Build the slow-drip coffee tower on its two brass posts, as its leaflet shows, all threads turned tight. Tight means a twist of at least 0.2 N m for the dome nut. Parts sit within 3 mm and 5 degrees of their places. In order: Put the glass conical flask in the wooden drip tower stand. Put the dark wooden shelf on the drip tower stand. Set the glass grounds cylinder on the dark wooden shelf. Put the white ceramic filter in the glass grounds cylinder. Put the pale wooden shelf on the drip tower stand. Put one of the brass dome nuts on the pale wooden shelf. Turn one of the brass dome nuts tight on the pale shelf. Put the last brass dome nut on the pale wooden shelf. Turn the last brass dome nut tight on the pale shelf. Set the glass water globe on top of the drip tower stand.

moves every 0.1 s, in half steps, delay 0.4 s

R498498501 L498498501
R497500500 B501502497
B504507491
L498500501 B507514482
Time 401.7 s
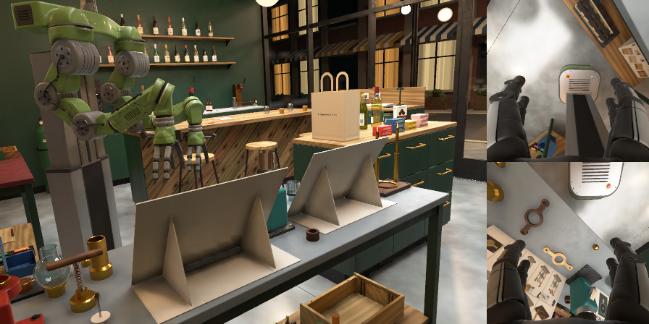C513 R432566521500600500517500599126t518426647i518574647m482574647r482426647e362527545 L442583616500600500483500402126t518574647i518426647m482426647r482574647e372534644

B511521472
B515527462
B520534454
L503502503 B523540446
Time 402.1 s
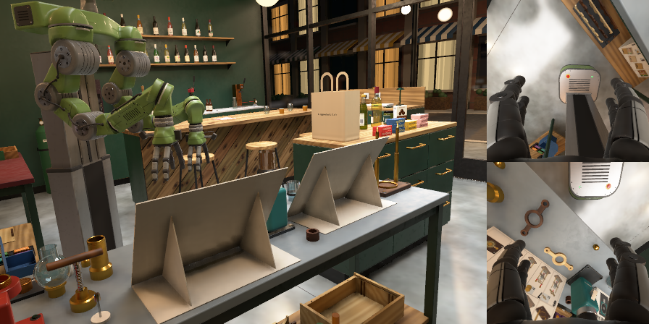C513 R431566521500600501519499598126t518426647i518574647m482574647r482426647e363527547 L444583615500600500480500402126t518574647i518426647m482426647r482574647e375534646

B526544439
B529548433
B531551428
B533555423
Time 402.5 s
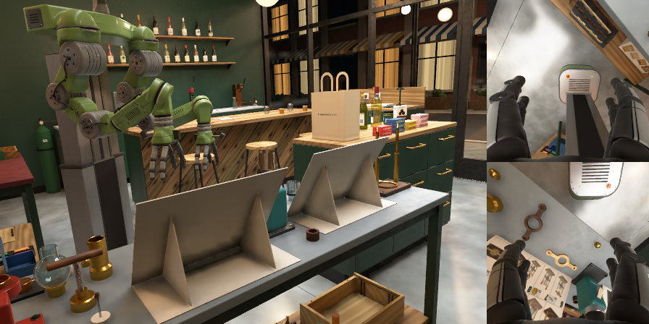C513 R431566523500600500530500595126t518426647i518574647m482574647r482426647e365527554 L454583615500600500469500405126t518574647i518426647m482426647r482574647e386534652

B534557420
B535558419
B536559418
B536559418
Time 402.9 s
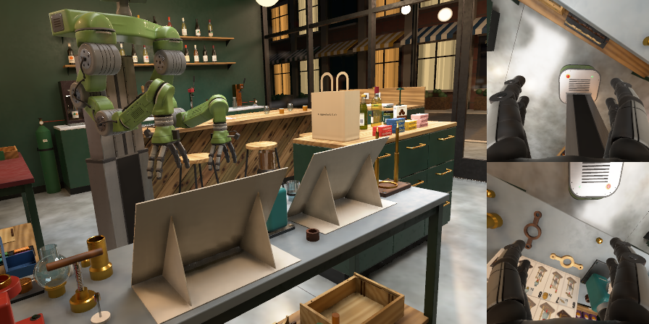C513 R431566526500600500551500586126t518426647i518574647m482574647r482426647e375527572 L474583609500600500448500415126t518574647i518426647m482426647r482574647e420534662

B536558419
B534555422
B533554425
B530550430
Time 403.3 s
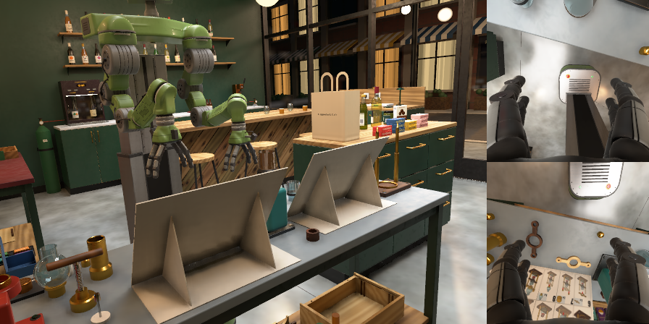C513 R431566529500600500571500571126t518426647i518574647m482574647r482426647e388527588 L494583600500600500429500430126t518574647i518426647m482426647r482574647e454534663

B527546435
B524541442
B521537450
B518531458
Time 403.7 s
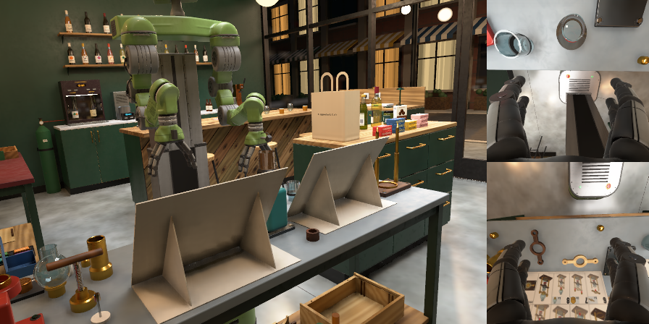C513 R433566531500600500583500555126t518426647i518574647m482574647r482426647e399527596 L508583588500600500416500445126t518574647i518426647m482426647r482574647e477534659

B514524466
B509518476
B505511485
hold
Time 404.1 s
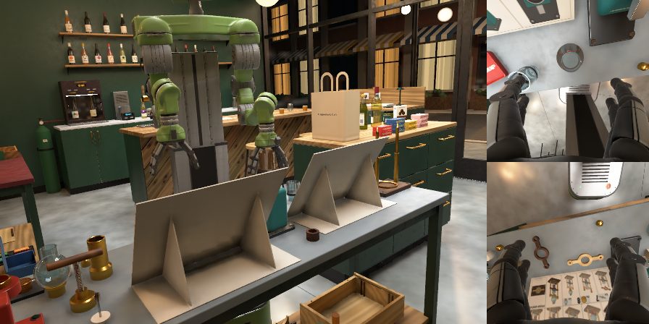C513 R434566532500600500592500540126t518426647i518574647m482574647r482426647e415527603 L518583575500600500408500461126t518574647i518426647m482426647r482574647e504534649

hold
hold
R498500500500500500500 B500500500
hold
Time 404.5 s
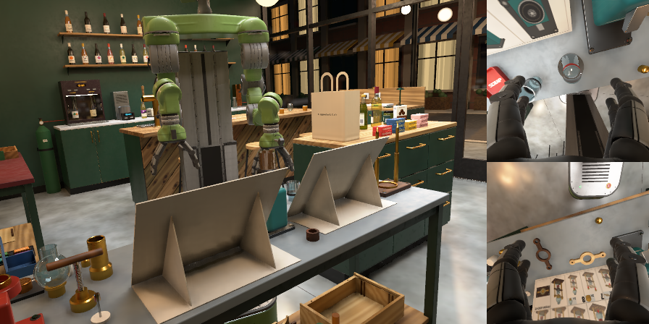C513 R434566533500600500594500535126t518426647i518574647m482574647r482426647e419527605 L521583571500600500406500466126t518574647i518426647m482426647r482574647e510534646

hold
hold
hold
hold
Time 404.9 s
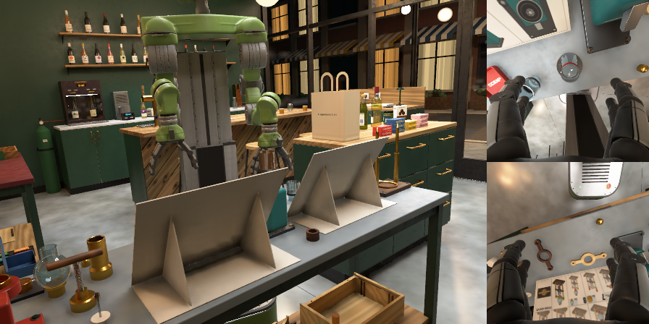C513 R433566533500600500594500535126t518426647i518574647m482574647r482426647e418527605 L520583571500600500406500466126t518574647i518426647m482426647r482574647e510534646

hold
hold
hold
hold
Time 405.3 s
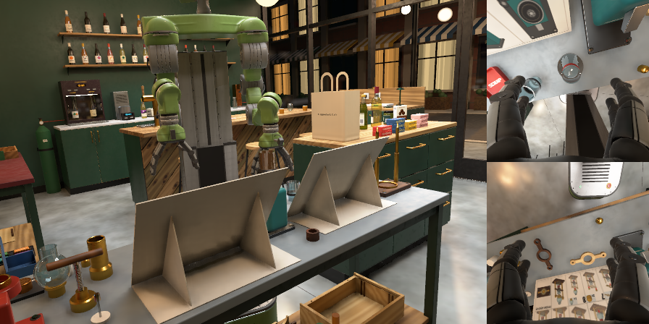C513 R434566533500600500594500535126t518426647i518574647m482574647r482426647e419527604 L520583571500600500406500466126t518574647i518426647m482426647r482574647e510534646

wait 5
B500499501
B499498503
B498496506
B497495506
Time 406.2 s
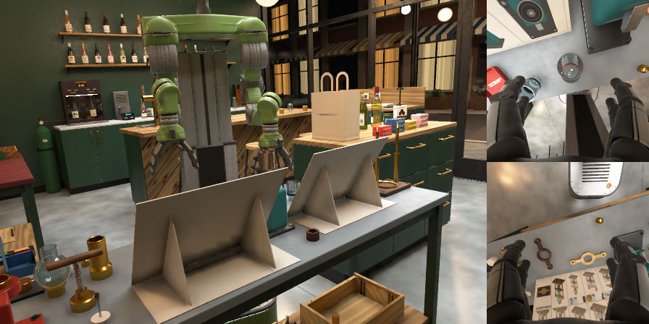C513 R433566532500600500594500535126t518426647i518574647m482574647r482426647e419527604 L520583571500600500406500466126t518574647i518426647m482426647r482574647e510534646

B498496505
R499500492 B501502498
R507502472
R518506450e510496454
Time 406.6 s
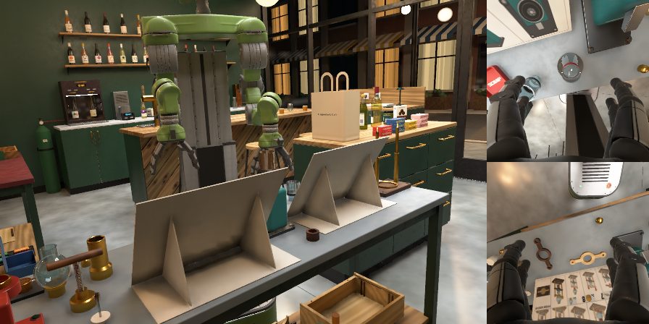C513 R434566532500600500593500536126t518426647i518574647m482574647r482426647e418527604 L520583572500600500406500465126t518574647i518426647m482426647r482574647e508534647

R522508431e513494439
R516508428e514494432
R509506435
R505502457
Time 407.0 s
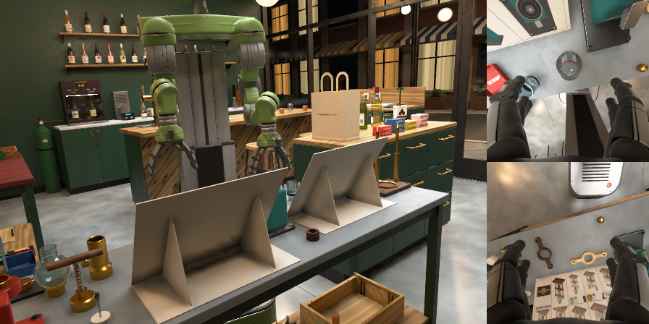C513 R434567529500600500593500536126t518426647i518574647m482574647r482426647e419526598 L519583572500600500406500465126t518574647i518426647m482426647r482574647e509534647

R503498483
hold
hold
R500500502
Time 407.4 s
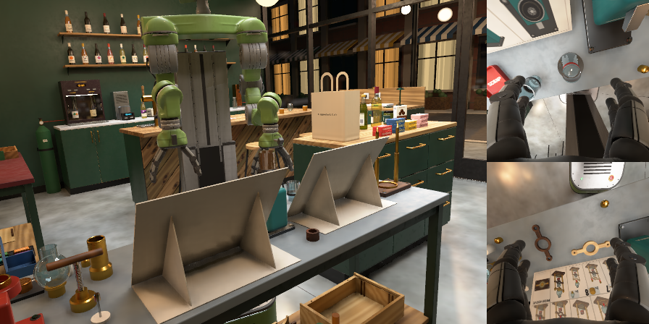C513 R437568515500600501593500536126t518426647i518574647m482574647r482426647e422525588 L520583572500600500406500465126t518574647i518426647m482426647r482574647e509534647

R500500500
hold
L499510496t500494500i500506500m500506500r500494500
L498532488t500489500i500511500m500511500r500489500
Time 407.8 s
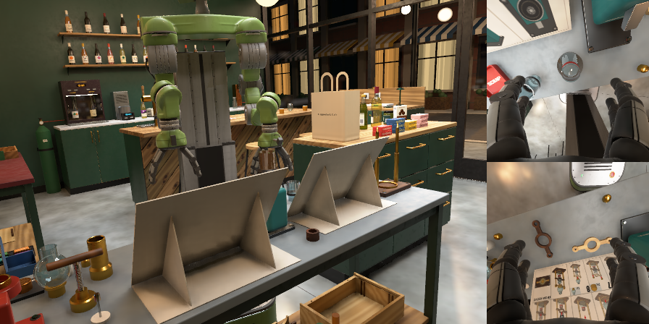C513 R438568513500600500593500536126t518426647i518574647m482574647r482426647e422525586 L520583572500600500406500465126t518574647i518426647m482426647r482574647e509534647

L497546484t500488500i500512500m500512500r500488500
L498546486t500491500i500511500m500511500r500489500
L499532494t500493500i500511500m500511500r500489500
L500514498t500495500i500511500m500511500r500489500
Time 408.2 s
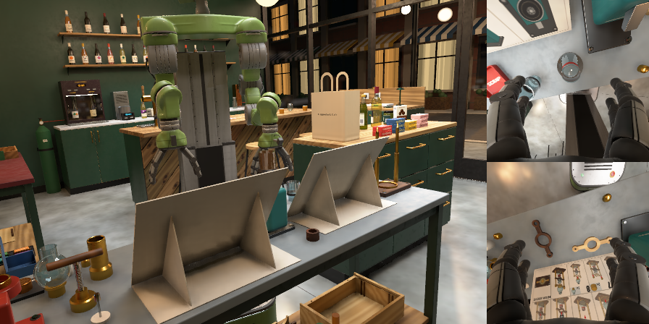C513 R438568513500600500593500536126t518426647i518574647m482574647r482426647e422525586 L520584571500600500406500465126t518573647i518427647m482427647r482573647e509534647

L500502502498502500500t500495500i500511500m500511500r500489500
Lt500494500i500511500m500511500r500489500
Lt500493500i500511500m500511500r500489500
Lt500492500i500511500m500511500r500489500
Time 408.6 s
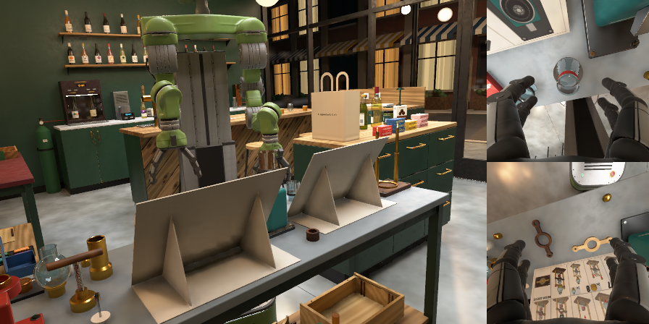C513 R438568513500600500593500536126t518426647i518574647m482574647r482426647e422525586 L519593568500600501406500465099t518558647i518444647m482444647r482556647e509538644

Lt500491500i500510500m500510500r500490500
Lt500491500i500505500m500505500r500495500
Lt500491500i500504500m500504500r500496500
Lt500491500
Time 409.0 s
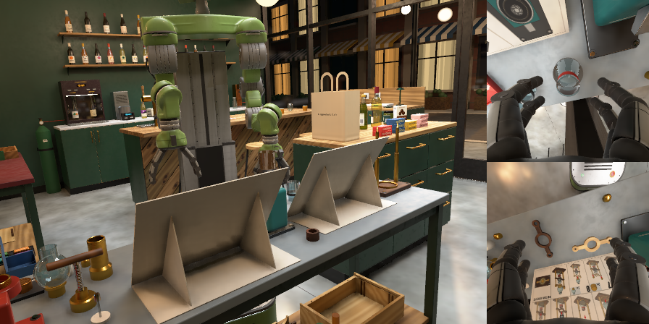C513 R438568513500600500593500536126t518426647i518574647m482574647r482426647e422525586 L519593568500600500406500466082t518552647i518455647m482455647r482545647e509538645

Lt500495499i500511498m500511498r500489498
Lt500499500i500501500m500501500r500499500
L498502500t500496500i500504500m500504500r500496500
L498510500t500495500
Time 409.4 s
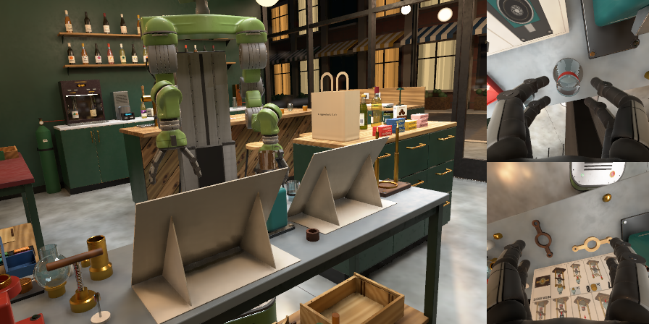C513 R438568513500600500593500536126t518426647i518574647m482574647r482426647e422525586 L519593568500600500406500466062t518541647i518463647m482463647r482537647e509538645

L500518500
L500526502t500495499i500507499m500507499r500493499
L500528502t500486496i500521494m500521494r500479494
L500526502t500496500i500504500m500504500r500496500
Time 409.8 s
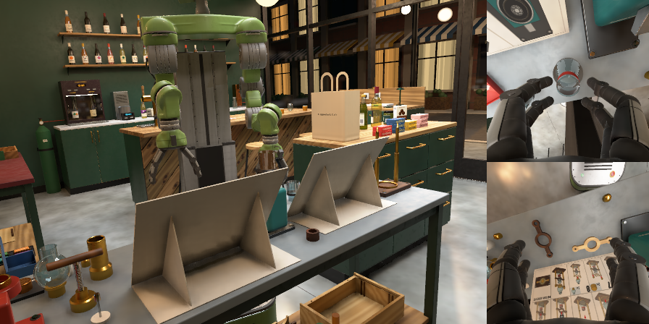C513 R438568513500600500593500536126t518426647i518574647m482574647r482426647e422525586 L519594568500600500406500466051t518535647i518468647m482468647r482532647e509538644

L498518502t500498500i500503500m500503500r500497500
L498514502t500503502i500493502m500494502r500505502
Li500495501r500504501
L500502502i500495501m500496501r500503501
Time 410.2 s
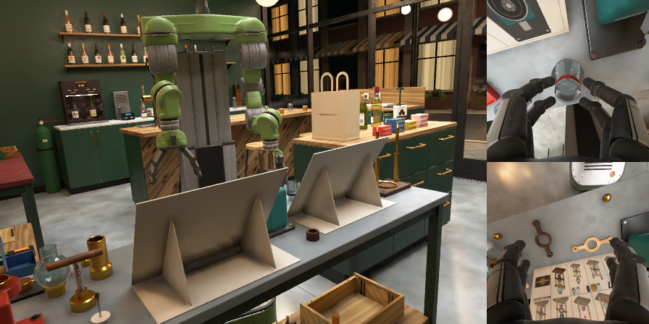C513 R438568513500600500593500536126t518426647i518574647m482574647r482426647e422525586 L519599568500600500406500466037t518528646i518476645m482476645r482524645e509540644

Li500498501
Lt500496500i500504500m500504500r500495500
Lr500495500
Lt500496500i500505500r500495500
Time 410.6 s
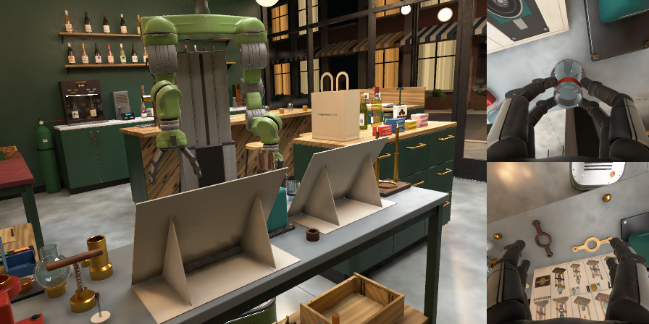C513 R438568513500600500593500536126t518426647i518574647m482574647r482426647e422525586 L519602568500600500406500466035t518526646i518475646m482476646r482525646e509540644

Lt500496500i500505500m500504500r500495500
Lt500498500i500505500m500504500
Lt500501500i500500499m500501500r500499500
Lt500487495i500519492m500518493r500481492
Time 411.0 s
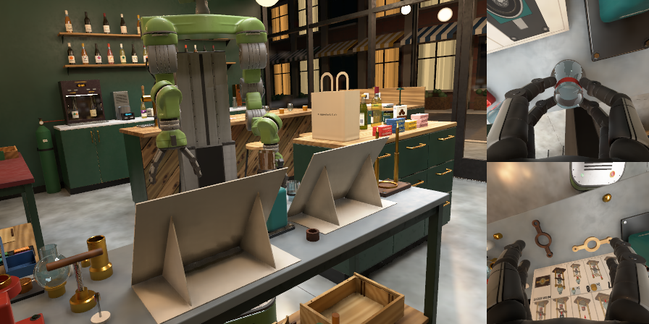C513 R438568513500600500593500536126t518426647i518574647m482574647r482426647e422525586 L519602568500600500406500466032t518524646i518476647m482477646r482523647e509541645

Lt500473488i500537481m500536481r500463480
Lt500464480i500547469m500547469r500452467
Li500546470m500545470r500454469
Lt499468481i500545471m500544471
Lt499468482
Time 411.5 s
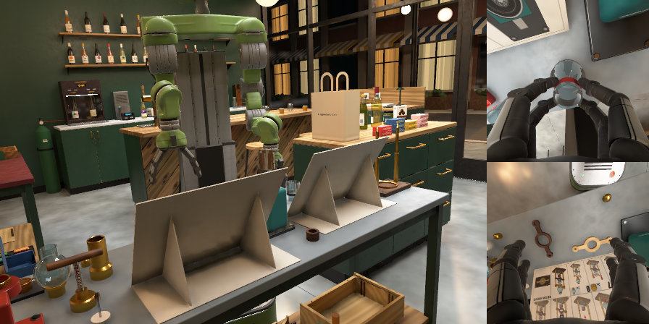C513 R438568513500600500593500536126t518426647i518574647m482574647r482426647e422525586 L519602568500600500406500466027t518522646i518479646m482480646r482520647e509541645

hold
hold
hold
hold
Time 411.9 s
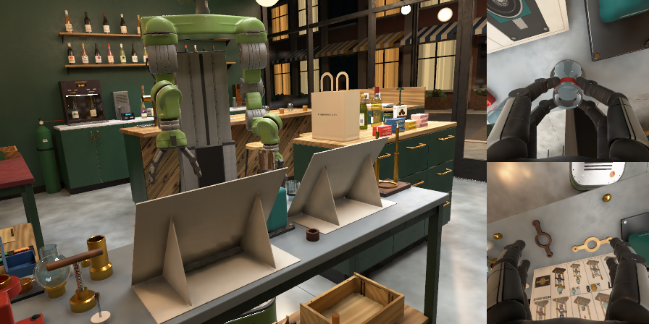C513 R438568513500600500593500536126t518426647i518574647m482574647r482426647e422525586 L519602568500600500406500466022t520518645i518481645m482482645r482517645e509541645

L500496502
hold
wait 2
L498474502
L502450502500498500500
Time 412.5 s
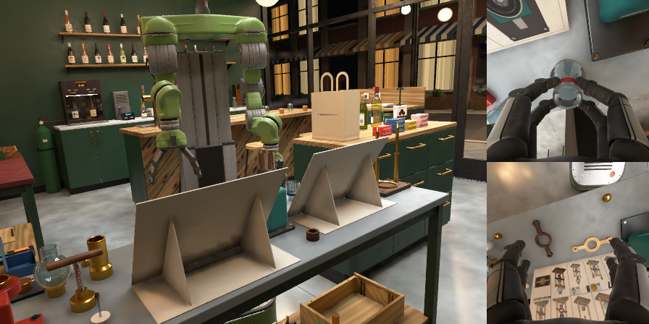C513 R438568513500600500593500536126t518426647i518574647m482574647r482426647e422525586 L519602568500600500406500466022t520518645i518481645m482482645r482517645e509540645

L526436497502492498500
L554434493504486497500
L579432488506480499500
L597432485506476499500
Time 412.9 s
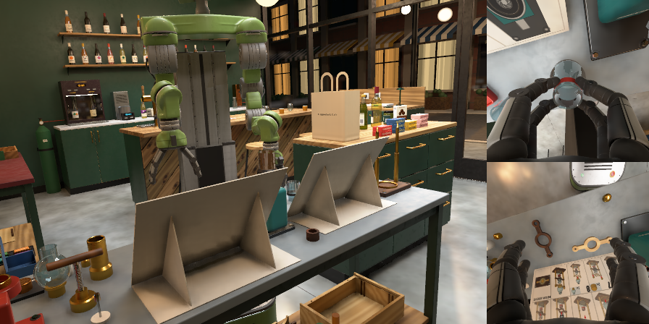C513 R438568513500600500593500536126t518426647i518574647m482574647r482426647e422525586 L519597568500600500406500465022t520518645i518481645m482482645r482517645e509539645

L607432487506474497500
L610430493506474497500
L608430501504474497500
L605430508499476496500
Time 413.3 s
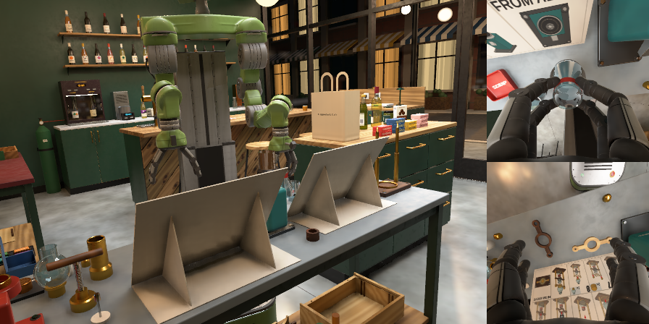C513 R438568513500600500593500536126t518426647i518574647m482574647r482426647e422525586 L532585566500600502411501455022t520518645i518481645m482482645r482517645e510535639

L606430516497476496500t497469483i501546471m501544471r501455470
L603430522497476496500i501545471m501544471r501455470
L603430529497476496500i501545471m501544471r501455470
L601430531495478497500i501545471m501544471r501456470
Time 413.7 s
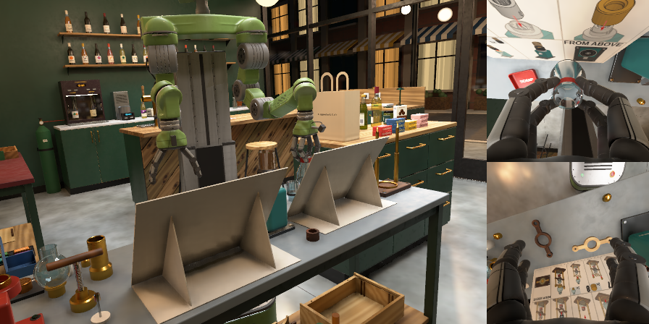C513 R438568513500600500593500536126t518426647i518574647m482574647r482426647e422525586 L558569565501600505422503437022t520518645i518481645m482482645r482517645e519525627

L599428533493478495500i501545471m501544471r501456470
L600428535495476495500i501545471m501544471r501456470
L598428537495476495500i502545471m502544471r502456470
L598430537495478495500i502545471m502544471r502456470
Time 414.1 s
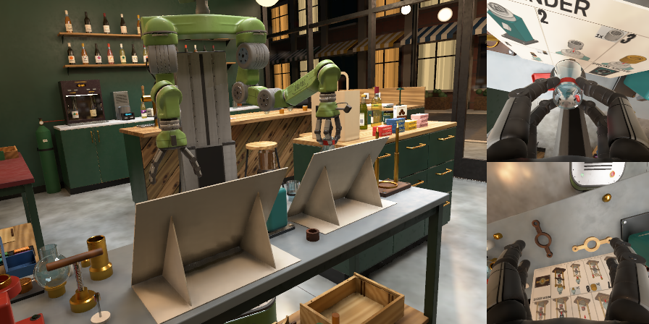C513 R438568513500600500593500536126t518426647i518574647m482574647r482426647e422525586 L577556570501600503433503426022t519518645i518481645m482482645r482517645e526518624

L600434535493478493500i502545471m502544471r502456470
Re502502498 L605440532493478493500i502545471m502544471r502456470e566454494
L610450525492478491500i502545471m502544471r502456470e572454493
L614462523492478491500i502545471m502544471r502456470e576466493
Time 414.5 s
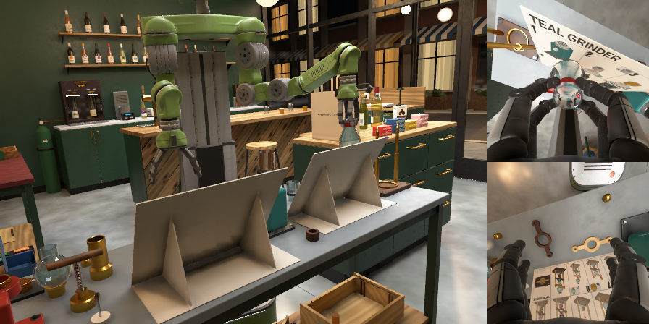C513 R438568513500600500593500536126t518426647i518574647m482574647r482426647e422525586 L599541577503600499447500415022t519518645i518481645m482482645r482517645e538508621

L612490525493478493500i502545471m502544471r502456470e575484497
Re502500498 L609518531495478493500i502545471m502544471r502456470e571504502
L588554539497478496500i502545471m502544471r502456470
L565584545500478498500i502545471m502544471r502456470
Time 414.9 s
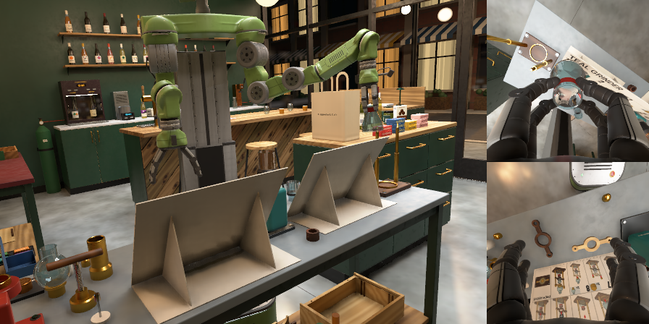C513 R438568513500600500593500536126t518426647i518574647m482574647r482426647e422526586 L622530583507600495461498408022t519518645i518481645m482482645r482517645e553497620

L539602548502480500500i502545471m502544470r502456470
L522610547502482502500i502545471m502544470r502456470
L510614547503484504500i502545471m502544470r502456470
L502616548503484506500i502545471m502544470r502456470
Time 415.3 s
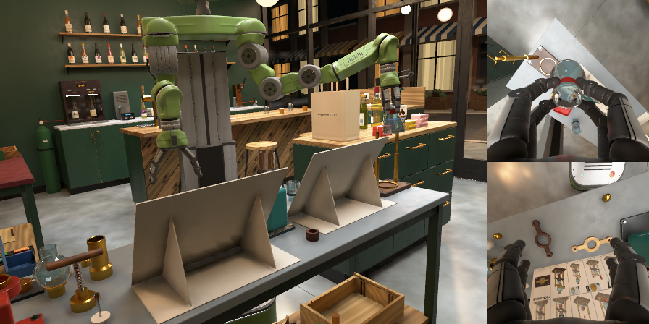C513 R438568513500600500593500536126t518426647i518574647m482574647r482426647e422526586 L646540591509599494479496402022t519518645i518481645m482482645r482517645e570498621

L496612545501486506500i502545471m502544470r502456470
L493604540501488506500i502545471m502544470r502456470
L491588532501490504500i502545471m502544470r502456470
L490572524503494504500i502545471m502544470r502456470
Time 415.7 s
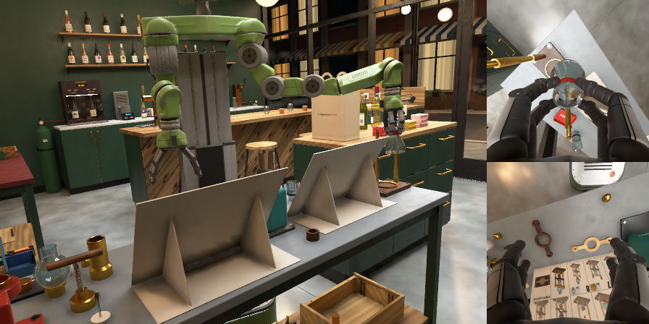C513 R438568513500600500593500536126t518426647i518574647m482574647r482426647e422526586 L650560601506600497490498401022t519518645i518481645m482482645r482517645e572506624

L487558519503496504500i502545471m502544470r502456470
L490542514i502545471m502544470r502456470
L493522507500498500500i502545471m502544470r502456470
L494506503i502545471m502544470r502456470
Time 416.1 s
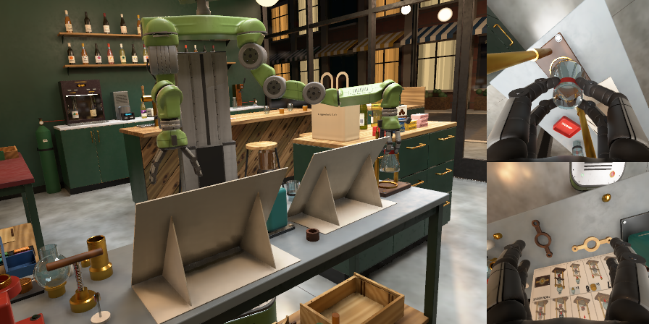C513 R438568513500600500593500536126t518426647i518574647m482574647r482426647e422526586 L649581609501600499499499400022t519518645i518481645m482482645r482517645e573514628

Li502545471m502544470r502456470
Li502545471m502544470r502456470
Li502545471m502544470r502456470
Li502545471m502544470r502456470
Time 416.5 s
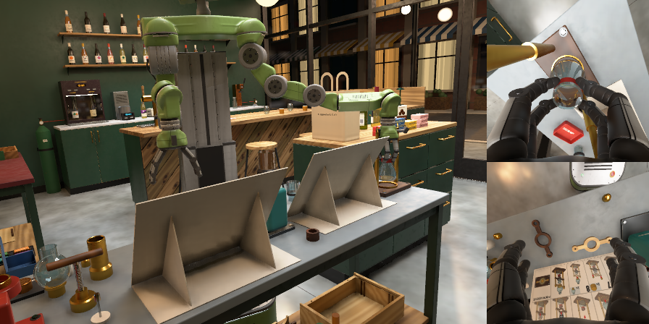C513 R438568513500600500593500536126t518426647i518574647m482574647r482426647e422526586 L648589611499600500501500400022t519518645i518481645m482482645r482517645e573516629

L496496501i502545471m502544470r502456470
L494496499i502545471m502544470r502456470
Li502545471m502544470r502456470
Li502545471m502544470r502456470
Li502545471m502544470r502456470
Li502545471m502544470r502456470
L498500502i502545471m502544470r502456470
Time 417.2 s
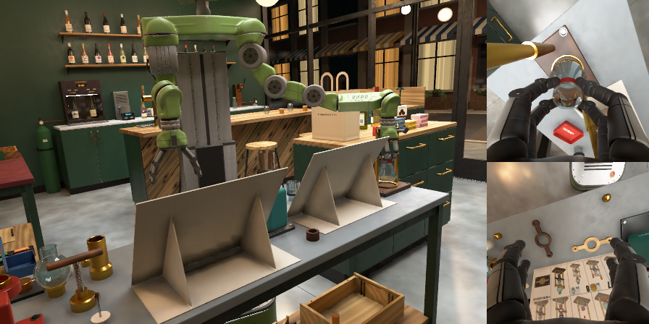C513 R438568513500600500593500536126t518426647i518574647m482574647r482426647e422526586 L647589611500600500500500400022t519518645i518481645m482482645r482517645e573517629

L500508502i502545471m502544470r502456470
L501516504i502545471m502544470r502456470
L498522502i503545471m502544470r502456470
L498522502i503545471m502544470r502456470
L498520500i503545471m503544470r503456470
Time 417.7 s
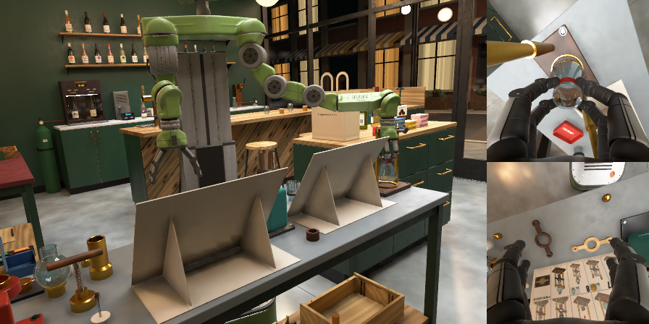C513 R438568513500600500593500536126t518426647i518574647m482574647r482426647e422526586 L648589611500600500500500400022t519518645i518481645m482482645r482517645e573517629

L496514501i503545472m503544470r503456470e506492499
L496508501i503545472m503544470r503456470
L496504503i503545472m503544470r503456470
L496502503i503545471m503544470r503456470
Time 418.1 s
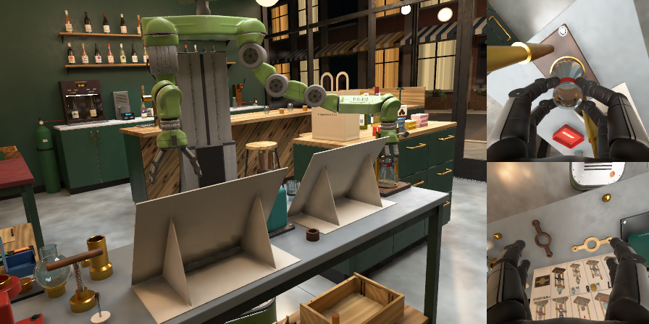C513 R438568513500600500593500536126t518426647i518574647m482574647r482426647e422526586 L648594611500600500500500400022t519518645i518481645m482482645r482517645e574517629

Li503545471m503544470r503456470
Li503545472m503544470r503456470
Li503545472m503544470r503456470
Li503545472m503544470r503456470
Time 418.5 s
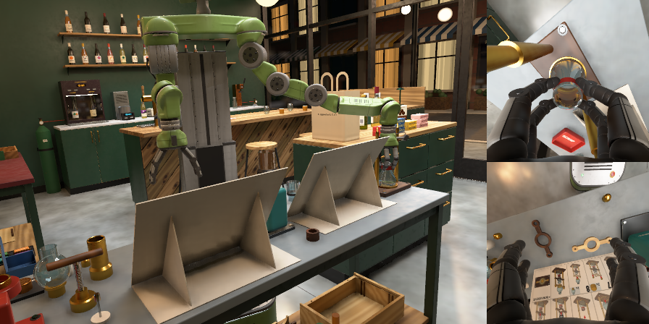C513 R438568513500600500593500536126t518426647i518574647m482574647r482426647e422525586 L648597611500600500501500400022t519518645i518481645m482482645r482517645e575516629

Li503545472m503544470r503456470
L498500500t499483493i502526489m502525488r502474488
Lt500500501i500501500m500501500r500499500
Lt500501500i500499500m500499500r500501500
Lt500501500i500499500m500499500r500501500
Lt500501499i500499500m500499500r500501500
Lt500502500i500499500m500499500r500502500
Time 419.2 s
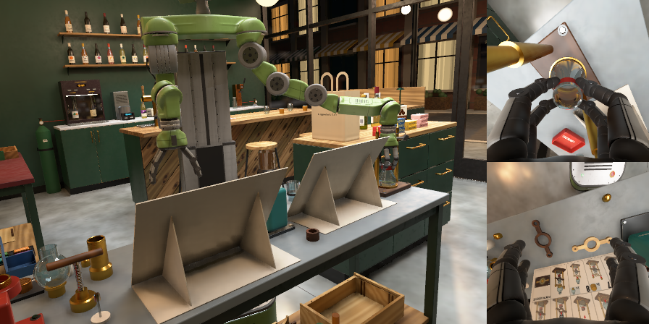C513 R438568513500600500593500536126t518426647i518574647m482574647r482426647e422525586 L648597611500600500501500400023t519519645i518480645m482481645r482518646e575516628

Lt499509500i500493500m500492500r500510500
Lt499511500i500491500m500490500r500511500
Lt499508501i500492501m500491501
Lt500502501i500497501m500496501r500503501
Lt500499501
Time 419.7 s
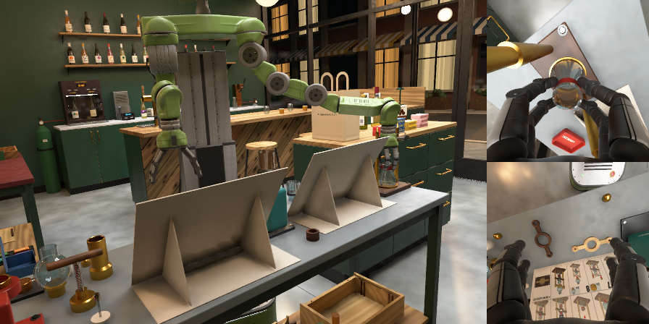C513 R438568513500600500593500536126t518426647i518574647m482574647r482426647e422525586 L648598611500600500500500400031t519523646i518476646m482477646r482522646e575516628

Li500501500m500501500
hold
hold
R488518490500490500500t500503500i500498500m500498500r500502500 L496474501
R478542478500478500500t500508500i500492500m500492500r500508500 L496448501
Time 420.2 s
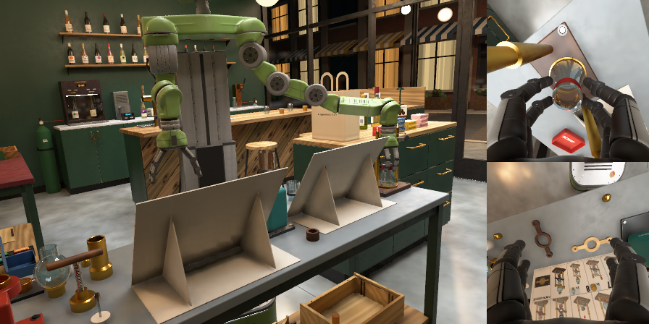C513 R438568513500600500593500536126t518426647i518574647m482574647r482426647e422525586 L648598611500600500501500400045t519530647i518470647m482469647r482530647e575516628

R467564465500468500500t500512500i500488500m500488500r500512500 L496426491498502500500
R460578458500460500500t500511500i500489500m500489500r500511500 L496412476498506502500
R454592449500452500500t500508500i500489500m500489500r500511500 L497400458498512502500
R452600446498448498500t500506500i500489500m500489500r500511500 L498394443500516502500
R452598448498448498500t500504500i500489500m500489500r500511500 L494392432504518499500
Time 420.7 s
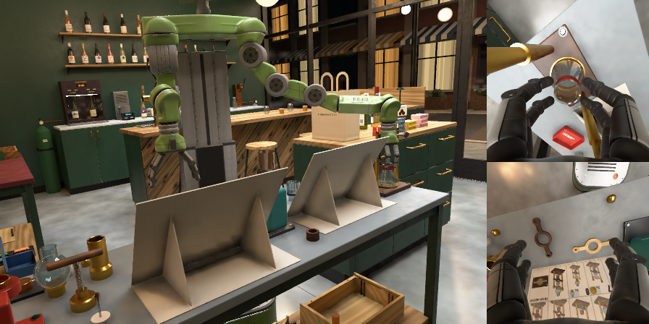C513 R435574510500600500589500546121t518432647i518569647m482569647r482431647e421528583 L648591611500600500500500400044t519530647i518470647m482470647r482530647e573515629

R453594453496450501500t500505500i500496500m500496500r500504500 L487394429505518495500
R461580462496458501500t500507500i500496500m500496500r500504500 L473400428503520495500
R469566473496464499500i500501500m500501500r500499500 L455408431503520495500
R478552481496472499500t500506500i500485499m500485499r500515499 L426434440502518498500
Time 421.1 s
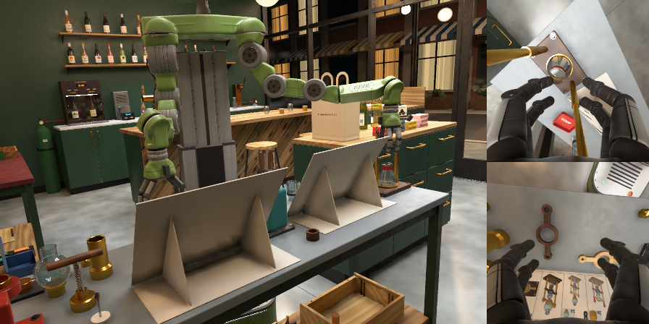C513 R426594499500600502568499573096t518443647i518555647m482555647r482445647e419532573 L648570601500600499491499400044t519530647i518470647m482470647r482530647e574506623

R486542488496478501500t500498500i500499500m500499500r500501500 L400462451502516500500
R491524495496486501500t500501500i500499500m500499500r500501500 L384490466502514502500
Rt500501500 L378510477502512502500
L377526483505510503500
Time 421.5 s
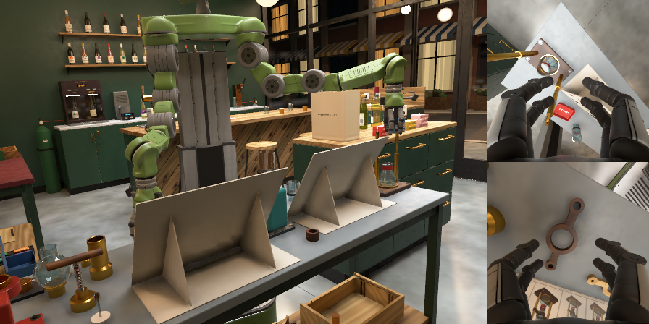C513 R419611491500600501543499590085t518450647i518551647m482551647r482449647e417533565 L642550586505600502477503403044t519530647i518470647m482470647r482530647e567501616

L379532483505510503500
L380540478505512503500
L382546476506512501500
L384546476508512501500
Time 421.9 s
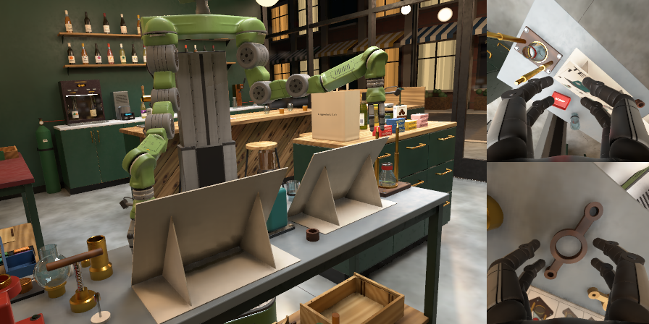C513 R418615490500600500536500593081t518451647i518547647m482547647r482453647e417533565 L618549578506600502468504405044t519530647i518470647m482470647r482530647e549508618

L384546476508512501500
L382544478508510501500
R500498502 L383542482508510501500
L383542492508512501500
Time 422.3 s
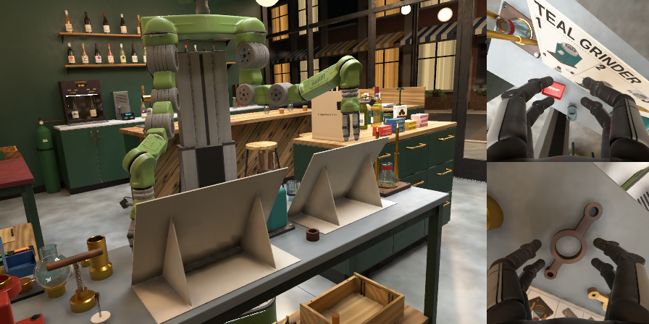C513 R418615490500600500536500593080t518452647i518548647m482548647r482452647e417533565 L596556574507600505461507408044t519530647i518470647m482470647r482530647e536514621

L381542503504512501500
L384540521500512502500
L387538536497514505500
L391536552493514507500
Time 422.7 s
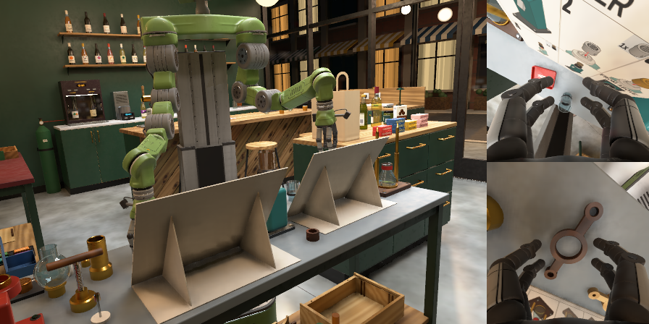C513 R418615490500600500536500593080t518452647i518548647m482548647r482452647e417533565 L568566569509599511453514413044t519530647i518470647m482470647r482530647e520521627

L395532563490514510500
L404528568492514510500
Re500498498 L414524566494512511500e481520591
L429520557495510509500
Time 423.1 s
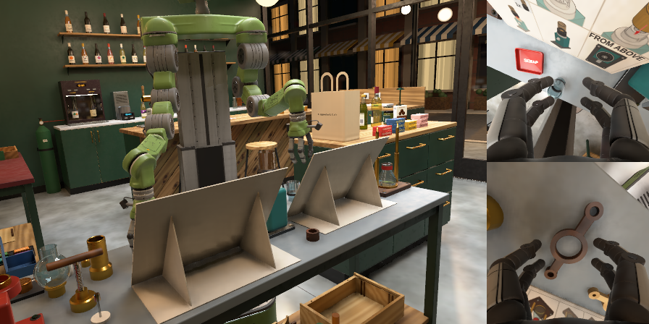C513 R418615490500600500536500593080t518452647i518548647m482548647r482452647e417533565 L547574572509599510446514417044t519530647i518470647m482470647r482530647e512525637

L441516547495508509500
L454512537497508507500
L465510531499506504500
L479506518
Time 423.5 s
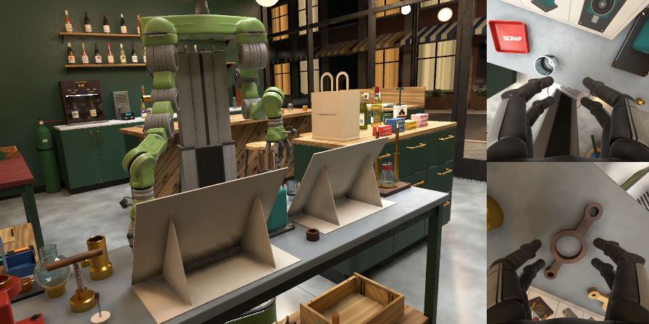C513 R418615490500600500536500593080t518452647i518548647m482548647r482452647e417533565 L524580587504600502436504423044t519530647i518470647m482470647r482530647e506530661

hold
L500500502500500502500
hold
hold
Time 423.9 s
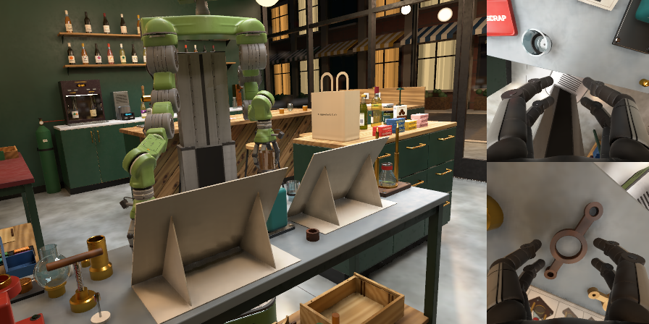C513 R418615490500600500536500593080t518452647i518548647m482548647r482452647e417533564 L515582593501600500433501426044t519530647i518470647m482470647r482530647e507530670

hold
hold
L501500504
R501496504
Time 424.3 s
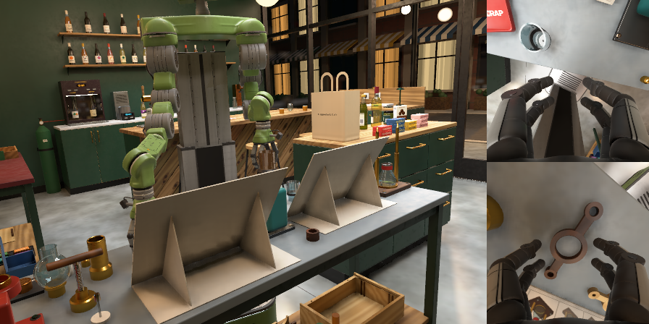C513 R418615490500600500536500593080t518452647i518548647m482548647r482452647e417533564 L515582594500600500433500426044t519530647i518470647m482470647r482530647e506530670

L503500504
hold
L500500502
hold
R500502502t500501500
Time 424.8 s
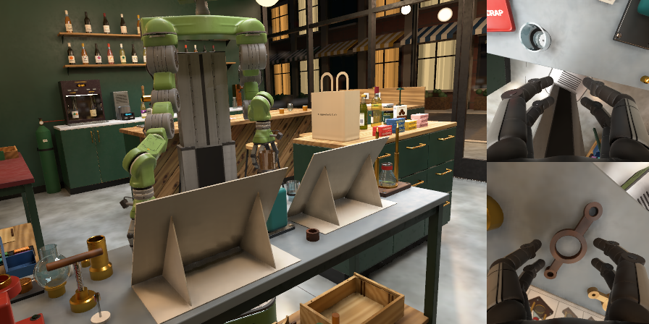C513 R418615490500600500536500593080t518452647i518548647m482548647r482452647e417533565 L515582594500600500433500426044t519530647i518470647m482470647r482530647e506530670

R500506502t500510499i500487499m500487499r500513499
R500510502t500502500i500499500m500499500r500501500
R500516502t500507499i500490499m500490499r500510499
R500518502t500501500i500501500m500501500r500499500
R500516502t500501500
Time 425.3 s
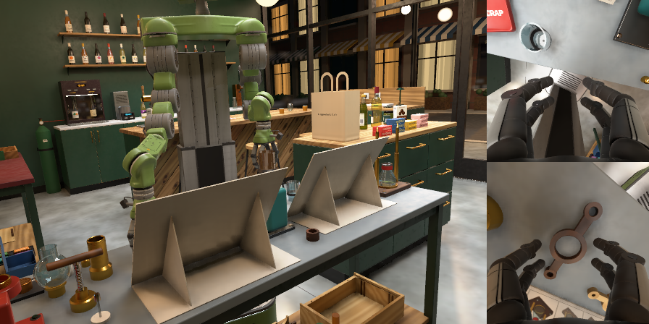C513 R418616490500600500536500593076t518454647i518546647m482546647r482454647e417533565 L515583594500600500433500426044t519530647i518470647m482470647r482530647e506530670

R500514502
R500508502
R501504504
hold
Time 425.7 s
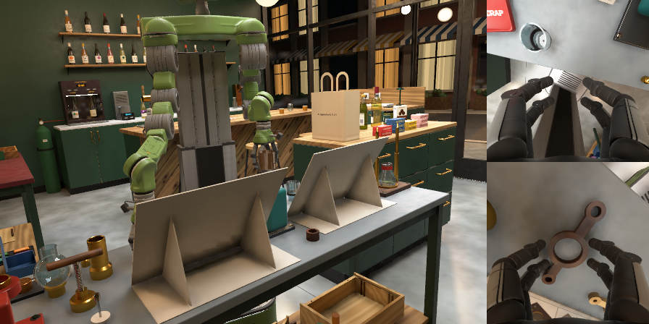C513 R418619490500600500536500593065t518459646i518540646m482540646r482460646e417534564 L515582594500600500433500426044t519530647i518470647m482470647r482530647e506530670

hold
Rt500502500i500498500m500498500r500502500
Rt500508500i500492500m500492500r500508500
Rt500505500i500497500m500497500r500503500
Rt500509499i500486498m500486498r500514498
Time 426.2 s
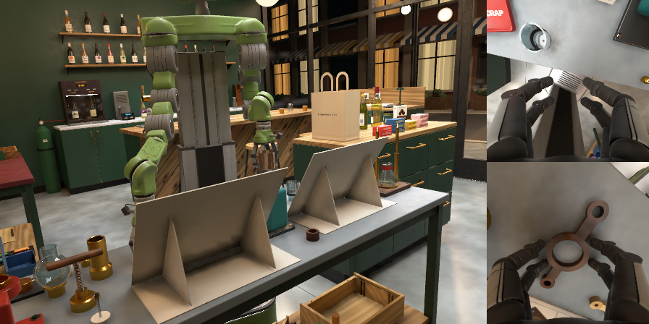C513 R418621490500600500536500593068t518458647i518542647m482542647r482458647e417534564 L515582594500600500433500426044t519530647i518470647m482470647r482530647e506530670

Rt500522494i500467490m500467490r500533490
Rt500536487i500450478m500450478r500549478
Rt500537486i500449476m500450477r500551476
hold
Ri500451477
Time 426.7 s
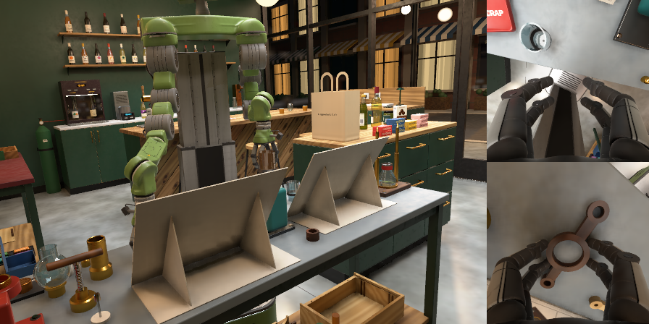C513 R418621490500600500536500593057t518464647i518536646m482536646r482464646e417534564 L515583594500600500433500426044t519530647i518470647m482470647r482530647e506530670

Rr500551476
hold
R500496502
R500476500
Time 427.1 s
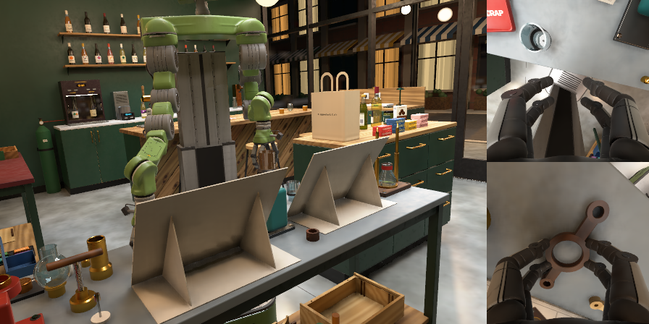C513 R418621490500600500536500593051t520467646i518534646m482533645r482465646e417534564 L515582594500600500433500426044t519530647i518470647m482470647r482530647e506530670

R500452500
R506424489502502500500
R510406476502504500500
R516390463
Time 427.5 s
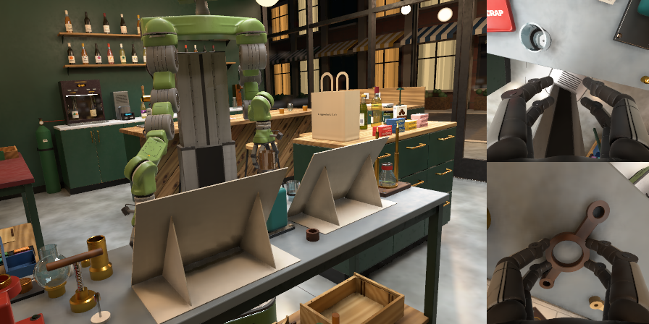C513 R418621490500600500536500593051t521467646i518534646m482533645r482465646e417534564 L515582594500600500433500426044t519530647i518470647m482470647r482530647e506530670

R519382458502504500500
R519376456
R519374458502504500500
R520374462502504500500
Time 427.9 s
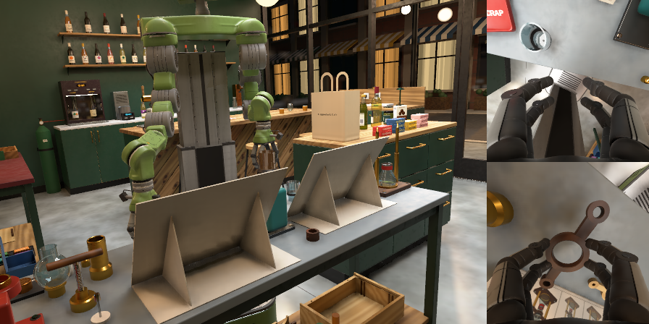C513 R419604486500600500538500593051t521467646i518534646m482533646r482465646e418528562 L515582594500600500433500426044t519530647i518470647m482470647r482530647e506530670

R520374464500504500500i501451477m501451477r501550476
R518376466500504500500i501451477m501451477r501550476
R517384471500504500500i501451477m501452477r501550476
R514400475500504500500i502451477m502452477r502550476e508424466 Le500502498
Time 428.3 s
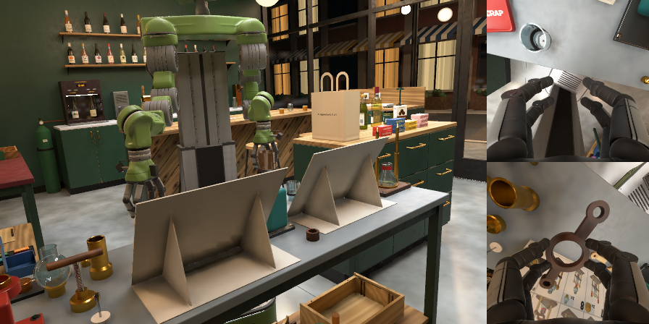C513 R423578477500600500540500592051t521467646i518534646m482533646r482465646e420516553 L515583594500600500433500426044t519530647i518470647m482470647r482530647e506530670

R511420482i502451477m502452477r502550476
R510436488500502500500i502451477m502452477r502550476
R507452493i502451477m502452477r502550476
R503468495i502451477m502452477r502550476
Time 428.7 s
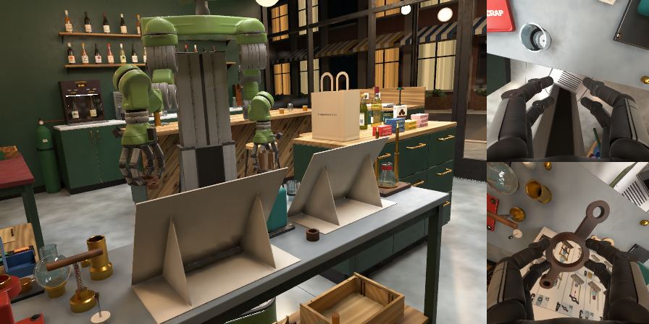C513 R427555470500600500542500591051t521467646i518534646m482533646r482465646e421504547 L515582594500600500432500426044t519530647i518470647m482470647r482530647e506530670

Ri502451477m502452477r502550476
Rt497534486i502451477m502452477r502550476
Ri502451477m502452477r502550476
Ri502451477m502451477r502550476
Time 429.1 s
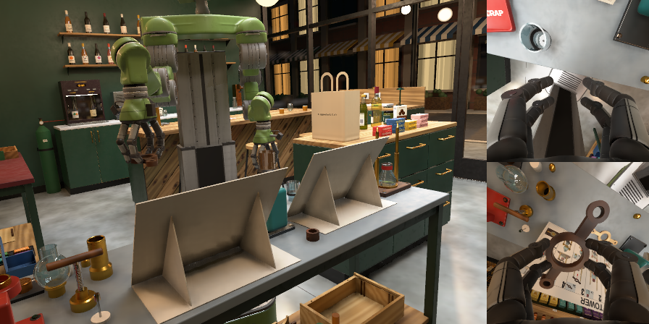C513 R429541467500600500544500590051t521467646i518534646m482533646r482465646e422492542 L515583594500600500432500426044t519530647i518470647m482470647r482530647e506530670

Rt498535487i502451477m502451477r502550477 B500501505
Ri502451477m502451477r502550477 B500503516
Ri502451477m502451477r502550477 B500505530
Ri503451477m503451477r503550477 B501507543
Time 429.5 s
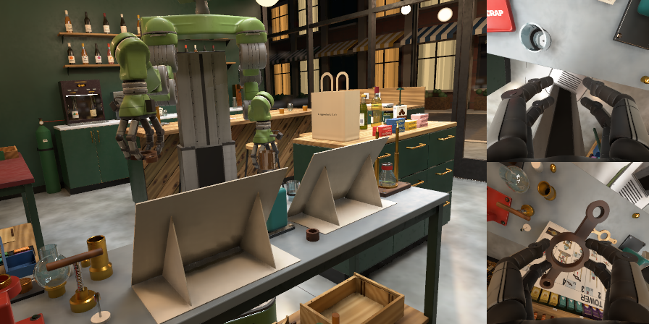C513 R429540466500600500544500590052t520466646i518534646m482534646r482465646e423492542 L515582594500600500433500426044t519530647i518470647m482470647r482530647e506530670

Ri503451477m503451477r503550477 B501509553
Ri503451477m503451477r503550477 B500511563
Ri503451477m503451477r503550477 B500512570
Ri503451477m503451477r503550477 B500513575
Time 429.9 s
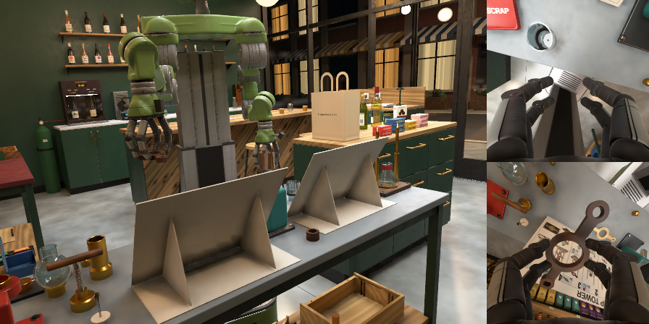C513 R437540466500600500540500592052t520466646i518534646m482534646r482465646e428492541 L518582597500600500436500423044t519530647i518470647m482470647r482530647e506530673

Ri503451477m503451477r503550477 B500513577
Ri503451477m503451477r503550477 B500513576
Ri503451477m503451477r503550477 B500513575
Ri503451477m503451477r503550477 B500512570
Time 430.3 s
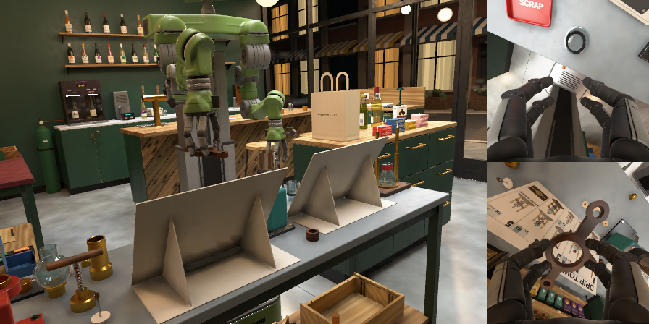C513 R475540467500600500523500597052t520466646i518534646m482534646r482465646e451492539 L530583610500600500451500413044t519530647i518470647m482470647r482530647e504530683

Ri503451477m503451477r503550477 B500510563
Ri503451477m503451477r503550477 B500509554
Ri503451477m503451477r503550477 B500508544
Ri503451477m503451477r503550477 B500505531
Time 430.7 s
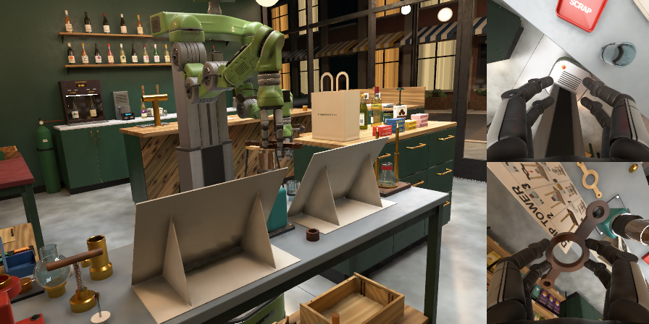C513 R519540478500600500500500600052t520466646i518534646m482534646r482465646e481492543 L541582630500600500472500404044t519530647i518470647m482470647r482530647e500530695

Ri503451477m503451477r503550477 B500503518
Ri503451477m503451477r503550477 B501501508
Ri503451477m503451477r503550477 B501501510
Ri504451477m504451477r504550477 B502502521
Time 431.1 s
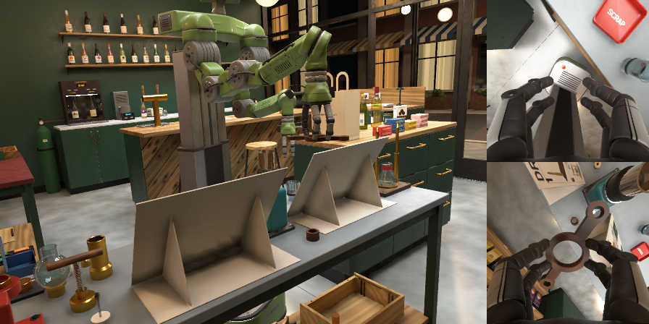C513 R550540492500600500484500599052t520466646i518534646m482534646r482465646e501492550 L546583646500600500488500401044t519530647i518470647m482470647r482530647e495530703

Ri504451477m504451477r504550477 B504505535
Ri504451477m504451477r504550477 B506506547
Ri504451477m504451477r504550477 B506508557
Ri504451477m504451477r504550477 B507509566
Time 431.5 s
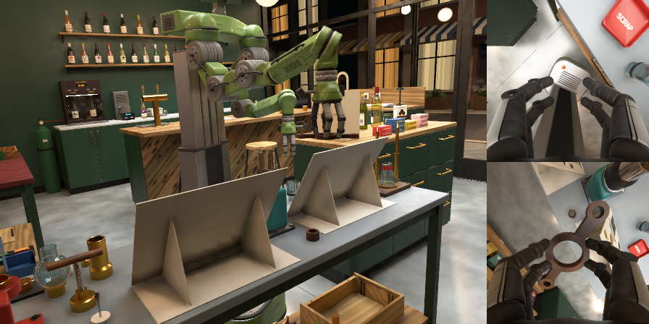C513 R557540496500600500480500598052t520466646i518534646m482534646r482465646e506492552 L547582650500600500492500400044t519530647i518470647m482470647r482530647e493530705

Ri504451477m504451477r504550477 B508510572
Ri504451477m504451477r504550477 B508510576
Ri504451477m504451477r504550477 B507510576
Ri504451477m504451477r504550477 B507510576
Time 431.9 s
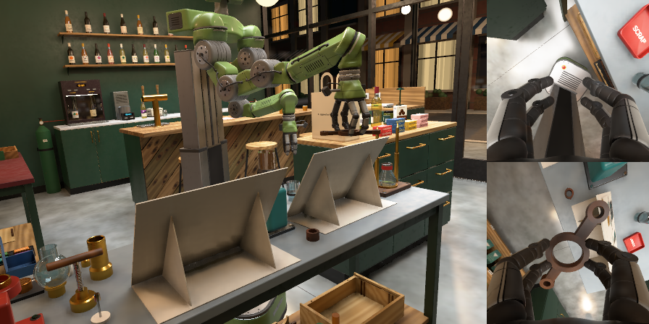C513 R580540510500600500467500594052t520466646i518534646m482534646r482465646e522492559 L550582661500600500505500400044t519530647i518470647m482470647r482530647e489530708

Ri504451477m504451477r504550477 B508510573
Ri504451477m504451477r504550477 B507509568
Ri504451477m504451477r504550477 B506508560
Ri504451477m504451477r504550477 B505506550
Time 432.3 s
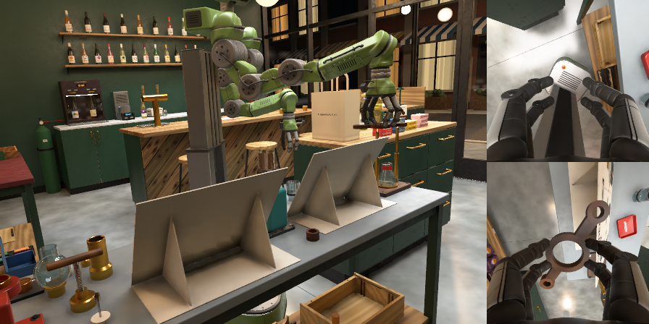C513 R614540540500600500447500585052t520466646i518534646m482534646r482465646e546492575 L551583681500600500527500404044t519530647i518470647m482470647r482530647e482530714

Ri504451477m504451477r504550477 B504505539
Ri504451477m504451477r504550477 B503503526
Ri504451477m504451477r504550477 B502502513
Ri504451477m504451477r504550477
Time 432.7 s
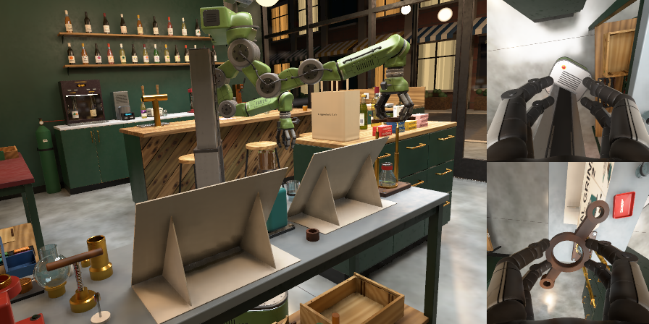C513 R640540578500600500430500571052t520466646i518534646m482534646r482465646e568492598 L548583701500600500548500412044t519530647i518470647m482470647r482530647e473530718

Ri505451477m505451477r505550477
Ri505451477m505451477r505550476
Ri505451477m505451477r505550476
Ri505451477m505451477r505550477
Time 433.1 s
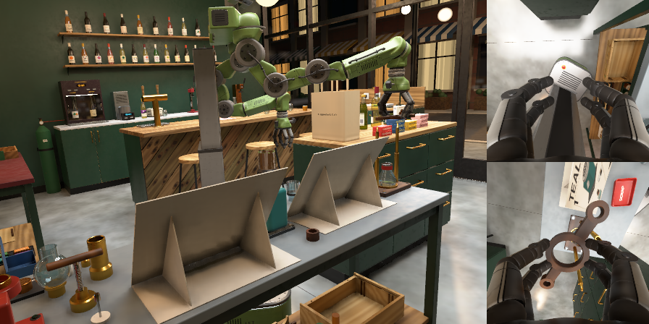C513 R646540590500600500425500566052t520466646i518534646m482534646r482465646e572492603 L546583706500600500553500415044t519530647i518470647m482470647r482530647e471530718

Ri505451477m505451477r505550477
Ri505451477m505451477r505550477
Ri505451477m505451477r505550476
Ri505451477m505451477r505550476
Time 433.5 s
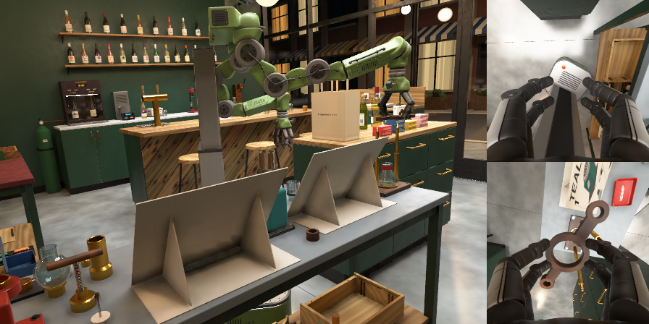C513 R646540589500600500425500566052t520466646i518534646m482534646r482465646e572492603 L546582706500600500553500415044t519530647i518470647m482470647r482530647e471530718

Ri505451477m505451477r505550477
R499498516500494500500i505451477m505451477r505550477
R502498537500488500500i505451477m505451477r505550477
R503500558500480500500i505451477m505451477r505550476
R504500573500474500500i505451477m505451477r505550476
R502502574500472500500i505451477m505451477r505550477
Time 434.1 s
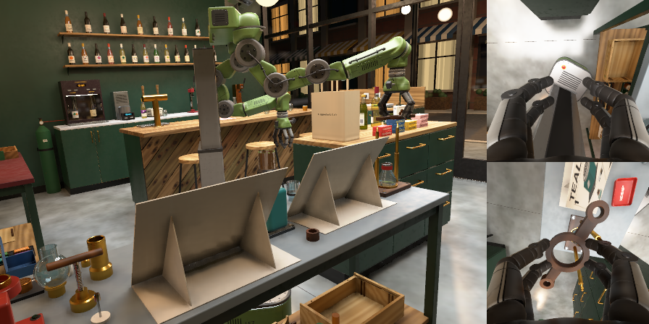C513 R647540590500600500424500565052t520466646i518534646m482534646r482465646e572492604 L546582706500600500553500415044t519530647i518470647m482470647r482530647e471530718

R502504565500474500500i505451477m505451477r505550477
R500512547500476500500i505451477m505451477r505550477
R499520529502478499500i506451477m506451477r505550476
R497516512502486499500t497535486i506451477m506451477r506550476
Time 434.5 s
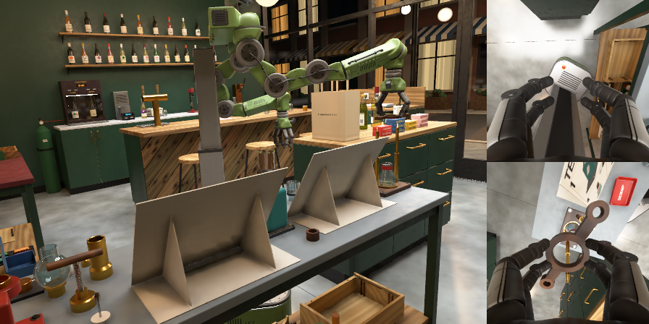C513 R648540602500600500415500553052t520466646i518534646m482534646r482465646e572492608 L546582706500600500553500415044t519530647i518470647m482470647r482530647e471530718

R497506504i506451477m506451477r506550477
R497500499499498498500i506451477m506451477r506550477
Ri506451477m506451477r506550477
Rt498535487i506451477m506451477r506550477
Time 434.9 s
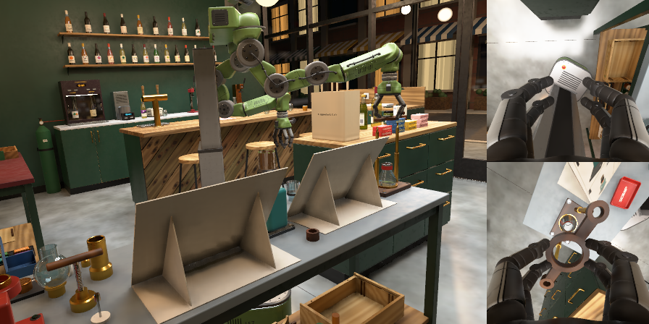C513 R648544611499600500407499538052t520466646i518534646m482534646r482465646e572494613 L546583706500600500553500415044t519530647i518470647m482470647r482530647e471530718

R498496501i506451477m506451477r506550477
R496500502i506451477m506451477r506550477
R496506500i506451477m506451476r506550476
R496510500i506451477m506451476r506550476
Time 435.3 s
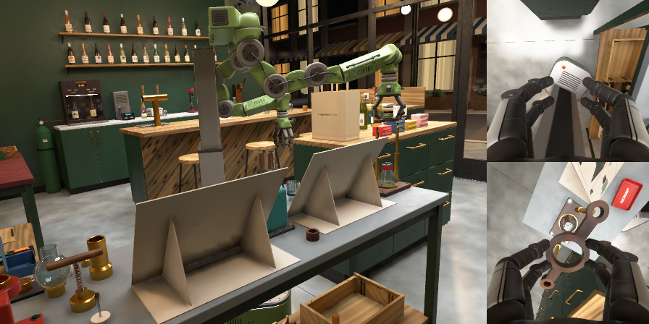C513 R648544611500600500407500536052t519466646i518534646m482534646r482465646e572495614 L546582706500600500553500415044t519530647i518470647m482470647r482530647e471530718

R496510500500502500500i506451477m506451477r506550477
R495510503i506451477m506451477r506550477
R496510502i506451477m506451477r506550477
R498508501i506451477m506451476r506550476
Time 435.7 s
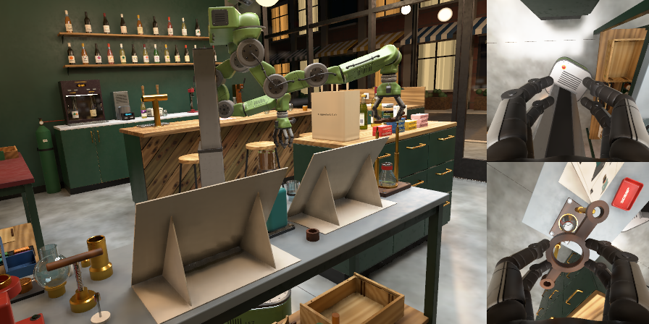C513 R648545611500600500407500537052t519466646i518534646m482534646r482465646e572495614 L546583706500600500553500415044t519530647i518470647m482470647r482530647e471530718

R497506499i506451477m506451476r506550476
R497508499i506451477m506451476r506550476
R497510499i506451477m506451477r506550477
R498508501i506451477m506451477r506550477
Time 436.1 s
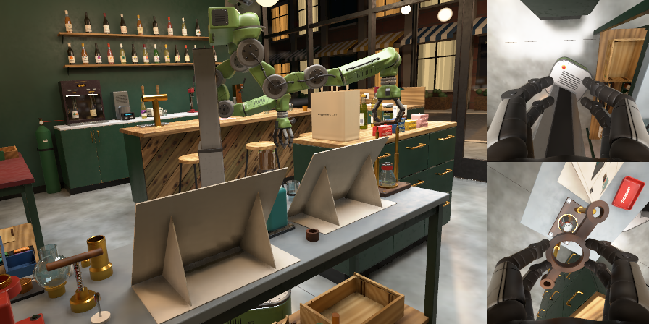C513 R648548611500600500407500537052t519466646i518534646m482534646r482465646e571497614 L546582706500600500553500415044t519530647i518470647m482470647r482530647e471530718

R496508502i506451477m506451476r506550476
R496508502i506451477m506451476r506550476
R498510501i506451477m506451476r506550476
R497510499i506451477m506451476r506550476
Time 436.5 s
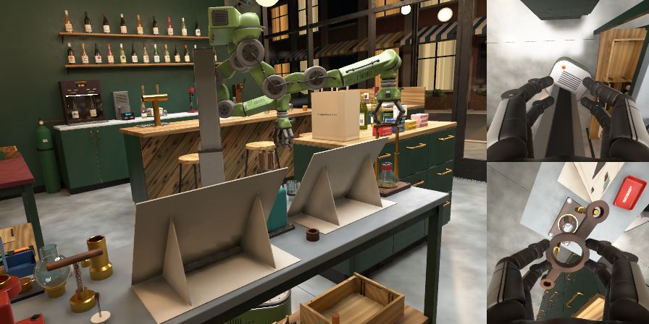C513 R648550611500600500407500537052t519466646i518534646m482534646r482465646e571498614 L546582706500600500553500415044t519530647i518470647m482470647r482530647e471530718

R497508499i506451477m506451476r506550476
R497508499i506451477m506451476r506550476
R496506502i506451477m506451476r506550476
R496502502i506451477m506451476r506550476
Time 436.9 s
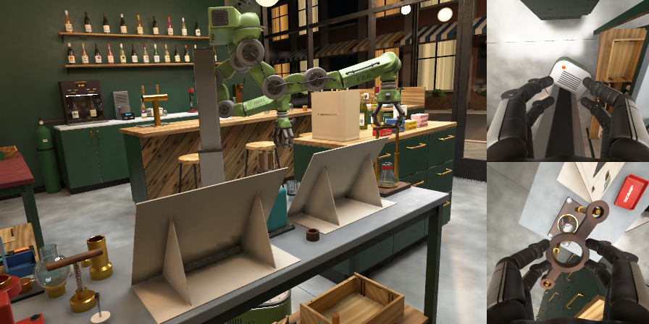C513 R648552611500600500407500537052t519466646i518534646m482534646r482465646e571499614 L546582706500600500553500415044t519530647i518470647m482470647r482530647e471530718

Ri506451477m506451476r506550476
Ri506451477m506451476r506550476
Ri506451477m506451476r506550476
R497508499i506451477m506451476r506550476
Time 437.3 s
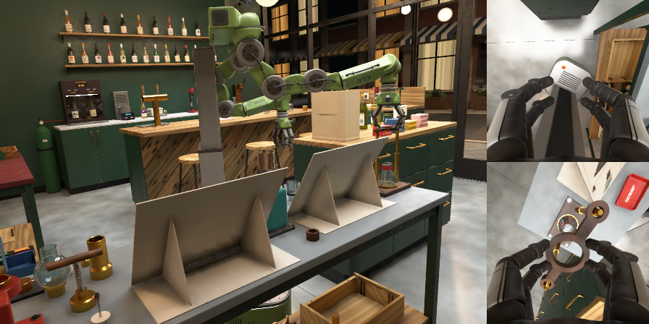C513 R648554611500600500407500537052t519466646i518534646m482534646r482465646e571501614 L546582706500600500553500415044t519530647i518470647m482470647r482530647e471530718

R497526499i506451477m506451476r506550476
R498542501i506451477m506451476r506550476
R496550502i506451477m506451476r506550476
R498556501i507451477m506451476r506550476
R498562501i507451477m506451476r506550476
R498558501i507451477m507451476r507550476
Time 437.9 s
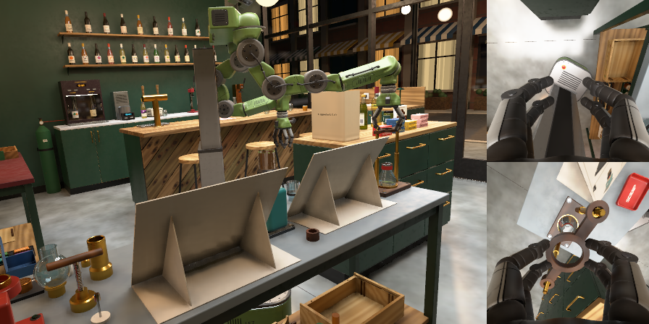C513 R648558611500600500407500537052t519466646i518534646m482534646r482465646e571504614 L546582706500600500553500415044t519530647i518470647m482470647r482530647e471530718

R496552500i507451477m507451476r507550476
R496544502i507451477m507451476r507550476
R498536501i507451477m507451476r507550476
R498524501i507451477m507451476r507550476
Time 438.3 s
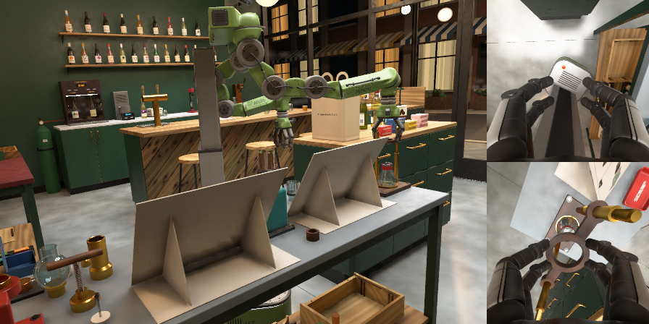C513 R648571611499600500407500537052t519466646i518534646m482534646r482465646e571509614 L546582706500600500553500415044t519530647i518470647m482470647r482530647e471530718

R496516500i507451477m507451476r507550476
R496510500i507451477m507451476r507550476
R498506501i507451477m507451476r507550476
R498502501i507451477m507451476r507550476
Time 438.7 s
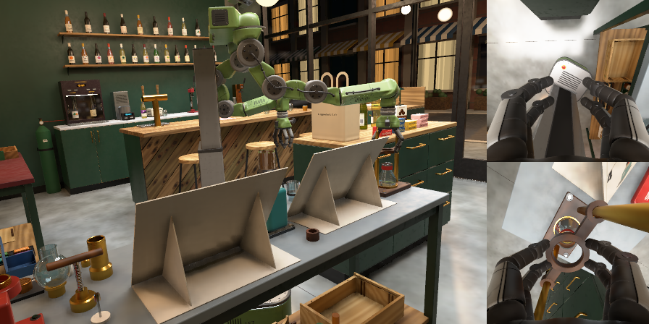C513 R648579611500600500407500537052t519466646i518534646m482534646r482465646e571512614 L546582706500600500553500415044t519530647i518470647m482470647r482530647e471530718

Ri507451477m507451476r507550476
Ri507451477m507451476r507550476
Ri507451477m507451476r507550476
Rt499534487i505452478m505452477r505549477
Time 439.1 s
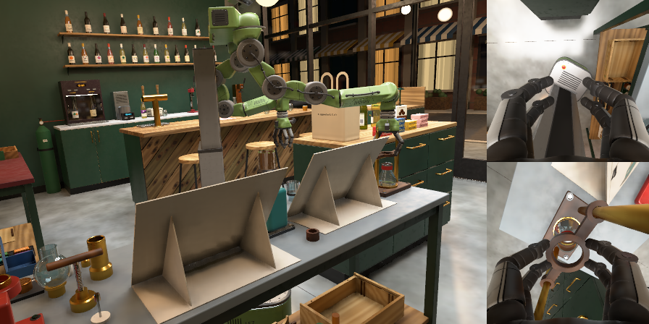C513 R648582611500600500407500537052t519466646i518534646m482534646r482465646e571513614 L546582706500600500553500415044t519530647i518470647m482470647r482530647e471530718

Rt499517496i503475494m503475494r503525494
Rt499500500i500500501m500500501r500500501
Rt499499500i500501500m500501500r500499500
Rt499498500i500501500m500501500r500499500
Rt500499500i500501500m500501500r500499500
R498500501t500498500i500502500m500502500r500498500
Rt500493500i500507500m500507500r500493500
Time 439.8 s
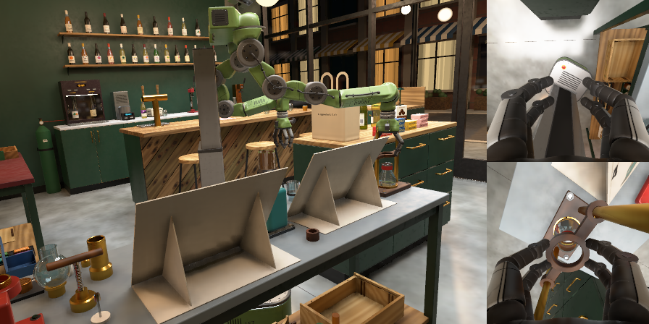C513 R648582611500600500407500537053t520465646i518535646m482535646r482465646e571513614 L546582706500600500553500415044t519530647i518470647m482470647r482530647e471530718

Rt500492500i500508500m500508500r500493500
Rt500495500i500506500m500505500r500496500
Ri500502500
hold
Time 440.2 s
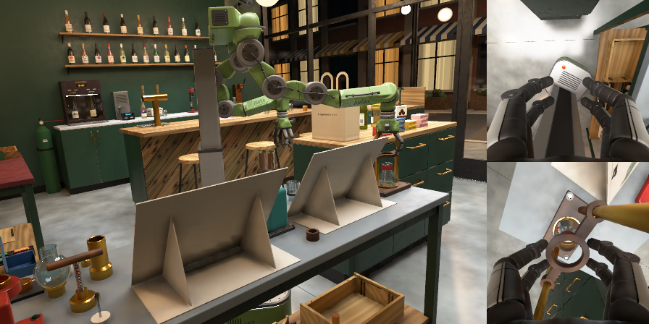C513 R648583611500600500407500537062t519461646i518539646m482539646r482460646e571513614 L546583706500600500553500415044t519530647i518470647m482470647r482530647e471530718

Rt499501501
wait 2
R497476499
R492452502
R464444513498498501500
R432454524
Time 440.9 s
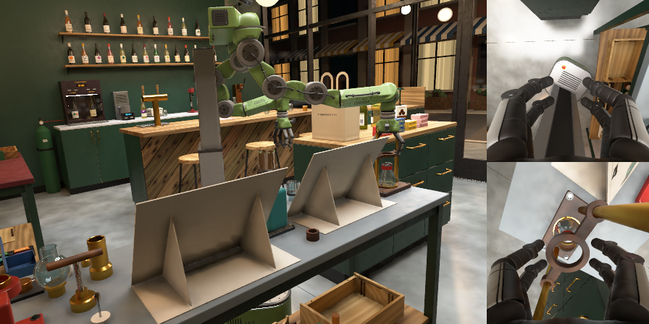C513 R648583611500600500407500537072t518457647i518544646m482544647r482456646e571513614 L546582706500600500553500415044t519530647i518470647m482470647r482530647e471530718

R406480536
R391504545e402534518 Le502502499
R383520542501500502500
R382524536
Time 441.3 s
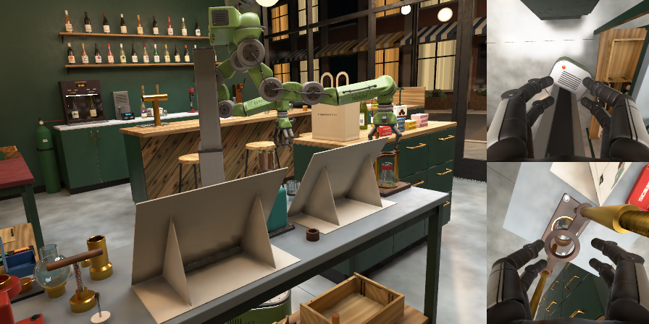C513 R643574613500600499407501537071t518457647i518544646m482544647r482456646e567513614 L547583706500600500553500415044t519530647i518470647m482470647r482530647e471530718

R380526528501500502500
R380522526
R376520524501500502500
R376518524
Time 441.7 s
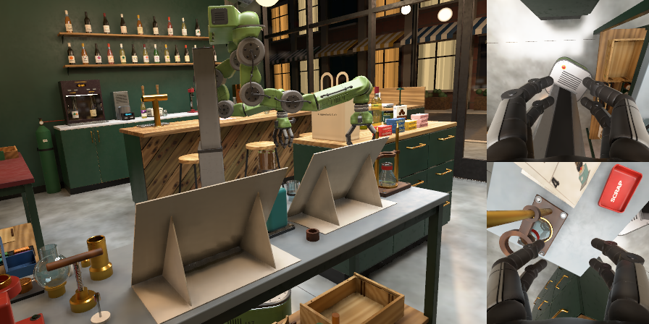C513 R620575621501600499407502537071t518457647i518544646m482544647r482456646e546521618 L546582706500600500553500415044t519530647i518470647m482470647r482530647e471530718

R375516522
R377514521
R382510518
R391508517502500504500e407506473
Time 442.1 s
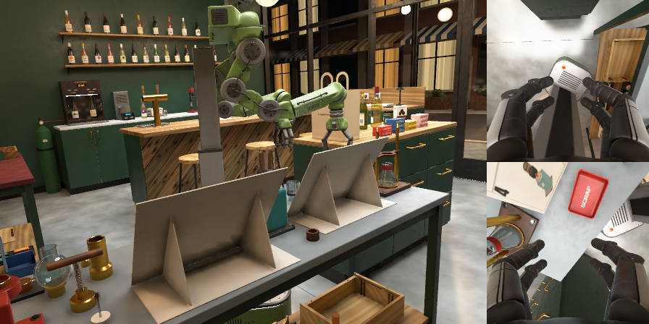C513 R595579627502600499407502537071t518457647i518544646m482544647r482456646e521528618 L546583706500600500553500415044t519530647i518470647m482470647r482530647e471530718

R407508513e427516473 Le500496500
R425506509
R442502508500500504500
R454502506
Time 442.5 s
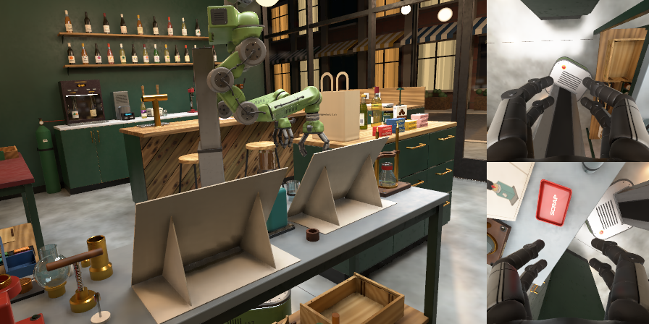C513 R570581631502600499407502537071t518457647i518544646m482544647r482456646e497529614 L546582706500600500553500415044t519530647i518470647m482470647r482530647e471530718

R475502503
R492502502
hold
R500500500
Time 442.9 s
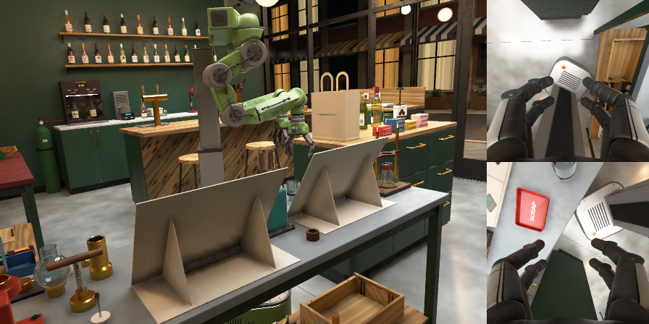C513 R555582633501600500407501537071t518457647i518544646m482544647r482456646e484531608 L546582706500600500553500415044t519530647i518470647m482470647r482530647e471530718

hold
hold
R500500500
R500502500
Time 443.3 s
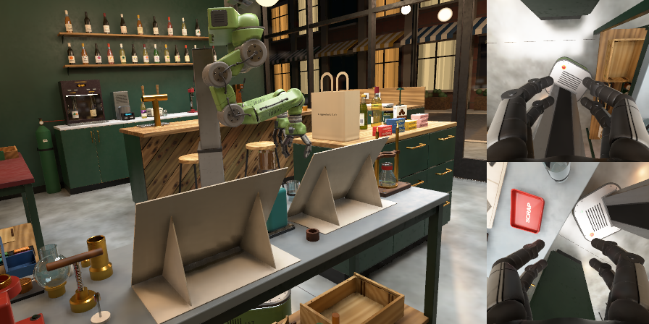C513 R553582633500600500407500537071t518457647i518544646m482544647r482456646e482530607 L546582706500600500553500415044t519530647i518470647m482470647r482530647e471530718

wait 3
B500500497
B499499487
B497497472
B495496458
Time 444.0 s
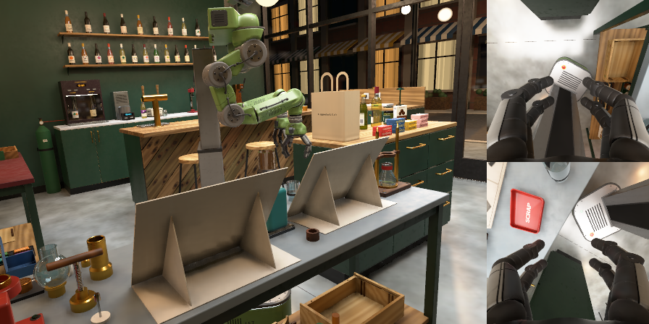C513 R553582633500600500407500537071t518457647i518544646m482544647r482456646e482530607 L546582706500600500553500415044t519530647i518470647m482470647r482530647e471530718

B494495446
B494494436
B493494430
B492494427
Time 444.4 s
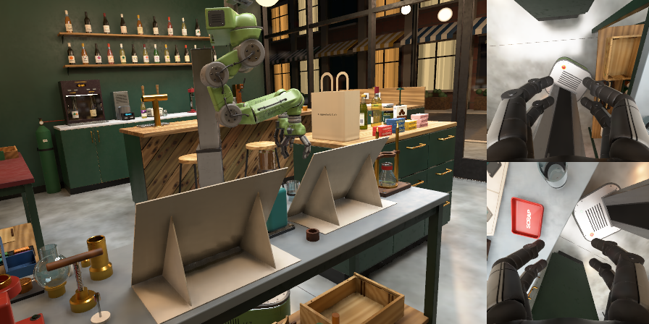C513 R551582629500600499409500542071t518457647i518544646m482544647r482456646e479530606 L548583702500600500548500412044t519530647i518470647m482470647r482530647e473530718

B492493426
B493494429
B494495435
B494495443
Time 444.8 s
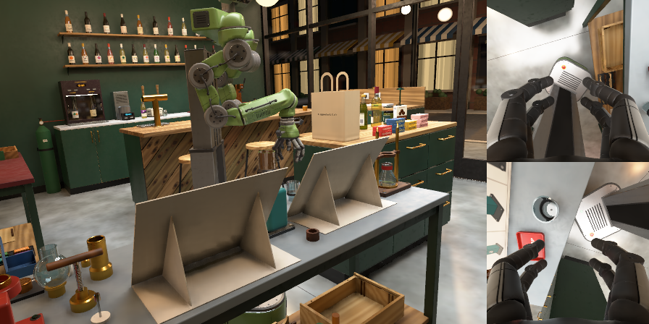C513 R538582611500600500421500561071t518457647i518544646m482544647r482456646e462530605 L552582683500600500528500404044t519530647i518470647m482470647r482530647e482530715

B496495456
B497497469
B498499484
B499499491
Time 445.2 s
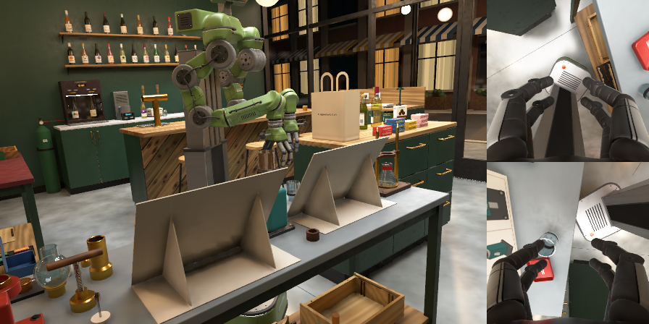C513 R524582598500600500434500575071t518457647i518544646m482544647r482456646e449530607 L551582667500600500509500400044t519530647i518470647m482470647r482530647e490530711

B500498486
B499496472
R501500498 B498494457
B498493444
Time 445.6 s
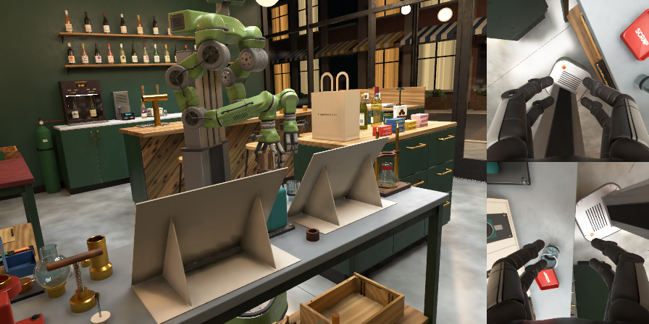C513 R519582595500600500439500579071t518457647i518544646m482544647r482456646e445530608 L550582661500600500503500400044t519530647i518470647m482470647r482530647e492530710

B497492435
B497491429
B497490426
B497490426
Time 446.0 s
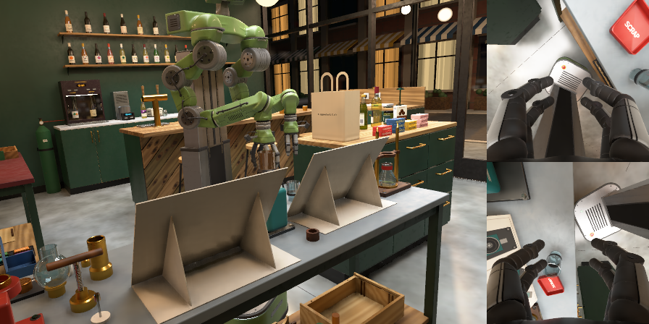C513 R510582588500600500449500586071t518457647i518544646m482544647r482456646e438530610 L549583651500600500491500400044t519530647i518470647m482470647r482530647e497530705

B497491431
B497492438
B497493447
B498495459
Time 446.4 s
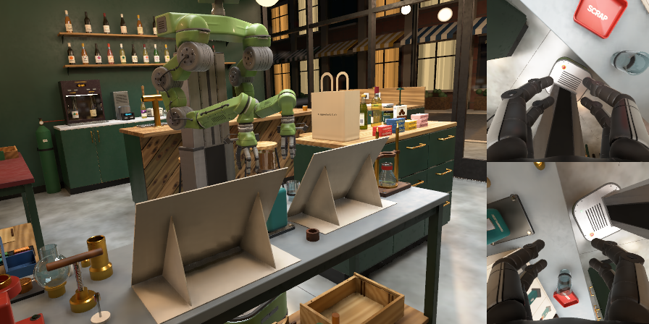C513 R494582580500600500466500594071t518457647i518544646m482544647r482456646e428530614 L544582633500600500472500404044t519530647i518470647m482470647r482530647e502530699

B499497473
B500498487
hold
hold
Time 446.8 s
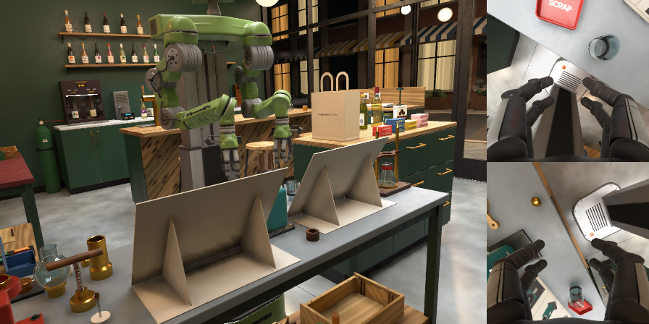C513 R477582575500600500483500598071t518457647i518544646m482544647r482456646e418530621 L536582619500600500456500410044t519530647i518470647m482470647r482530647e506530690

hold
hold
hold
L507510480t500505500i500495500m500495500r500505500
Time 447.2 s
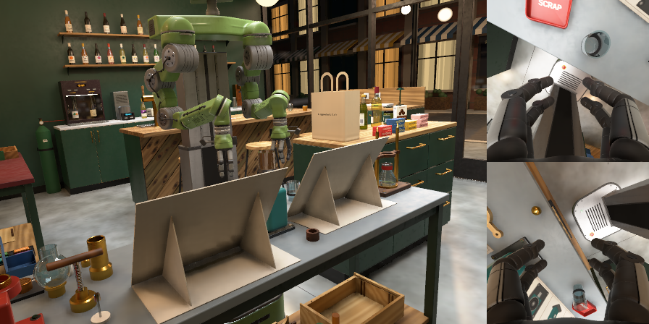C513 R474582574500600500486500599071t518457647i518544646m482544647r482456646e416530623 L534582616500600500453500412044t519530647i518470647m482470647r482530647e507530687

Re500498500 L517520459t500511500i500490500m500490500r500510500e515530459
L525530440500502500500i500490500m500490500r500511500
L527536430
L527536432498502500500
L522534441498502500500
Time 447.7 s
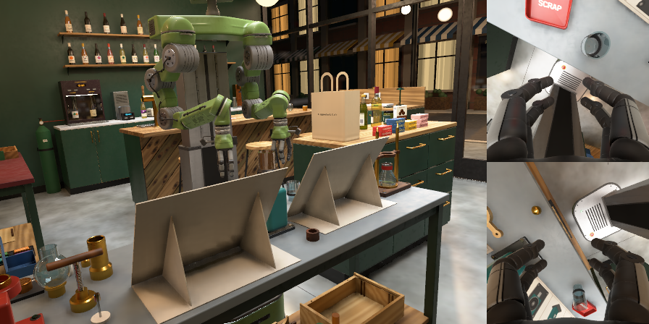C513 R474582574500600500486500599071t518457647i518544646m482544647r482456646e416530623 L535583615500600500453500412045t519530647i518469647m482469647r482530647e508531686

L515532457498502500500i500499500m500499500
L510530473
L505520488
hold
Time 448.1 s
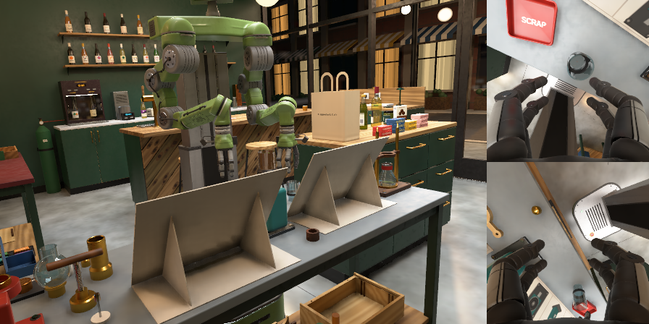C513 R474582574500600500486500599071t518457647i518544646m482544647r482456646e416530623 L541592600500600500451500413065t519541647i518460647m482460647r482541647e514538669

hold
hold
Re500490500 L498506500t500497500i500503500m500503500r500497500e500490502
L498514500t500496499i500506499m500506499r500494499e500492500
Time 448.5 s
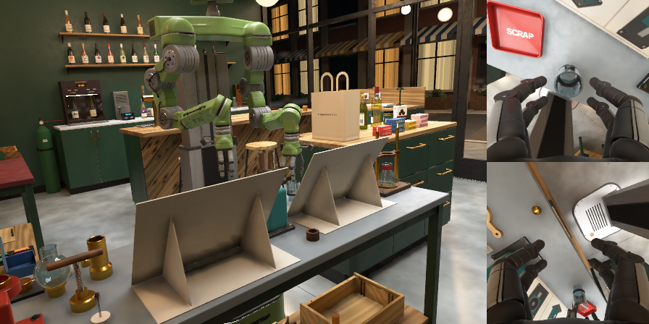C513 R474582574500600500486500599071t518457647i518544646m482544647r482456646e416530623 L543597594500600500451500413066t519541647i518459647m482459647r482541647e516540666

L498520500t500483497i500524495m500524495r500476495e500502500
L498524502t500496500i500503500m500503500r500497500
L500524502t500498500i500503500m500503500r500497500
L500522502t500503502i500493503m500493503r500506502
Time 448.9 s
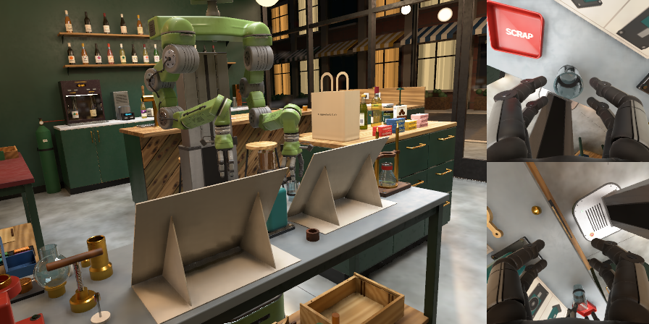C513 R474582574500600500486500599071t518457647i518544646m482544647r482456646e416529623 L543597594500600500451500413065t519540647i518460647m482460647r482541647e515539666

L500516502500502500500
L500508500
hold
hold
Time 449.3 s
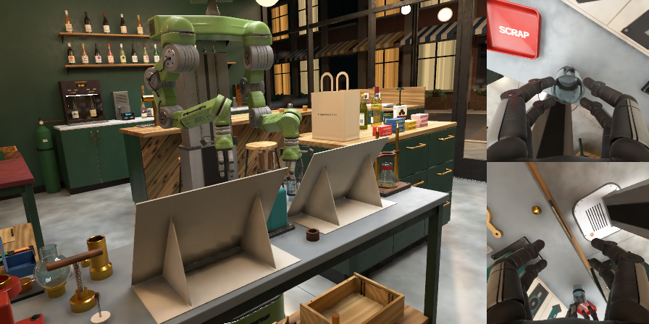C513 R474582574500600500486500599071t518457647i518544646m482544647r482456646e416529623 L543603594500600500451500413048t519532646i518469646m482469646r482531646e515540666

Lt500496500i500504500m500504500r500497500
Lt500494500i500506500m500506500r500495500
hold
Lt500499499i500501499m500506499r500495500
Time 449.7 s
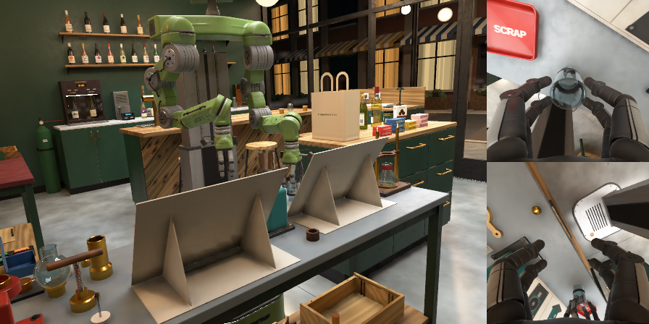C513 R474582574500600500486500599071t518457647i518544646m482544647r482456646e416529623 L543604594500600500450500413050t519532647i518467647m482467647r482532647e515541666

Lt500498499i500503499m500502499r500499500
Lt500483495i500523493m500522493r500480494
Lt500470488i500541482m500539482r500462482
Lt500461481i500551471m500550471r500450471
Lt499464483i500548474m500546475r500455475
Lt499472489i500540482m500537483r500464484
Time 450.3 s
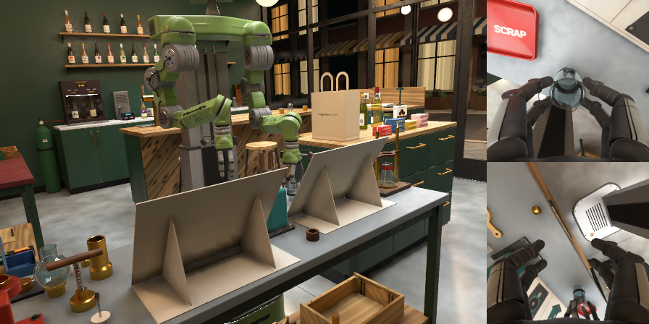C513 R474582574500600500486500599071t518457647i518544646m482544647r482456646e416529623 L543604594500600500450500413044t519529647i518470647m482471647r482528647e515541666

Lt498474490i500539483m500535485r500467486
hold
Lr500466485
L500494500
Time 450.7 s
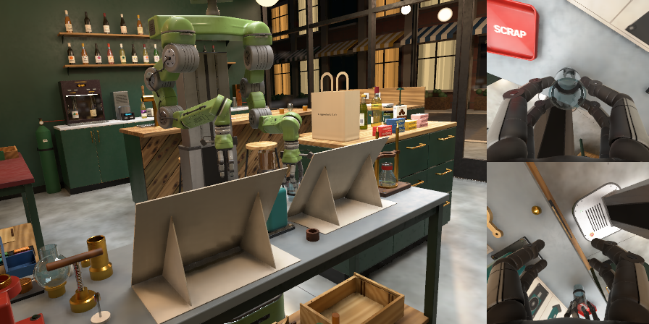C513 R474582574500600500486500599071t518457647i518544646m482544647r482456646e416529623 L543605594500600500450500413039t520526646i518472646m482474646r482525646e515541666

L500476500
L504456502500498500500
L530448502502490500500
L560452504504482500500t498470487i501543479m501540481r501462481
L590454503506474500500t498467485i501547475m501544477r501458478
L608456504506470500500t498464482i501551470m501548472r501454473
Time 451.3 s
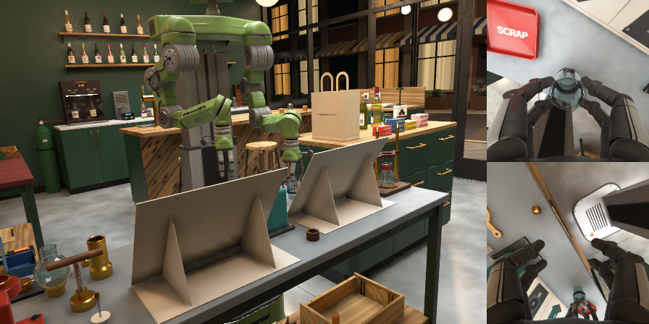C513 R474582574500600500486500599071t518457647i518544646m482544647r482456646e416529623 L543601594500600500450500413039t520526646i518472646m482474646r482525646e515540666

L614456508506470500500r501454473
L615456515506470498500i501550471m501547473
L612454526504470498500i501550471m501547473r501454474
L607454538500470498500
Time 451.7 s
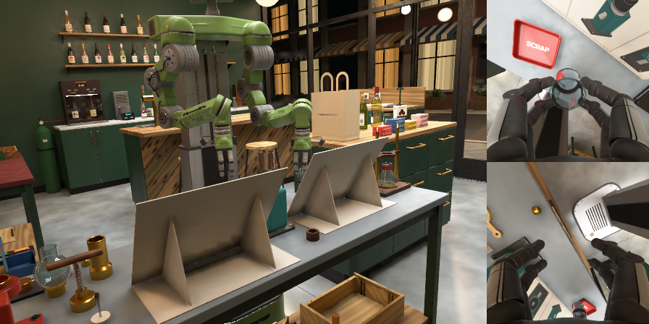C513 R474582574500600500486500599071t518457647i518544646m482544647r482456646e416529623 L560590595499600503466502406038t520526646i518472646m482474646r482525645e520536658

L603454550496470498500
L600452556496470498500
L598452557496472496500
L596452559496472496500
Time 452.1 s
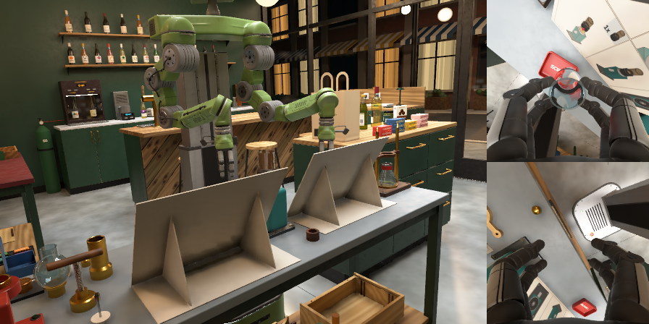C513 R474582574500600500486500599071t518457647i518544646m482544647r482456646e416529623 L584581600498600504488504401038t520526646i518472646m482474646r482524645e531531650

L596450559494472496500
L596450557494472498500
L598452551496470498500
L602454538498470498500
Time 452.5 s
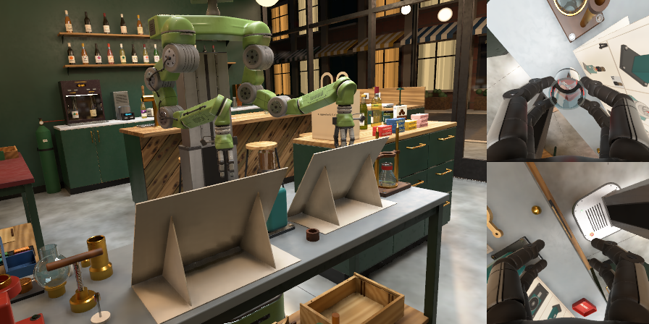C513 R474582574500600500486500599071t518457647i518544646m482544647r482456646e416529623 L603572610498600501507501400038t520526646i518472646m482474646r482524645e538527649

L600464507500472498500
L594474481502474498500
L571488461502478498500i501550471m501547473r501454474
L550498454504482496500i501550471m501547473r501454474
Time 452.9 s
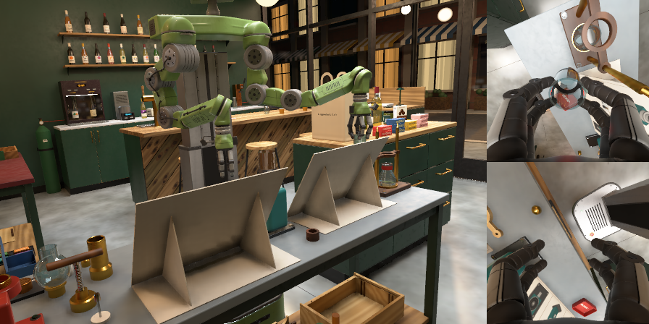C513 R474582574500600500486500599071t518457647i518544646m482544647r482456646e416529623 L627561622499600497531497405038t520526646i518472646m482474646r482524645e557518649

L533504456504488496500i501550471m501547473r501454474
L525502466502490498500i501550471m501547473r501454474
L512502479500494498500i501550471m501547473r501454474
Li501550471m501547473r501454474
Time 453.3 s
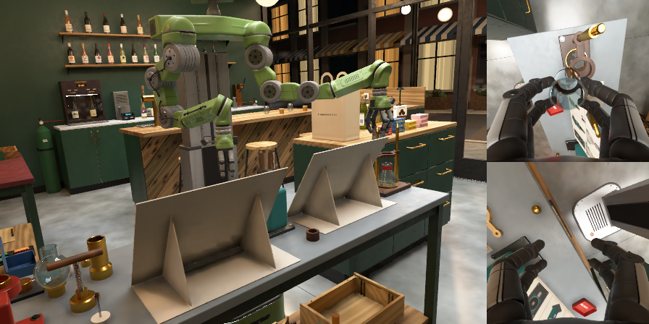C513 R475582574500600500486500599071t518457647i518544646m482544647r482456646e416529623 L643558618499600498545499411038t520526646i518472646m482474646r482524645e571512645

Li501550471m501547473r501454474
Li501550471m501547473r501454474
Li501550471m502547473r502454474
Li502550471m502547473r502454474
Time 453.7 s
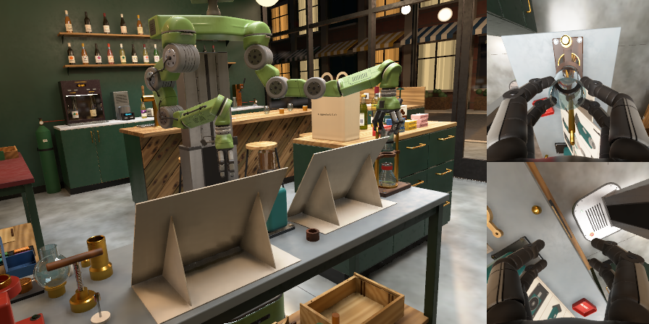C513 R475582574500600500486500599071t518457647i518544646m482544647r482456646e416529623 L648559612499600500551501414038t520526646i518472646m482474646r482524645e577509640

L496496498i502550471m502547473r502454474
L494496498i502550471m502547473r502454474
L494496498i502550471m502547473r502454474
Li502550471m502547473r502454474
Li502550471m502547473r502454474
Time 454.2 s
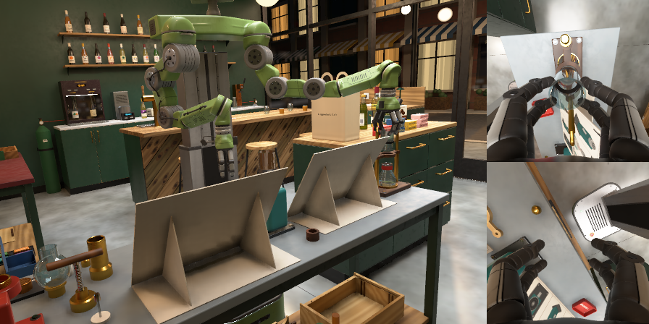C513 R475582574500600500486500599071t518457647i518544646m482544647r482456646e416529623 L648559612500600500550500414038t520526646i518472646m482474646r482524645e577509640

Li502550471m502547473r502454474
L498500500i502550471m502547473r502454474
L500504500i502550471m502547473r502454474
L500506500i502550471m502547473r502454473
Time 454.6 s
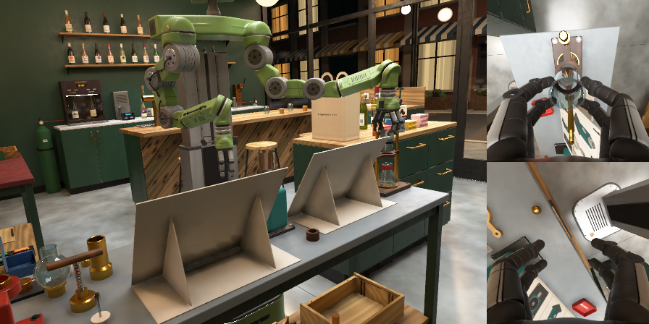C513 R475582574500600500486500599071t518457647i518544646m482544647r482456646e416529623 L648559611500600500550500414038t520526646i518472646m482474646r482524645e577509639

L498506502i502550471m502547473r502454473
L498508502i502550471m502547473r502454473
L496508502i502550471m502547473r502454474
L496508500i502550471m502547473r502454474
L496508500i502550471m502547473r502454473
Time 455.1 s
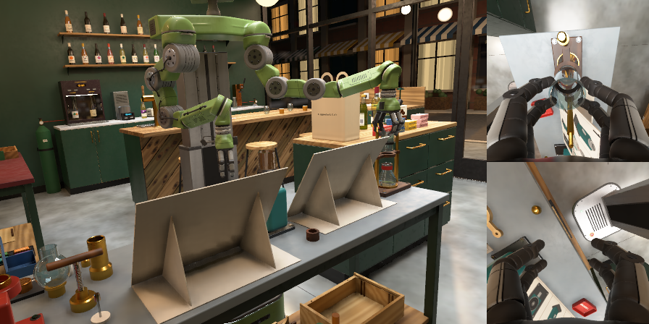C513 R475582574500600500486500599071t518457647i518544646m482544647r482456646e416529623 L648561611500600500550500414038t520526646i518472646m482474646r482524645e577510639

L498508500i502550471m502547473r502454473
L498506500i502550471m502547473r502454473
L498506502i502550471m502547473r502454473
L496508502i502550471m502547473r502454473
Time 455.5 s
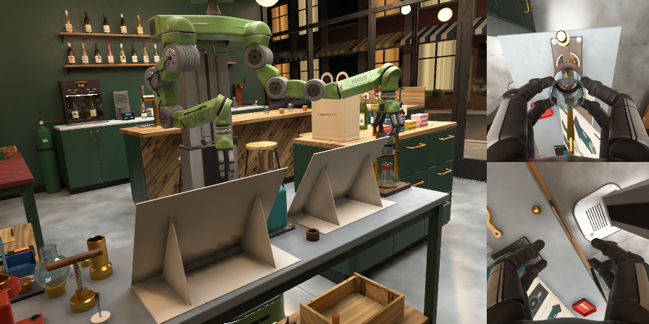C513 R475582574500600500486500599071t518457647i518544646m482544647r482456646e416529623 L648563611500600500550500414038t520526646i518472646m482474646r482524645e577511639

L496508502i502550471m502547473r502454473
L496506500i502550471m502547473r502454473
L498506500i502550471m502547473r502454473
L498508500i502550471m502547473r502454473
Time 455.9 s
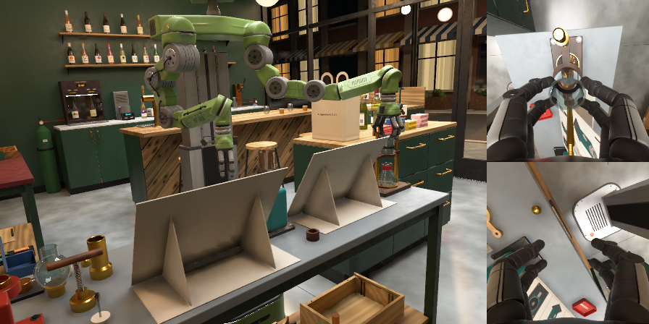C513 R475582574500600500486500599071t518457647i518544646m482544647r482456646e416529623 L648565611500600500550500414038t520526646i518472646m482474646r482524645e577512640

L496508502i502550471m503547473r502454473
L496508502i502550471m503547473r503454473
L498508502i503550471m503547473r503454473
L498506500i503550471m503547473r503454473
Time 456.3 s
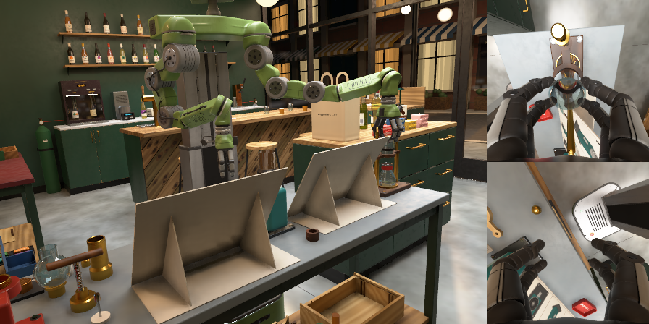C513 R475582574500600500486500599071t518457647i518544646m482544647r482456646e416529623 L648568611500600500550500414038t520526646i518472646m482474646r482524645e577513640

L496506500i503550471m503547473r503454473
L496504500i503550471m503547473r503454473
Li503550471m503547473r503454473
Lt498465483i503550471m503547473r503454473
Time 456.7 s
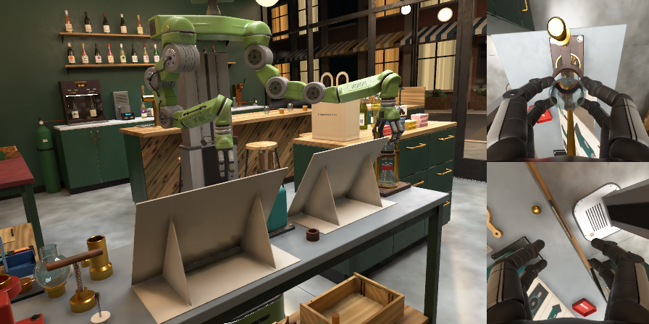C513 R475582574500600500486500599071t518457647i518544646m482544647r482456646e416529623 L648570611500600500550500414038t520526646i518472646m482474646r482524645e576514640

Li503550471m503547473r503454473
Lt499468485i502547475m502544477r502458477
Lt499485495i501524493m501522493r501479493
Lt500501500i500500501m500500501r500500501
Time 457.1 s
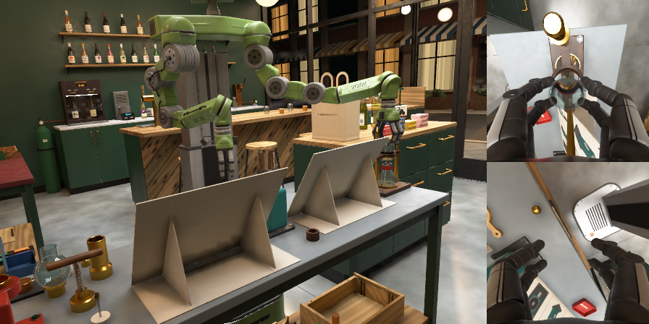C513 R474582574500600500486500599071t518457647i518544646m482544647r482456646e416529623 L648571611500600500550500414038t520526646i518472646m482474646r482524645e576514640

L498502502i500499500m500499500r500501500
Lt500501500i500499500m500499500r500501500
Lt500501499i500499499m500499499r500501499
Lt500503500i500497500m500497500r500502500
Lt499507500i500494500m500492500r500509500
Lt498508501i500494500m500491500r500510500
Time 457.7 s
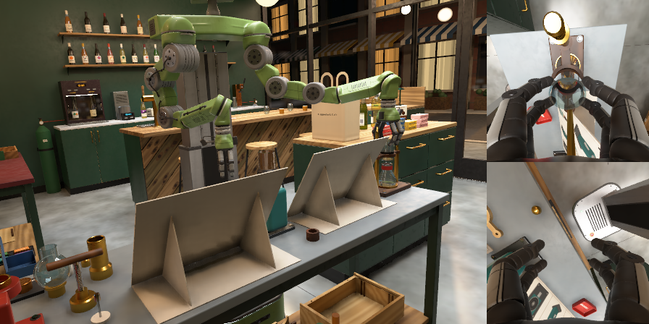C513 R474582574500600500486500599071t518457647i518544646m482544647r482456646e416529623 L648571611500600500550500414043t520528646i518470647m482472646r482527646e576514640

Lt499505501i500497500m500494501r500508501
Lm500498500r500503500
Lt500499500
Lm500501500r500499500
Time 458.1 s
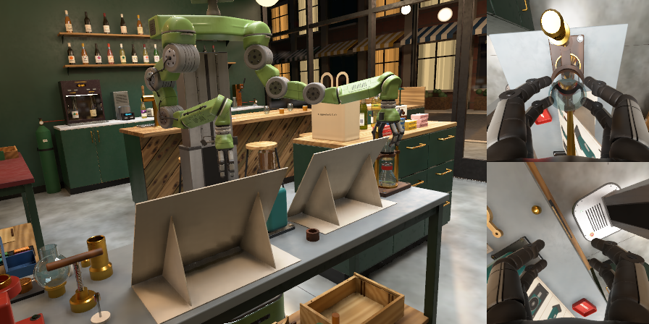C513 R475582574500600500486500599071t518457647i518544646m482544647r482456646e416529623 L648571611500600500550500414052t520533646i518466647m482467646r482532646e576514640

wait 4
L496496502
hold
hold
hold
L498478502
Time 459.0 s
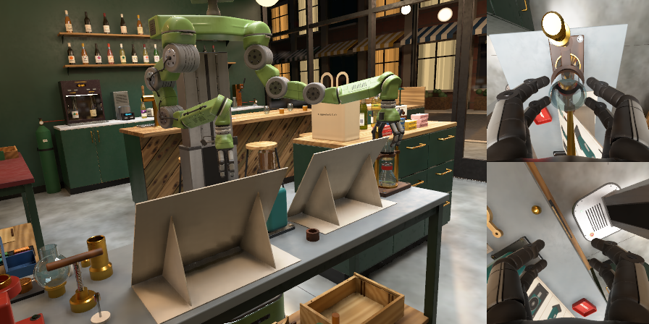C513 R475582574500600500486500599071t518457647i518544646m482544647r482456646e416529623 L648571611500600500550500414056t519536646i518464647m482464647r482536646e576514640

L498454502500498500500t500497500i500503500m500503500r500497500
L492434501500492500500t500492500i500508500m500508500r500492500
L484422501500486500500t500488500i500512500m500512500r500488500
L472418502500480500500t500489500i500512500m500512500r500488500
L462420503500476500500t500495499i500507499m500507499r500493499
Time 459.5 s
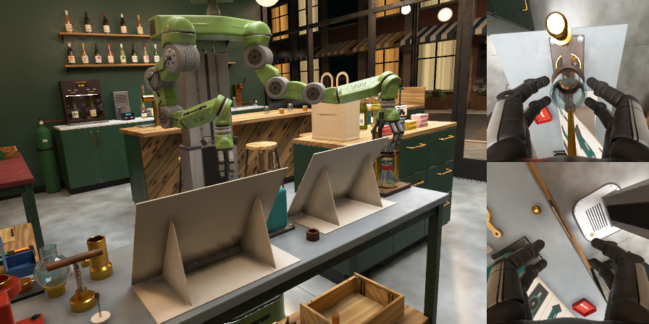C513 R475582574500600500486500599071t518457647i518544646m482544647r482456646e416529623 L648570611500600500550500414056t519536646i518464647m482464647r482536646e576514640

L460432503500478502500t500484495i500523492m500524492r500477492
L464444503502482502500t500499500i500502500m500502500r500499500
Re500502500 L470456504502486502500t500488496i500517494m500517494r500484494e484464503
Re500504500 L476466502500490502500t500507503i500491504m500490504r500509504e484464503
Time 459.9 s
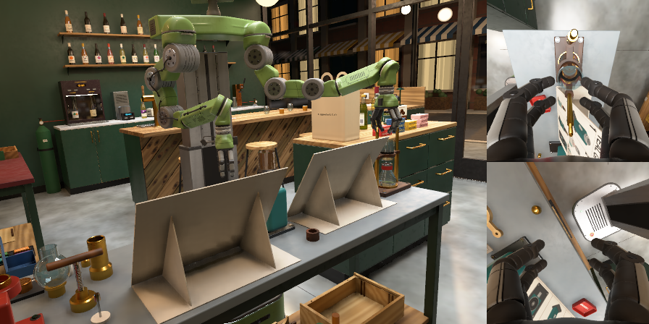C513 R475582574499600500486500599071t518457647i518544646m482544647r482456646e416529623 L645554612501600500558499419036t519525647i518474647m482474647r482526646e575509640

L486480501500494502500t500505502
hold
Lm500495501
hold
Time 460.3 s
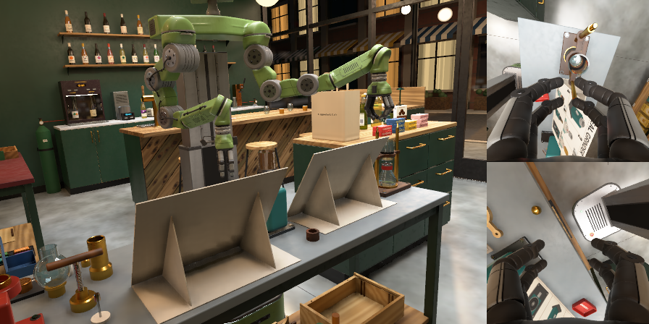C513 R474582574500600500486500599071t518457647i518544646m482544647r482456646e416529623 L638542613501600500569499428016t519517645i518485644m482486644r482515644e570503641

B500499499
B501493491
B503482475
B505469458
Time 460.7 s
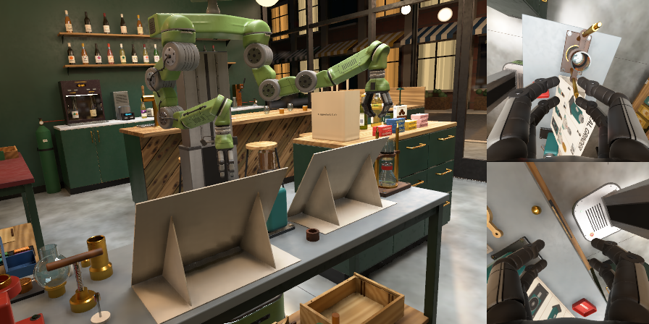C513 R475582574500600500486500599071t518457647i518544646m482544647r482456646e416530623 L637540613500600500571500430027t519522647i518479647m482479647r482521646e569501641

B505459445
B506452436
B506450433
B506452436
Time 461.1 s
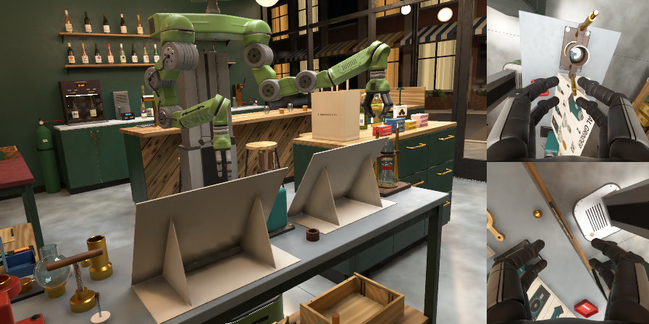C513 R471582573499600499489501599071t518457647i518544646m482544647r482456646e413530622 L634540606499600499569500427028t519522647i518479647m482478647r482522647e566501636

B505459444
B504468456
B502480473
B502491487
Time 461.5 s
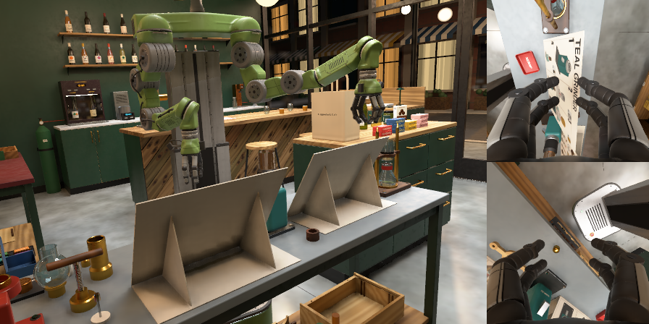C513 R436583557500600500510500600071t518457647i518544646m482544647r482456646e388530620 L602540556500600500552500415028t519522647i518479647m482478647r482522647e541501598

B505493487
B510484473
B515472456
L482494489 B519462443
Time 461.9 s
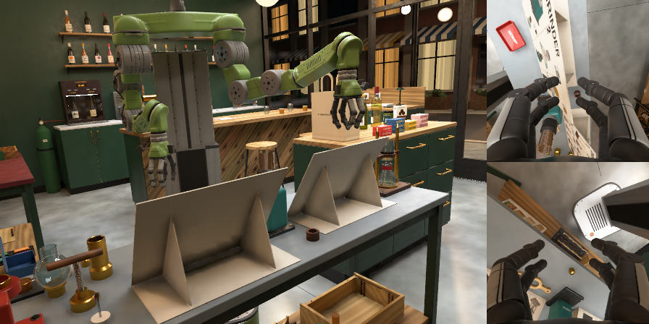C513 R416583554500600500520500598071t518457647i518544646m482544647r482456646e379530620 L582539535501600500543500410028t519522647i518479647m482478647r482522647e529501586

B522456435
B523455433
B522458436
B518464445
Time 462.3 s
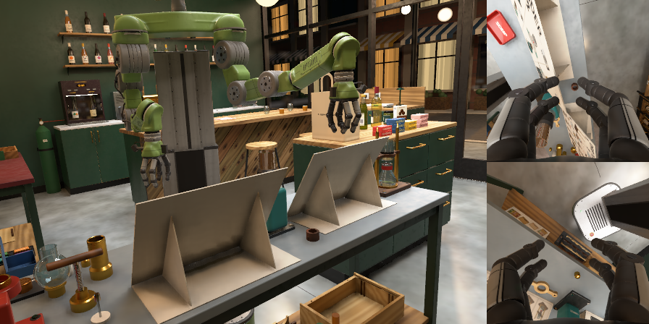C513 R409582552498600499528501596071t518457647i518544646m482544647r482456646e373530619 L573541521499600499536500407028t519522647i518479647m482478647r482522647e520501573

B513474458
B508485475
B504494488
B507493486
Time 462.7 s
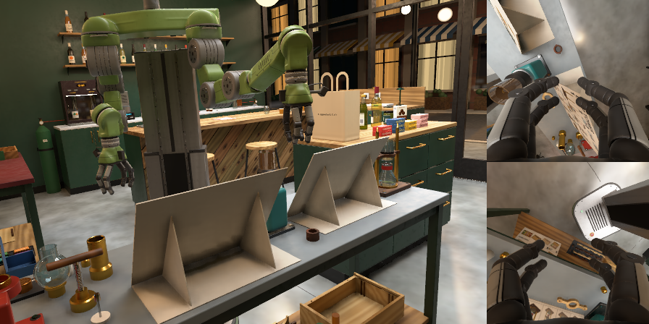C513 R374583543500600501546499589071t518457647i518544646m482544647r482456646e356530618 L528540480501600500517500401028t519522647i518479647m482478647r482522647e491501544

B516486471
B526477454
B532470442
B535466435
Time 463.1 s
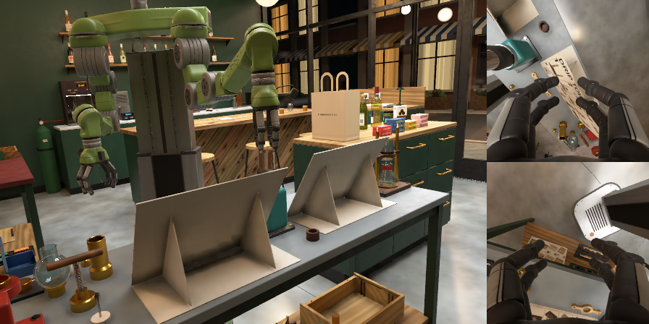C513 R361582544500600500553500585071t518457647i518544646m482544647r482456646e348529619 L510539468500600500509500400028t519522647i518479647m482478647r482522647e477501534

B536465433
B534467437
B528473447
B520481462
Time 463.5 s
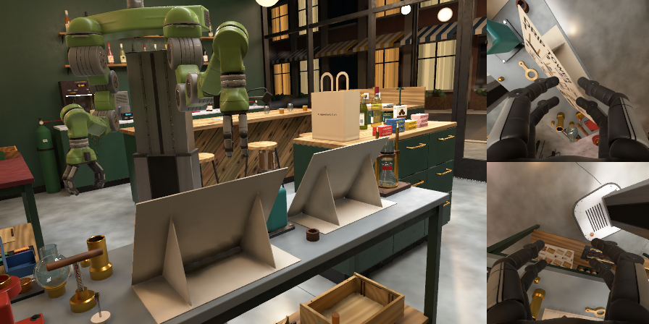C513 R342582540499600500565500576071t518457647i518544646m482544647r482456646e338530616 L478540444499600500494500400028t519522647i518478647m482478647r482522647e449501511

B511490478
hold
hold
hold
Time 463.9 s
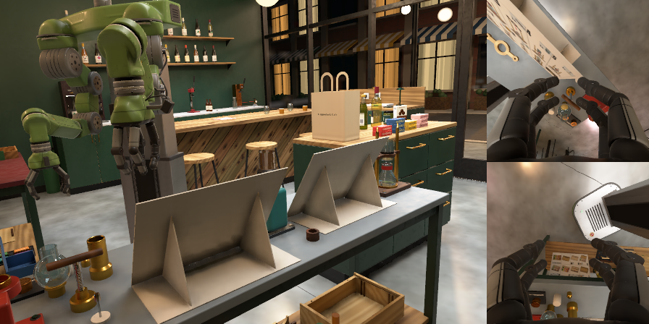C513 R314583540500600500577500563071t518457647i518544646m482544647r482456646e326529617 L431540421500600500477500403028t519522647i518478647m482478647r482522647e420501494

hold
hold
hold
hold
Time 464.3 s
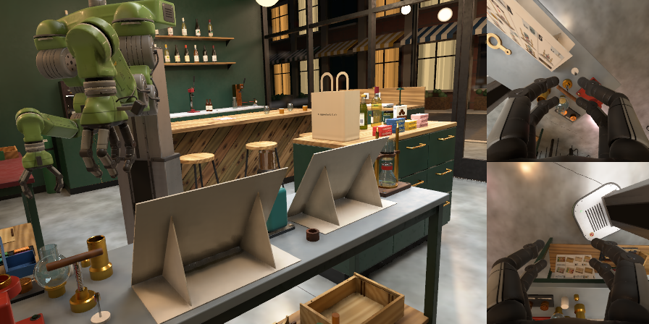C513 R312582541500600500579500562071t518457647i518544646m482544647r482456646e325529617 L427540420500600500474500403028t519522647i518478647m482478647r482522647e418501493

hold
hold
hold
L490520500500506500500
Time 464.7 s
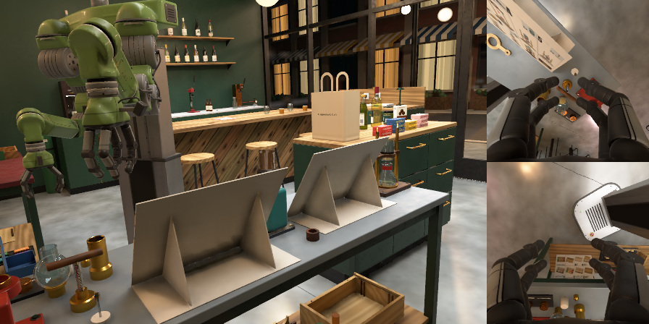C513 R312582541500600500579500562071t518457647i518544646m482544647r482456646e326530616 L427540419500600500474500403028t519522647i518478647m482478647r482522647e418501493

L478542497500512500500e490520500
L469566496501520498500e485528504
L465580495500524500500
L461598497500528500500
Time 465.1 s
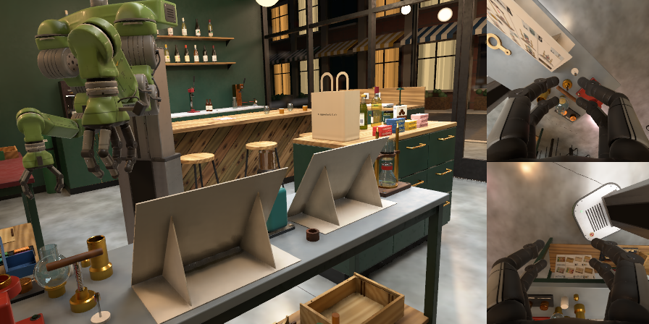C513 R313582541500600500579500562071t518457647i518544646m482544647r482456646e326530616 L427540420500600500474500403028t519522647i518478647m482478647r482522647e417502493

L461606497500532500500
L458614498498534499500
L457612500497532501500
L461608500497530501500
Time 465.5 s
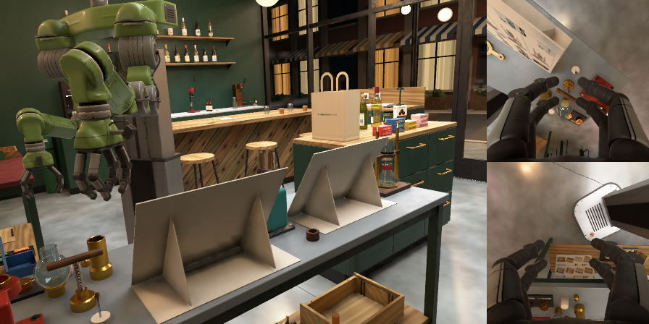C513 R312583541500600500579500561071t518457647i518544646m482544647r482456646e326530616 L421553418500600501462501408028t519522647i518478647m482478647r482522647e415507493

L467598502497528501500
L476582503497524501500
L483568503496520502500
L489554502496516502500
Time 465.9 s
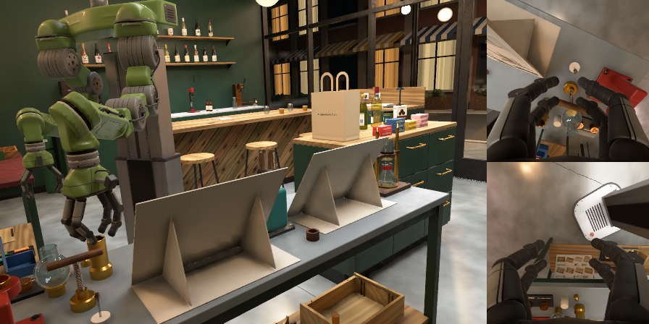C513 R312582541500600500579500562071t518457647i518544646m482544647r482456646e326530616 L412577417501600502441502419028t519522647i518478647m482478647r482522647e411517493

L493542503497512501500
L496522502497508501500
hold
hold
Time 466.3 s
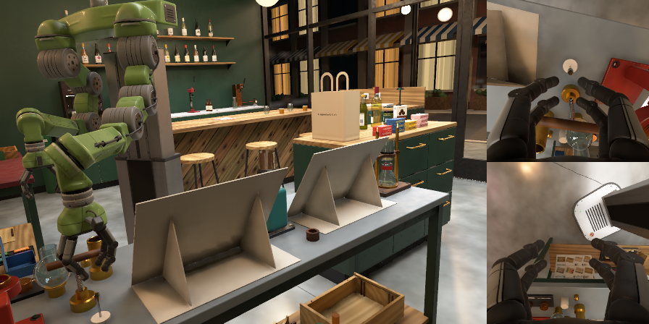C513 R312582541500600500579500562071t518457647i518544646m482544647r482456646e326530616 L407597417500600501427501432028t519522647i518478647m482478647r482522647e409524493

hold
L502504501t500497499i500505499m500504499r500496499
L504510501t500487495i500519493m500519493r500481493
L504518501t500496499i500506499m500505499r500495499
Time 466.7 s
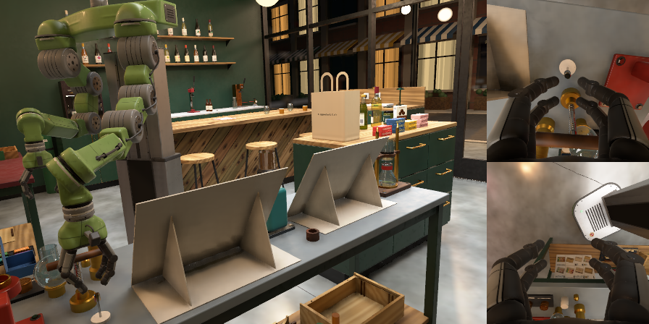C513 R312582541500600500579500562071t518457647i518544646m482544647r482456646e326530616 L406601417500600500424500436028t519522647i518478647m482478647r482522647e409525493

L502522501t500489496i500516494m500516494r500484494
L499520502t500504503i500492504m500493504r500507504
L499516502t500498500i500503499m500504499r500496499
L501514503t500506503i500489504m500490504r500509504
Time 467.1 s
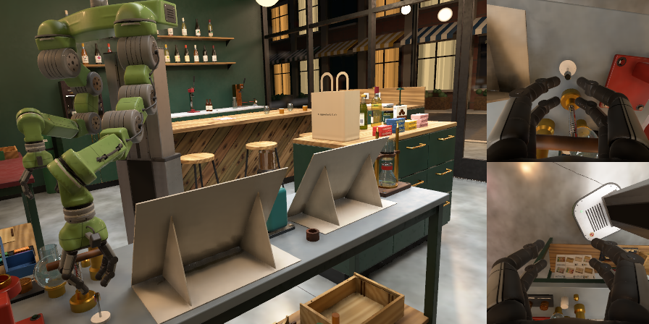C513 R312582541500600500579500562071t518457647i518544646m482544647r482456646e326530616 L406603417500600500424500436019t519518645i518483645m482483645r482517645e409525493

L501510503t500504502i500491503m500494502r500506502
Lt500505502i500490503
Lt500502501i500497501
Lt500499500i500501500
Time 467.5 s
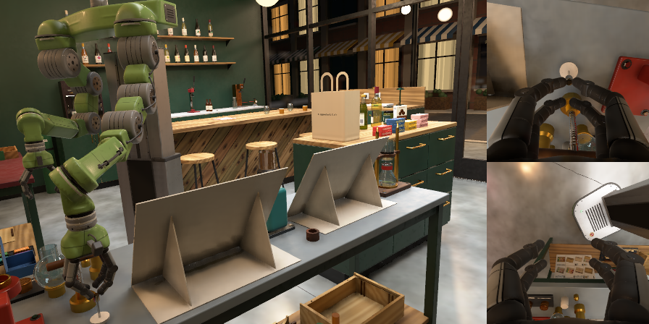C513 R312582541500600500579500562071t518457647i518544646m482544647r482456646e326530616 L406608417500600500424500436011t519515645i518488645m482489644r482511644e409525492

Li500503499
Lt500496499i500504499m500502500r500497500
Lt500494499i500506499m500505500r500495500
Lt500494500i500505500
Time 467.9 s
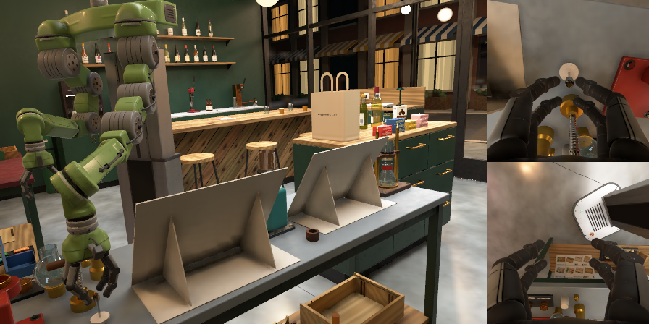C513 R312582541500600500579500562071t518457647i518544646m482544647r482456646e326530616 L407609417500600500424500435021t519518647i518481647m482483646r482517646e409525492

Lt500495500i500505500m500505500r500495500
Lt500501500i500502500m500504500
Lt500488494i500519492m500517492r500482492
Lt500476486i500534479m500532480r500468480
Lt500471482i500539473m500536474r500464474
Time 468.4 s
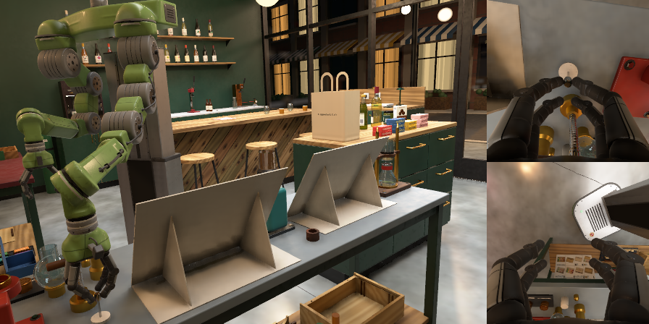C513 R312582541500600500579500562071t518457647i518544646m482544647r482456646e326530616 L407609417500600500424500435012t519513647i518486647m482487647r482513647e409525492

Lt500472484i500537475m500531478r500469478
Lt500470482i500540472m500533475r500467475
Lt500469481i500542470m500535473r500465473
hold
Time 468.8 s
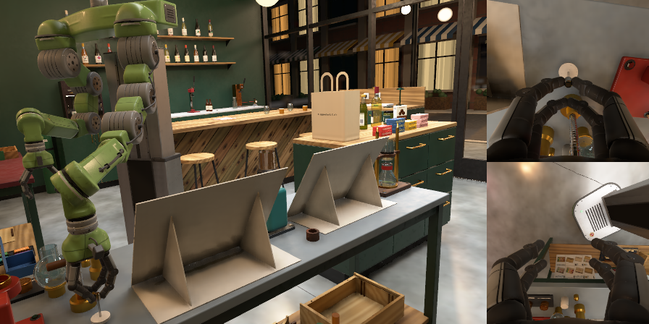C513 R312582541500600500579500562071t518457647i518544646m482544647r482456646e326530616 L407609417500600500424500435007t519511645i518489646m482495643r482505643e409525492

hold
L499474502
L502448501500498500500t500470481i500541470m500534474r500465474
L508424496500492500500
L516410491501484498500
L523392484503476499500
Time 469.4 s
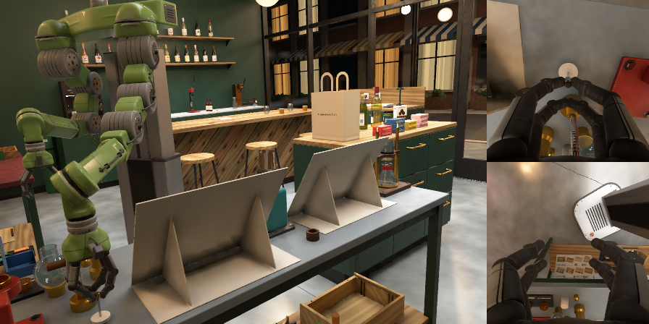C513 R312582541500600500579500562071t518457647i518544646m482544647r482456646e326530616 L407608417500600500424500435006t519510645i518489646m482495643r482505643e409525492

L527384482503472499500
L531378483503472499500
L533378484503472499500
L532378485502470501500
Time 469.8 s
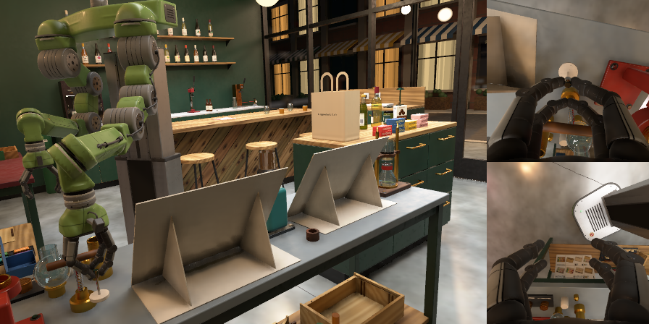C513 R312582541500600500579500562071t518457647i518544646m482544647r482456646e326530616 L409592415500600500429500429006t519510645i518489646m482495643r482505643e410523493

L532376485500470500500
L532376488501470498500
L531376490501472498500
L530382491500472500500
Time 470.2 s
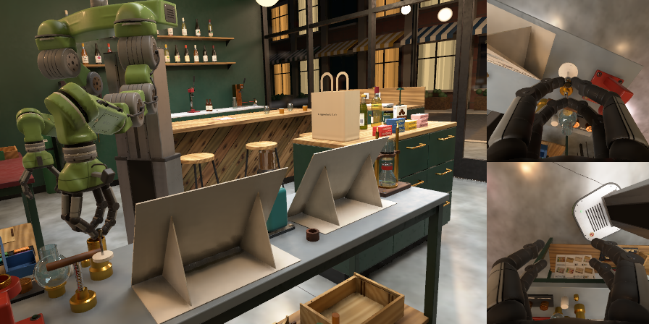C513 R312582541500600500579500562071t518457647i518544646m482544647r482456646e326530616 L415566411500600500445500416006t519510645i518489646m482495643r482505643e412513489

L528392495500474500500
L523410499500478500500
L517426500500484500500
L513442502501486498500
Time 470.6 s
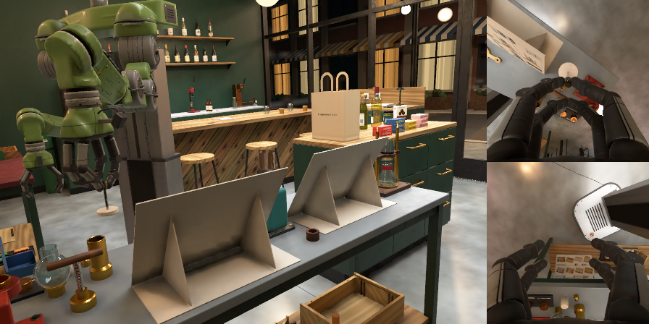C513 R312582541500600500579500562071t518457647i518544646m482544647r482456646e326530616 L423538408500600500467500406006t519510645i518489646m482495643r482505643e417494483

L512452501501490498500
L506472502500494500500
hold
hold
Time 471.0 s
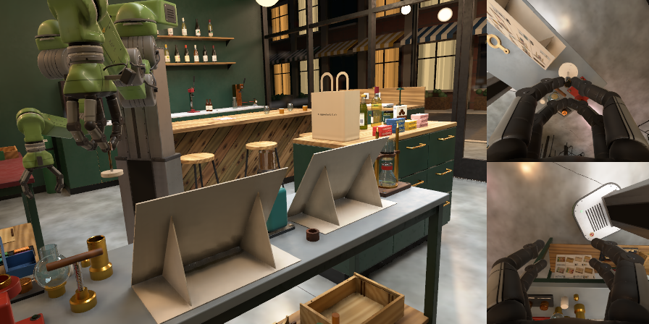C513 R313582541500600500579500562071t518457647i518544646m482544647r482456646e326530616 L427523407500600500479500402006t519510645i518489646m482495643r482505643e418485481

hold
B500500501
B495504509
B486511524
B476519542
B468525556
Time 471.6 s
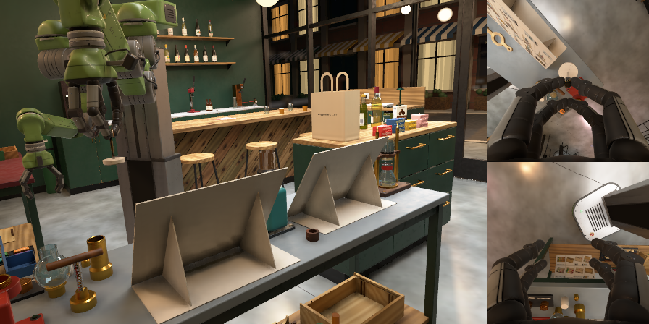C513 R313582541500600500579500562071t518457647i518544646m482544647r482456646e326530616 L428519407500600500483500401006t519510645i518489646m482495643r482505643e419479480

B463529564
B460530567
B462529565
B466526559
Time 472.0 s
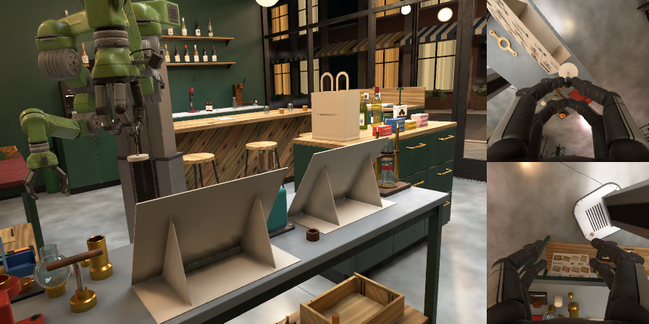C513 R320583539501600500575499567071t518457647i518544646m482544647r482456646e330530616 L444519413501600500489500401006t519510645i518489646m482495643r482505643e432479487

B474520547
Lt499471482i501542470 B483513530
B492507514
B495507512
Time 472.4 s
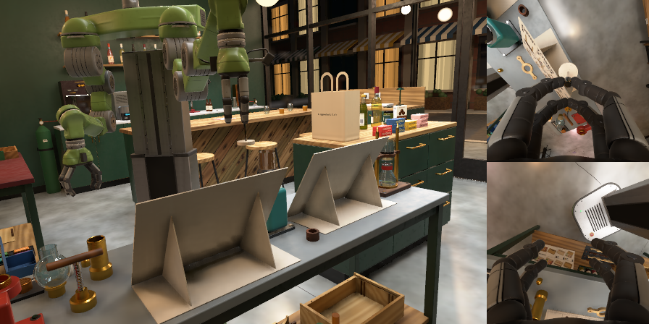C513 R354582542499600500558501581071t518457647i518544646m482544647r482456646e346530618 L504519446499600500511500401006t519510645i518489646m482495643r482505643e476479516

B492515524
B485526541
B478536555
B473541564
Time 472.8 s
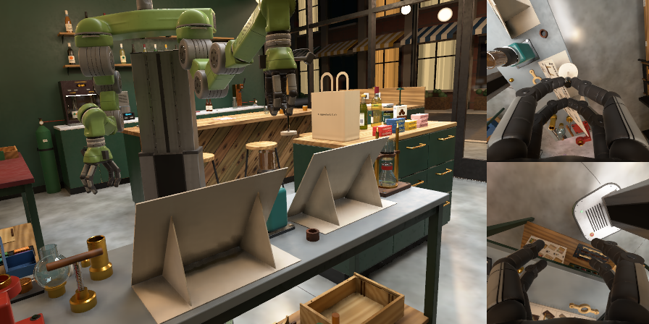C513 R364582544499600500552501585071t518457647i518544646m482544647r482456646e350530619 L520518460500600499519500402006t518510645i518489646m482495643r482505643e485479524

B472543567
B473541565
B477536557
B483527543
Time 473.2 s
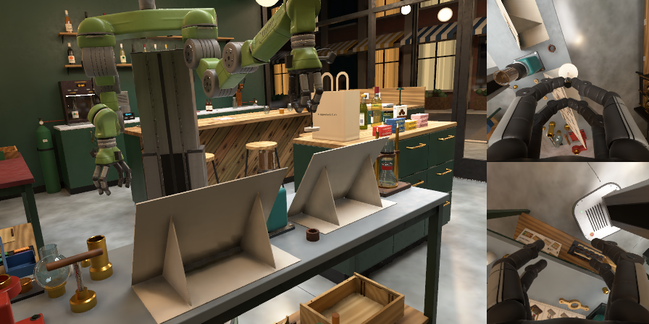C513 R380583543500600501543499591071t518457647i518544646m482544647r482456646e359530618 L543519476501600501529501404006t518510645i518489646m482495643r482505643e504480539

B490516527
B496507513
B498509513
B497520527
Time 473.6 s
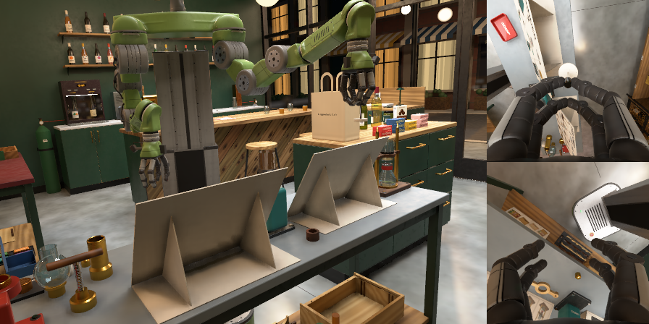C513 R413582553499600500524501597071t518457647i518544646m482544647r482456646e376530620 L587519519499600499547500412006t518510645i518489646m482495643r482505643e533479570

B494533544
B491542558
B489548565
B488550567
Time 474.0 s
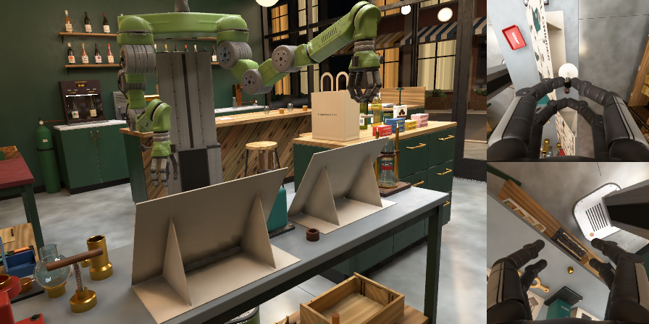C513 R420583555500600500519500598071t518457647i518544646m482544647r482456646e382530620 L595518530500600500552500415006t518510645i518489646m482495643r482505643e541479580

B489546563
B491539554
B494528541
B497516524
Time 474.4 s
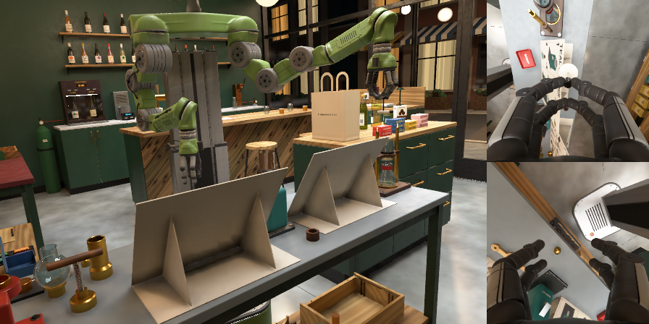C513 R448582561500600500503500600071t518457647i518544646m482544647r482456646e398530620 L625519565500600500565500424006t518510645i518489646m482495643r482505643e563480606

hold
hold
hold
hold
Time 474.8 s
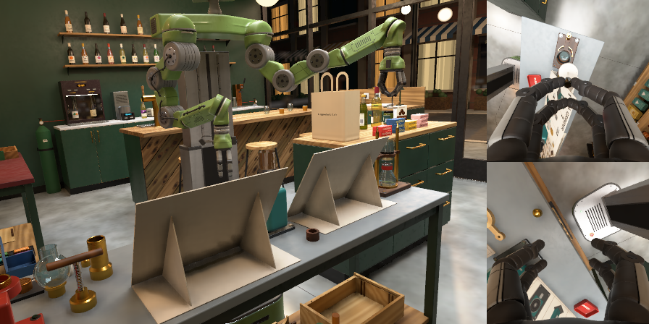C513 R476582575499600500486500599071t518457647i518544646m482544647r482456646e417530624 L649519609500600499577500436006t518510645i518489646m482495643r482505643e581479637

hold
hold
hold
hold
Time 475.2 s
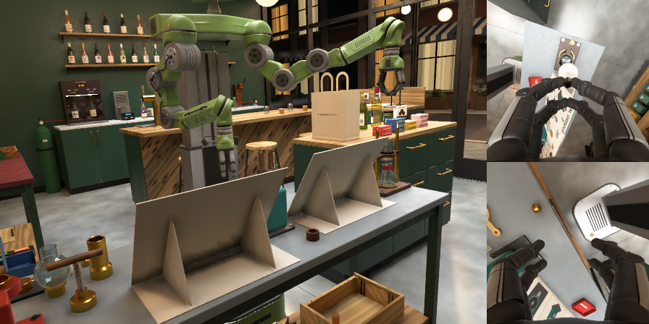C513 R475583574500600500485500599071t518457647i518544646m482544647r482456646e417530623 L649518608500600500577500436006t518510645i518489646m482495643r482505643e581479637

hold
hold
L494516500500502500500
L492538501500506500500
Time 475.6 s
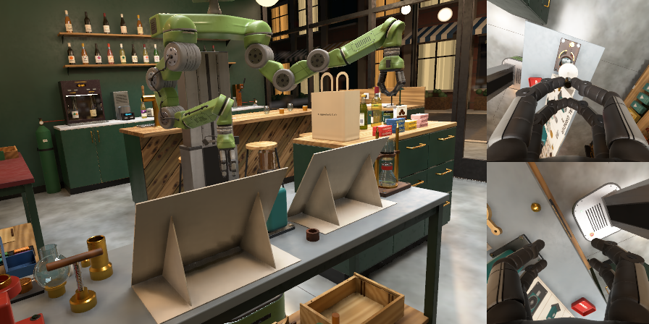C513 R476582575499600500485500599071t518457647i518544646m482544647r482456646e417530623 L650519610500600500577500437006t518510645i518489646m482495643r482505643e581480638

L488558501500510500500
L486566499500512500500
L482574497500512500500
L480574496500512500500
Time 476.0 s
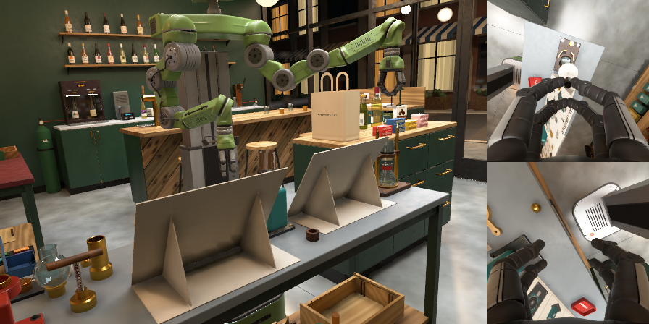C513 R476582574500600500485500599071t518457647i518544646m482544647r482456646e417530623 L649521609500600500576500436006t518510645i518489646m482495643r482505643e581483638

L480566498500512500500
L486554499500510498500t501471482i499542469
L490544499500508498500i499542469
L494534502500506500500i499542469
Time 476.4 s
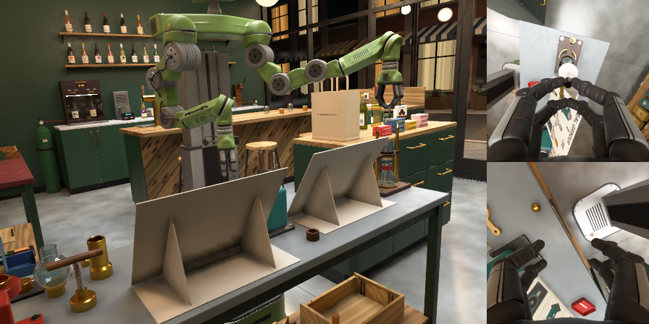C513 R476582575499600500485500599071t518457647i518544646m482544647r482456646e417530623 L647536609500600500571500429006t518510645i518489646m482495643r482505643e578495638

L496518502500504500500i499542469
Li499542469
Li499542469
Li499542469
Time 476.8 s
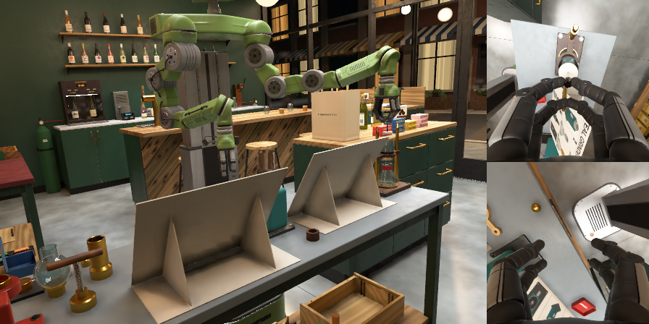C513 R476582574500600500485500599071t518457647i518544646m482544647r482456646e417530623 L644547608500600500566500425006t519510645i518489645m482495643r482505643e575501638

L496498502i499542469
L498502502
L498508500
L498512500
L498516500
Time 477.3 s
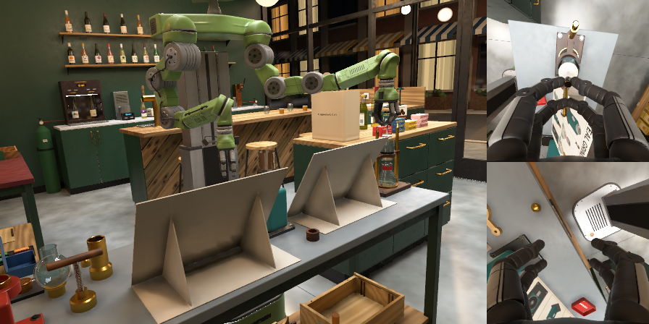C513 R476582574500600500485500599071t518457647i518544646m482544647r482456646e417530623 L644550608500600500565500424006t519510645i518489645m482495643r482505643e575503639

L498528502
L498540502
L498546502
L496546500
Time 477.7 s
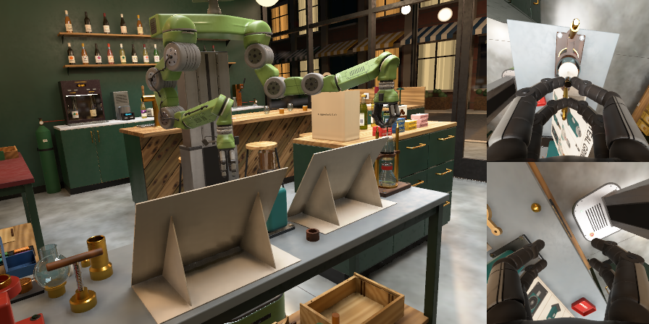C513 R476582574500600500485500599071t518457647i518544646m482544647r482456646e417530623 L644552608500600500565500424006t519510645i518489645m482495643r482505643e575504639

L496540500
L498532500
L498520500
L498512502
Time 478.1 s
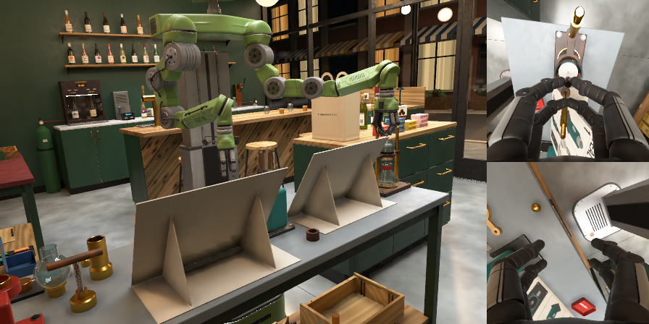C513 R476582574500600500485500599071t518457647i518544646m482544647r482456646e417530623 L645561608500600501565501424006t519510645i518489645m482495643r482505643e575508639

L496504502
L496502502
hold
hold
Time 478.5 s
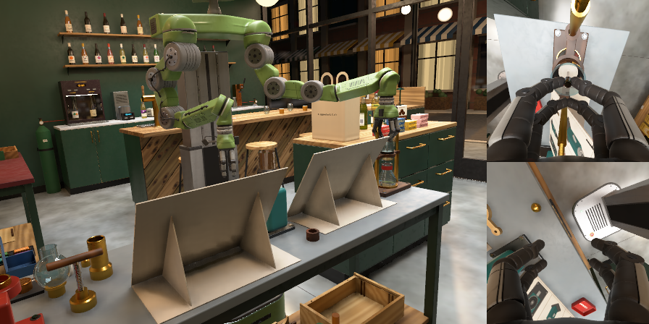C513 R476582574500600500485500599071t518457647i518544646m482544647r482456646e417530623 L645568608500600500565501424006t519510645i518489645m482495643r482505643e574512639

hold
Lt500484493i500524488m500519489r500481489
Lt500501500i500501500m500501500r500499500
Li500499500m500499500r500501500
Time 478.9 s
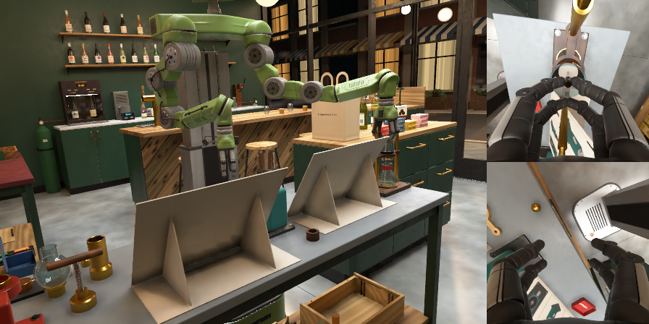C513 R476582574500600500485500599071t518457647i518544646m482544647r482456646e417530623 L644568608500600500565500424006t519510645i518489645m482495643r482505643e574513639

Lt500501500i500499500m500499500r500501500
Lt500500499i500499499
Lm500500499r500500499
Lt500501499i500498499m500499499r500501499
L498494500i500498501
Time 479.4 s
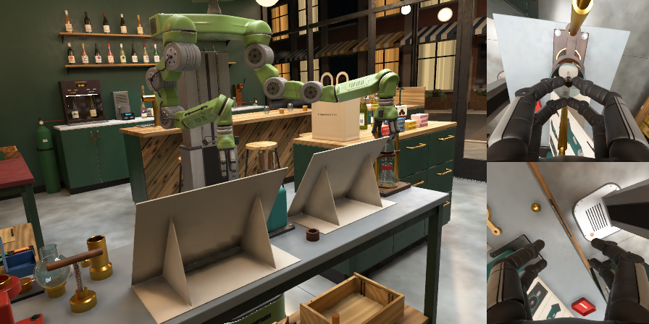C513 R476582574500600500485500599071t518457647i518544646m482544647r482456646e417530623 L645568608500600500565500424010t519513646i518487646m482493644r482507644e574513639

Li500498501
Li500498501
L496496502t500499500i500499500
hold
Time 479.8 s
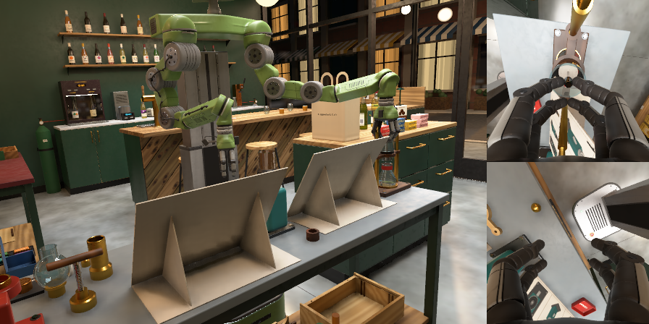C513 R476582574500600500485500599071t518457647i518544646m482544647r482456646e417530623 L644568608500600500565500424011t519514645i518487645m482492643r482508643e574513639

hold
Li500501500
R498502498 L498494500
R502510480500502500500 L498474500
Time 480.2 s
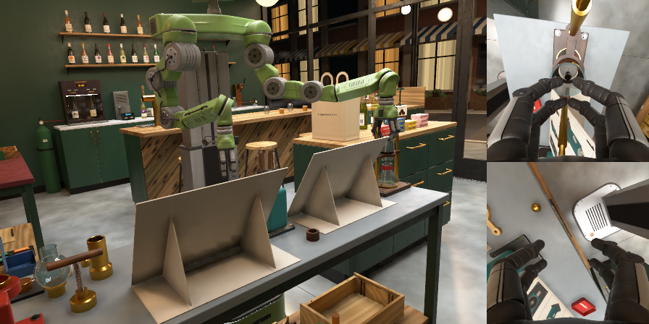C513 R476582574500600500485500599071t518457647i518544646m482544647r482456646e417530623 L644567608500600500565500424013t519514645i518485646m482492643r482508643e574512639

R505520458500502502500e536524483 L496450504m500498501r500502501
R507530434500504504500e550532472 L482430519498504498500t500502501i500499500m500495502r500505502
R507538416498506504500 L461422533498508498500i500498501m500494503r500507503
R506544400498506504500 L431426534500512496500t499503501m500494502
R505548392498506506500 L402446522502514498500m500496502r500504502
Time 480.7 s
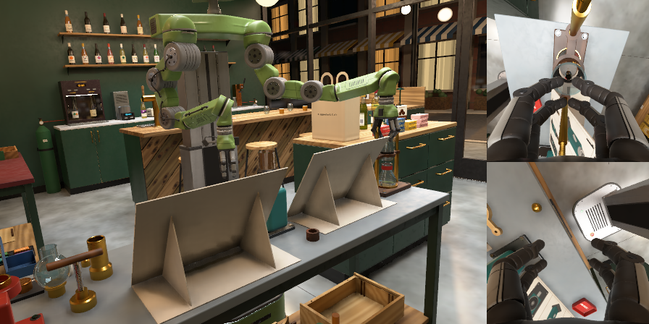C513 R477584572499600500486500599071t518457647i518544646m482544647r482456646e421532621 L644564608500600500565500424012t519513645i518486646m482492643r482508643e574511639

R505548386498506506500 L384478499504514500500i500499500m500497501
R505546384498504506500 L380510476506516502500
R497546383498504502500 L383534464508516503500r500501500
R487546385498504498500t500497500i500502500m500503500r500497500 L385548459508516503500
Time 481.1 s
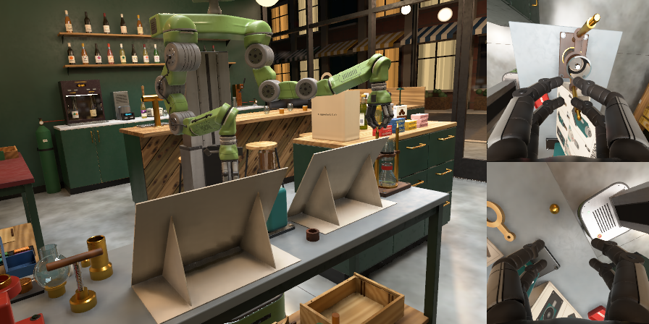C513 R479593553496600500490499599071t518457647i518544646m482544647r482456646e434538610 L635549614504600499560497420016t519516646i518484647m482486646r482514646e562509645

R472542395498502494500t500495500i500504500m500504500r500496500 L389554457510516505500
R463538407497502492500 L387554461510516505500
R462534425497502492500 L384552468510516503500
R467528441497502494500 L381552478508518501500
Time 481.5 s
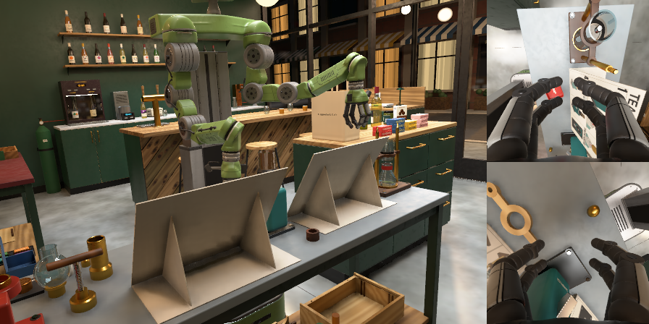C513 R479603528493600501494498600071t518457647i518544646m482544647r482456646e445540592 L610552609505600502550499414017t518516646i518484646m482484646r482516647e543515647

R474524456496502496500 L382550496502518502500
R483520466496500496500 L382548516496518504500
R491510483 L385546535494518505500
L386542545494518505500
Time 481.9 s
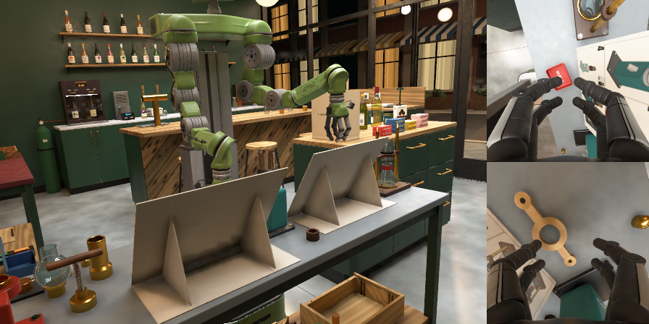C513 R473611511497600502495498600079t518452647i518547646m482547647r482453646e447540581 L590562602504600508541505409017t518516646i518484646m482484646r482516647e533520649

R500498502 L392538549493518507500
L400534548493516507500
L416528541496514506500
Re500498500 L431522535498512504500e483512561
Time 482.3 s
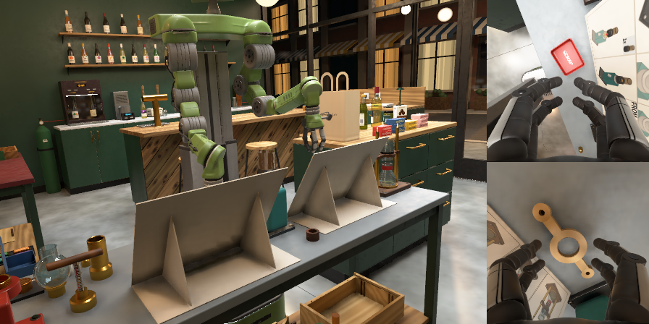C513 R469615503500600501495499600080t518452647i518548646m482547647r482452646e447539575 L565572603505600506529505404017t518516646i518484646m482484646r482516647e519527661

Re500496500 L446516528498510504500e492516548
L458512523498506504500
L477506514500504504500
L491502507
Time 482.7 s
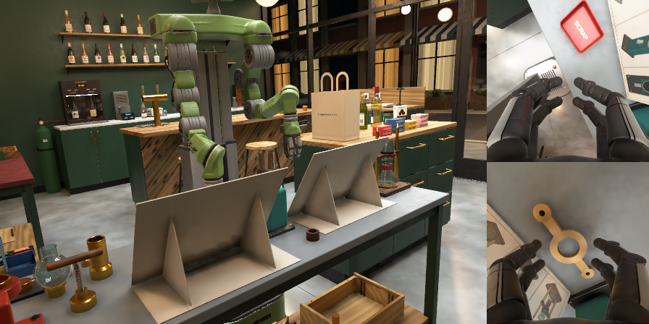C513 R469615503500600500495500600080t518452647i518548646m482547647r482452646e447539575 L542579613502600501516501401017t518516646i518484646m482484646r482516647e509531683

hold
hold
hold
hold
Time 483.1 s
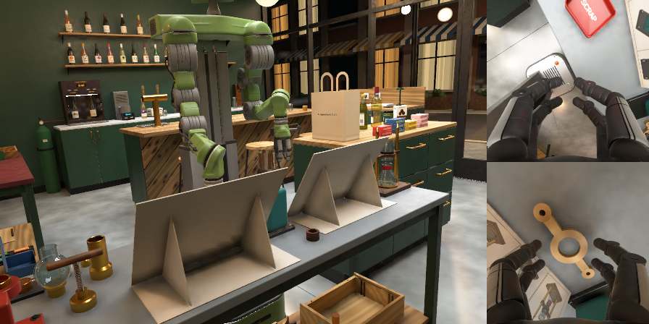C513 R469615503500600500495500600080t518452647i518548646m482547647r482452646e447539575 L535581617501600500511500401017t518516646i518484646m482484646r482516647e508533688

R500498504 L500500504
hold
hold
L502500502
hold
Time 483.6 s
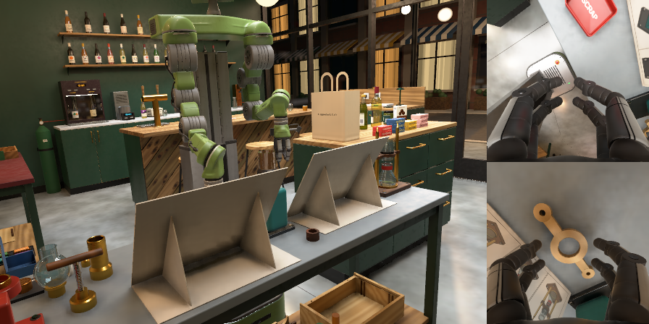C513 R469615503500600500495500600080t518452647i518548646m482547647r482452646e447539575 L535582617500600500511500401017t518516646i518484646m482484646r482516647e508533688

L500500502
R500500502t500503500i500495500m500496500r500505500
R500506504t500514499i500480499m500480499r500520499
R500512504t500504500i500494500m500494500r500506500
R500516504t500499500i500503500m500502500r500497500
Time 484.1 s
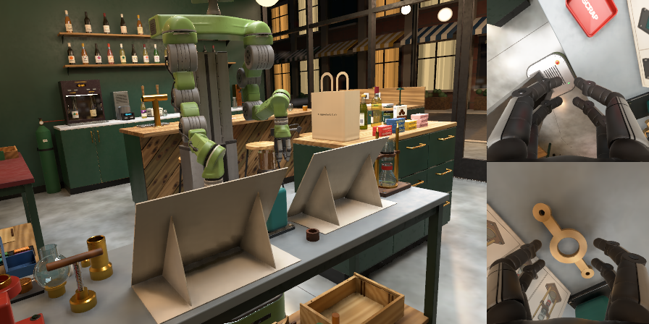C513 R469615503500600500495500600080t518452647i518548646m482547647r482452646e447539575 L535582617500600500511500401017t518516646i518484646m482484646r482516647e508533688

R500518502t500498500i500505500m500505500r500495500
R500516502t501500500i500503500m500503500r500497500
R500512502
R500506502
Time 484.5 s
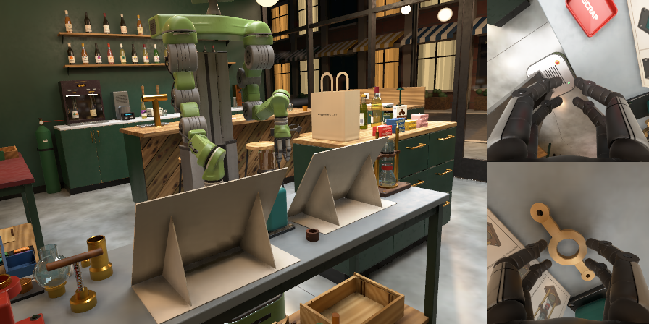C513 R469617503500600500495500600065t518458647i518539646m482539647r482461646e447539575 L535582617500600500511500401017t518516646i518484646m482484646r482516647e508533688

R500504502
hold
hold
Rt499503500i500497500m500497500r500503500
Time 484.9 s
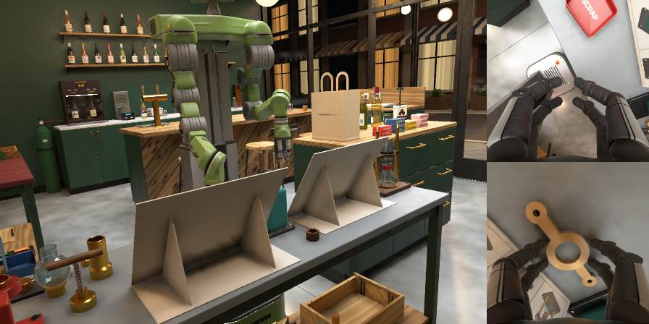C513 R469620503500600500495500600068t519458647i518542646m482541646r482458646e447540575 L535582617500600500511500401017t518516646i518484646m482484646r482516647e508533688

Rt499508500i500492500m500492500r500508500
Rt500501500i500498500m500498500r500502500
Rt500511498i500484498m500484498r500516498
Rt500524494i500465490m500465490r500534490
Rt500538486i500449477m500449477r500551477
Rt500537486i500449476m500450476r500551476
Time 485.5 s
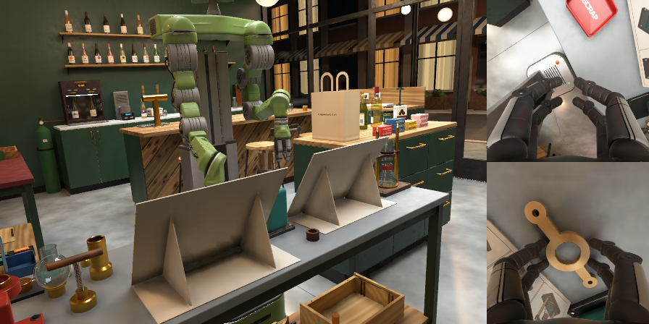C513 R469621503500600500495500600063t518461647i518539646m482539646r482461646e447540575 L535582617500600500511500401017t518516646i518484646m482484646r482516647e508533688

Ri500450476
hold
hold
R500476502
R502450500500502500500
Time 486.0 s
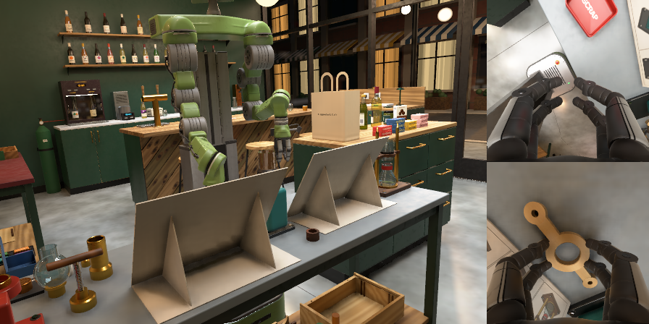C513 R469621503500600500495500600052t520466646i518534646m482534646r482466646e447540575 L535582617500600500511500401017t518516646i518484646m482484646r482516647e508533688

R513428489500512500500
R528418480500520500500
R541404467500524500500
R547398464502528500500
R551394464502530500500
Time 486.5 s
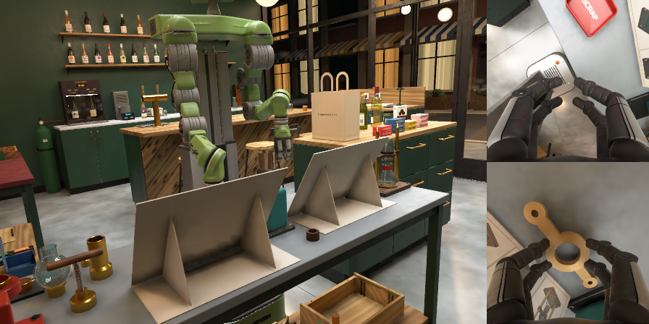C513 R470614503500600500497500600052t520466646i518534646m482534646r482466646e447538575 L535582617500600500511500401017t518516646i518484646m482484646r482516647e508533688

R551392464502530500500
R551390466502528500500
R547390468500528500500
R547390470500528500500
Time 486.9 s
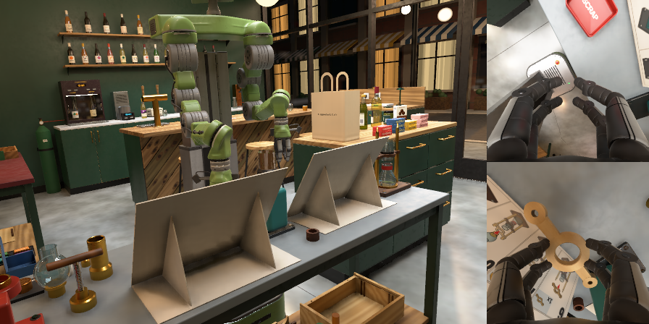C513 R477597497500600500513500599052t520466646i518534646m482534646r482466646e451533569 L535582617500600500511500401017t518516646i518484646m482484646r482516647e508533688

R547392470500528500500
R544396474500528500500
R540404477500524500500
R534418483500520500500
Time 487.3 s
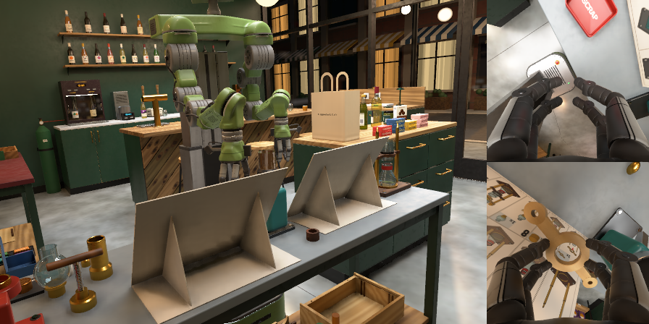C513 R489571488500600500537500593052t520466646i518534646m482534646r482466646e459518557 L535582617500600500511500401017t518516646i518484646m482484646r482516647e508533688

R527432486500518500500
R519446491500514498500i501450476m501451476r501550476
R515458493498510498500i501450476m501451476r501550476
R506476497i501450476m501451476r501550476
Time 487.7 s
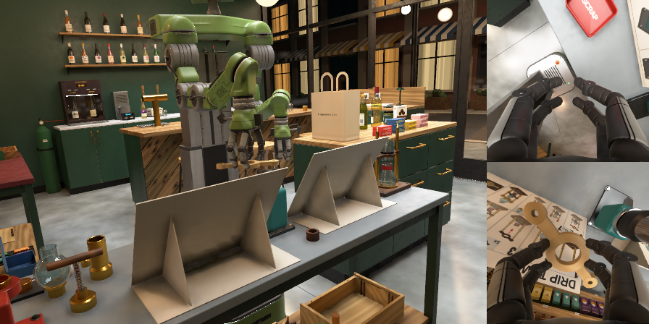C513 R497552483500600500552500585052t520466646i518534646m482534646r482466646e465507550 L535582617500600500511500401017t518516646i518484646m482484646r482516647e508533688

R502492500500502500500i501450476m501451476r501550476
Ri501450476m501451476r501550476
Ri502450476m502451476r502550476
R498498504i502450476m502451476r502550476
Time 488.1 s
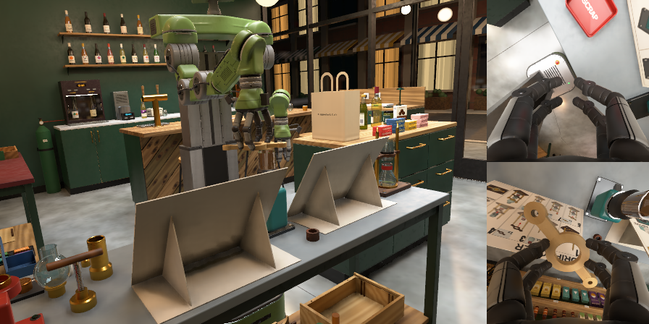C513 R503540480500600500562500579052t520466646i518534646m482534646r482466646e468498546 L535582617500600500511500401017t518516646i518484646m482484646r482516647e508533688

Ri502450476m502451476r502550476 B500500505
Ri502450476m502451476r502550476 B500501513
Ri502450476m502451476r502550476 B501502523
Ri502450476m502451476r502550476 B501502532
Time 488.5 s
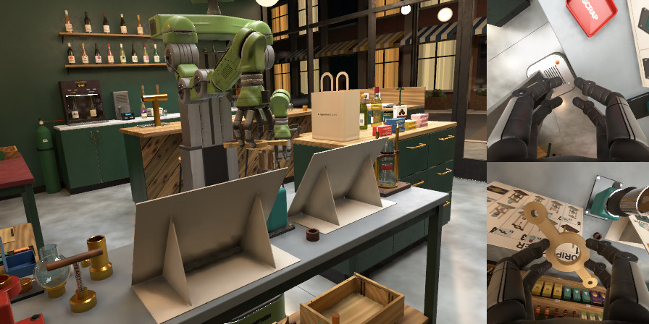C513 R503540480500600500562500578052t520466646i518534646m482534646r482466646e468497546 L535582617500600500511500401017t518516646i518484646m482484646r482516647e508533688

Rt498534487i502450476m502451476r502550476 B501502541
Ri502450476m502451476r502550476 B501503549
Ri502450476m502451476r502550476 B502504556
Ri502450476m502451476r502550476 B502504563
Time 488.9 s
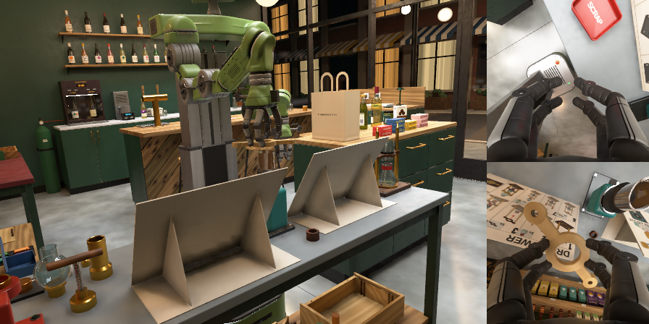C513 R514540483500600500557500582052t520466646i518534646m482534646r482466646e475498547 L538582621500600500517500402017t518516646i518484646m482484646r482516647e506533691

Ri502450476m502450476r502550476 B502504569
Ri502450476m502450476r502550476 B502504574
Ri502450476m502450476r502550476 B502505578
Ri502450476m502451476r502550476 B502505581
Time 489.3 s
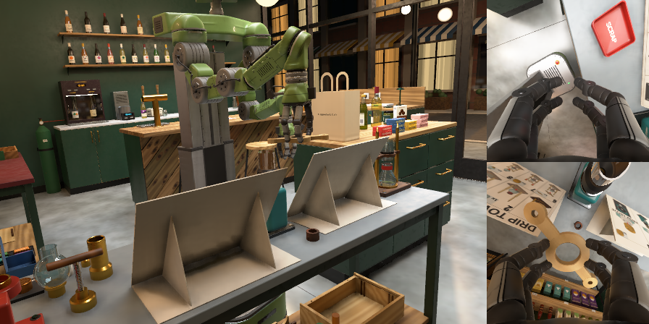C513 R542540493500600500543500590052t520466646i518534646m482534646r482466646e494498550 L543582634500600500533500406017t518516646i518484646m482484646r482516647e501533697

Ri502450476m502451476r502550476 B502505582
Ri502450476m502450476r502550476 B502505583
Ri502450476m502450476r502550476 B502505582
Ri502450476m502450476r502550476 B503505581
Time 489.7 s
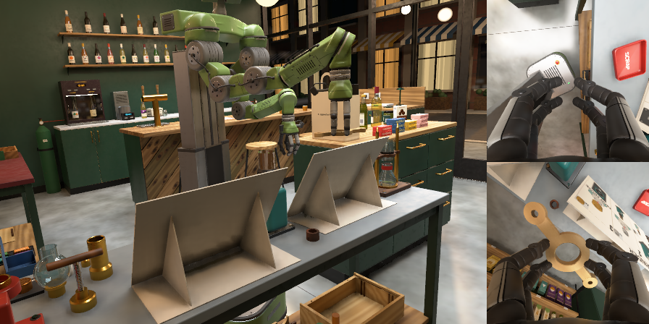C513 R574540512500600500524500597052t520466646i518534646m482534646r482466646e512497557 L547582650500600500551500414017t518516646i518484646m482484646r482516647e494533703

Ri502450476m502450476r502550476 B503505578
Ri503450476m503450476r503550476 B502505573
Ri503450476m503450476r503550476 B501504568
Ri503450476m503450476r503550476 B502504562
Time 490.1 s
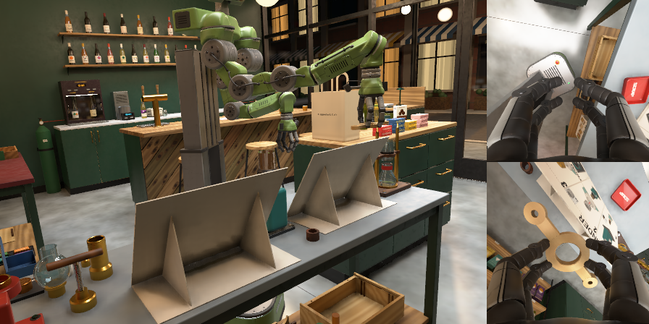C513 R607540543500600500500500600052t520466646i518534646m482534646r482466646e536497571 L547582671500600500571500429017t518516646i518484646m482484646r482516647e483533709

Ri503450476m503450476r503550476 B502503555
R497498499i503450476m503450476r503550476 B501503548
Ri503450476m503450476r503550476 B501503540
Ri503450476m503450476r503550476 B501502531
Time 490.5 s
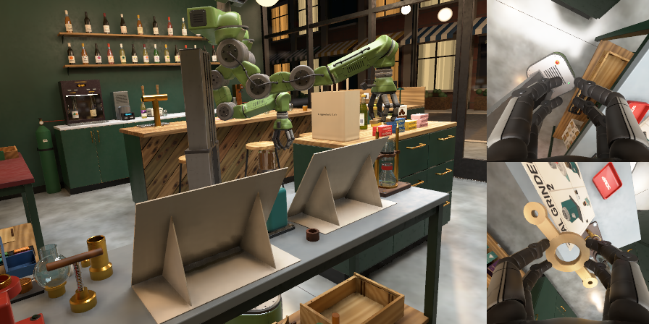C513 R629540577500600500479500598052t520466646i518534646m482534646r482466646e554497589 L543582688500600500584500446017t518516646i518484646m482484646r482516647e472533712

Ri503450476m503450476r503550476 B501501522
Ri503450476m503450476r503550476 B500500512
Ri503450476m503450476r503550476
Ri503450476m503450476r503550476
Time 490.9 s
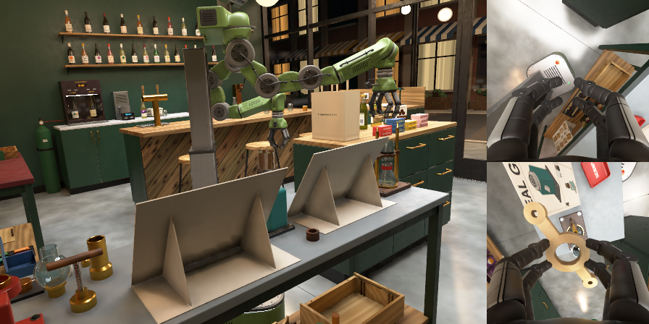C513 R639539601500600500465500594052t520466646i518534646m482534646r482466646e565497606 L539582700500600500591500459017t518516646i518484646m482484646r482516647e464533713

Ri503450476m503450476r503550476
Ri503450476m503450476r503550476
Ri503450476m503450476r503550476
Ri503450476m503450476r503550476
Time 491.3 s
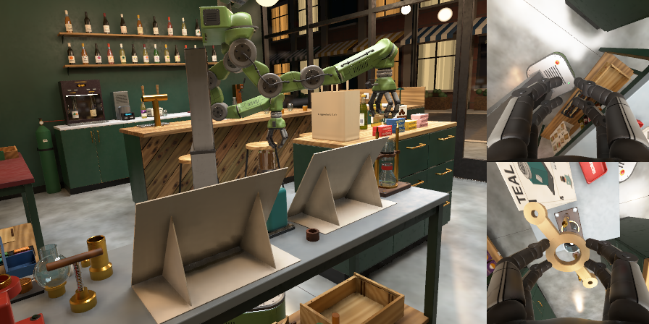C513 R641540605500600500463500593052t520466646i518534646m482534646r482466646e566497608 L538582701500600500592500461017t518516646i518484646m482484646r482516647e462533712

Ri503450476m503450476r503550476
Ri503450476m503450476r503550476
Ri503450476m503450476r503550476
Rt498534488i503450476m503450476r503550476
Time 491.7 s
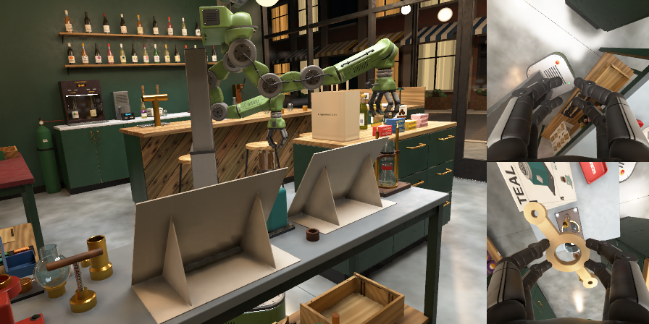C513 R641540605500600500463500593052t520466646i518534646m482534646r482466646e566498608 L538582701500600500592500460017t518516646i518484646m482484646r482516647e463533712

R503498505500506500500i503450476m503450476r503550476
R515500517500518500500i503450476m503450476r503550476
R524502528500528500500i504450476m504450476r504550476
R528506531500534500500i504450476m504450476r504550476
R523510525499534498500i504450476m504450476r504550476
R514518516499528498500i504450476m504450476r504550476
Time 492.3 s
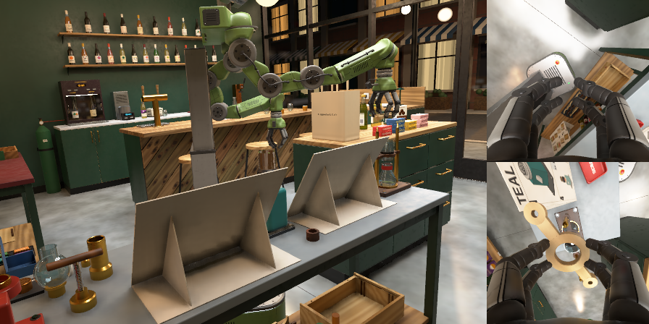C513 R641540605500600500466500594052t519466646i518534646m482534646r482466646e568497608 L538582701500600500592500460017t518516646i518484646m482484646r482516647e463533712

R504520509500520500500i504450476m504450476r504550476
R499510503i504450476m504450476r504550476
R497502499501502497500i504450476m504450476r504550476
R497498499i504450476m504450476r504550476
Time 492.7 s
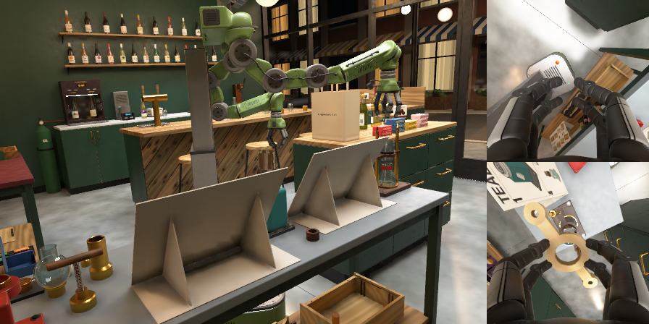C513 R647541611499600500487500599052t519466646i518534646m482534646r482466646e572497610 L538582701500600500592500460017t518516646i518484646m482484646r482516647e463533712

Ri504450476m504450476r504550476
R498500501i504450476m504450476r504550476
R497504499i504450476m504450476r504550476
R497508499500502500500i504450476m504450476r504550476
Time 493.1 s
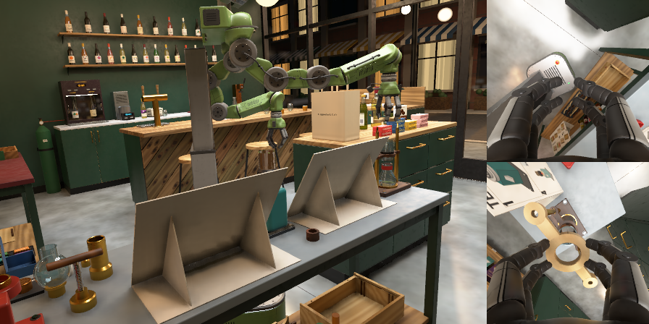C513 R648544612500600500495500600052t519466646i518534646m482534646r482466646e572498611 L538582701500600500592500460017t518516646i518484646m482484646r482516647e462533713

R497510499i504450476m504450476r504550476
R497510499i504450476m504450476r504550476
R497510499i504450476m504450476r504550476
R498510501i504450476m504450476r504550476
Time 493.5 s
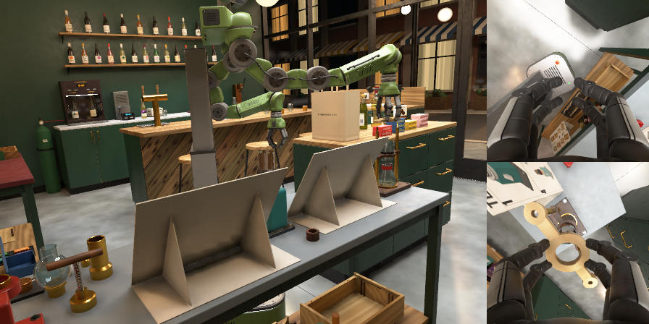C513 R648545612500600500495500600052t519466646i518534646m482534646r482466646e572499611 L538582701500600500592500460017t518516646i518484646m482484646r482516647e463533712

R498508501i504450476m504450476r504550476
R496508502i504450476m504450476r504550476
R496508500i504450476m504450476r504550476
R496508500i504450476m504450476r504550476
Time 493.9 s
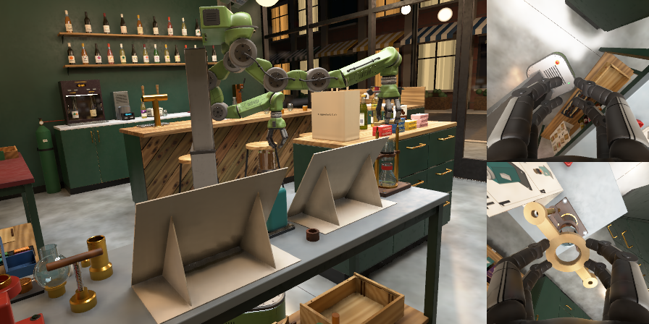C513 R648548611500600500496500600052t519466646i518534646m482534646r482466646e572500611 L538582701500600500592500460017t518516646i518484646m482484646r482516647e463533712

R497508499i504450476m504450476r504550476
R498510501i504450476m504450476r504550476
R498508501i504450476m504450476r504550476
R496508502i504450476m504450476r504550476
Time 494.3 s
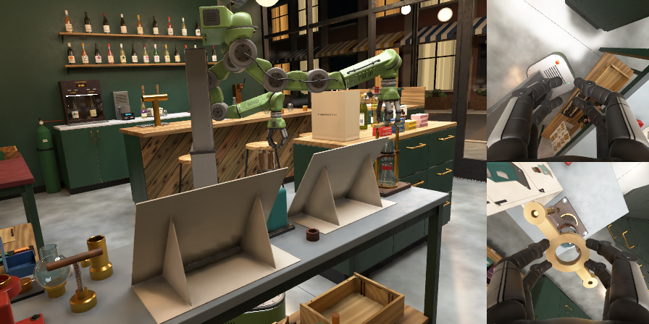C513 R648550611500600500496500600052t519466646i518534646m482534646r482466646e572501611 L538582701500600500592500460017t518516646i518484646m482484646r482516647e463533712

R496508500i504450476m504450476r504550476
R497508499i504450476m504450476r504550476
R497506499i504450476m504450476r504550476
R498502501i504450476m504450476r504550476
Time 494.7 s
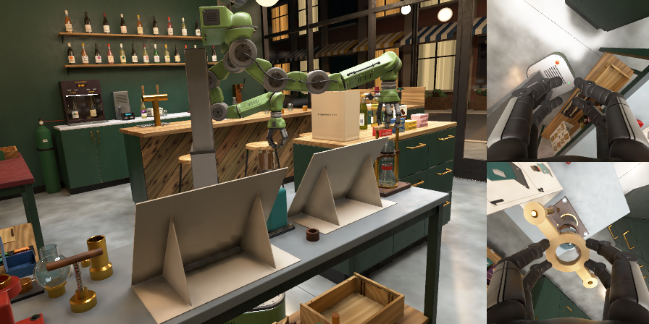C513 R648552611500600500496500600052t519466646i518534646m482534646r482466646e572503611 L538582701500600500592500460017t518516646i518484646m482484646r482516647e463533712

Ri504450476m504450476r504550476
Ri504450476m504450476r504550476
Ri505450476m505450476r505550476
Rt499522494i503467489m503467489r503533489
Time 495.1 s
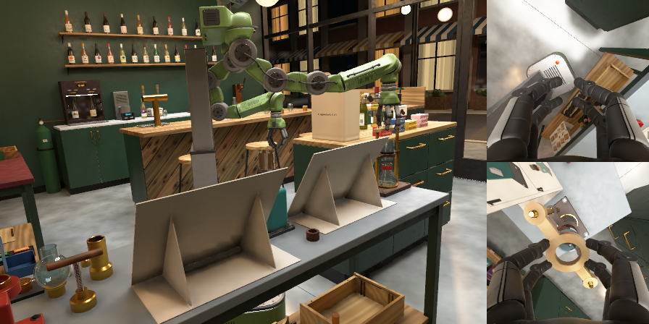C513 R648554611500600500496500600052t519466646i518534646m482534646r482466646e572504611 L538582701500600500592500460017t518516646i518484646m482484646r482516647e463533712

Rt500504499i501494499m501494499r501506499
Rt500499500i500501500m500501500r500499500
Rt500499500i500501500m500501500r500499500
Rt500499500i500501500m500501500r500499500
Rt500498500i500501500m500502500r500499500
Rt499493500i500507500m500507500r500493500
Rt499492500i500508500m500508500r500492500
Rt499494501r500494501
Rt499499500i500502500m500502500r500498500
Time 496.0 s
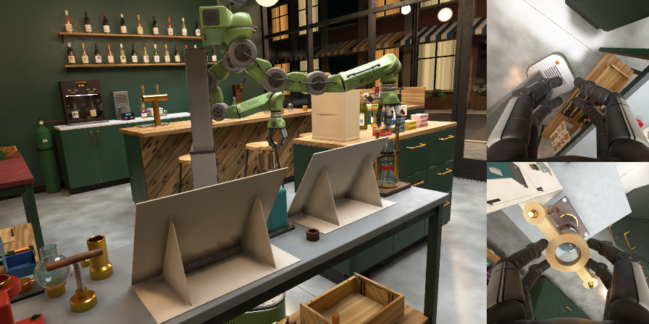C513 R648554611500600500496500600058t520463646i518537646m482537646r482463646e572504611 L538582701500600500592500460017t518516646i518484646m482484646r482516647e463533712

hold
Rt500501500r500501500
hold
hold
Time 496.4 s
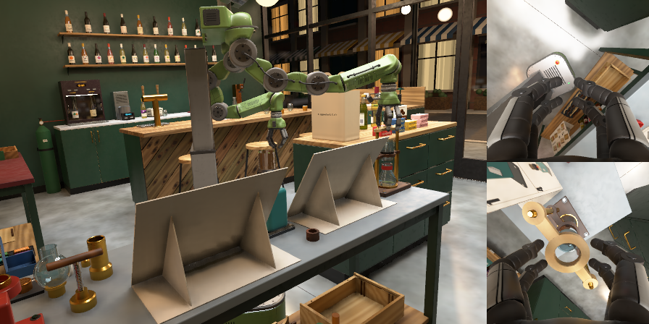C513 R648554611500600500496500600073t518456646i518544646m482544646r482456646e572504611 L538582701500600500592500460017t518516646i518484646m482484646r482516647e463533712

R497476499
R490454502
R463454520499498498500
R427472538498496496500
R402492546498496496500
R389510545499496498500
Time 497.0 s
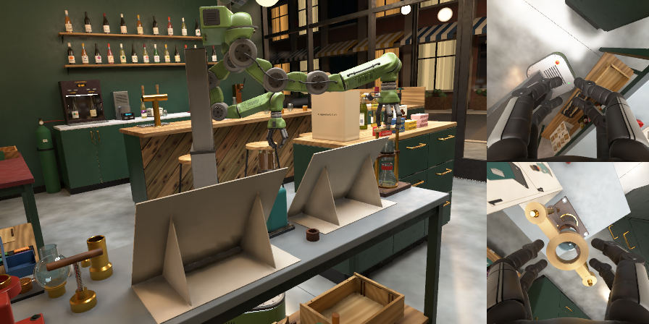C513 R648551611500600500496500600072t518456646i518544646m482544646r482456646e572503611 L538582701500600500592500460017t518516646i518484646m482484646r482516647e463533713

R385532536501494502500
R386550525502494504500
R390560516500494504500
R391562512500494504500
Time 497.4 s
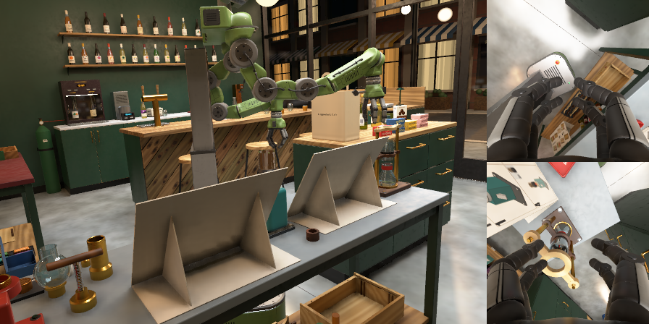C513 R633546619504600499494501600072t518456646i518544646m482544646r482456646e561509614 L538582701500600500592500460017t518516646i518484646m482484646r482516647e462533712

R388560511502494504500
R385558510502494504500
R383554510499492503500
R383552509499492503500
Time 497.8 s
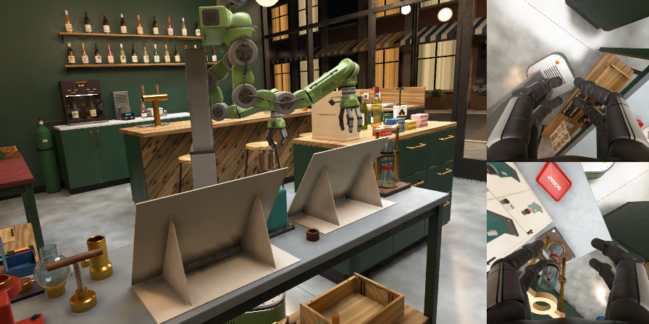C513 R606558624504600500489500599072t518456646i518544646m482544646r482456646e533525615 L538582701500600500592500461017t518516646i518484646m482484646r482516647e463533712

R383550509500492504500
R384548508500492504500
R388544506500494504500
R393540504498494505500
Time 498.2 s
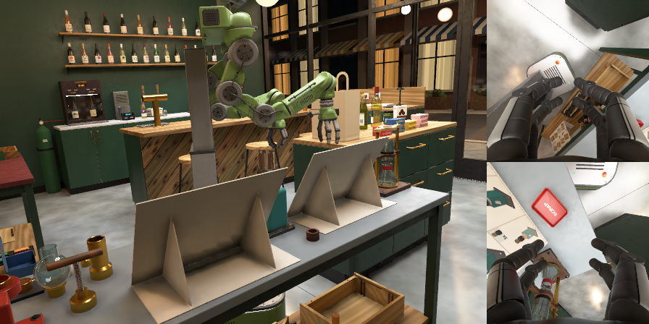C513 R585568626505600500484500599072t518456646i518544646m482544646r482456646e515533613 L538582701500600500592500460017t518516646i518484646m482484646r482516647e463533712

R410532502498494505500
R428524503500494504500
R444518502
R454514502502498504500
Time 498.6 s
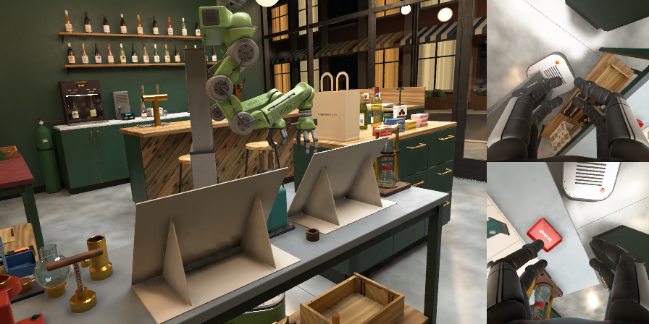C513 R559578628503600500479500598072t518456646i518544646m482544646r482456646e488540607 L538582701500600500592500460017t518516646i518484646m482484646r482516647e463533712

R474508501
R491504500
hold
Re495456498
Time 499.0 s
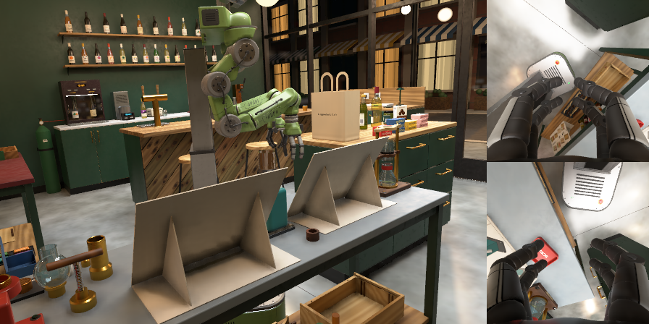C513 R547582628501600500476500597072t518456646i518544646m482544646r482456646e478540603 L537582701500600500592500460017t518516646i518484646m482484646r482516647e463533712

Re495456498
hold
R502500499
hold
hold
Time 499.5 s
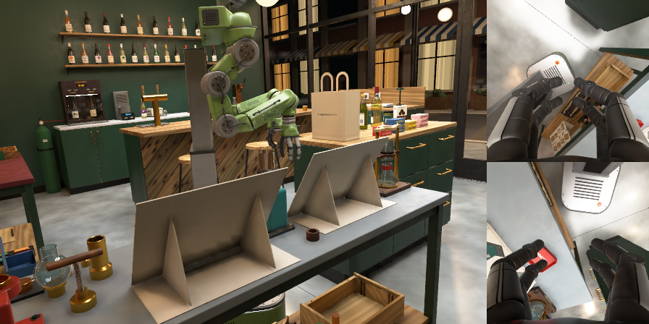C513 R545583628500600501476499597072t518456646i518544646m482544646r482456646e476540602 L538582701500600500592500460017t518516646i518484646m482484646r482516647e463533712

Re494456496
R500500500
hold
B499500497
B498498488
B496496475
B494495462
B491493451
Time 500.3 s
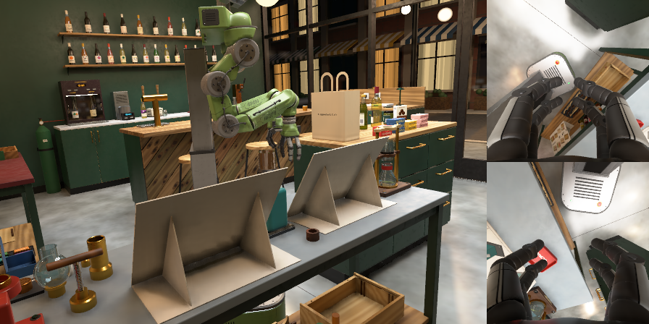C513 R545583628500600501476499597072t518456646i518544646m482544646r482456646e476540602 L538582701500600500592500460017t518516646i518484646m482484646r482516647e463533712

B489492441
B488491433
B487490427
B487489424
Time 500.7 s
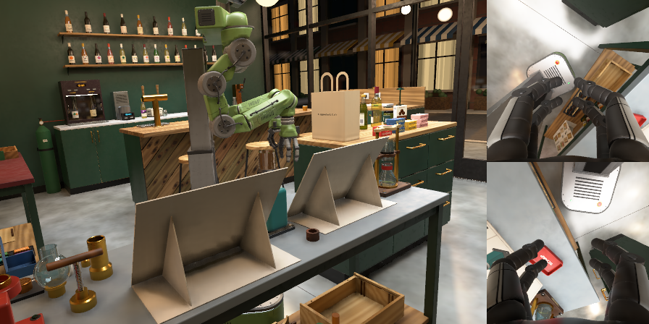C513 R542583622500600500483500598072t518456646i518544646m482544646r482456646e471540601 L539582695500600500589500454017t518516646i518484646m482484646r482516647e465533712

B487490423
B487490425
B487490428
B488491434
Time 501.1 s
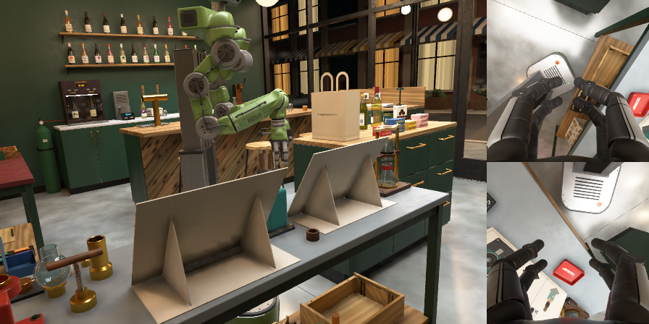C513 R529583605500600501502499600072t518456646i518544646m482544646r482456646e455540598 L540582678500600500579500438017t518516646i518484646m482484646r482516647e471533708

B490492443
B492494453
B494495465
B496497478
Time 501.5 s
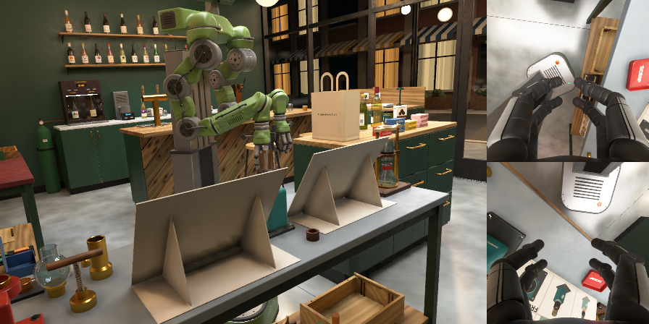C513 R508583588500600501526499596072t518456646i518544646m482544646r482456646e433540600 L537582655500600500561500421017t518516646i518484646m482484646r482516647e478533701

B499498490
B500499492
B499497483
B498494470
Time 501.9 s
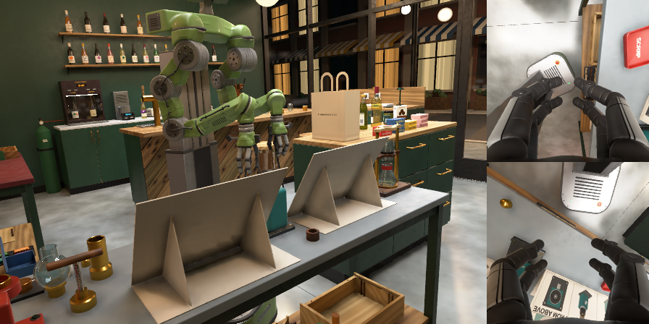C513 R496583582501600501538499593072t518456646i518544646m482544646r482456646e425540602 L533582645500600500551500414017t518516646i518484646m482484646r482516647e480533698

B498491457
B497488446
B497486438
B496485431
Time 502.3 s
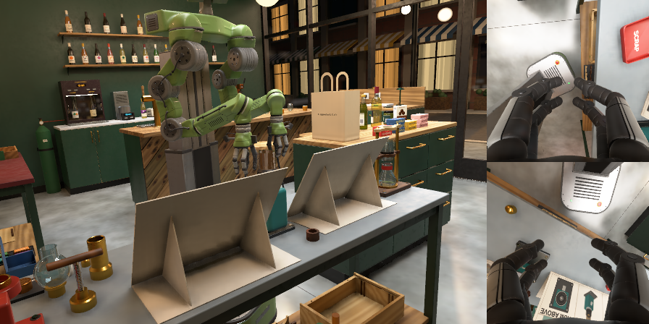C513 R494583580500600500541500591072t518456646i518544646m482544646r482456646e423540602 L533582642500600500548500412017t518516646i518484646m482484646r482516647e481533697

B496485425
B495485423
B496484422
B496484425
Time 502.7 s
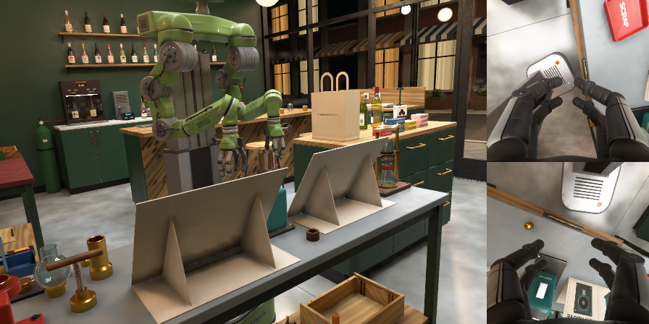C513 R477583570501600500557499582072t518456646i518544646m482544646r482456646e409540605 L526582624500600500531500405017t518516646i518484646m482484646r482516647e486533686

B496485429
B496487435
B497489443
B498491454
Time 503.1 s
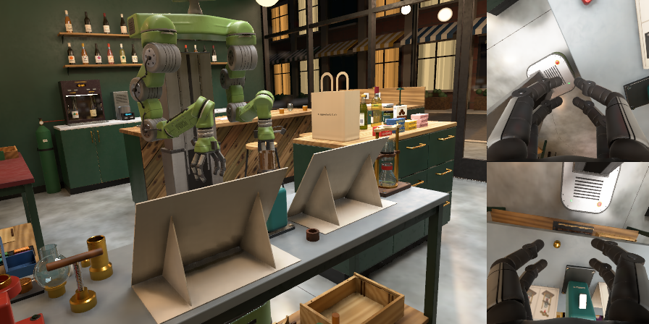C513 R453583563501600500574499567072t518456646i518544646m482544646r482456646e396540612 L514582604500600500509500400017t518516646i518484646m482484646r482516647e488533674

B498493466
B499495479
B500498491
hold
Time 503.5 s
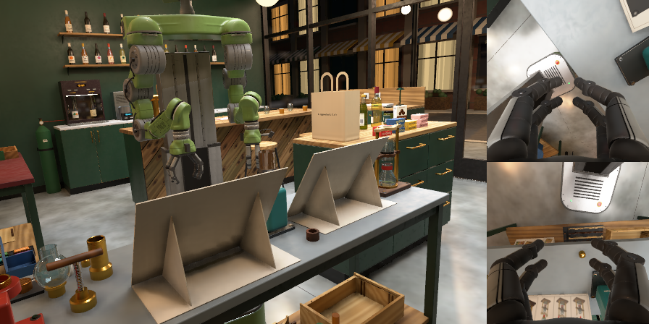C513 R433583561501600500585499552072t518456646i518544646m482544646r482456646e387540620 L500582590500600500490500400017t518516646i518484646m482484646r482516647e488533664

hold
hold
hold
hold
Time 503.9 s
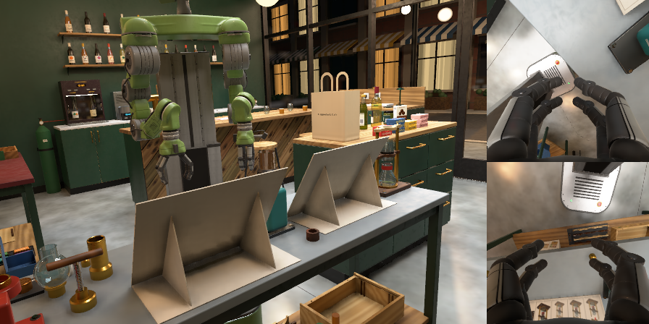C513 R427583561501600500588499548072t518456646i518544646m482544646r482456646e385540622 L496582587500600500485500401017t518516646i518484646m482484646r482516647e488533662

hold
L492506491500488500500
L486514480500474500500
L478522469500462500500
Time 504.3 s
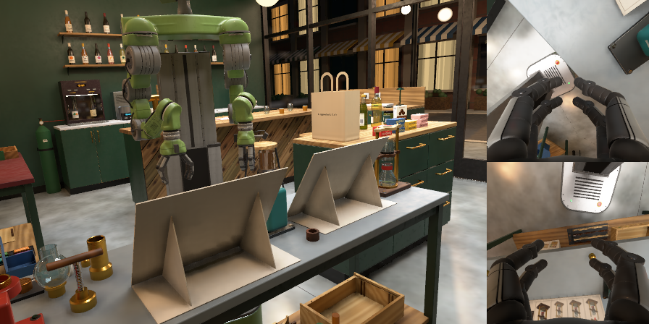C513 R428583561501600500588500548072t518456646i518544646m482544646r482456646e385540621 L496582587500600500485500401017t518516646i518484646m482484646r482516647e488533662

L470528461500454500500
L465532452498446500500
L460534448498438502500
L458536447500436502500
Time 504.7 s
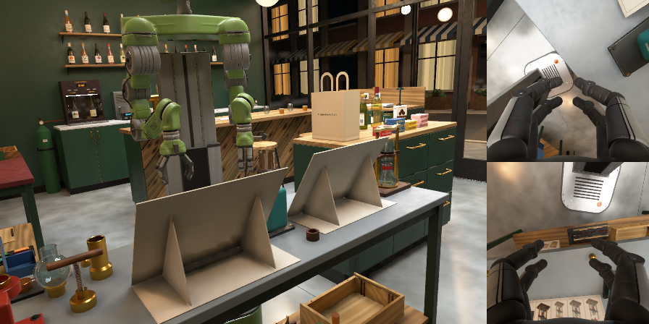C513 R428583561501600500588499548072t518456646i518544646m482544646r482456646e385540621 L495583585500600500494500400017t518516646i518484646m482484646r482516647e489534660

L458536447500436500500t500503500i500497500m500496500r500504500
L458534447498436500500t500509500i500491500m500491500r500509500
L458534449498436500500t500511500i500489500m500489500r500511500
L458534449498436500500r500509500
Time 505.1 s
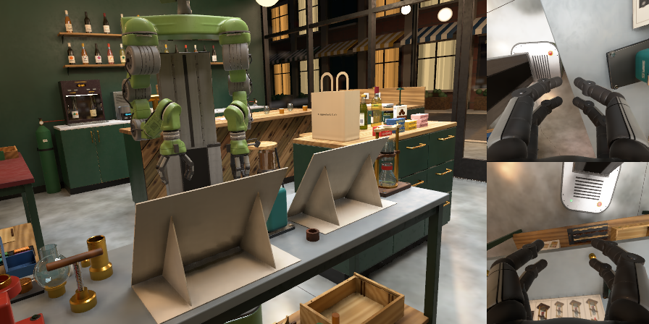C513 R428583561501600500588500548072t518456646i518544646m482544646r482456646e385540621 L486591574499600500539500408017t518516646i518484646m482484646r482516647e492542648

L460532448498436500500
L460532448498436500500
L460534450498436500500
L461532454498440502500
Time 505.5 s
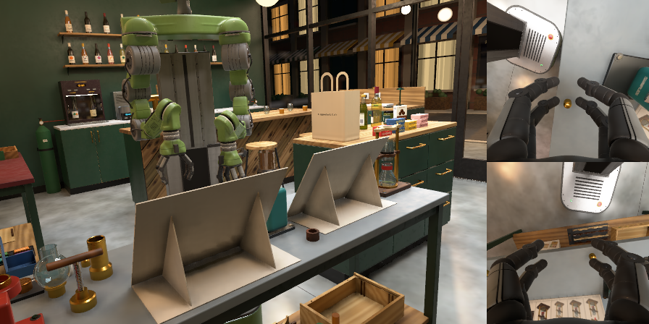C513 R428583561501600500588500548072t518456646i518544646m482544646r482456646e385540621 L477599562500600500576500435034t518526646i518475646m482475646r482525647e491547636

L467528461498444502500
L474522470498454500500
L482518479498462500500
L489514486498470500500
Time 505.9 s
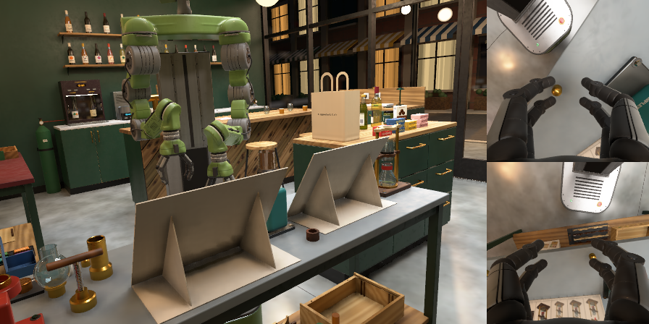C513 R428583561501600500588500548072t518456646i518544646m482544646r482456646e385540621 L468606551501600500597499477040t518528646i518472646m482472646r482528647e487549624

L492510491498476500500
hold
hold
hold
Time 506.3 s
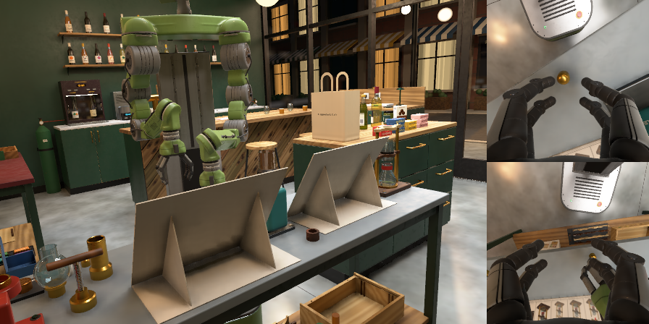C513 R428583561501600500588499548072t518456646i518544646m482544646r482456646e385540621 L463611545500600501600500507040t518528646i518472646m482472646r482528647e486549619

L500506500t500498500i500502500m500502500r500497500
L500516498t500496500i500506499m500506499r500494499
L500524498t500485496i500523493m500523493r500477493
L500528500t500497500i500503500m500503500r500498500
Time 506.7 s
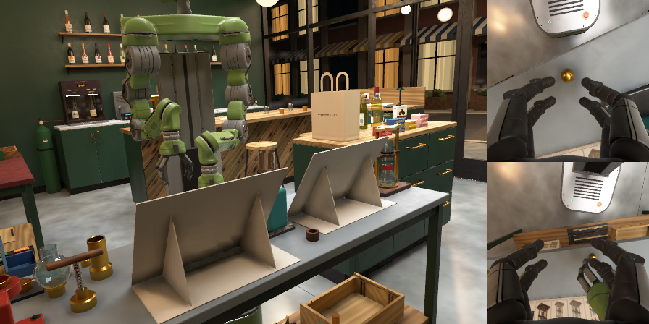C513 R428583561501600500588499548072t518456646i518544646m482544646r482456646e385540621 L462612544500600500598500517040t518528646i518472646m482472646r482528647e485549618

L500526500t500495499i500507499m500507499r500492499
L500522502t500506502i500490503m500490503r500509503
L501516504i500492502
L501510504i500492502
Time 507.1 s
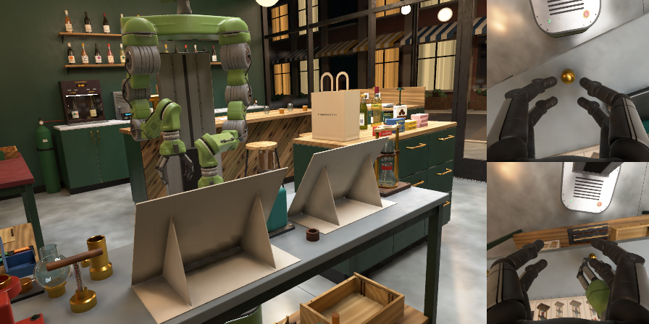C513 R428583561501600500588499548072t518456646i518544646m482544646r482456646e385540621 L462615544500600500598500517028t518523646i518479645m482479645r482521645e485549617

L500504500i500497501m500497501
hold
hold
Lt500498500i500502500m500502500r500498500
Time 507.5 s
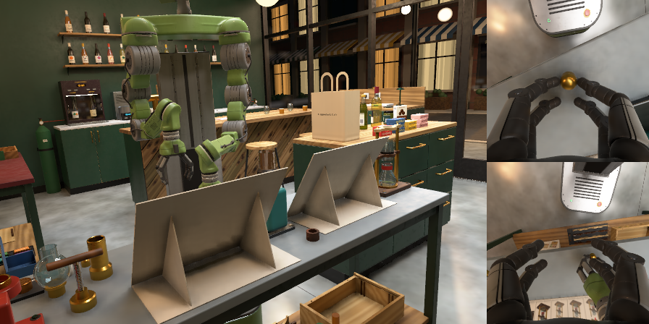C513 R428583561501600500588499548072t518456646i518544646m482544646r482456646e385540621 L462620543500600500598500517028t518522646i518479646m482480646r482520646e485549617

L500500502500498500500t500493500i500508500m500508500r500492500
Lt500489500i500511500m500511500r500489500
L502500502500500500500t500497499i500506498m500506498r500495498
Lt500486494i500522491m500520491r500480491
Lt500474486i500539477m500534479r500467479
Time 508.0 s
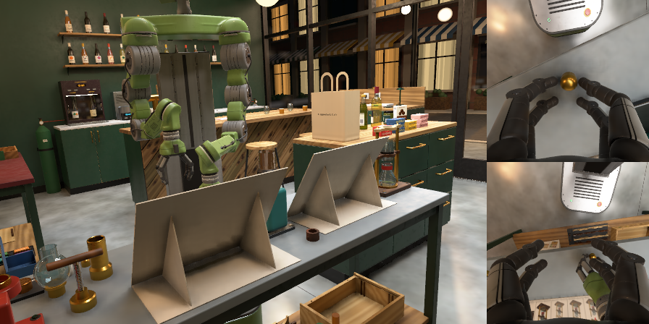C513 R428583561501600500588499548072t518456646i518544646m482544646r482456646e385540621 L462621543500600500598500517030t518523646i518477646m482477646r482522646e485549617

Lt500466480i500545469m500539472r500461472
Lm500531477r500469477
Lt500466480i500545469m500532477r500468477
Li500546469
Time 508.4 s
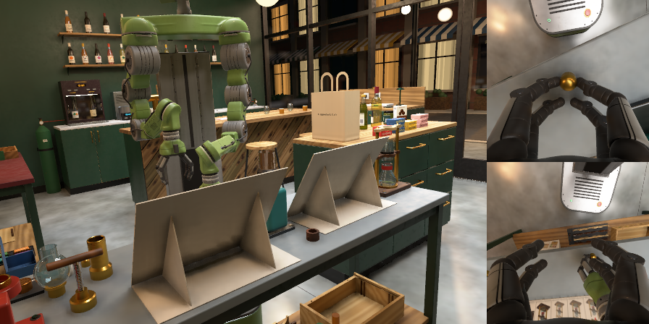C513 R428583561501600500588499548072t518456646i518544646m482544646r482456646e385540621 L462621543500600500598500518019t518518646i518483646m482494641r482505641e485549617

hold
L500494502
L500474502
L505454503500496500500
L526442511502482500500
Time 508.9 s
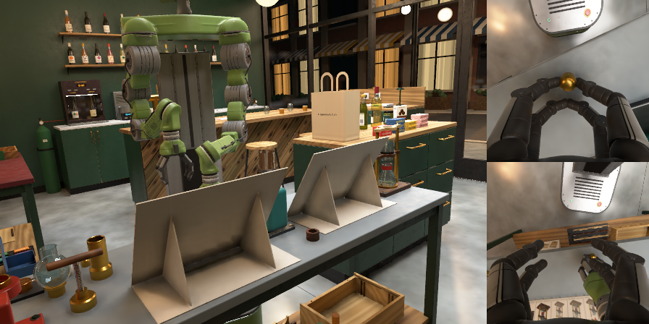C513 R428583561501600500588499548072t518456646i518544646m482544646r482456646e385540621 L462621543500600500598500518018t518517645i518483645m482495641r482504641e485549617

L554440519502466500500
L580442526504450499500
L598442533504440497500
L606442536506436497500
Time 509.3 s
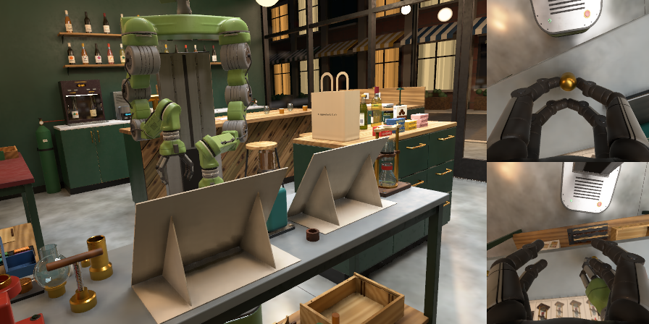C513 R428583561501600500588499548072t518456646i518544646m482544646r482456646e385540621 L464613544500600500597500523018t518517645i518483645m482495641r482504641e486549618

L608444535506434497500
L610446533506434497500
L609448531506434497500
L610452525506434497500
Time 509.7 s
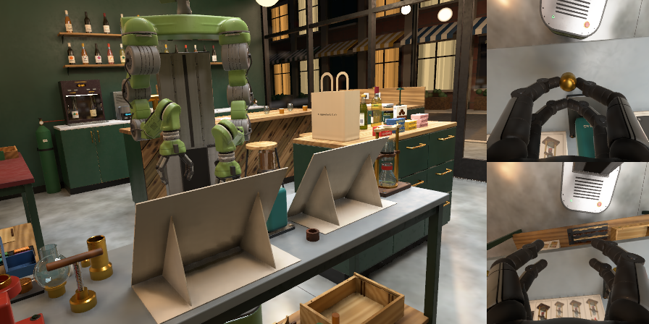C513 R428583561501600500588499548072t518456646i518544646m482544646r482456646e385540621 L484600550500600502580499560018t518517645i518483645m482495641r482504641e490548625

Re500502500 L613458520508434497500e519472482
L617462515508434497500
L621466515507434495500
L622466520505434495500
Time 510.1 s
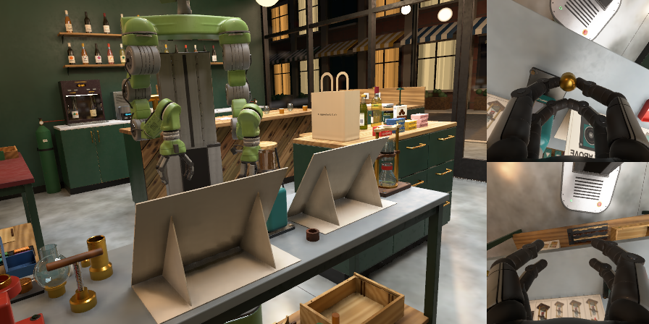C513 R428583561501600500588499548072t518456646i518544646m482544646r482456646e385540621 L507589556499600504543497590018t518517645i518483645m482495641r482504641e493546627

L621464527503434495500
L619464537501434496500
L614462546499434494500
L612460555497434494500
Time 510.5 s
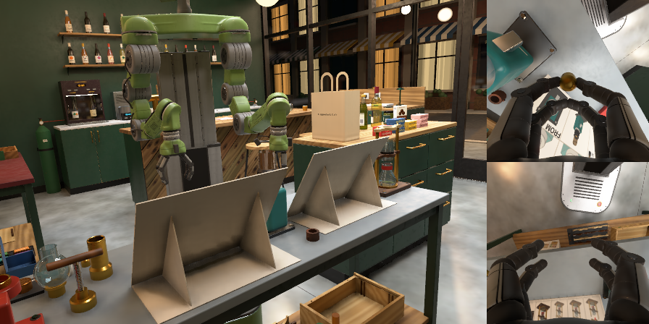C513 R428583561501600500588499548072t518456646i518544646m482544646r482456646e385541621 L528583559497600508503492600018t518517645i518483645m482495641r482504641e497542622

L608458558497436492500
L608456558497436492500
L606456558497436494500
L606456558499436496500
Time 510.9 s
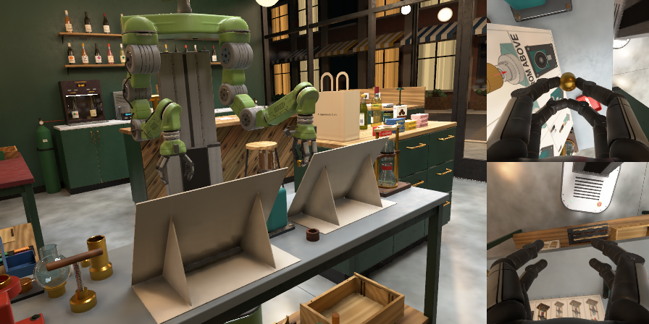C513 R428583561501600500588499548072t518456646i518544646m482544646r482456646e385541621 L553575567496600506455493589018t518517645i518483645m482495641r482504641e506536619

L606454558499436496500
L602454559499438496500
L601452561499438494500
L599448563499436494500
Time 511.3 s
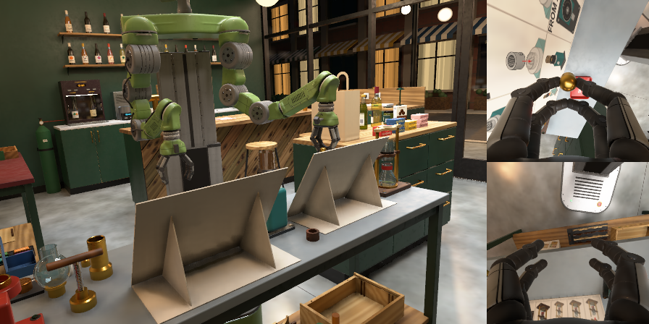C513 R428583561501600500588499548072t518456646i518544646m482544646r482456646e385541621 L576566579497600502419497559018t518517645i518483645m482495641r482504641e516530619

L595448564499436496500
L591450563499440496500
L586454558499444496500
L572466548500452498500
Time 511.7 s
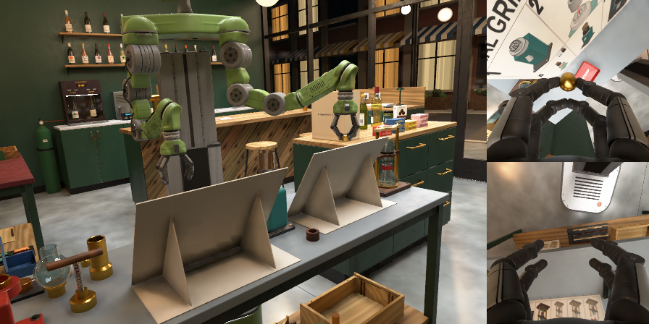C513 R428583561501600500588499548072t518456646i518544646m482544646r482456646e385541621 L599557592499600500401499516018t518517645i518483645m482495641r482504641e531522619

L557476536502460498500
L545486526502468498500
L536492520502476498500
L518496511
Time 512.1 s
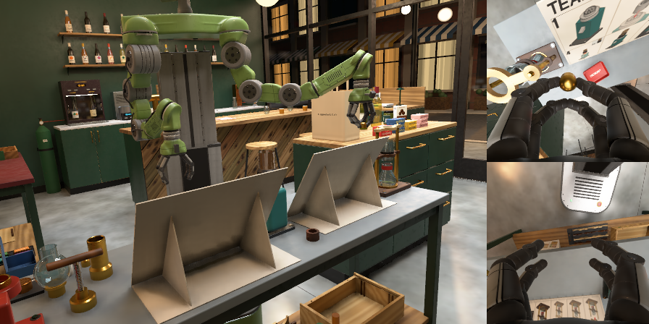C513 R428583561501600500588499548072t518456646i518544646m482544646r482456646e385541621 L618547604500600499404499473018t518517645i518483645m482495641r482504641e547513622

L503496504500496498500
L496496501
hold
hold
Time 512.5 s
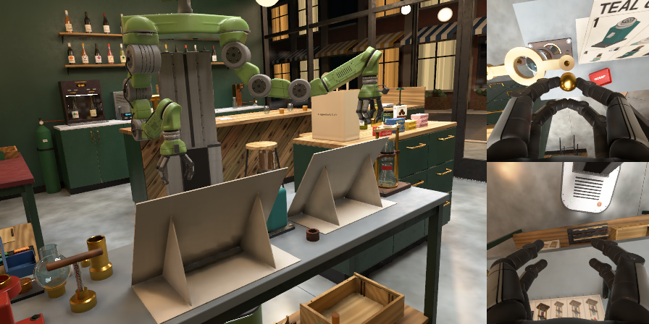C513 R428583561501600500588499548072t518456646i518544646m482544646r482456646e385541622 L628545610499600500412500453018t518517645i518483645m482495641r482504641e558509624

hold
L496498499
hold
hold
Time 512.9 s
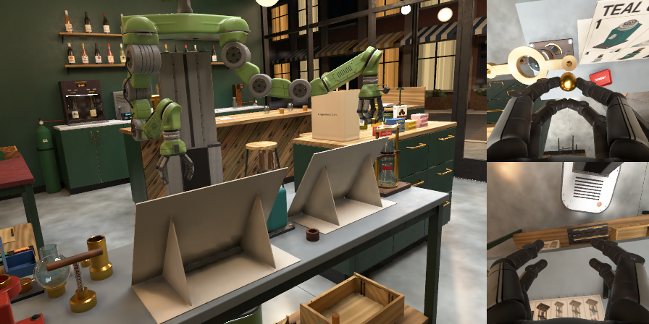C513 R428583561500600500588500548072t518456646i518544646m482544646r482456646e385541622 L628545610500600500412500452018t518517645i518483645m482495641r482504641e557510624

hold
L499498496
L502500489
L505500483
L507502480
L505504485
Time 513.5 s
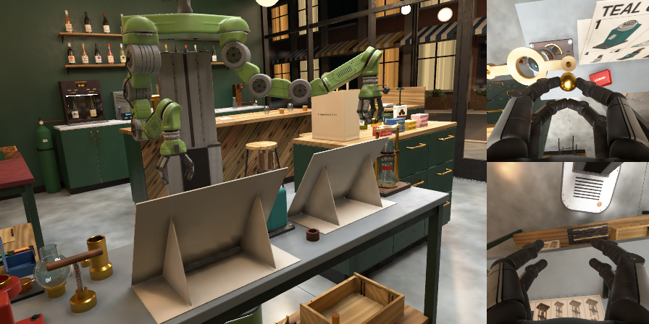C513 R428583561500600500588500548072t518456646i518544646m482544646r482456646e385541621 L628545609500600500412500452018t518517645i518483645m482495641r482504641e558510623

L502504491
L499502496
hold
hold
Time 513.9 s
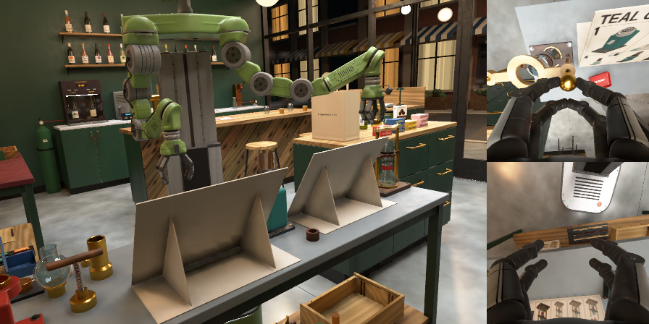C513 R428583561501600500588500548072t518456646i518544646m482544646r482456646e385541621 L630546606500600500412500452018t518517645i518483645m482495641r482504641e559509621

hold
hold
hold
L496502501
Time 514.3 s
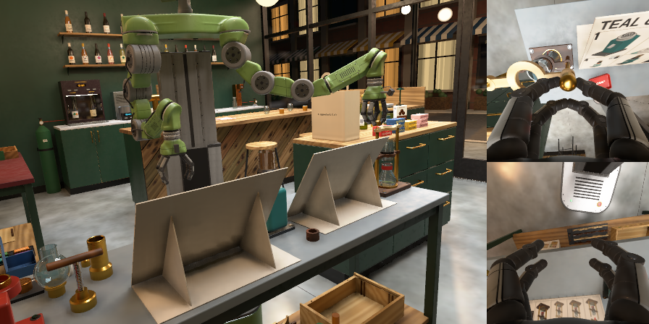C513 R428583561500600500588500548072t518456646i518544646m482544646r482456646e385540622 L631547604500600500412500452018t518517645i518483645m482495641r482504641e560510621

L496506501
L496508503t501467481i499546469
L498506502i499546469
L496508503i499546469
L496506501i499546469
hold
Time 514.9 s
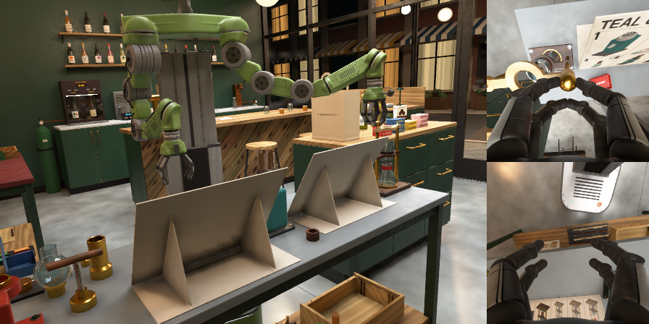C513 R428583561500600500588500548072t518456646i518544646m482544646r482456646e385541622 L631548604500600500412500453018t518517645i518483645m482495641r482504641e559511621

hold
L498506500500512500500
L500504502500528500500
L505504503500550502500
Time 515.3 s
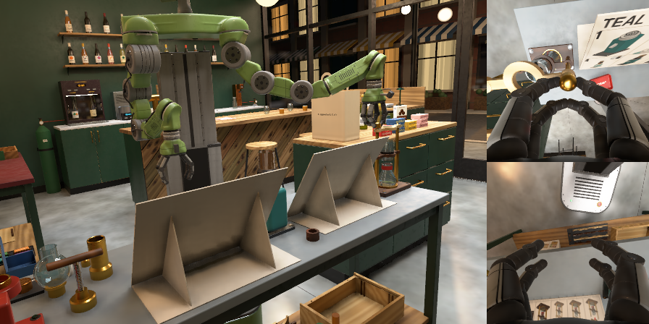C513 R428583561501600500588500548072t518456646i518544646m482544646r482456646e385540621 L631549605500600500412500452018t519517645i518483645m482495641r482504641e559511621

L509506503500572502500
L510504500500594500500
L514504497500608500500
L513504494502616500500
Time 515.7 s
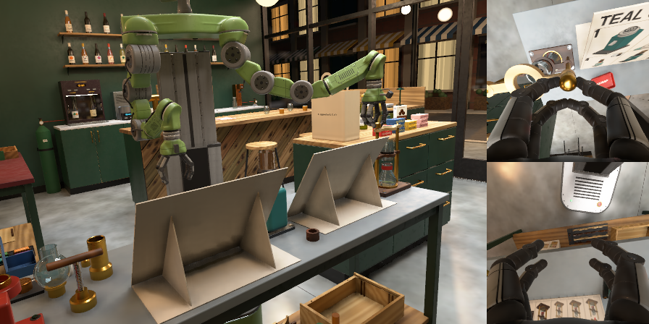C513 R428583561501600500588500548072t518456646i518544646m482544646r482456646e385541621 L631550605501600500408501461018t519517645i518483645m482495641r482504641e559511621

L510504490502618500500
L510506486500618500500
L505506485500618500500
L501504484500618500500
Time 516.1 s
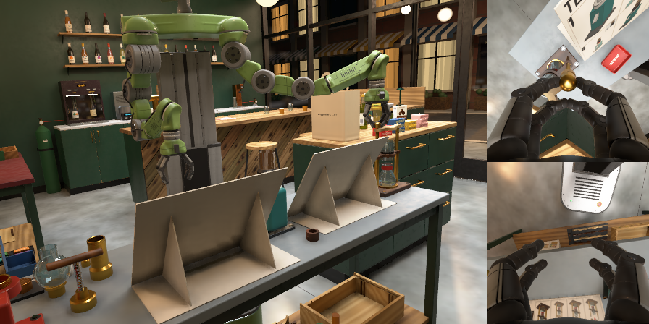C513 R428583561501600500588500548072t518456646i518544646m482544646r482456646e385541621 L634550605500600499403500524018t519517645i518483645m482495641r482504641e561507621

L499506482502618500500
L494506481500618500500
L489504482500618500500
L487506484500618500500
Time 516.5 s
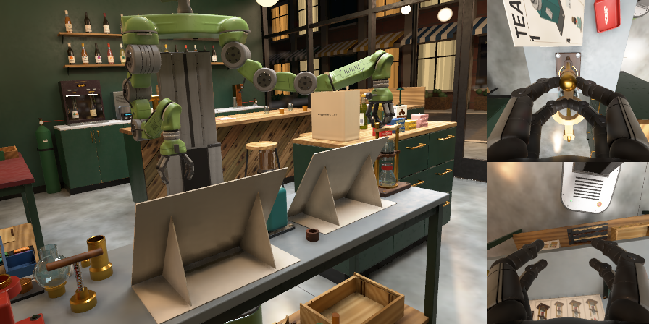C513 R428583561501600500588500548072t518456646i518544646m482544646r482456646e385541621 L637550602500600499465501594018t519516645i518483645m482495641r482504641e563501619

Re500502500 L483506487500618500500e487488494
L480504489500618500500
L479506494500618500500
L477506498500618500500
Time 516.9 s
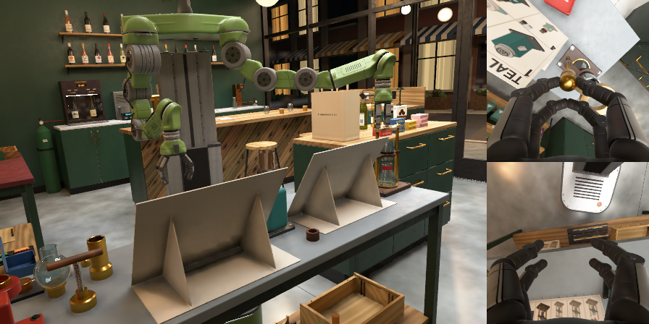C513 R428583561500600500588500548072t518456646i518544646m482544646r482456646e385541621 L637550598500600500548500588018t519517645i518483645m482495641r482504641e563498617

L476506502500618502500
L477506506500618502500
L479506510500618502500e483506507
L480506514500618500500e485510509
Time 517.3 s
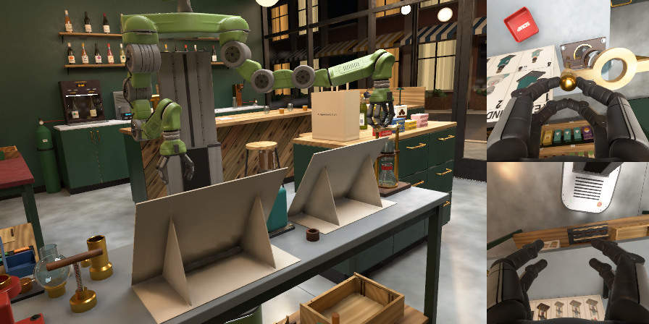C513 R428583561500600500588500548072t518456646i518544646m482544646r482456646e385541621 L634550596501600500598499521018t519517645i518483645m482495641r482504641e559496617

Re500500500 L483504517498618502500e488506510
L487506519500618502500e492510510
Re500504500 L491506520500618502500e494504509
L496504521500618502500e496504511
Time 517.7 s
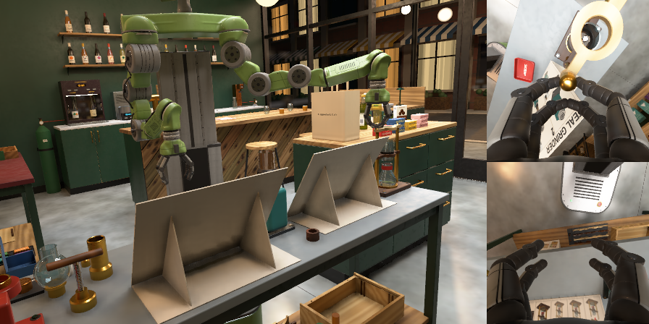C513 R428583561500600500588500548072t518456646i518544646m482544646r482456646e385541621 L631550596501600500586500448018t519516645i518483645m482495641r482504641e557496618

L500504520500614502500
L501506516500596502500e501500508
L502506512500576502500e503502506
L501504508500552500500
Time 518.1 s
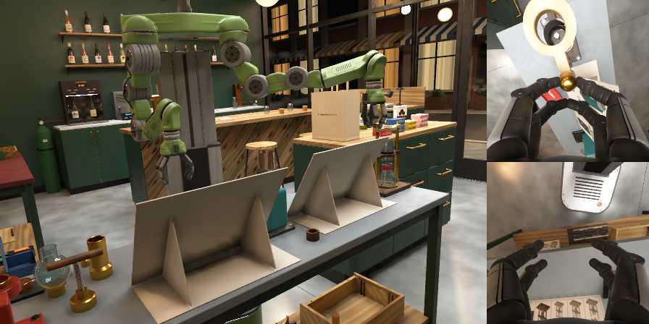C513 R428583561501600500588500548072t518456646i518544646m482544646r482456646e385541621 L628550600501600500517500401018t519516645i518483645m482495641r482504641e554497620

L501504506500532500500t499467481i501546469
L498504502500516502500i501546469
L498504500500506502500i501546469
Li501546469
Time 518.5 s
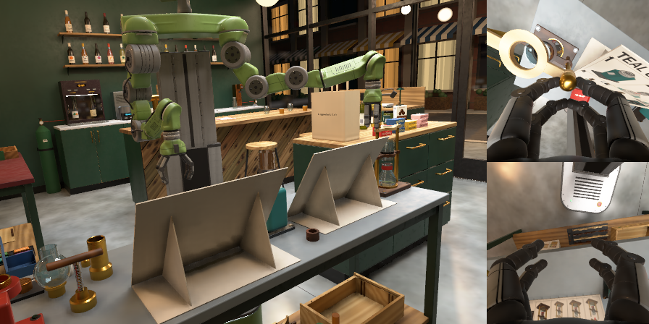C513 R428583561501600500588499548072t518456646i518544646m482544646r482456646e385541621 L629550603500600500448500414018t519516645i518483645m482495641r482504641e554497621

Li502546469
L498498500500500500500i502546469
Li502546469
Li502546469
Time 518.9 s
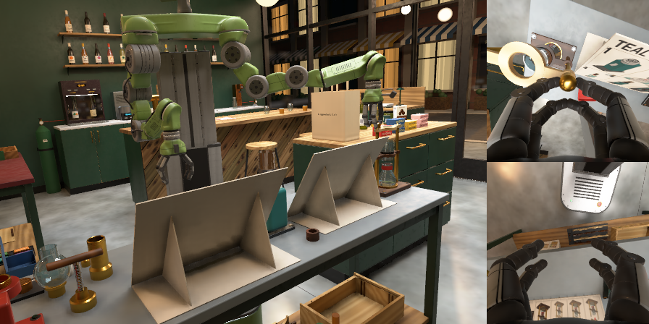C513 R428583561501600500588500548072t518456646i518544646m482544646r482456646e385541621 L629550603501600500436500423018t518516645i518483645m482495641r482504641e555496621

Li502546469
Li502546469
L498498500i502546469
hold
Lm500531477r500469477
Lt500468482i500544471m500529478r500471478
Lt500484493i500524489m500514491r500487491
Lt500501500i500501500m500497500r500503500
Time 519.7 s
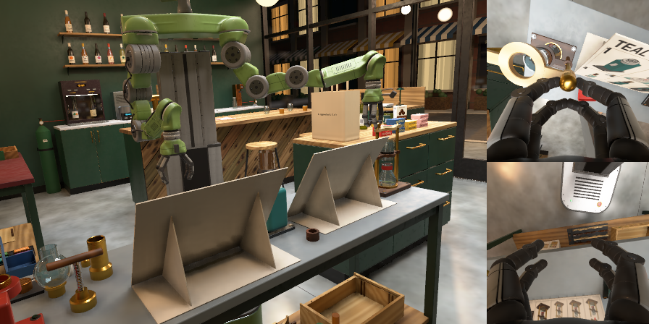C513 R428583561501600500588500548072t518456646i518544646m482544646r482456646e385541621 L629550603500600500436500423018t518517645i518483645m482495641r482505641e555496621

Li500499500m500495500r500505500
Lt500501500i500499500m500494501r500505501
Lt500501500i500499500r500505501
Lt500503500i500498500m500496501
Li500498499m500498500
Lm500499500
L494498499500484500500i500499500m500494502r500506502
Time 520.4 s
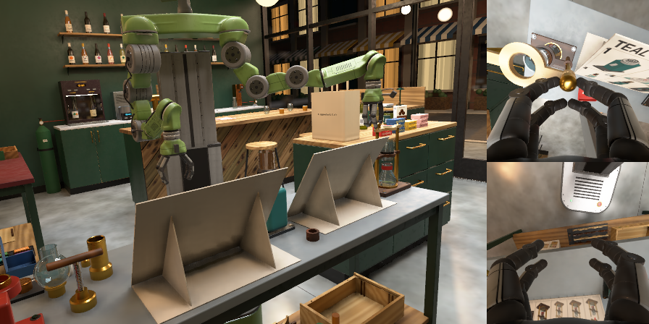C513 R428583561500600500588500548072t518456646i518544646m482544646r482456646e385541621 L629550603500600500436500423023t518519646i518480646m482490641r482509641e554496621

L493502495500456500500i500498501m500491504r500509504
L492502491500426500500t500501501m500490504r500510504
L492498487500402500500m500493503r500507503
L495494485500390500500t500501501
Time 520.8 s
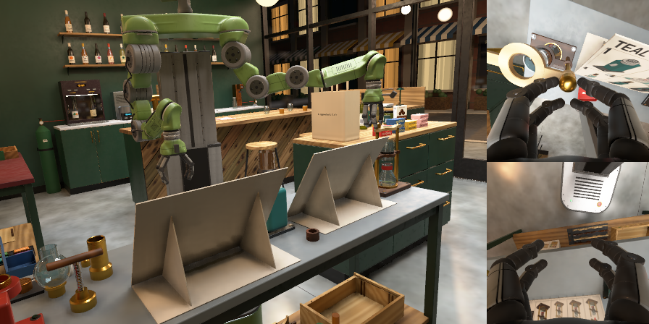C513 R428583561500600500588500548072t518456646i518544646m482544646r482456646e385541621 L629550603500600500440500420028t518522646i518479645m482487642r482513642e554496621

L499494484500386500500m500498501r500502501
L501496484500386500500
L506496487500384500500
L508498488500384500500
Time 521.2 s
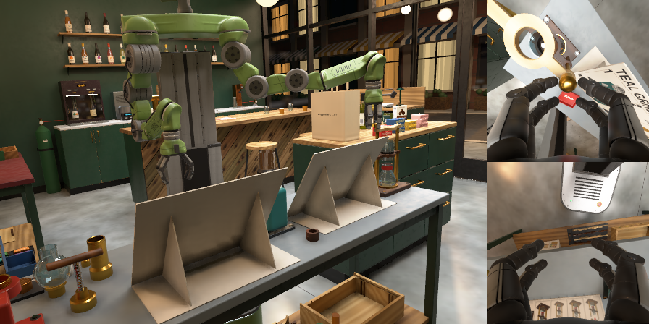C513 R428583561500600500588500548072t518456646i518544646m482544646r482456646e385541621 L628550601500600500491500400030t518523646i518477646m482478646r482522646e554499620

L510498490500384500500
L513498494500384500500
L516496497500384498500
L514496501500386498500
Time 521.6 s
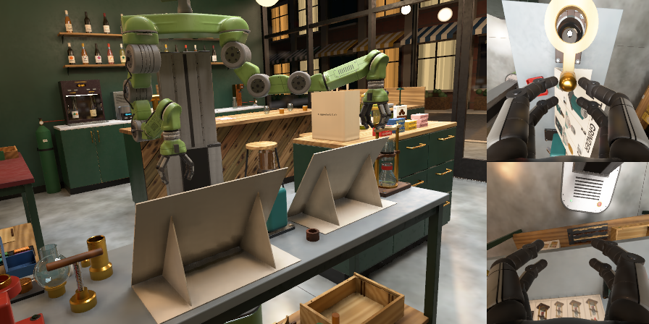C513 R428583561501600500588500548072t518456646i518544646m482544646r482456646e385541621 L630550597500600500569500428030t518523647i518477646m482477647r482523647e556502618

L513498506500386500500
L512498510500384500500
L510498512500384500500
L509496515500384498500
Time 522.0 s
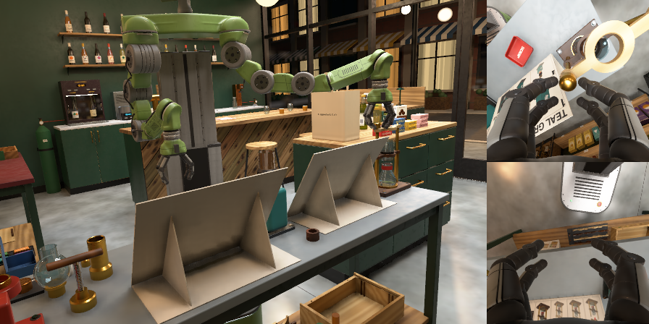C513 R428583561501600500588500548072t518456646i518544646m482544646r482456646e385541621 L633550596500600500600500505030t518523647i518477646m482477647r482523647e560503617

L507496515500384498500
L501498518500384500500
L497498519500384500500
L495498519500386500500
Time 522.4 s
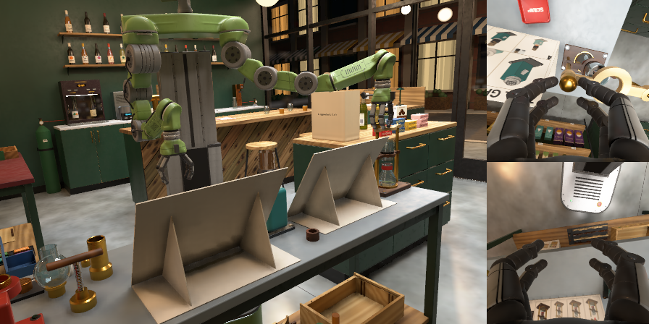C513 R428583561501600500588500548072t518456646i518544646m482544646r482456646e385541621 L636550598500600500562500578030t518523647i518477646m482477647r482523647e563503617

L491498518500386500500
L487498517500384500500
L484498513500384500500
L482498511500386500500
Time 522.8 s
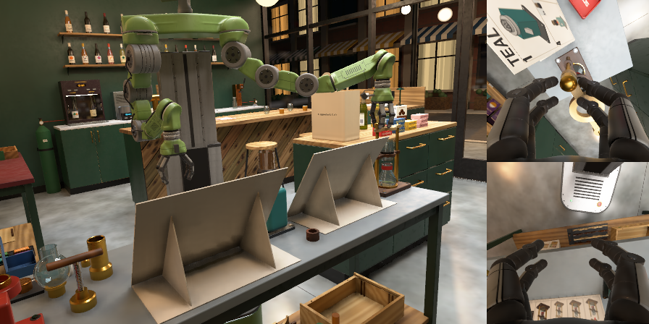C513 R428583561500600500588500548072t518456646i518544646m482544646r482456646e385541621 L637550601500600500481500598030t518523647i518477646m482477647r482523647e564504619

L481498509500386500500
L481498506500396500500
L484496501500414500500t500499500m500501500
L488498500500438500500t500497499i500503499m500504499r500496499
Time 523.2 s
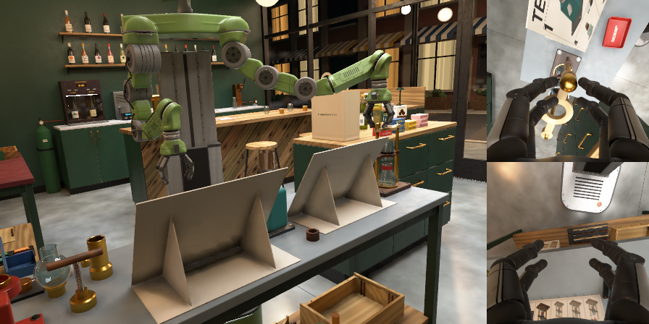C513 R428583561500600500588500548072t518456646i518544646m482544646r482456646e385541621 L635550604500600500414500550030t518523647i518477646m482477647r482523647e563508620

L492498499500460500500t500488496i500515495m500516495r500484495
L494498501500480500500t500495500i500504500m500505500r500495500
L496496501500492500500t500502501i500498501m500502501r500498501
Lt500501500i500498501r500503502
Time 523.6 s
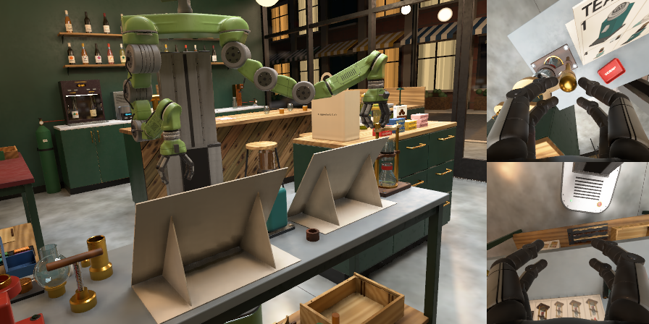C513 R428583561500600500588500548072t518456646i518544646m482544646r482456646e385541621 L632550605500600500402500482030t518523647i518477646m482477647r482523647e561512621

Lt500486494i500519492m500517492r500482492
Lt500471487i500538480m500536479r500464479
Lt500465480i500546469m500543468r500457469
L498496502500518500500i500544471m500533476r500467476
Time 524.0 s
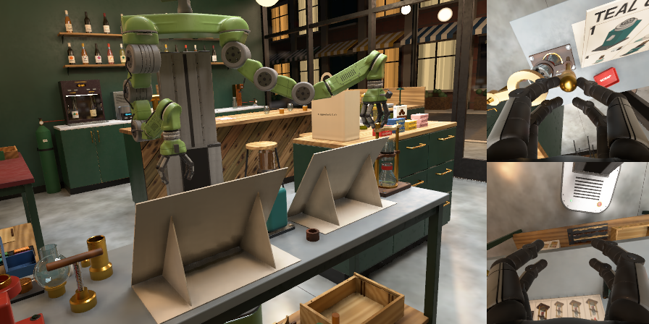C513 R428583561501600500588500548072t518456646i518544646m482544646r482456646e385541621 L632550605500600500405500468025t518521647i518480646m482484646r482516646e560513621

L505496503500548500500t501466480i500545470m500533476r500467476
L509496502500578500500
L513496502500602500500
L516496497500616500500
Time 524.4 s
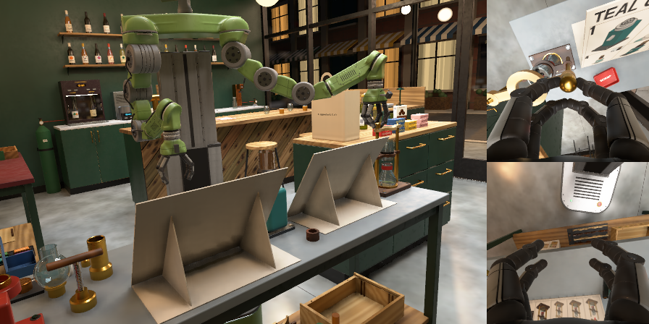C513 R428583561500600500588500548072t518456646i518544646m482544646r482456646e385541621 L632550605500600500404500473018t518517645i518483645m482495641r482504641e561513621

L513496494500620500500
L510496490498620498500
L508496486498620498500
L505496483500620500500
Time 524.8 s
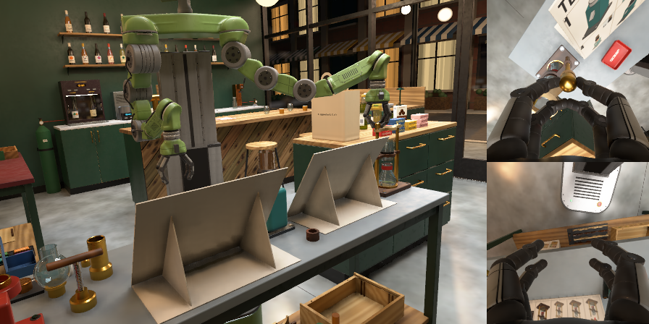C513 R428583561501600500588500548072t518456646i518544646m482544646r482456646e385541621 L634550605499600500405499531018t519517645i518483645m482495641r482504641e562510621

L501496482500620500500
L497496482500620500500
L493496483500622500500
L489496484500620500500
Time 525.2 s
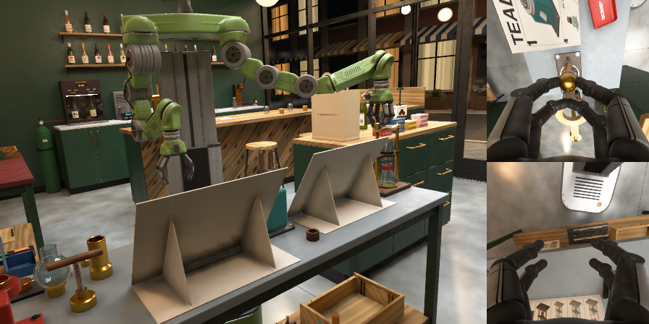C513 R428583561500600500588500548072t518456646i518544646m482544646r482456646e385541621 L637550602500600500475500597018t519517645i518483645m482495641r482504641e564505619

L485496486498620500500
L482496489498620500500
L480496493500622500500
L479496498500622500500
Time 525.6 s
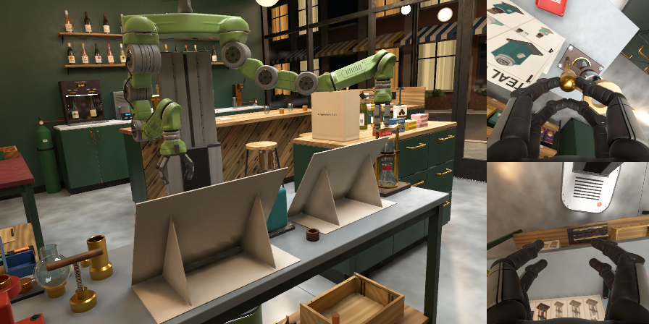C513 R428583561500600500588500548072t518456646i518544646m482544646r482456646e385541621 L637550598500600501551500586018t519517645i518483645m482495641r482504641e564503617

L478496500500620500500
L478498504500620500500t499467481i501545470
L479496510500622500500i501545470
L482496513500622500500i502545470
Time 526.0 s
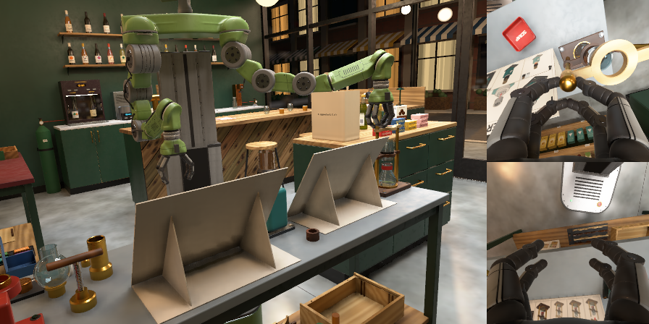C513 R428583561500600500588500548072t518456646i518544646m482544646r482456646e385541621 L634550596500600500599500515018t519516645i518483645m482495641r482504641e561503617

L484498515500620500500i502545470
L489496518500620502500i502545470
L493496520500620502500i502545470
L495496517500608500500i502545470
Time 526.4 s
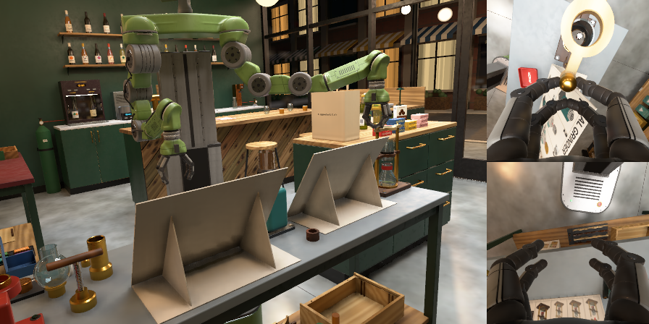C513 R428583561500600500588500548072t518456646i518544646m482544646r482456646e385541621 L630550597500600500565500424018t519516645i518483645m482495641r482504641e556502618

L499498514500588498500i502545470
L500498510500562500500i502545470
L499496508500540500500i502545470
L499496504500522500500i502545470
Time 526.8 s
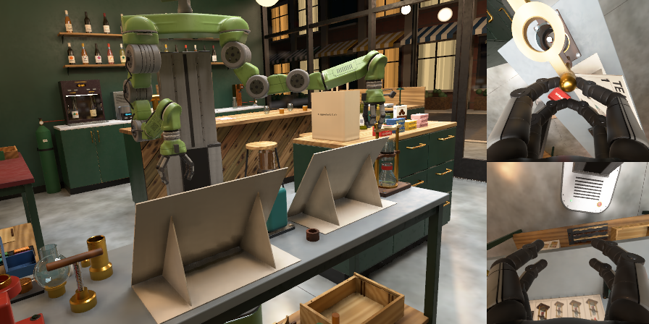C513 R428583561500600500588500548072t518456646i518544646m482544646r482456646e385541621 L629550601500600500495500400018t519516645i518483645m482495641r482504641e555500620

Li502545470
Li502545470
Li502545470
Li502545470
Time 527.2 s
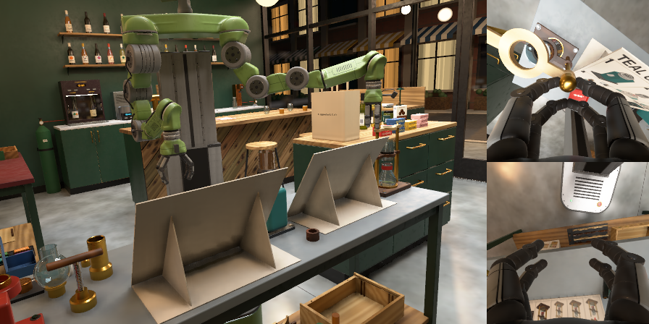C513 R428583561500600500588500548072t518456646i518544646m482544646r482456646e385541621 L629550602500600500455500411018t519516645i518483645m482495641r482504641e555497621

Li502545470
L496496503i502545470
L496494503i502545470
Li502545470
Li502545470
Li502545470
Li502545470
Lt500476488i502534481m500525484r500476484
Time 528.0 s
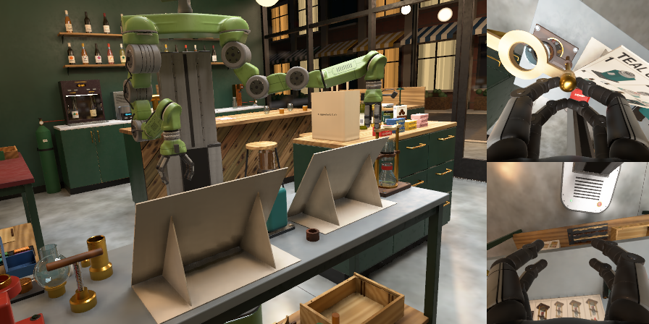C513 R428583561500600500588500548072t518456646i518544646m482544646r482456646e385541621 L629550602500600500453500411018t519516645i518483645m482495641r482504641e555497621

Lt500493497i501511496m500508496r500492496
Lt500501500i500500501m500500501r500500501
Lt500501500i500499500m500499500r500501500
Lt500501500i500498500m500499500r500501500
Lt500501499i500498499m500499499r500501499
Lt500503499i500497499m500497499r500502499
Lr500502500
Lm500498500r500502500
Lt500500501i500500501m500491503r500510503
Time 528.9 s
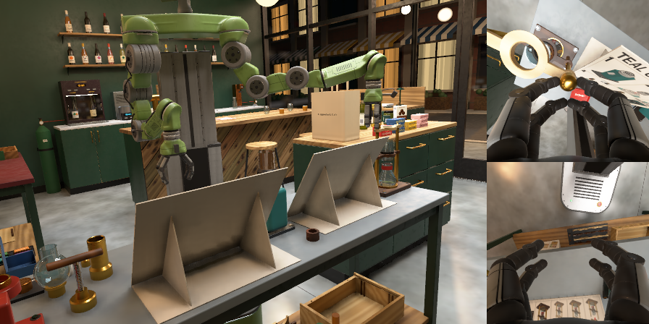C513 R428583561500600500588500548072t518456646i518544646m482544646r482456646e385541621 L629550603500600500454500411024t519520646i518480646m482493642r482507642e555497621

L496498501500494500500t500500501i500499501m500489504r500512504
L495498497500470500500m500489504r500512504
L493496493500444500500t500501501i500499501
L494496489500416498500m500496501r500504501
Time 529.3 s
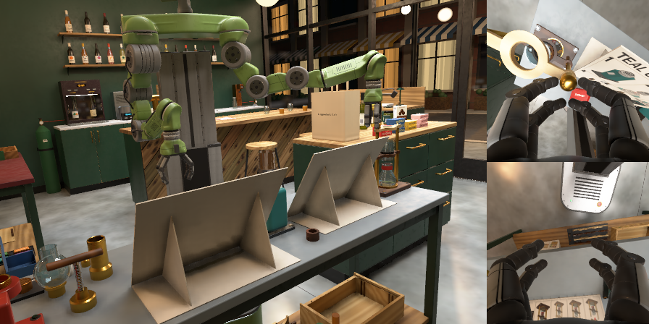C513 R428583561500600500588500548072t518456646i518544646m482544646r482456646e385541621 L629550603500600500453500411029t519523645i518478645m482490642r482509642e555497621

L496498487500398498500
L499496484500390500500m500498501r500502501
L503496485500388500500
L508498486500390500500
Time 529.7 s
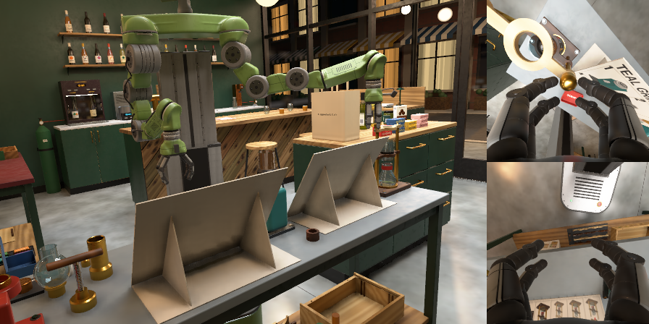C513 R428583561500600500588500548072t518456646i518544646m482544646r482456646e385541621 L628549601500600500481500402030t519523646i518477646m482479646r482521646e555498620

L510498488500388500500
L511496492500388500500
L511496496500390500500
L512498498500390498500
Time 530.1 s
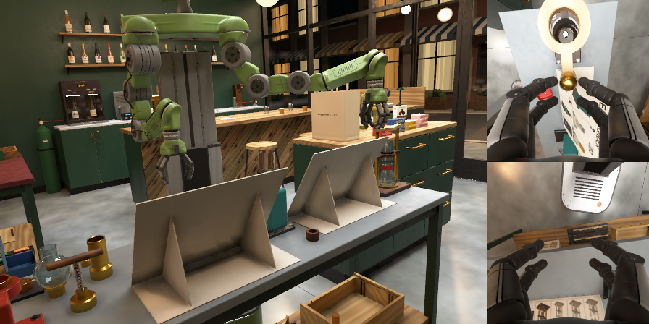C513 R428583561501600500588500548072t518456646i518544646m482544646r482456646e385541621 L629549598500600500558500419031t519523647i518477647m482477647r482523647e556501619

L514498501500388498500
L513498506500388500500
L512496510500388500500
L510498512500388500500
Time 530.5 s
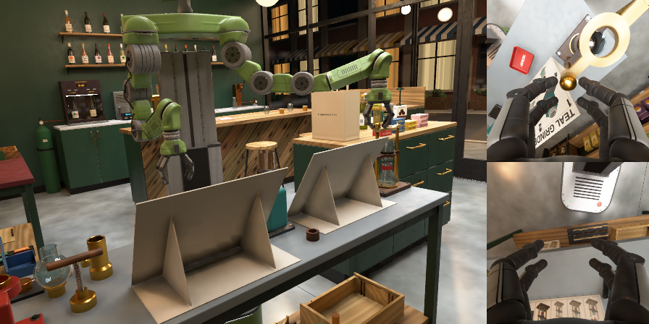C513 R428583561501600500588500548072t518456646i518544646m482544646r482456646e385541621 L632549596499600500599501487031t519523647i518477647m482476647r482524647e560503617

L509498515500388498500
L505496515502388498500
L501496518500388500500
L499498518500390500500
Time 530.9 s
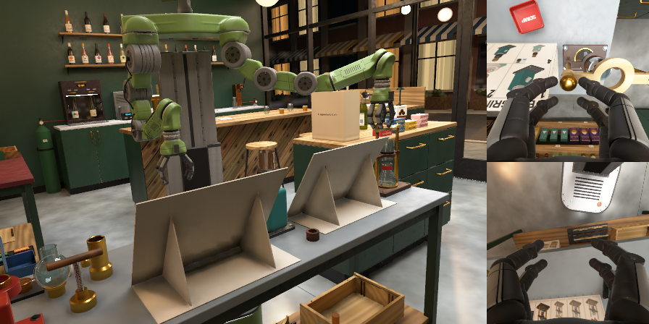C513 R428583561501600500588500548072t518456646i518544646m482544646r482456646e385541621 L636549597500600500569500572031t519523647i518477647m482476647r482524647e563503617

L495498519500388500500
L491498518500388500500
L489498516500390500500
L484498513500388500500
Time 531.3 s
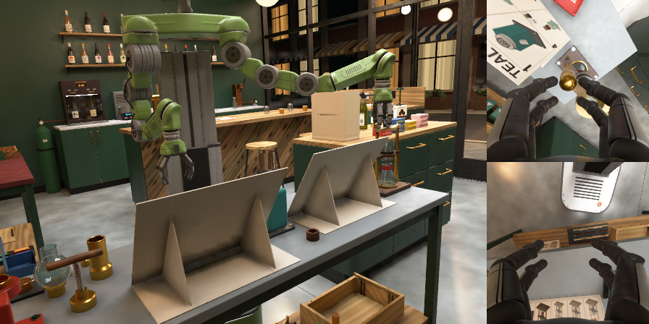C513 R428583561501600500588500548072t518456646i518544646m482544646r482456646e385541621 L637549601500600500494500600031t519523647i518477647m482476647r482524647e564504619

L482498511500388500500
L481496509500388500500
L481498506500394500500
L484498501500408500500
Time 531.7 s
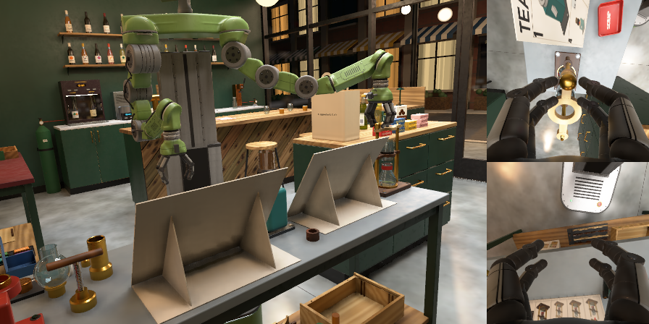C513 R428583561500600500588500548072t518456646i518544646m482544646r482456646e385541621 L636549604500600500429500571031t519523647i518477647m482476647r482524647e564506620

L486498499500426500500t500499500i500501500m500501500r500499500
L490498500500450500500t500493498i500510497m500511497r500489497
L492498501500470500500t500497500i500503500m500503500r500496500
Lt500495500i500504500m500505500r500495500
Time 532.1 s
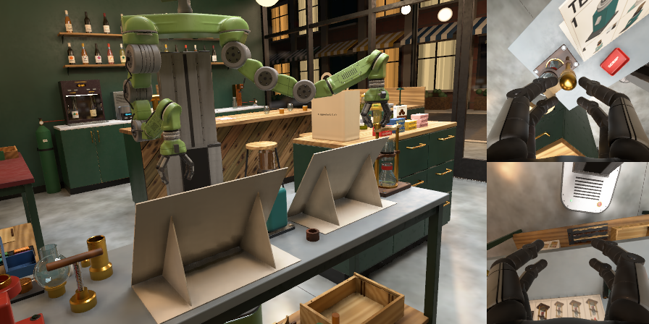C513 R428583561500600500588500548072t518456646i518544646m482544646r482456646e385541621 L633549605500600500400500491031t519523647i518477647m482476647r482524647e561512621

L496496501500496500500t500502501i500498501m500503501r500497501
Lt500499500i500502500m500501500r500498500
Lt500485494i500522491m500521491r500479491
Lt500470485i500540477m500537477r500463477
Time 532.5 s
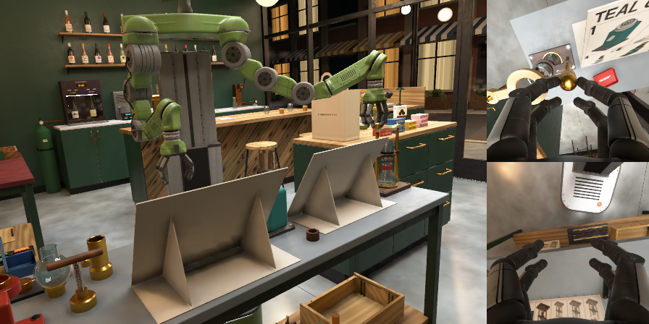C513 R428583561500600500588500548072t518456646i518544646m482544646r482456646e385541621 L631549605500600500406500466024t519520647i518480646m482482646r482518646e560513621

L498496502500508500500t500464479i500547467m500543468r500457468
L500496502500532500500i500546468m500533475r500467475
L507494503500562498500i500546468m500533476r500467475
L511494502500592498500
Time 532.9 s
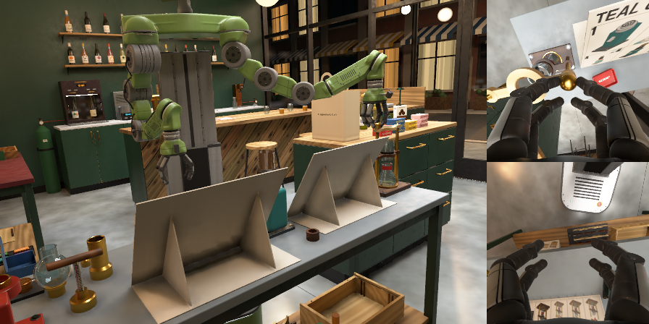C513 R428583561500600500588500548072t518456646i518544646m482544646r482456646e385541621 L631549605500600500406500465020t519518646i518482646m482492643r482508643e561513621

L514494499500610500500
L515494495500618500500
L513494492498620500500
L510494488498620500500
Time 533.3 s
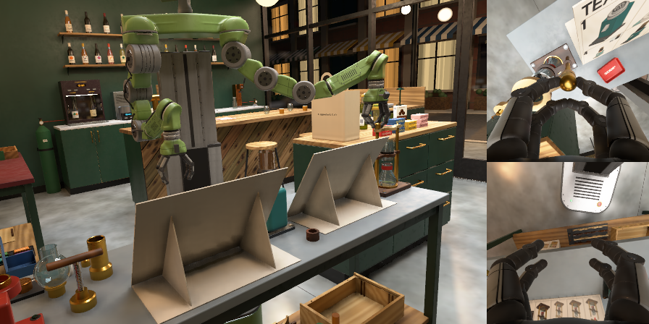C513 R428583561500600500588500548072t518456646i518544646m482544646r482456646e385541621 L633550605500600500400500497018t519517646i518483646m482495641r482504641e561512621

L508494486498622498500
L503494483500620498500
L499494482500620500500
L495494483500620500500
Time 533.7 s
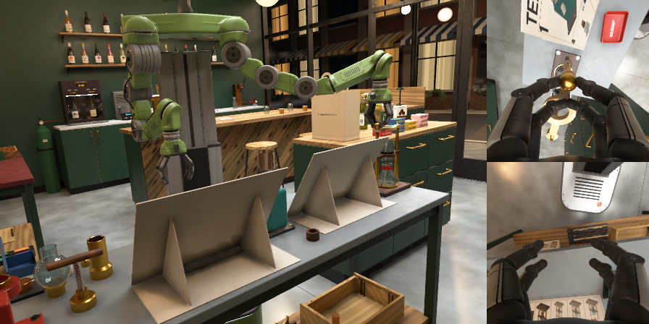C513 R428583561500600500588500548072t518456646i518544646m482544646r482456646e385541621 L637550603499600500442499581018t519517646i518483645m482495641r482504641e564506620

L491494483498620500500
L485494486500620500500
L484494489500622500500
L480494491500622500500
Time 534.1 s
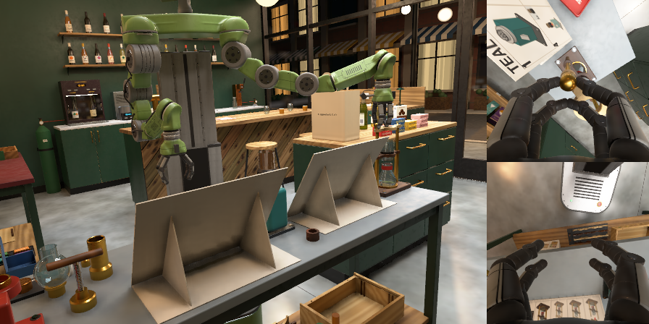C513 R428583561500600500588500548072t518456646i518544646m482544646r482456646e385541621 L637550599500600500527500596018t519517646i518483645m482495641r482504641e564503618

L479494496500620500500
L478494500500620500500
L478494504500620502500
L479494508500620502500
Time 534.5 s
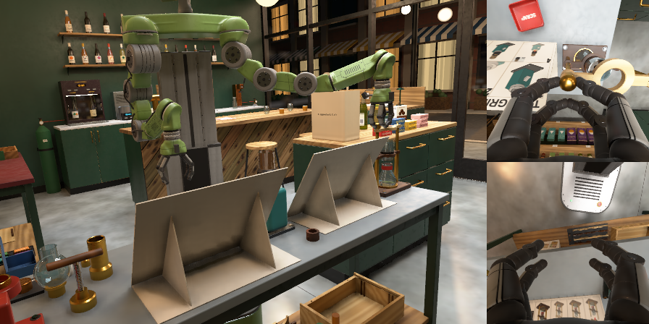C513 R428583561500600500588500548072t518456646i518544646m482544646r482456646e385541621 L635550596500600500587500549018t519517645i518483646m482495641r482504641e562503617

L480494512500622500500
L482494515500620500500
L487494517500620500500
L491494520500620500500
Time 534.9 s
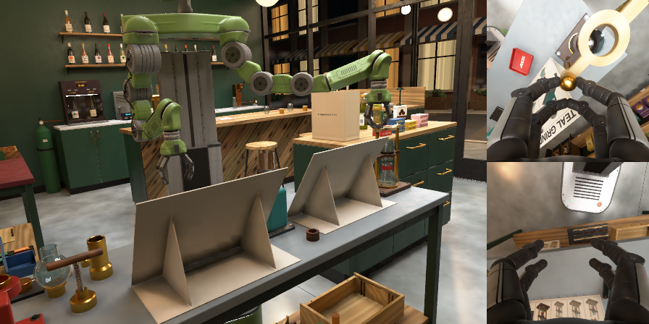C513 R428583561500600500588500548072t518456646i518544646m482544646r482456646e385541621 L631550596500600500593500464018t519517645i518483646m482495641r482504641e559503617

L493494520500616500500
L497494517502598498500
L499494514500576498500
L500494510500552500500
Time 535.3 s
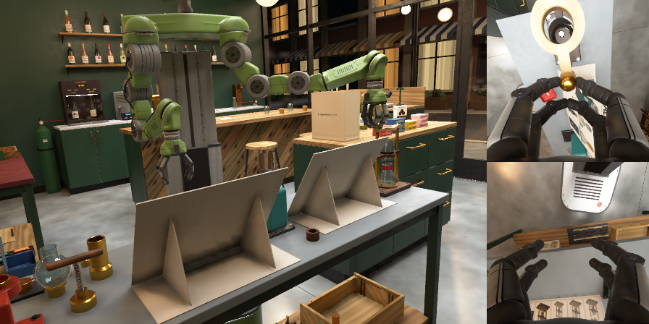C513 R428583561500600500588500548072t518456646i518544646m482544646r482456646e385541621 L629550599500600500530500405018t519517645i518483646m482495641r482504641e555501619

L499494506500530500500
L499494504500514498500
hold
hold
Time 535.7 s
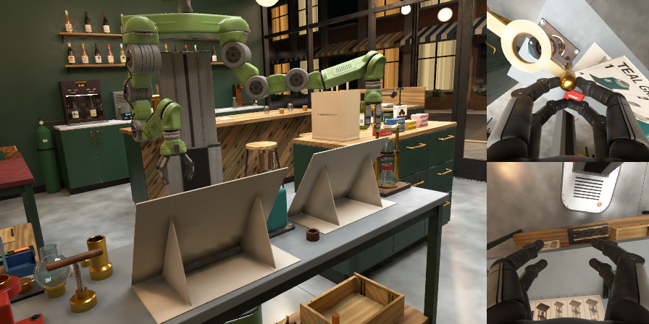C513 R428583561500600500588500548072t518456646i518544646m482544646r482456646e385541621 L629550602500600500465500406018t519517646i518483646m482495641r482504641e554498621

Lt499475488i501536481m500525485r500475485
Lt500492497i500512496m500508496r500492496
Lt500501500i500500501m500499500r500501500
Lt500501500i500499500
L496496501t500501499i500498499m500499499r500501499
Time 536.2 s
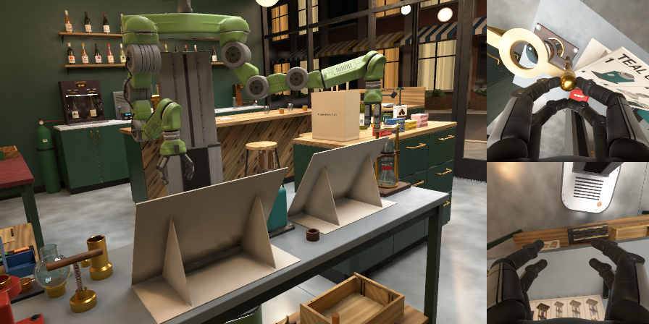C513 R428583561500600500588500548072t518456646i518544646m482544646r482456646e385541621 L629550602500600500456500410018t519517646i518483646m482495641r482504641e554498621

Lt500501499i500498499m500499500r500501500
Lt500502499i500496499m500497500r500503500
Lt500503500
Lt500502500i500498500m500497500r500503500
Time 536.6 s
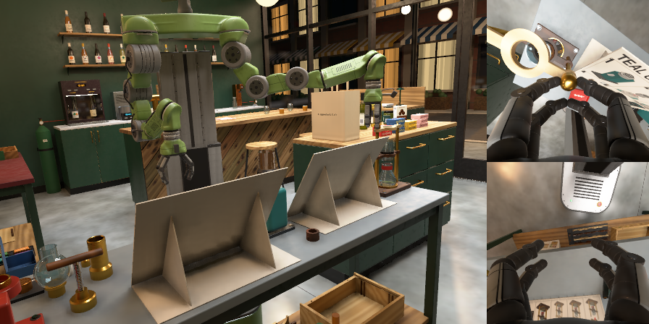C513 R428583561500600500588500548072t518456646i518544646m482544646r482456646e385541621 L629550603500600500456500410023t519520646i518482647m482493642r482507642e554497621

Lt500500501m500491503r500509503
L496498501500494500500t500500501m500489504r500511504
L495498497500470500500i500499501m500490504r500511504
L495498493500442500500m500493502r500507502
L494498489500416500500m500496501r500504501
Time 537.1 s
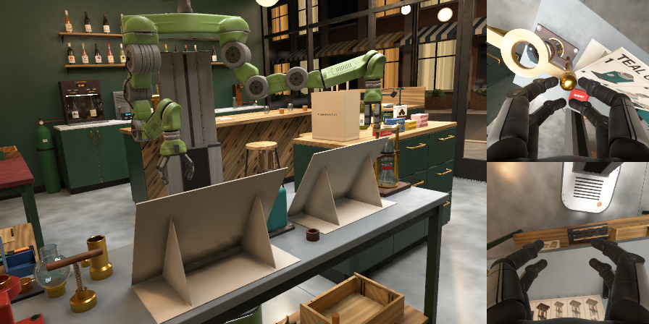C513 R428583561500600500588500548072t518456646i518544646m482544646r482456646e385541621 L629549602500600500456500410030t519523646i518477646m482490642r482510642e554497621

L497498486500398500500
L499498484500390500500r500502500
L503498485500388500500r500501500
L506498487500388500500
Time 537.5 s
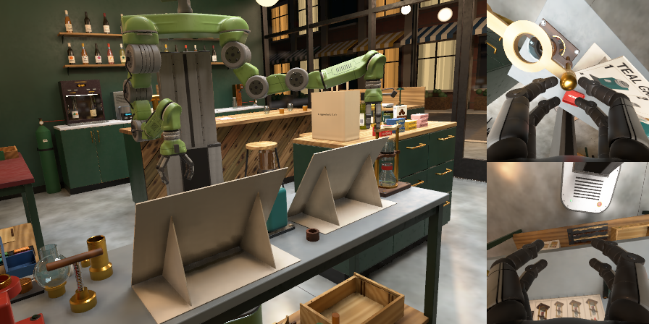C513 R428583561500600500588500548072t518456646i518544646m482544646r482456646e385541621 L629549602500600500477500403031t519523647i518477646m482479646r482521646e554499620

L510496488500388500500m500499500
L513496492500388500500
L513498496500388498500
L512498500500388498500
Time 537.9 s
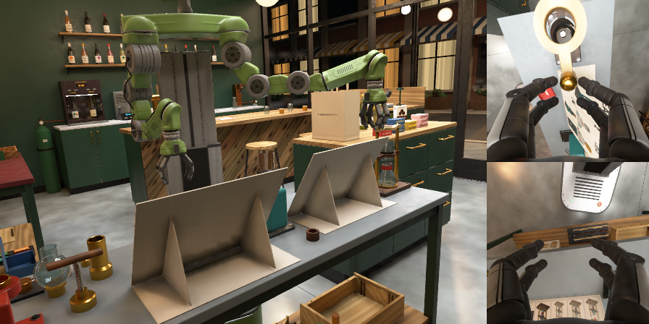C513 R428583561501600500588500548072t518456646i518544646m482544646r482456646e385541621 L629550598500600500561500421031t519523647i518476647m482477646r482523646e557502618

L513498504500388500500
L513496506500390500500
L512496510500388500500
L510496512502388498500
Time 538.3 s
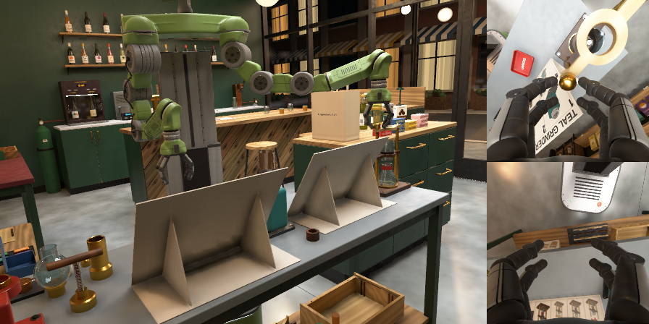C513 R428583561501600500588500548072t518456646i518544646m482544646r482456646e385541621 L632550596500600500598500481031t519523647i518476647m482477646r482523646e560503617

L509498515502388498500
L505498515500390498500
L501496518500390500500
L497496519500388500500
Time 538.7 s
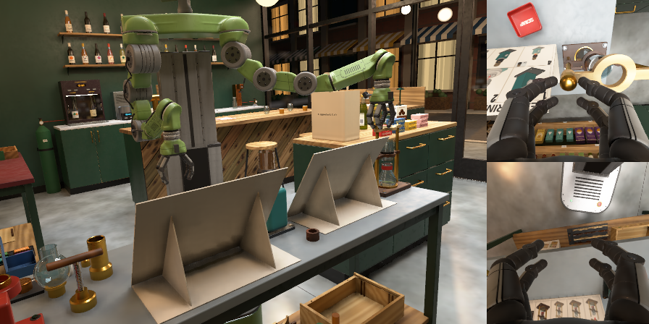C513 R428583561501600500588500548072t518456646i518544646m482544646r482456646e385541621 L636550597499600500574500568031t519523647i518476647m482476646r482523646e563503617

L495498517500388498500
L491500518500388500500
L487498517500388500500
L484496513500388500500
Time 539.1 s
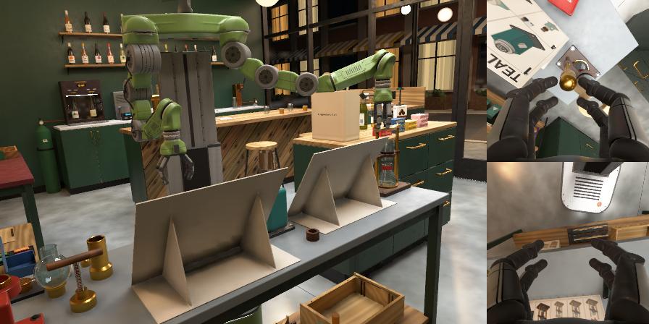C513 R428583561501600500588500548072t518456646i518544646m482544646r482456646e385541621 L637550600500600501512500599031t519523647i518476647m482476646r482523646e564504618

L482498511500388500500
L481498508500388500500
L481498506500392500500
L484496501500408500500
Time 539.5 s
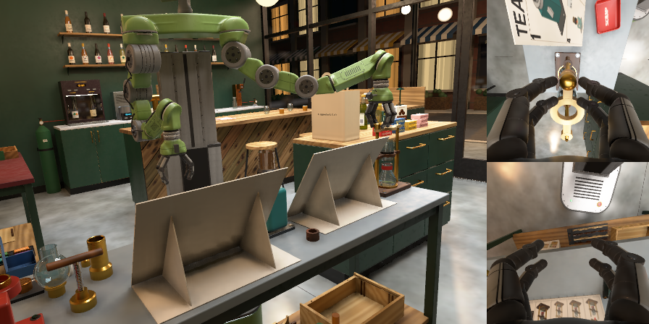C513 R428583561500600500588500548072t518456646i518544646m482544646r482456646e385541621 L636550604500600500434500575031t519523647i518476647m482476646r482523646e564507620

L486498501500426500500t500498500i500503500m500503500r500498500
L488498500500450500500t500495499i500507499m500506499r500494499
L492498499500470500500t500487496i500519494m500518494r500482494
Lt500496500i500504500m500503500r500497500
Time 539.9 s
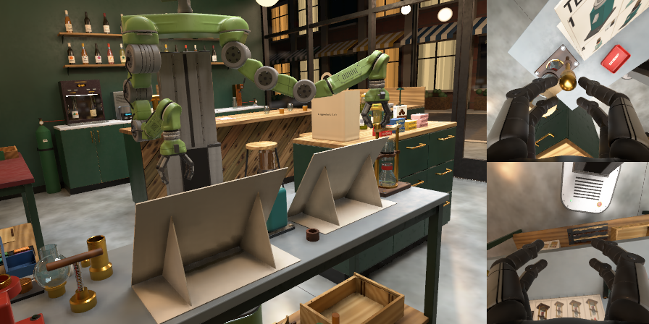C513 R428583561500600500588500548072t518456646i518544646m482544646r482456646e385541621 L633549605500600500400500503031t519523647i518476647m482476646r482523646e561511621

Lt500502501i500498501m500502502r500499502
Lt500498500i500503499m500498502r500503502
Lt500483493i500524489m500520491r500480491
Lt500470484i500541475m500537476r500462476
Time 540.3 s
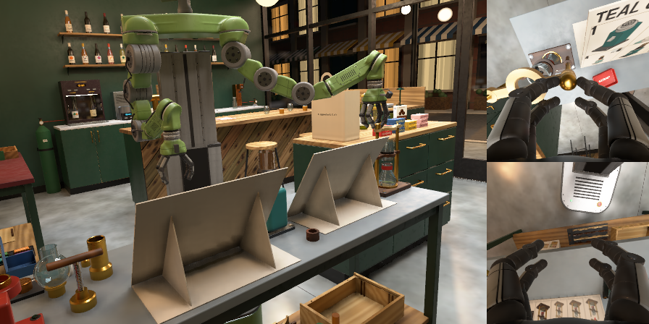C513 R428583561500600500588500548072t518456646i518544646m482544646r482456646e385541621 L631550605500600500407500463022t519519646i518481646m482483645r482517645e560513621

L498496502500506500500t500466479i500546468m500540470r500460470
L502496502500532498500t499467480i500545469m500532476r500468476
L507494503500562498500t499466480i500546468m500533476r500467476
L511494502500590500500i500546469m500533477
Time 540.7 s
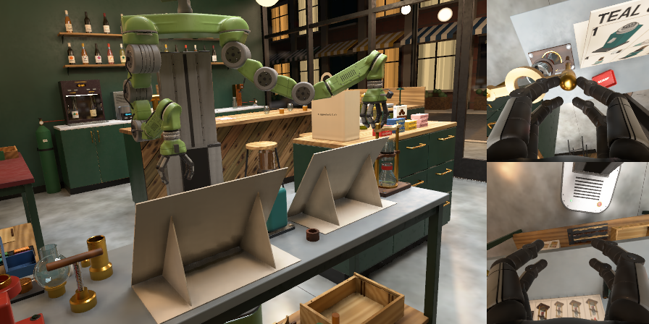C513 R428583561500600500588500548072t518456646i518544646m482544646r482456646e385541621 L631550605500600500407500462021t519518646i518482646m482488645r482512645e560513621

L514494499500610500500
L516494497498620500500
L513494494498620500500
L510494490500620498500
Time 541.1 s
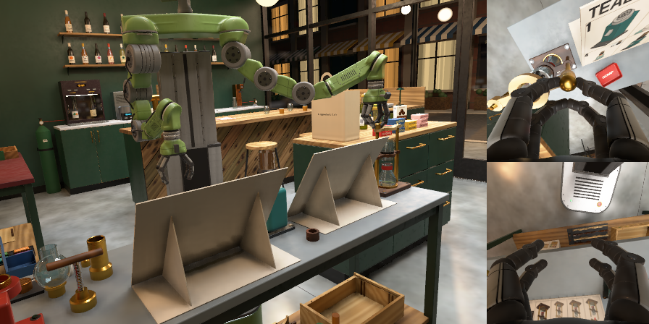C513 R428583561501600500588500548072t518456646i518544646m482544646r482456646e385541621 L633550605500600500400500493018t518517645i518483645m482495641r482505641e561511621

L508494486500620498500
L503494485500620500500
L499494484500620500500
L497494482498620500500
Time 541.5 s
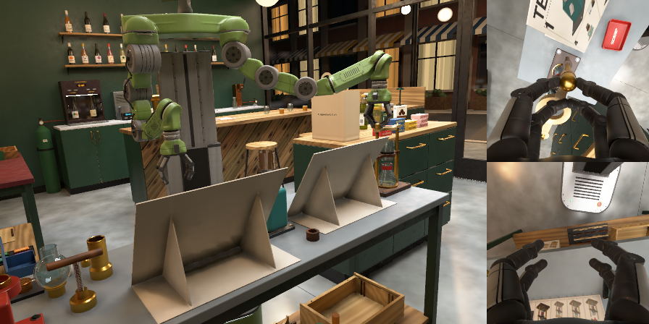C513 R428583561500600500588500548072t518456646i518544646m482544646r482456646e385541621 L636550604499600500423499564018t518517645i518483645m482495641r482505641e563507620

L491494483498620500500
L487494486500620500500
L483494487500620500500
L482494489500622500500
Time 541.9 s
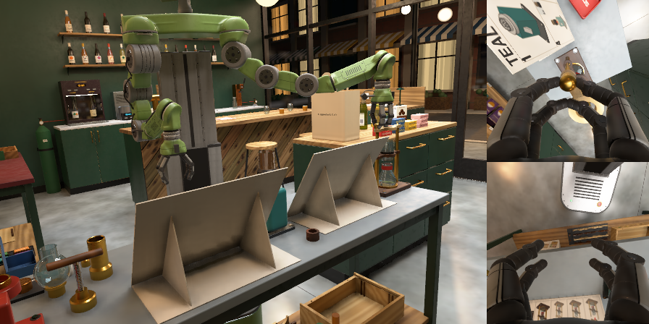C513 R428583561500600500588500548072t518456646i518544646m482544646r482456646e385541621 L637550600500600500513500599018t518517645i518483645m482495641r482505641e564504618

L479494494500620500500
L477494498500620500500
L478494502500622500500
L479494506500622500500
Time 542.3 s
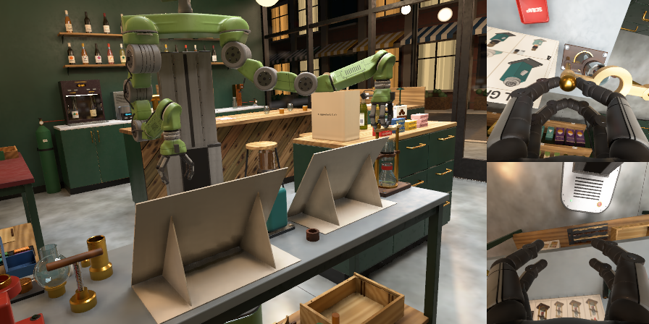C513 R428583561500600500588500548072t518456646i518544646m482544646r482456646e385541621 L636550597500600500579500562018t518517645i518483645m482495641r482505641e562503617

L480494512500620500500t501467481i499547468m500533476
L482494515502620500500
L485494517502620500500
L489494520500620500500
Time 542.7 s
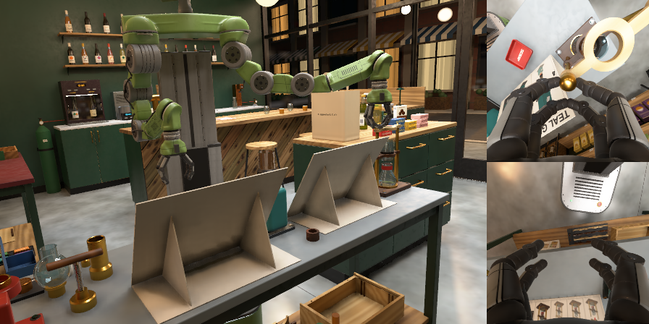C513 R428583561500600500588500548072t518456646i518544646m482544646r482456646e385541621 L632550596500600500597500477018t518516645i518483645m482495641r482505641e559504617

L493494520500616500500
L497494517500598500500
L499494514500576500500
L500494510500550500500
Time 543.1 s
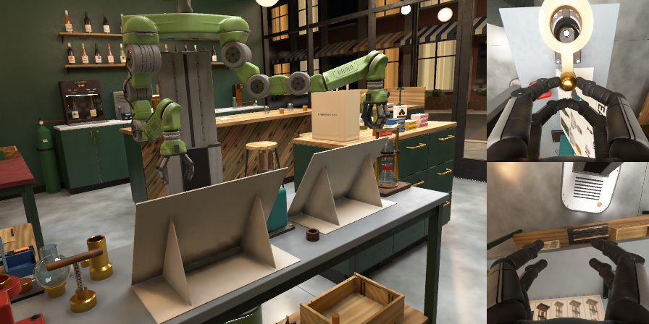C513 R428583561500600500588500548072t518456646i518544646m482544646r482456646e385541621 L629550599500600500533500406018t519517645i518483645m482495641r482505641e555501619

L499494506500530498500
L499494504500514498500
hold
hold
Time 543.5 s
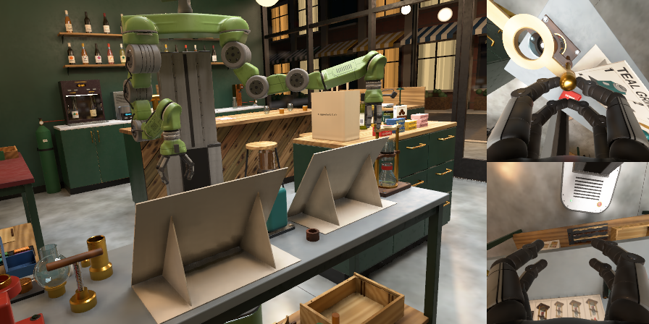C513 R428583561500600500588500548072t518456646i518544646m482544646r482456646e385541621 L629550602499600500468500405018t519517645i518483645m482495641r482505641e555498621

Lt499475488i499535481m500525485r500475485
Lt500492497i500512496m500508496r500492496
Lt500501500i500500501m500499500r500501500
Lt501501500i500499500
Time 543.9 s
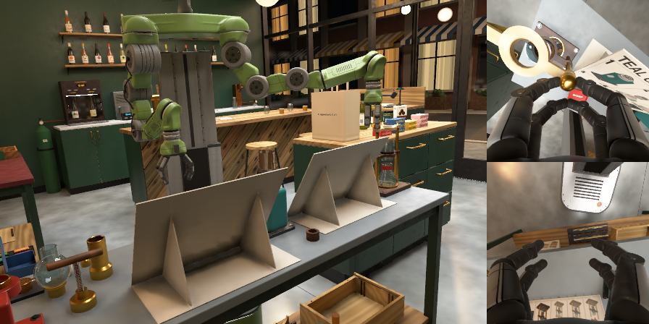C513 R428583561500600500588500548072t518456646i518544646m482544646r482456646e385541621 L629550602500600500459500409018t519517645i518483645m482495641r482505641e554498621

L496496501t500501500i500498500m500499500r500501500
L496498501t500501499i500498499m500499499r500501499
Lt500502499i500497499m500497500r500503500
Lt500502499
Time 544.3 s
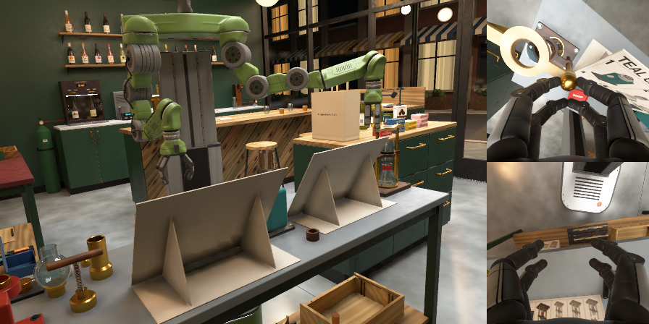C513 R428583561500600500588500548072t518456646i518544646m482544646r482456646e385541621 L629550602500600500459500409023t519520646i518482647m482493642r482507642e555498621

Lr500502500
Lt500501500m500491502r500508502
L496498501500494500500t500500501i500499501m500489503r500510503
L495498497500470500500t499500501i500499501m500489504r500511504
L494498491500442500500t499501501i500499501m500492503r500508503
L496498487500416500500r500505502
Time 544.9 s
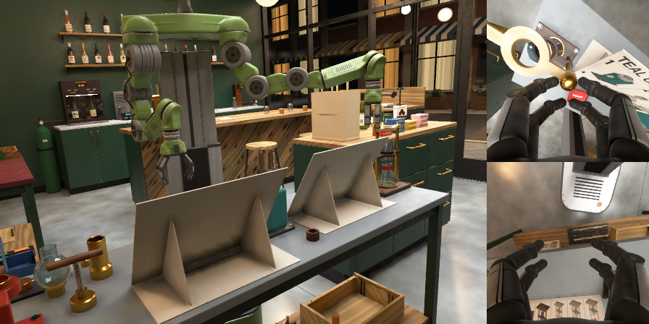C513 R428583561500600500588500548072t518456646i518544646m482544646r482456646e385541621 L629550602500600500460500409029t519522645i518478645m482490642r482510642e554498621

L497496486500398500500
L499496486500392500500
L503498485500390498500m500499500r500501500
L508498486500388498500
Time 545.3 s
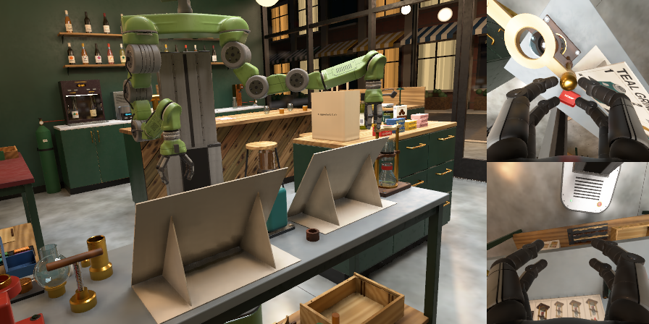C513 R428583561500600500588500548072t518456646i518544646m482544646r482456646e385541621 L628550601500600500488500401030t518523646i518477646m482479646r482521646e555499620

L510498490500388500500
L511496494500390500500
L511496496500390500500
L514498499500390498500
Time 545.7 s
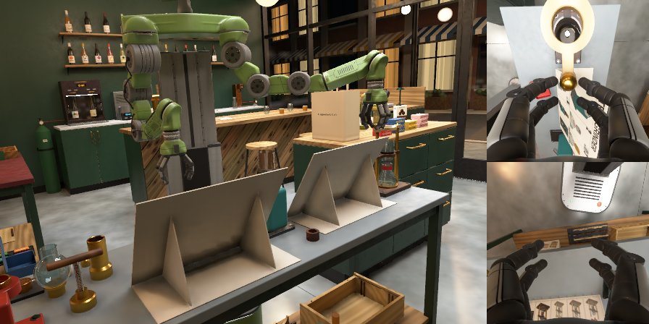C513 R428583561501600500588500548072t518456646i518544646m482544646r482456646e385541621 L630550597500600500571500429031t518523646i518477647m482477647r482523647e557503618

L515498503500390498500
L513498506500390500500
L512496508500388500500
L510496512500388500500
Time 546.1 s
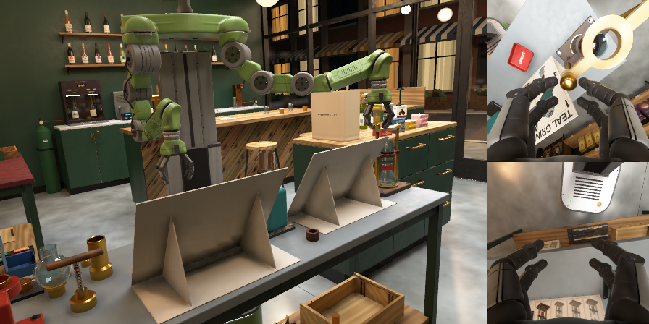C513 R428583561501600500588500548072t518456646i518544646m482544646r482456646e385541621 L633550596500600500600500494031t518523646i518477647m482477647r482523646e560503617

L507496515500390498500
L505496515500390498500
L501498518500388500500
L497498519500388500500
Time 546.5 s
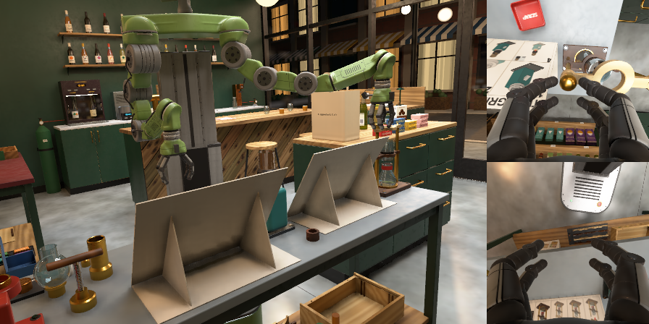C513 R428583561501600500588500548072t518456646i518544646m482544646r482456646e385541621 L636550597500600500573500568031t518523646i518477647m482477647r482523646e563503617

L493498520500392500500
L493498516500408500500
L492496512500426500500
L491498508500450500500
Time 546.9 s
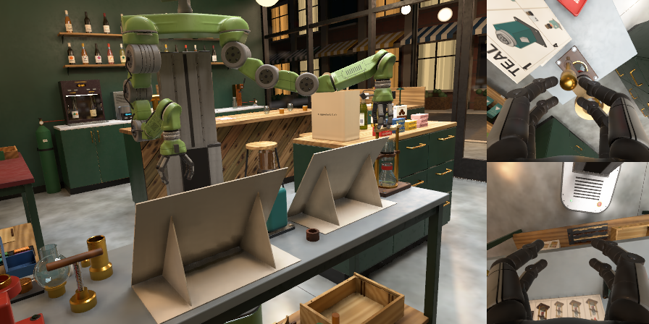C513 R428583561501600500588500548072t518456646i518544646m482544646r482456646e385541621 L638550600500600500499500600031t518523646i518477647m482477647r482523646e564504618

L493498505500470500500
hold
hold
L498498500500500500500
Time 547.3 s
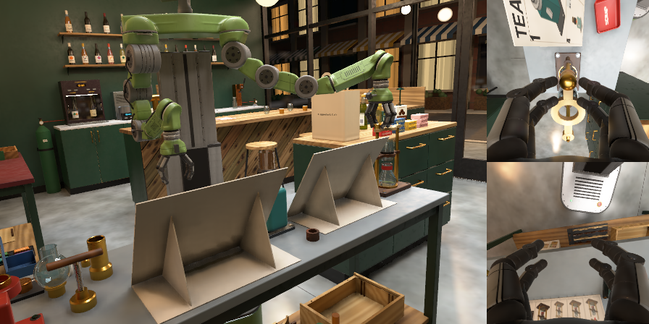C513 R428583561500600500588500548072t518456646i518544646m482544646r482456646e385541621 L637550603500600500441500580031t518523646i518477647m482477647r482523646e564506620

Lt500495500i500505500m500505500r500495500
L498498500t500493500i500508500m500508500r500492500
Lt500491500i500508500m500508500r500492500
Lt500492497i500513496m500513496r500488496
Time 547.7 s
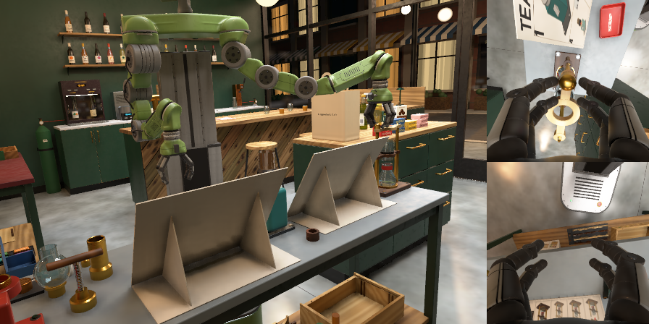C513 R428583561500600500588500548072t518456646i518544646m482544646r482456646e385541621 L636550604500600500434500575031t518523646i518477647m482477647r482523646e563507620

L496498501t500479490i500530484m500528485r500472485
Lt500468481i500545470m500540472r500460472
Lt500467480i500546467m500533475r500466475
L498496500500504500500t500465479i500547467m500533476r500467476
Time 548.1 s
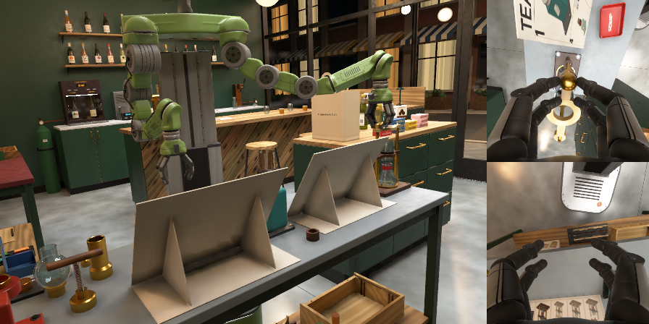C513 R428583561501600500588500548072t518456646i518544646m482544646r482456646e385541621 L636550603500600500434500575022t518519647i518481647m482484647r482516647e564507620

L499496496500530500500m500532477r500468477
L502496491500558498500
L504496487500586498500t500466480
L501496484500606500500
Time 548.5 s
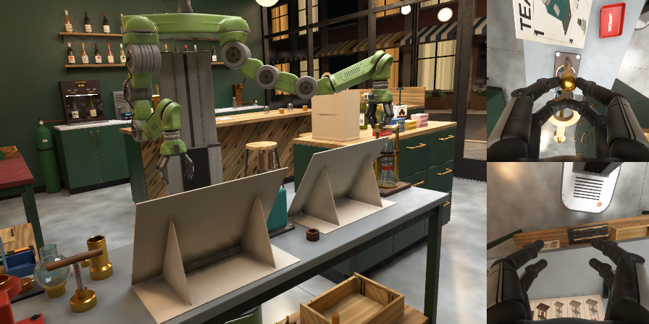C513 R428583561500600500588500548072t518456646i518544646m482544646r482456646e385541621 L636550603500600500434500575018t518517646i518483646m482495641r482505640e563507620

L499496482500614500500
L495496483500614500500
L491496483500614500500
L487496486500614500500
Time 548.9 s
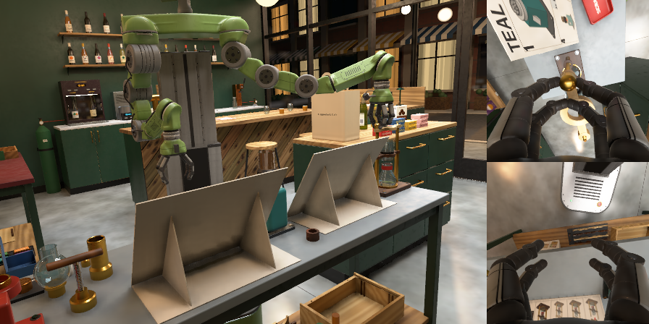C513 R428583561501600500588500548072t518456646i518544646m482544646r482456646e385541621 L637550601500600500477500597018t518517646i518483646m482495641r482505641e564506619

L484496489500616500500
L482496491500616500500
L480496493500614500500
L479496498500614502500
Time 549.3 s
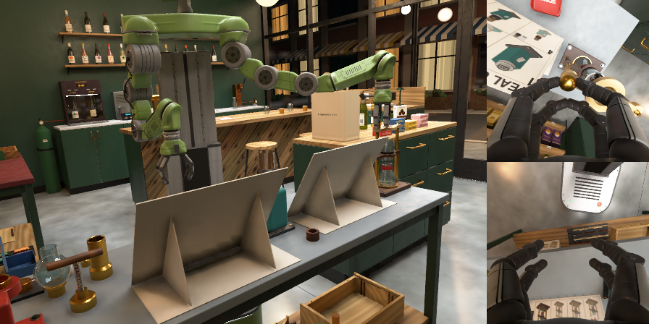C513 R428583561500600500588500548072t518456646i518544646m482544646r482456646e385541621 L636550597500600500566500575018t518517646i518483646m482495641r482505641e563504617

L480496502500616502500
L481496506500616500500
L481496509500616500500
L484496513500616500500
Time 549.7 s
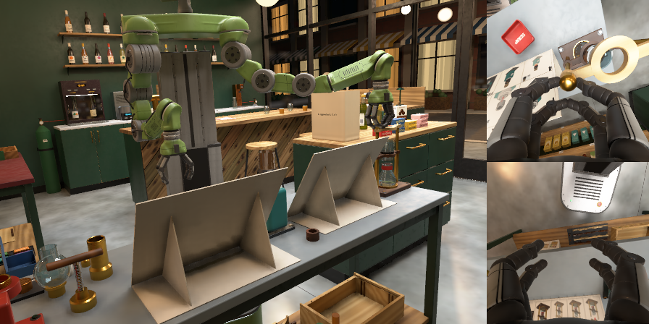C513 R428583561500600500588500548072t518456646i518544646m482544646r482456646e385541621 L633550596500600500600500500018t518517646i518483646m482495641r482505641e560504617

L487496517500616500500
L489496518500614500500
L493496518500604500500
L497496515500586500500
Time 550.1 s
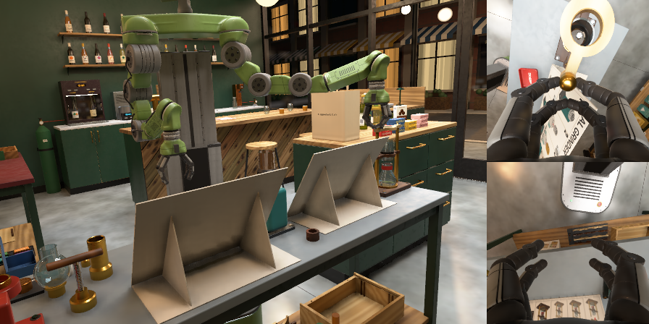C513 R428583561500600500588500548072t518456646i518544646m482544646r482456646e385541621 L630551597500600500565500424018t518516646i518483646m482495641r482505641e557503618

L498496509500552500500
hold
hold
hold
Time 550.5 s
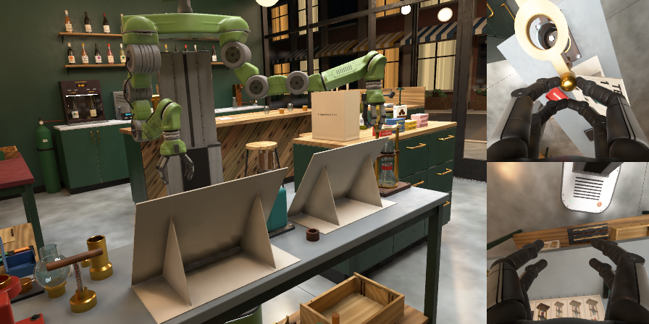C513 R428583561500600500588500548072t518456646i518544646m482544646r482456646e385541621 L629551600500600500497500400018t519516646i518483646m482495641r482505641e555501620

L494494501
hold
hold
hold
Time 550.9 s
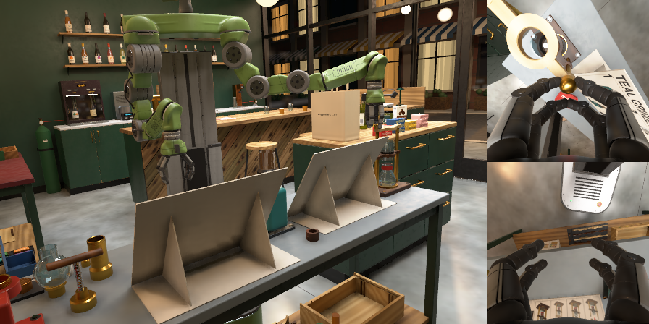C513 R428583561500600500588500548072t518456646i518544646m482544646r482456646e385541622 L630551601500600500488500401017t519516645i518484646m482495641r482505641e555500620

Lt499471484i500541474m500528481r500472481
Lt500487495i500520492m500513494r500487494
Lt500501500i500500501m500499500r500501500
Lt500501500i500499500m500498500r500502500
Lt500501499i500499499m500497499r500503499
L494498501t500501500i500499499m500497500r500503500
Lt500503499i500497499m500495500r500505500
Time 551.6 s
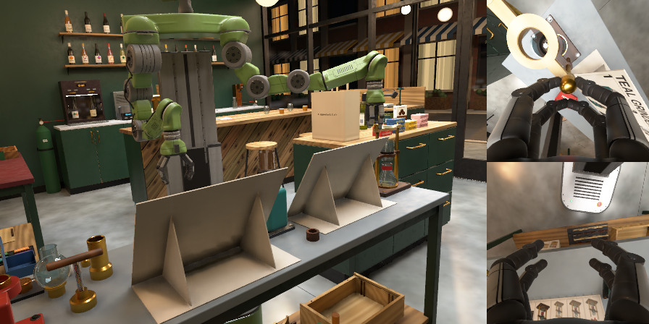C513 R428583561500600500588500548072t518456646i518544646m482544646r482456646e385541622 L630550601500600500488500401018t520517646i518483646m482495642r482505641e555500620

Lt499505500i500496500m500489503r500511503
Lt499505500i500496500m500488504r500512504
Lt499502501i500498500m500489504r500511504
Lr500507503
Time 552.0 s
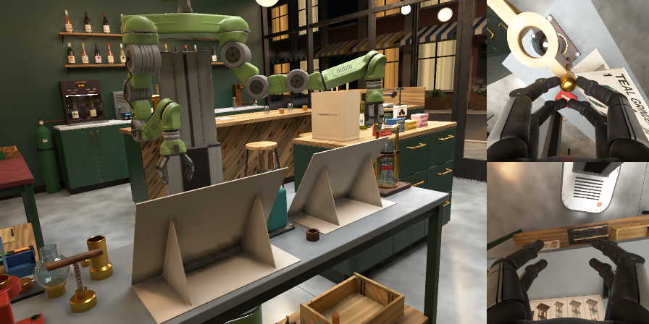C513 R428583561501600500588500548072t518456646i518544646m482544646r482456646e385541621 L629550601500600500488500401024t520520646i518480646m482491641r482509641e555500620

L496498499500480500500
L493498495500454500500m500498501
L495498493500440500500
L496498491500436500500
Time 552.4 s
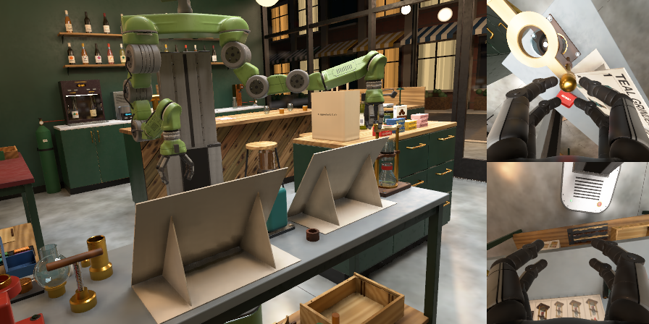C513 R428583561500600500588500548072t518456646i518544646m482544646r482456646e385541621 L629550601500600500488500401032t519524646i518476646m482479645r482521645e555500620

L499496492500448500500
L499496496500468500500
L498496500500484500500
hold
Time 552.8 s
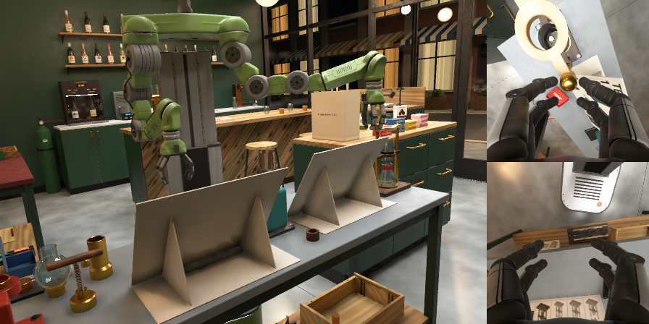C513 R428583561501600500588500548072t518456646i518544646m482544646r482456646e385541621 L629550600500600500516500401032t519524646i518477646m482477646r482523646e555501619

hold
Lt500499500m500501500r500499500
Lt500496499i500505499m500506499r500494499
Lt500499500i500500501m500501500r500499500
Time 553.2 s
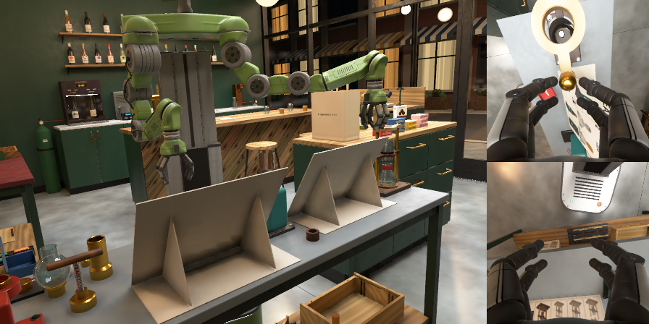C513 R428583561500600500588500548072t518456646i518544646m482544646r482456646e385541621 L629550598500600500542500409032t519524646i518477646m482476646r482523646e556502619

Lt500495499i500507499m500507498r500493498
Lt500500501i500500501m500500501r500500501
Lt500496501i500504501m500504501r500497501
Lt500502500i500499500r500498501
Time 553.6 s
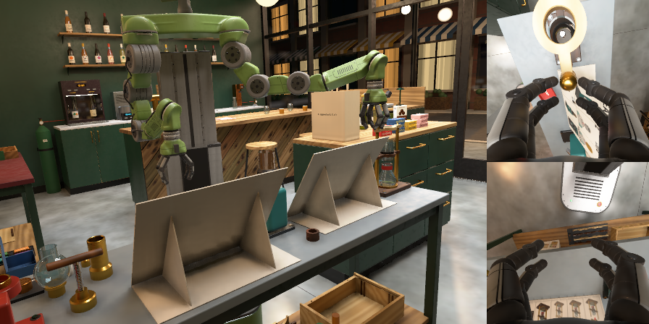C513 R428583561500600500588500548072t518456646i518544646m482544646r482456646e385541621 L629550599500600500542500409028t519522646i518478646m482479646r482521646e556502619

Lt500501500i500499500m500505500r500496500
Lm500506500r500495500
Lm500506500r500495500
Lm500505500r500495500
Lm500506500r500495500
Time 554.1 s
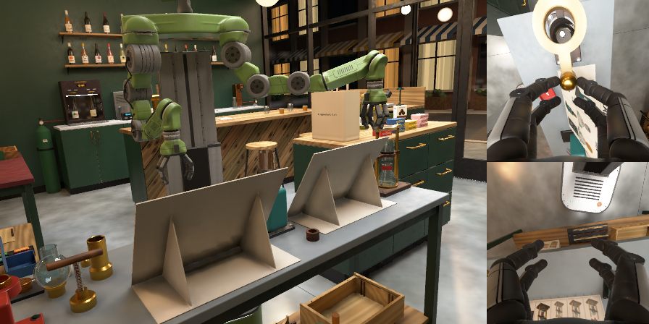C513 R428583561500600500588500548072t518456646i518544646m482544646r482456646e385541621 L629550598500600500542500409024t519520647i518480647m482482647r482518647e556502619

Lm500506500r500495500
Lm500506500r500495500
Lr500495500
Lt500495499i500507498m500507497r500494497
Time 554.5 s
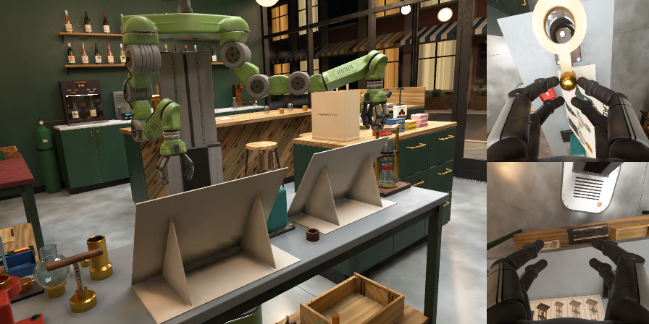C513 R428583561500600500588500548072t518456646i518544646m482544646r482456646e385541621 L629550599500600500542500409027t519522647i518479647m482488647r482512647e556502619

Lt500480492i500527488m500525484r500475485
Lt500497500i500503500m500502499r500497499
Lt500490496i500514495m500516492r500484493
Lt500478489i500531484m500533478r500468479
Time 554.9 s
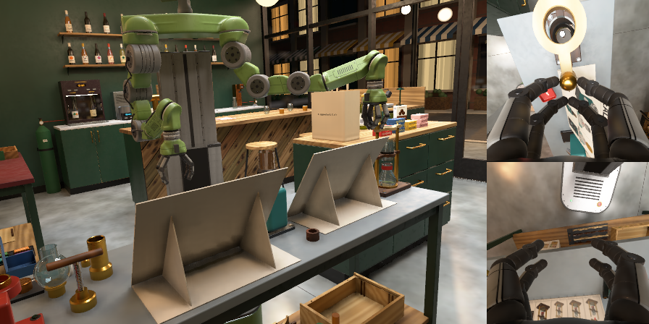C513 R428583561500600500588500548072t518456646i518544646m482544646r482456646e385541621 L629550599500600500542500409027t519522647i518479647m482494647r482508647e556502619

Lt500466479i500546467m500546460r500455461
Li500545469m500545461r500456462
Lt500467481
L496494503t500468482
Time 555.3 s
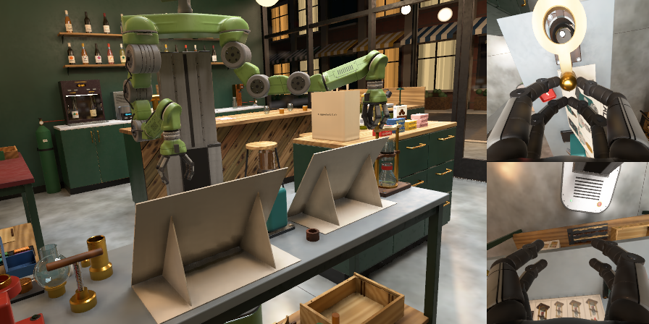C513 R428583561500600500588500548072t518456646i518544646m482544646r482456646e385541621 L629550599500600500542500409021t519519646i518482646m482495646r482506646e556502619

hold
hold
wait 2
L496492503
hold
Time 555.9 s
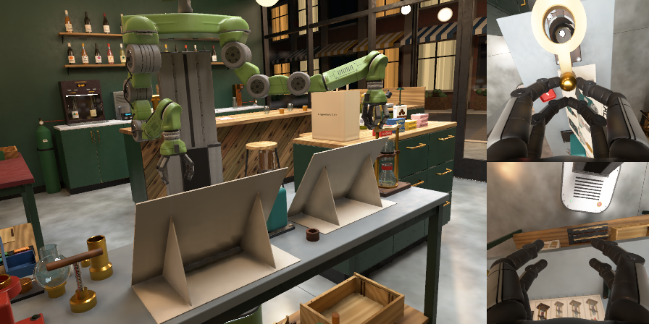C513 R428583561500600500588500548072t518456646i518544646m482544646r482456646e385541621 L629550598499600500542500409018t519517645i518483645m482496646r482505646e556502619

hold
L494492509500548498500
L493494518500590498500
L495494517500588500500
L496494511500562500500
L491494506500532500500
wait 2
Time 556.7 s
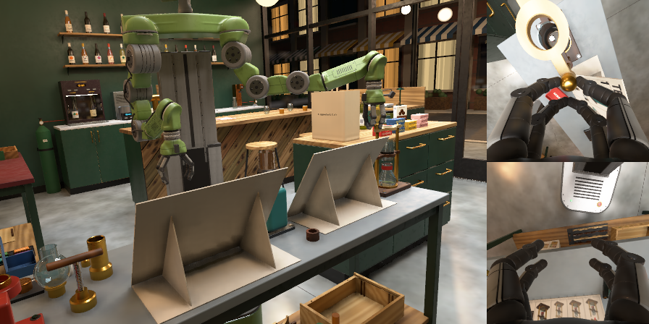C513 R428583561500600500588500548072t518456646i518544646m482544646r482456646e385541621 L629550601500600500503500400017t520517645i518484645m482496646r482505646e555501620

hold
L492494503
hold
hold
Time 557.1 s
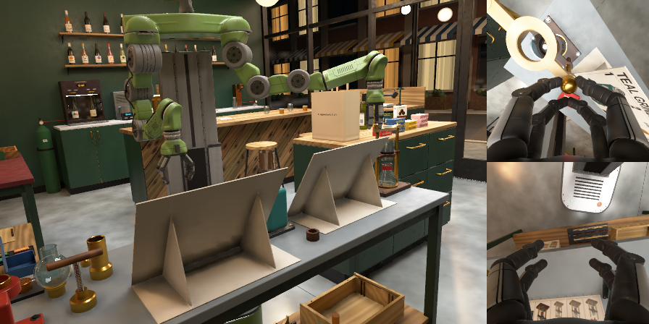C513 R428583561500600500588500548072t518456646i518544646m482544646r482456646e385541622 L630550601500600500483500401016t521517645i518485645m482496646r482505646e555499620

Lt498468481i501542471
Lt498472485i501538477m500540469r500461470
L490494502t499488495i501518493m500519490r500481490
Lt500501500i500500501m500499500r500501500
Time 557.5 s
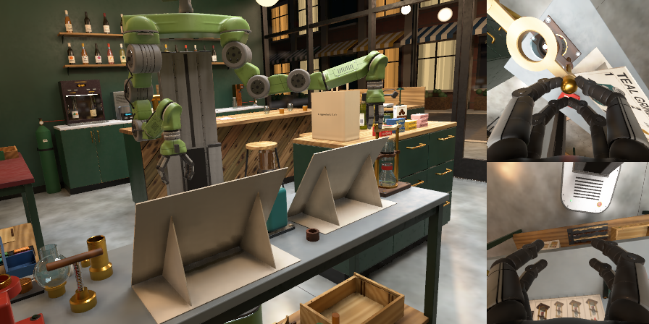C513 R428583561500600500588500548072t518456646i518544646m482544646r482456646e385541622 L630550601500600501483501401016t520517645i518485645m482496646r482505646e555499620

Lt500501500i500499500m500498500r500502500
Lt500501500i500499500m500497500r500503500
Lt500501500i500499499m500497500r500503500
Lt500503499i500497499m500495499r500505499
Lt499507500i500492500m500487500r500513500
Lt498508500i500491500m500484500r500514500
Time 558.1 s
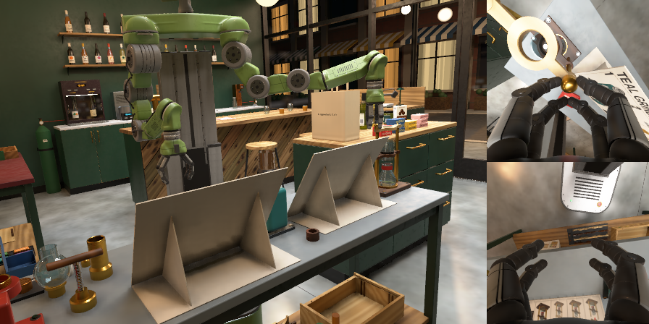C513 R428583561500600500588500548072t518456646i518544646m482544646r482456646e385541622 L629550601500600500483500402022t521520646i518482646m482494647r482508646e555499620

Lt498504501i500495501
Lt499500501i500500501r500506501
Lt500497500
Lt500496500m500500501
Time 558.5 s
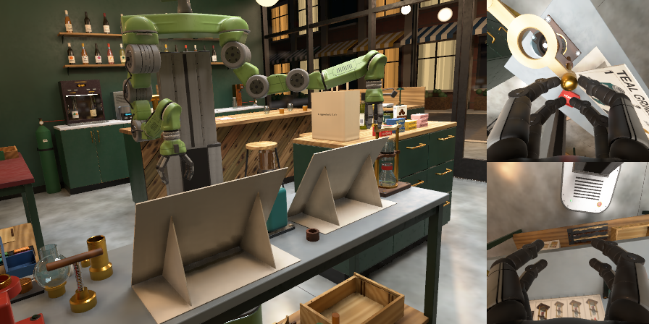C513 R428583561501600500588500548072t518456646i518544646m482544646r482456646e385541621 L629550601500600500483500402028t520523646i518479646m482489646r482512646e555499620

Lm500501500
Li500501500m500501500
hold
hold
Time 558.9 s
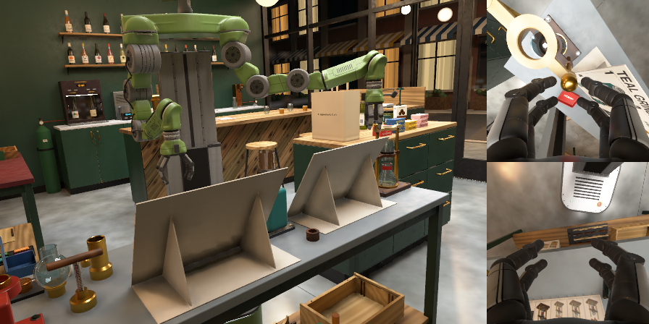C513 R428583561501600500588500548072t518456646i518544646m482544646r482456646e385541621 L629550601500600500483500401033t519525646i518476647m482476647r482524647e555499620

L498500500
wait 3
R497506484500488500500t500505500i500495500m500495500r500505500 L496476501
R494514465500474502500t500510500i500490500m500490500r500510500 L492454499
R492520447502462502500t500512500i500488500m500488500r500512500 L469452487502506500500
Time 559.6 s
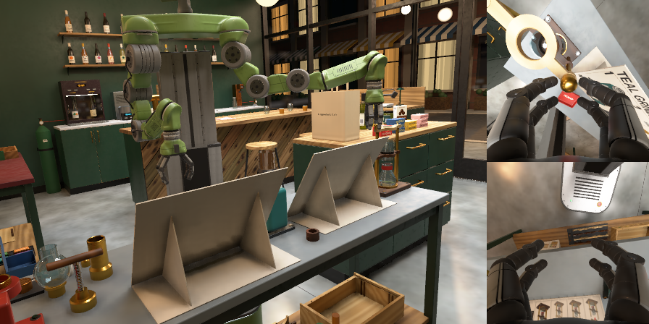C513 R428583561500600500588500548072t518456646i518544646m482544646r482456646e385541621 L629550601500600500483500401032t519524647i518476647m482477647r482524647e555499620

R490524435502452502500t500512500i500488500m500488500r500512500 L438468473502514500500
R486528423503444504500t500504499i500493499m500493499r500507499 L411498459502520500500
R483528418503438504500t500516496i500476494m500476494r500524494 L396522452504522501500
R483526416503436504500t500502500i500498500m500498500r500502500e520504464 L391538447505524503500e417526491
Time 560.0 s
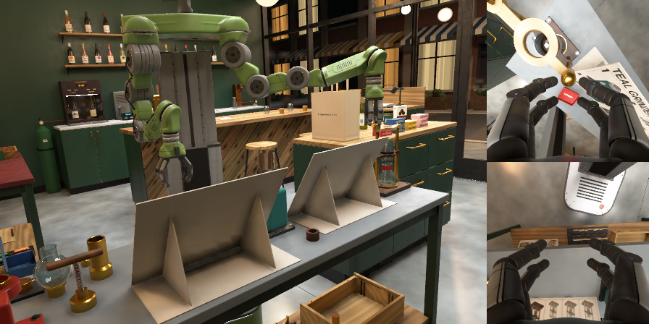C513 R428585554499600501578500562056t518465646i518536646m482536646r482464646e390542617 L627543600500600501481501402032t519524647i518476647m482477647r482524647e554496620

R483526416503436504500t500511498i500486497m500486497r500515497e530500429 L391542447505524503500
R478526415505436505500t500494502i500509503m500509503r500491503 L391546449503524504500
R474524415507436505500 L392546453505524503500
R463522419504436501500 L388544453505524503500
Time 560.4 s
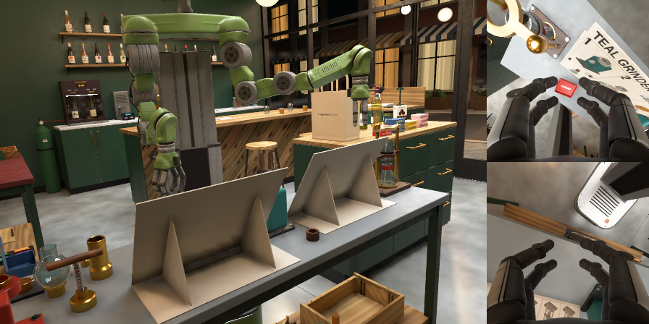C513 R425591539497600503550499587030t518476645i518522644m482521644r482479644e396543608 L610545592501600503468503405032t519524647i518477647m482477647r482524647e541501618

R452520425504436497500 L386542454505524503500e433538502
R440520438501436496500e501500471 L386540454505524503500e442548503
R433520443499434494500e492490465 L384540456507526503500e446540504
R428520448497436494500 L385540458509526502500e448528505
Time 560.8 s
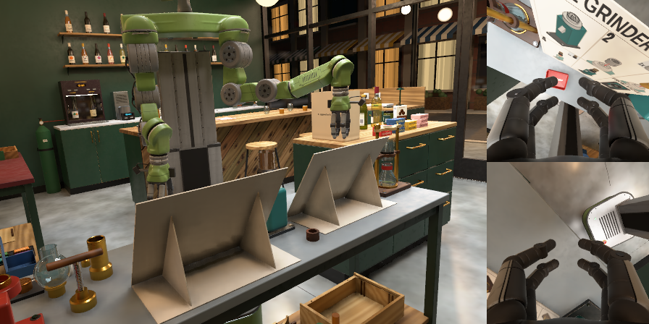C513 R420597521492599506504494600036t518473646i518526646m482525646r482475646e402542592 L587555581501600505452505412032t519524647i518477647m482477647r482524647e524508617

R426520451497436494500 L385540460508524501500
R424522453499436494500 L382540467508524501500
R424520451497436494500 L382536475506526501500
R424522453497434496500 L381538495502526502500
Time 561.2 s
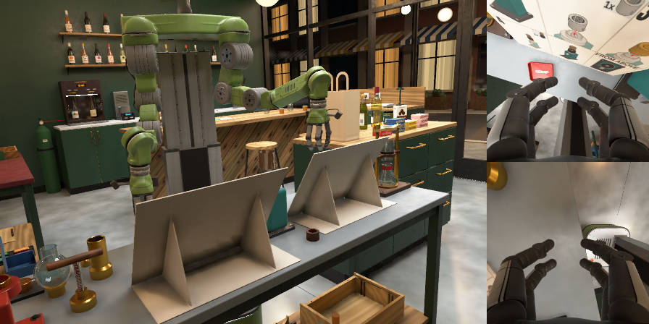C513 R407601507493600505458493590040t518472646i518528646m482527646r482473647e402541582 L563563571502600510437509423032t519524647i518477647m482477647r482524647e510516619

R427520456497436496500 L381538518496526503500
R432516460497438496500 L386532543491528506500
R437514465497442496500 L393524562487528508500
R448512471498452498500 L403520571487526508500
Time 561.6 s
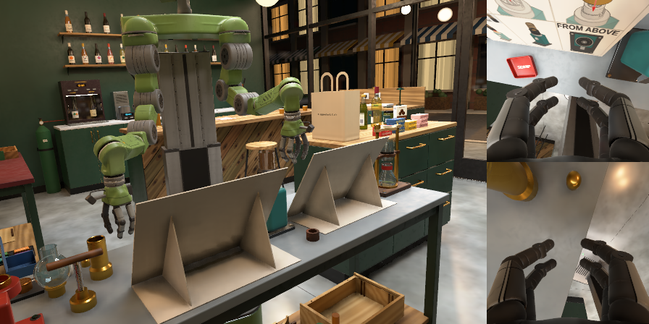C513 R391607496497600502421496561040t518472646i518528646m482527646r482473647e398539573 L539572564505599514424513437032t519524647i518477647m482477647r482524647e500521622

R461510477498462498500 L411518567489524508500
R474508480498470500500 L425516556493520507500
R481506483498476500500 L439512546495516507500
R490502490498486500500 L454510537497512505500
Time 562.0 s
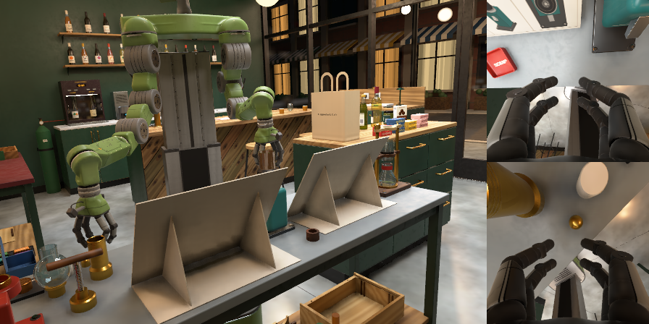C513 R377611488499600501402499521040t518472646i518528646m482527646r482473647e392535563 L515578573505600507412507452032t519524647i518477647m482477647r482524647e490526639

L465506531497510505500
L479502520
L494500509500502502500
hold
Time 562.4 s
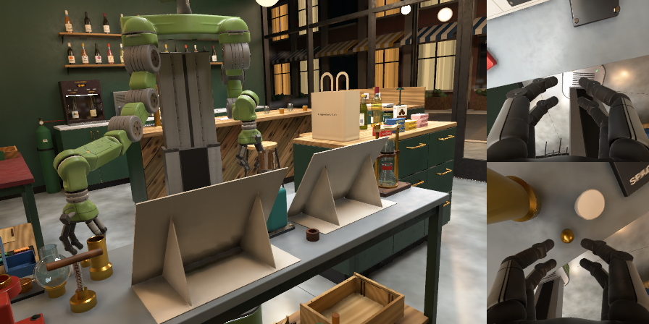C513 R371613483500600500400500500040t518472646i518528646m482527646r482473647e388532556 L499581585502600500406502466032t519524647i518477647m482477647r482524647e488526661

hold
hold
hold
R501496504
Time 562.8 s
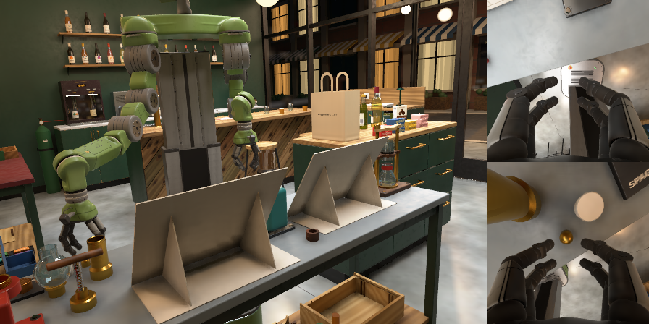C513 R371612483500600500400500499040t518472646i518528646m482527646r482473647e388532556 L496581587500600500405500468032t519524647i518477647m482477647r482524647e488526664

L503502504
R503498504
hold
hold
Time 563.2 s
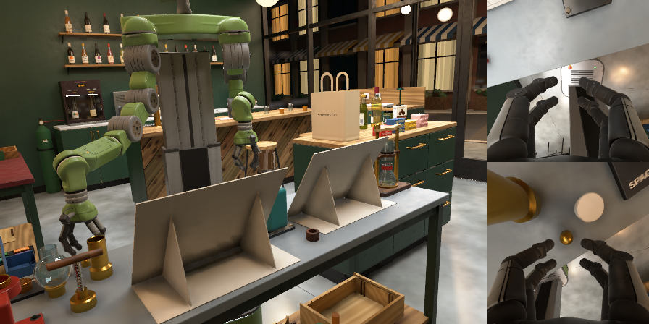C513 R371612483500600500400500500040t518472646i518528646m482527646r482473647e388533557 L496581587500600500405500468032t519524647i518477647m482477647r482524647e488526663

R500498502
R500500502i500499500m500499500r500501500
R501508504t500509498i500486496m500486496r500514496
R501518504t500501500i500498500m500498500r500502500
R500524502t500507498i500489497m500489497r500511497
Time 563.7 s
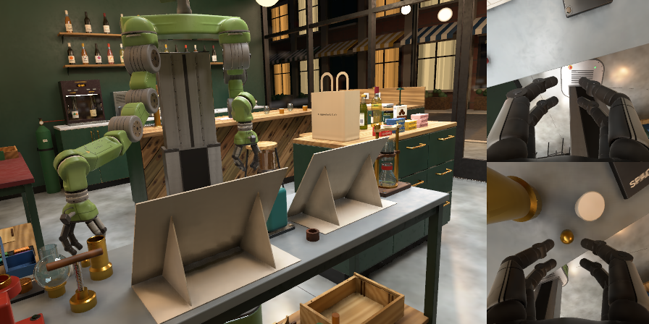C513 R372612483500600500400500500040t518472646i518528646m482527646r482473647e388533557 L496582587500600500405500468032t519524647i518477647m482477647r482524647e488526663

R502526502t500514496i500481494m500481493r500519493
R502524502t500500501i500500501m500499501r500501501
R500518502t500496502i500508503m500508503r500492503
R501514504t500493503i500512504
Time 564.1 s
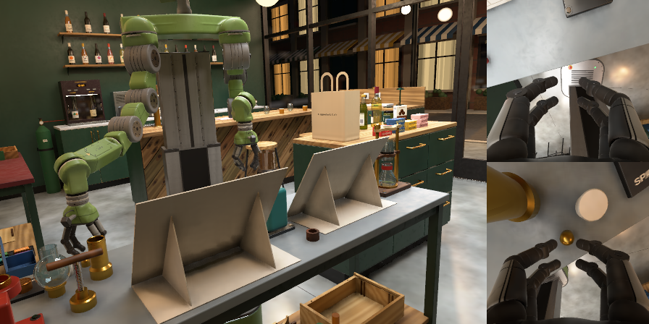C513 R371615483500600500400500500029t518476645i518521645m482521645r482479645e388533556 L496582587500600500405500468032t519524647i518477647m482477647r482524647e488526663

R501510504t500496502i500509503
Rt500499501i500503501
Ri500499500
Rt500501499
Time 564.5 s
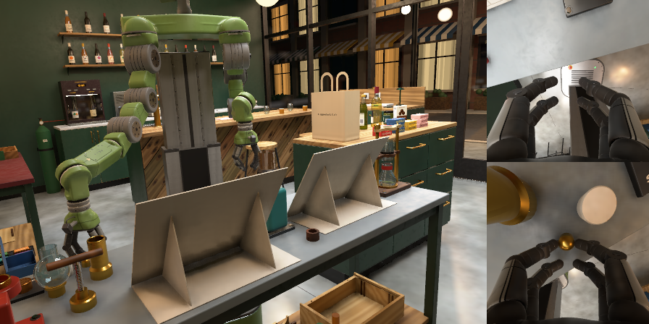C513 R372620483500600500400500500027t518477646i518520646m482518645r482482646e388533555 L496582587500600500405500468032t519524647i518477647m482477647r482524647e488526663

R500498502t500507499i500493499m500495500r500506500
Rt500512499i500488499m500489500r500511500
Rt500505499i500493498m500494498r500506498
Rt500515494i500477491m500478491r500522491
Rt500526485i500461477m500466479r500534478
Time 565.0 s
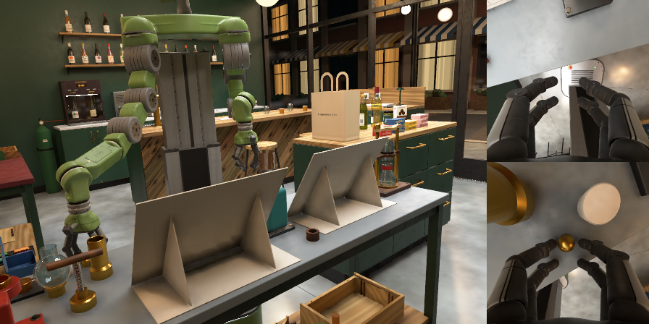C513 R372621483500600500400500500030t518477647i518523647m482523646r482478647e388533555 L496582587500600500405500468032t519524647i518477647m482477647r482524647e488526663

Rt500534479i500454468m500460472r500540471
Rt500533480m500469477r500531477
Rt500534480i500453467m500468477r500532477
Rt500533481
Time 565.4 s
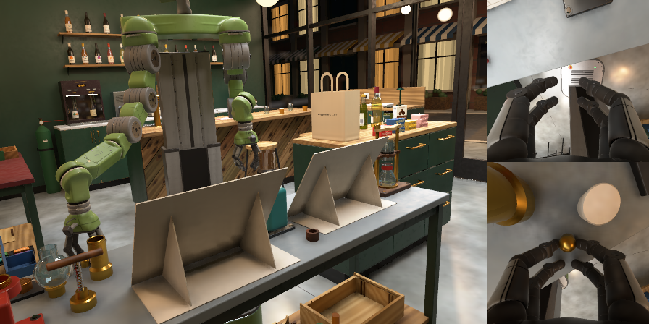C513 R372621483500600500400500500020t518482646i518518646m482508642r482492642e388533555 L496582587500600500405500468032t519524647i518477647m482477647r482524647e488526663

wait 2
R500474502
R503448504
R514424508
R528408511502500500500
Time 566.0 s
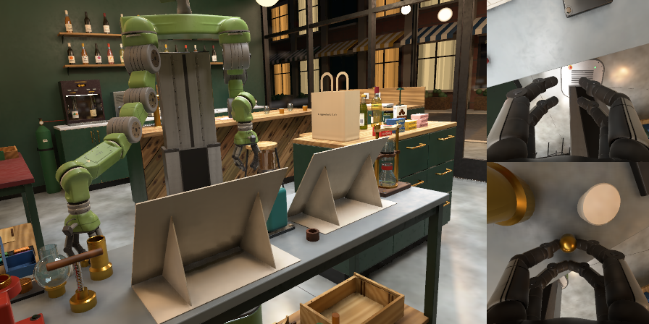C513 R372621483500600500400500500018t518484645i518517646m482505641r482495641e388533555 L496582587500600500405500468032t519524647i518477647m482477647r482524647e488526663

R546396506
R560392497
R569392487
R572394483504500499500
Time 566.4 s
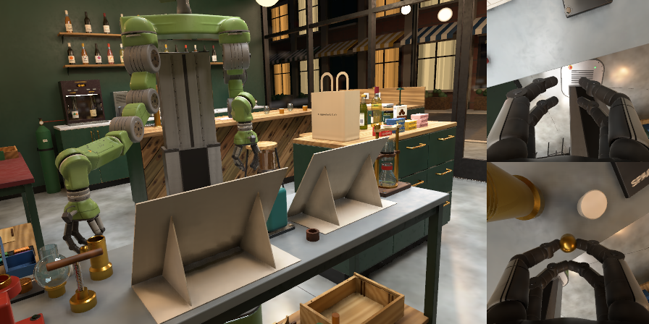C513 R373609484500600499400500500018t518484645i518517646m482505641r482495641e389533558 L496582587500600500405500468032t519524647i518477647m482477647r482524647e488526663

R574396480
R574394482
R574394484
R575392486500502500500
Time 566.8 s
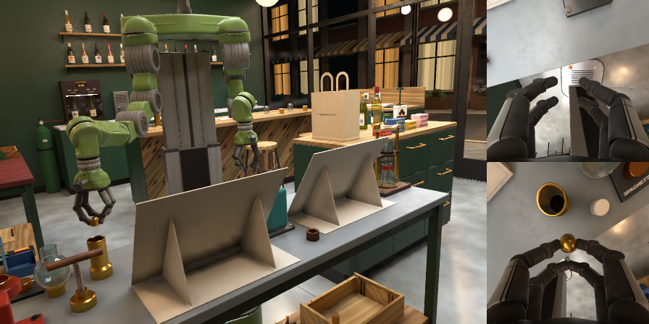C513 R388584482500600500400500500018t518484645i518517646m482505641r482495641e395527559 L496582587500600500405500468032t519524647i518477647m482477647r482524647e488526663

R575392486
R573394487
R570400491
R564406494500502498500
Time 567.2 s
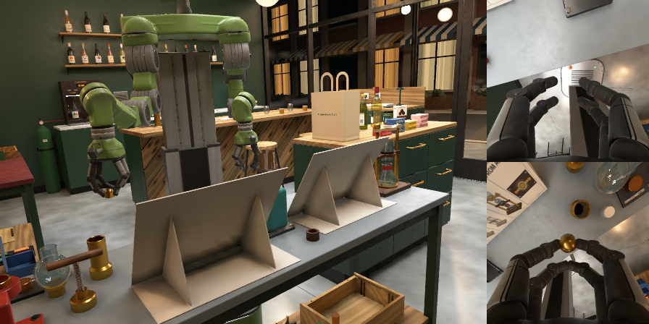C513 R403562478500600501400500500018t518484645i518517646m482505641r482495641e400516553 L496582587500600500405500468032t519524647i518477647m482477647r482524647e488526663

R554418496
R544434498
R535448500500500500500
R524460500
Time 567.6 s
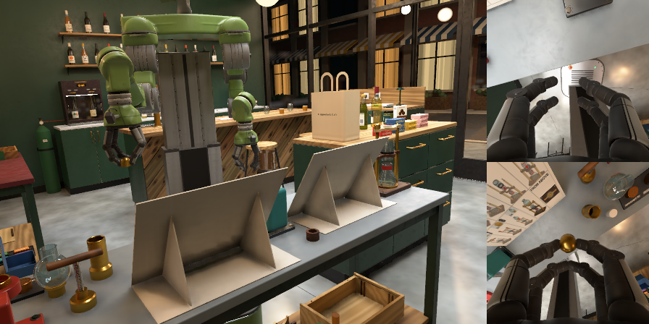C513 R416544476500600501400500501018t518484645i518517646m482505641r482495641e405505549 L496582587500600500405500468032t519524647i518477647m482477647r482524647e488526663

R514478501e506466501 Le500502498
hold
R498496502
hold
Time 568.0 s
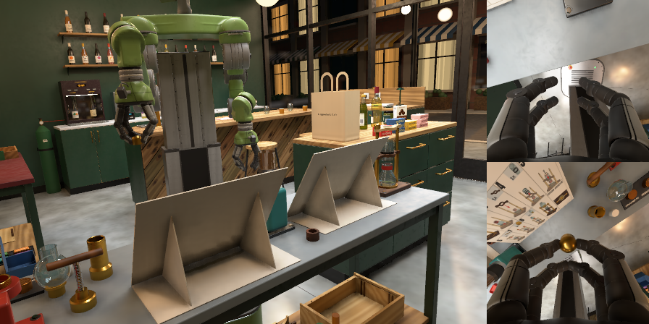C513 R426530475500600500400500501018t518484645i518517646m482505641r482495641e411493546 L496582587500600500405500468032t519524647i518477647m482477647r482524647e488526663

B500501501
B500503507
B500507518
B499512531
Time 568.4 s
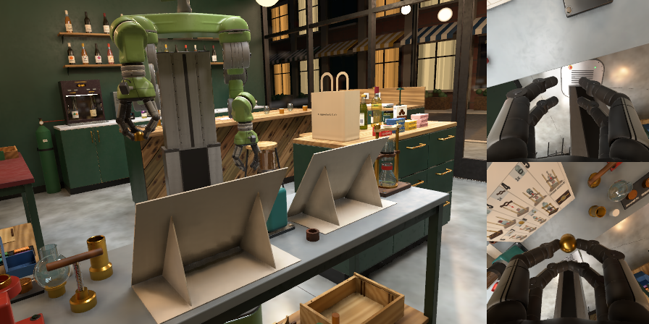C513 R426529475500600500400500502018t518484645i518517646m482505641r482495641e411490546 L496582587500600500405500468032t519524647i518477647m482477647r482524647e488527663

R507496505 B498517543
B498521554
B498525563
B497528570
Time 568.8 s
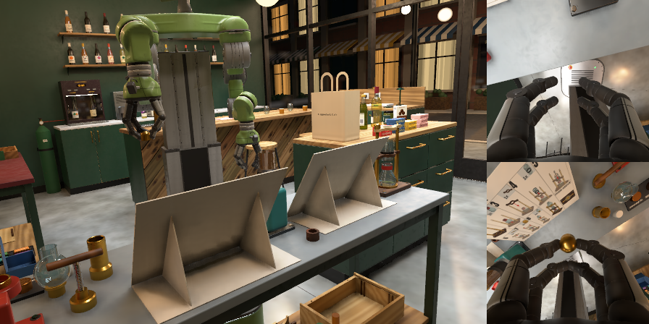C513 R436529475501600501400501496018t518484645i518517646m482505641r482495641e418490546 L501581591500600500407501463032t519524647i518477647m482477647r482524647e489527667

B497530575
B497530577
B496530577
B496529575
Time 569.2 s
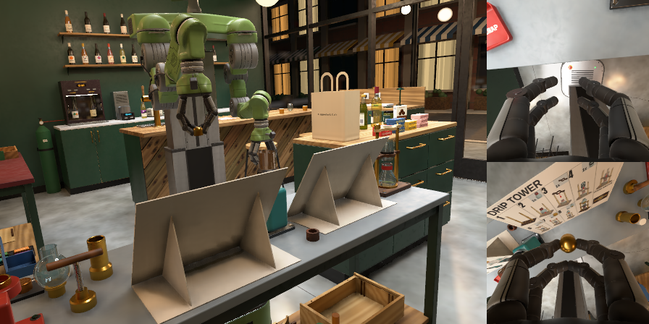C513 R470529481500600500402500481018t518484645i518517646m482505641r482495641e436490548 L516582605500600500414500450032t519524647i518477647m482477647r482524647e492526677

B497527570
B497524563
B498521554
Rt500532482i500452466 B499517544
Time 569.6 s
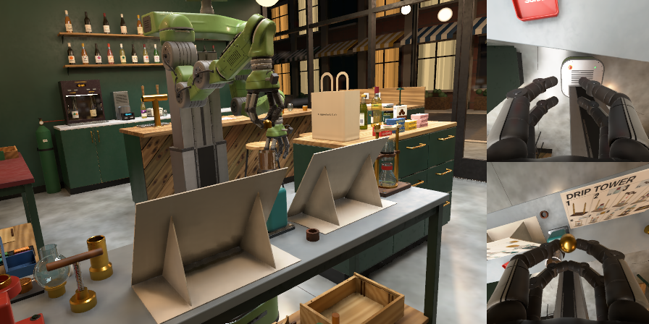C513 R516529499500600500409500459018t518484645i518517646m482505641r482495641e468490556 L532582630500600500427500431032t519524647i518477647m482477647r482524647e493526694

B499512531
B499507518
B500503508
B502503510
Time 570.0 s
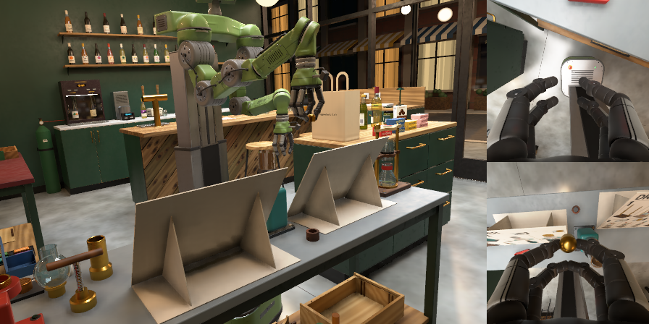C513 R551529522500600500418500443018t518484645i518517646m482505641r482495641e496490571 L542582654500600500442500419032t519524647i518477647m482477647r482524647e490527711

B505507521
B508511535
B511516547
B513519558
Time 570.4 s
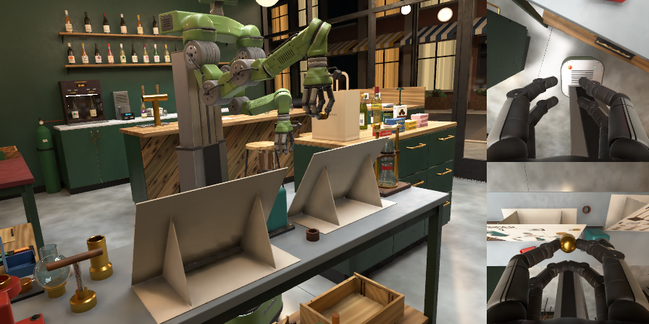C513 R557529527500600500421500439018t518484645i518517646m482505641r482495641e501490574 L543581659500600500445500416032t519524647i518477647m482477647r482524647e489527714

B514522566
B515524572
B515526575
B515526577
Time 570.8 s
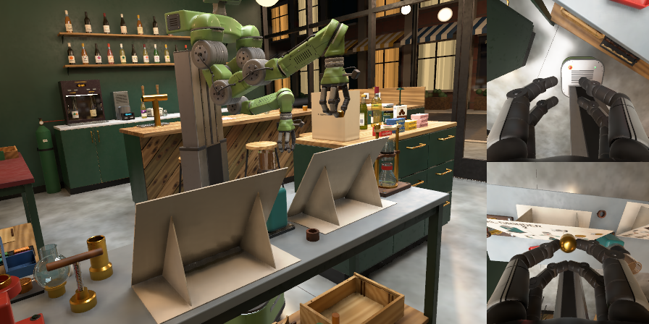C513 R577529540500600501428501431018t518484645i518517646m482505641r482495641e513490579 L548581669500600500455500411032t519524647i518477647m482477647r482524647e489527717

B515525576
B515524573
B514522566
B512519558
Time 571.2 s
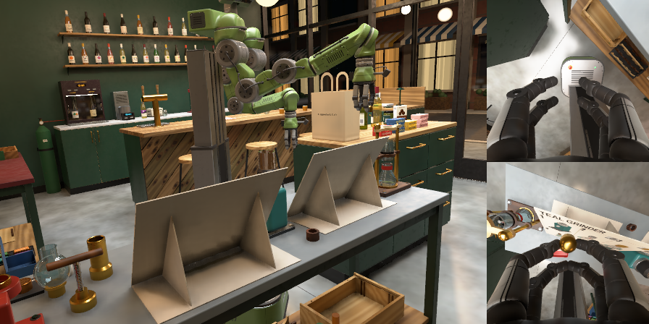C513 R612529573500600500444500417018t518484645i518517646m482505641r482495641e539490597 L556582693500600500475500403032t519524647i518477647m482477647r482524647e487527727

B511516549
B508512538
B505508525
B502504512
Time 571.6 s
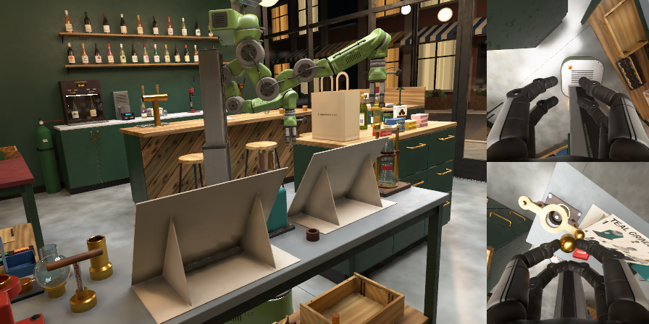C513 R639529616499600500464500407018t518484645i518517646m482505641r482495641e566490625 L558582720500600500498500400032t519524647i518477647m482477647r482524647e483527738

hold
hold
hold
hold
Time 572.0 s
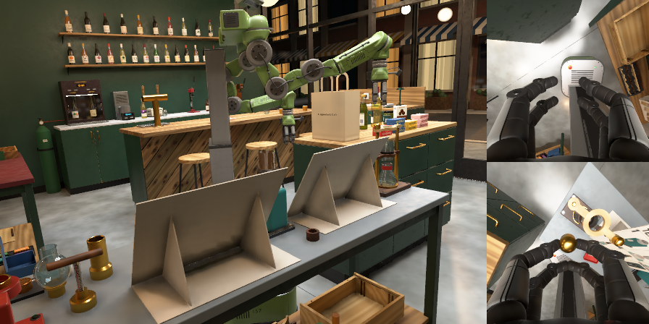C513 R646529632500600500472500404018t518484645i518517646m482505641r482495641e572490635 L556582729500600500506500400032t519524647i518477647m482477647r482524647e480526741

hold
hold
hold
hold
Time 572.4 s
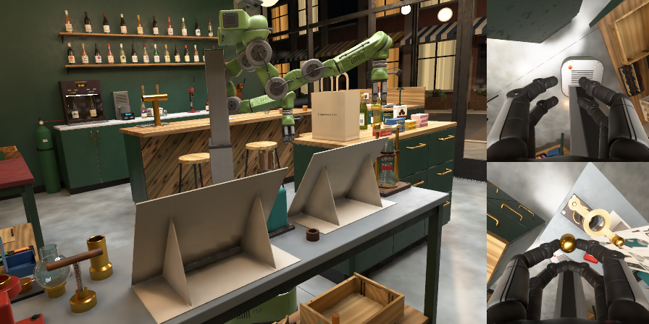C513 R646529631500600500472500404018t518484645i518517646m482505641r482495641e573490636 L556581729500600500506500400032t519524647i518477647m482477647r482524647e480527741

hold
R505510491500496500500
R515524484500492500500
R522538476500488500500
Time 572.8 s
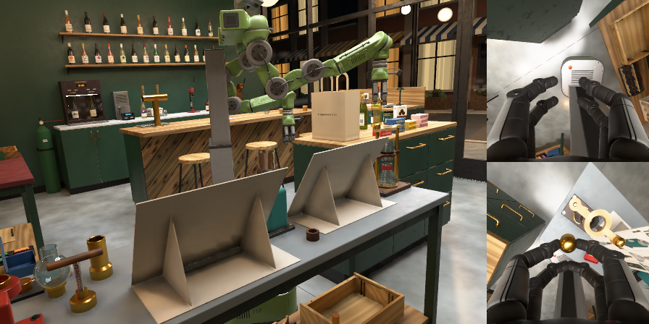C513 R646529632500600500472500404018t518484645i518517646m482505641r482495641e573490636 L556582729500600500506500400032t519524647i518477647m482477647r482524647e480527741

R524542471499486498500
R520542473499486498500
R514538478501486497500
R508534485501488497500
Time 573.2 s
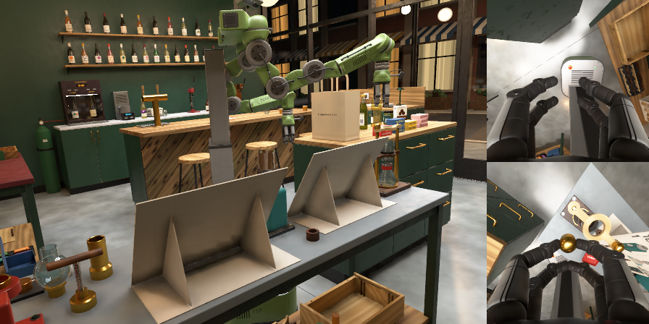C513 R648533630499600500476500403018t518484645i518517646m482505641r482495641e574491635 L556582729500600500506500400032t519524647i518477647m482477647r482524647e480527741

R503530492499490498500
R501516497499494498500
R498504501
hold
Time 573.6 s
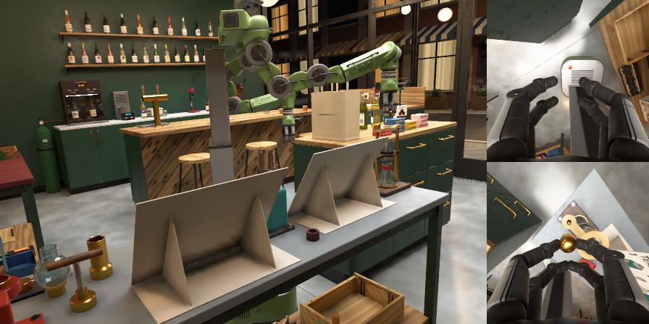C513 R653543624499600501487500401018t518484645i518517646m482505641r482495641e578496632 L556582729500600500506500400032t519524647i518477647m482477647r482524647e480527741

hold
hold
hold
R496498500
hold
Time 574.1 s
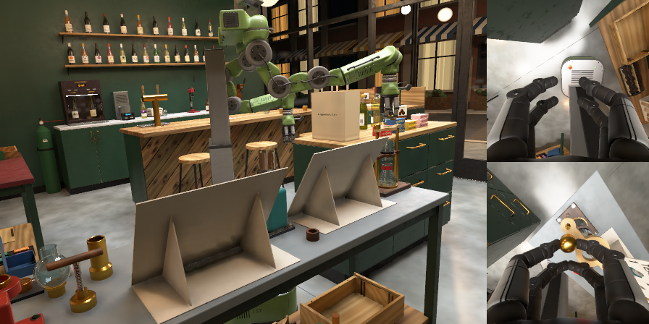C513 R654545623500600500490500401018t518484645i518517646m482505641r482495641e578498632 L556582729500600500506500400032t519524647i518477647m482477647r482524647e480527741

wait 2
R504498500
R511500499
R517502498
R517504498
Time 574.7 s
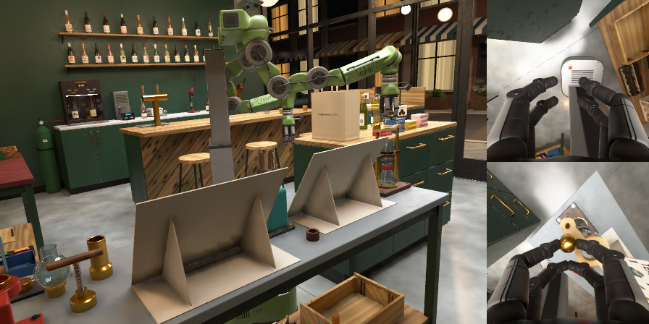C513 R653545623500600500490500401018t518484645i518517646m482505641r482495641e578498632 L556582729500600500506500400032t519524647i518477647m482477647r482524647e480527741

R515506499
R509506500
R502502499
R498500501
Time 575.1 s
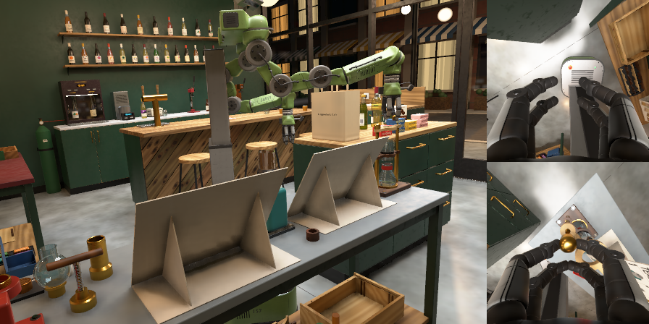C513 R657546623500600500490500401018t518484645i518517646m482505641r482495641e581497631 L556582729500600500506500400032t519524647i518477647m482477647r482524647e480527741

hold
hold
hold
R498500501
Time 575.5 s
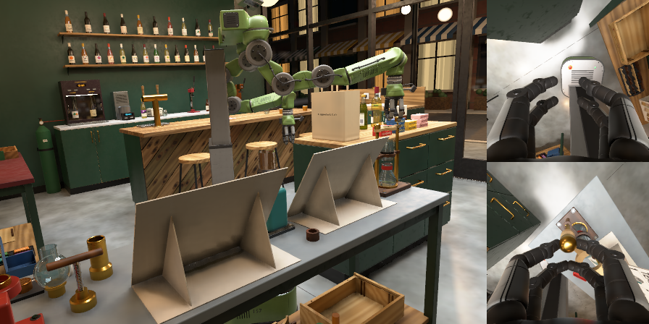C513 R659547623500600500490500401018t518484645i518517646m482505641r482495641e583497631 L556582729500600500506500400032t519524647i518477647m482477647r482524647e480527741

R498504501t500532483i500452465
R497506499
R497508499
R497508499
R496508502
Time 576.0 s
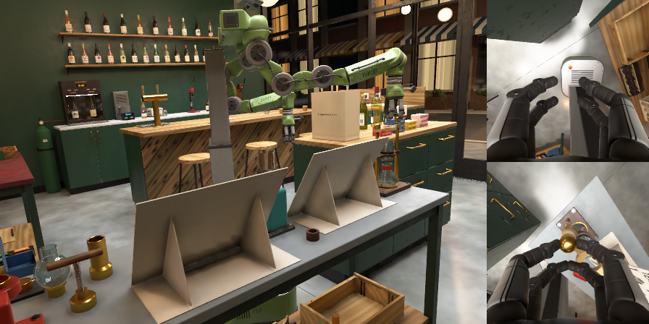C513 R658548623500600500490500401018t518484645i518517646m482505641r482495641e583497631 L556582729500600500506500400032t519524647i518477647m482477647r482524647e480527741

R498506501
hold
hold
R499504503501510502500
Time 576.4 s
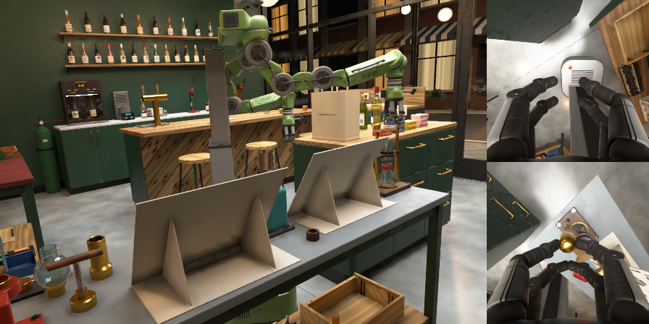C513 R658550623500600500490500401018t518483646i518517646m482505641r482495641e582498631 L556582729500600500506500400032t519524647i518477647m482477647r482524647e480527741

R500504504501526502500
R500506509500550500500
R502504513500572500500
R506504513501594502500
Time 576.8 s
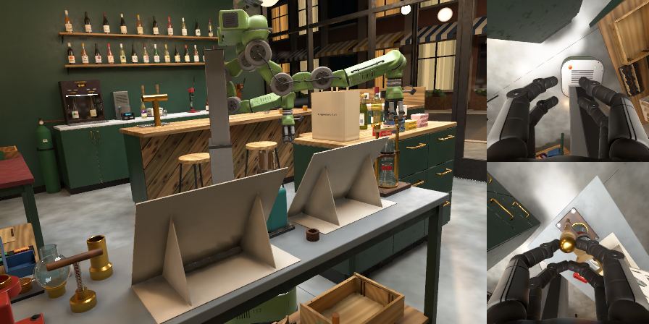C513 R658550623501600500490500401018t518483646i518517645m482505641r482495641e582499631 L556582729500600500506500400032t519524647i518477647m482477647r482524647e481527741

R509504514501610502500
R512504512501618502500
R515506508501620502500
R515506504500620500500
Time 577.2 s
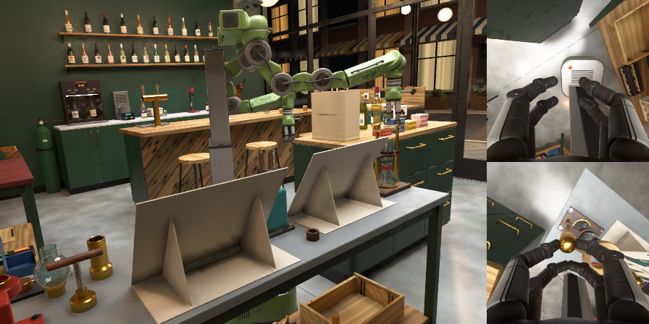C513 R659550624501600500457501410018t518483646i518517645m482505641r482495641e583500632 L556582729500600500506500400032t519524647i518477647m482477647r482524647e481527741

R515506499500620500500
R515504495503620501500
R514504491503620501500
R510506489500620500500
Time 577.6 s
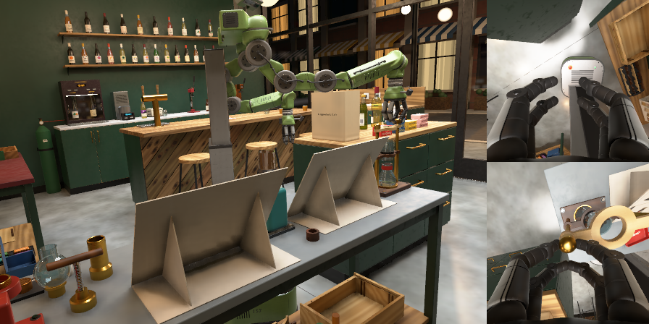C513 R662550627500600500404500471018t518483646i518517645m482505641r482495641e586502633 L556582729500600500506500400032t519524647i518477647m482477647r482524647e481527741

R508506485500620500500
R503504483502620499500
R500504482502620499500
R496506482503620501500
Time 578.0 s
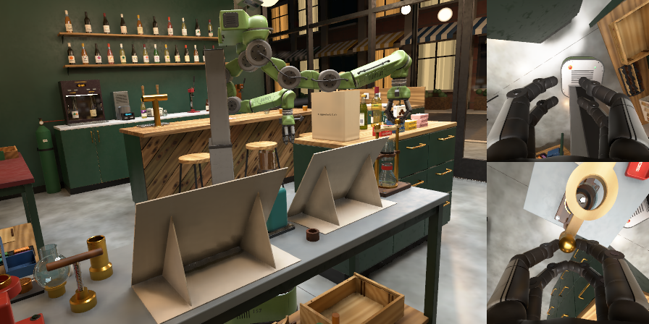C513 R666550626500600500416500555017t518483646i518517645m482505641r482495641e590502632 L556582729500600500506500400032t519524647i518477647m482477647r482524647e481527741

R491506482501620502500
R488506484500620500500
R484506485500620500500
R481506489502620499500
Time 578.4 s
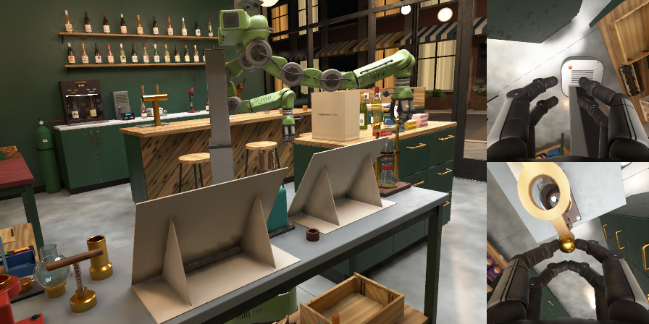C513 R668550623501600500489500599017t518483646i518516645m482505641r482495641e592502631 L556582729500600500506500400032t519524647i518477647m482477647r482524647e480527741

R479506493502620499500
R476506496501620502500
R476506501501620502500
R476506505500620500500
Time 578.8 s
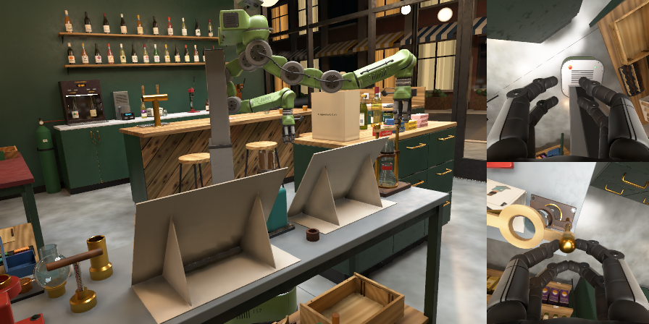C513 R666550619500600500577500564017t518483646i518516645m482505641r482495641e591505628 L556582729500600500506500400032t519524647i518477647m482477647r482524647e480527741

R478504509500616500500t500533481i499454466
R483506510501598502500
R487504511501576502500
R491504509500552500500
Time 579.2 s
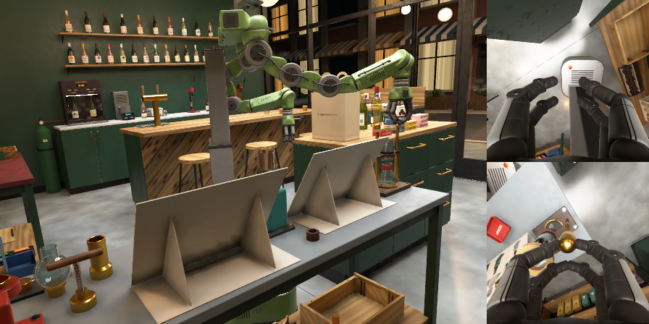C513 R663550617500600500600500493017t518483646i518516645m482505641r482495641e589508628 L556582729500600500506500400032t519524647i518477647m482477647r482524647e480527741

R495504507500534500500
R495504504
hold
R497504504498502501500
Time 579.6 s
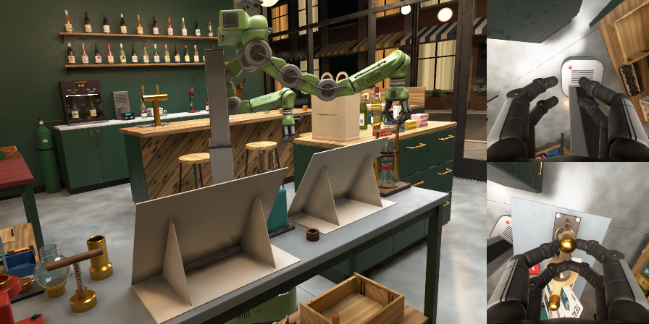C513 R660550619500600500567500426017t518483646i518517645m482505641r482495641e587512629 L556582729500600500506500400032t519524647i518477647m482477647r482524647e481527741

hold
hold
R498498501500500500500
Rt501533481i499453466
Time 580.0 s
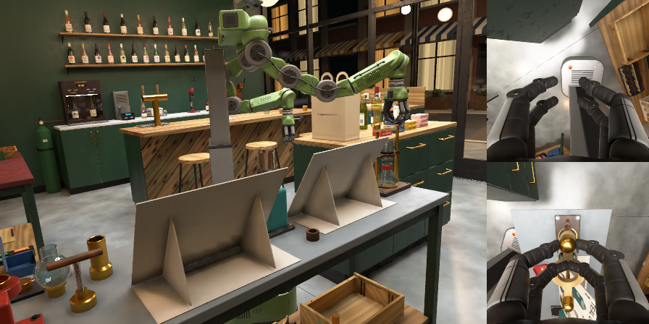C513 R659550619501600501560500420017t518483646i518517645m482505641r482495641e587513629 L556582729500600500506500400032t519524647i518477647m482477647r482524647e481527741

Ri499453466
Ri499454466
R498498501i499454466
Ri499454466
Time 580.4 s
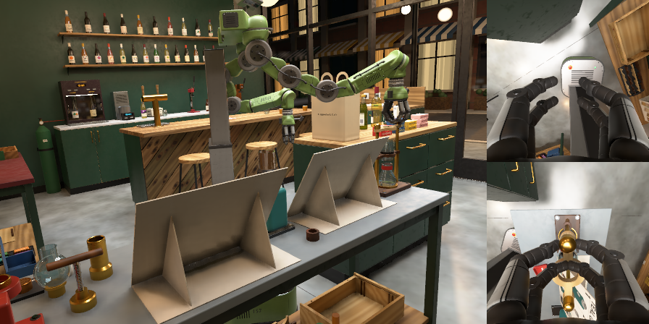C513 R659550619501600500559500419017t518483646i518516645m482505641r482495641e587513629 L556582729500600500506500400032t519524647i518477647m482477647r482524647e481527741

Rm500469477r500531477
Rm500470477
Rt500532483i500455469m500472479r500529479
Rt500516494i500475489m500487492r500513492
Rt500499500i500499500m500503500r500497500
Ri500501500m500505500r500495500
Rt500499499i500501499m500505500r500495500
Rt500499499i500501499m500505500r500495500
Rt500498500i500502500m500504501r500496501
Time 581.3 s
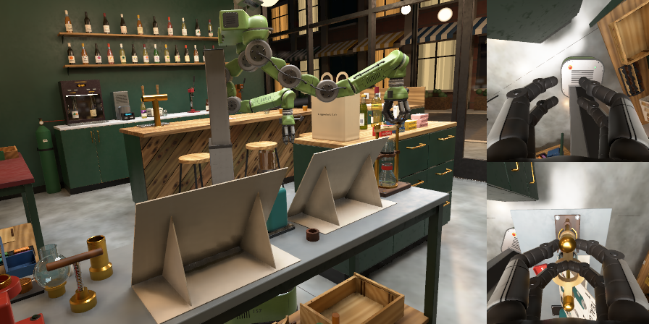C513 R659550619501600500559500419018t518483646i518517646m482505641r482495641e587513629 L556582729500600500506500400032t519524647i518477647m482477647r482524647e481527741

Rt500497500i500503500
Rm500501500r500499500
R497500499501482502500t500499500m500505502r500495502
R500502496501456502500i500502501m500508504r500492504
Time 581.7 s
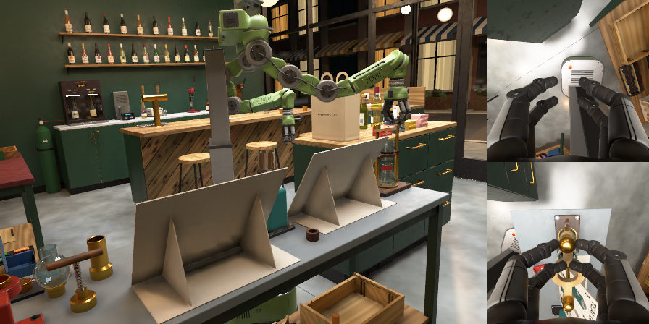C513 R660550619501600500559500419023t518480646i518519646m482510641r482490641e587513629 L556582729500600500506500400032t519524647i518477647m482477647r482524647e481527741

R505500493500426500500t500500501m500509504r500490504
R510496493499402498500m500507503r500492503
R513492494499390498500m500505502
R513492496500386500500
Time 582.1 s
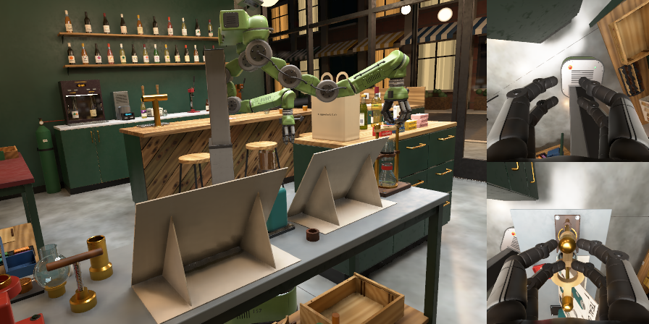C513 R660550619500600500566500425029t518477646i518522646m482514642r482486642e587512629 L556582729500600500506500400032t519524647i518477647m482477647r482524647e480527741

R515494499500384500500t500499500m500501501r500499501
R515496504499384498500
R513498509499384498500
R511498513499386498500
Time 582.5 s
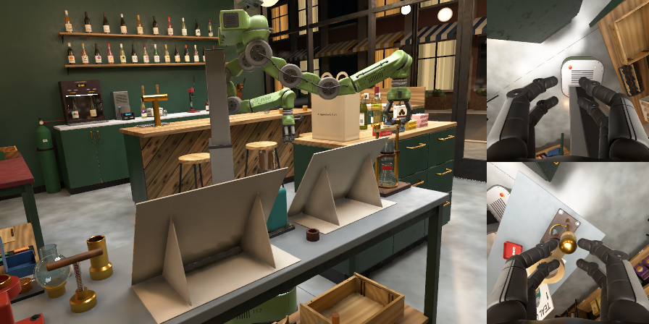C513 R662550618500600500599500488030t518477647i518523647m482523646r482477646e589508628 L556582729500600500506500400032t519524647i518477647m482477647r482524647e480527741

R508496516500386500500
R504498518500386500500
R502498517499384498500
R497498517499384498500
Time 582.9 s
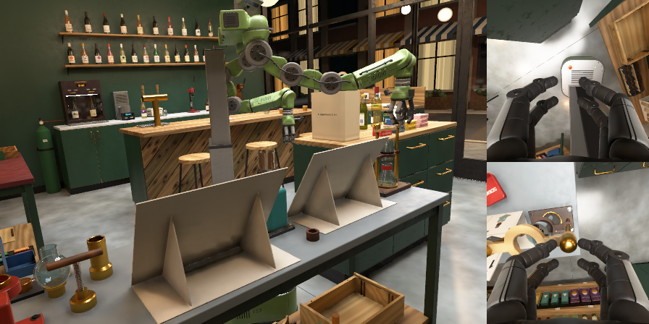C513 R666550618500600500581500559031t518476647i518523647m482523647r482476647e591504628 L556582729500600500506500400032t519524647i518477647m482477647r482524647e480527741

R493498519500384500500
R491498518500384500500
R487498515500386500500
R484498512500386500500
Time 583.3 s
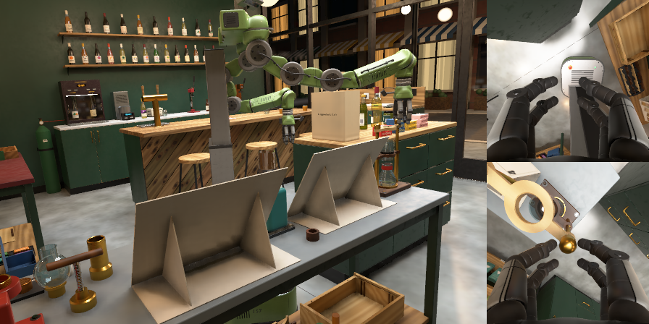C513 R667550622500600500509500600031t518476647i518523647m482523647r482476647e592501630 L556582729500600500506500400032t519524647i518477647m482477647r482524647e480527741

R482498509499384498500
R481498507499384498500
R479498503498384501500
R479500499498384501500
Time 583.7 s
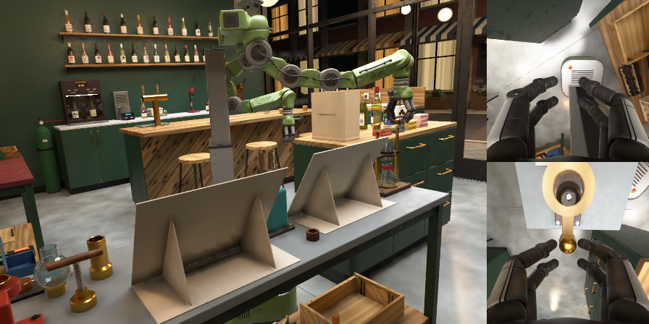C513 R666550625500600500431500572031t518476647i518523647m482523647r482476647e590501632 L556582729500600500506500400032t519524647i518477647m482477647r482524647e480527741

R480500494500384500500
R482498491500384500500
R483498488498386501500
R487498486498386501500
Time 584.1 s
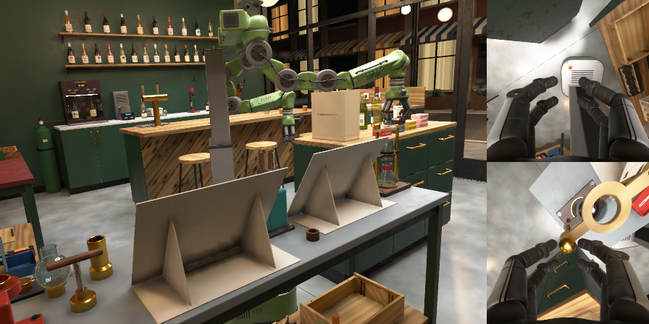C513 R663549626500600500400500495031t518476647i518523647m482523647r482476647e587501633 L556582729500600500506500400032t519524647i518477647m482477647r482524647e480527741

R491498486500396500500
R494498487501412502500t500501500m500499500r500501500
R496498491500438500500t500503499i500495499m500495499r500505499
R497496495500460500500t500513496i500482494m500482494r500518494
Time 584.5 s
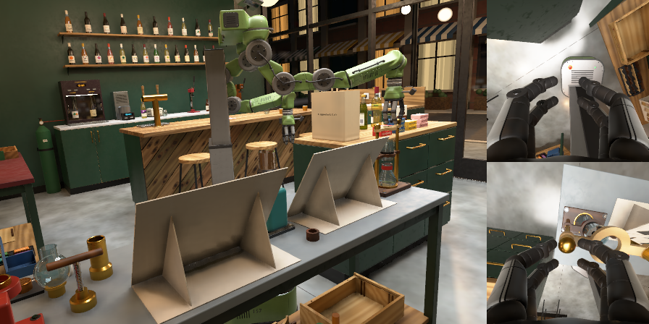C513 R659550625500600500438500421031t518476647i518523647m482523647r482476647e583500632 L556582729500600500506500400032t519524647i518477647m482477647r482524647e480527741

R496500497500480500500t500505500i500495500m500495500r500505500
R499498498500492500500t500498501i500502501m500497501r500503501
R498496501t500501500i500498500m500502502r500498502
Rt500516493i500477490m500480491r500520491
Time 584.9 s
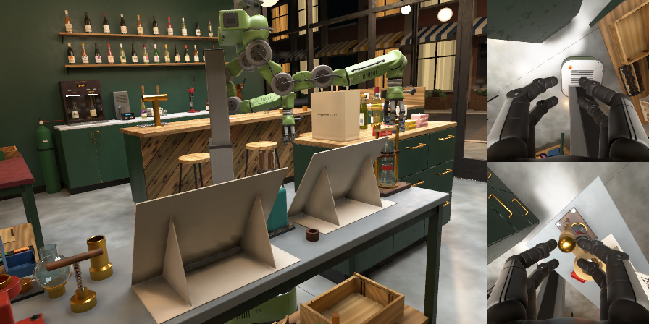C513 R658549622500600500498500400030t518477647i518523646m482522647r482477647e582497631 L556582729500600500506500400032t519524647i518477647m482477647r482524647e480527741

Rt500530485i500459476m500462476r500538476
Rt500535480i500453467m500459469r500541469
R497496504499518498500t500533481i500455469m500467475r500533475
R497496508499548498500t501534480i500454468m500467475r500534475
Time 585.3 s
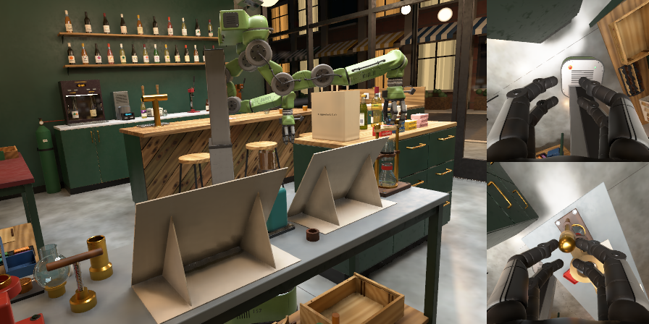C513 R658549622500600500508500400023t518480646i518519646m482514646r482485646e582496631 L556582729500600500506500400032t519524647i518477647m482477647r482524647e480527741

R499496512500578500500t501534481
R502496514500602500500
R508496516500616500500
R511496513499620498500
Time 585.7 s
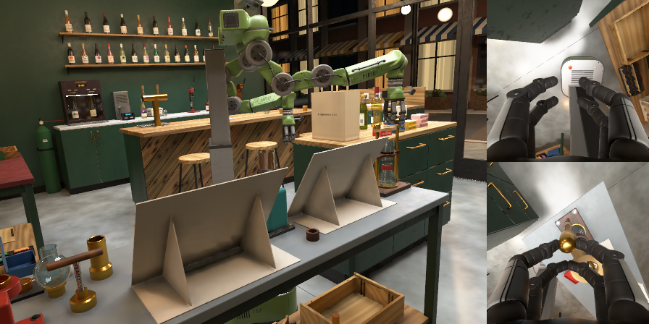C513 R658550622500600500498500400018t518483645i518516645m482504641r482495641e582497631 L556582729500600500506500400032t519524647i518477647m482477647r482524647e480527741

R513496509499620498500
R514496506499622498500
R516496501500622500500
R516496497500622500500
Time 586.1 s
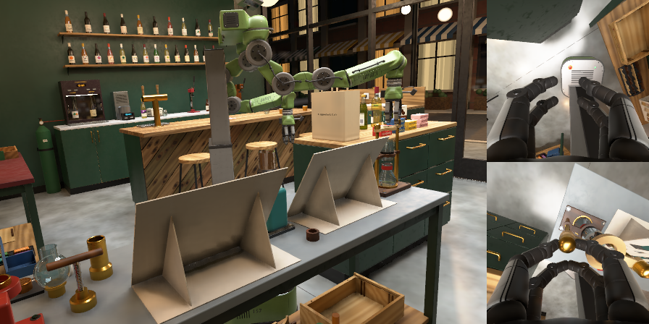C513 R660550625499600500430500429018t519483645i518516645m482505641r482495641e584500632 L556582729500600500506500400032t519524647i518477647m482477647r482524647e480527741

R514496493499620498500
R513496489499620498500
R510496484500620500500
R507496481500622500500
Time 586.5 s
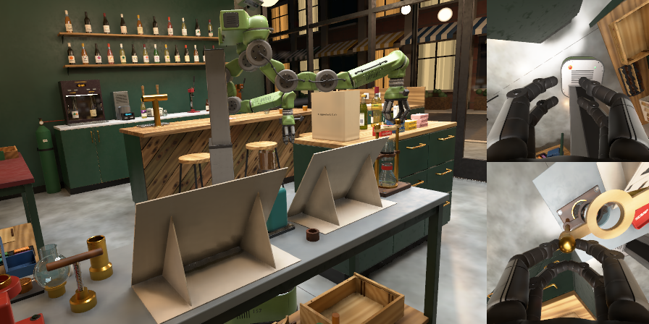C513 R663550627499600500401499510018t519483645i518516645m482505641r482495641e589501633 L556582729500600500506500400032t519524647i518477647m482477647r482524647e480527741

R502496481499622498500
R499496479499620498500
R494496478500622500500
R489496481500622500500
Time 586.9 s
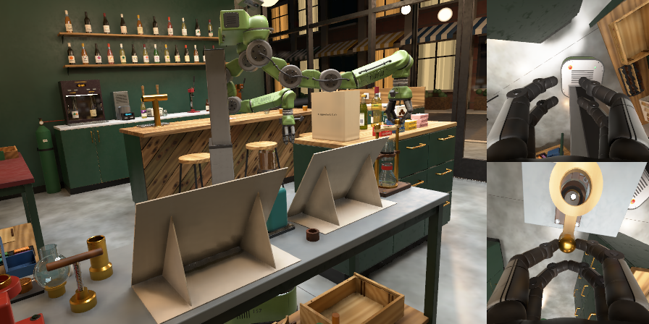C513 R667550625500600500436500577018t519483645i518516645m482505641r482495641e591501632 L556582729500600500506500400032t519524647i518477647m482477647r482524647e480526741

R485496483500620500500
R481496485500620500500
R479496488500620500500
R477496493500622500500
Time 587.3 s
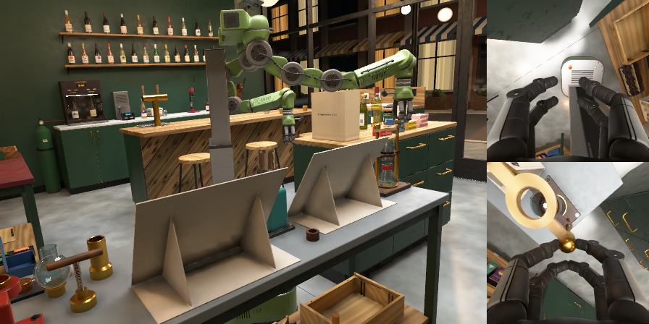C513 R668550621500600500521500598018t519483645i518517646m482505641r482495641e592502630 L556582729500600500506500400032t519524647i518477647m482477647r482524647e480526741

R477496498500620500500
R477498502503620501500
R480498505503608501500
R483496506500588500500
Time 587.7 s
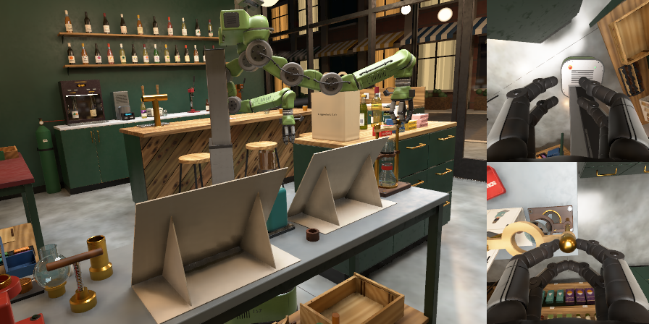C513 R665550618500600500589500546018t519483645i518517646m482505641r482495641e590506628 L556582729500600500506500400032t519524647i518477647m482477647r482524647e480526741

R487496506500562500500
R493496503500540500500
R495496503501520502500
R496496502500508500500
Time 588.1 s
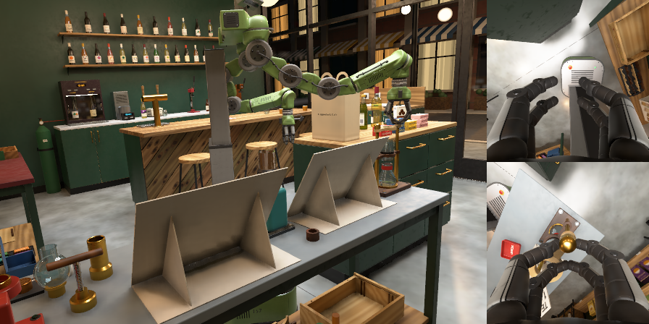C513 R661550618500600500589500455018t519483645i518517646m482505641r482495641e588511628 L556582729500600500506500400032t519524647i518477647m482477647r482524647e480526741

Rt499532481i501453467
hold
hold
hold
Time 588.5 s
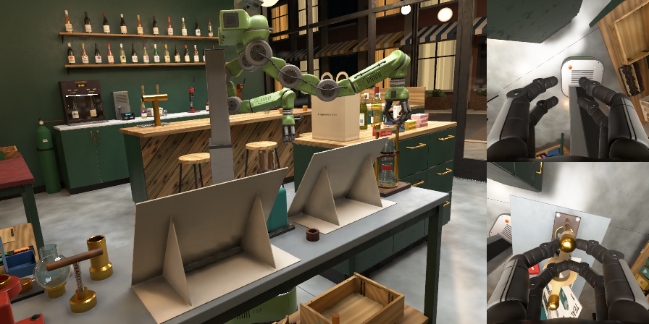C513 R660550619500600500575500434018t519483645i518517646m482505641r482495641e587512629 L556582729500600500506500400032t519524647i518477647m482477647r482524647e480527741

hold
hold
R496494500
hold
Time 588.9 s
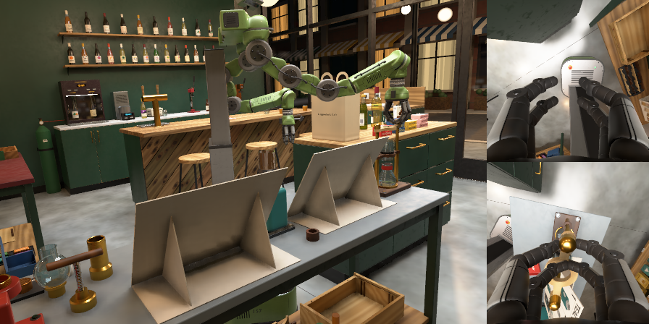C513 R660550619500600500574500433018t518483645i518517646m482505641r482495641e587512629 L556582729500600500506500400032t519524647i518477647m482477647r482524647e480527741

hold
hold
Rt501524488i501464479m500475484r500525484
Rt500507497i500488496m500492496r500508496
Rt500499500i500500501m500500501r500500501
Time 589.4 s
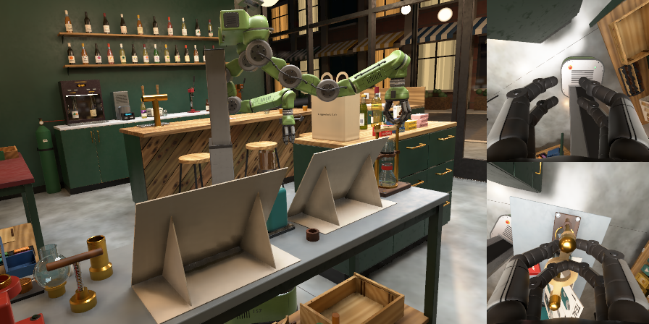C513 R660550619500600500575500433018t518483645i518517646m482505641r482495641e587512629 L556582729500600500506500400032t519524647i518477647m482477647r482524647e480527741

Rt500499500i500501500m500501500r500499500
Rt500499500i500501500m500501500r500499500
Rt500499499i500502499m500501499r500499499
Rt500497499i500503499m500503499r500497499
Ri500503499
Rt500498500m500502500r500498500
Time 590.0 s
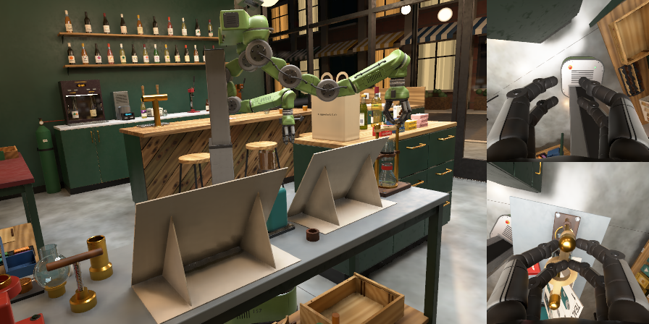C513 R660550619500600500575500433023t518480646i518519647m482507643r482493643e587512629 L556582729500600500506500400032t519524647i518477647m482477647r482524647e480526741

Rt500500501i500501500m500509503r500491503
R498498501500494500500i500501501m500511504r500489504
R501498497500470500500t501500501m500511504r500489504
R505498496500442500500m500508503r500493503
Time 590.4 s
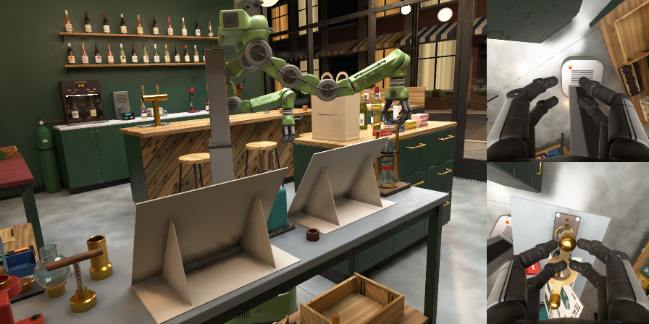C513 R660550619500600500575500433028t518478645i518522646m482509642r482491642e587512629 L556582729500600500506500400032t519524647i518477647m482477647r482524647e480527741

R509496496500416500500r500496501
R512494497500398500500t500499500
R513496498500390500500r500498500
R514498502500388500500m500501500
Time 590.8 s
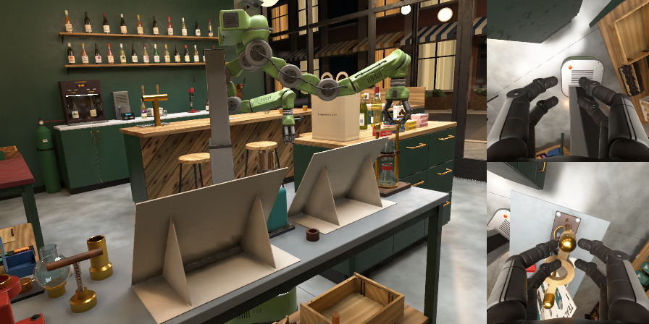C513 R660550618500600500584500445030t518477646i518523647m482520646r482480646e588511629 L556582729500600500506500400032t519524647i518477647m482477647r482524647e480527741

R514496506499388498500
R511496510499390498500
R511498513500388500500
R507498514500388500500
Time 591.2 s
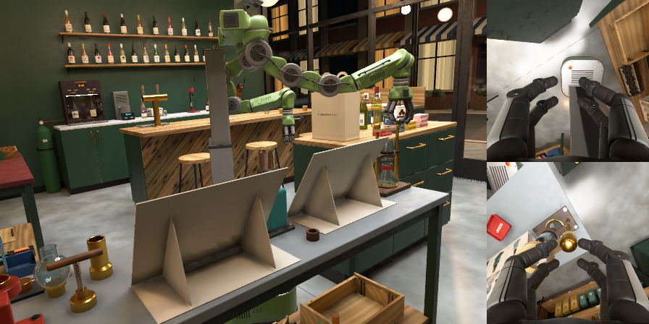C513 R664550617500600500598500517031t519477646i518523647m482523647r482477646e590507628 L556582729500600500506500400032t519524647i518477647m482477647r482524647e480527741

R503496516499390498500
R500498518499390498500
R498498519500388500500
R493498519500388500500
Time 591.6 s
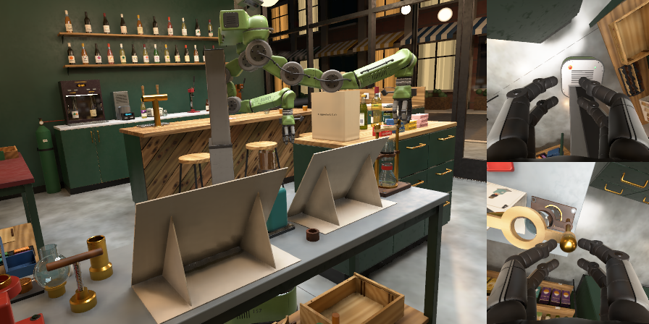C513 R667549620500600500554500584031t518476646i518523647m482523647r482477646e592502629 L556582729500600500506500400032t519524647i518477647m482477647r482524647e480527741

R490498516500388500500
R486498513500390500500
R484498512500390500500
R483498510500388500500
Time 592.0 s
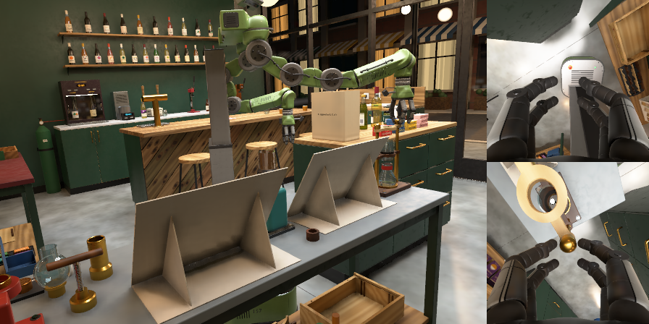C513 R667549624500600500465500594031t518476646i518523647m482523647r482477646e591501631 L556582729500600500506500400032t519524647i518477647m482477647r482524647e480527741

R481498507500388500500
R481498502500388500500
R479498499500390500500
R480498496500390500500
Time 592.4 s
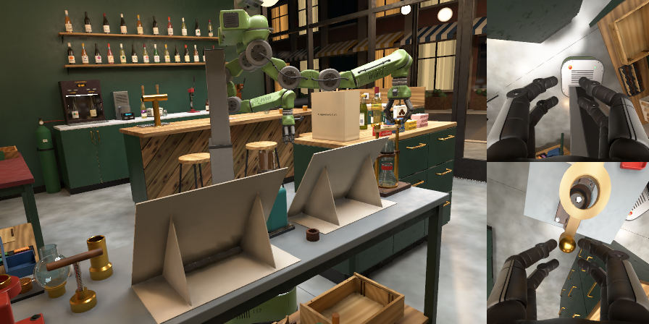C513 R665549626500600500412500547031t518476646i518523647m482523647r482477646e590501632 L556582729500600500506500400032t519524647i518477647m482477647r482524647e480527741

R481498493500388500500
R483498488500388500500
R487498486499388498500
R490500485500392500500
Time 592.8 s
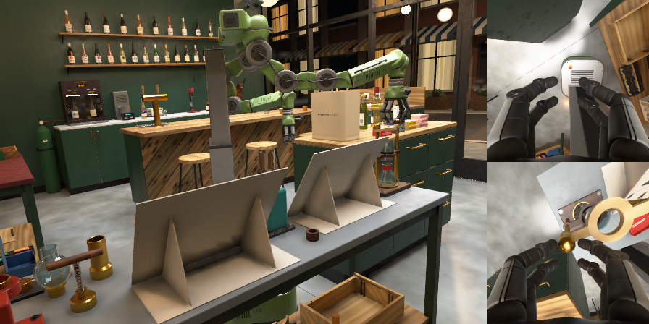C513 R661549626500600500405500467031t518476646i518523647m482523647r482477646e586501633 L556582729500600500506500400032t519524647i518477647m482477647r482524647e480527741

R494500487498406501500
R497498488500426500500t500502500i500498500m500498500r500502500
R497498493500450500500t500504499i500493498m500492498r500507498
R498496496500470500500t500513496i500480493m500479492r500520493
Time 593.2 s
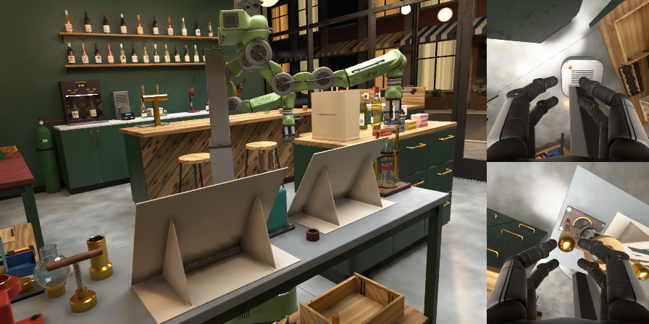C513 R659549624500600500460500408031t518476646i518523647m482523647r482477646e583499632 L556582729500600500506500400032t519524647i518477647m482477647r482524647e480527741

R497496499500486500500t500503500i500496500m500496500r500504500
Rt500497501i500503501m500499502r500501502
Rt500502500i500496499m500502502r500498502
Rt500517493i500475489m500479490r500520491
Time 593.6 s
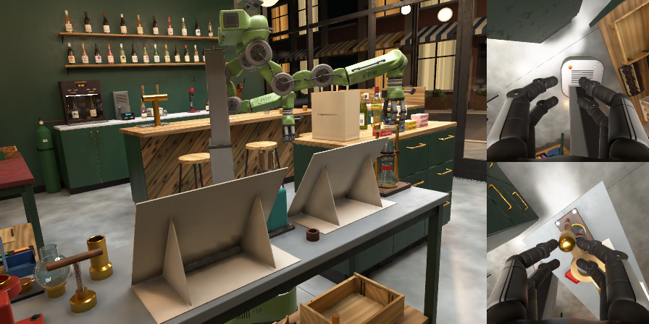C513 R658549622500600500507500400025t518479646i518520646m482519646r482480646e582496631 L556582729500600500506500400032t519524647i518477647m482477647r482524647e480527741

Rt500531485i500458475m500462475r500538476
R498498501500508500500t500534481i500454469m500461471r500539471
R498498505499532498500t500534481i500454469m500466475r500534475
R499498512499562498500
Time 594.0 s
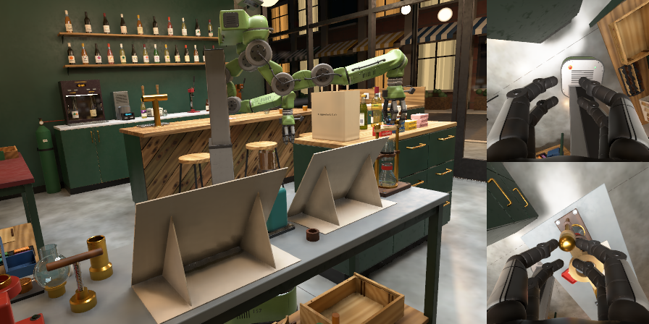C513 R658549621500600500511500401024t518479646i518519646m482513646r482486645e582495631 L556582729500600500506500400032t519524647i518477647m482477647r482524647e480527741

R501498515500592500500
R506498517500612500500
R510498515500618500500
R512498512500620500500
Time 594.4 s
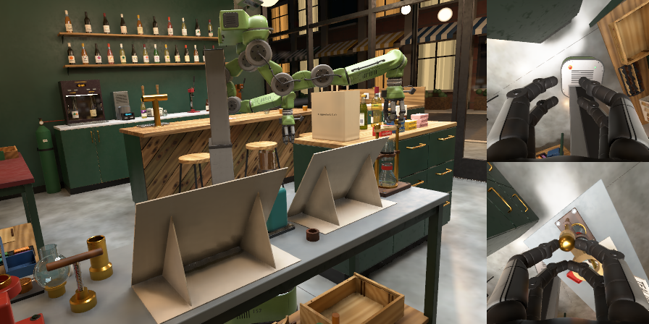C513 R658549623500600500488500401019t518482645i518516645m482504641r482495642e582497631 L556582729500600500506500400032t519524647i518477647m482477647r482524647e480527741

R515498508500620500500
R517498503499622498500
R517498498499622498500
R515498495500620500500
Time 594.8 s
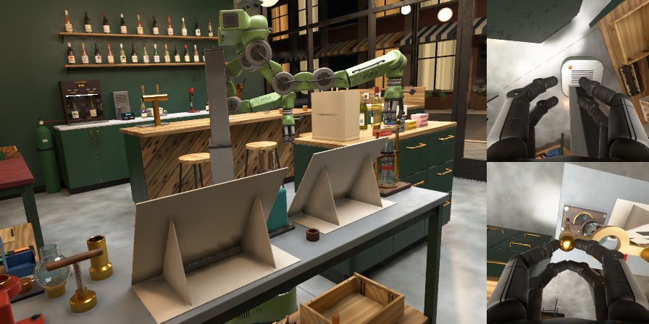C513 R660549626499600500418500443019t518482645i518516645m482504641r482495642e585500632 L556582729500600500506500400032t519524647i518477647m482477647r482524647e480527741

R515498490500620500500
R513498485499622498500
R509498482499622498500
R504498480500620500500
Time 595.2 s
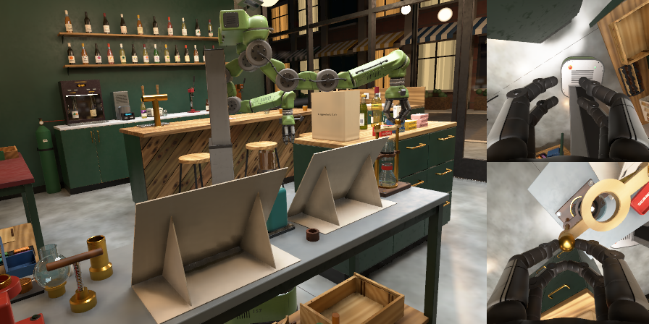C513 R664549627500600500402500518019t518482645i518516645m482504641r482495642e588501633 L556582729500600500506500400032t519524647i518477647m482477647r482524647e480527741

R500498478500622500500
R496498478500622500500
R490498478500622500500
R486498480500620500500
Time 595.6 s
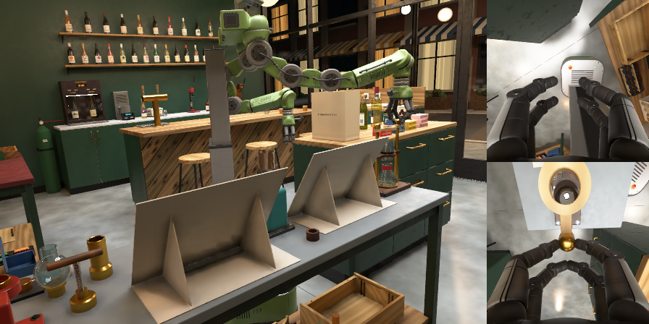C513 R668549624500600500462500592019t518482645i518517645m482504641r482495642e592501631 L557582729500600500506500400032t519524647i518477647m482477647r482524647e480526741

R483498484500620500500
R480498485500620500500
R478498491500620500500i499454468
R475498494500620500500
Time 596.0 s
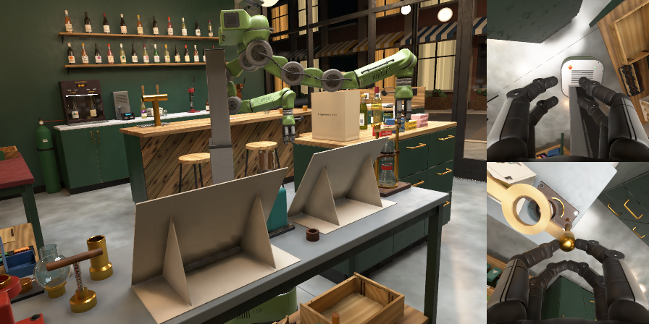C513 R667549620500600500549500587019t518483645i518517646m482504641r482495642e592502629 L557582729500600500506500400032t519524647i518477647m482477647r482524647e480526741

R475498499500620500500
R477498502501616502500
R480498505501598502500
R486498507500576500500
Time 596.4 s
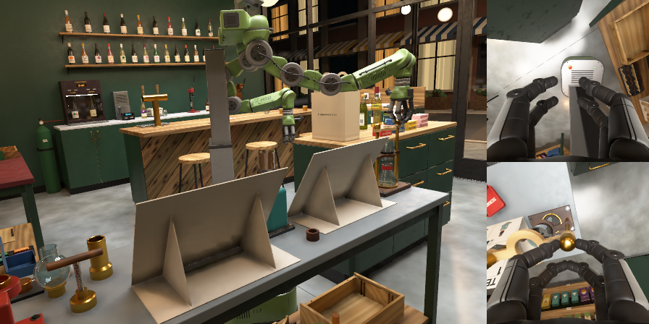C513 R665549617500600500596500528019t518483645i518517646m482504641r482495642e590506628 L556582729500600500506500400032t519524647i518477647m482477647r482524647e480526741

R490498507500552500500
R494498505500530500500
R495498503500512500500t500527486i499460475m500473482r500528482
R496498502t500521491i499467483m500481489r500520489
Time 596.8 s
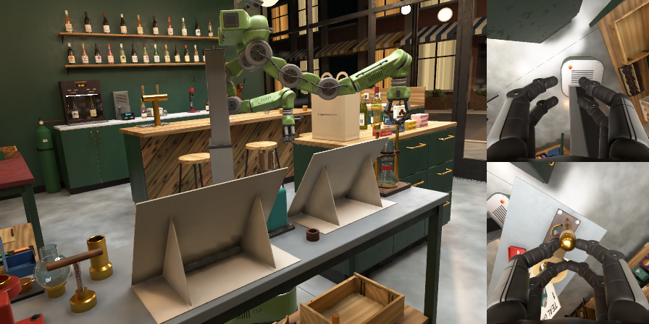C513 R661550618500600500588500452018t518483645i518517646m482504641r482495642e588510628 L556582729500600500506500400032t519524647i518477647m482477647r482524647e480526741

Rt500515495i499475490m500489495r500512495
Ri499476489
Rt500511496i499482493m500492496r500509496
Rt500504498i500494498m500497498r500503498
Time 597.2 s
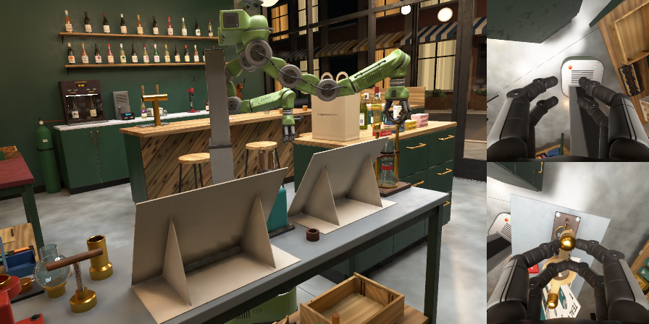C513 R660550618500600500577500436019t518482645i518517646m482504641r482494642e587511629 L556582729500600500506500400032t519524647i518477647m482477647r482524647e480527741

Rt500500499i500500499m500500499r500500499
Rt500499500i500501500m500500499r500499500
Rt500498500i500501500m500501500r500499500
Rt500498500i500501500m500502500r500498500
Rt500496500i500503500m500503500r500497500
Rt500498500
Rt500501500
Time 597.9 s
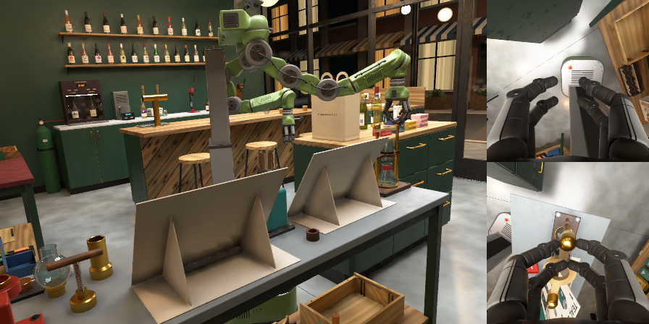C513 R660550618500600500577500436025t518479646i518520646m482507642r482491643e587511629 L556582729500600500506500400032t519524647i518477647m482477647r482524647e480527741

Rt500501500m500510502r500492502
R498498501500494500500m500512503r500490503
R501498497500472500500t500499501m500512504r500490503
R505498496500444500500r500493502
R509498496500416500500t500499500i500501500m500504501r500496501
R513498496500396500500m500502501
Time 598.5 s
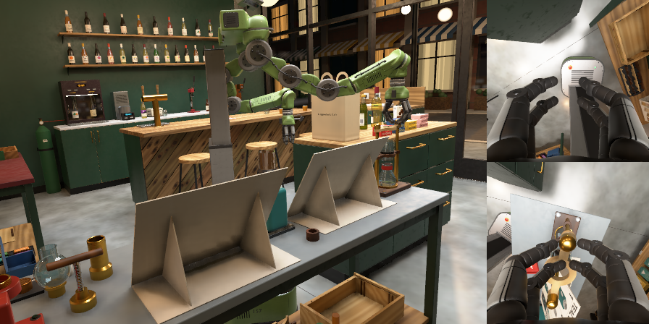C513 R660550619500600500577500436029t518478646i518523646m482510642r482488643e587511629 L556582729500600500506500400032t519524647i518477647m482477647r482524647e480527741

R515498499500390500500
R513498505500390500500r500499500
R512496507500388500500
R511496510499388498500
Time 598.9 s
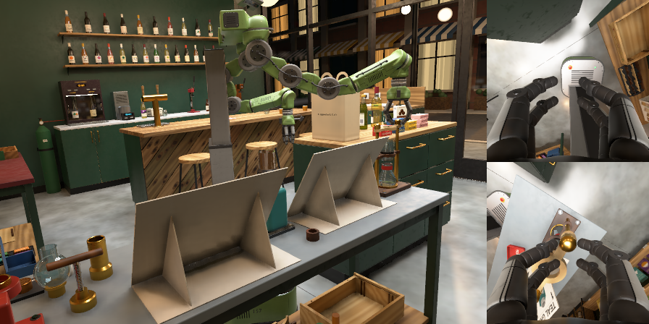C513 R662550618500600500598500480030t518477647i518523646m482522646r482478646e589508628 L556582729500600500506500400032t519524647i518477647m482477647r482524647e480527741

R509496514499388498500
R505500515500388500500
R503498516500390500500
R502498517500390500500
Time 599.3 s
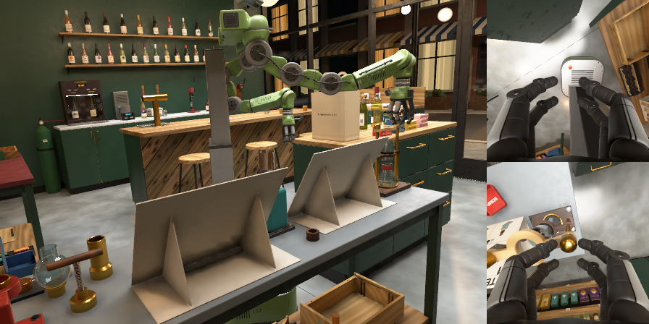C513 R666550618499600500581501558031t518477646i518524646m482523647r482477646e591503629 L556582729500600500506500400032t519524647i518477647m482477647r482524647e480527741

R495498518500388500500
R493498517500388500500
R490498516500388500500
R487498515500390500500
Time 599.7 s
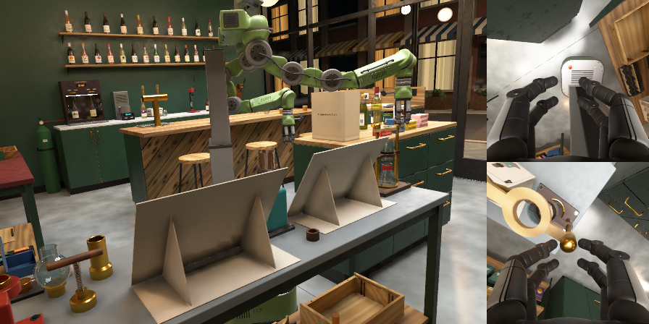C513 R667550621500600500523500597031t518477646i518524646m482523647r482477646e592501630 L556582729500600500506500400032t519524647i518477647m482477647r482524647e480527741

R484498512500390500500
R482498509500388500500
R480498505500388500500
R479498503500388500500
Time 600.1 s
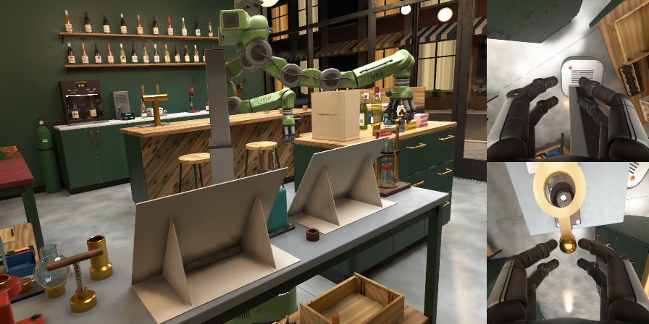C513 R667550624500600500443500582031t518477646i518524646m482523647r482477646e591501632 L556582729500600500506500400032t519524647i518477647m482477647r482524647e480527741

R479498499500388500500
R480498496500388500500
R483498493500390500500
R486500489500388500500
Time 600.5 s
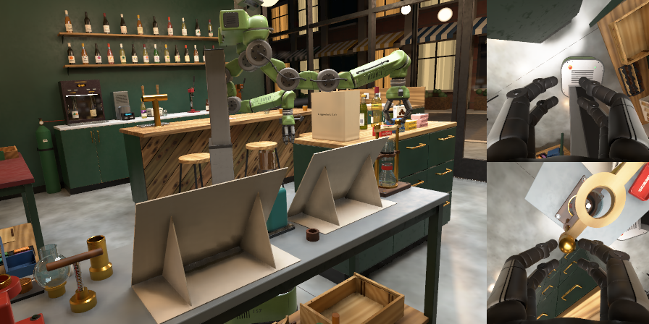C513 R663550626500600500400500505031t518477646i518524646m482523647r482477646e587501633 L556582729500600500506500400032t519524647i518477647m482477647r482524647e480527741

R487500486500388500500
R490498485500392500500
R493498486500406500500
R497496488500426500500t500502500i500497500m500498499r500502500
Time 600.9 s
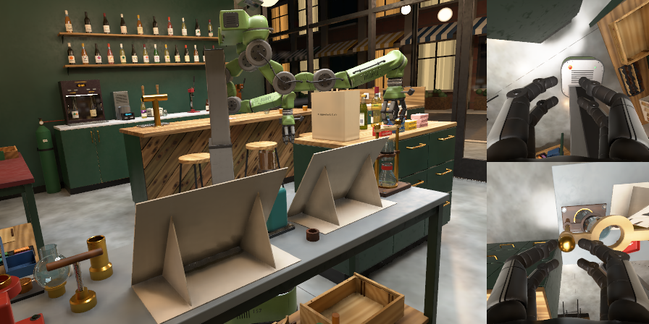C513 R660550626500600500422500437031t518477646i518524646m482523647r482477646e584501632 L556582729500600500506500400032t519524647i518477647m482477647r482524647e480527741

R497498493500450500500t500504499i500493498m500492498r500507498
R498498496498470501500t500513496i500481494m500479493r500519494
Rt500503500i500497500m500496500r500504500
R498496501499496498500t500498501i500503501m500499502r500501502
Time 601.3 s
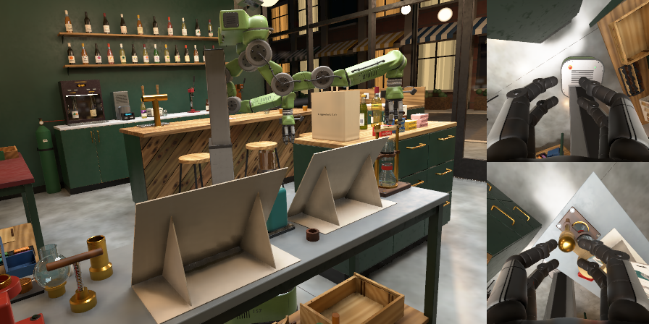C513 R658550622500600500488500401031t518477646i518524646m482523647r482477646e582497631 L556582729500600500506500400032t519524647i518477647m482477647r482524647e480527741

Rt500502500i500496500m500502502r500498502
Rt500517493i500475489m500479490r500521490
Rt500531484i500458475m500461474r500539475
R498498501500508500500t500534480i500454468m500460470r500540470
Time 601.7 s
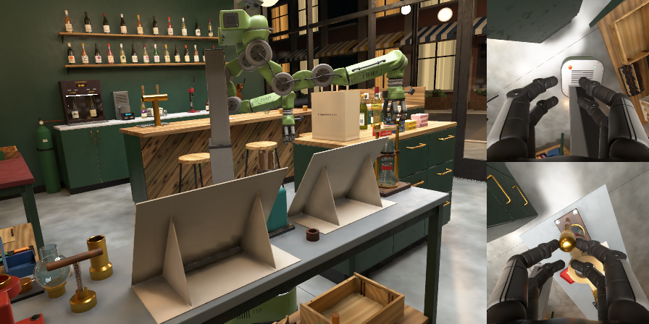C513 R658550621499600500514500401023t518480646i518519646m482511644r482488644e582496631 L556582729500600500506500400032t519524647i518477647m482477647r482524647e480527741

R498498505500532500500t501534480i500454468m500466474r500534474
R498498510500562500500i500455469r500534475
R501496515500592500500
R503496516500612500500
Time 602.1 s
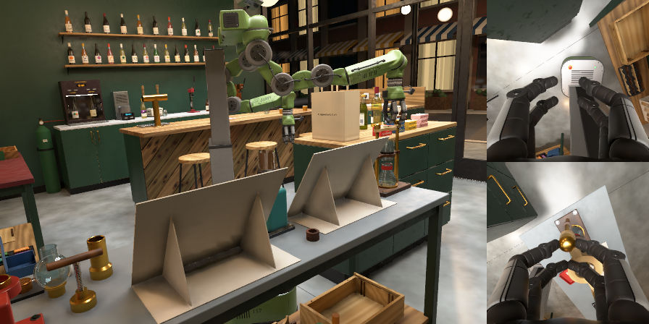C513 R658550621500600500515500401020t518482646i518517646m482505642r482494642e582496631 L556582729500600500506500400032t519524647i518477647m482477647r482524647e480527741

R508496516499620498500
R511496513499622498500
R513496509499620498500
R515496504501620497500
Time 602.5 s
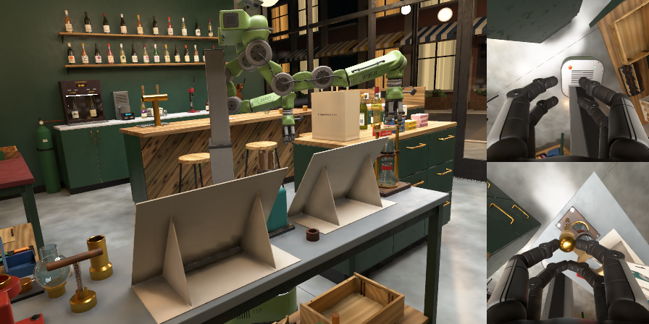C513 R658550623499600500473500404018t519482645i518517645m482504641r482495641e583498631 L556582729500600500506500400032t519524647i518477647m482477647r482524647e480527741

R515496499501622497500
R515496495500622500500
R515496490500620500500
R512496488499620498500
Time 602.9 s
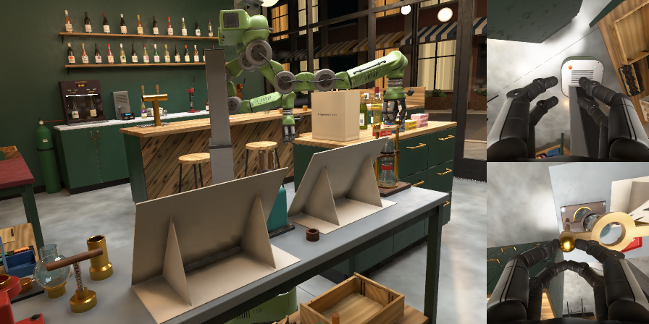C513 R661550627499600500408499460018t519483645i518517645m482504641r482495641e586501633 L556582729500600500506500400032t519524647i518477647m482477647r482524647e480527741

R508494485499622498500
R507496481500622500500
R501496479500622500500
R497494479500620500500
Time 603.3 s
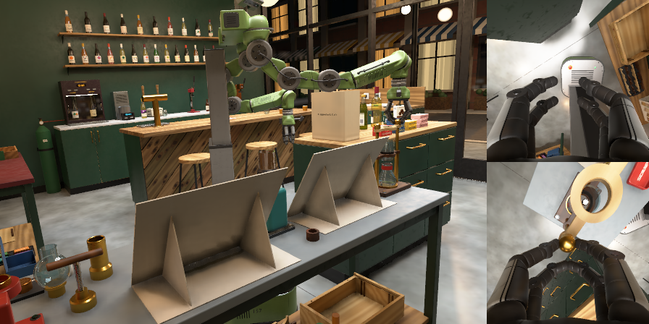C513 R665550627500600500411499546018t519483645i518517645m482504641r482495641e590502632 L557582729500600500506500400032t519524647i518477647m482477647r482524647e480526741

R492496479500620500500
R489496481500620500500
R483494484500622500500
R480496485500622500500t499533482i501454469
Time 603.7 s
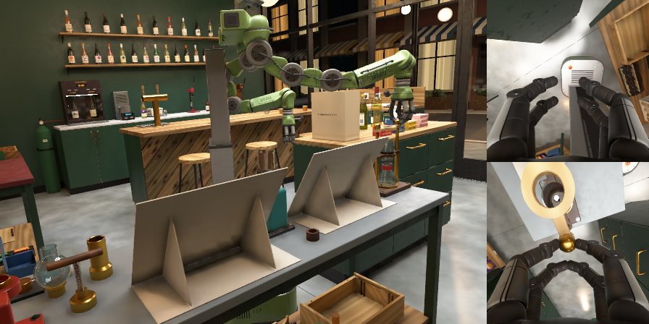C513 R668550623500600500480500598018t519483645i518517645m482504641r482495641e592501631 L557582729500600500506500400032t519524647i518477647m482477647r482524647e480526741

R480496490500620500500i501454469
R477494493500620500500i501454469
R477496498501620502500i501454469
R477496502501616502500i501454468
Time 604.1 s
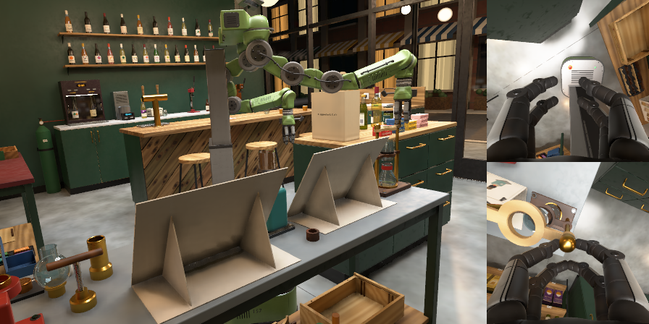C513 R667550619500600500564500577018t519483645i518517645m482504641r482495641e591504629 L556582729500600500506500400032t519524647i518477647m482477647r482524647e480526741

R480496505500598500500i501454468
R485496505500576500500i501454468
R489496505500550500500i501454468
R493496503500530500500i501454468
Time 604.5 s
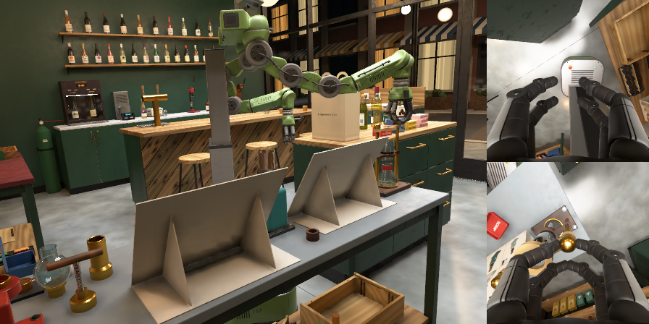C513 R663550617500600500600500498018t518483645i518517645m482504641r482495641e589508628 L556582729500600500506500400032t519524647i518477647m482477647r482524647e480526741

Ri501454468
Ri501454468
R496496500502500499500i501454468
Ri501454468
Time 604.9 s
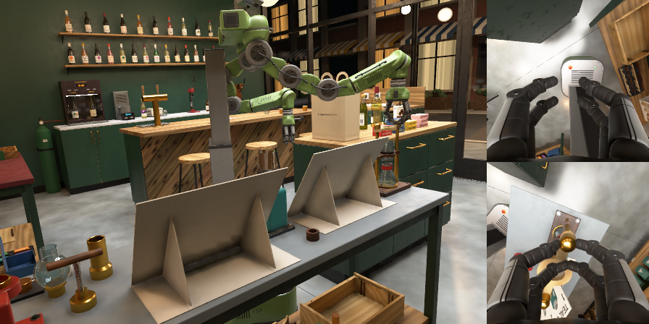C513 R660550618500600499581499441018t518483645i518517645m482504641r482495641e587512629 L556582729500600500506500400032t519524647i518477647m482477647r482524647e480526741

hold
Rt500524488i501465480m500475484r500525484
Rt500507497i500488496m500492496r500508496
Rt500499500i500500501m500500501r500500501
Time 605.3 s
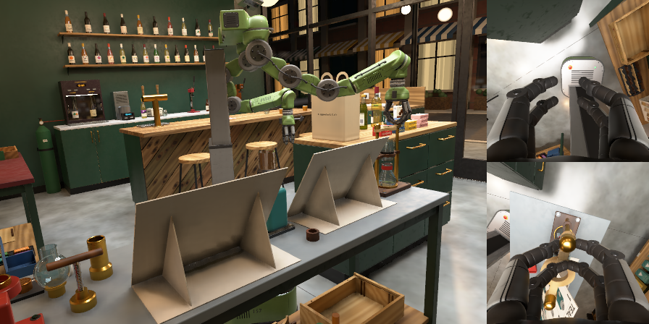C513 R660550618500600500579500439018t518483645i518517645m482504641r482495641e587512629 L556582729500600500506500400032t519524647i518477647m482477647r482524647e480527741

Rt500499500i500501500m500501500r500499500
Rt500499500i500501500m500501500r500499500
R496498502t500499499i500502499m500501499r500499499
Rt500497499i500503499m500503499r500497499
Rt500497500
Rt500499500m500502500r500498500
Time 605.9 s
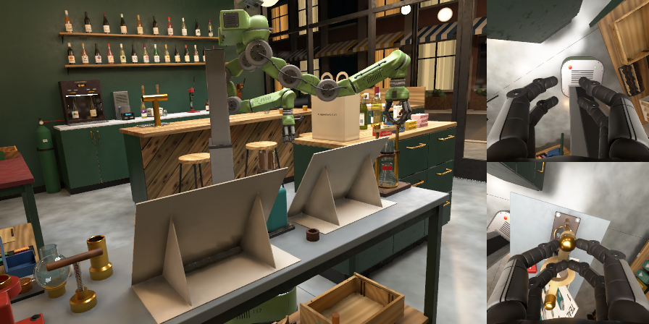C513 R660550618501600500579500439023t518480646i518520646m482506643r482493643e587512629 L556582729500600500506500400032t519524647i518477647m482477647r482524647e480526741

Rt500500501i500501501m500510503r500491503
R498498501500494500500t500500501m500511504r500490504
R501498497500470500500t500499501m500512504r500489504
R505496496500442500500
R509496496500416500500m500505501r500496501
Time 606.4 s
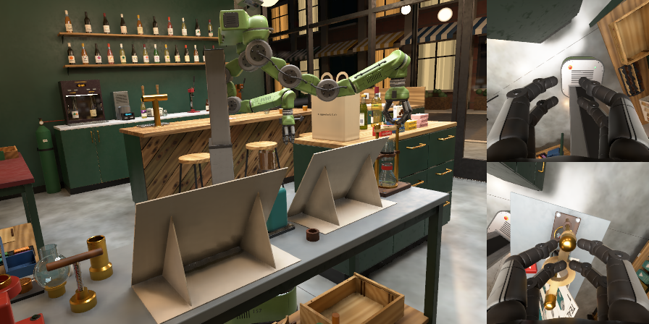C513 R660550618500600500579500439029t518477645i518522645m482509642r482490642e587512629 L556582729500600500506500400032t519524647i518477647m482477647r482524647e480527741

R513496498498400501500
R513496500498394501500r500498500
R515496504500392500500i500501500
R514498506502390499500
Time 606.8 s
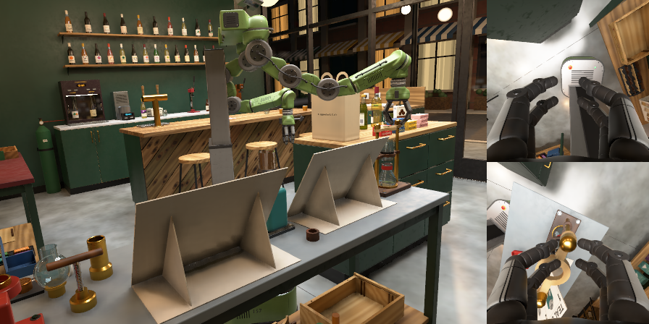C513 R661550618500600500591500457030t518477646i518523646m482521646r482479646e588510628 L556582729500600500506500400032t519524647i518477647m482477647r482524647e480527741

R511498510501390497500
R508496512499392498500
R505498515499392498500
R503498516500392500500
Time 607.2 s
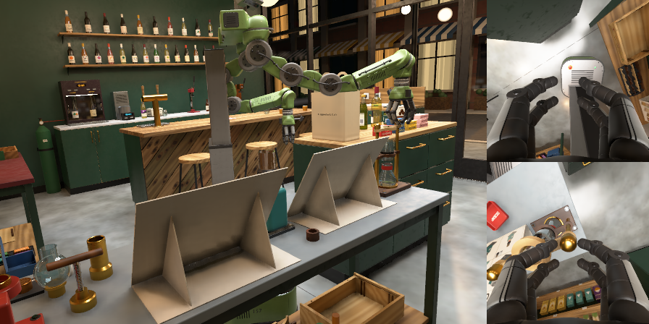C513 R664550618499600500595501532030t518477646i518523646m482523646r482477646e590505628 L556582729500600500506500400032t519524647i518477647m482477647r482524647e480527741

R500498518500390500500
R497496517500390500500
R493498517499392498500
R490498516499392498500
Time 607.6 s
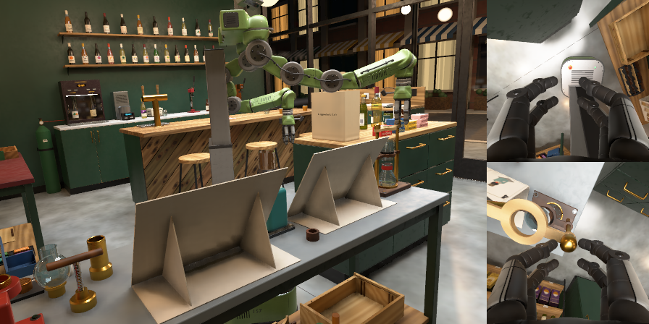C513 R667550620500600500542500591031t518477646i518524647m482523646r482476646e592502629 L556582729500600500506500400032t519524647i518477647m482477647r482524647e480527741

R487500515500392500500
R484498512498390501500
R482498509500390500500
R481498507500392500500
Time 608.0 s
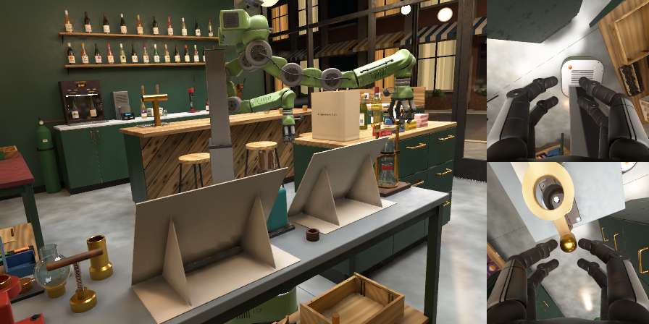C513 R667550624500600500463500593031t518477646i518524647m482523646r482476646e591501631 L556582729500600500506500400032t519524647i518477647m482477647r482524647e480527741

R481498502500392500500
R480498501500392500500
R480498496500394500500
R484500494498408501500
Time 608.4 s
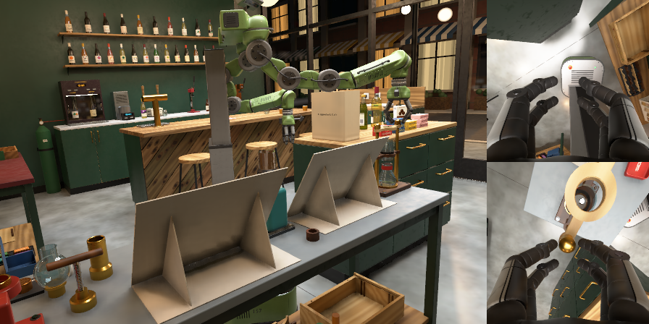C513 R664550626500600500404500528031t518477646i518524647m482523646r482476646e588502633 L556582729500600500506500400032t519524647i518477647m482477647r482524647e480527741

R488500494498426501500
R491498495500450500500
R494498496500470500500
R497498499500486500500
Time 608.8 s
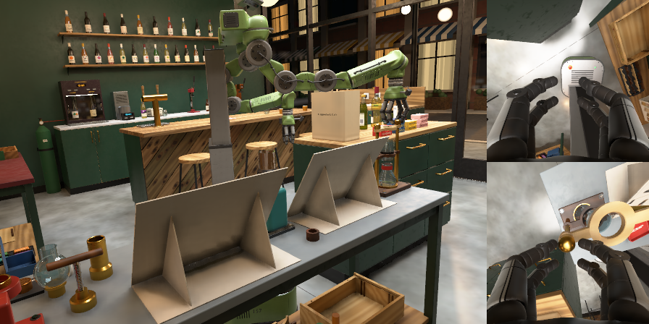C513 R661550626500600500412500453031t518477646i518524647m482523646r482476646e585501633 L556582729500600500506500400032t519524647i518477647m482477647r482524647e480527741

hold
hold
hold
hold
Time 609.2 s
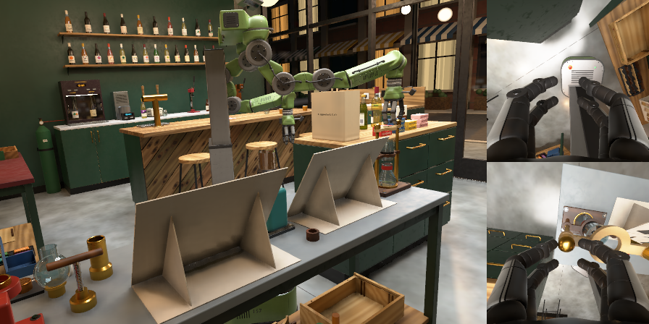C513 R659550625500600500432500426031t518477646i518524647m482523646r482476646e584500632 L556582729500600500506500400032t519524647i518477647m482477647r482524647e480527741

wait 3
R497500499t500503500i500497500m500497500r500503500
R497502499t500507500i500492500m500493500r500507500
Rt500508500i500491500m500492500r500508500
Rt500508497i500488496m500488496r500512496
Rt500519491i500473486m500474487r500526487
Rt500530482i500458472m500462474r500538474
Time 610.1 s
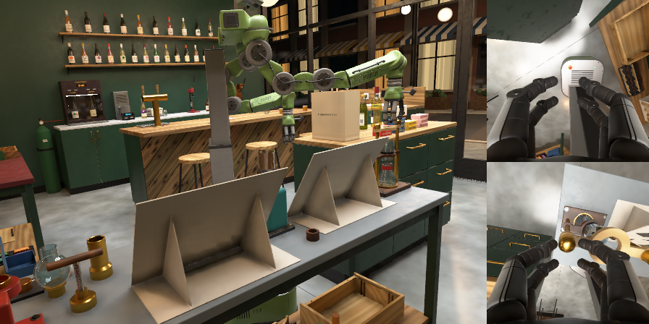C513 R660550625500600500433500426030t518477646i518524647m482523646r482477646e584500632 L556582729500600500506500400032t519524647i518477647m482477647r482524647e480527741

Rt500532480i500457470m500467476r500533476
R496496502500504500500t500535480i500455469m500468478r500532478
R499494503500528500500m500469479r500531479
R503494505499558498500
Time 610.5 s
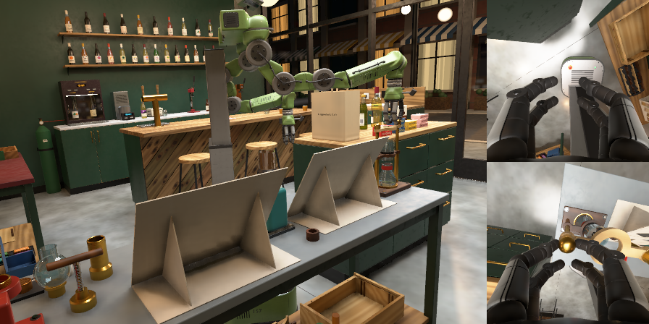C513 R660550625500600500433500426020t518481646i518517646m482509643r482491643e584500632 L556582729500600500506500400032t519524647i518477647m482477647r482524647e480527741

R508494507499586498500m500469478
R512494506500604500500
R512494503500612500500
R513494500499616498500
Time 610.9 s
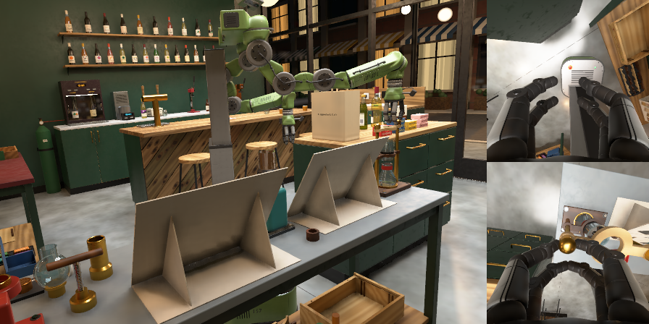C513 R660551625499600500427500432018t518483645i518517645m482505640r482495640e584501632 L556582729500600500506500400032t519524647i518477647m482477647r482524647e480527741

R513494496499614498500
R512494492500614500500
R510494489500614500500
R509494487499614498500
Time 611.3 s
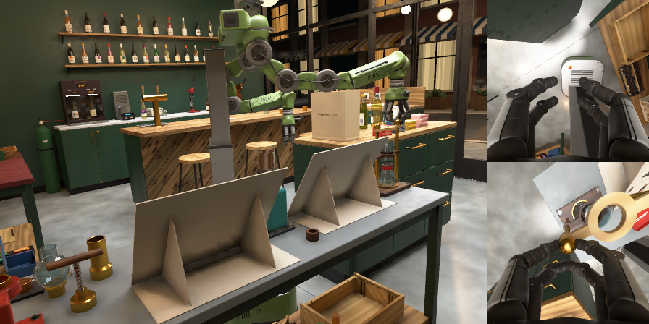C513 R663551627499600500400499496018t518483645i518517645m482505641r482495641e587502633 L556582729500600500506500400032t519524647i518477647m482477647r482524647e480526741

R506494484499614498500
R501494484499612498500
R498494483500612500500
R496494482500614500500
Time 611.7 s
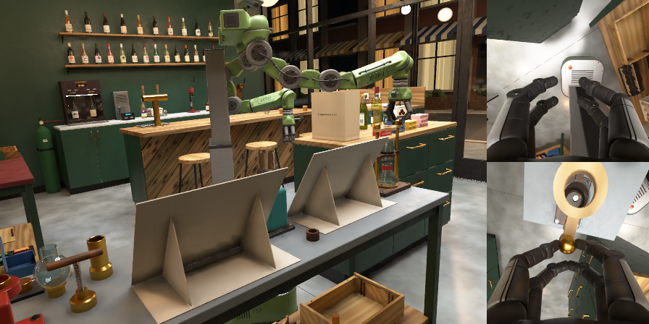C513 R666551625499600500430499572018t518483645i518517645m482505641r482495641e591502632 L556582729500600500506500400032t519524647i518477647m482477647r482524647e480526741

R491494482500614500500
R488494484500612500500
R485496487500612500500
R483496488500612500500
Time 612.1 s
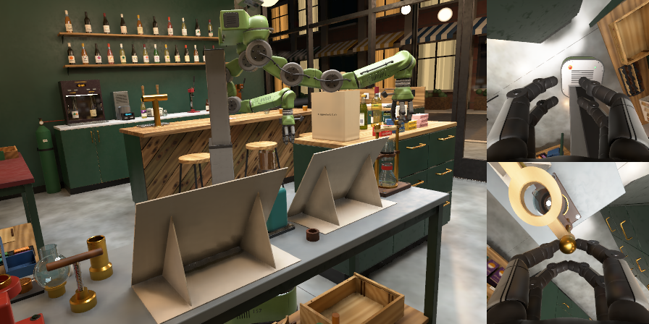C513 R667551622500600500507500600018t518484645i518517645m482505641r482495641e592502630 L556582729500600500506500400032t519524647i518477647m482477647r482524647e480526741

R480494492500614500500
R480496496500612500500
R481496498500602500500
R483496502501586502500
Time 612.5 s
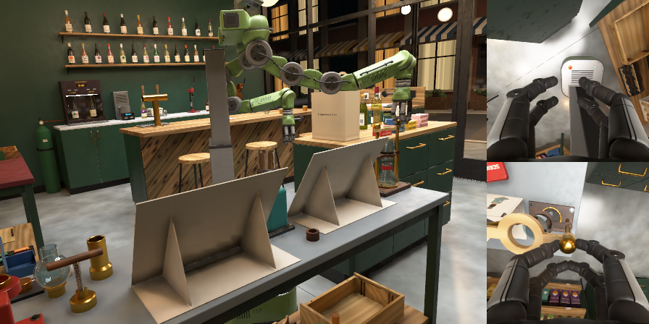C513 R666551619500600500578500562018t518484645i518517645m482505641r482495641e591505628 L556582729500600500506500400032t519524647i518477647m482477647r482524647e480526741

R489496501501552502500
hold
R496496500500504500500
hold
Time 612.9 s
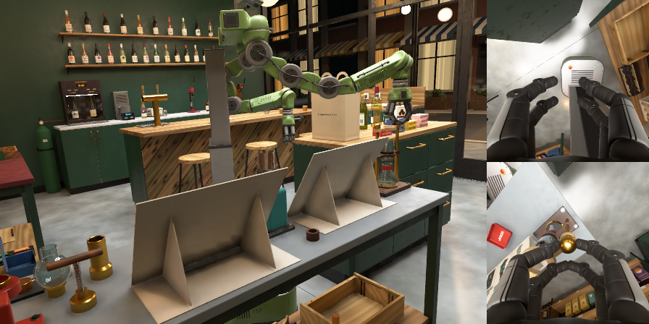C513 R662551618501600500599499487018t517484645i518517646m482505641r482495641e588509628 L556582729500600500506500400032t519524647i518477647m482477647r482524647e480527741

R496496500500508500500t502533481i499454468
R490496503500544500500
R486496507500576500500i499454468
R489496510502560499500t502533481i499455469
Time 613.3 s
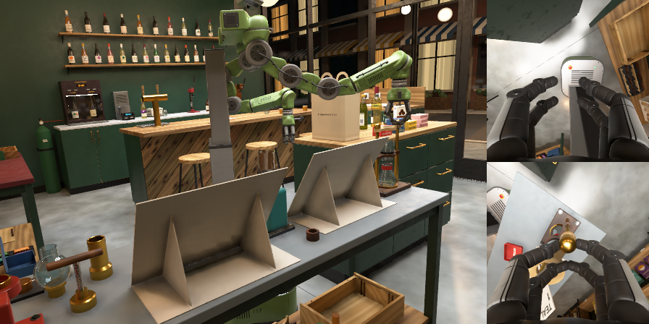C513 R661551618500600500594500465018t516484645i518517645m482505641r482495641e588510628 L556582729500600500506500400032t519524647i518477647m482477647r482524647e480527741

Ri498456469
hold
Rt502527484i500464474m500467477r500533477
R503500507498500501500m500467476r500534476 B500500500
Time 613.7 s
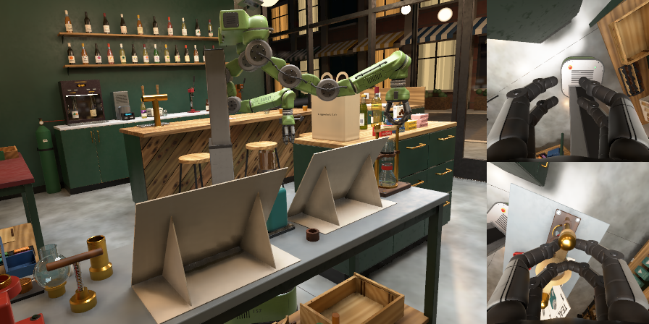C513 R660551617500600499580500440015t517484645i518515645m482505641r482495641e587512628 L556581729500600500506500400032t519524647i518477647m482477647r482524647e480527741

Rm500466476
Rt501525484m500466475
Rr500534475
Ri500467475m500465474
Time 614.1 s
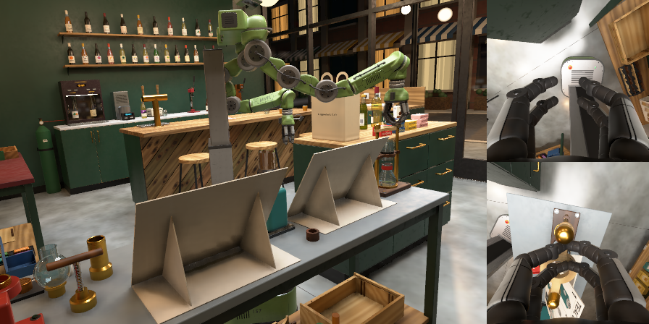C513 R658551615500600499573500432000t517493642i518503641m482504641r482495641e587512628 L556581728500600500505500400032t519524647i518477647m482477647r482524647e481527741

R501500502500500500500
Ri500468475m500466474
Rt501524484i500469475m500467474r500533474
hold
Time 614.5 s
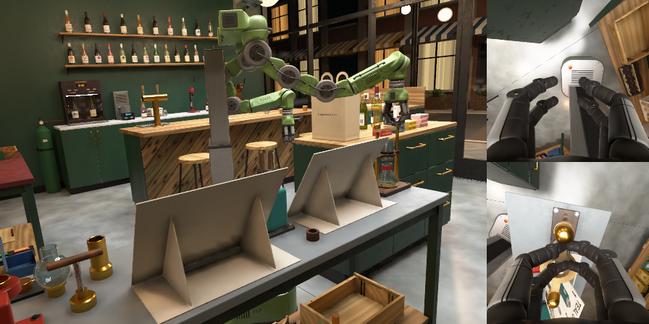C513 R658552615499600498573499431000t517494642i518503641m482505641r482495641e586513628 L556581728500600500505500400032t519524647i518477647m482477647r482524647e481527741

Rt501523483i500470475m500468474r500532474
R498498501500500500500t501522483i500471475m500469474r500531474
hold
Rt501521484i500473477m500470475r500530475
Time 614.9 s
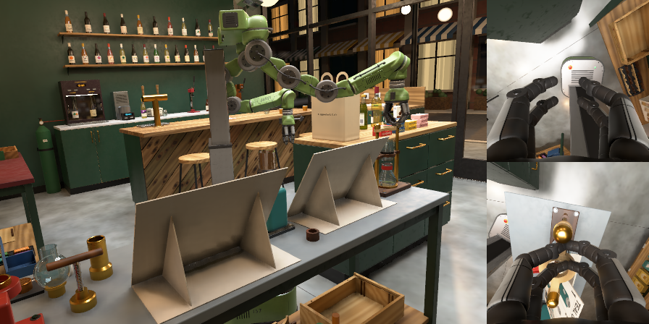C513 R658552615499600498573499431000t518494642i518503641m482504642r482495642e586513627 L556582729500600500505500400032t519524647i518477647m482477647r482524647e481527741

Rt500520484m500471475r500529475
Rt500519485i500474478m500472476r500528476
Rt500518486i500475479m500473477r500527477
Rt501509493i500486490m500484488r500516488
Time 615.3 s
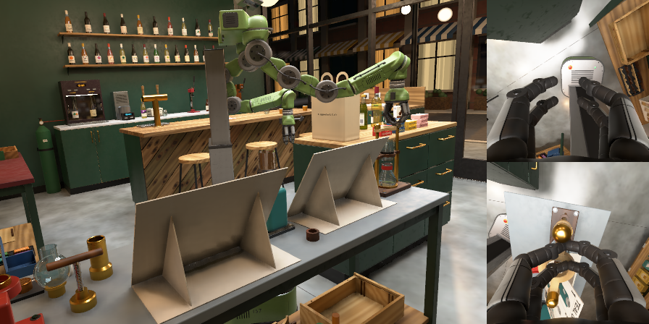C513 R658552614499600498573499431000t518493641i518503640m482504641r482495641e586513627 L556582728500600500505500400032t519524647i518477647m482477647r482524647e481527741

Rt501491502i500509503m500507502r500493502
Rt501477506i500527509m500525508r500476508
Rt500477506i500528509m500526508r500474508
Rt500484505i500521506m500520506r500481506
R497500504502494499500t500496502i500507501m500507501
R506498513504470500500t500502501i500500499m500499500r500495502
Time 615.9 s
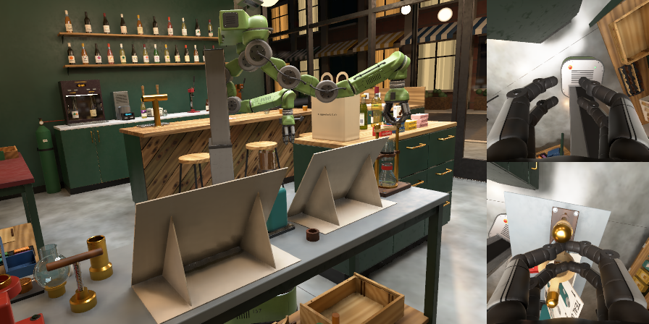C513 R658552614499600498573499431000t518490640i518505639m482507639r482493639e586513627 L556582728500600500505500400032t519524647i518477647m482477647r482524647e481527741

R514496524504446500500t500503500i500498500r500497502
R516496519502428499500t500503500i500498500m500497500r500499502
R512496506499420498500t500503500i500498500r500502501
R511498499499422498500i500498500m500498500r500504501
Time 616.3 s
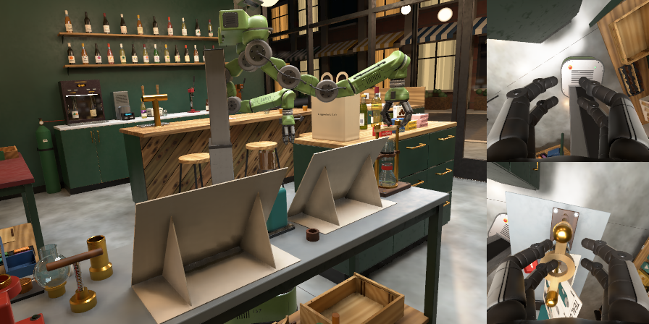C513 R659551615500600499575499434043t518470646i518529647m482529647r482475645e586512627 L556582729500600500505500400032t519524647i518477647m482477647r482524647e480527741

R508498498500430500500i500498500r500504500
R504498498500448500500t500501500i500498500m500498500r500504500
R502498499500468500500r500503499
Rt500501500r500501499
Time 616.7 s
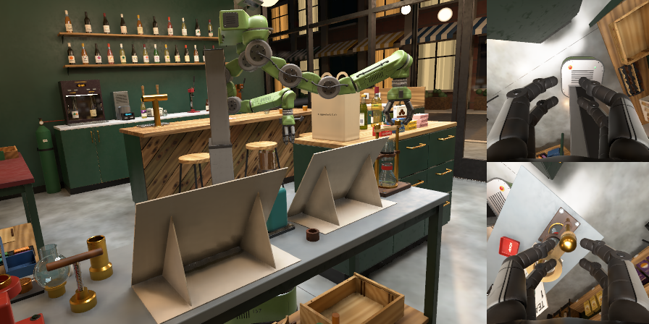C513 R663550618500600500599500489036t518474646i518526647m482526646r482473648e589508628 L556582729500600500505500400032t519524647i518477647m482477647r482524647e481527741

R499496503499496498500i500499500r500499499
Rt500501500i500499500m500499500r500499500
R496498502
Rt500502500i500498500m500498500r500502500
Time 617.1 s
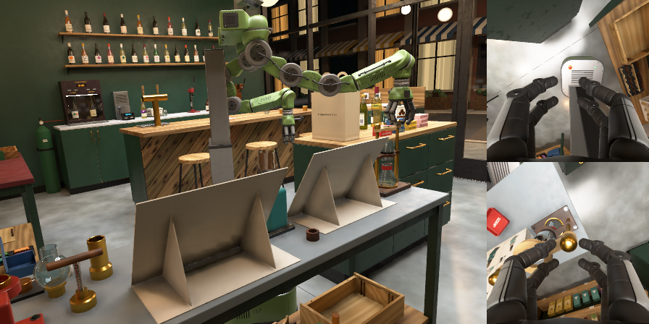C513 R664550617499600500599501516034t518475646i518525647m482524646r482477647e590506628 L556582728500600500505500400032t519524647i518477647m482477647r482524647e480527741

Rt500503499i500494498m500495499r500506498
R496498502t500511497i500482494m500483495r500518494
Rt500502500i500495499m500496499r500505499
Rt500508498i500486496m500489496r500512496
Rt500519491i500470485m500477488r500523488
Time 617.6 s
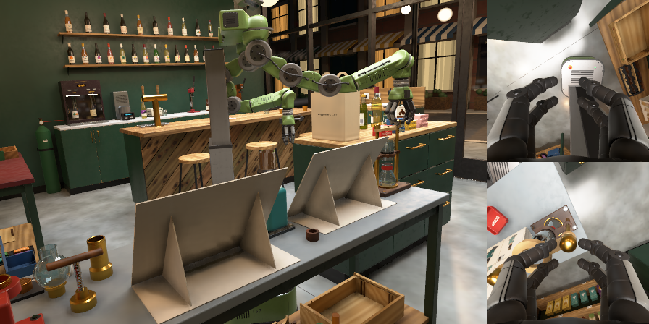C513 R664550618500600500599500516030t518477646i518523647m482523646r482477647e589507628 L556582729500600500505500400032t519524647i518477647m482477647r482524647e480527741

Rt500531482i500456471m500462474r500538474
Rt500531482i500455470m500468478r500531478
Rt500532482i500453469m500469478r500531478
Rm500469479
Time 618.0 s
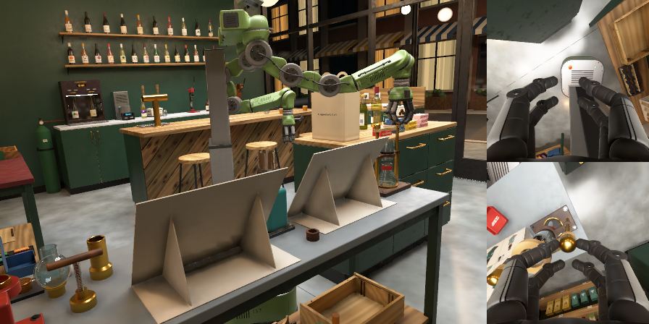C513 R664550618500600500599500516023t518481646i518519646m482514644r482487644e589507628 L557582729500600500505500400032t519524647i518477647m482477647r482524647e480527741

Rt500531483
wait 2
R488496503500548500500
R482496504500592500500
R482496504502588499500
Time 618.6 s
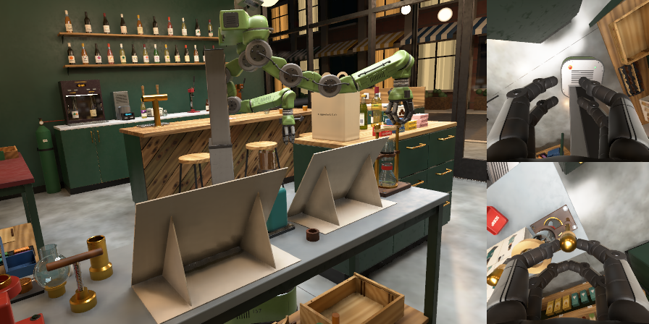C513 R664551617500600499599500516019t518484644i518518645m482505641r482496640e589507628 L556582728500600500505500400032t519524647i518477647m482477647r482524647e480526741

R487494506502560499500
R492494506500532500500
R498494510
hold
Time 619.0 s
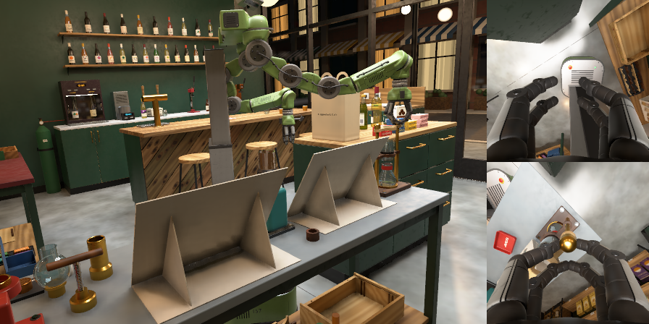C513 R662551617500600499597500475018t517484644i518517645m482505641r482496640e588509628 L556582728500600500505500400032t519524647i518477647m482477647r482524647e480527741

R501494511502500499500
hold
hold
R497498504500500500500
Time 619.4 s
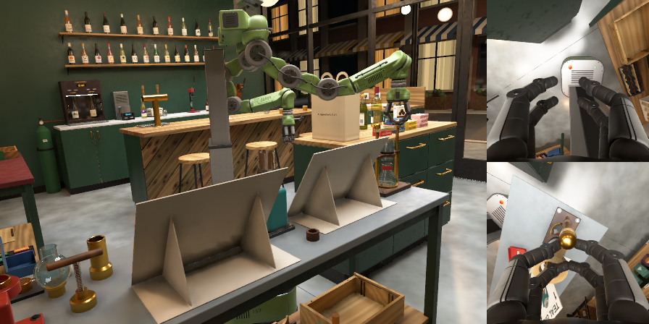C513 R660551617500600499590500456015t517485644i518516645m482505641r482496640e587510628 L556581728500600500505500400032t519524647i518477647m482477647r482524647e480527741

hold
Rt501530483i499457470
hold
Rt501526486i499462476m500473482r500527482
Rt500511496i500482493m500488494r500512494
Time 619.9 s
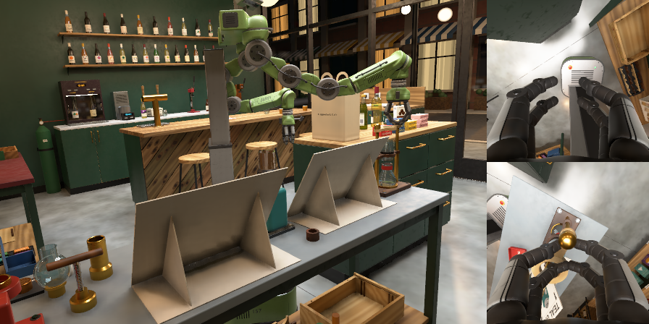C513 R660551616500600499590500456014t518485644i518515645m482505641r482496640e588510628 L556581728500600500505500400032t519524647i518477647m482477647r482524647e481527741

Rt499500500i500500501m500501500r500499500
Rt500499500i500501500m500502500r500498500
Rt500499500i500501500m500503500r500497500
Rt500498500i500501499m500503500r500497500
Rt500498499i500501499m500503500r500497500
Rt500498499i500501499r500498500
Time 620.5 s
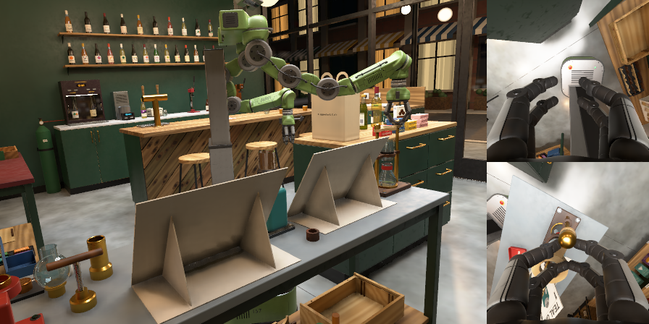C513 R660551616500600499590500456016t518484645i518516646m482506641r482495641e588510628 L556581728500600500505500400032t519524647i518477647m482477647r482524647e481527741

Rm500501500
Rt501500500
Rt500502500
Rm500499500r500501500
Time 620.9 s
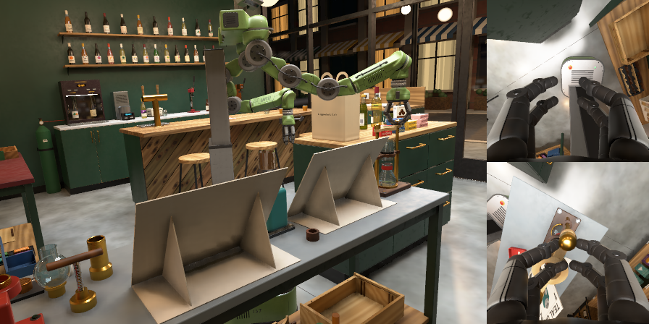C513 R661551617500600499590500456023t517481645i518519646m482510641r482492641e588510628 L556582729500600500505500400032t519524647i518477647m482477647r482524647e481527741

hold
Rt500501500
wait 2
Rt500501500
R498490501
R498472501
R496454500500496500500t500497501i500504501m500507502r500493502
R492446497500488500500t501488502i500511501m500517504r500482504
R480448485500480500500m500519504r500480504
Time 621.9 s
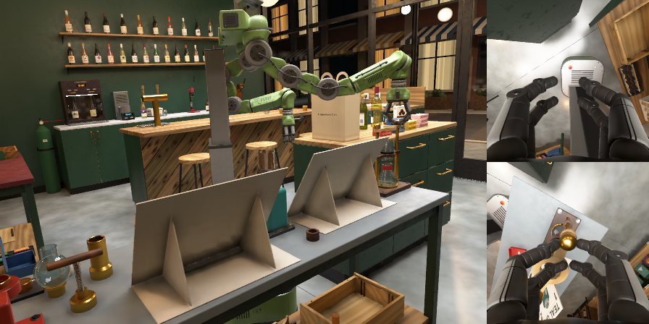C513 R660551617500600499590500456023t518481644i518520645m482510641r482491641e587510628 L556582729500600500505500400032t519524647i518477647m482477647r482524647e480527741

R460452464500470500500i500508501m500515503r500484503
R444456445501462502500t500496501m500509502r500490502
R437460439501462502500t500498500i500502500
R439466443501468502500
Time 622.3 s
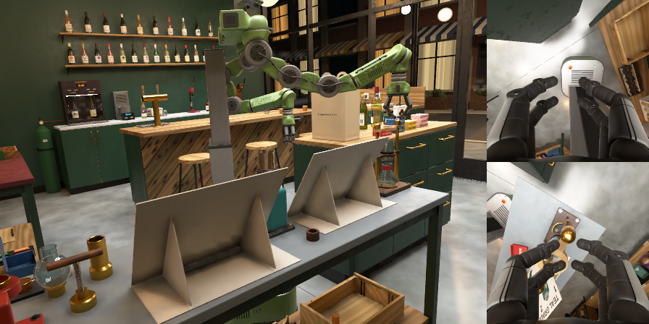C513 R660543617500600499592500460029t518478645i518523646m482515643r482486643e588507628 L556582729500600500505500400032t519524647i518477647m482477647r482524647e480527741

R448472452501474502500i500501500
R457478461499478503500m500501500
R465482468499482503500
R471486476501486502500
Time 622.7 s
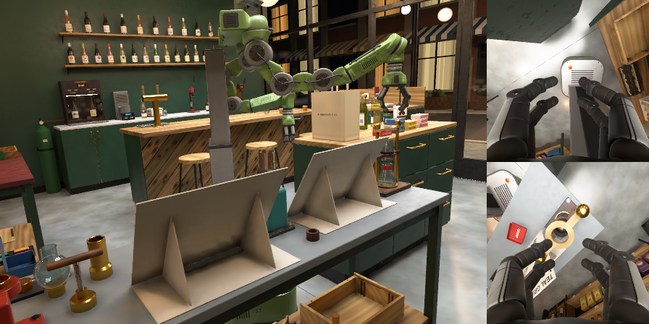C513 R651534607501600500599499483046t519469647i518531647m482531646r482469646e580499623 L556582729500600500505500400032t519524647i518477647m482477647r482524647e480527741

R482492486
hold
hold
hold
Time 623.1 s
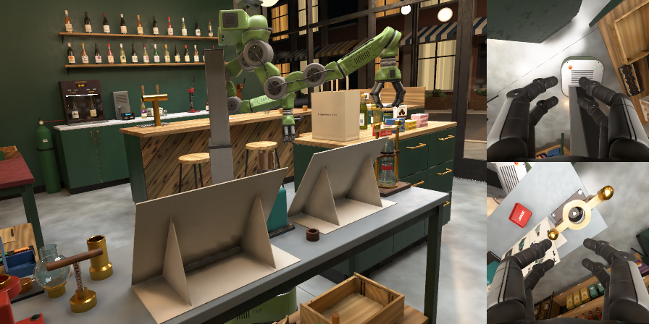C513 R641529598500600500600500500048t519468647i518532647m482531647r482469647e573494620 L556582728500600500505500400032t519524647i518477647m482477647r482524647e481527741

B500500499
R496498502 B498497493
B494491482
B489485469
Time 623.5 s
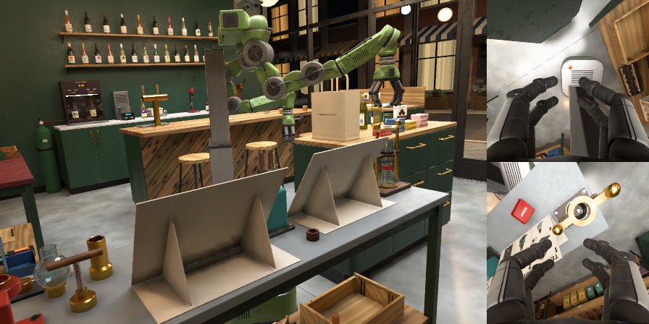C513 R639528596500600501600500503048t519468647i518532647m482532647r482469647e571493619 L556582728500600500505500400032t519524647i518477647m482477647r482524647e481527741

B485480456
B481475445
B478470437
B475467430
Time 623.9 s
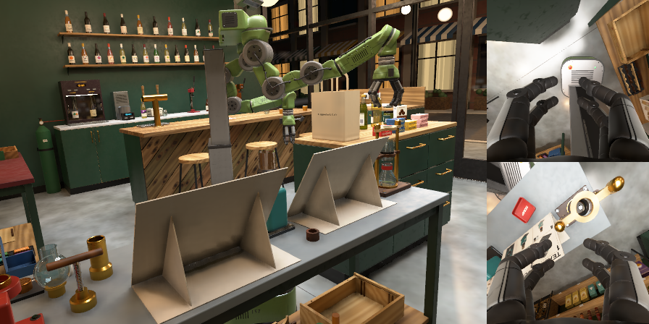C513 R637528592500600500600500501048t519468647i518532647m482532647r482469647e569493616 L557582726500600500503500400032t519524647i518477647m482477647r482524647e481527740

B474466425
B473466423
B473466424
B474467427
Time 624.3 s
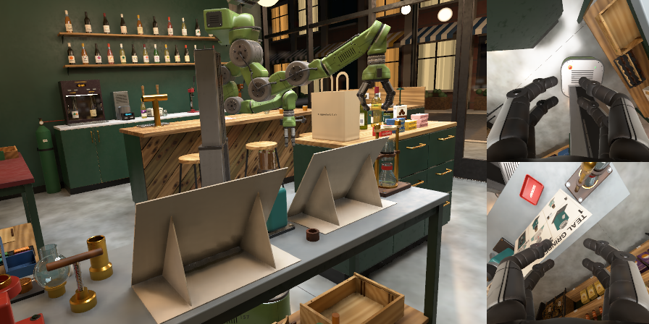C513 R608528554500600500599500483048t519468647i518532647m482532647r482469647e542493587 L554582700500600500485500401032t519524647i518477647m482477647r482524647e482526727

B476469432
B479473439
B483477449
B486481459
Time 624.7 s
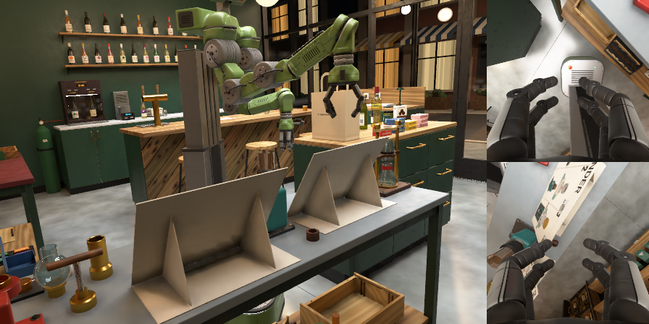C513 R565528515500600501592500461048t519468647i518532647m482532647r482469647e508493563 L545581671500600500463500407032t519524647i518477647m482477647r482524647e481526713

B491487472
B496494486
B499497493
R506498505 B500493487
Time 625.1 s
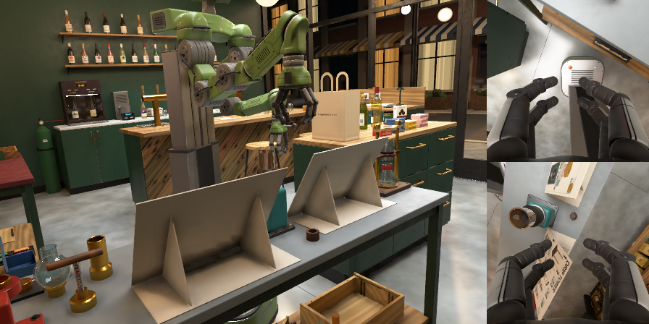C513 R530528495500600501585500447048t519468647i518532647m482532647r482469647e487493553 L534581652500600500449501414032t519524647i518477647m482477647r482524647e479527705

B501486475
R492500494500500500500 B501479462
B500472450
B500466440
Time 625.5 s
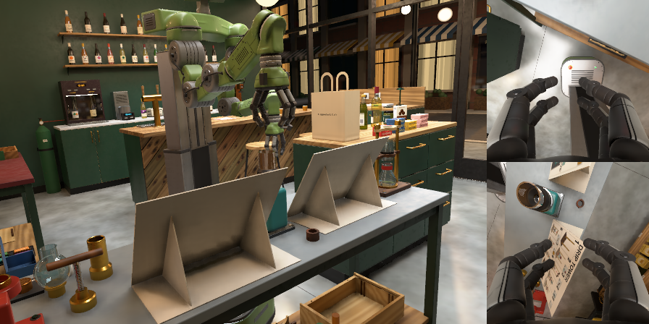C513 R517528490500600501582500442048t519468647i518532647m482532647r482469647e477493549 L530581646500600500444500417032t519524647i518477647m482477647r482524647e478527701

B500463432
R497498503 B500460427
B499459424
B499458422
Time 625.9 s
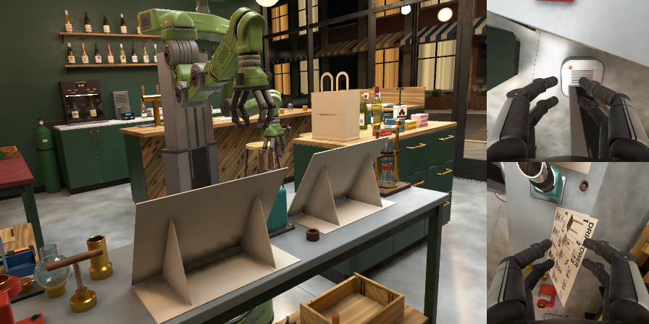C513 R497528478499600500575500434048t519468647i518532647m482532647r482469647e462493540 L526582631500600500436500423032t519524647i518477647m482477647r482524647e479527691

B499459424
B500460427
B500464433
B500468441
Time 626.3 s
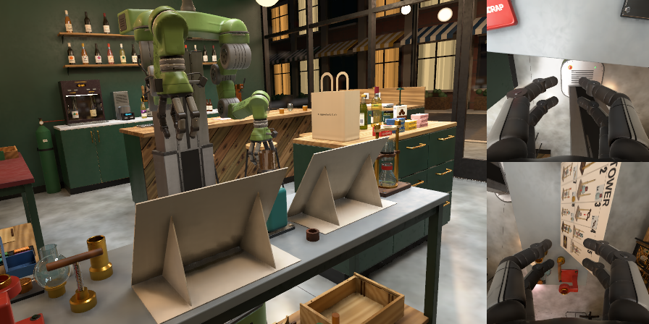C513 R442528456500600500557500418048t519468647i518532647m482532647r482469647e419493525 L508582598500600500419500441032t519524647i518477647m482477647r482524647e476526666

B500473452
B501479463
R507496507 B501487476
B500494488
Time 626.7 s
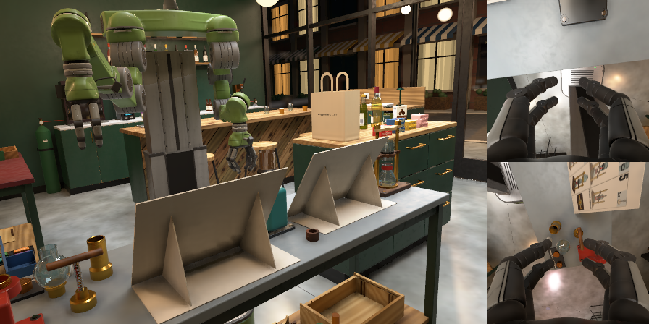C513 R397528450500600501541500409048t519468647i518532647m482532647r482469647e393493522 L488581576500600500410500457032t519524647i518477647m482477647r482524647e472527652

hold
hold
hold
hold
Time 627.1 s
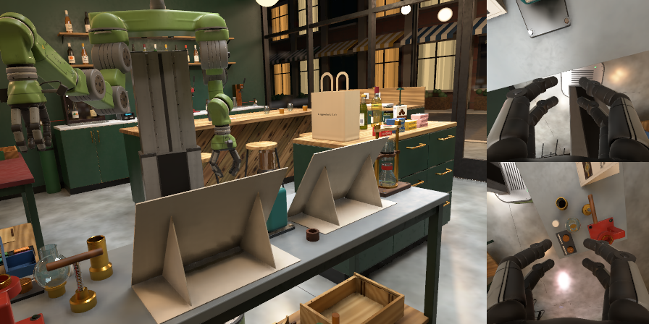C513 R369528450501600500530500405048t519468647i518532647m482532647r482469647e374493522 L474581565500600500405501468032t519524647i518477647m482477647r482524647e466526642

hold
R498518498500490500500
R504536497500476500500e501520496
R505558493502464500500e502522500
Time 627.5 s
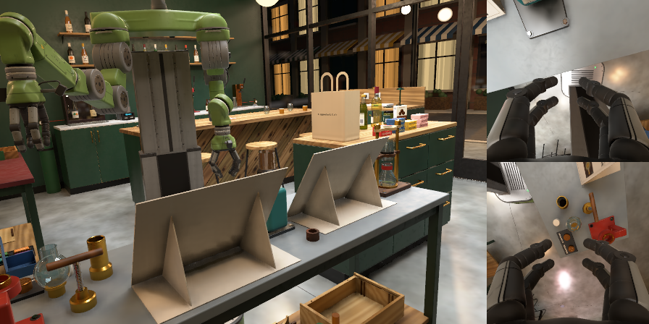C513 R369528450500600500530500405048t519468647i518532647m482532647r482469647e373493522 L475582565500600500405500468032t519524647i518477647m482477647r482524647e466527641

R502572489500458500500e502528500
R499588486500450500500
R499600484500442500500
R499606484498440500500
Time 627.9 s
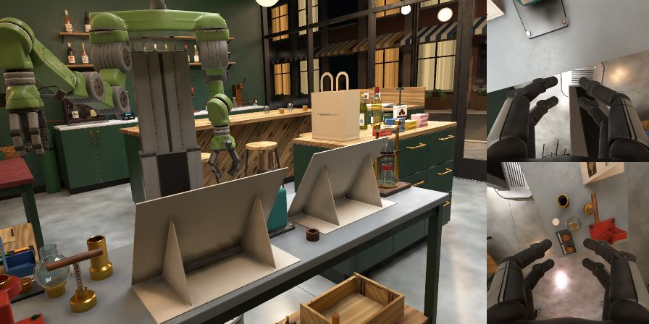C513 R368532450500600501537501407048t519468647i518532647m482532647r482469647e373495522 L474581565500600500405500468032t519524647i518477647m482477647r482524647e467527641

R499610486498440498500
R500602488496444499500
R500592490496448499500
R501578494496456501500
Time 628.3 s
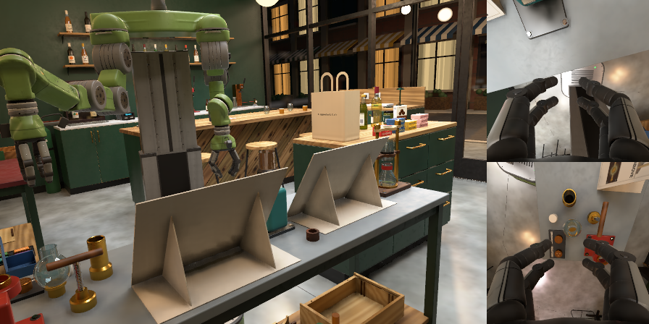C513 R369553446500600502572502431048t519468647i518532647m482532647r482469647e373505520 L474581565500600500405500468032t519524647i518477647m482477647r482524647e466527641

R500564498496466501500
R500550500496472501500
R500536500498478498500
R500520500498488498500
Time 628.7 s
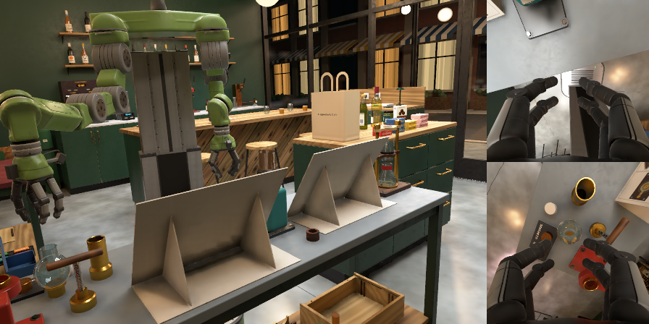C513 R369575443500600502593500464048t519468647i518532647m482532647r482469647e373513519 L474582565500600500405500468032t519524647i518477647m482477647r482524647e466527641

R500506500498496500500
hold
hold
R503504506t500503500i500497500m500497500r500503500
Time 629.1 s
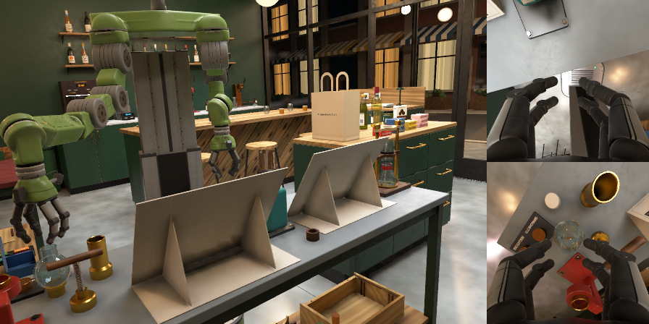C513 R369585442500600501598500482048t519468647i518532647m482532647r482469647e373516519 L474582565500600500405500468032t519524647i518477647m482477647r482524647e466527641

R505514505t500505500i500495500m500495500r500505500
R505524505t500505500i500495500m500495500
R503526504t500507499i500489498m500489498r500511498
R503526504t500502500i500498500m500498500r500502500
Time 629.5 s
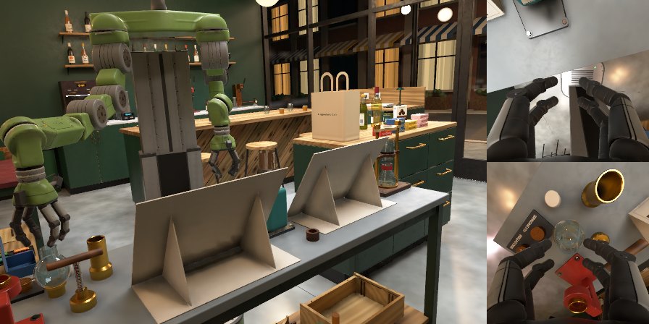C513 R368585442500600500599500483048t519468647i518532647m482532647r482469647e373516519 L474582565500600500405500468032t519524647i518477647m482477647r482524647e466527641

R500520502t500506498i500492498m500492498r500508498
R500514502t500518494i500476491m500476491r500524491
R500508502t500504499i500495499m500495499r500505499
Rt500496502i500505502m500506502r500494502
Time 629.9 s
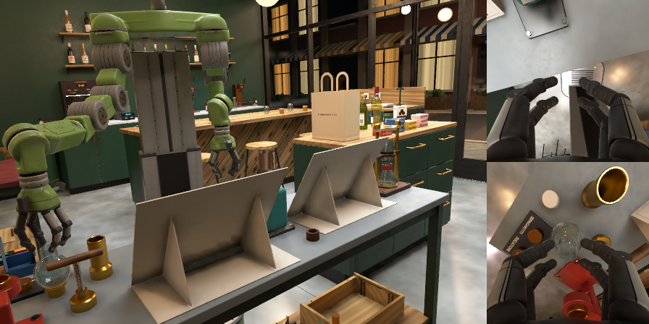C513 R369590442500600500599500483037t519474646i518526646m482526646r482474646e373517519 L474582565500600500405500468032t519524647i518477647m482477647r482524647e466527641

Rt500493503i500508503m500510503r500491503
Rt500501500i500496500m500497500r500504500
Rt500519493i500473489m500473489r500528489
Rt500532484i500456475m500455475r500545475
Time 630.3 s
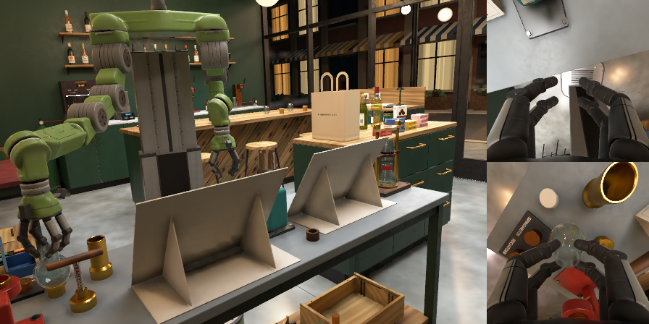C513 R369594442500600500599500483021t519481645i518518644m482516644r482483644e373518518 L474582565500600500405500468032t519524647i518477647m482477647r482524647e466527641

Rt500499501i500499500m500500501r500501500
Rt499511496i500481492m500483493r500520491
Rt499523489i500464480m500467481r500536479
Rt499532482i500456470m500458471r500545469
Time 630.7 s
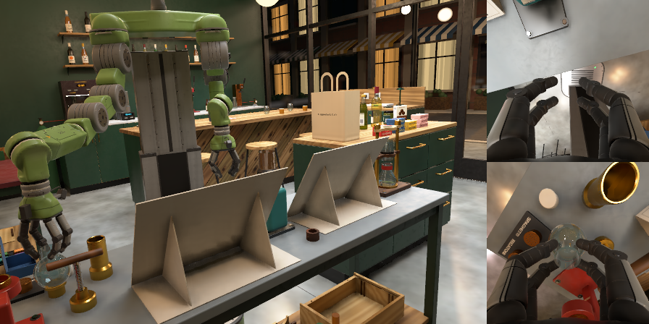C513 R369594442500600500599500483020t519481645i518517645m482516645r482483645e373518518 L474582565500600500405500468032t519524647i518477647m482477647r482524647e466527641

hold
Rt499529482
Rt498528483
hold
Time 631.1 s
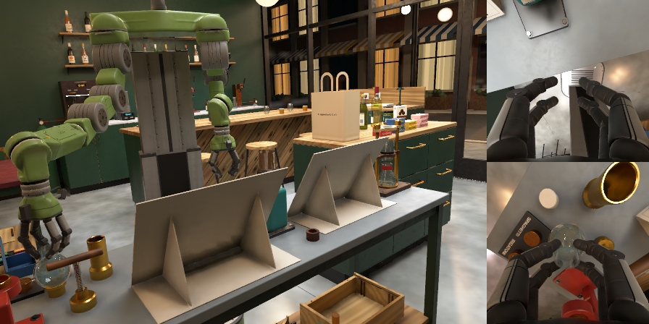C513 R369594443500600500599500483016t519484645i518515645m482514645r482484645e373518519 L474582565500600500405500468032t519524647i518477647m482477647r482524647e466527641

hold
hold
hold
hold
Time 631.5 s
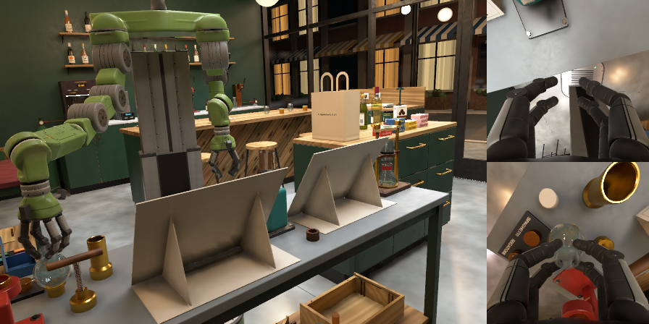C513 R369594442500600500599500483014t520485644i518515645m482514645r482484645e373518519 L474582565500600500405500468032t519524647i518477647m482477647r482524647e466527641

hold
R500472502
R502446502
R506420497500504500500
R509404492502510502500
R515386483502514502500
R522380476502518500500
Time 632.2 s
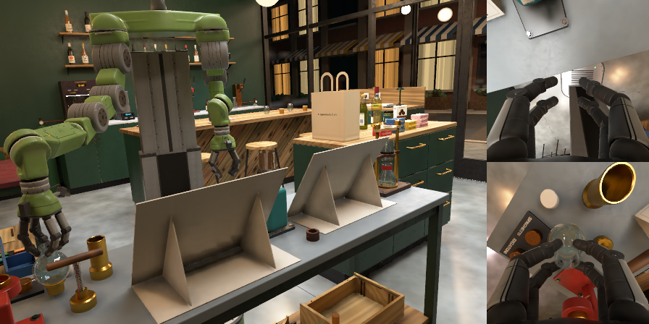C513 R369589442500600500599500483014t520485644i518515645m482514645r482484645e373517519 L474582565500600500405500468032t519524647i518477647m482477647r482524647e466527641

R529380470502518500500
R535378467502518500500
R539380468500518500500
R539382468500518500500
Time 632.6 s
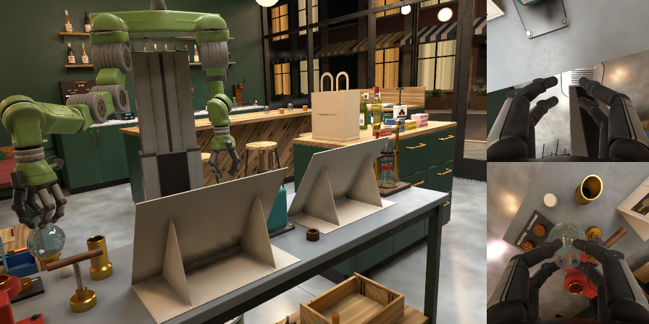C513 R372567439500600501596500474014t520485644i518515645m482514645r482484645e375508515 L474582565500600500405500468032t519524647i518477647m482477647r482524647e467527641

R538388473500518500500
R534394477498516500500e517414468
R530410484498512500500
R524428489498510498500
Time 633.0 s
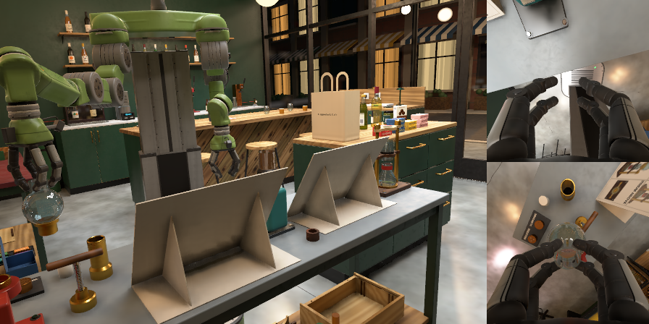C513 R379546432500600501593501462014t520485644i518515645m482514645r482484645e377496509 L474582565500600500405500468032t519524647i518477647m482477647r482524647e466527641

R519444492498508498500e509466484
R515454495498506500500
R508472501t498527485i501457470m501459471r501544469
R503488504500502500500
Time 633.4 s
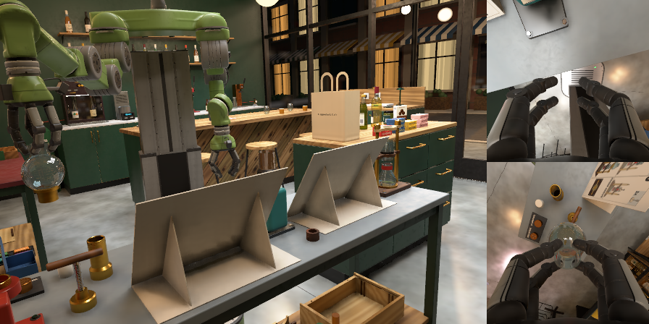C513 R386526427500600501588501453014t520485644i518515645m482514645r482484645e381478503 L474582565500600500405500468032t519524647i518477647m482477647r482524647e467526642

hold
hold
Ri501457470m501459471r501544469
Ri501457470m501459471r501544469
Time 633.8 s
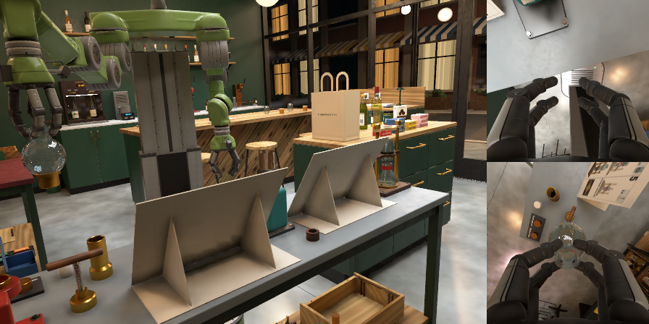C513 R388518425500600500586500449014t520485644i518515645m482514645r482484645e383472501 L474582565500600500405500468032t519524647i518477647m482477647r482524647e466527642

Ri501457470m501459471r501544469
R501498506i501457470m501459471r501544469
Ri501457470m501459471r501544469
Ri501457470m501459471r501544469
Ri501457470m501459471r501544469
Ri502457470m502459471r502544469
Ri502457470m502459471r502544469 B500502504
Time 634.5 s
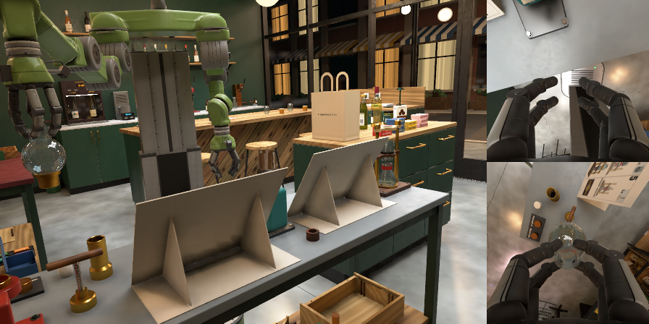C513 R388519425500600500586500449014t520485644i518515645m482514645r482484645e383472501 L474582565500600500405500468032t519524647i518477647m482477647r482524647e466527642

Ri502457470m502459471r502544469 B499506515
Ri502457470m502459471r502544469 L503500504 B498511530
Ri502457470m502459471r502544469 B497517545
Ri502457470m502459471r502544469 B496522558
Ri502457470m502459471r502544469 B495525567
Ri502457470m502459471r502544469 B495527571
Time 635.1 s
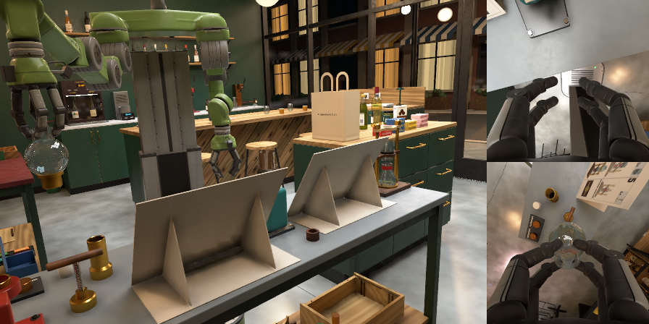C513 R392519425500600500587500451014t520485644i518515645m482514645r482484645e386472501 L476581566500600500406501467032t519524647i518477647m482477647r482524647e467527643

Ri502457470m502459471r502544469 B495527571
Ri502457470m502459471r502544469 B495525567
Ri502457470m502459471r502544469 B496521559
Ri502457470m502459471r502544469 B497517547
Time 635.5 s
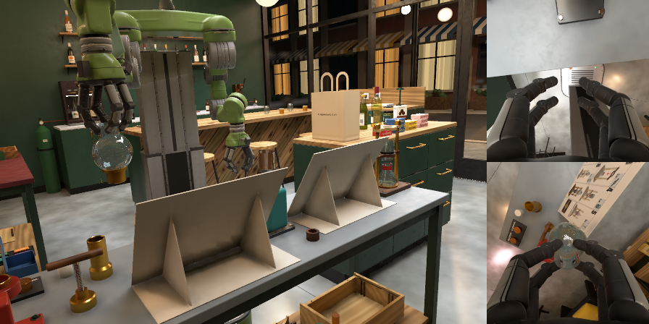C513 R438519430500600500595500468014t520485644i518515645m482514645r482484645e421472504 L493582584500600500414500450032t519524647i518477647m482477647r482524647e469526660

Ri502457470m502459471r502544469 B498512533
Ri502457470m502459471r502544469 B499506516
Ri502457470m502459471r502544469 B500504509
Ri502457470m502459471r502544469 B502507517
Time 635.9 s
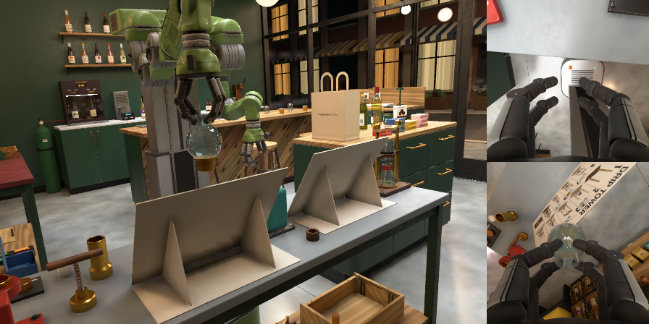C513 R477518442500600500599500484014t520485644i518515645m482514645r482484645e443472509 L506582603500600500423500436032t519524647i518477647m482477647r482524647e470526671

Ri502457470m502459471r502544469 B504512533
Ri502457470m502459471r502544469 B505517548
Ri502457470m502459471r502544469 B506523560
Ri502457470m502459471r502544469 B507526568
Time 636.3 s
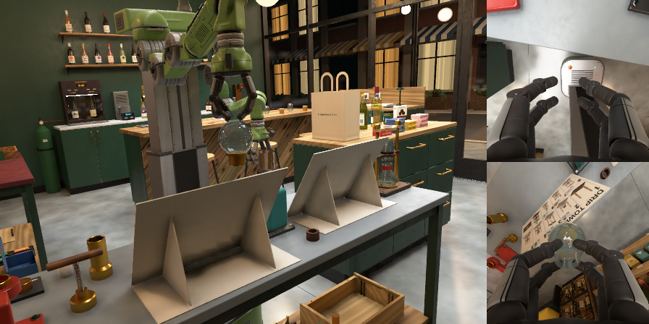C513 R492519448500600500600500491014t520485644i518515645m482514645r482484645e456472514 L509582611500600500428500430032t519524647i518477647m482477647r482524647e469527677

Rt497526486i502457470m502459471r502544469 B507527570
Ri502457470m502459471r502544469 B506526570
Ri502457469m502459470r502543469 B506524564
Rt498527485i502457470m502459470r502543469 B505520555
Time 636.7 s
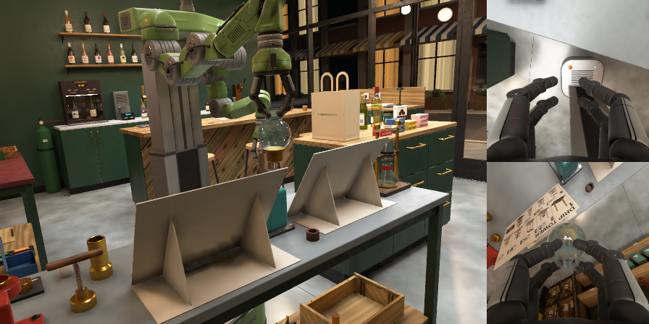C513 R521519459500600500600500504014t520485644i518515645m482514645r482484645e476472521 L517581624500600501438501422032t519524647i518477647m482477647r482524647e469527684

Ri502457470m502459470r502544469 B504516542
Ri502457469m502459470r502544469 B503510529
Ri503457470m503459471r502544469 B502505513
Ri503457470m503459471r503544469 B502503511
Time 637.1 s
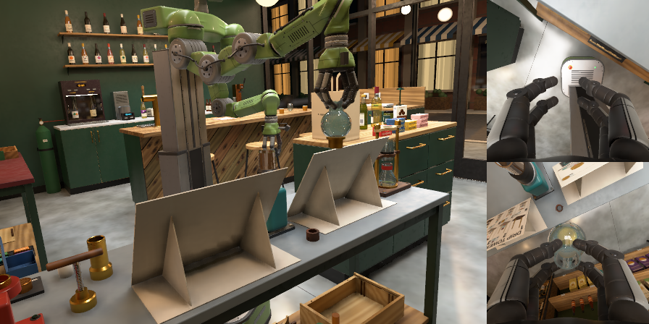C513 R565519488500600500597500524015t519485644i518515645m482514645r482484645e506472538 L527582648500600500455500411032t519524647i518477647m482477647r482524647e467526697

Ri503457470m503459471r503544469 B505506521
Ri503457470m503459471r503544469 B510510538
Ri503457470m503459471r503544469 B513515551
Ri503457470m503459471r503544469 B515518562
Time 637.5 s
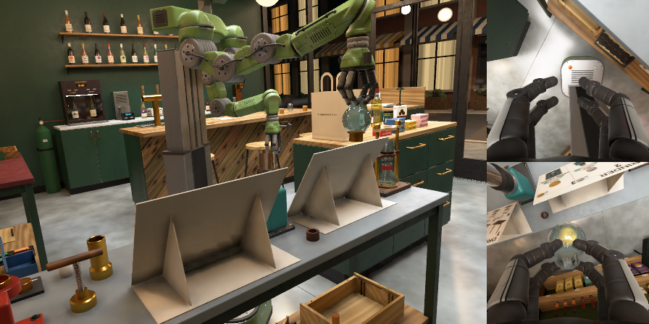C513 R581518504500600500594500533015t519485644i518515645m482514645r482484645e519472547 L530582659500600500463500407032t519524647i518477647m482477647r482524647e465527702

Ri503457470m503459471r503544469 B517520569
Ri503457470m503459471r503544469 B518521572
Ri503457469m503459470r503544468 B517520569
Ri503457469m503459470r503544468 B515518563
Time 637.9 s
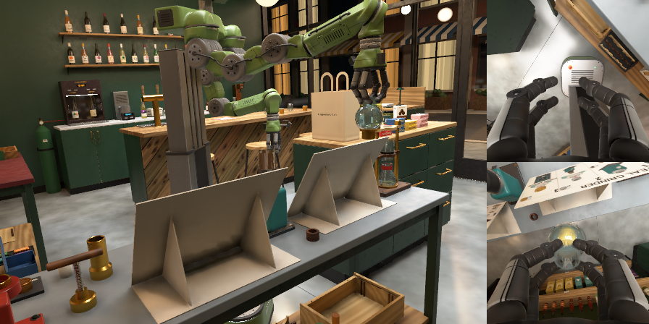C513 R598519517500600501591499542015t519485644i518515645m482514645r482484645e534472557 L531581668500600501473501404032t519524647i518477647m482477647r482524647e465527705

Ri503457470m503459471r503544469 B513515554
Ri503457470m503459471r503544469 B510512541
Ri503457470m503459471r503544469 B506508527
Ri503457469m503459470r503544468
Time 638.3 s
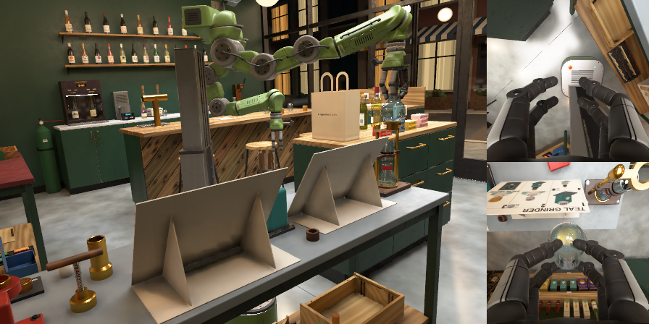C513 R633519559500600500580500560015t519485644i518515645m482514645r482484645e560472582 L536582692500600500493500400032t519524647i518477647m482477647r482524647e462527713

Ri503457469m503459470r503544468
Ri503457469m503459470r503544468
Rt497526486i503457470m503459471r503544469
Ri503457469m503459470r503544468
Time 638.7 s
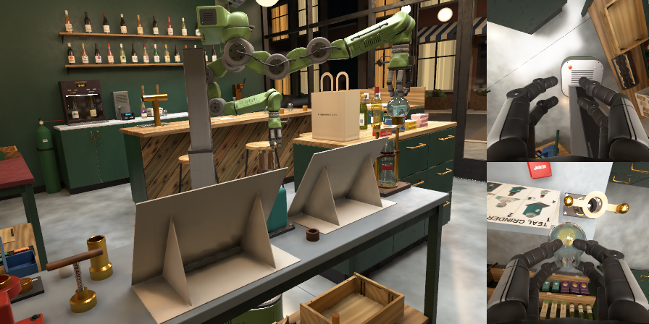C513 R648519586500600500572500570015t519485644i518515645m482514645r482484645e573472600 L535582705500600500506500400032t519524647i518477647m482477647r482524647e459526717

Ri503457469m503459470r503544468
Ri503457469m503459470r503544468
Ri503457469m503459470r503544468
Ri503457469m503459470r503544468
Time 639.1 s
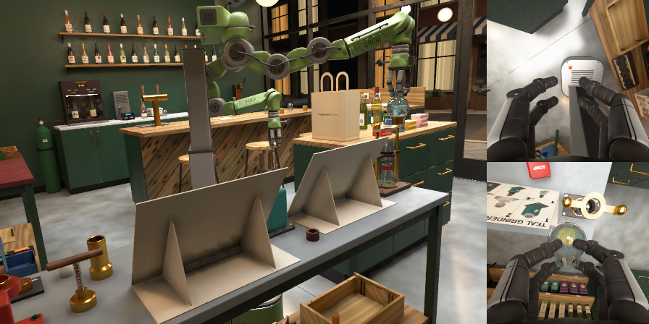C513 R647519585500600500571500570015t519485644i518515645m482514645r482484645e573472600 L535581705500600500506500400032t519524647i518477647m482477647r482524647e459527717

Ri503457469m503459470r503544468
R495496504i503457469m503459470r503544468
R498492528500502500500i503457469m503459470r503544468
R501488553i503457469m503459470r503544468
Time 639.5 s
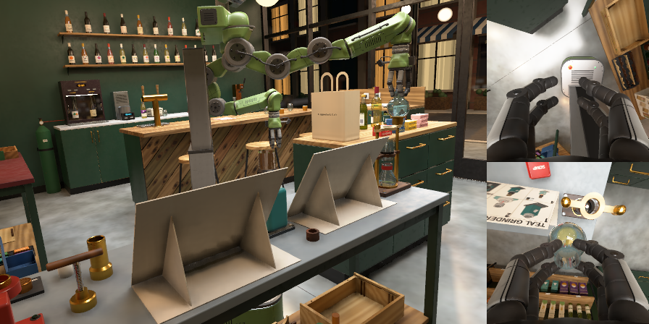C513 R648519586500600500571500570015t519485645i518515645m482514645r482484645e573472600 L535582705500600500506500400032t519524647i518477647m482477647r482524647e459527717

R500486575500504500500i503457469m503459470r503544468
R497486588500506500500i503457469m503459470r503544468
R495490582500506500500i503457469m503459470r503544468
R494498567500506500500i503457470m503459470r503544469
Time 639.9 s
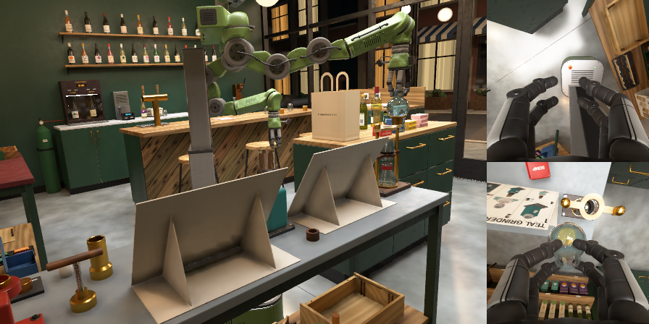C513 R648518588500600500572500570015t519485645i518515645m482514645r482484645e573472601 L535582705500600500506500400032t519524647i518477647m482477647r482524647e459527717

R494512547i503457469m503459470r503544468
R494520529502504499500i503457469m503459470r503544468
R495516513i503457469m503459470r503544468
Ri503457469m503459470r503544468
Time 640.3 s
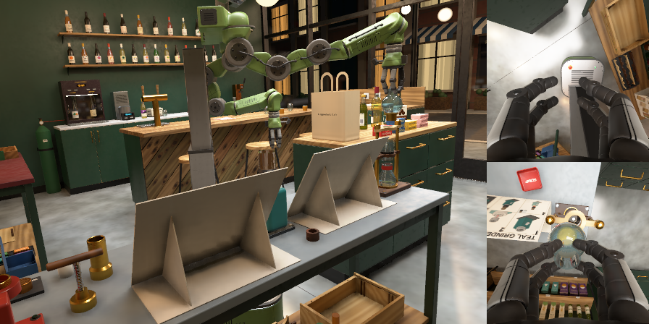C513 R648516604500600500574500567015t519485645i518515645m482514645r482484645e574473609 L535582705500600500506500400032t519524647i518477647m482477647r482524647e459527717

Ri503457469m503459470r503544468
Ri503457469m503459470r503544468
Ri503457469m503459470r503544468
R498502501i503457469m503459470r503544468
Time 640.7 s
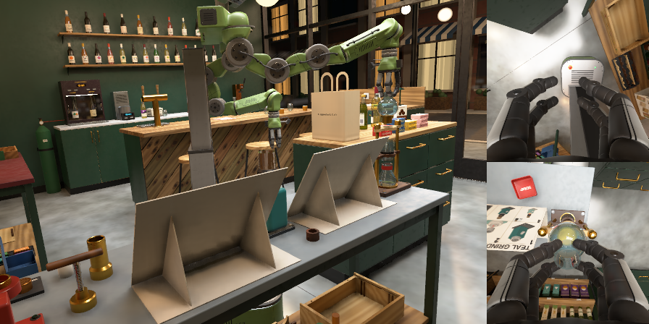C513 R648520612500600500576500565015t519485645i518515645m482514645r482484645e573477613 L535582705500600500506500400032t519524647i518477647m482477647r482524647e459527717

R500506500i503457469m503459470r503544468
R499508498i503457469m503459470r503544468
R497508499i503457469m503459470r503544468
R496508502i503457469m503459470r503544468
R496508502i503457469m503459470r503544468
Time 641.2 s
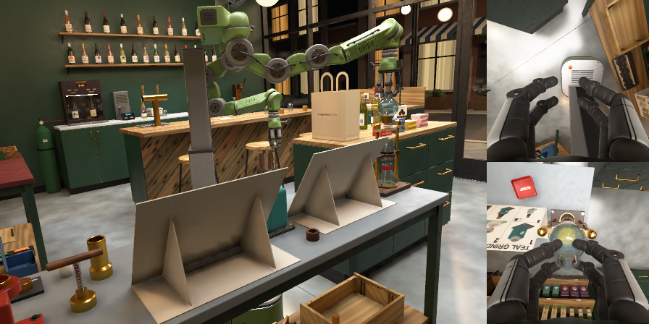C513 R648520611500600501576500565015t519485645i518515645m482514645r482484645e573477613 L535582705500600500506500400032t519524647i518477647m482477647r482524647e459527717

R496506502i503457469m503459470r503544468
R496506500i503457469m503459470r503544468
R496506500i503457469m503459470r503544468
R496508500i503457469m503459470r503544468
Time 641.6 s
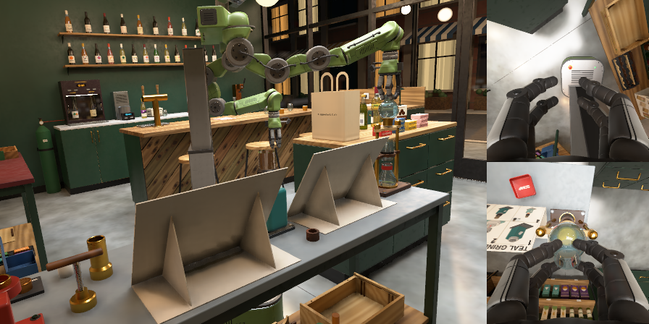C513 R649523611500600500576500565015t519485645i518515645m482514645r482484645e574480613 L535582705500600500506500400032t519524647i518477647m482477647r482524647e459527717

R496508502i503457469m503459470r503544468
R496508502i503457469m503459470r503544468
R496508500i503457469m503459470r503544468
R496508500i503457469m503459470r503544468
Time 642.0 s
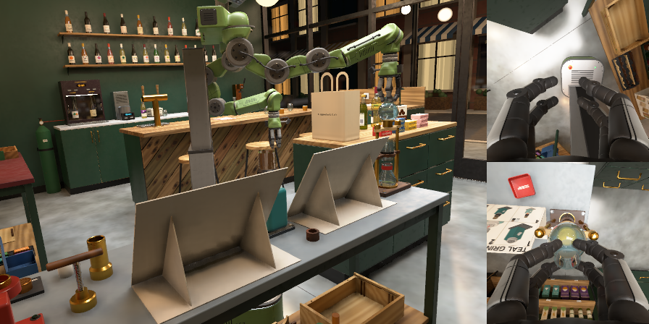C513 R649525611500600500576500565015t519485645i518515645m482514645r482484645e573482613 L535582705500600500506500400032t519524647i518477647m482477647r482524647e459527717

R496506500i503457469m503459470r503544468
R496506502i503457469m503459470r503544468
R496506502i503457469m503459470r503544468
R496508502i503457469m503459470r503544468
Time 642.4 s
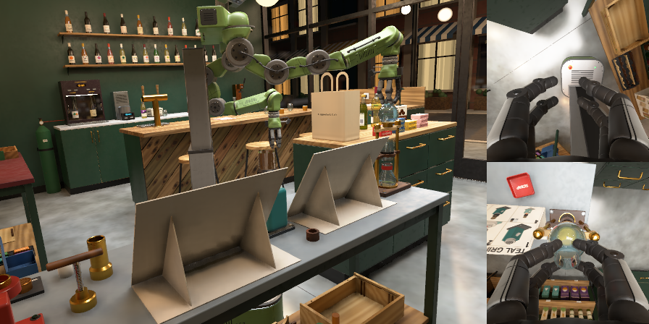C513 R649528611500600500576500565015t519485645i518515645m482514645r482484645e573483613 L535582705500600500506500400032t519524647i518477647m482477647r482524647e459527717

R496506500i503457469m503459470r503544468
Ri503457469m503459470r503544468
Ri503457469m503459470r503544468
Ri503457469m503459470r503544468
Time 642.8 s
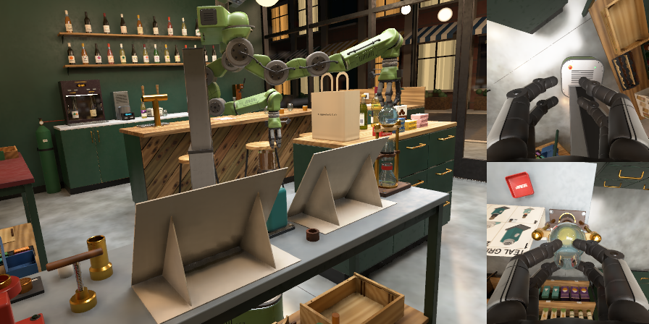C513 R649530611500600500576500565015t519485645i518515645m482514645r482484645e573485613 L535582705500600500506500400032t519524647i518477647m482477647r482524647e459527717

Ri503457469m503459470r503544468
R497498499i503457469m503459470r503544468
Ri503457469m503459470r503544468
Ri503457469m503459470r503544468
Ri504457469m504459470r503544468
Rt499519491i503467481m503468481r503534480
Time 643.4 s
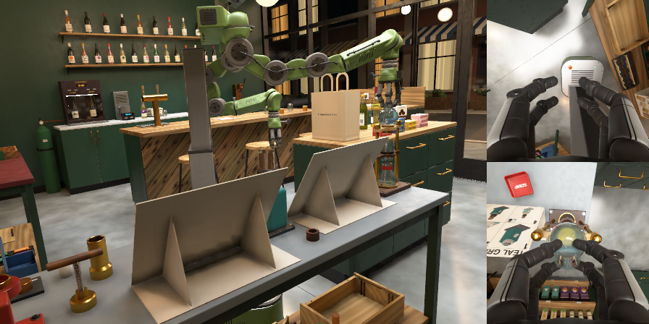C513 R648530611500600500576499565015t519485645i518515645m482514645r482484645e573485613 L535582705500600500506500400032t519524647i518477647m482477647r482524647e459527717

Rt499506498i501489496m501490496r501511496
Rt500499500i500501500m500501500r500499500
Rt500499500r500499500
R498500501t500499500i500502500m500502500r500499500
Rt499498500i500502500m500502500r500499500
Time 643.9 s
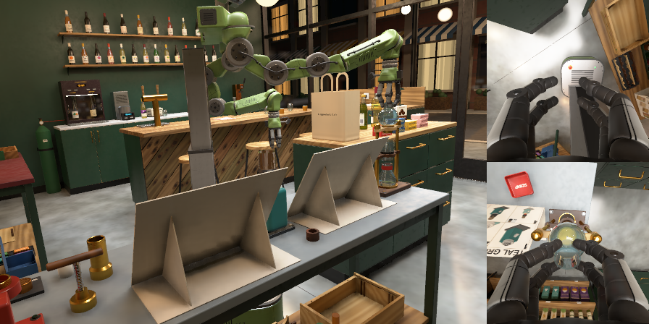C513 R649530611500600501576499565015t519484645i518515645m482514645r482484645e573485613 L535582705500600500506500400032t519524647i518477647m482477647r482524647e459527717

Rt499495500i500505500m500506500r500495500
Rt499493501i500507501m500509501r500493501
Rt499492501i500507501r500492501
Ri500504501r500496501
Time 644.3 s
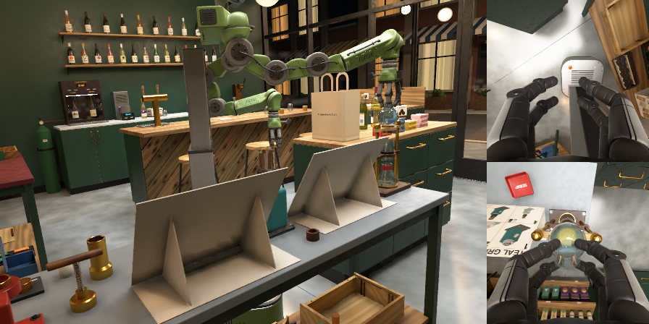C513 R649530611500600500576500565020t520482645i518518645m482517645r482481646e573485613 L535582705500600500506500400032t519524647i518477647m482477647r482524647e459527717

Rt500499501m500502501
hold
Rt500502500r500501500
hold
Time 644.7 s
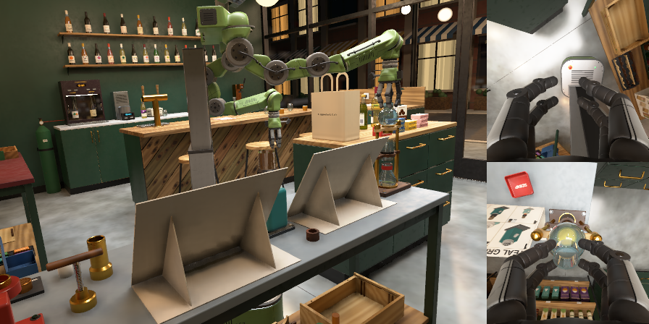C513 R649531611500600500576500565035t518474646i518525646m482525646r482475646e573485613 L535582705500600500506500400032t519524647i518477647m482477647r482524647e459527717

hold
R496478500
R492456502t500497500i500503500m500503500r500497500
R474442506499500498500t500491500i500509500m500508500r500491500
R447446510501500497500t500486500i500514500m500514500r500486500
R418468515501500497500t500488500i500512500r500488500
R399494517i500508500r500492500
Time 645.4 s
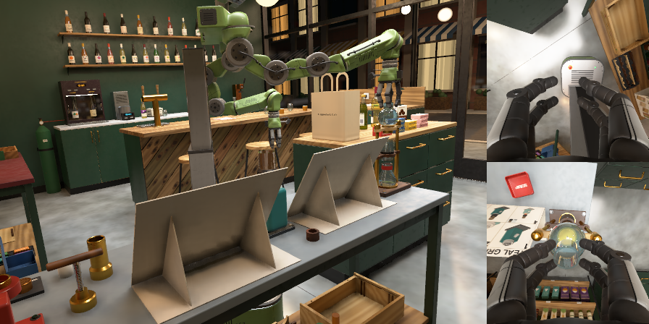C513 R649529611500600500576500565035t518475646i518525646m482526647r482475647e573484613 L535582705500600500506500400032t519524647i518477647m482477647r482524647e459527717

R399532511e413538504
R408566502500500504500e415548503
R419584497501500506500m500501500
R429582494501500506500
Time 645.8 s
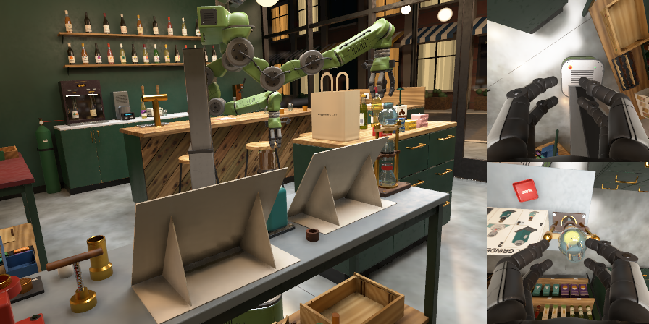C513 R636519614503600501576497565061t518461646i518538647m482538647r482462647e559485614 L535582705500600500506500400032t519524647i518477647m482477647r482524647e459527717

R438570492
R446556495500500504500
R456544496
R465534497499500503500
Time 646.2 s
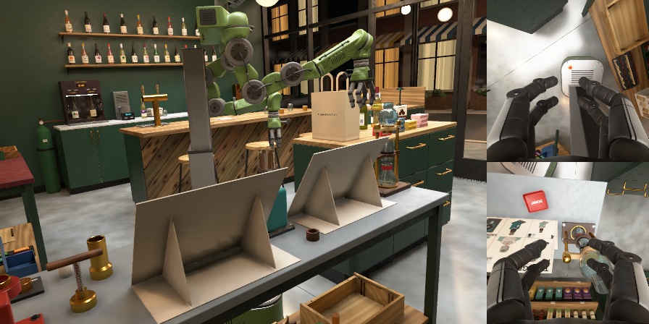C513 R620530614503600501576497565064t518460646i518540647m482540647r482460647e546495614 L535582705500600500506500400032t519524647i518477647m482477647r482524647e459527717

R477520498499500503500
hold
hold
hold
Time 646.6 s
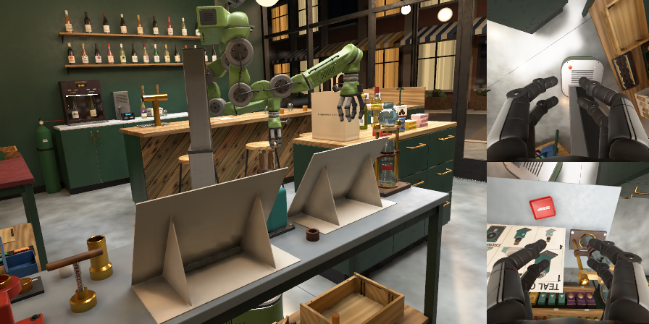C513 R609543613501600501576499565064t518460646i518540647m482540647r482460647e535505614 L535582705500600500506500400032t519524647i518477647m482477647r482524647e459527717

hold
hold
R497500499
R499500498
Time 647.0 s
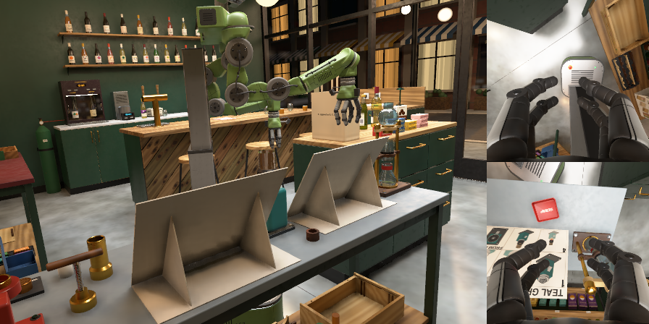C513 R606545612500600500576500565064t518460646i518540647m482540647r482460647e533507614 L535582705500600500506500400032t519524647i518477647m482477647r482524647e459527717

hold
hold
hold
hold
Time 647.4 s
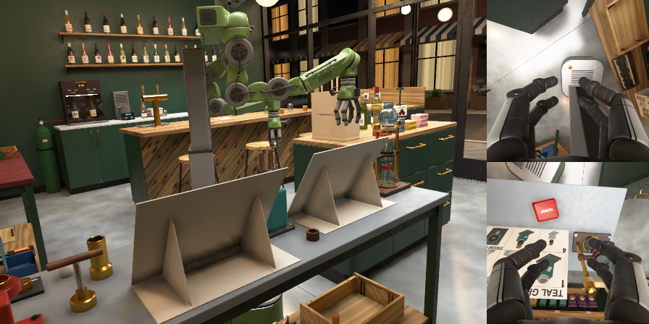C513 R606546612500600500576500565064t518460646i518540647m482540647r482460647e533507614 L535582705500600500506500400032t519524647i518477647m482477647r482524647e459527717

hold
hold
hold
hold
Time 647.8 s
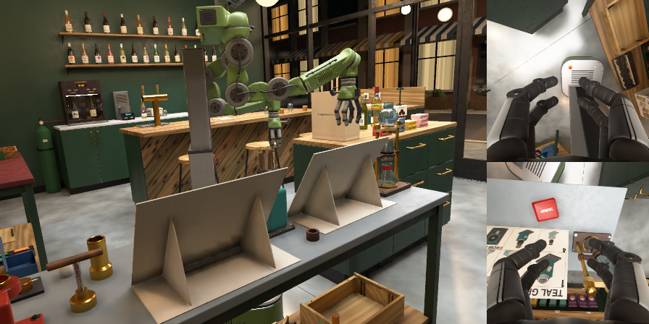C513 R606546612500600500576500565064t518460646i518540647m482540647r482460647e533507614 L535582705500600500506500400032t519524647i518477647m482477647r482524647e459527717

hold
hold
hold
hold
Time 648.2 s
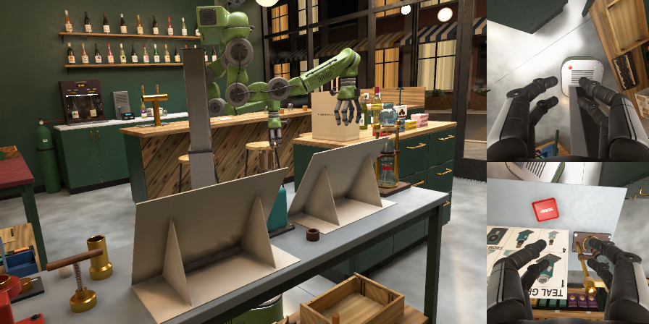C513 R606545612500600500576500565064t518460646i518540647m482540647r482460647e533507614 L535582705500600500506500400032t519524647i518477647m482477647r482524647e459527717

done
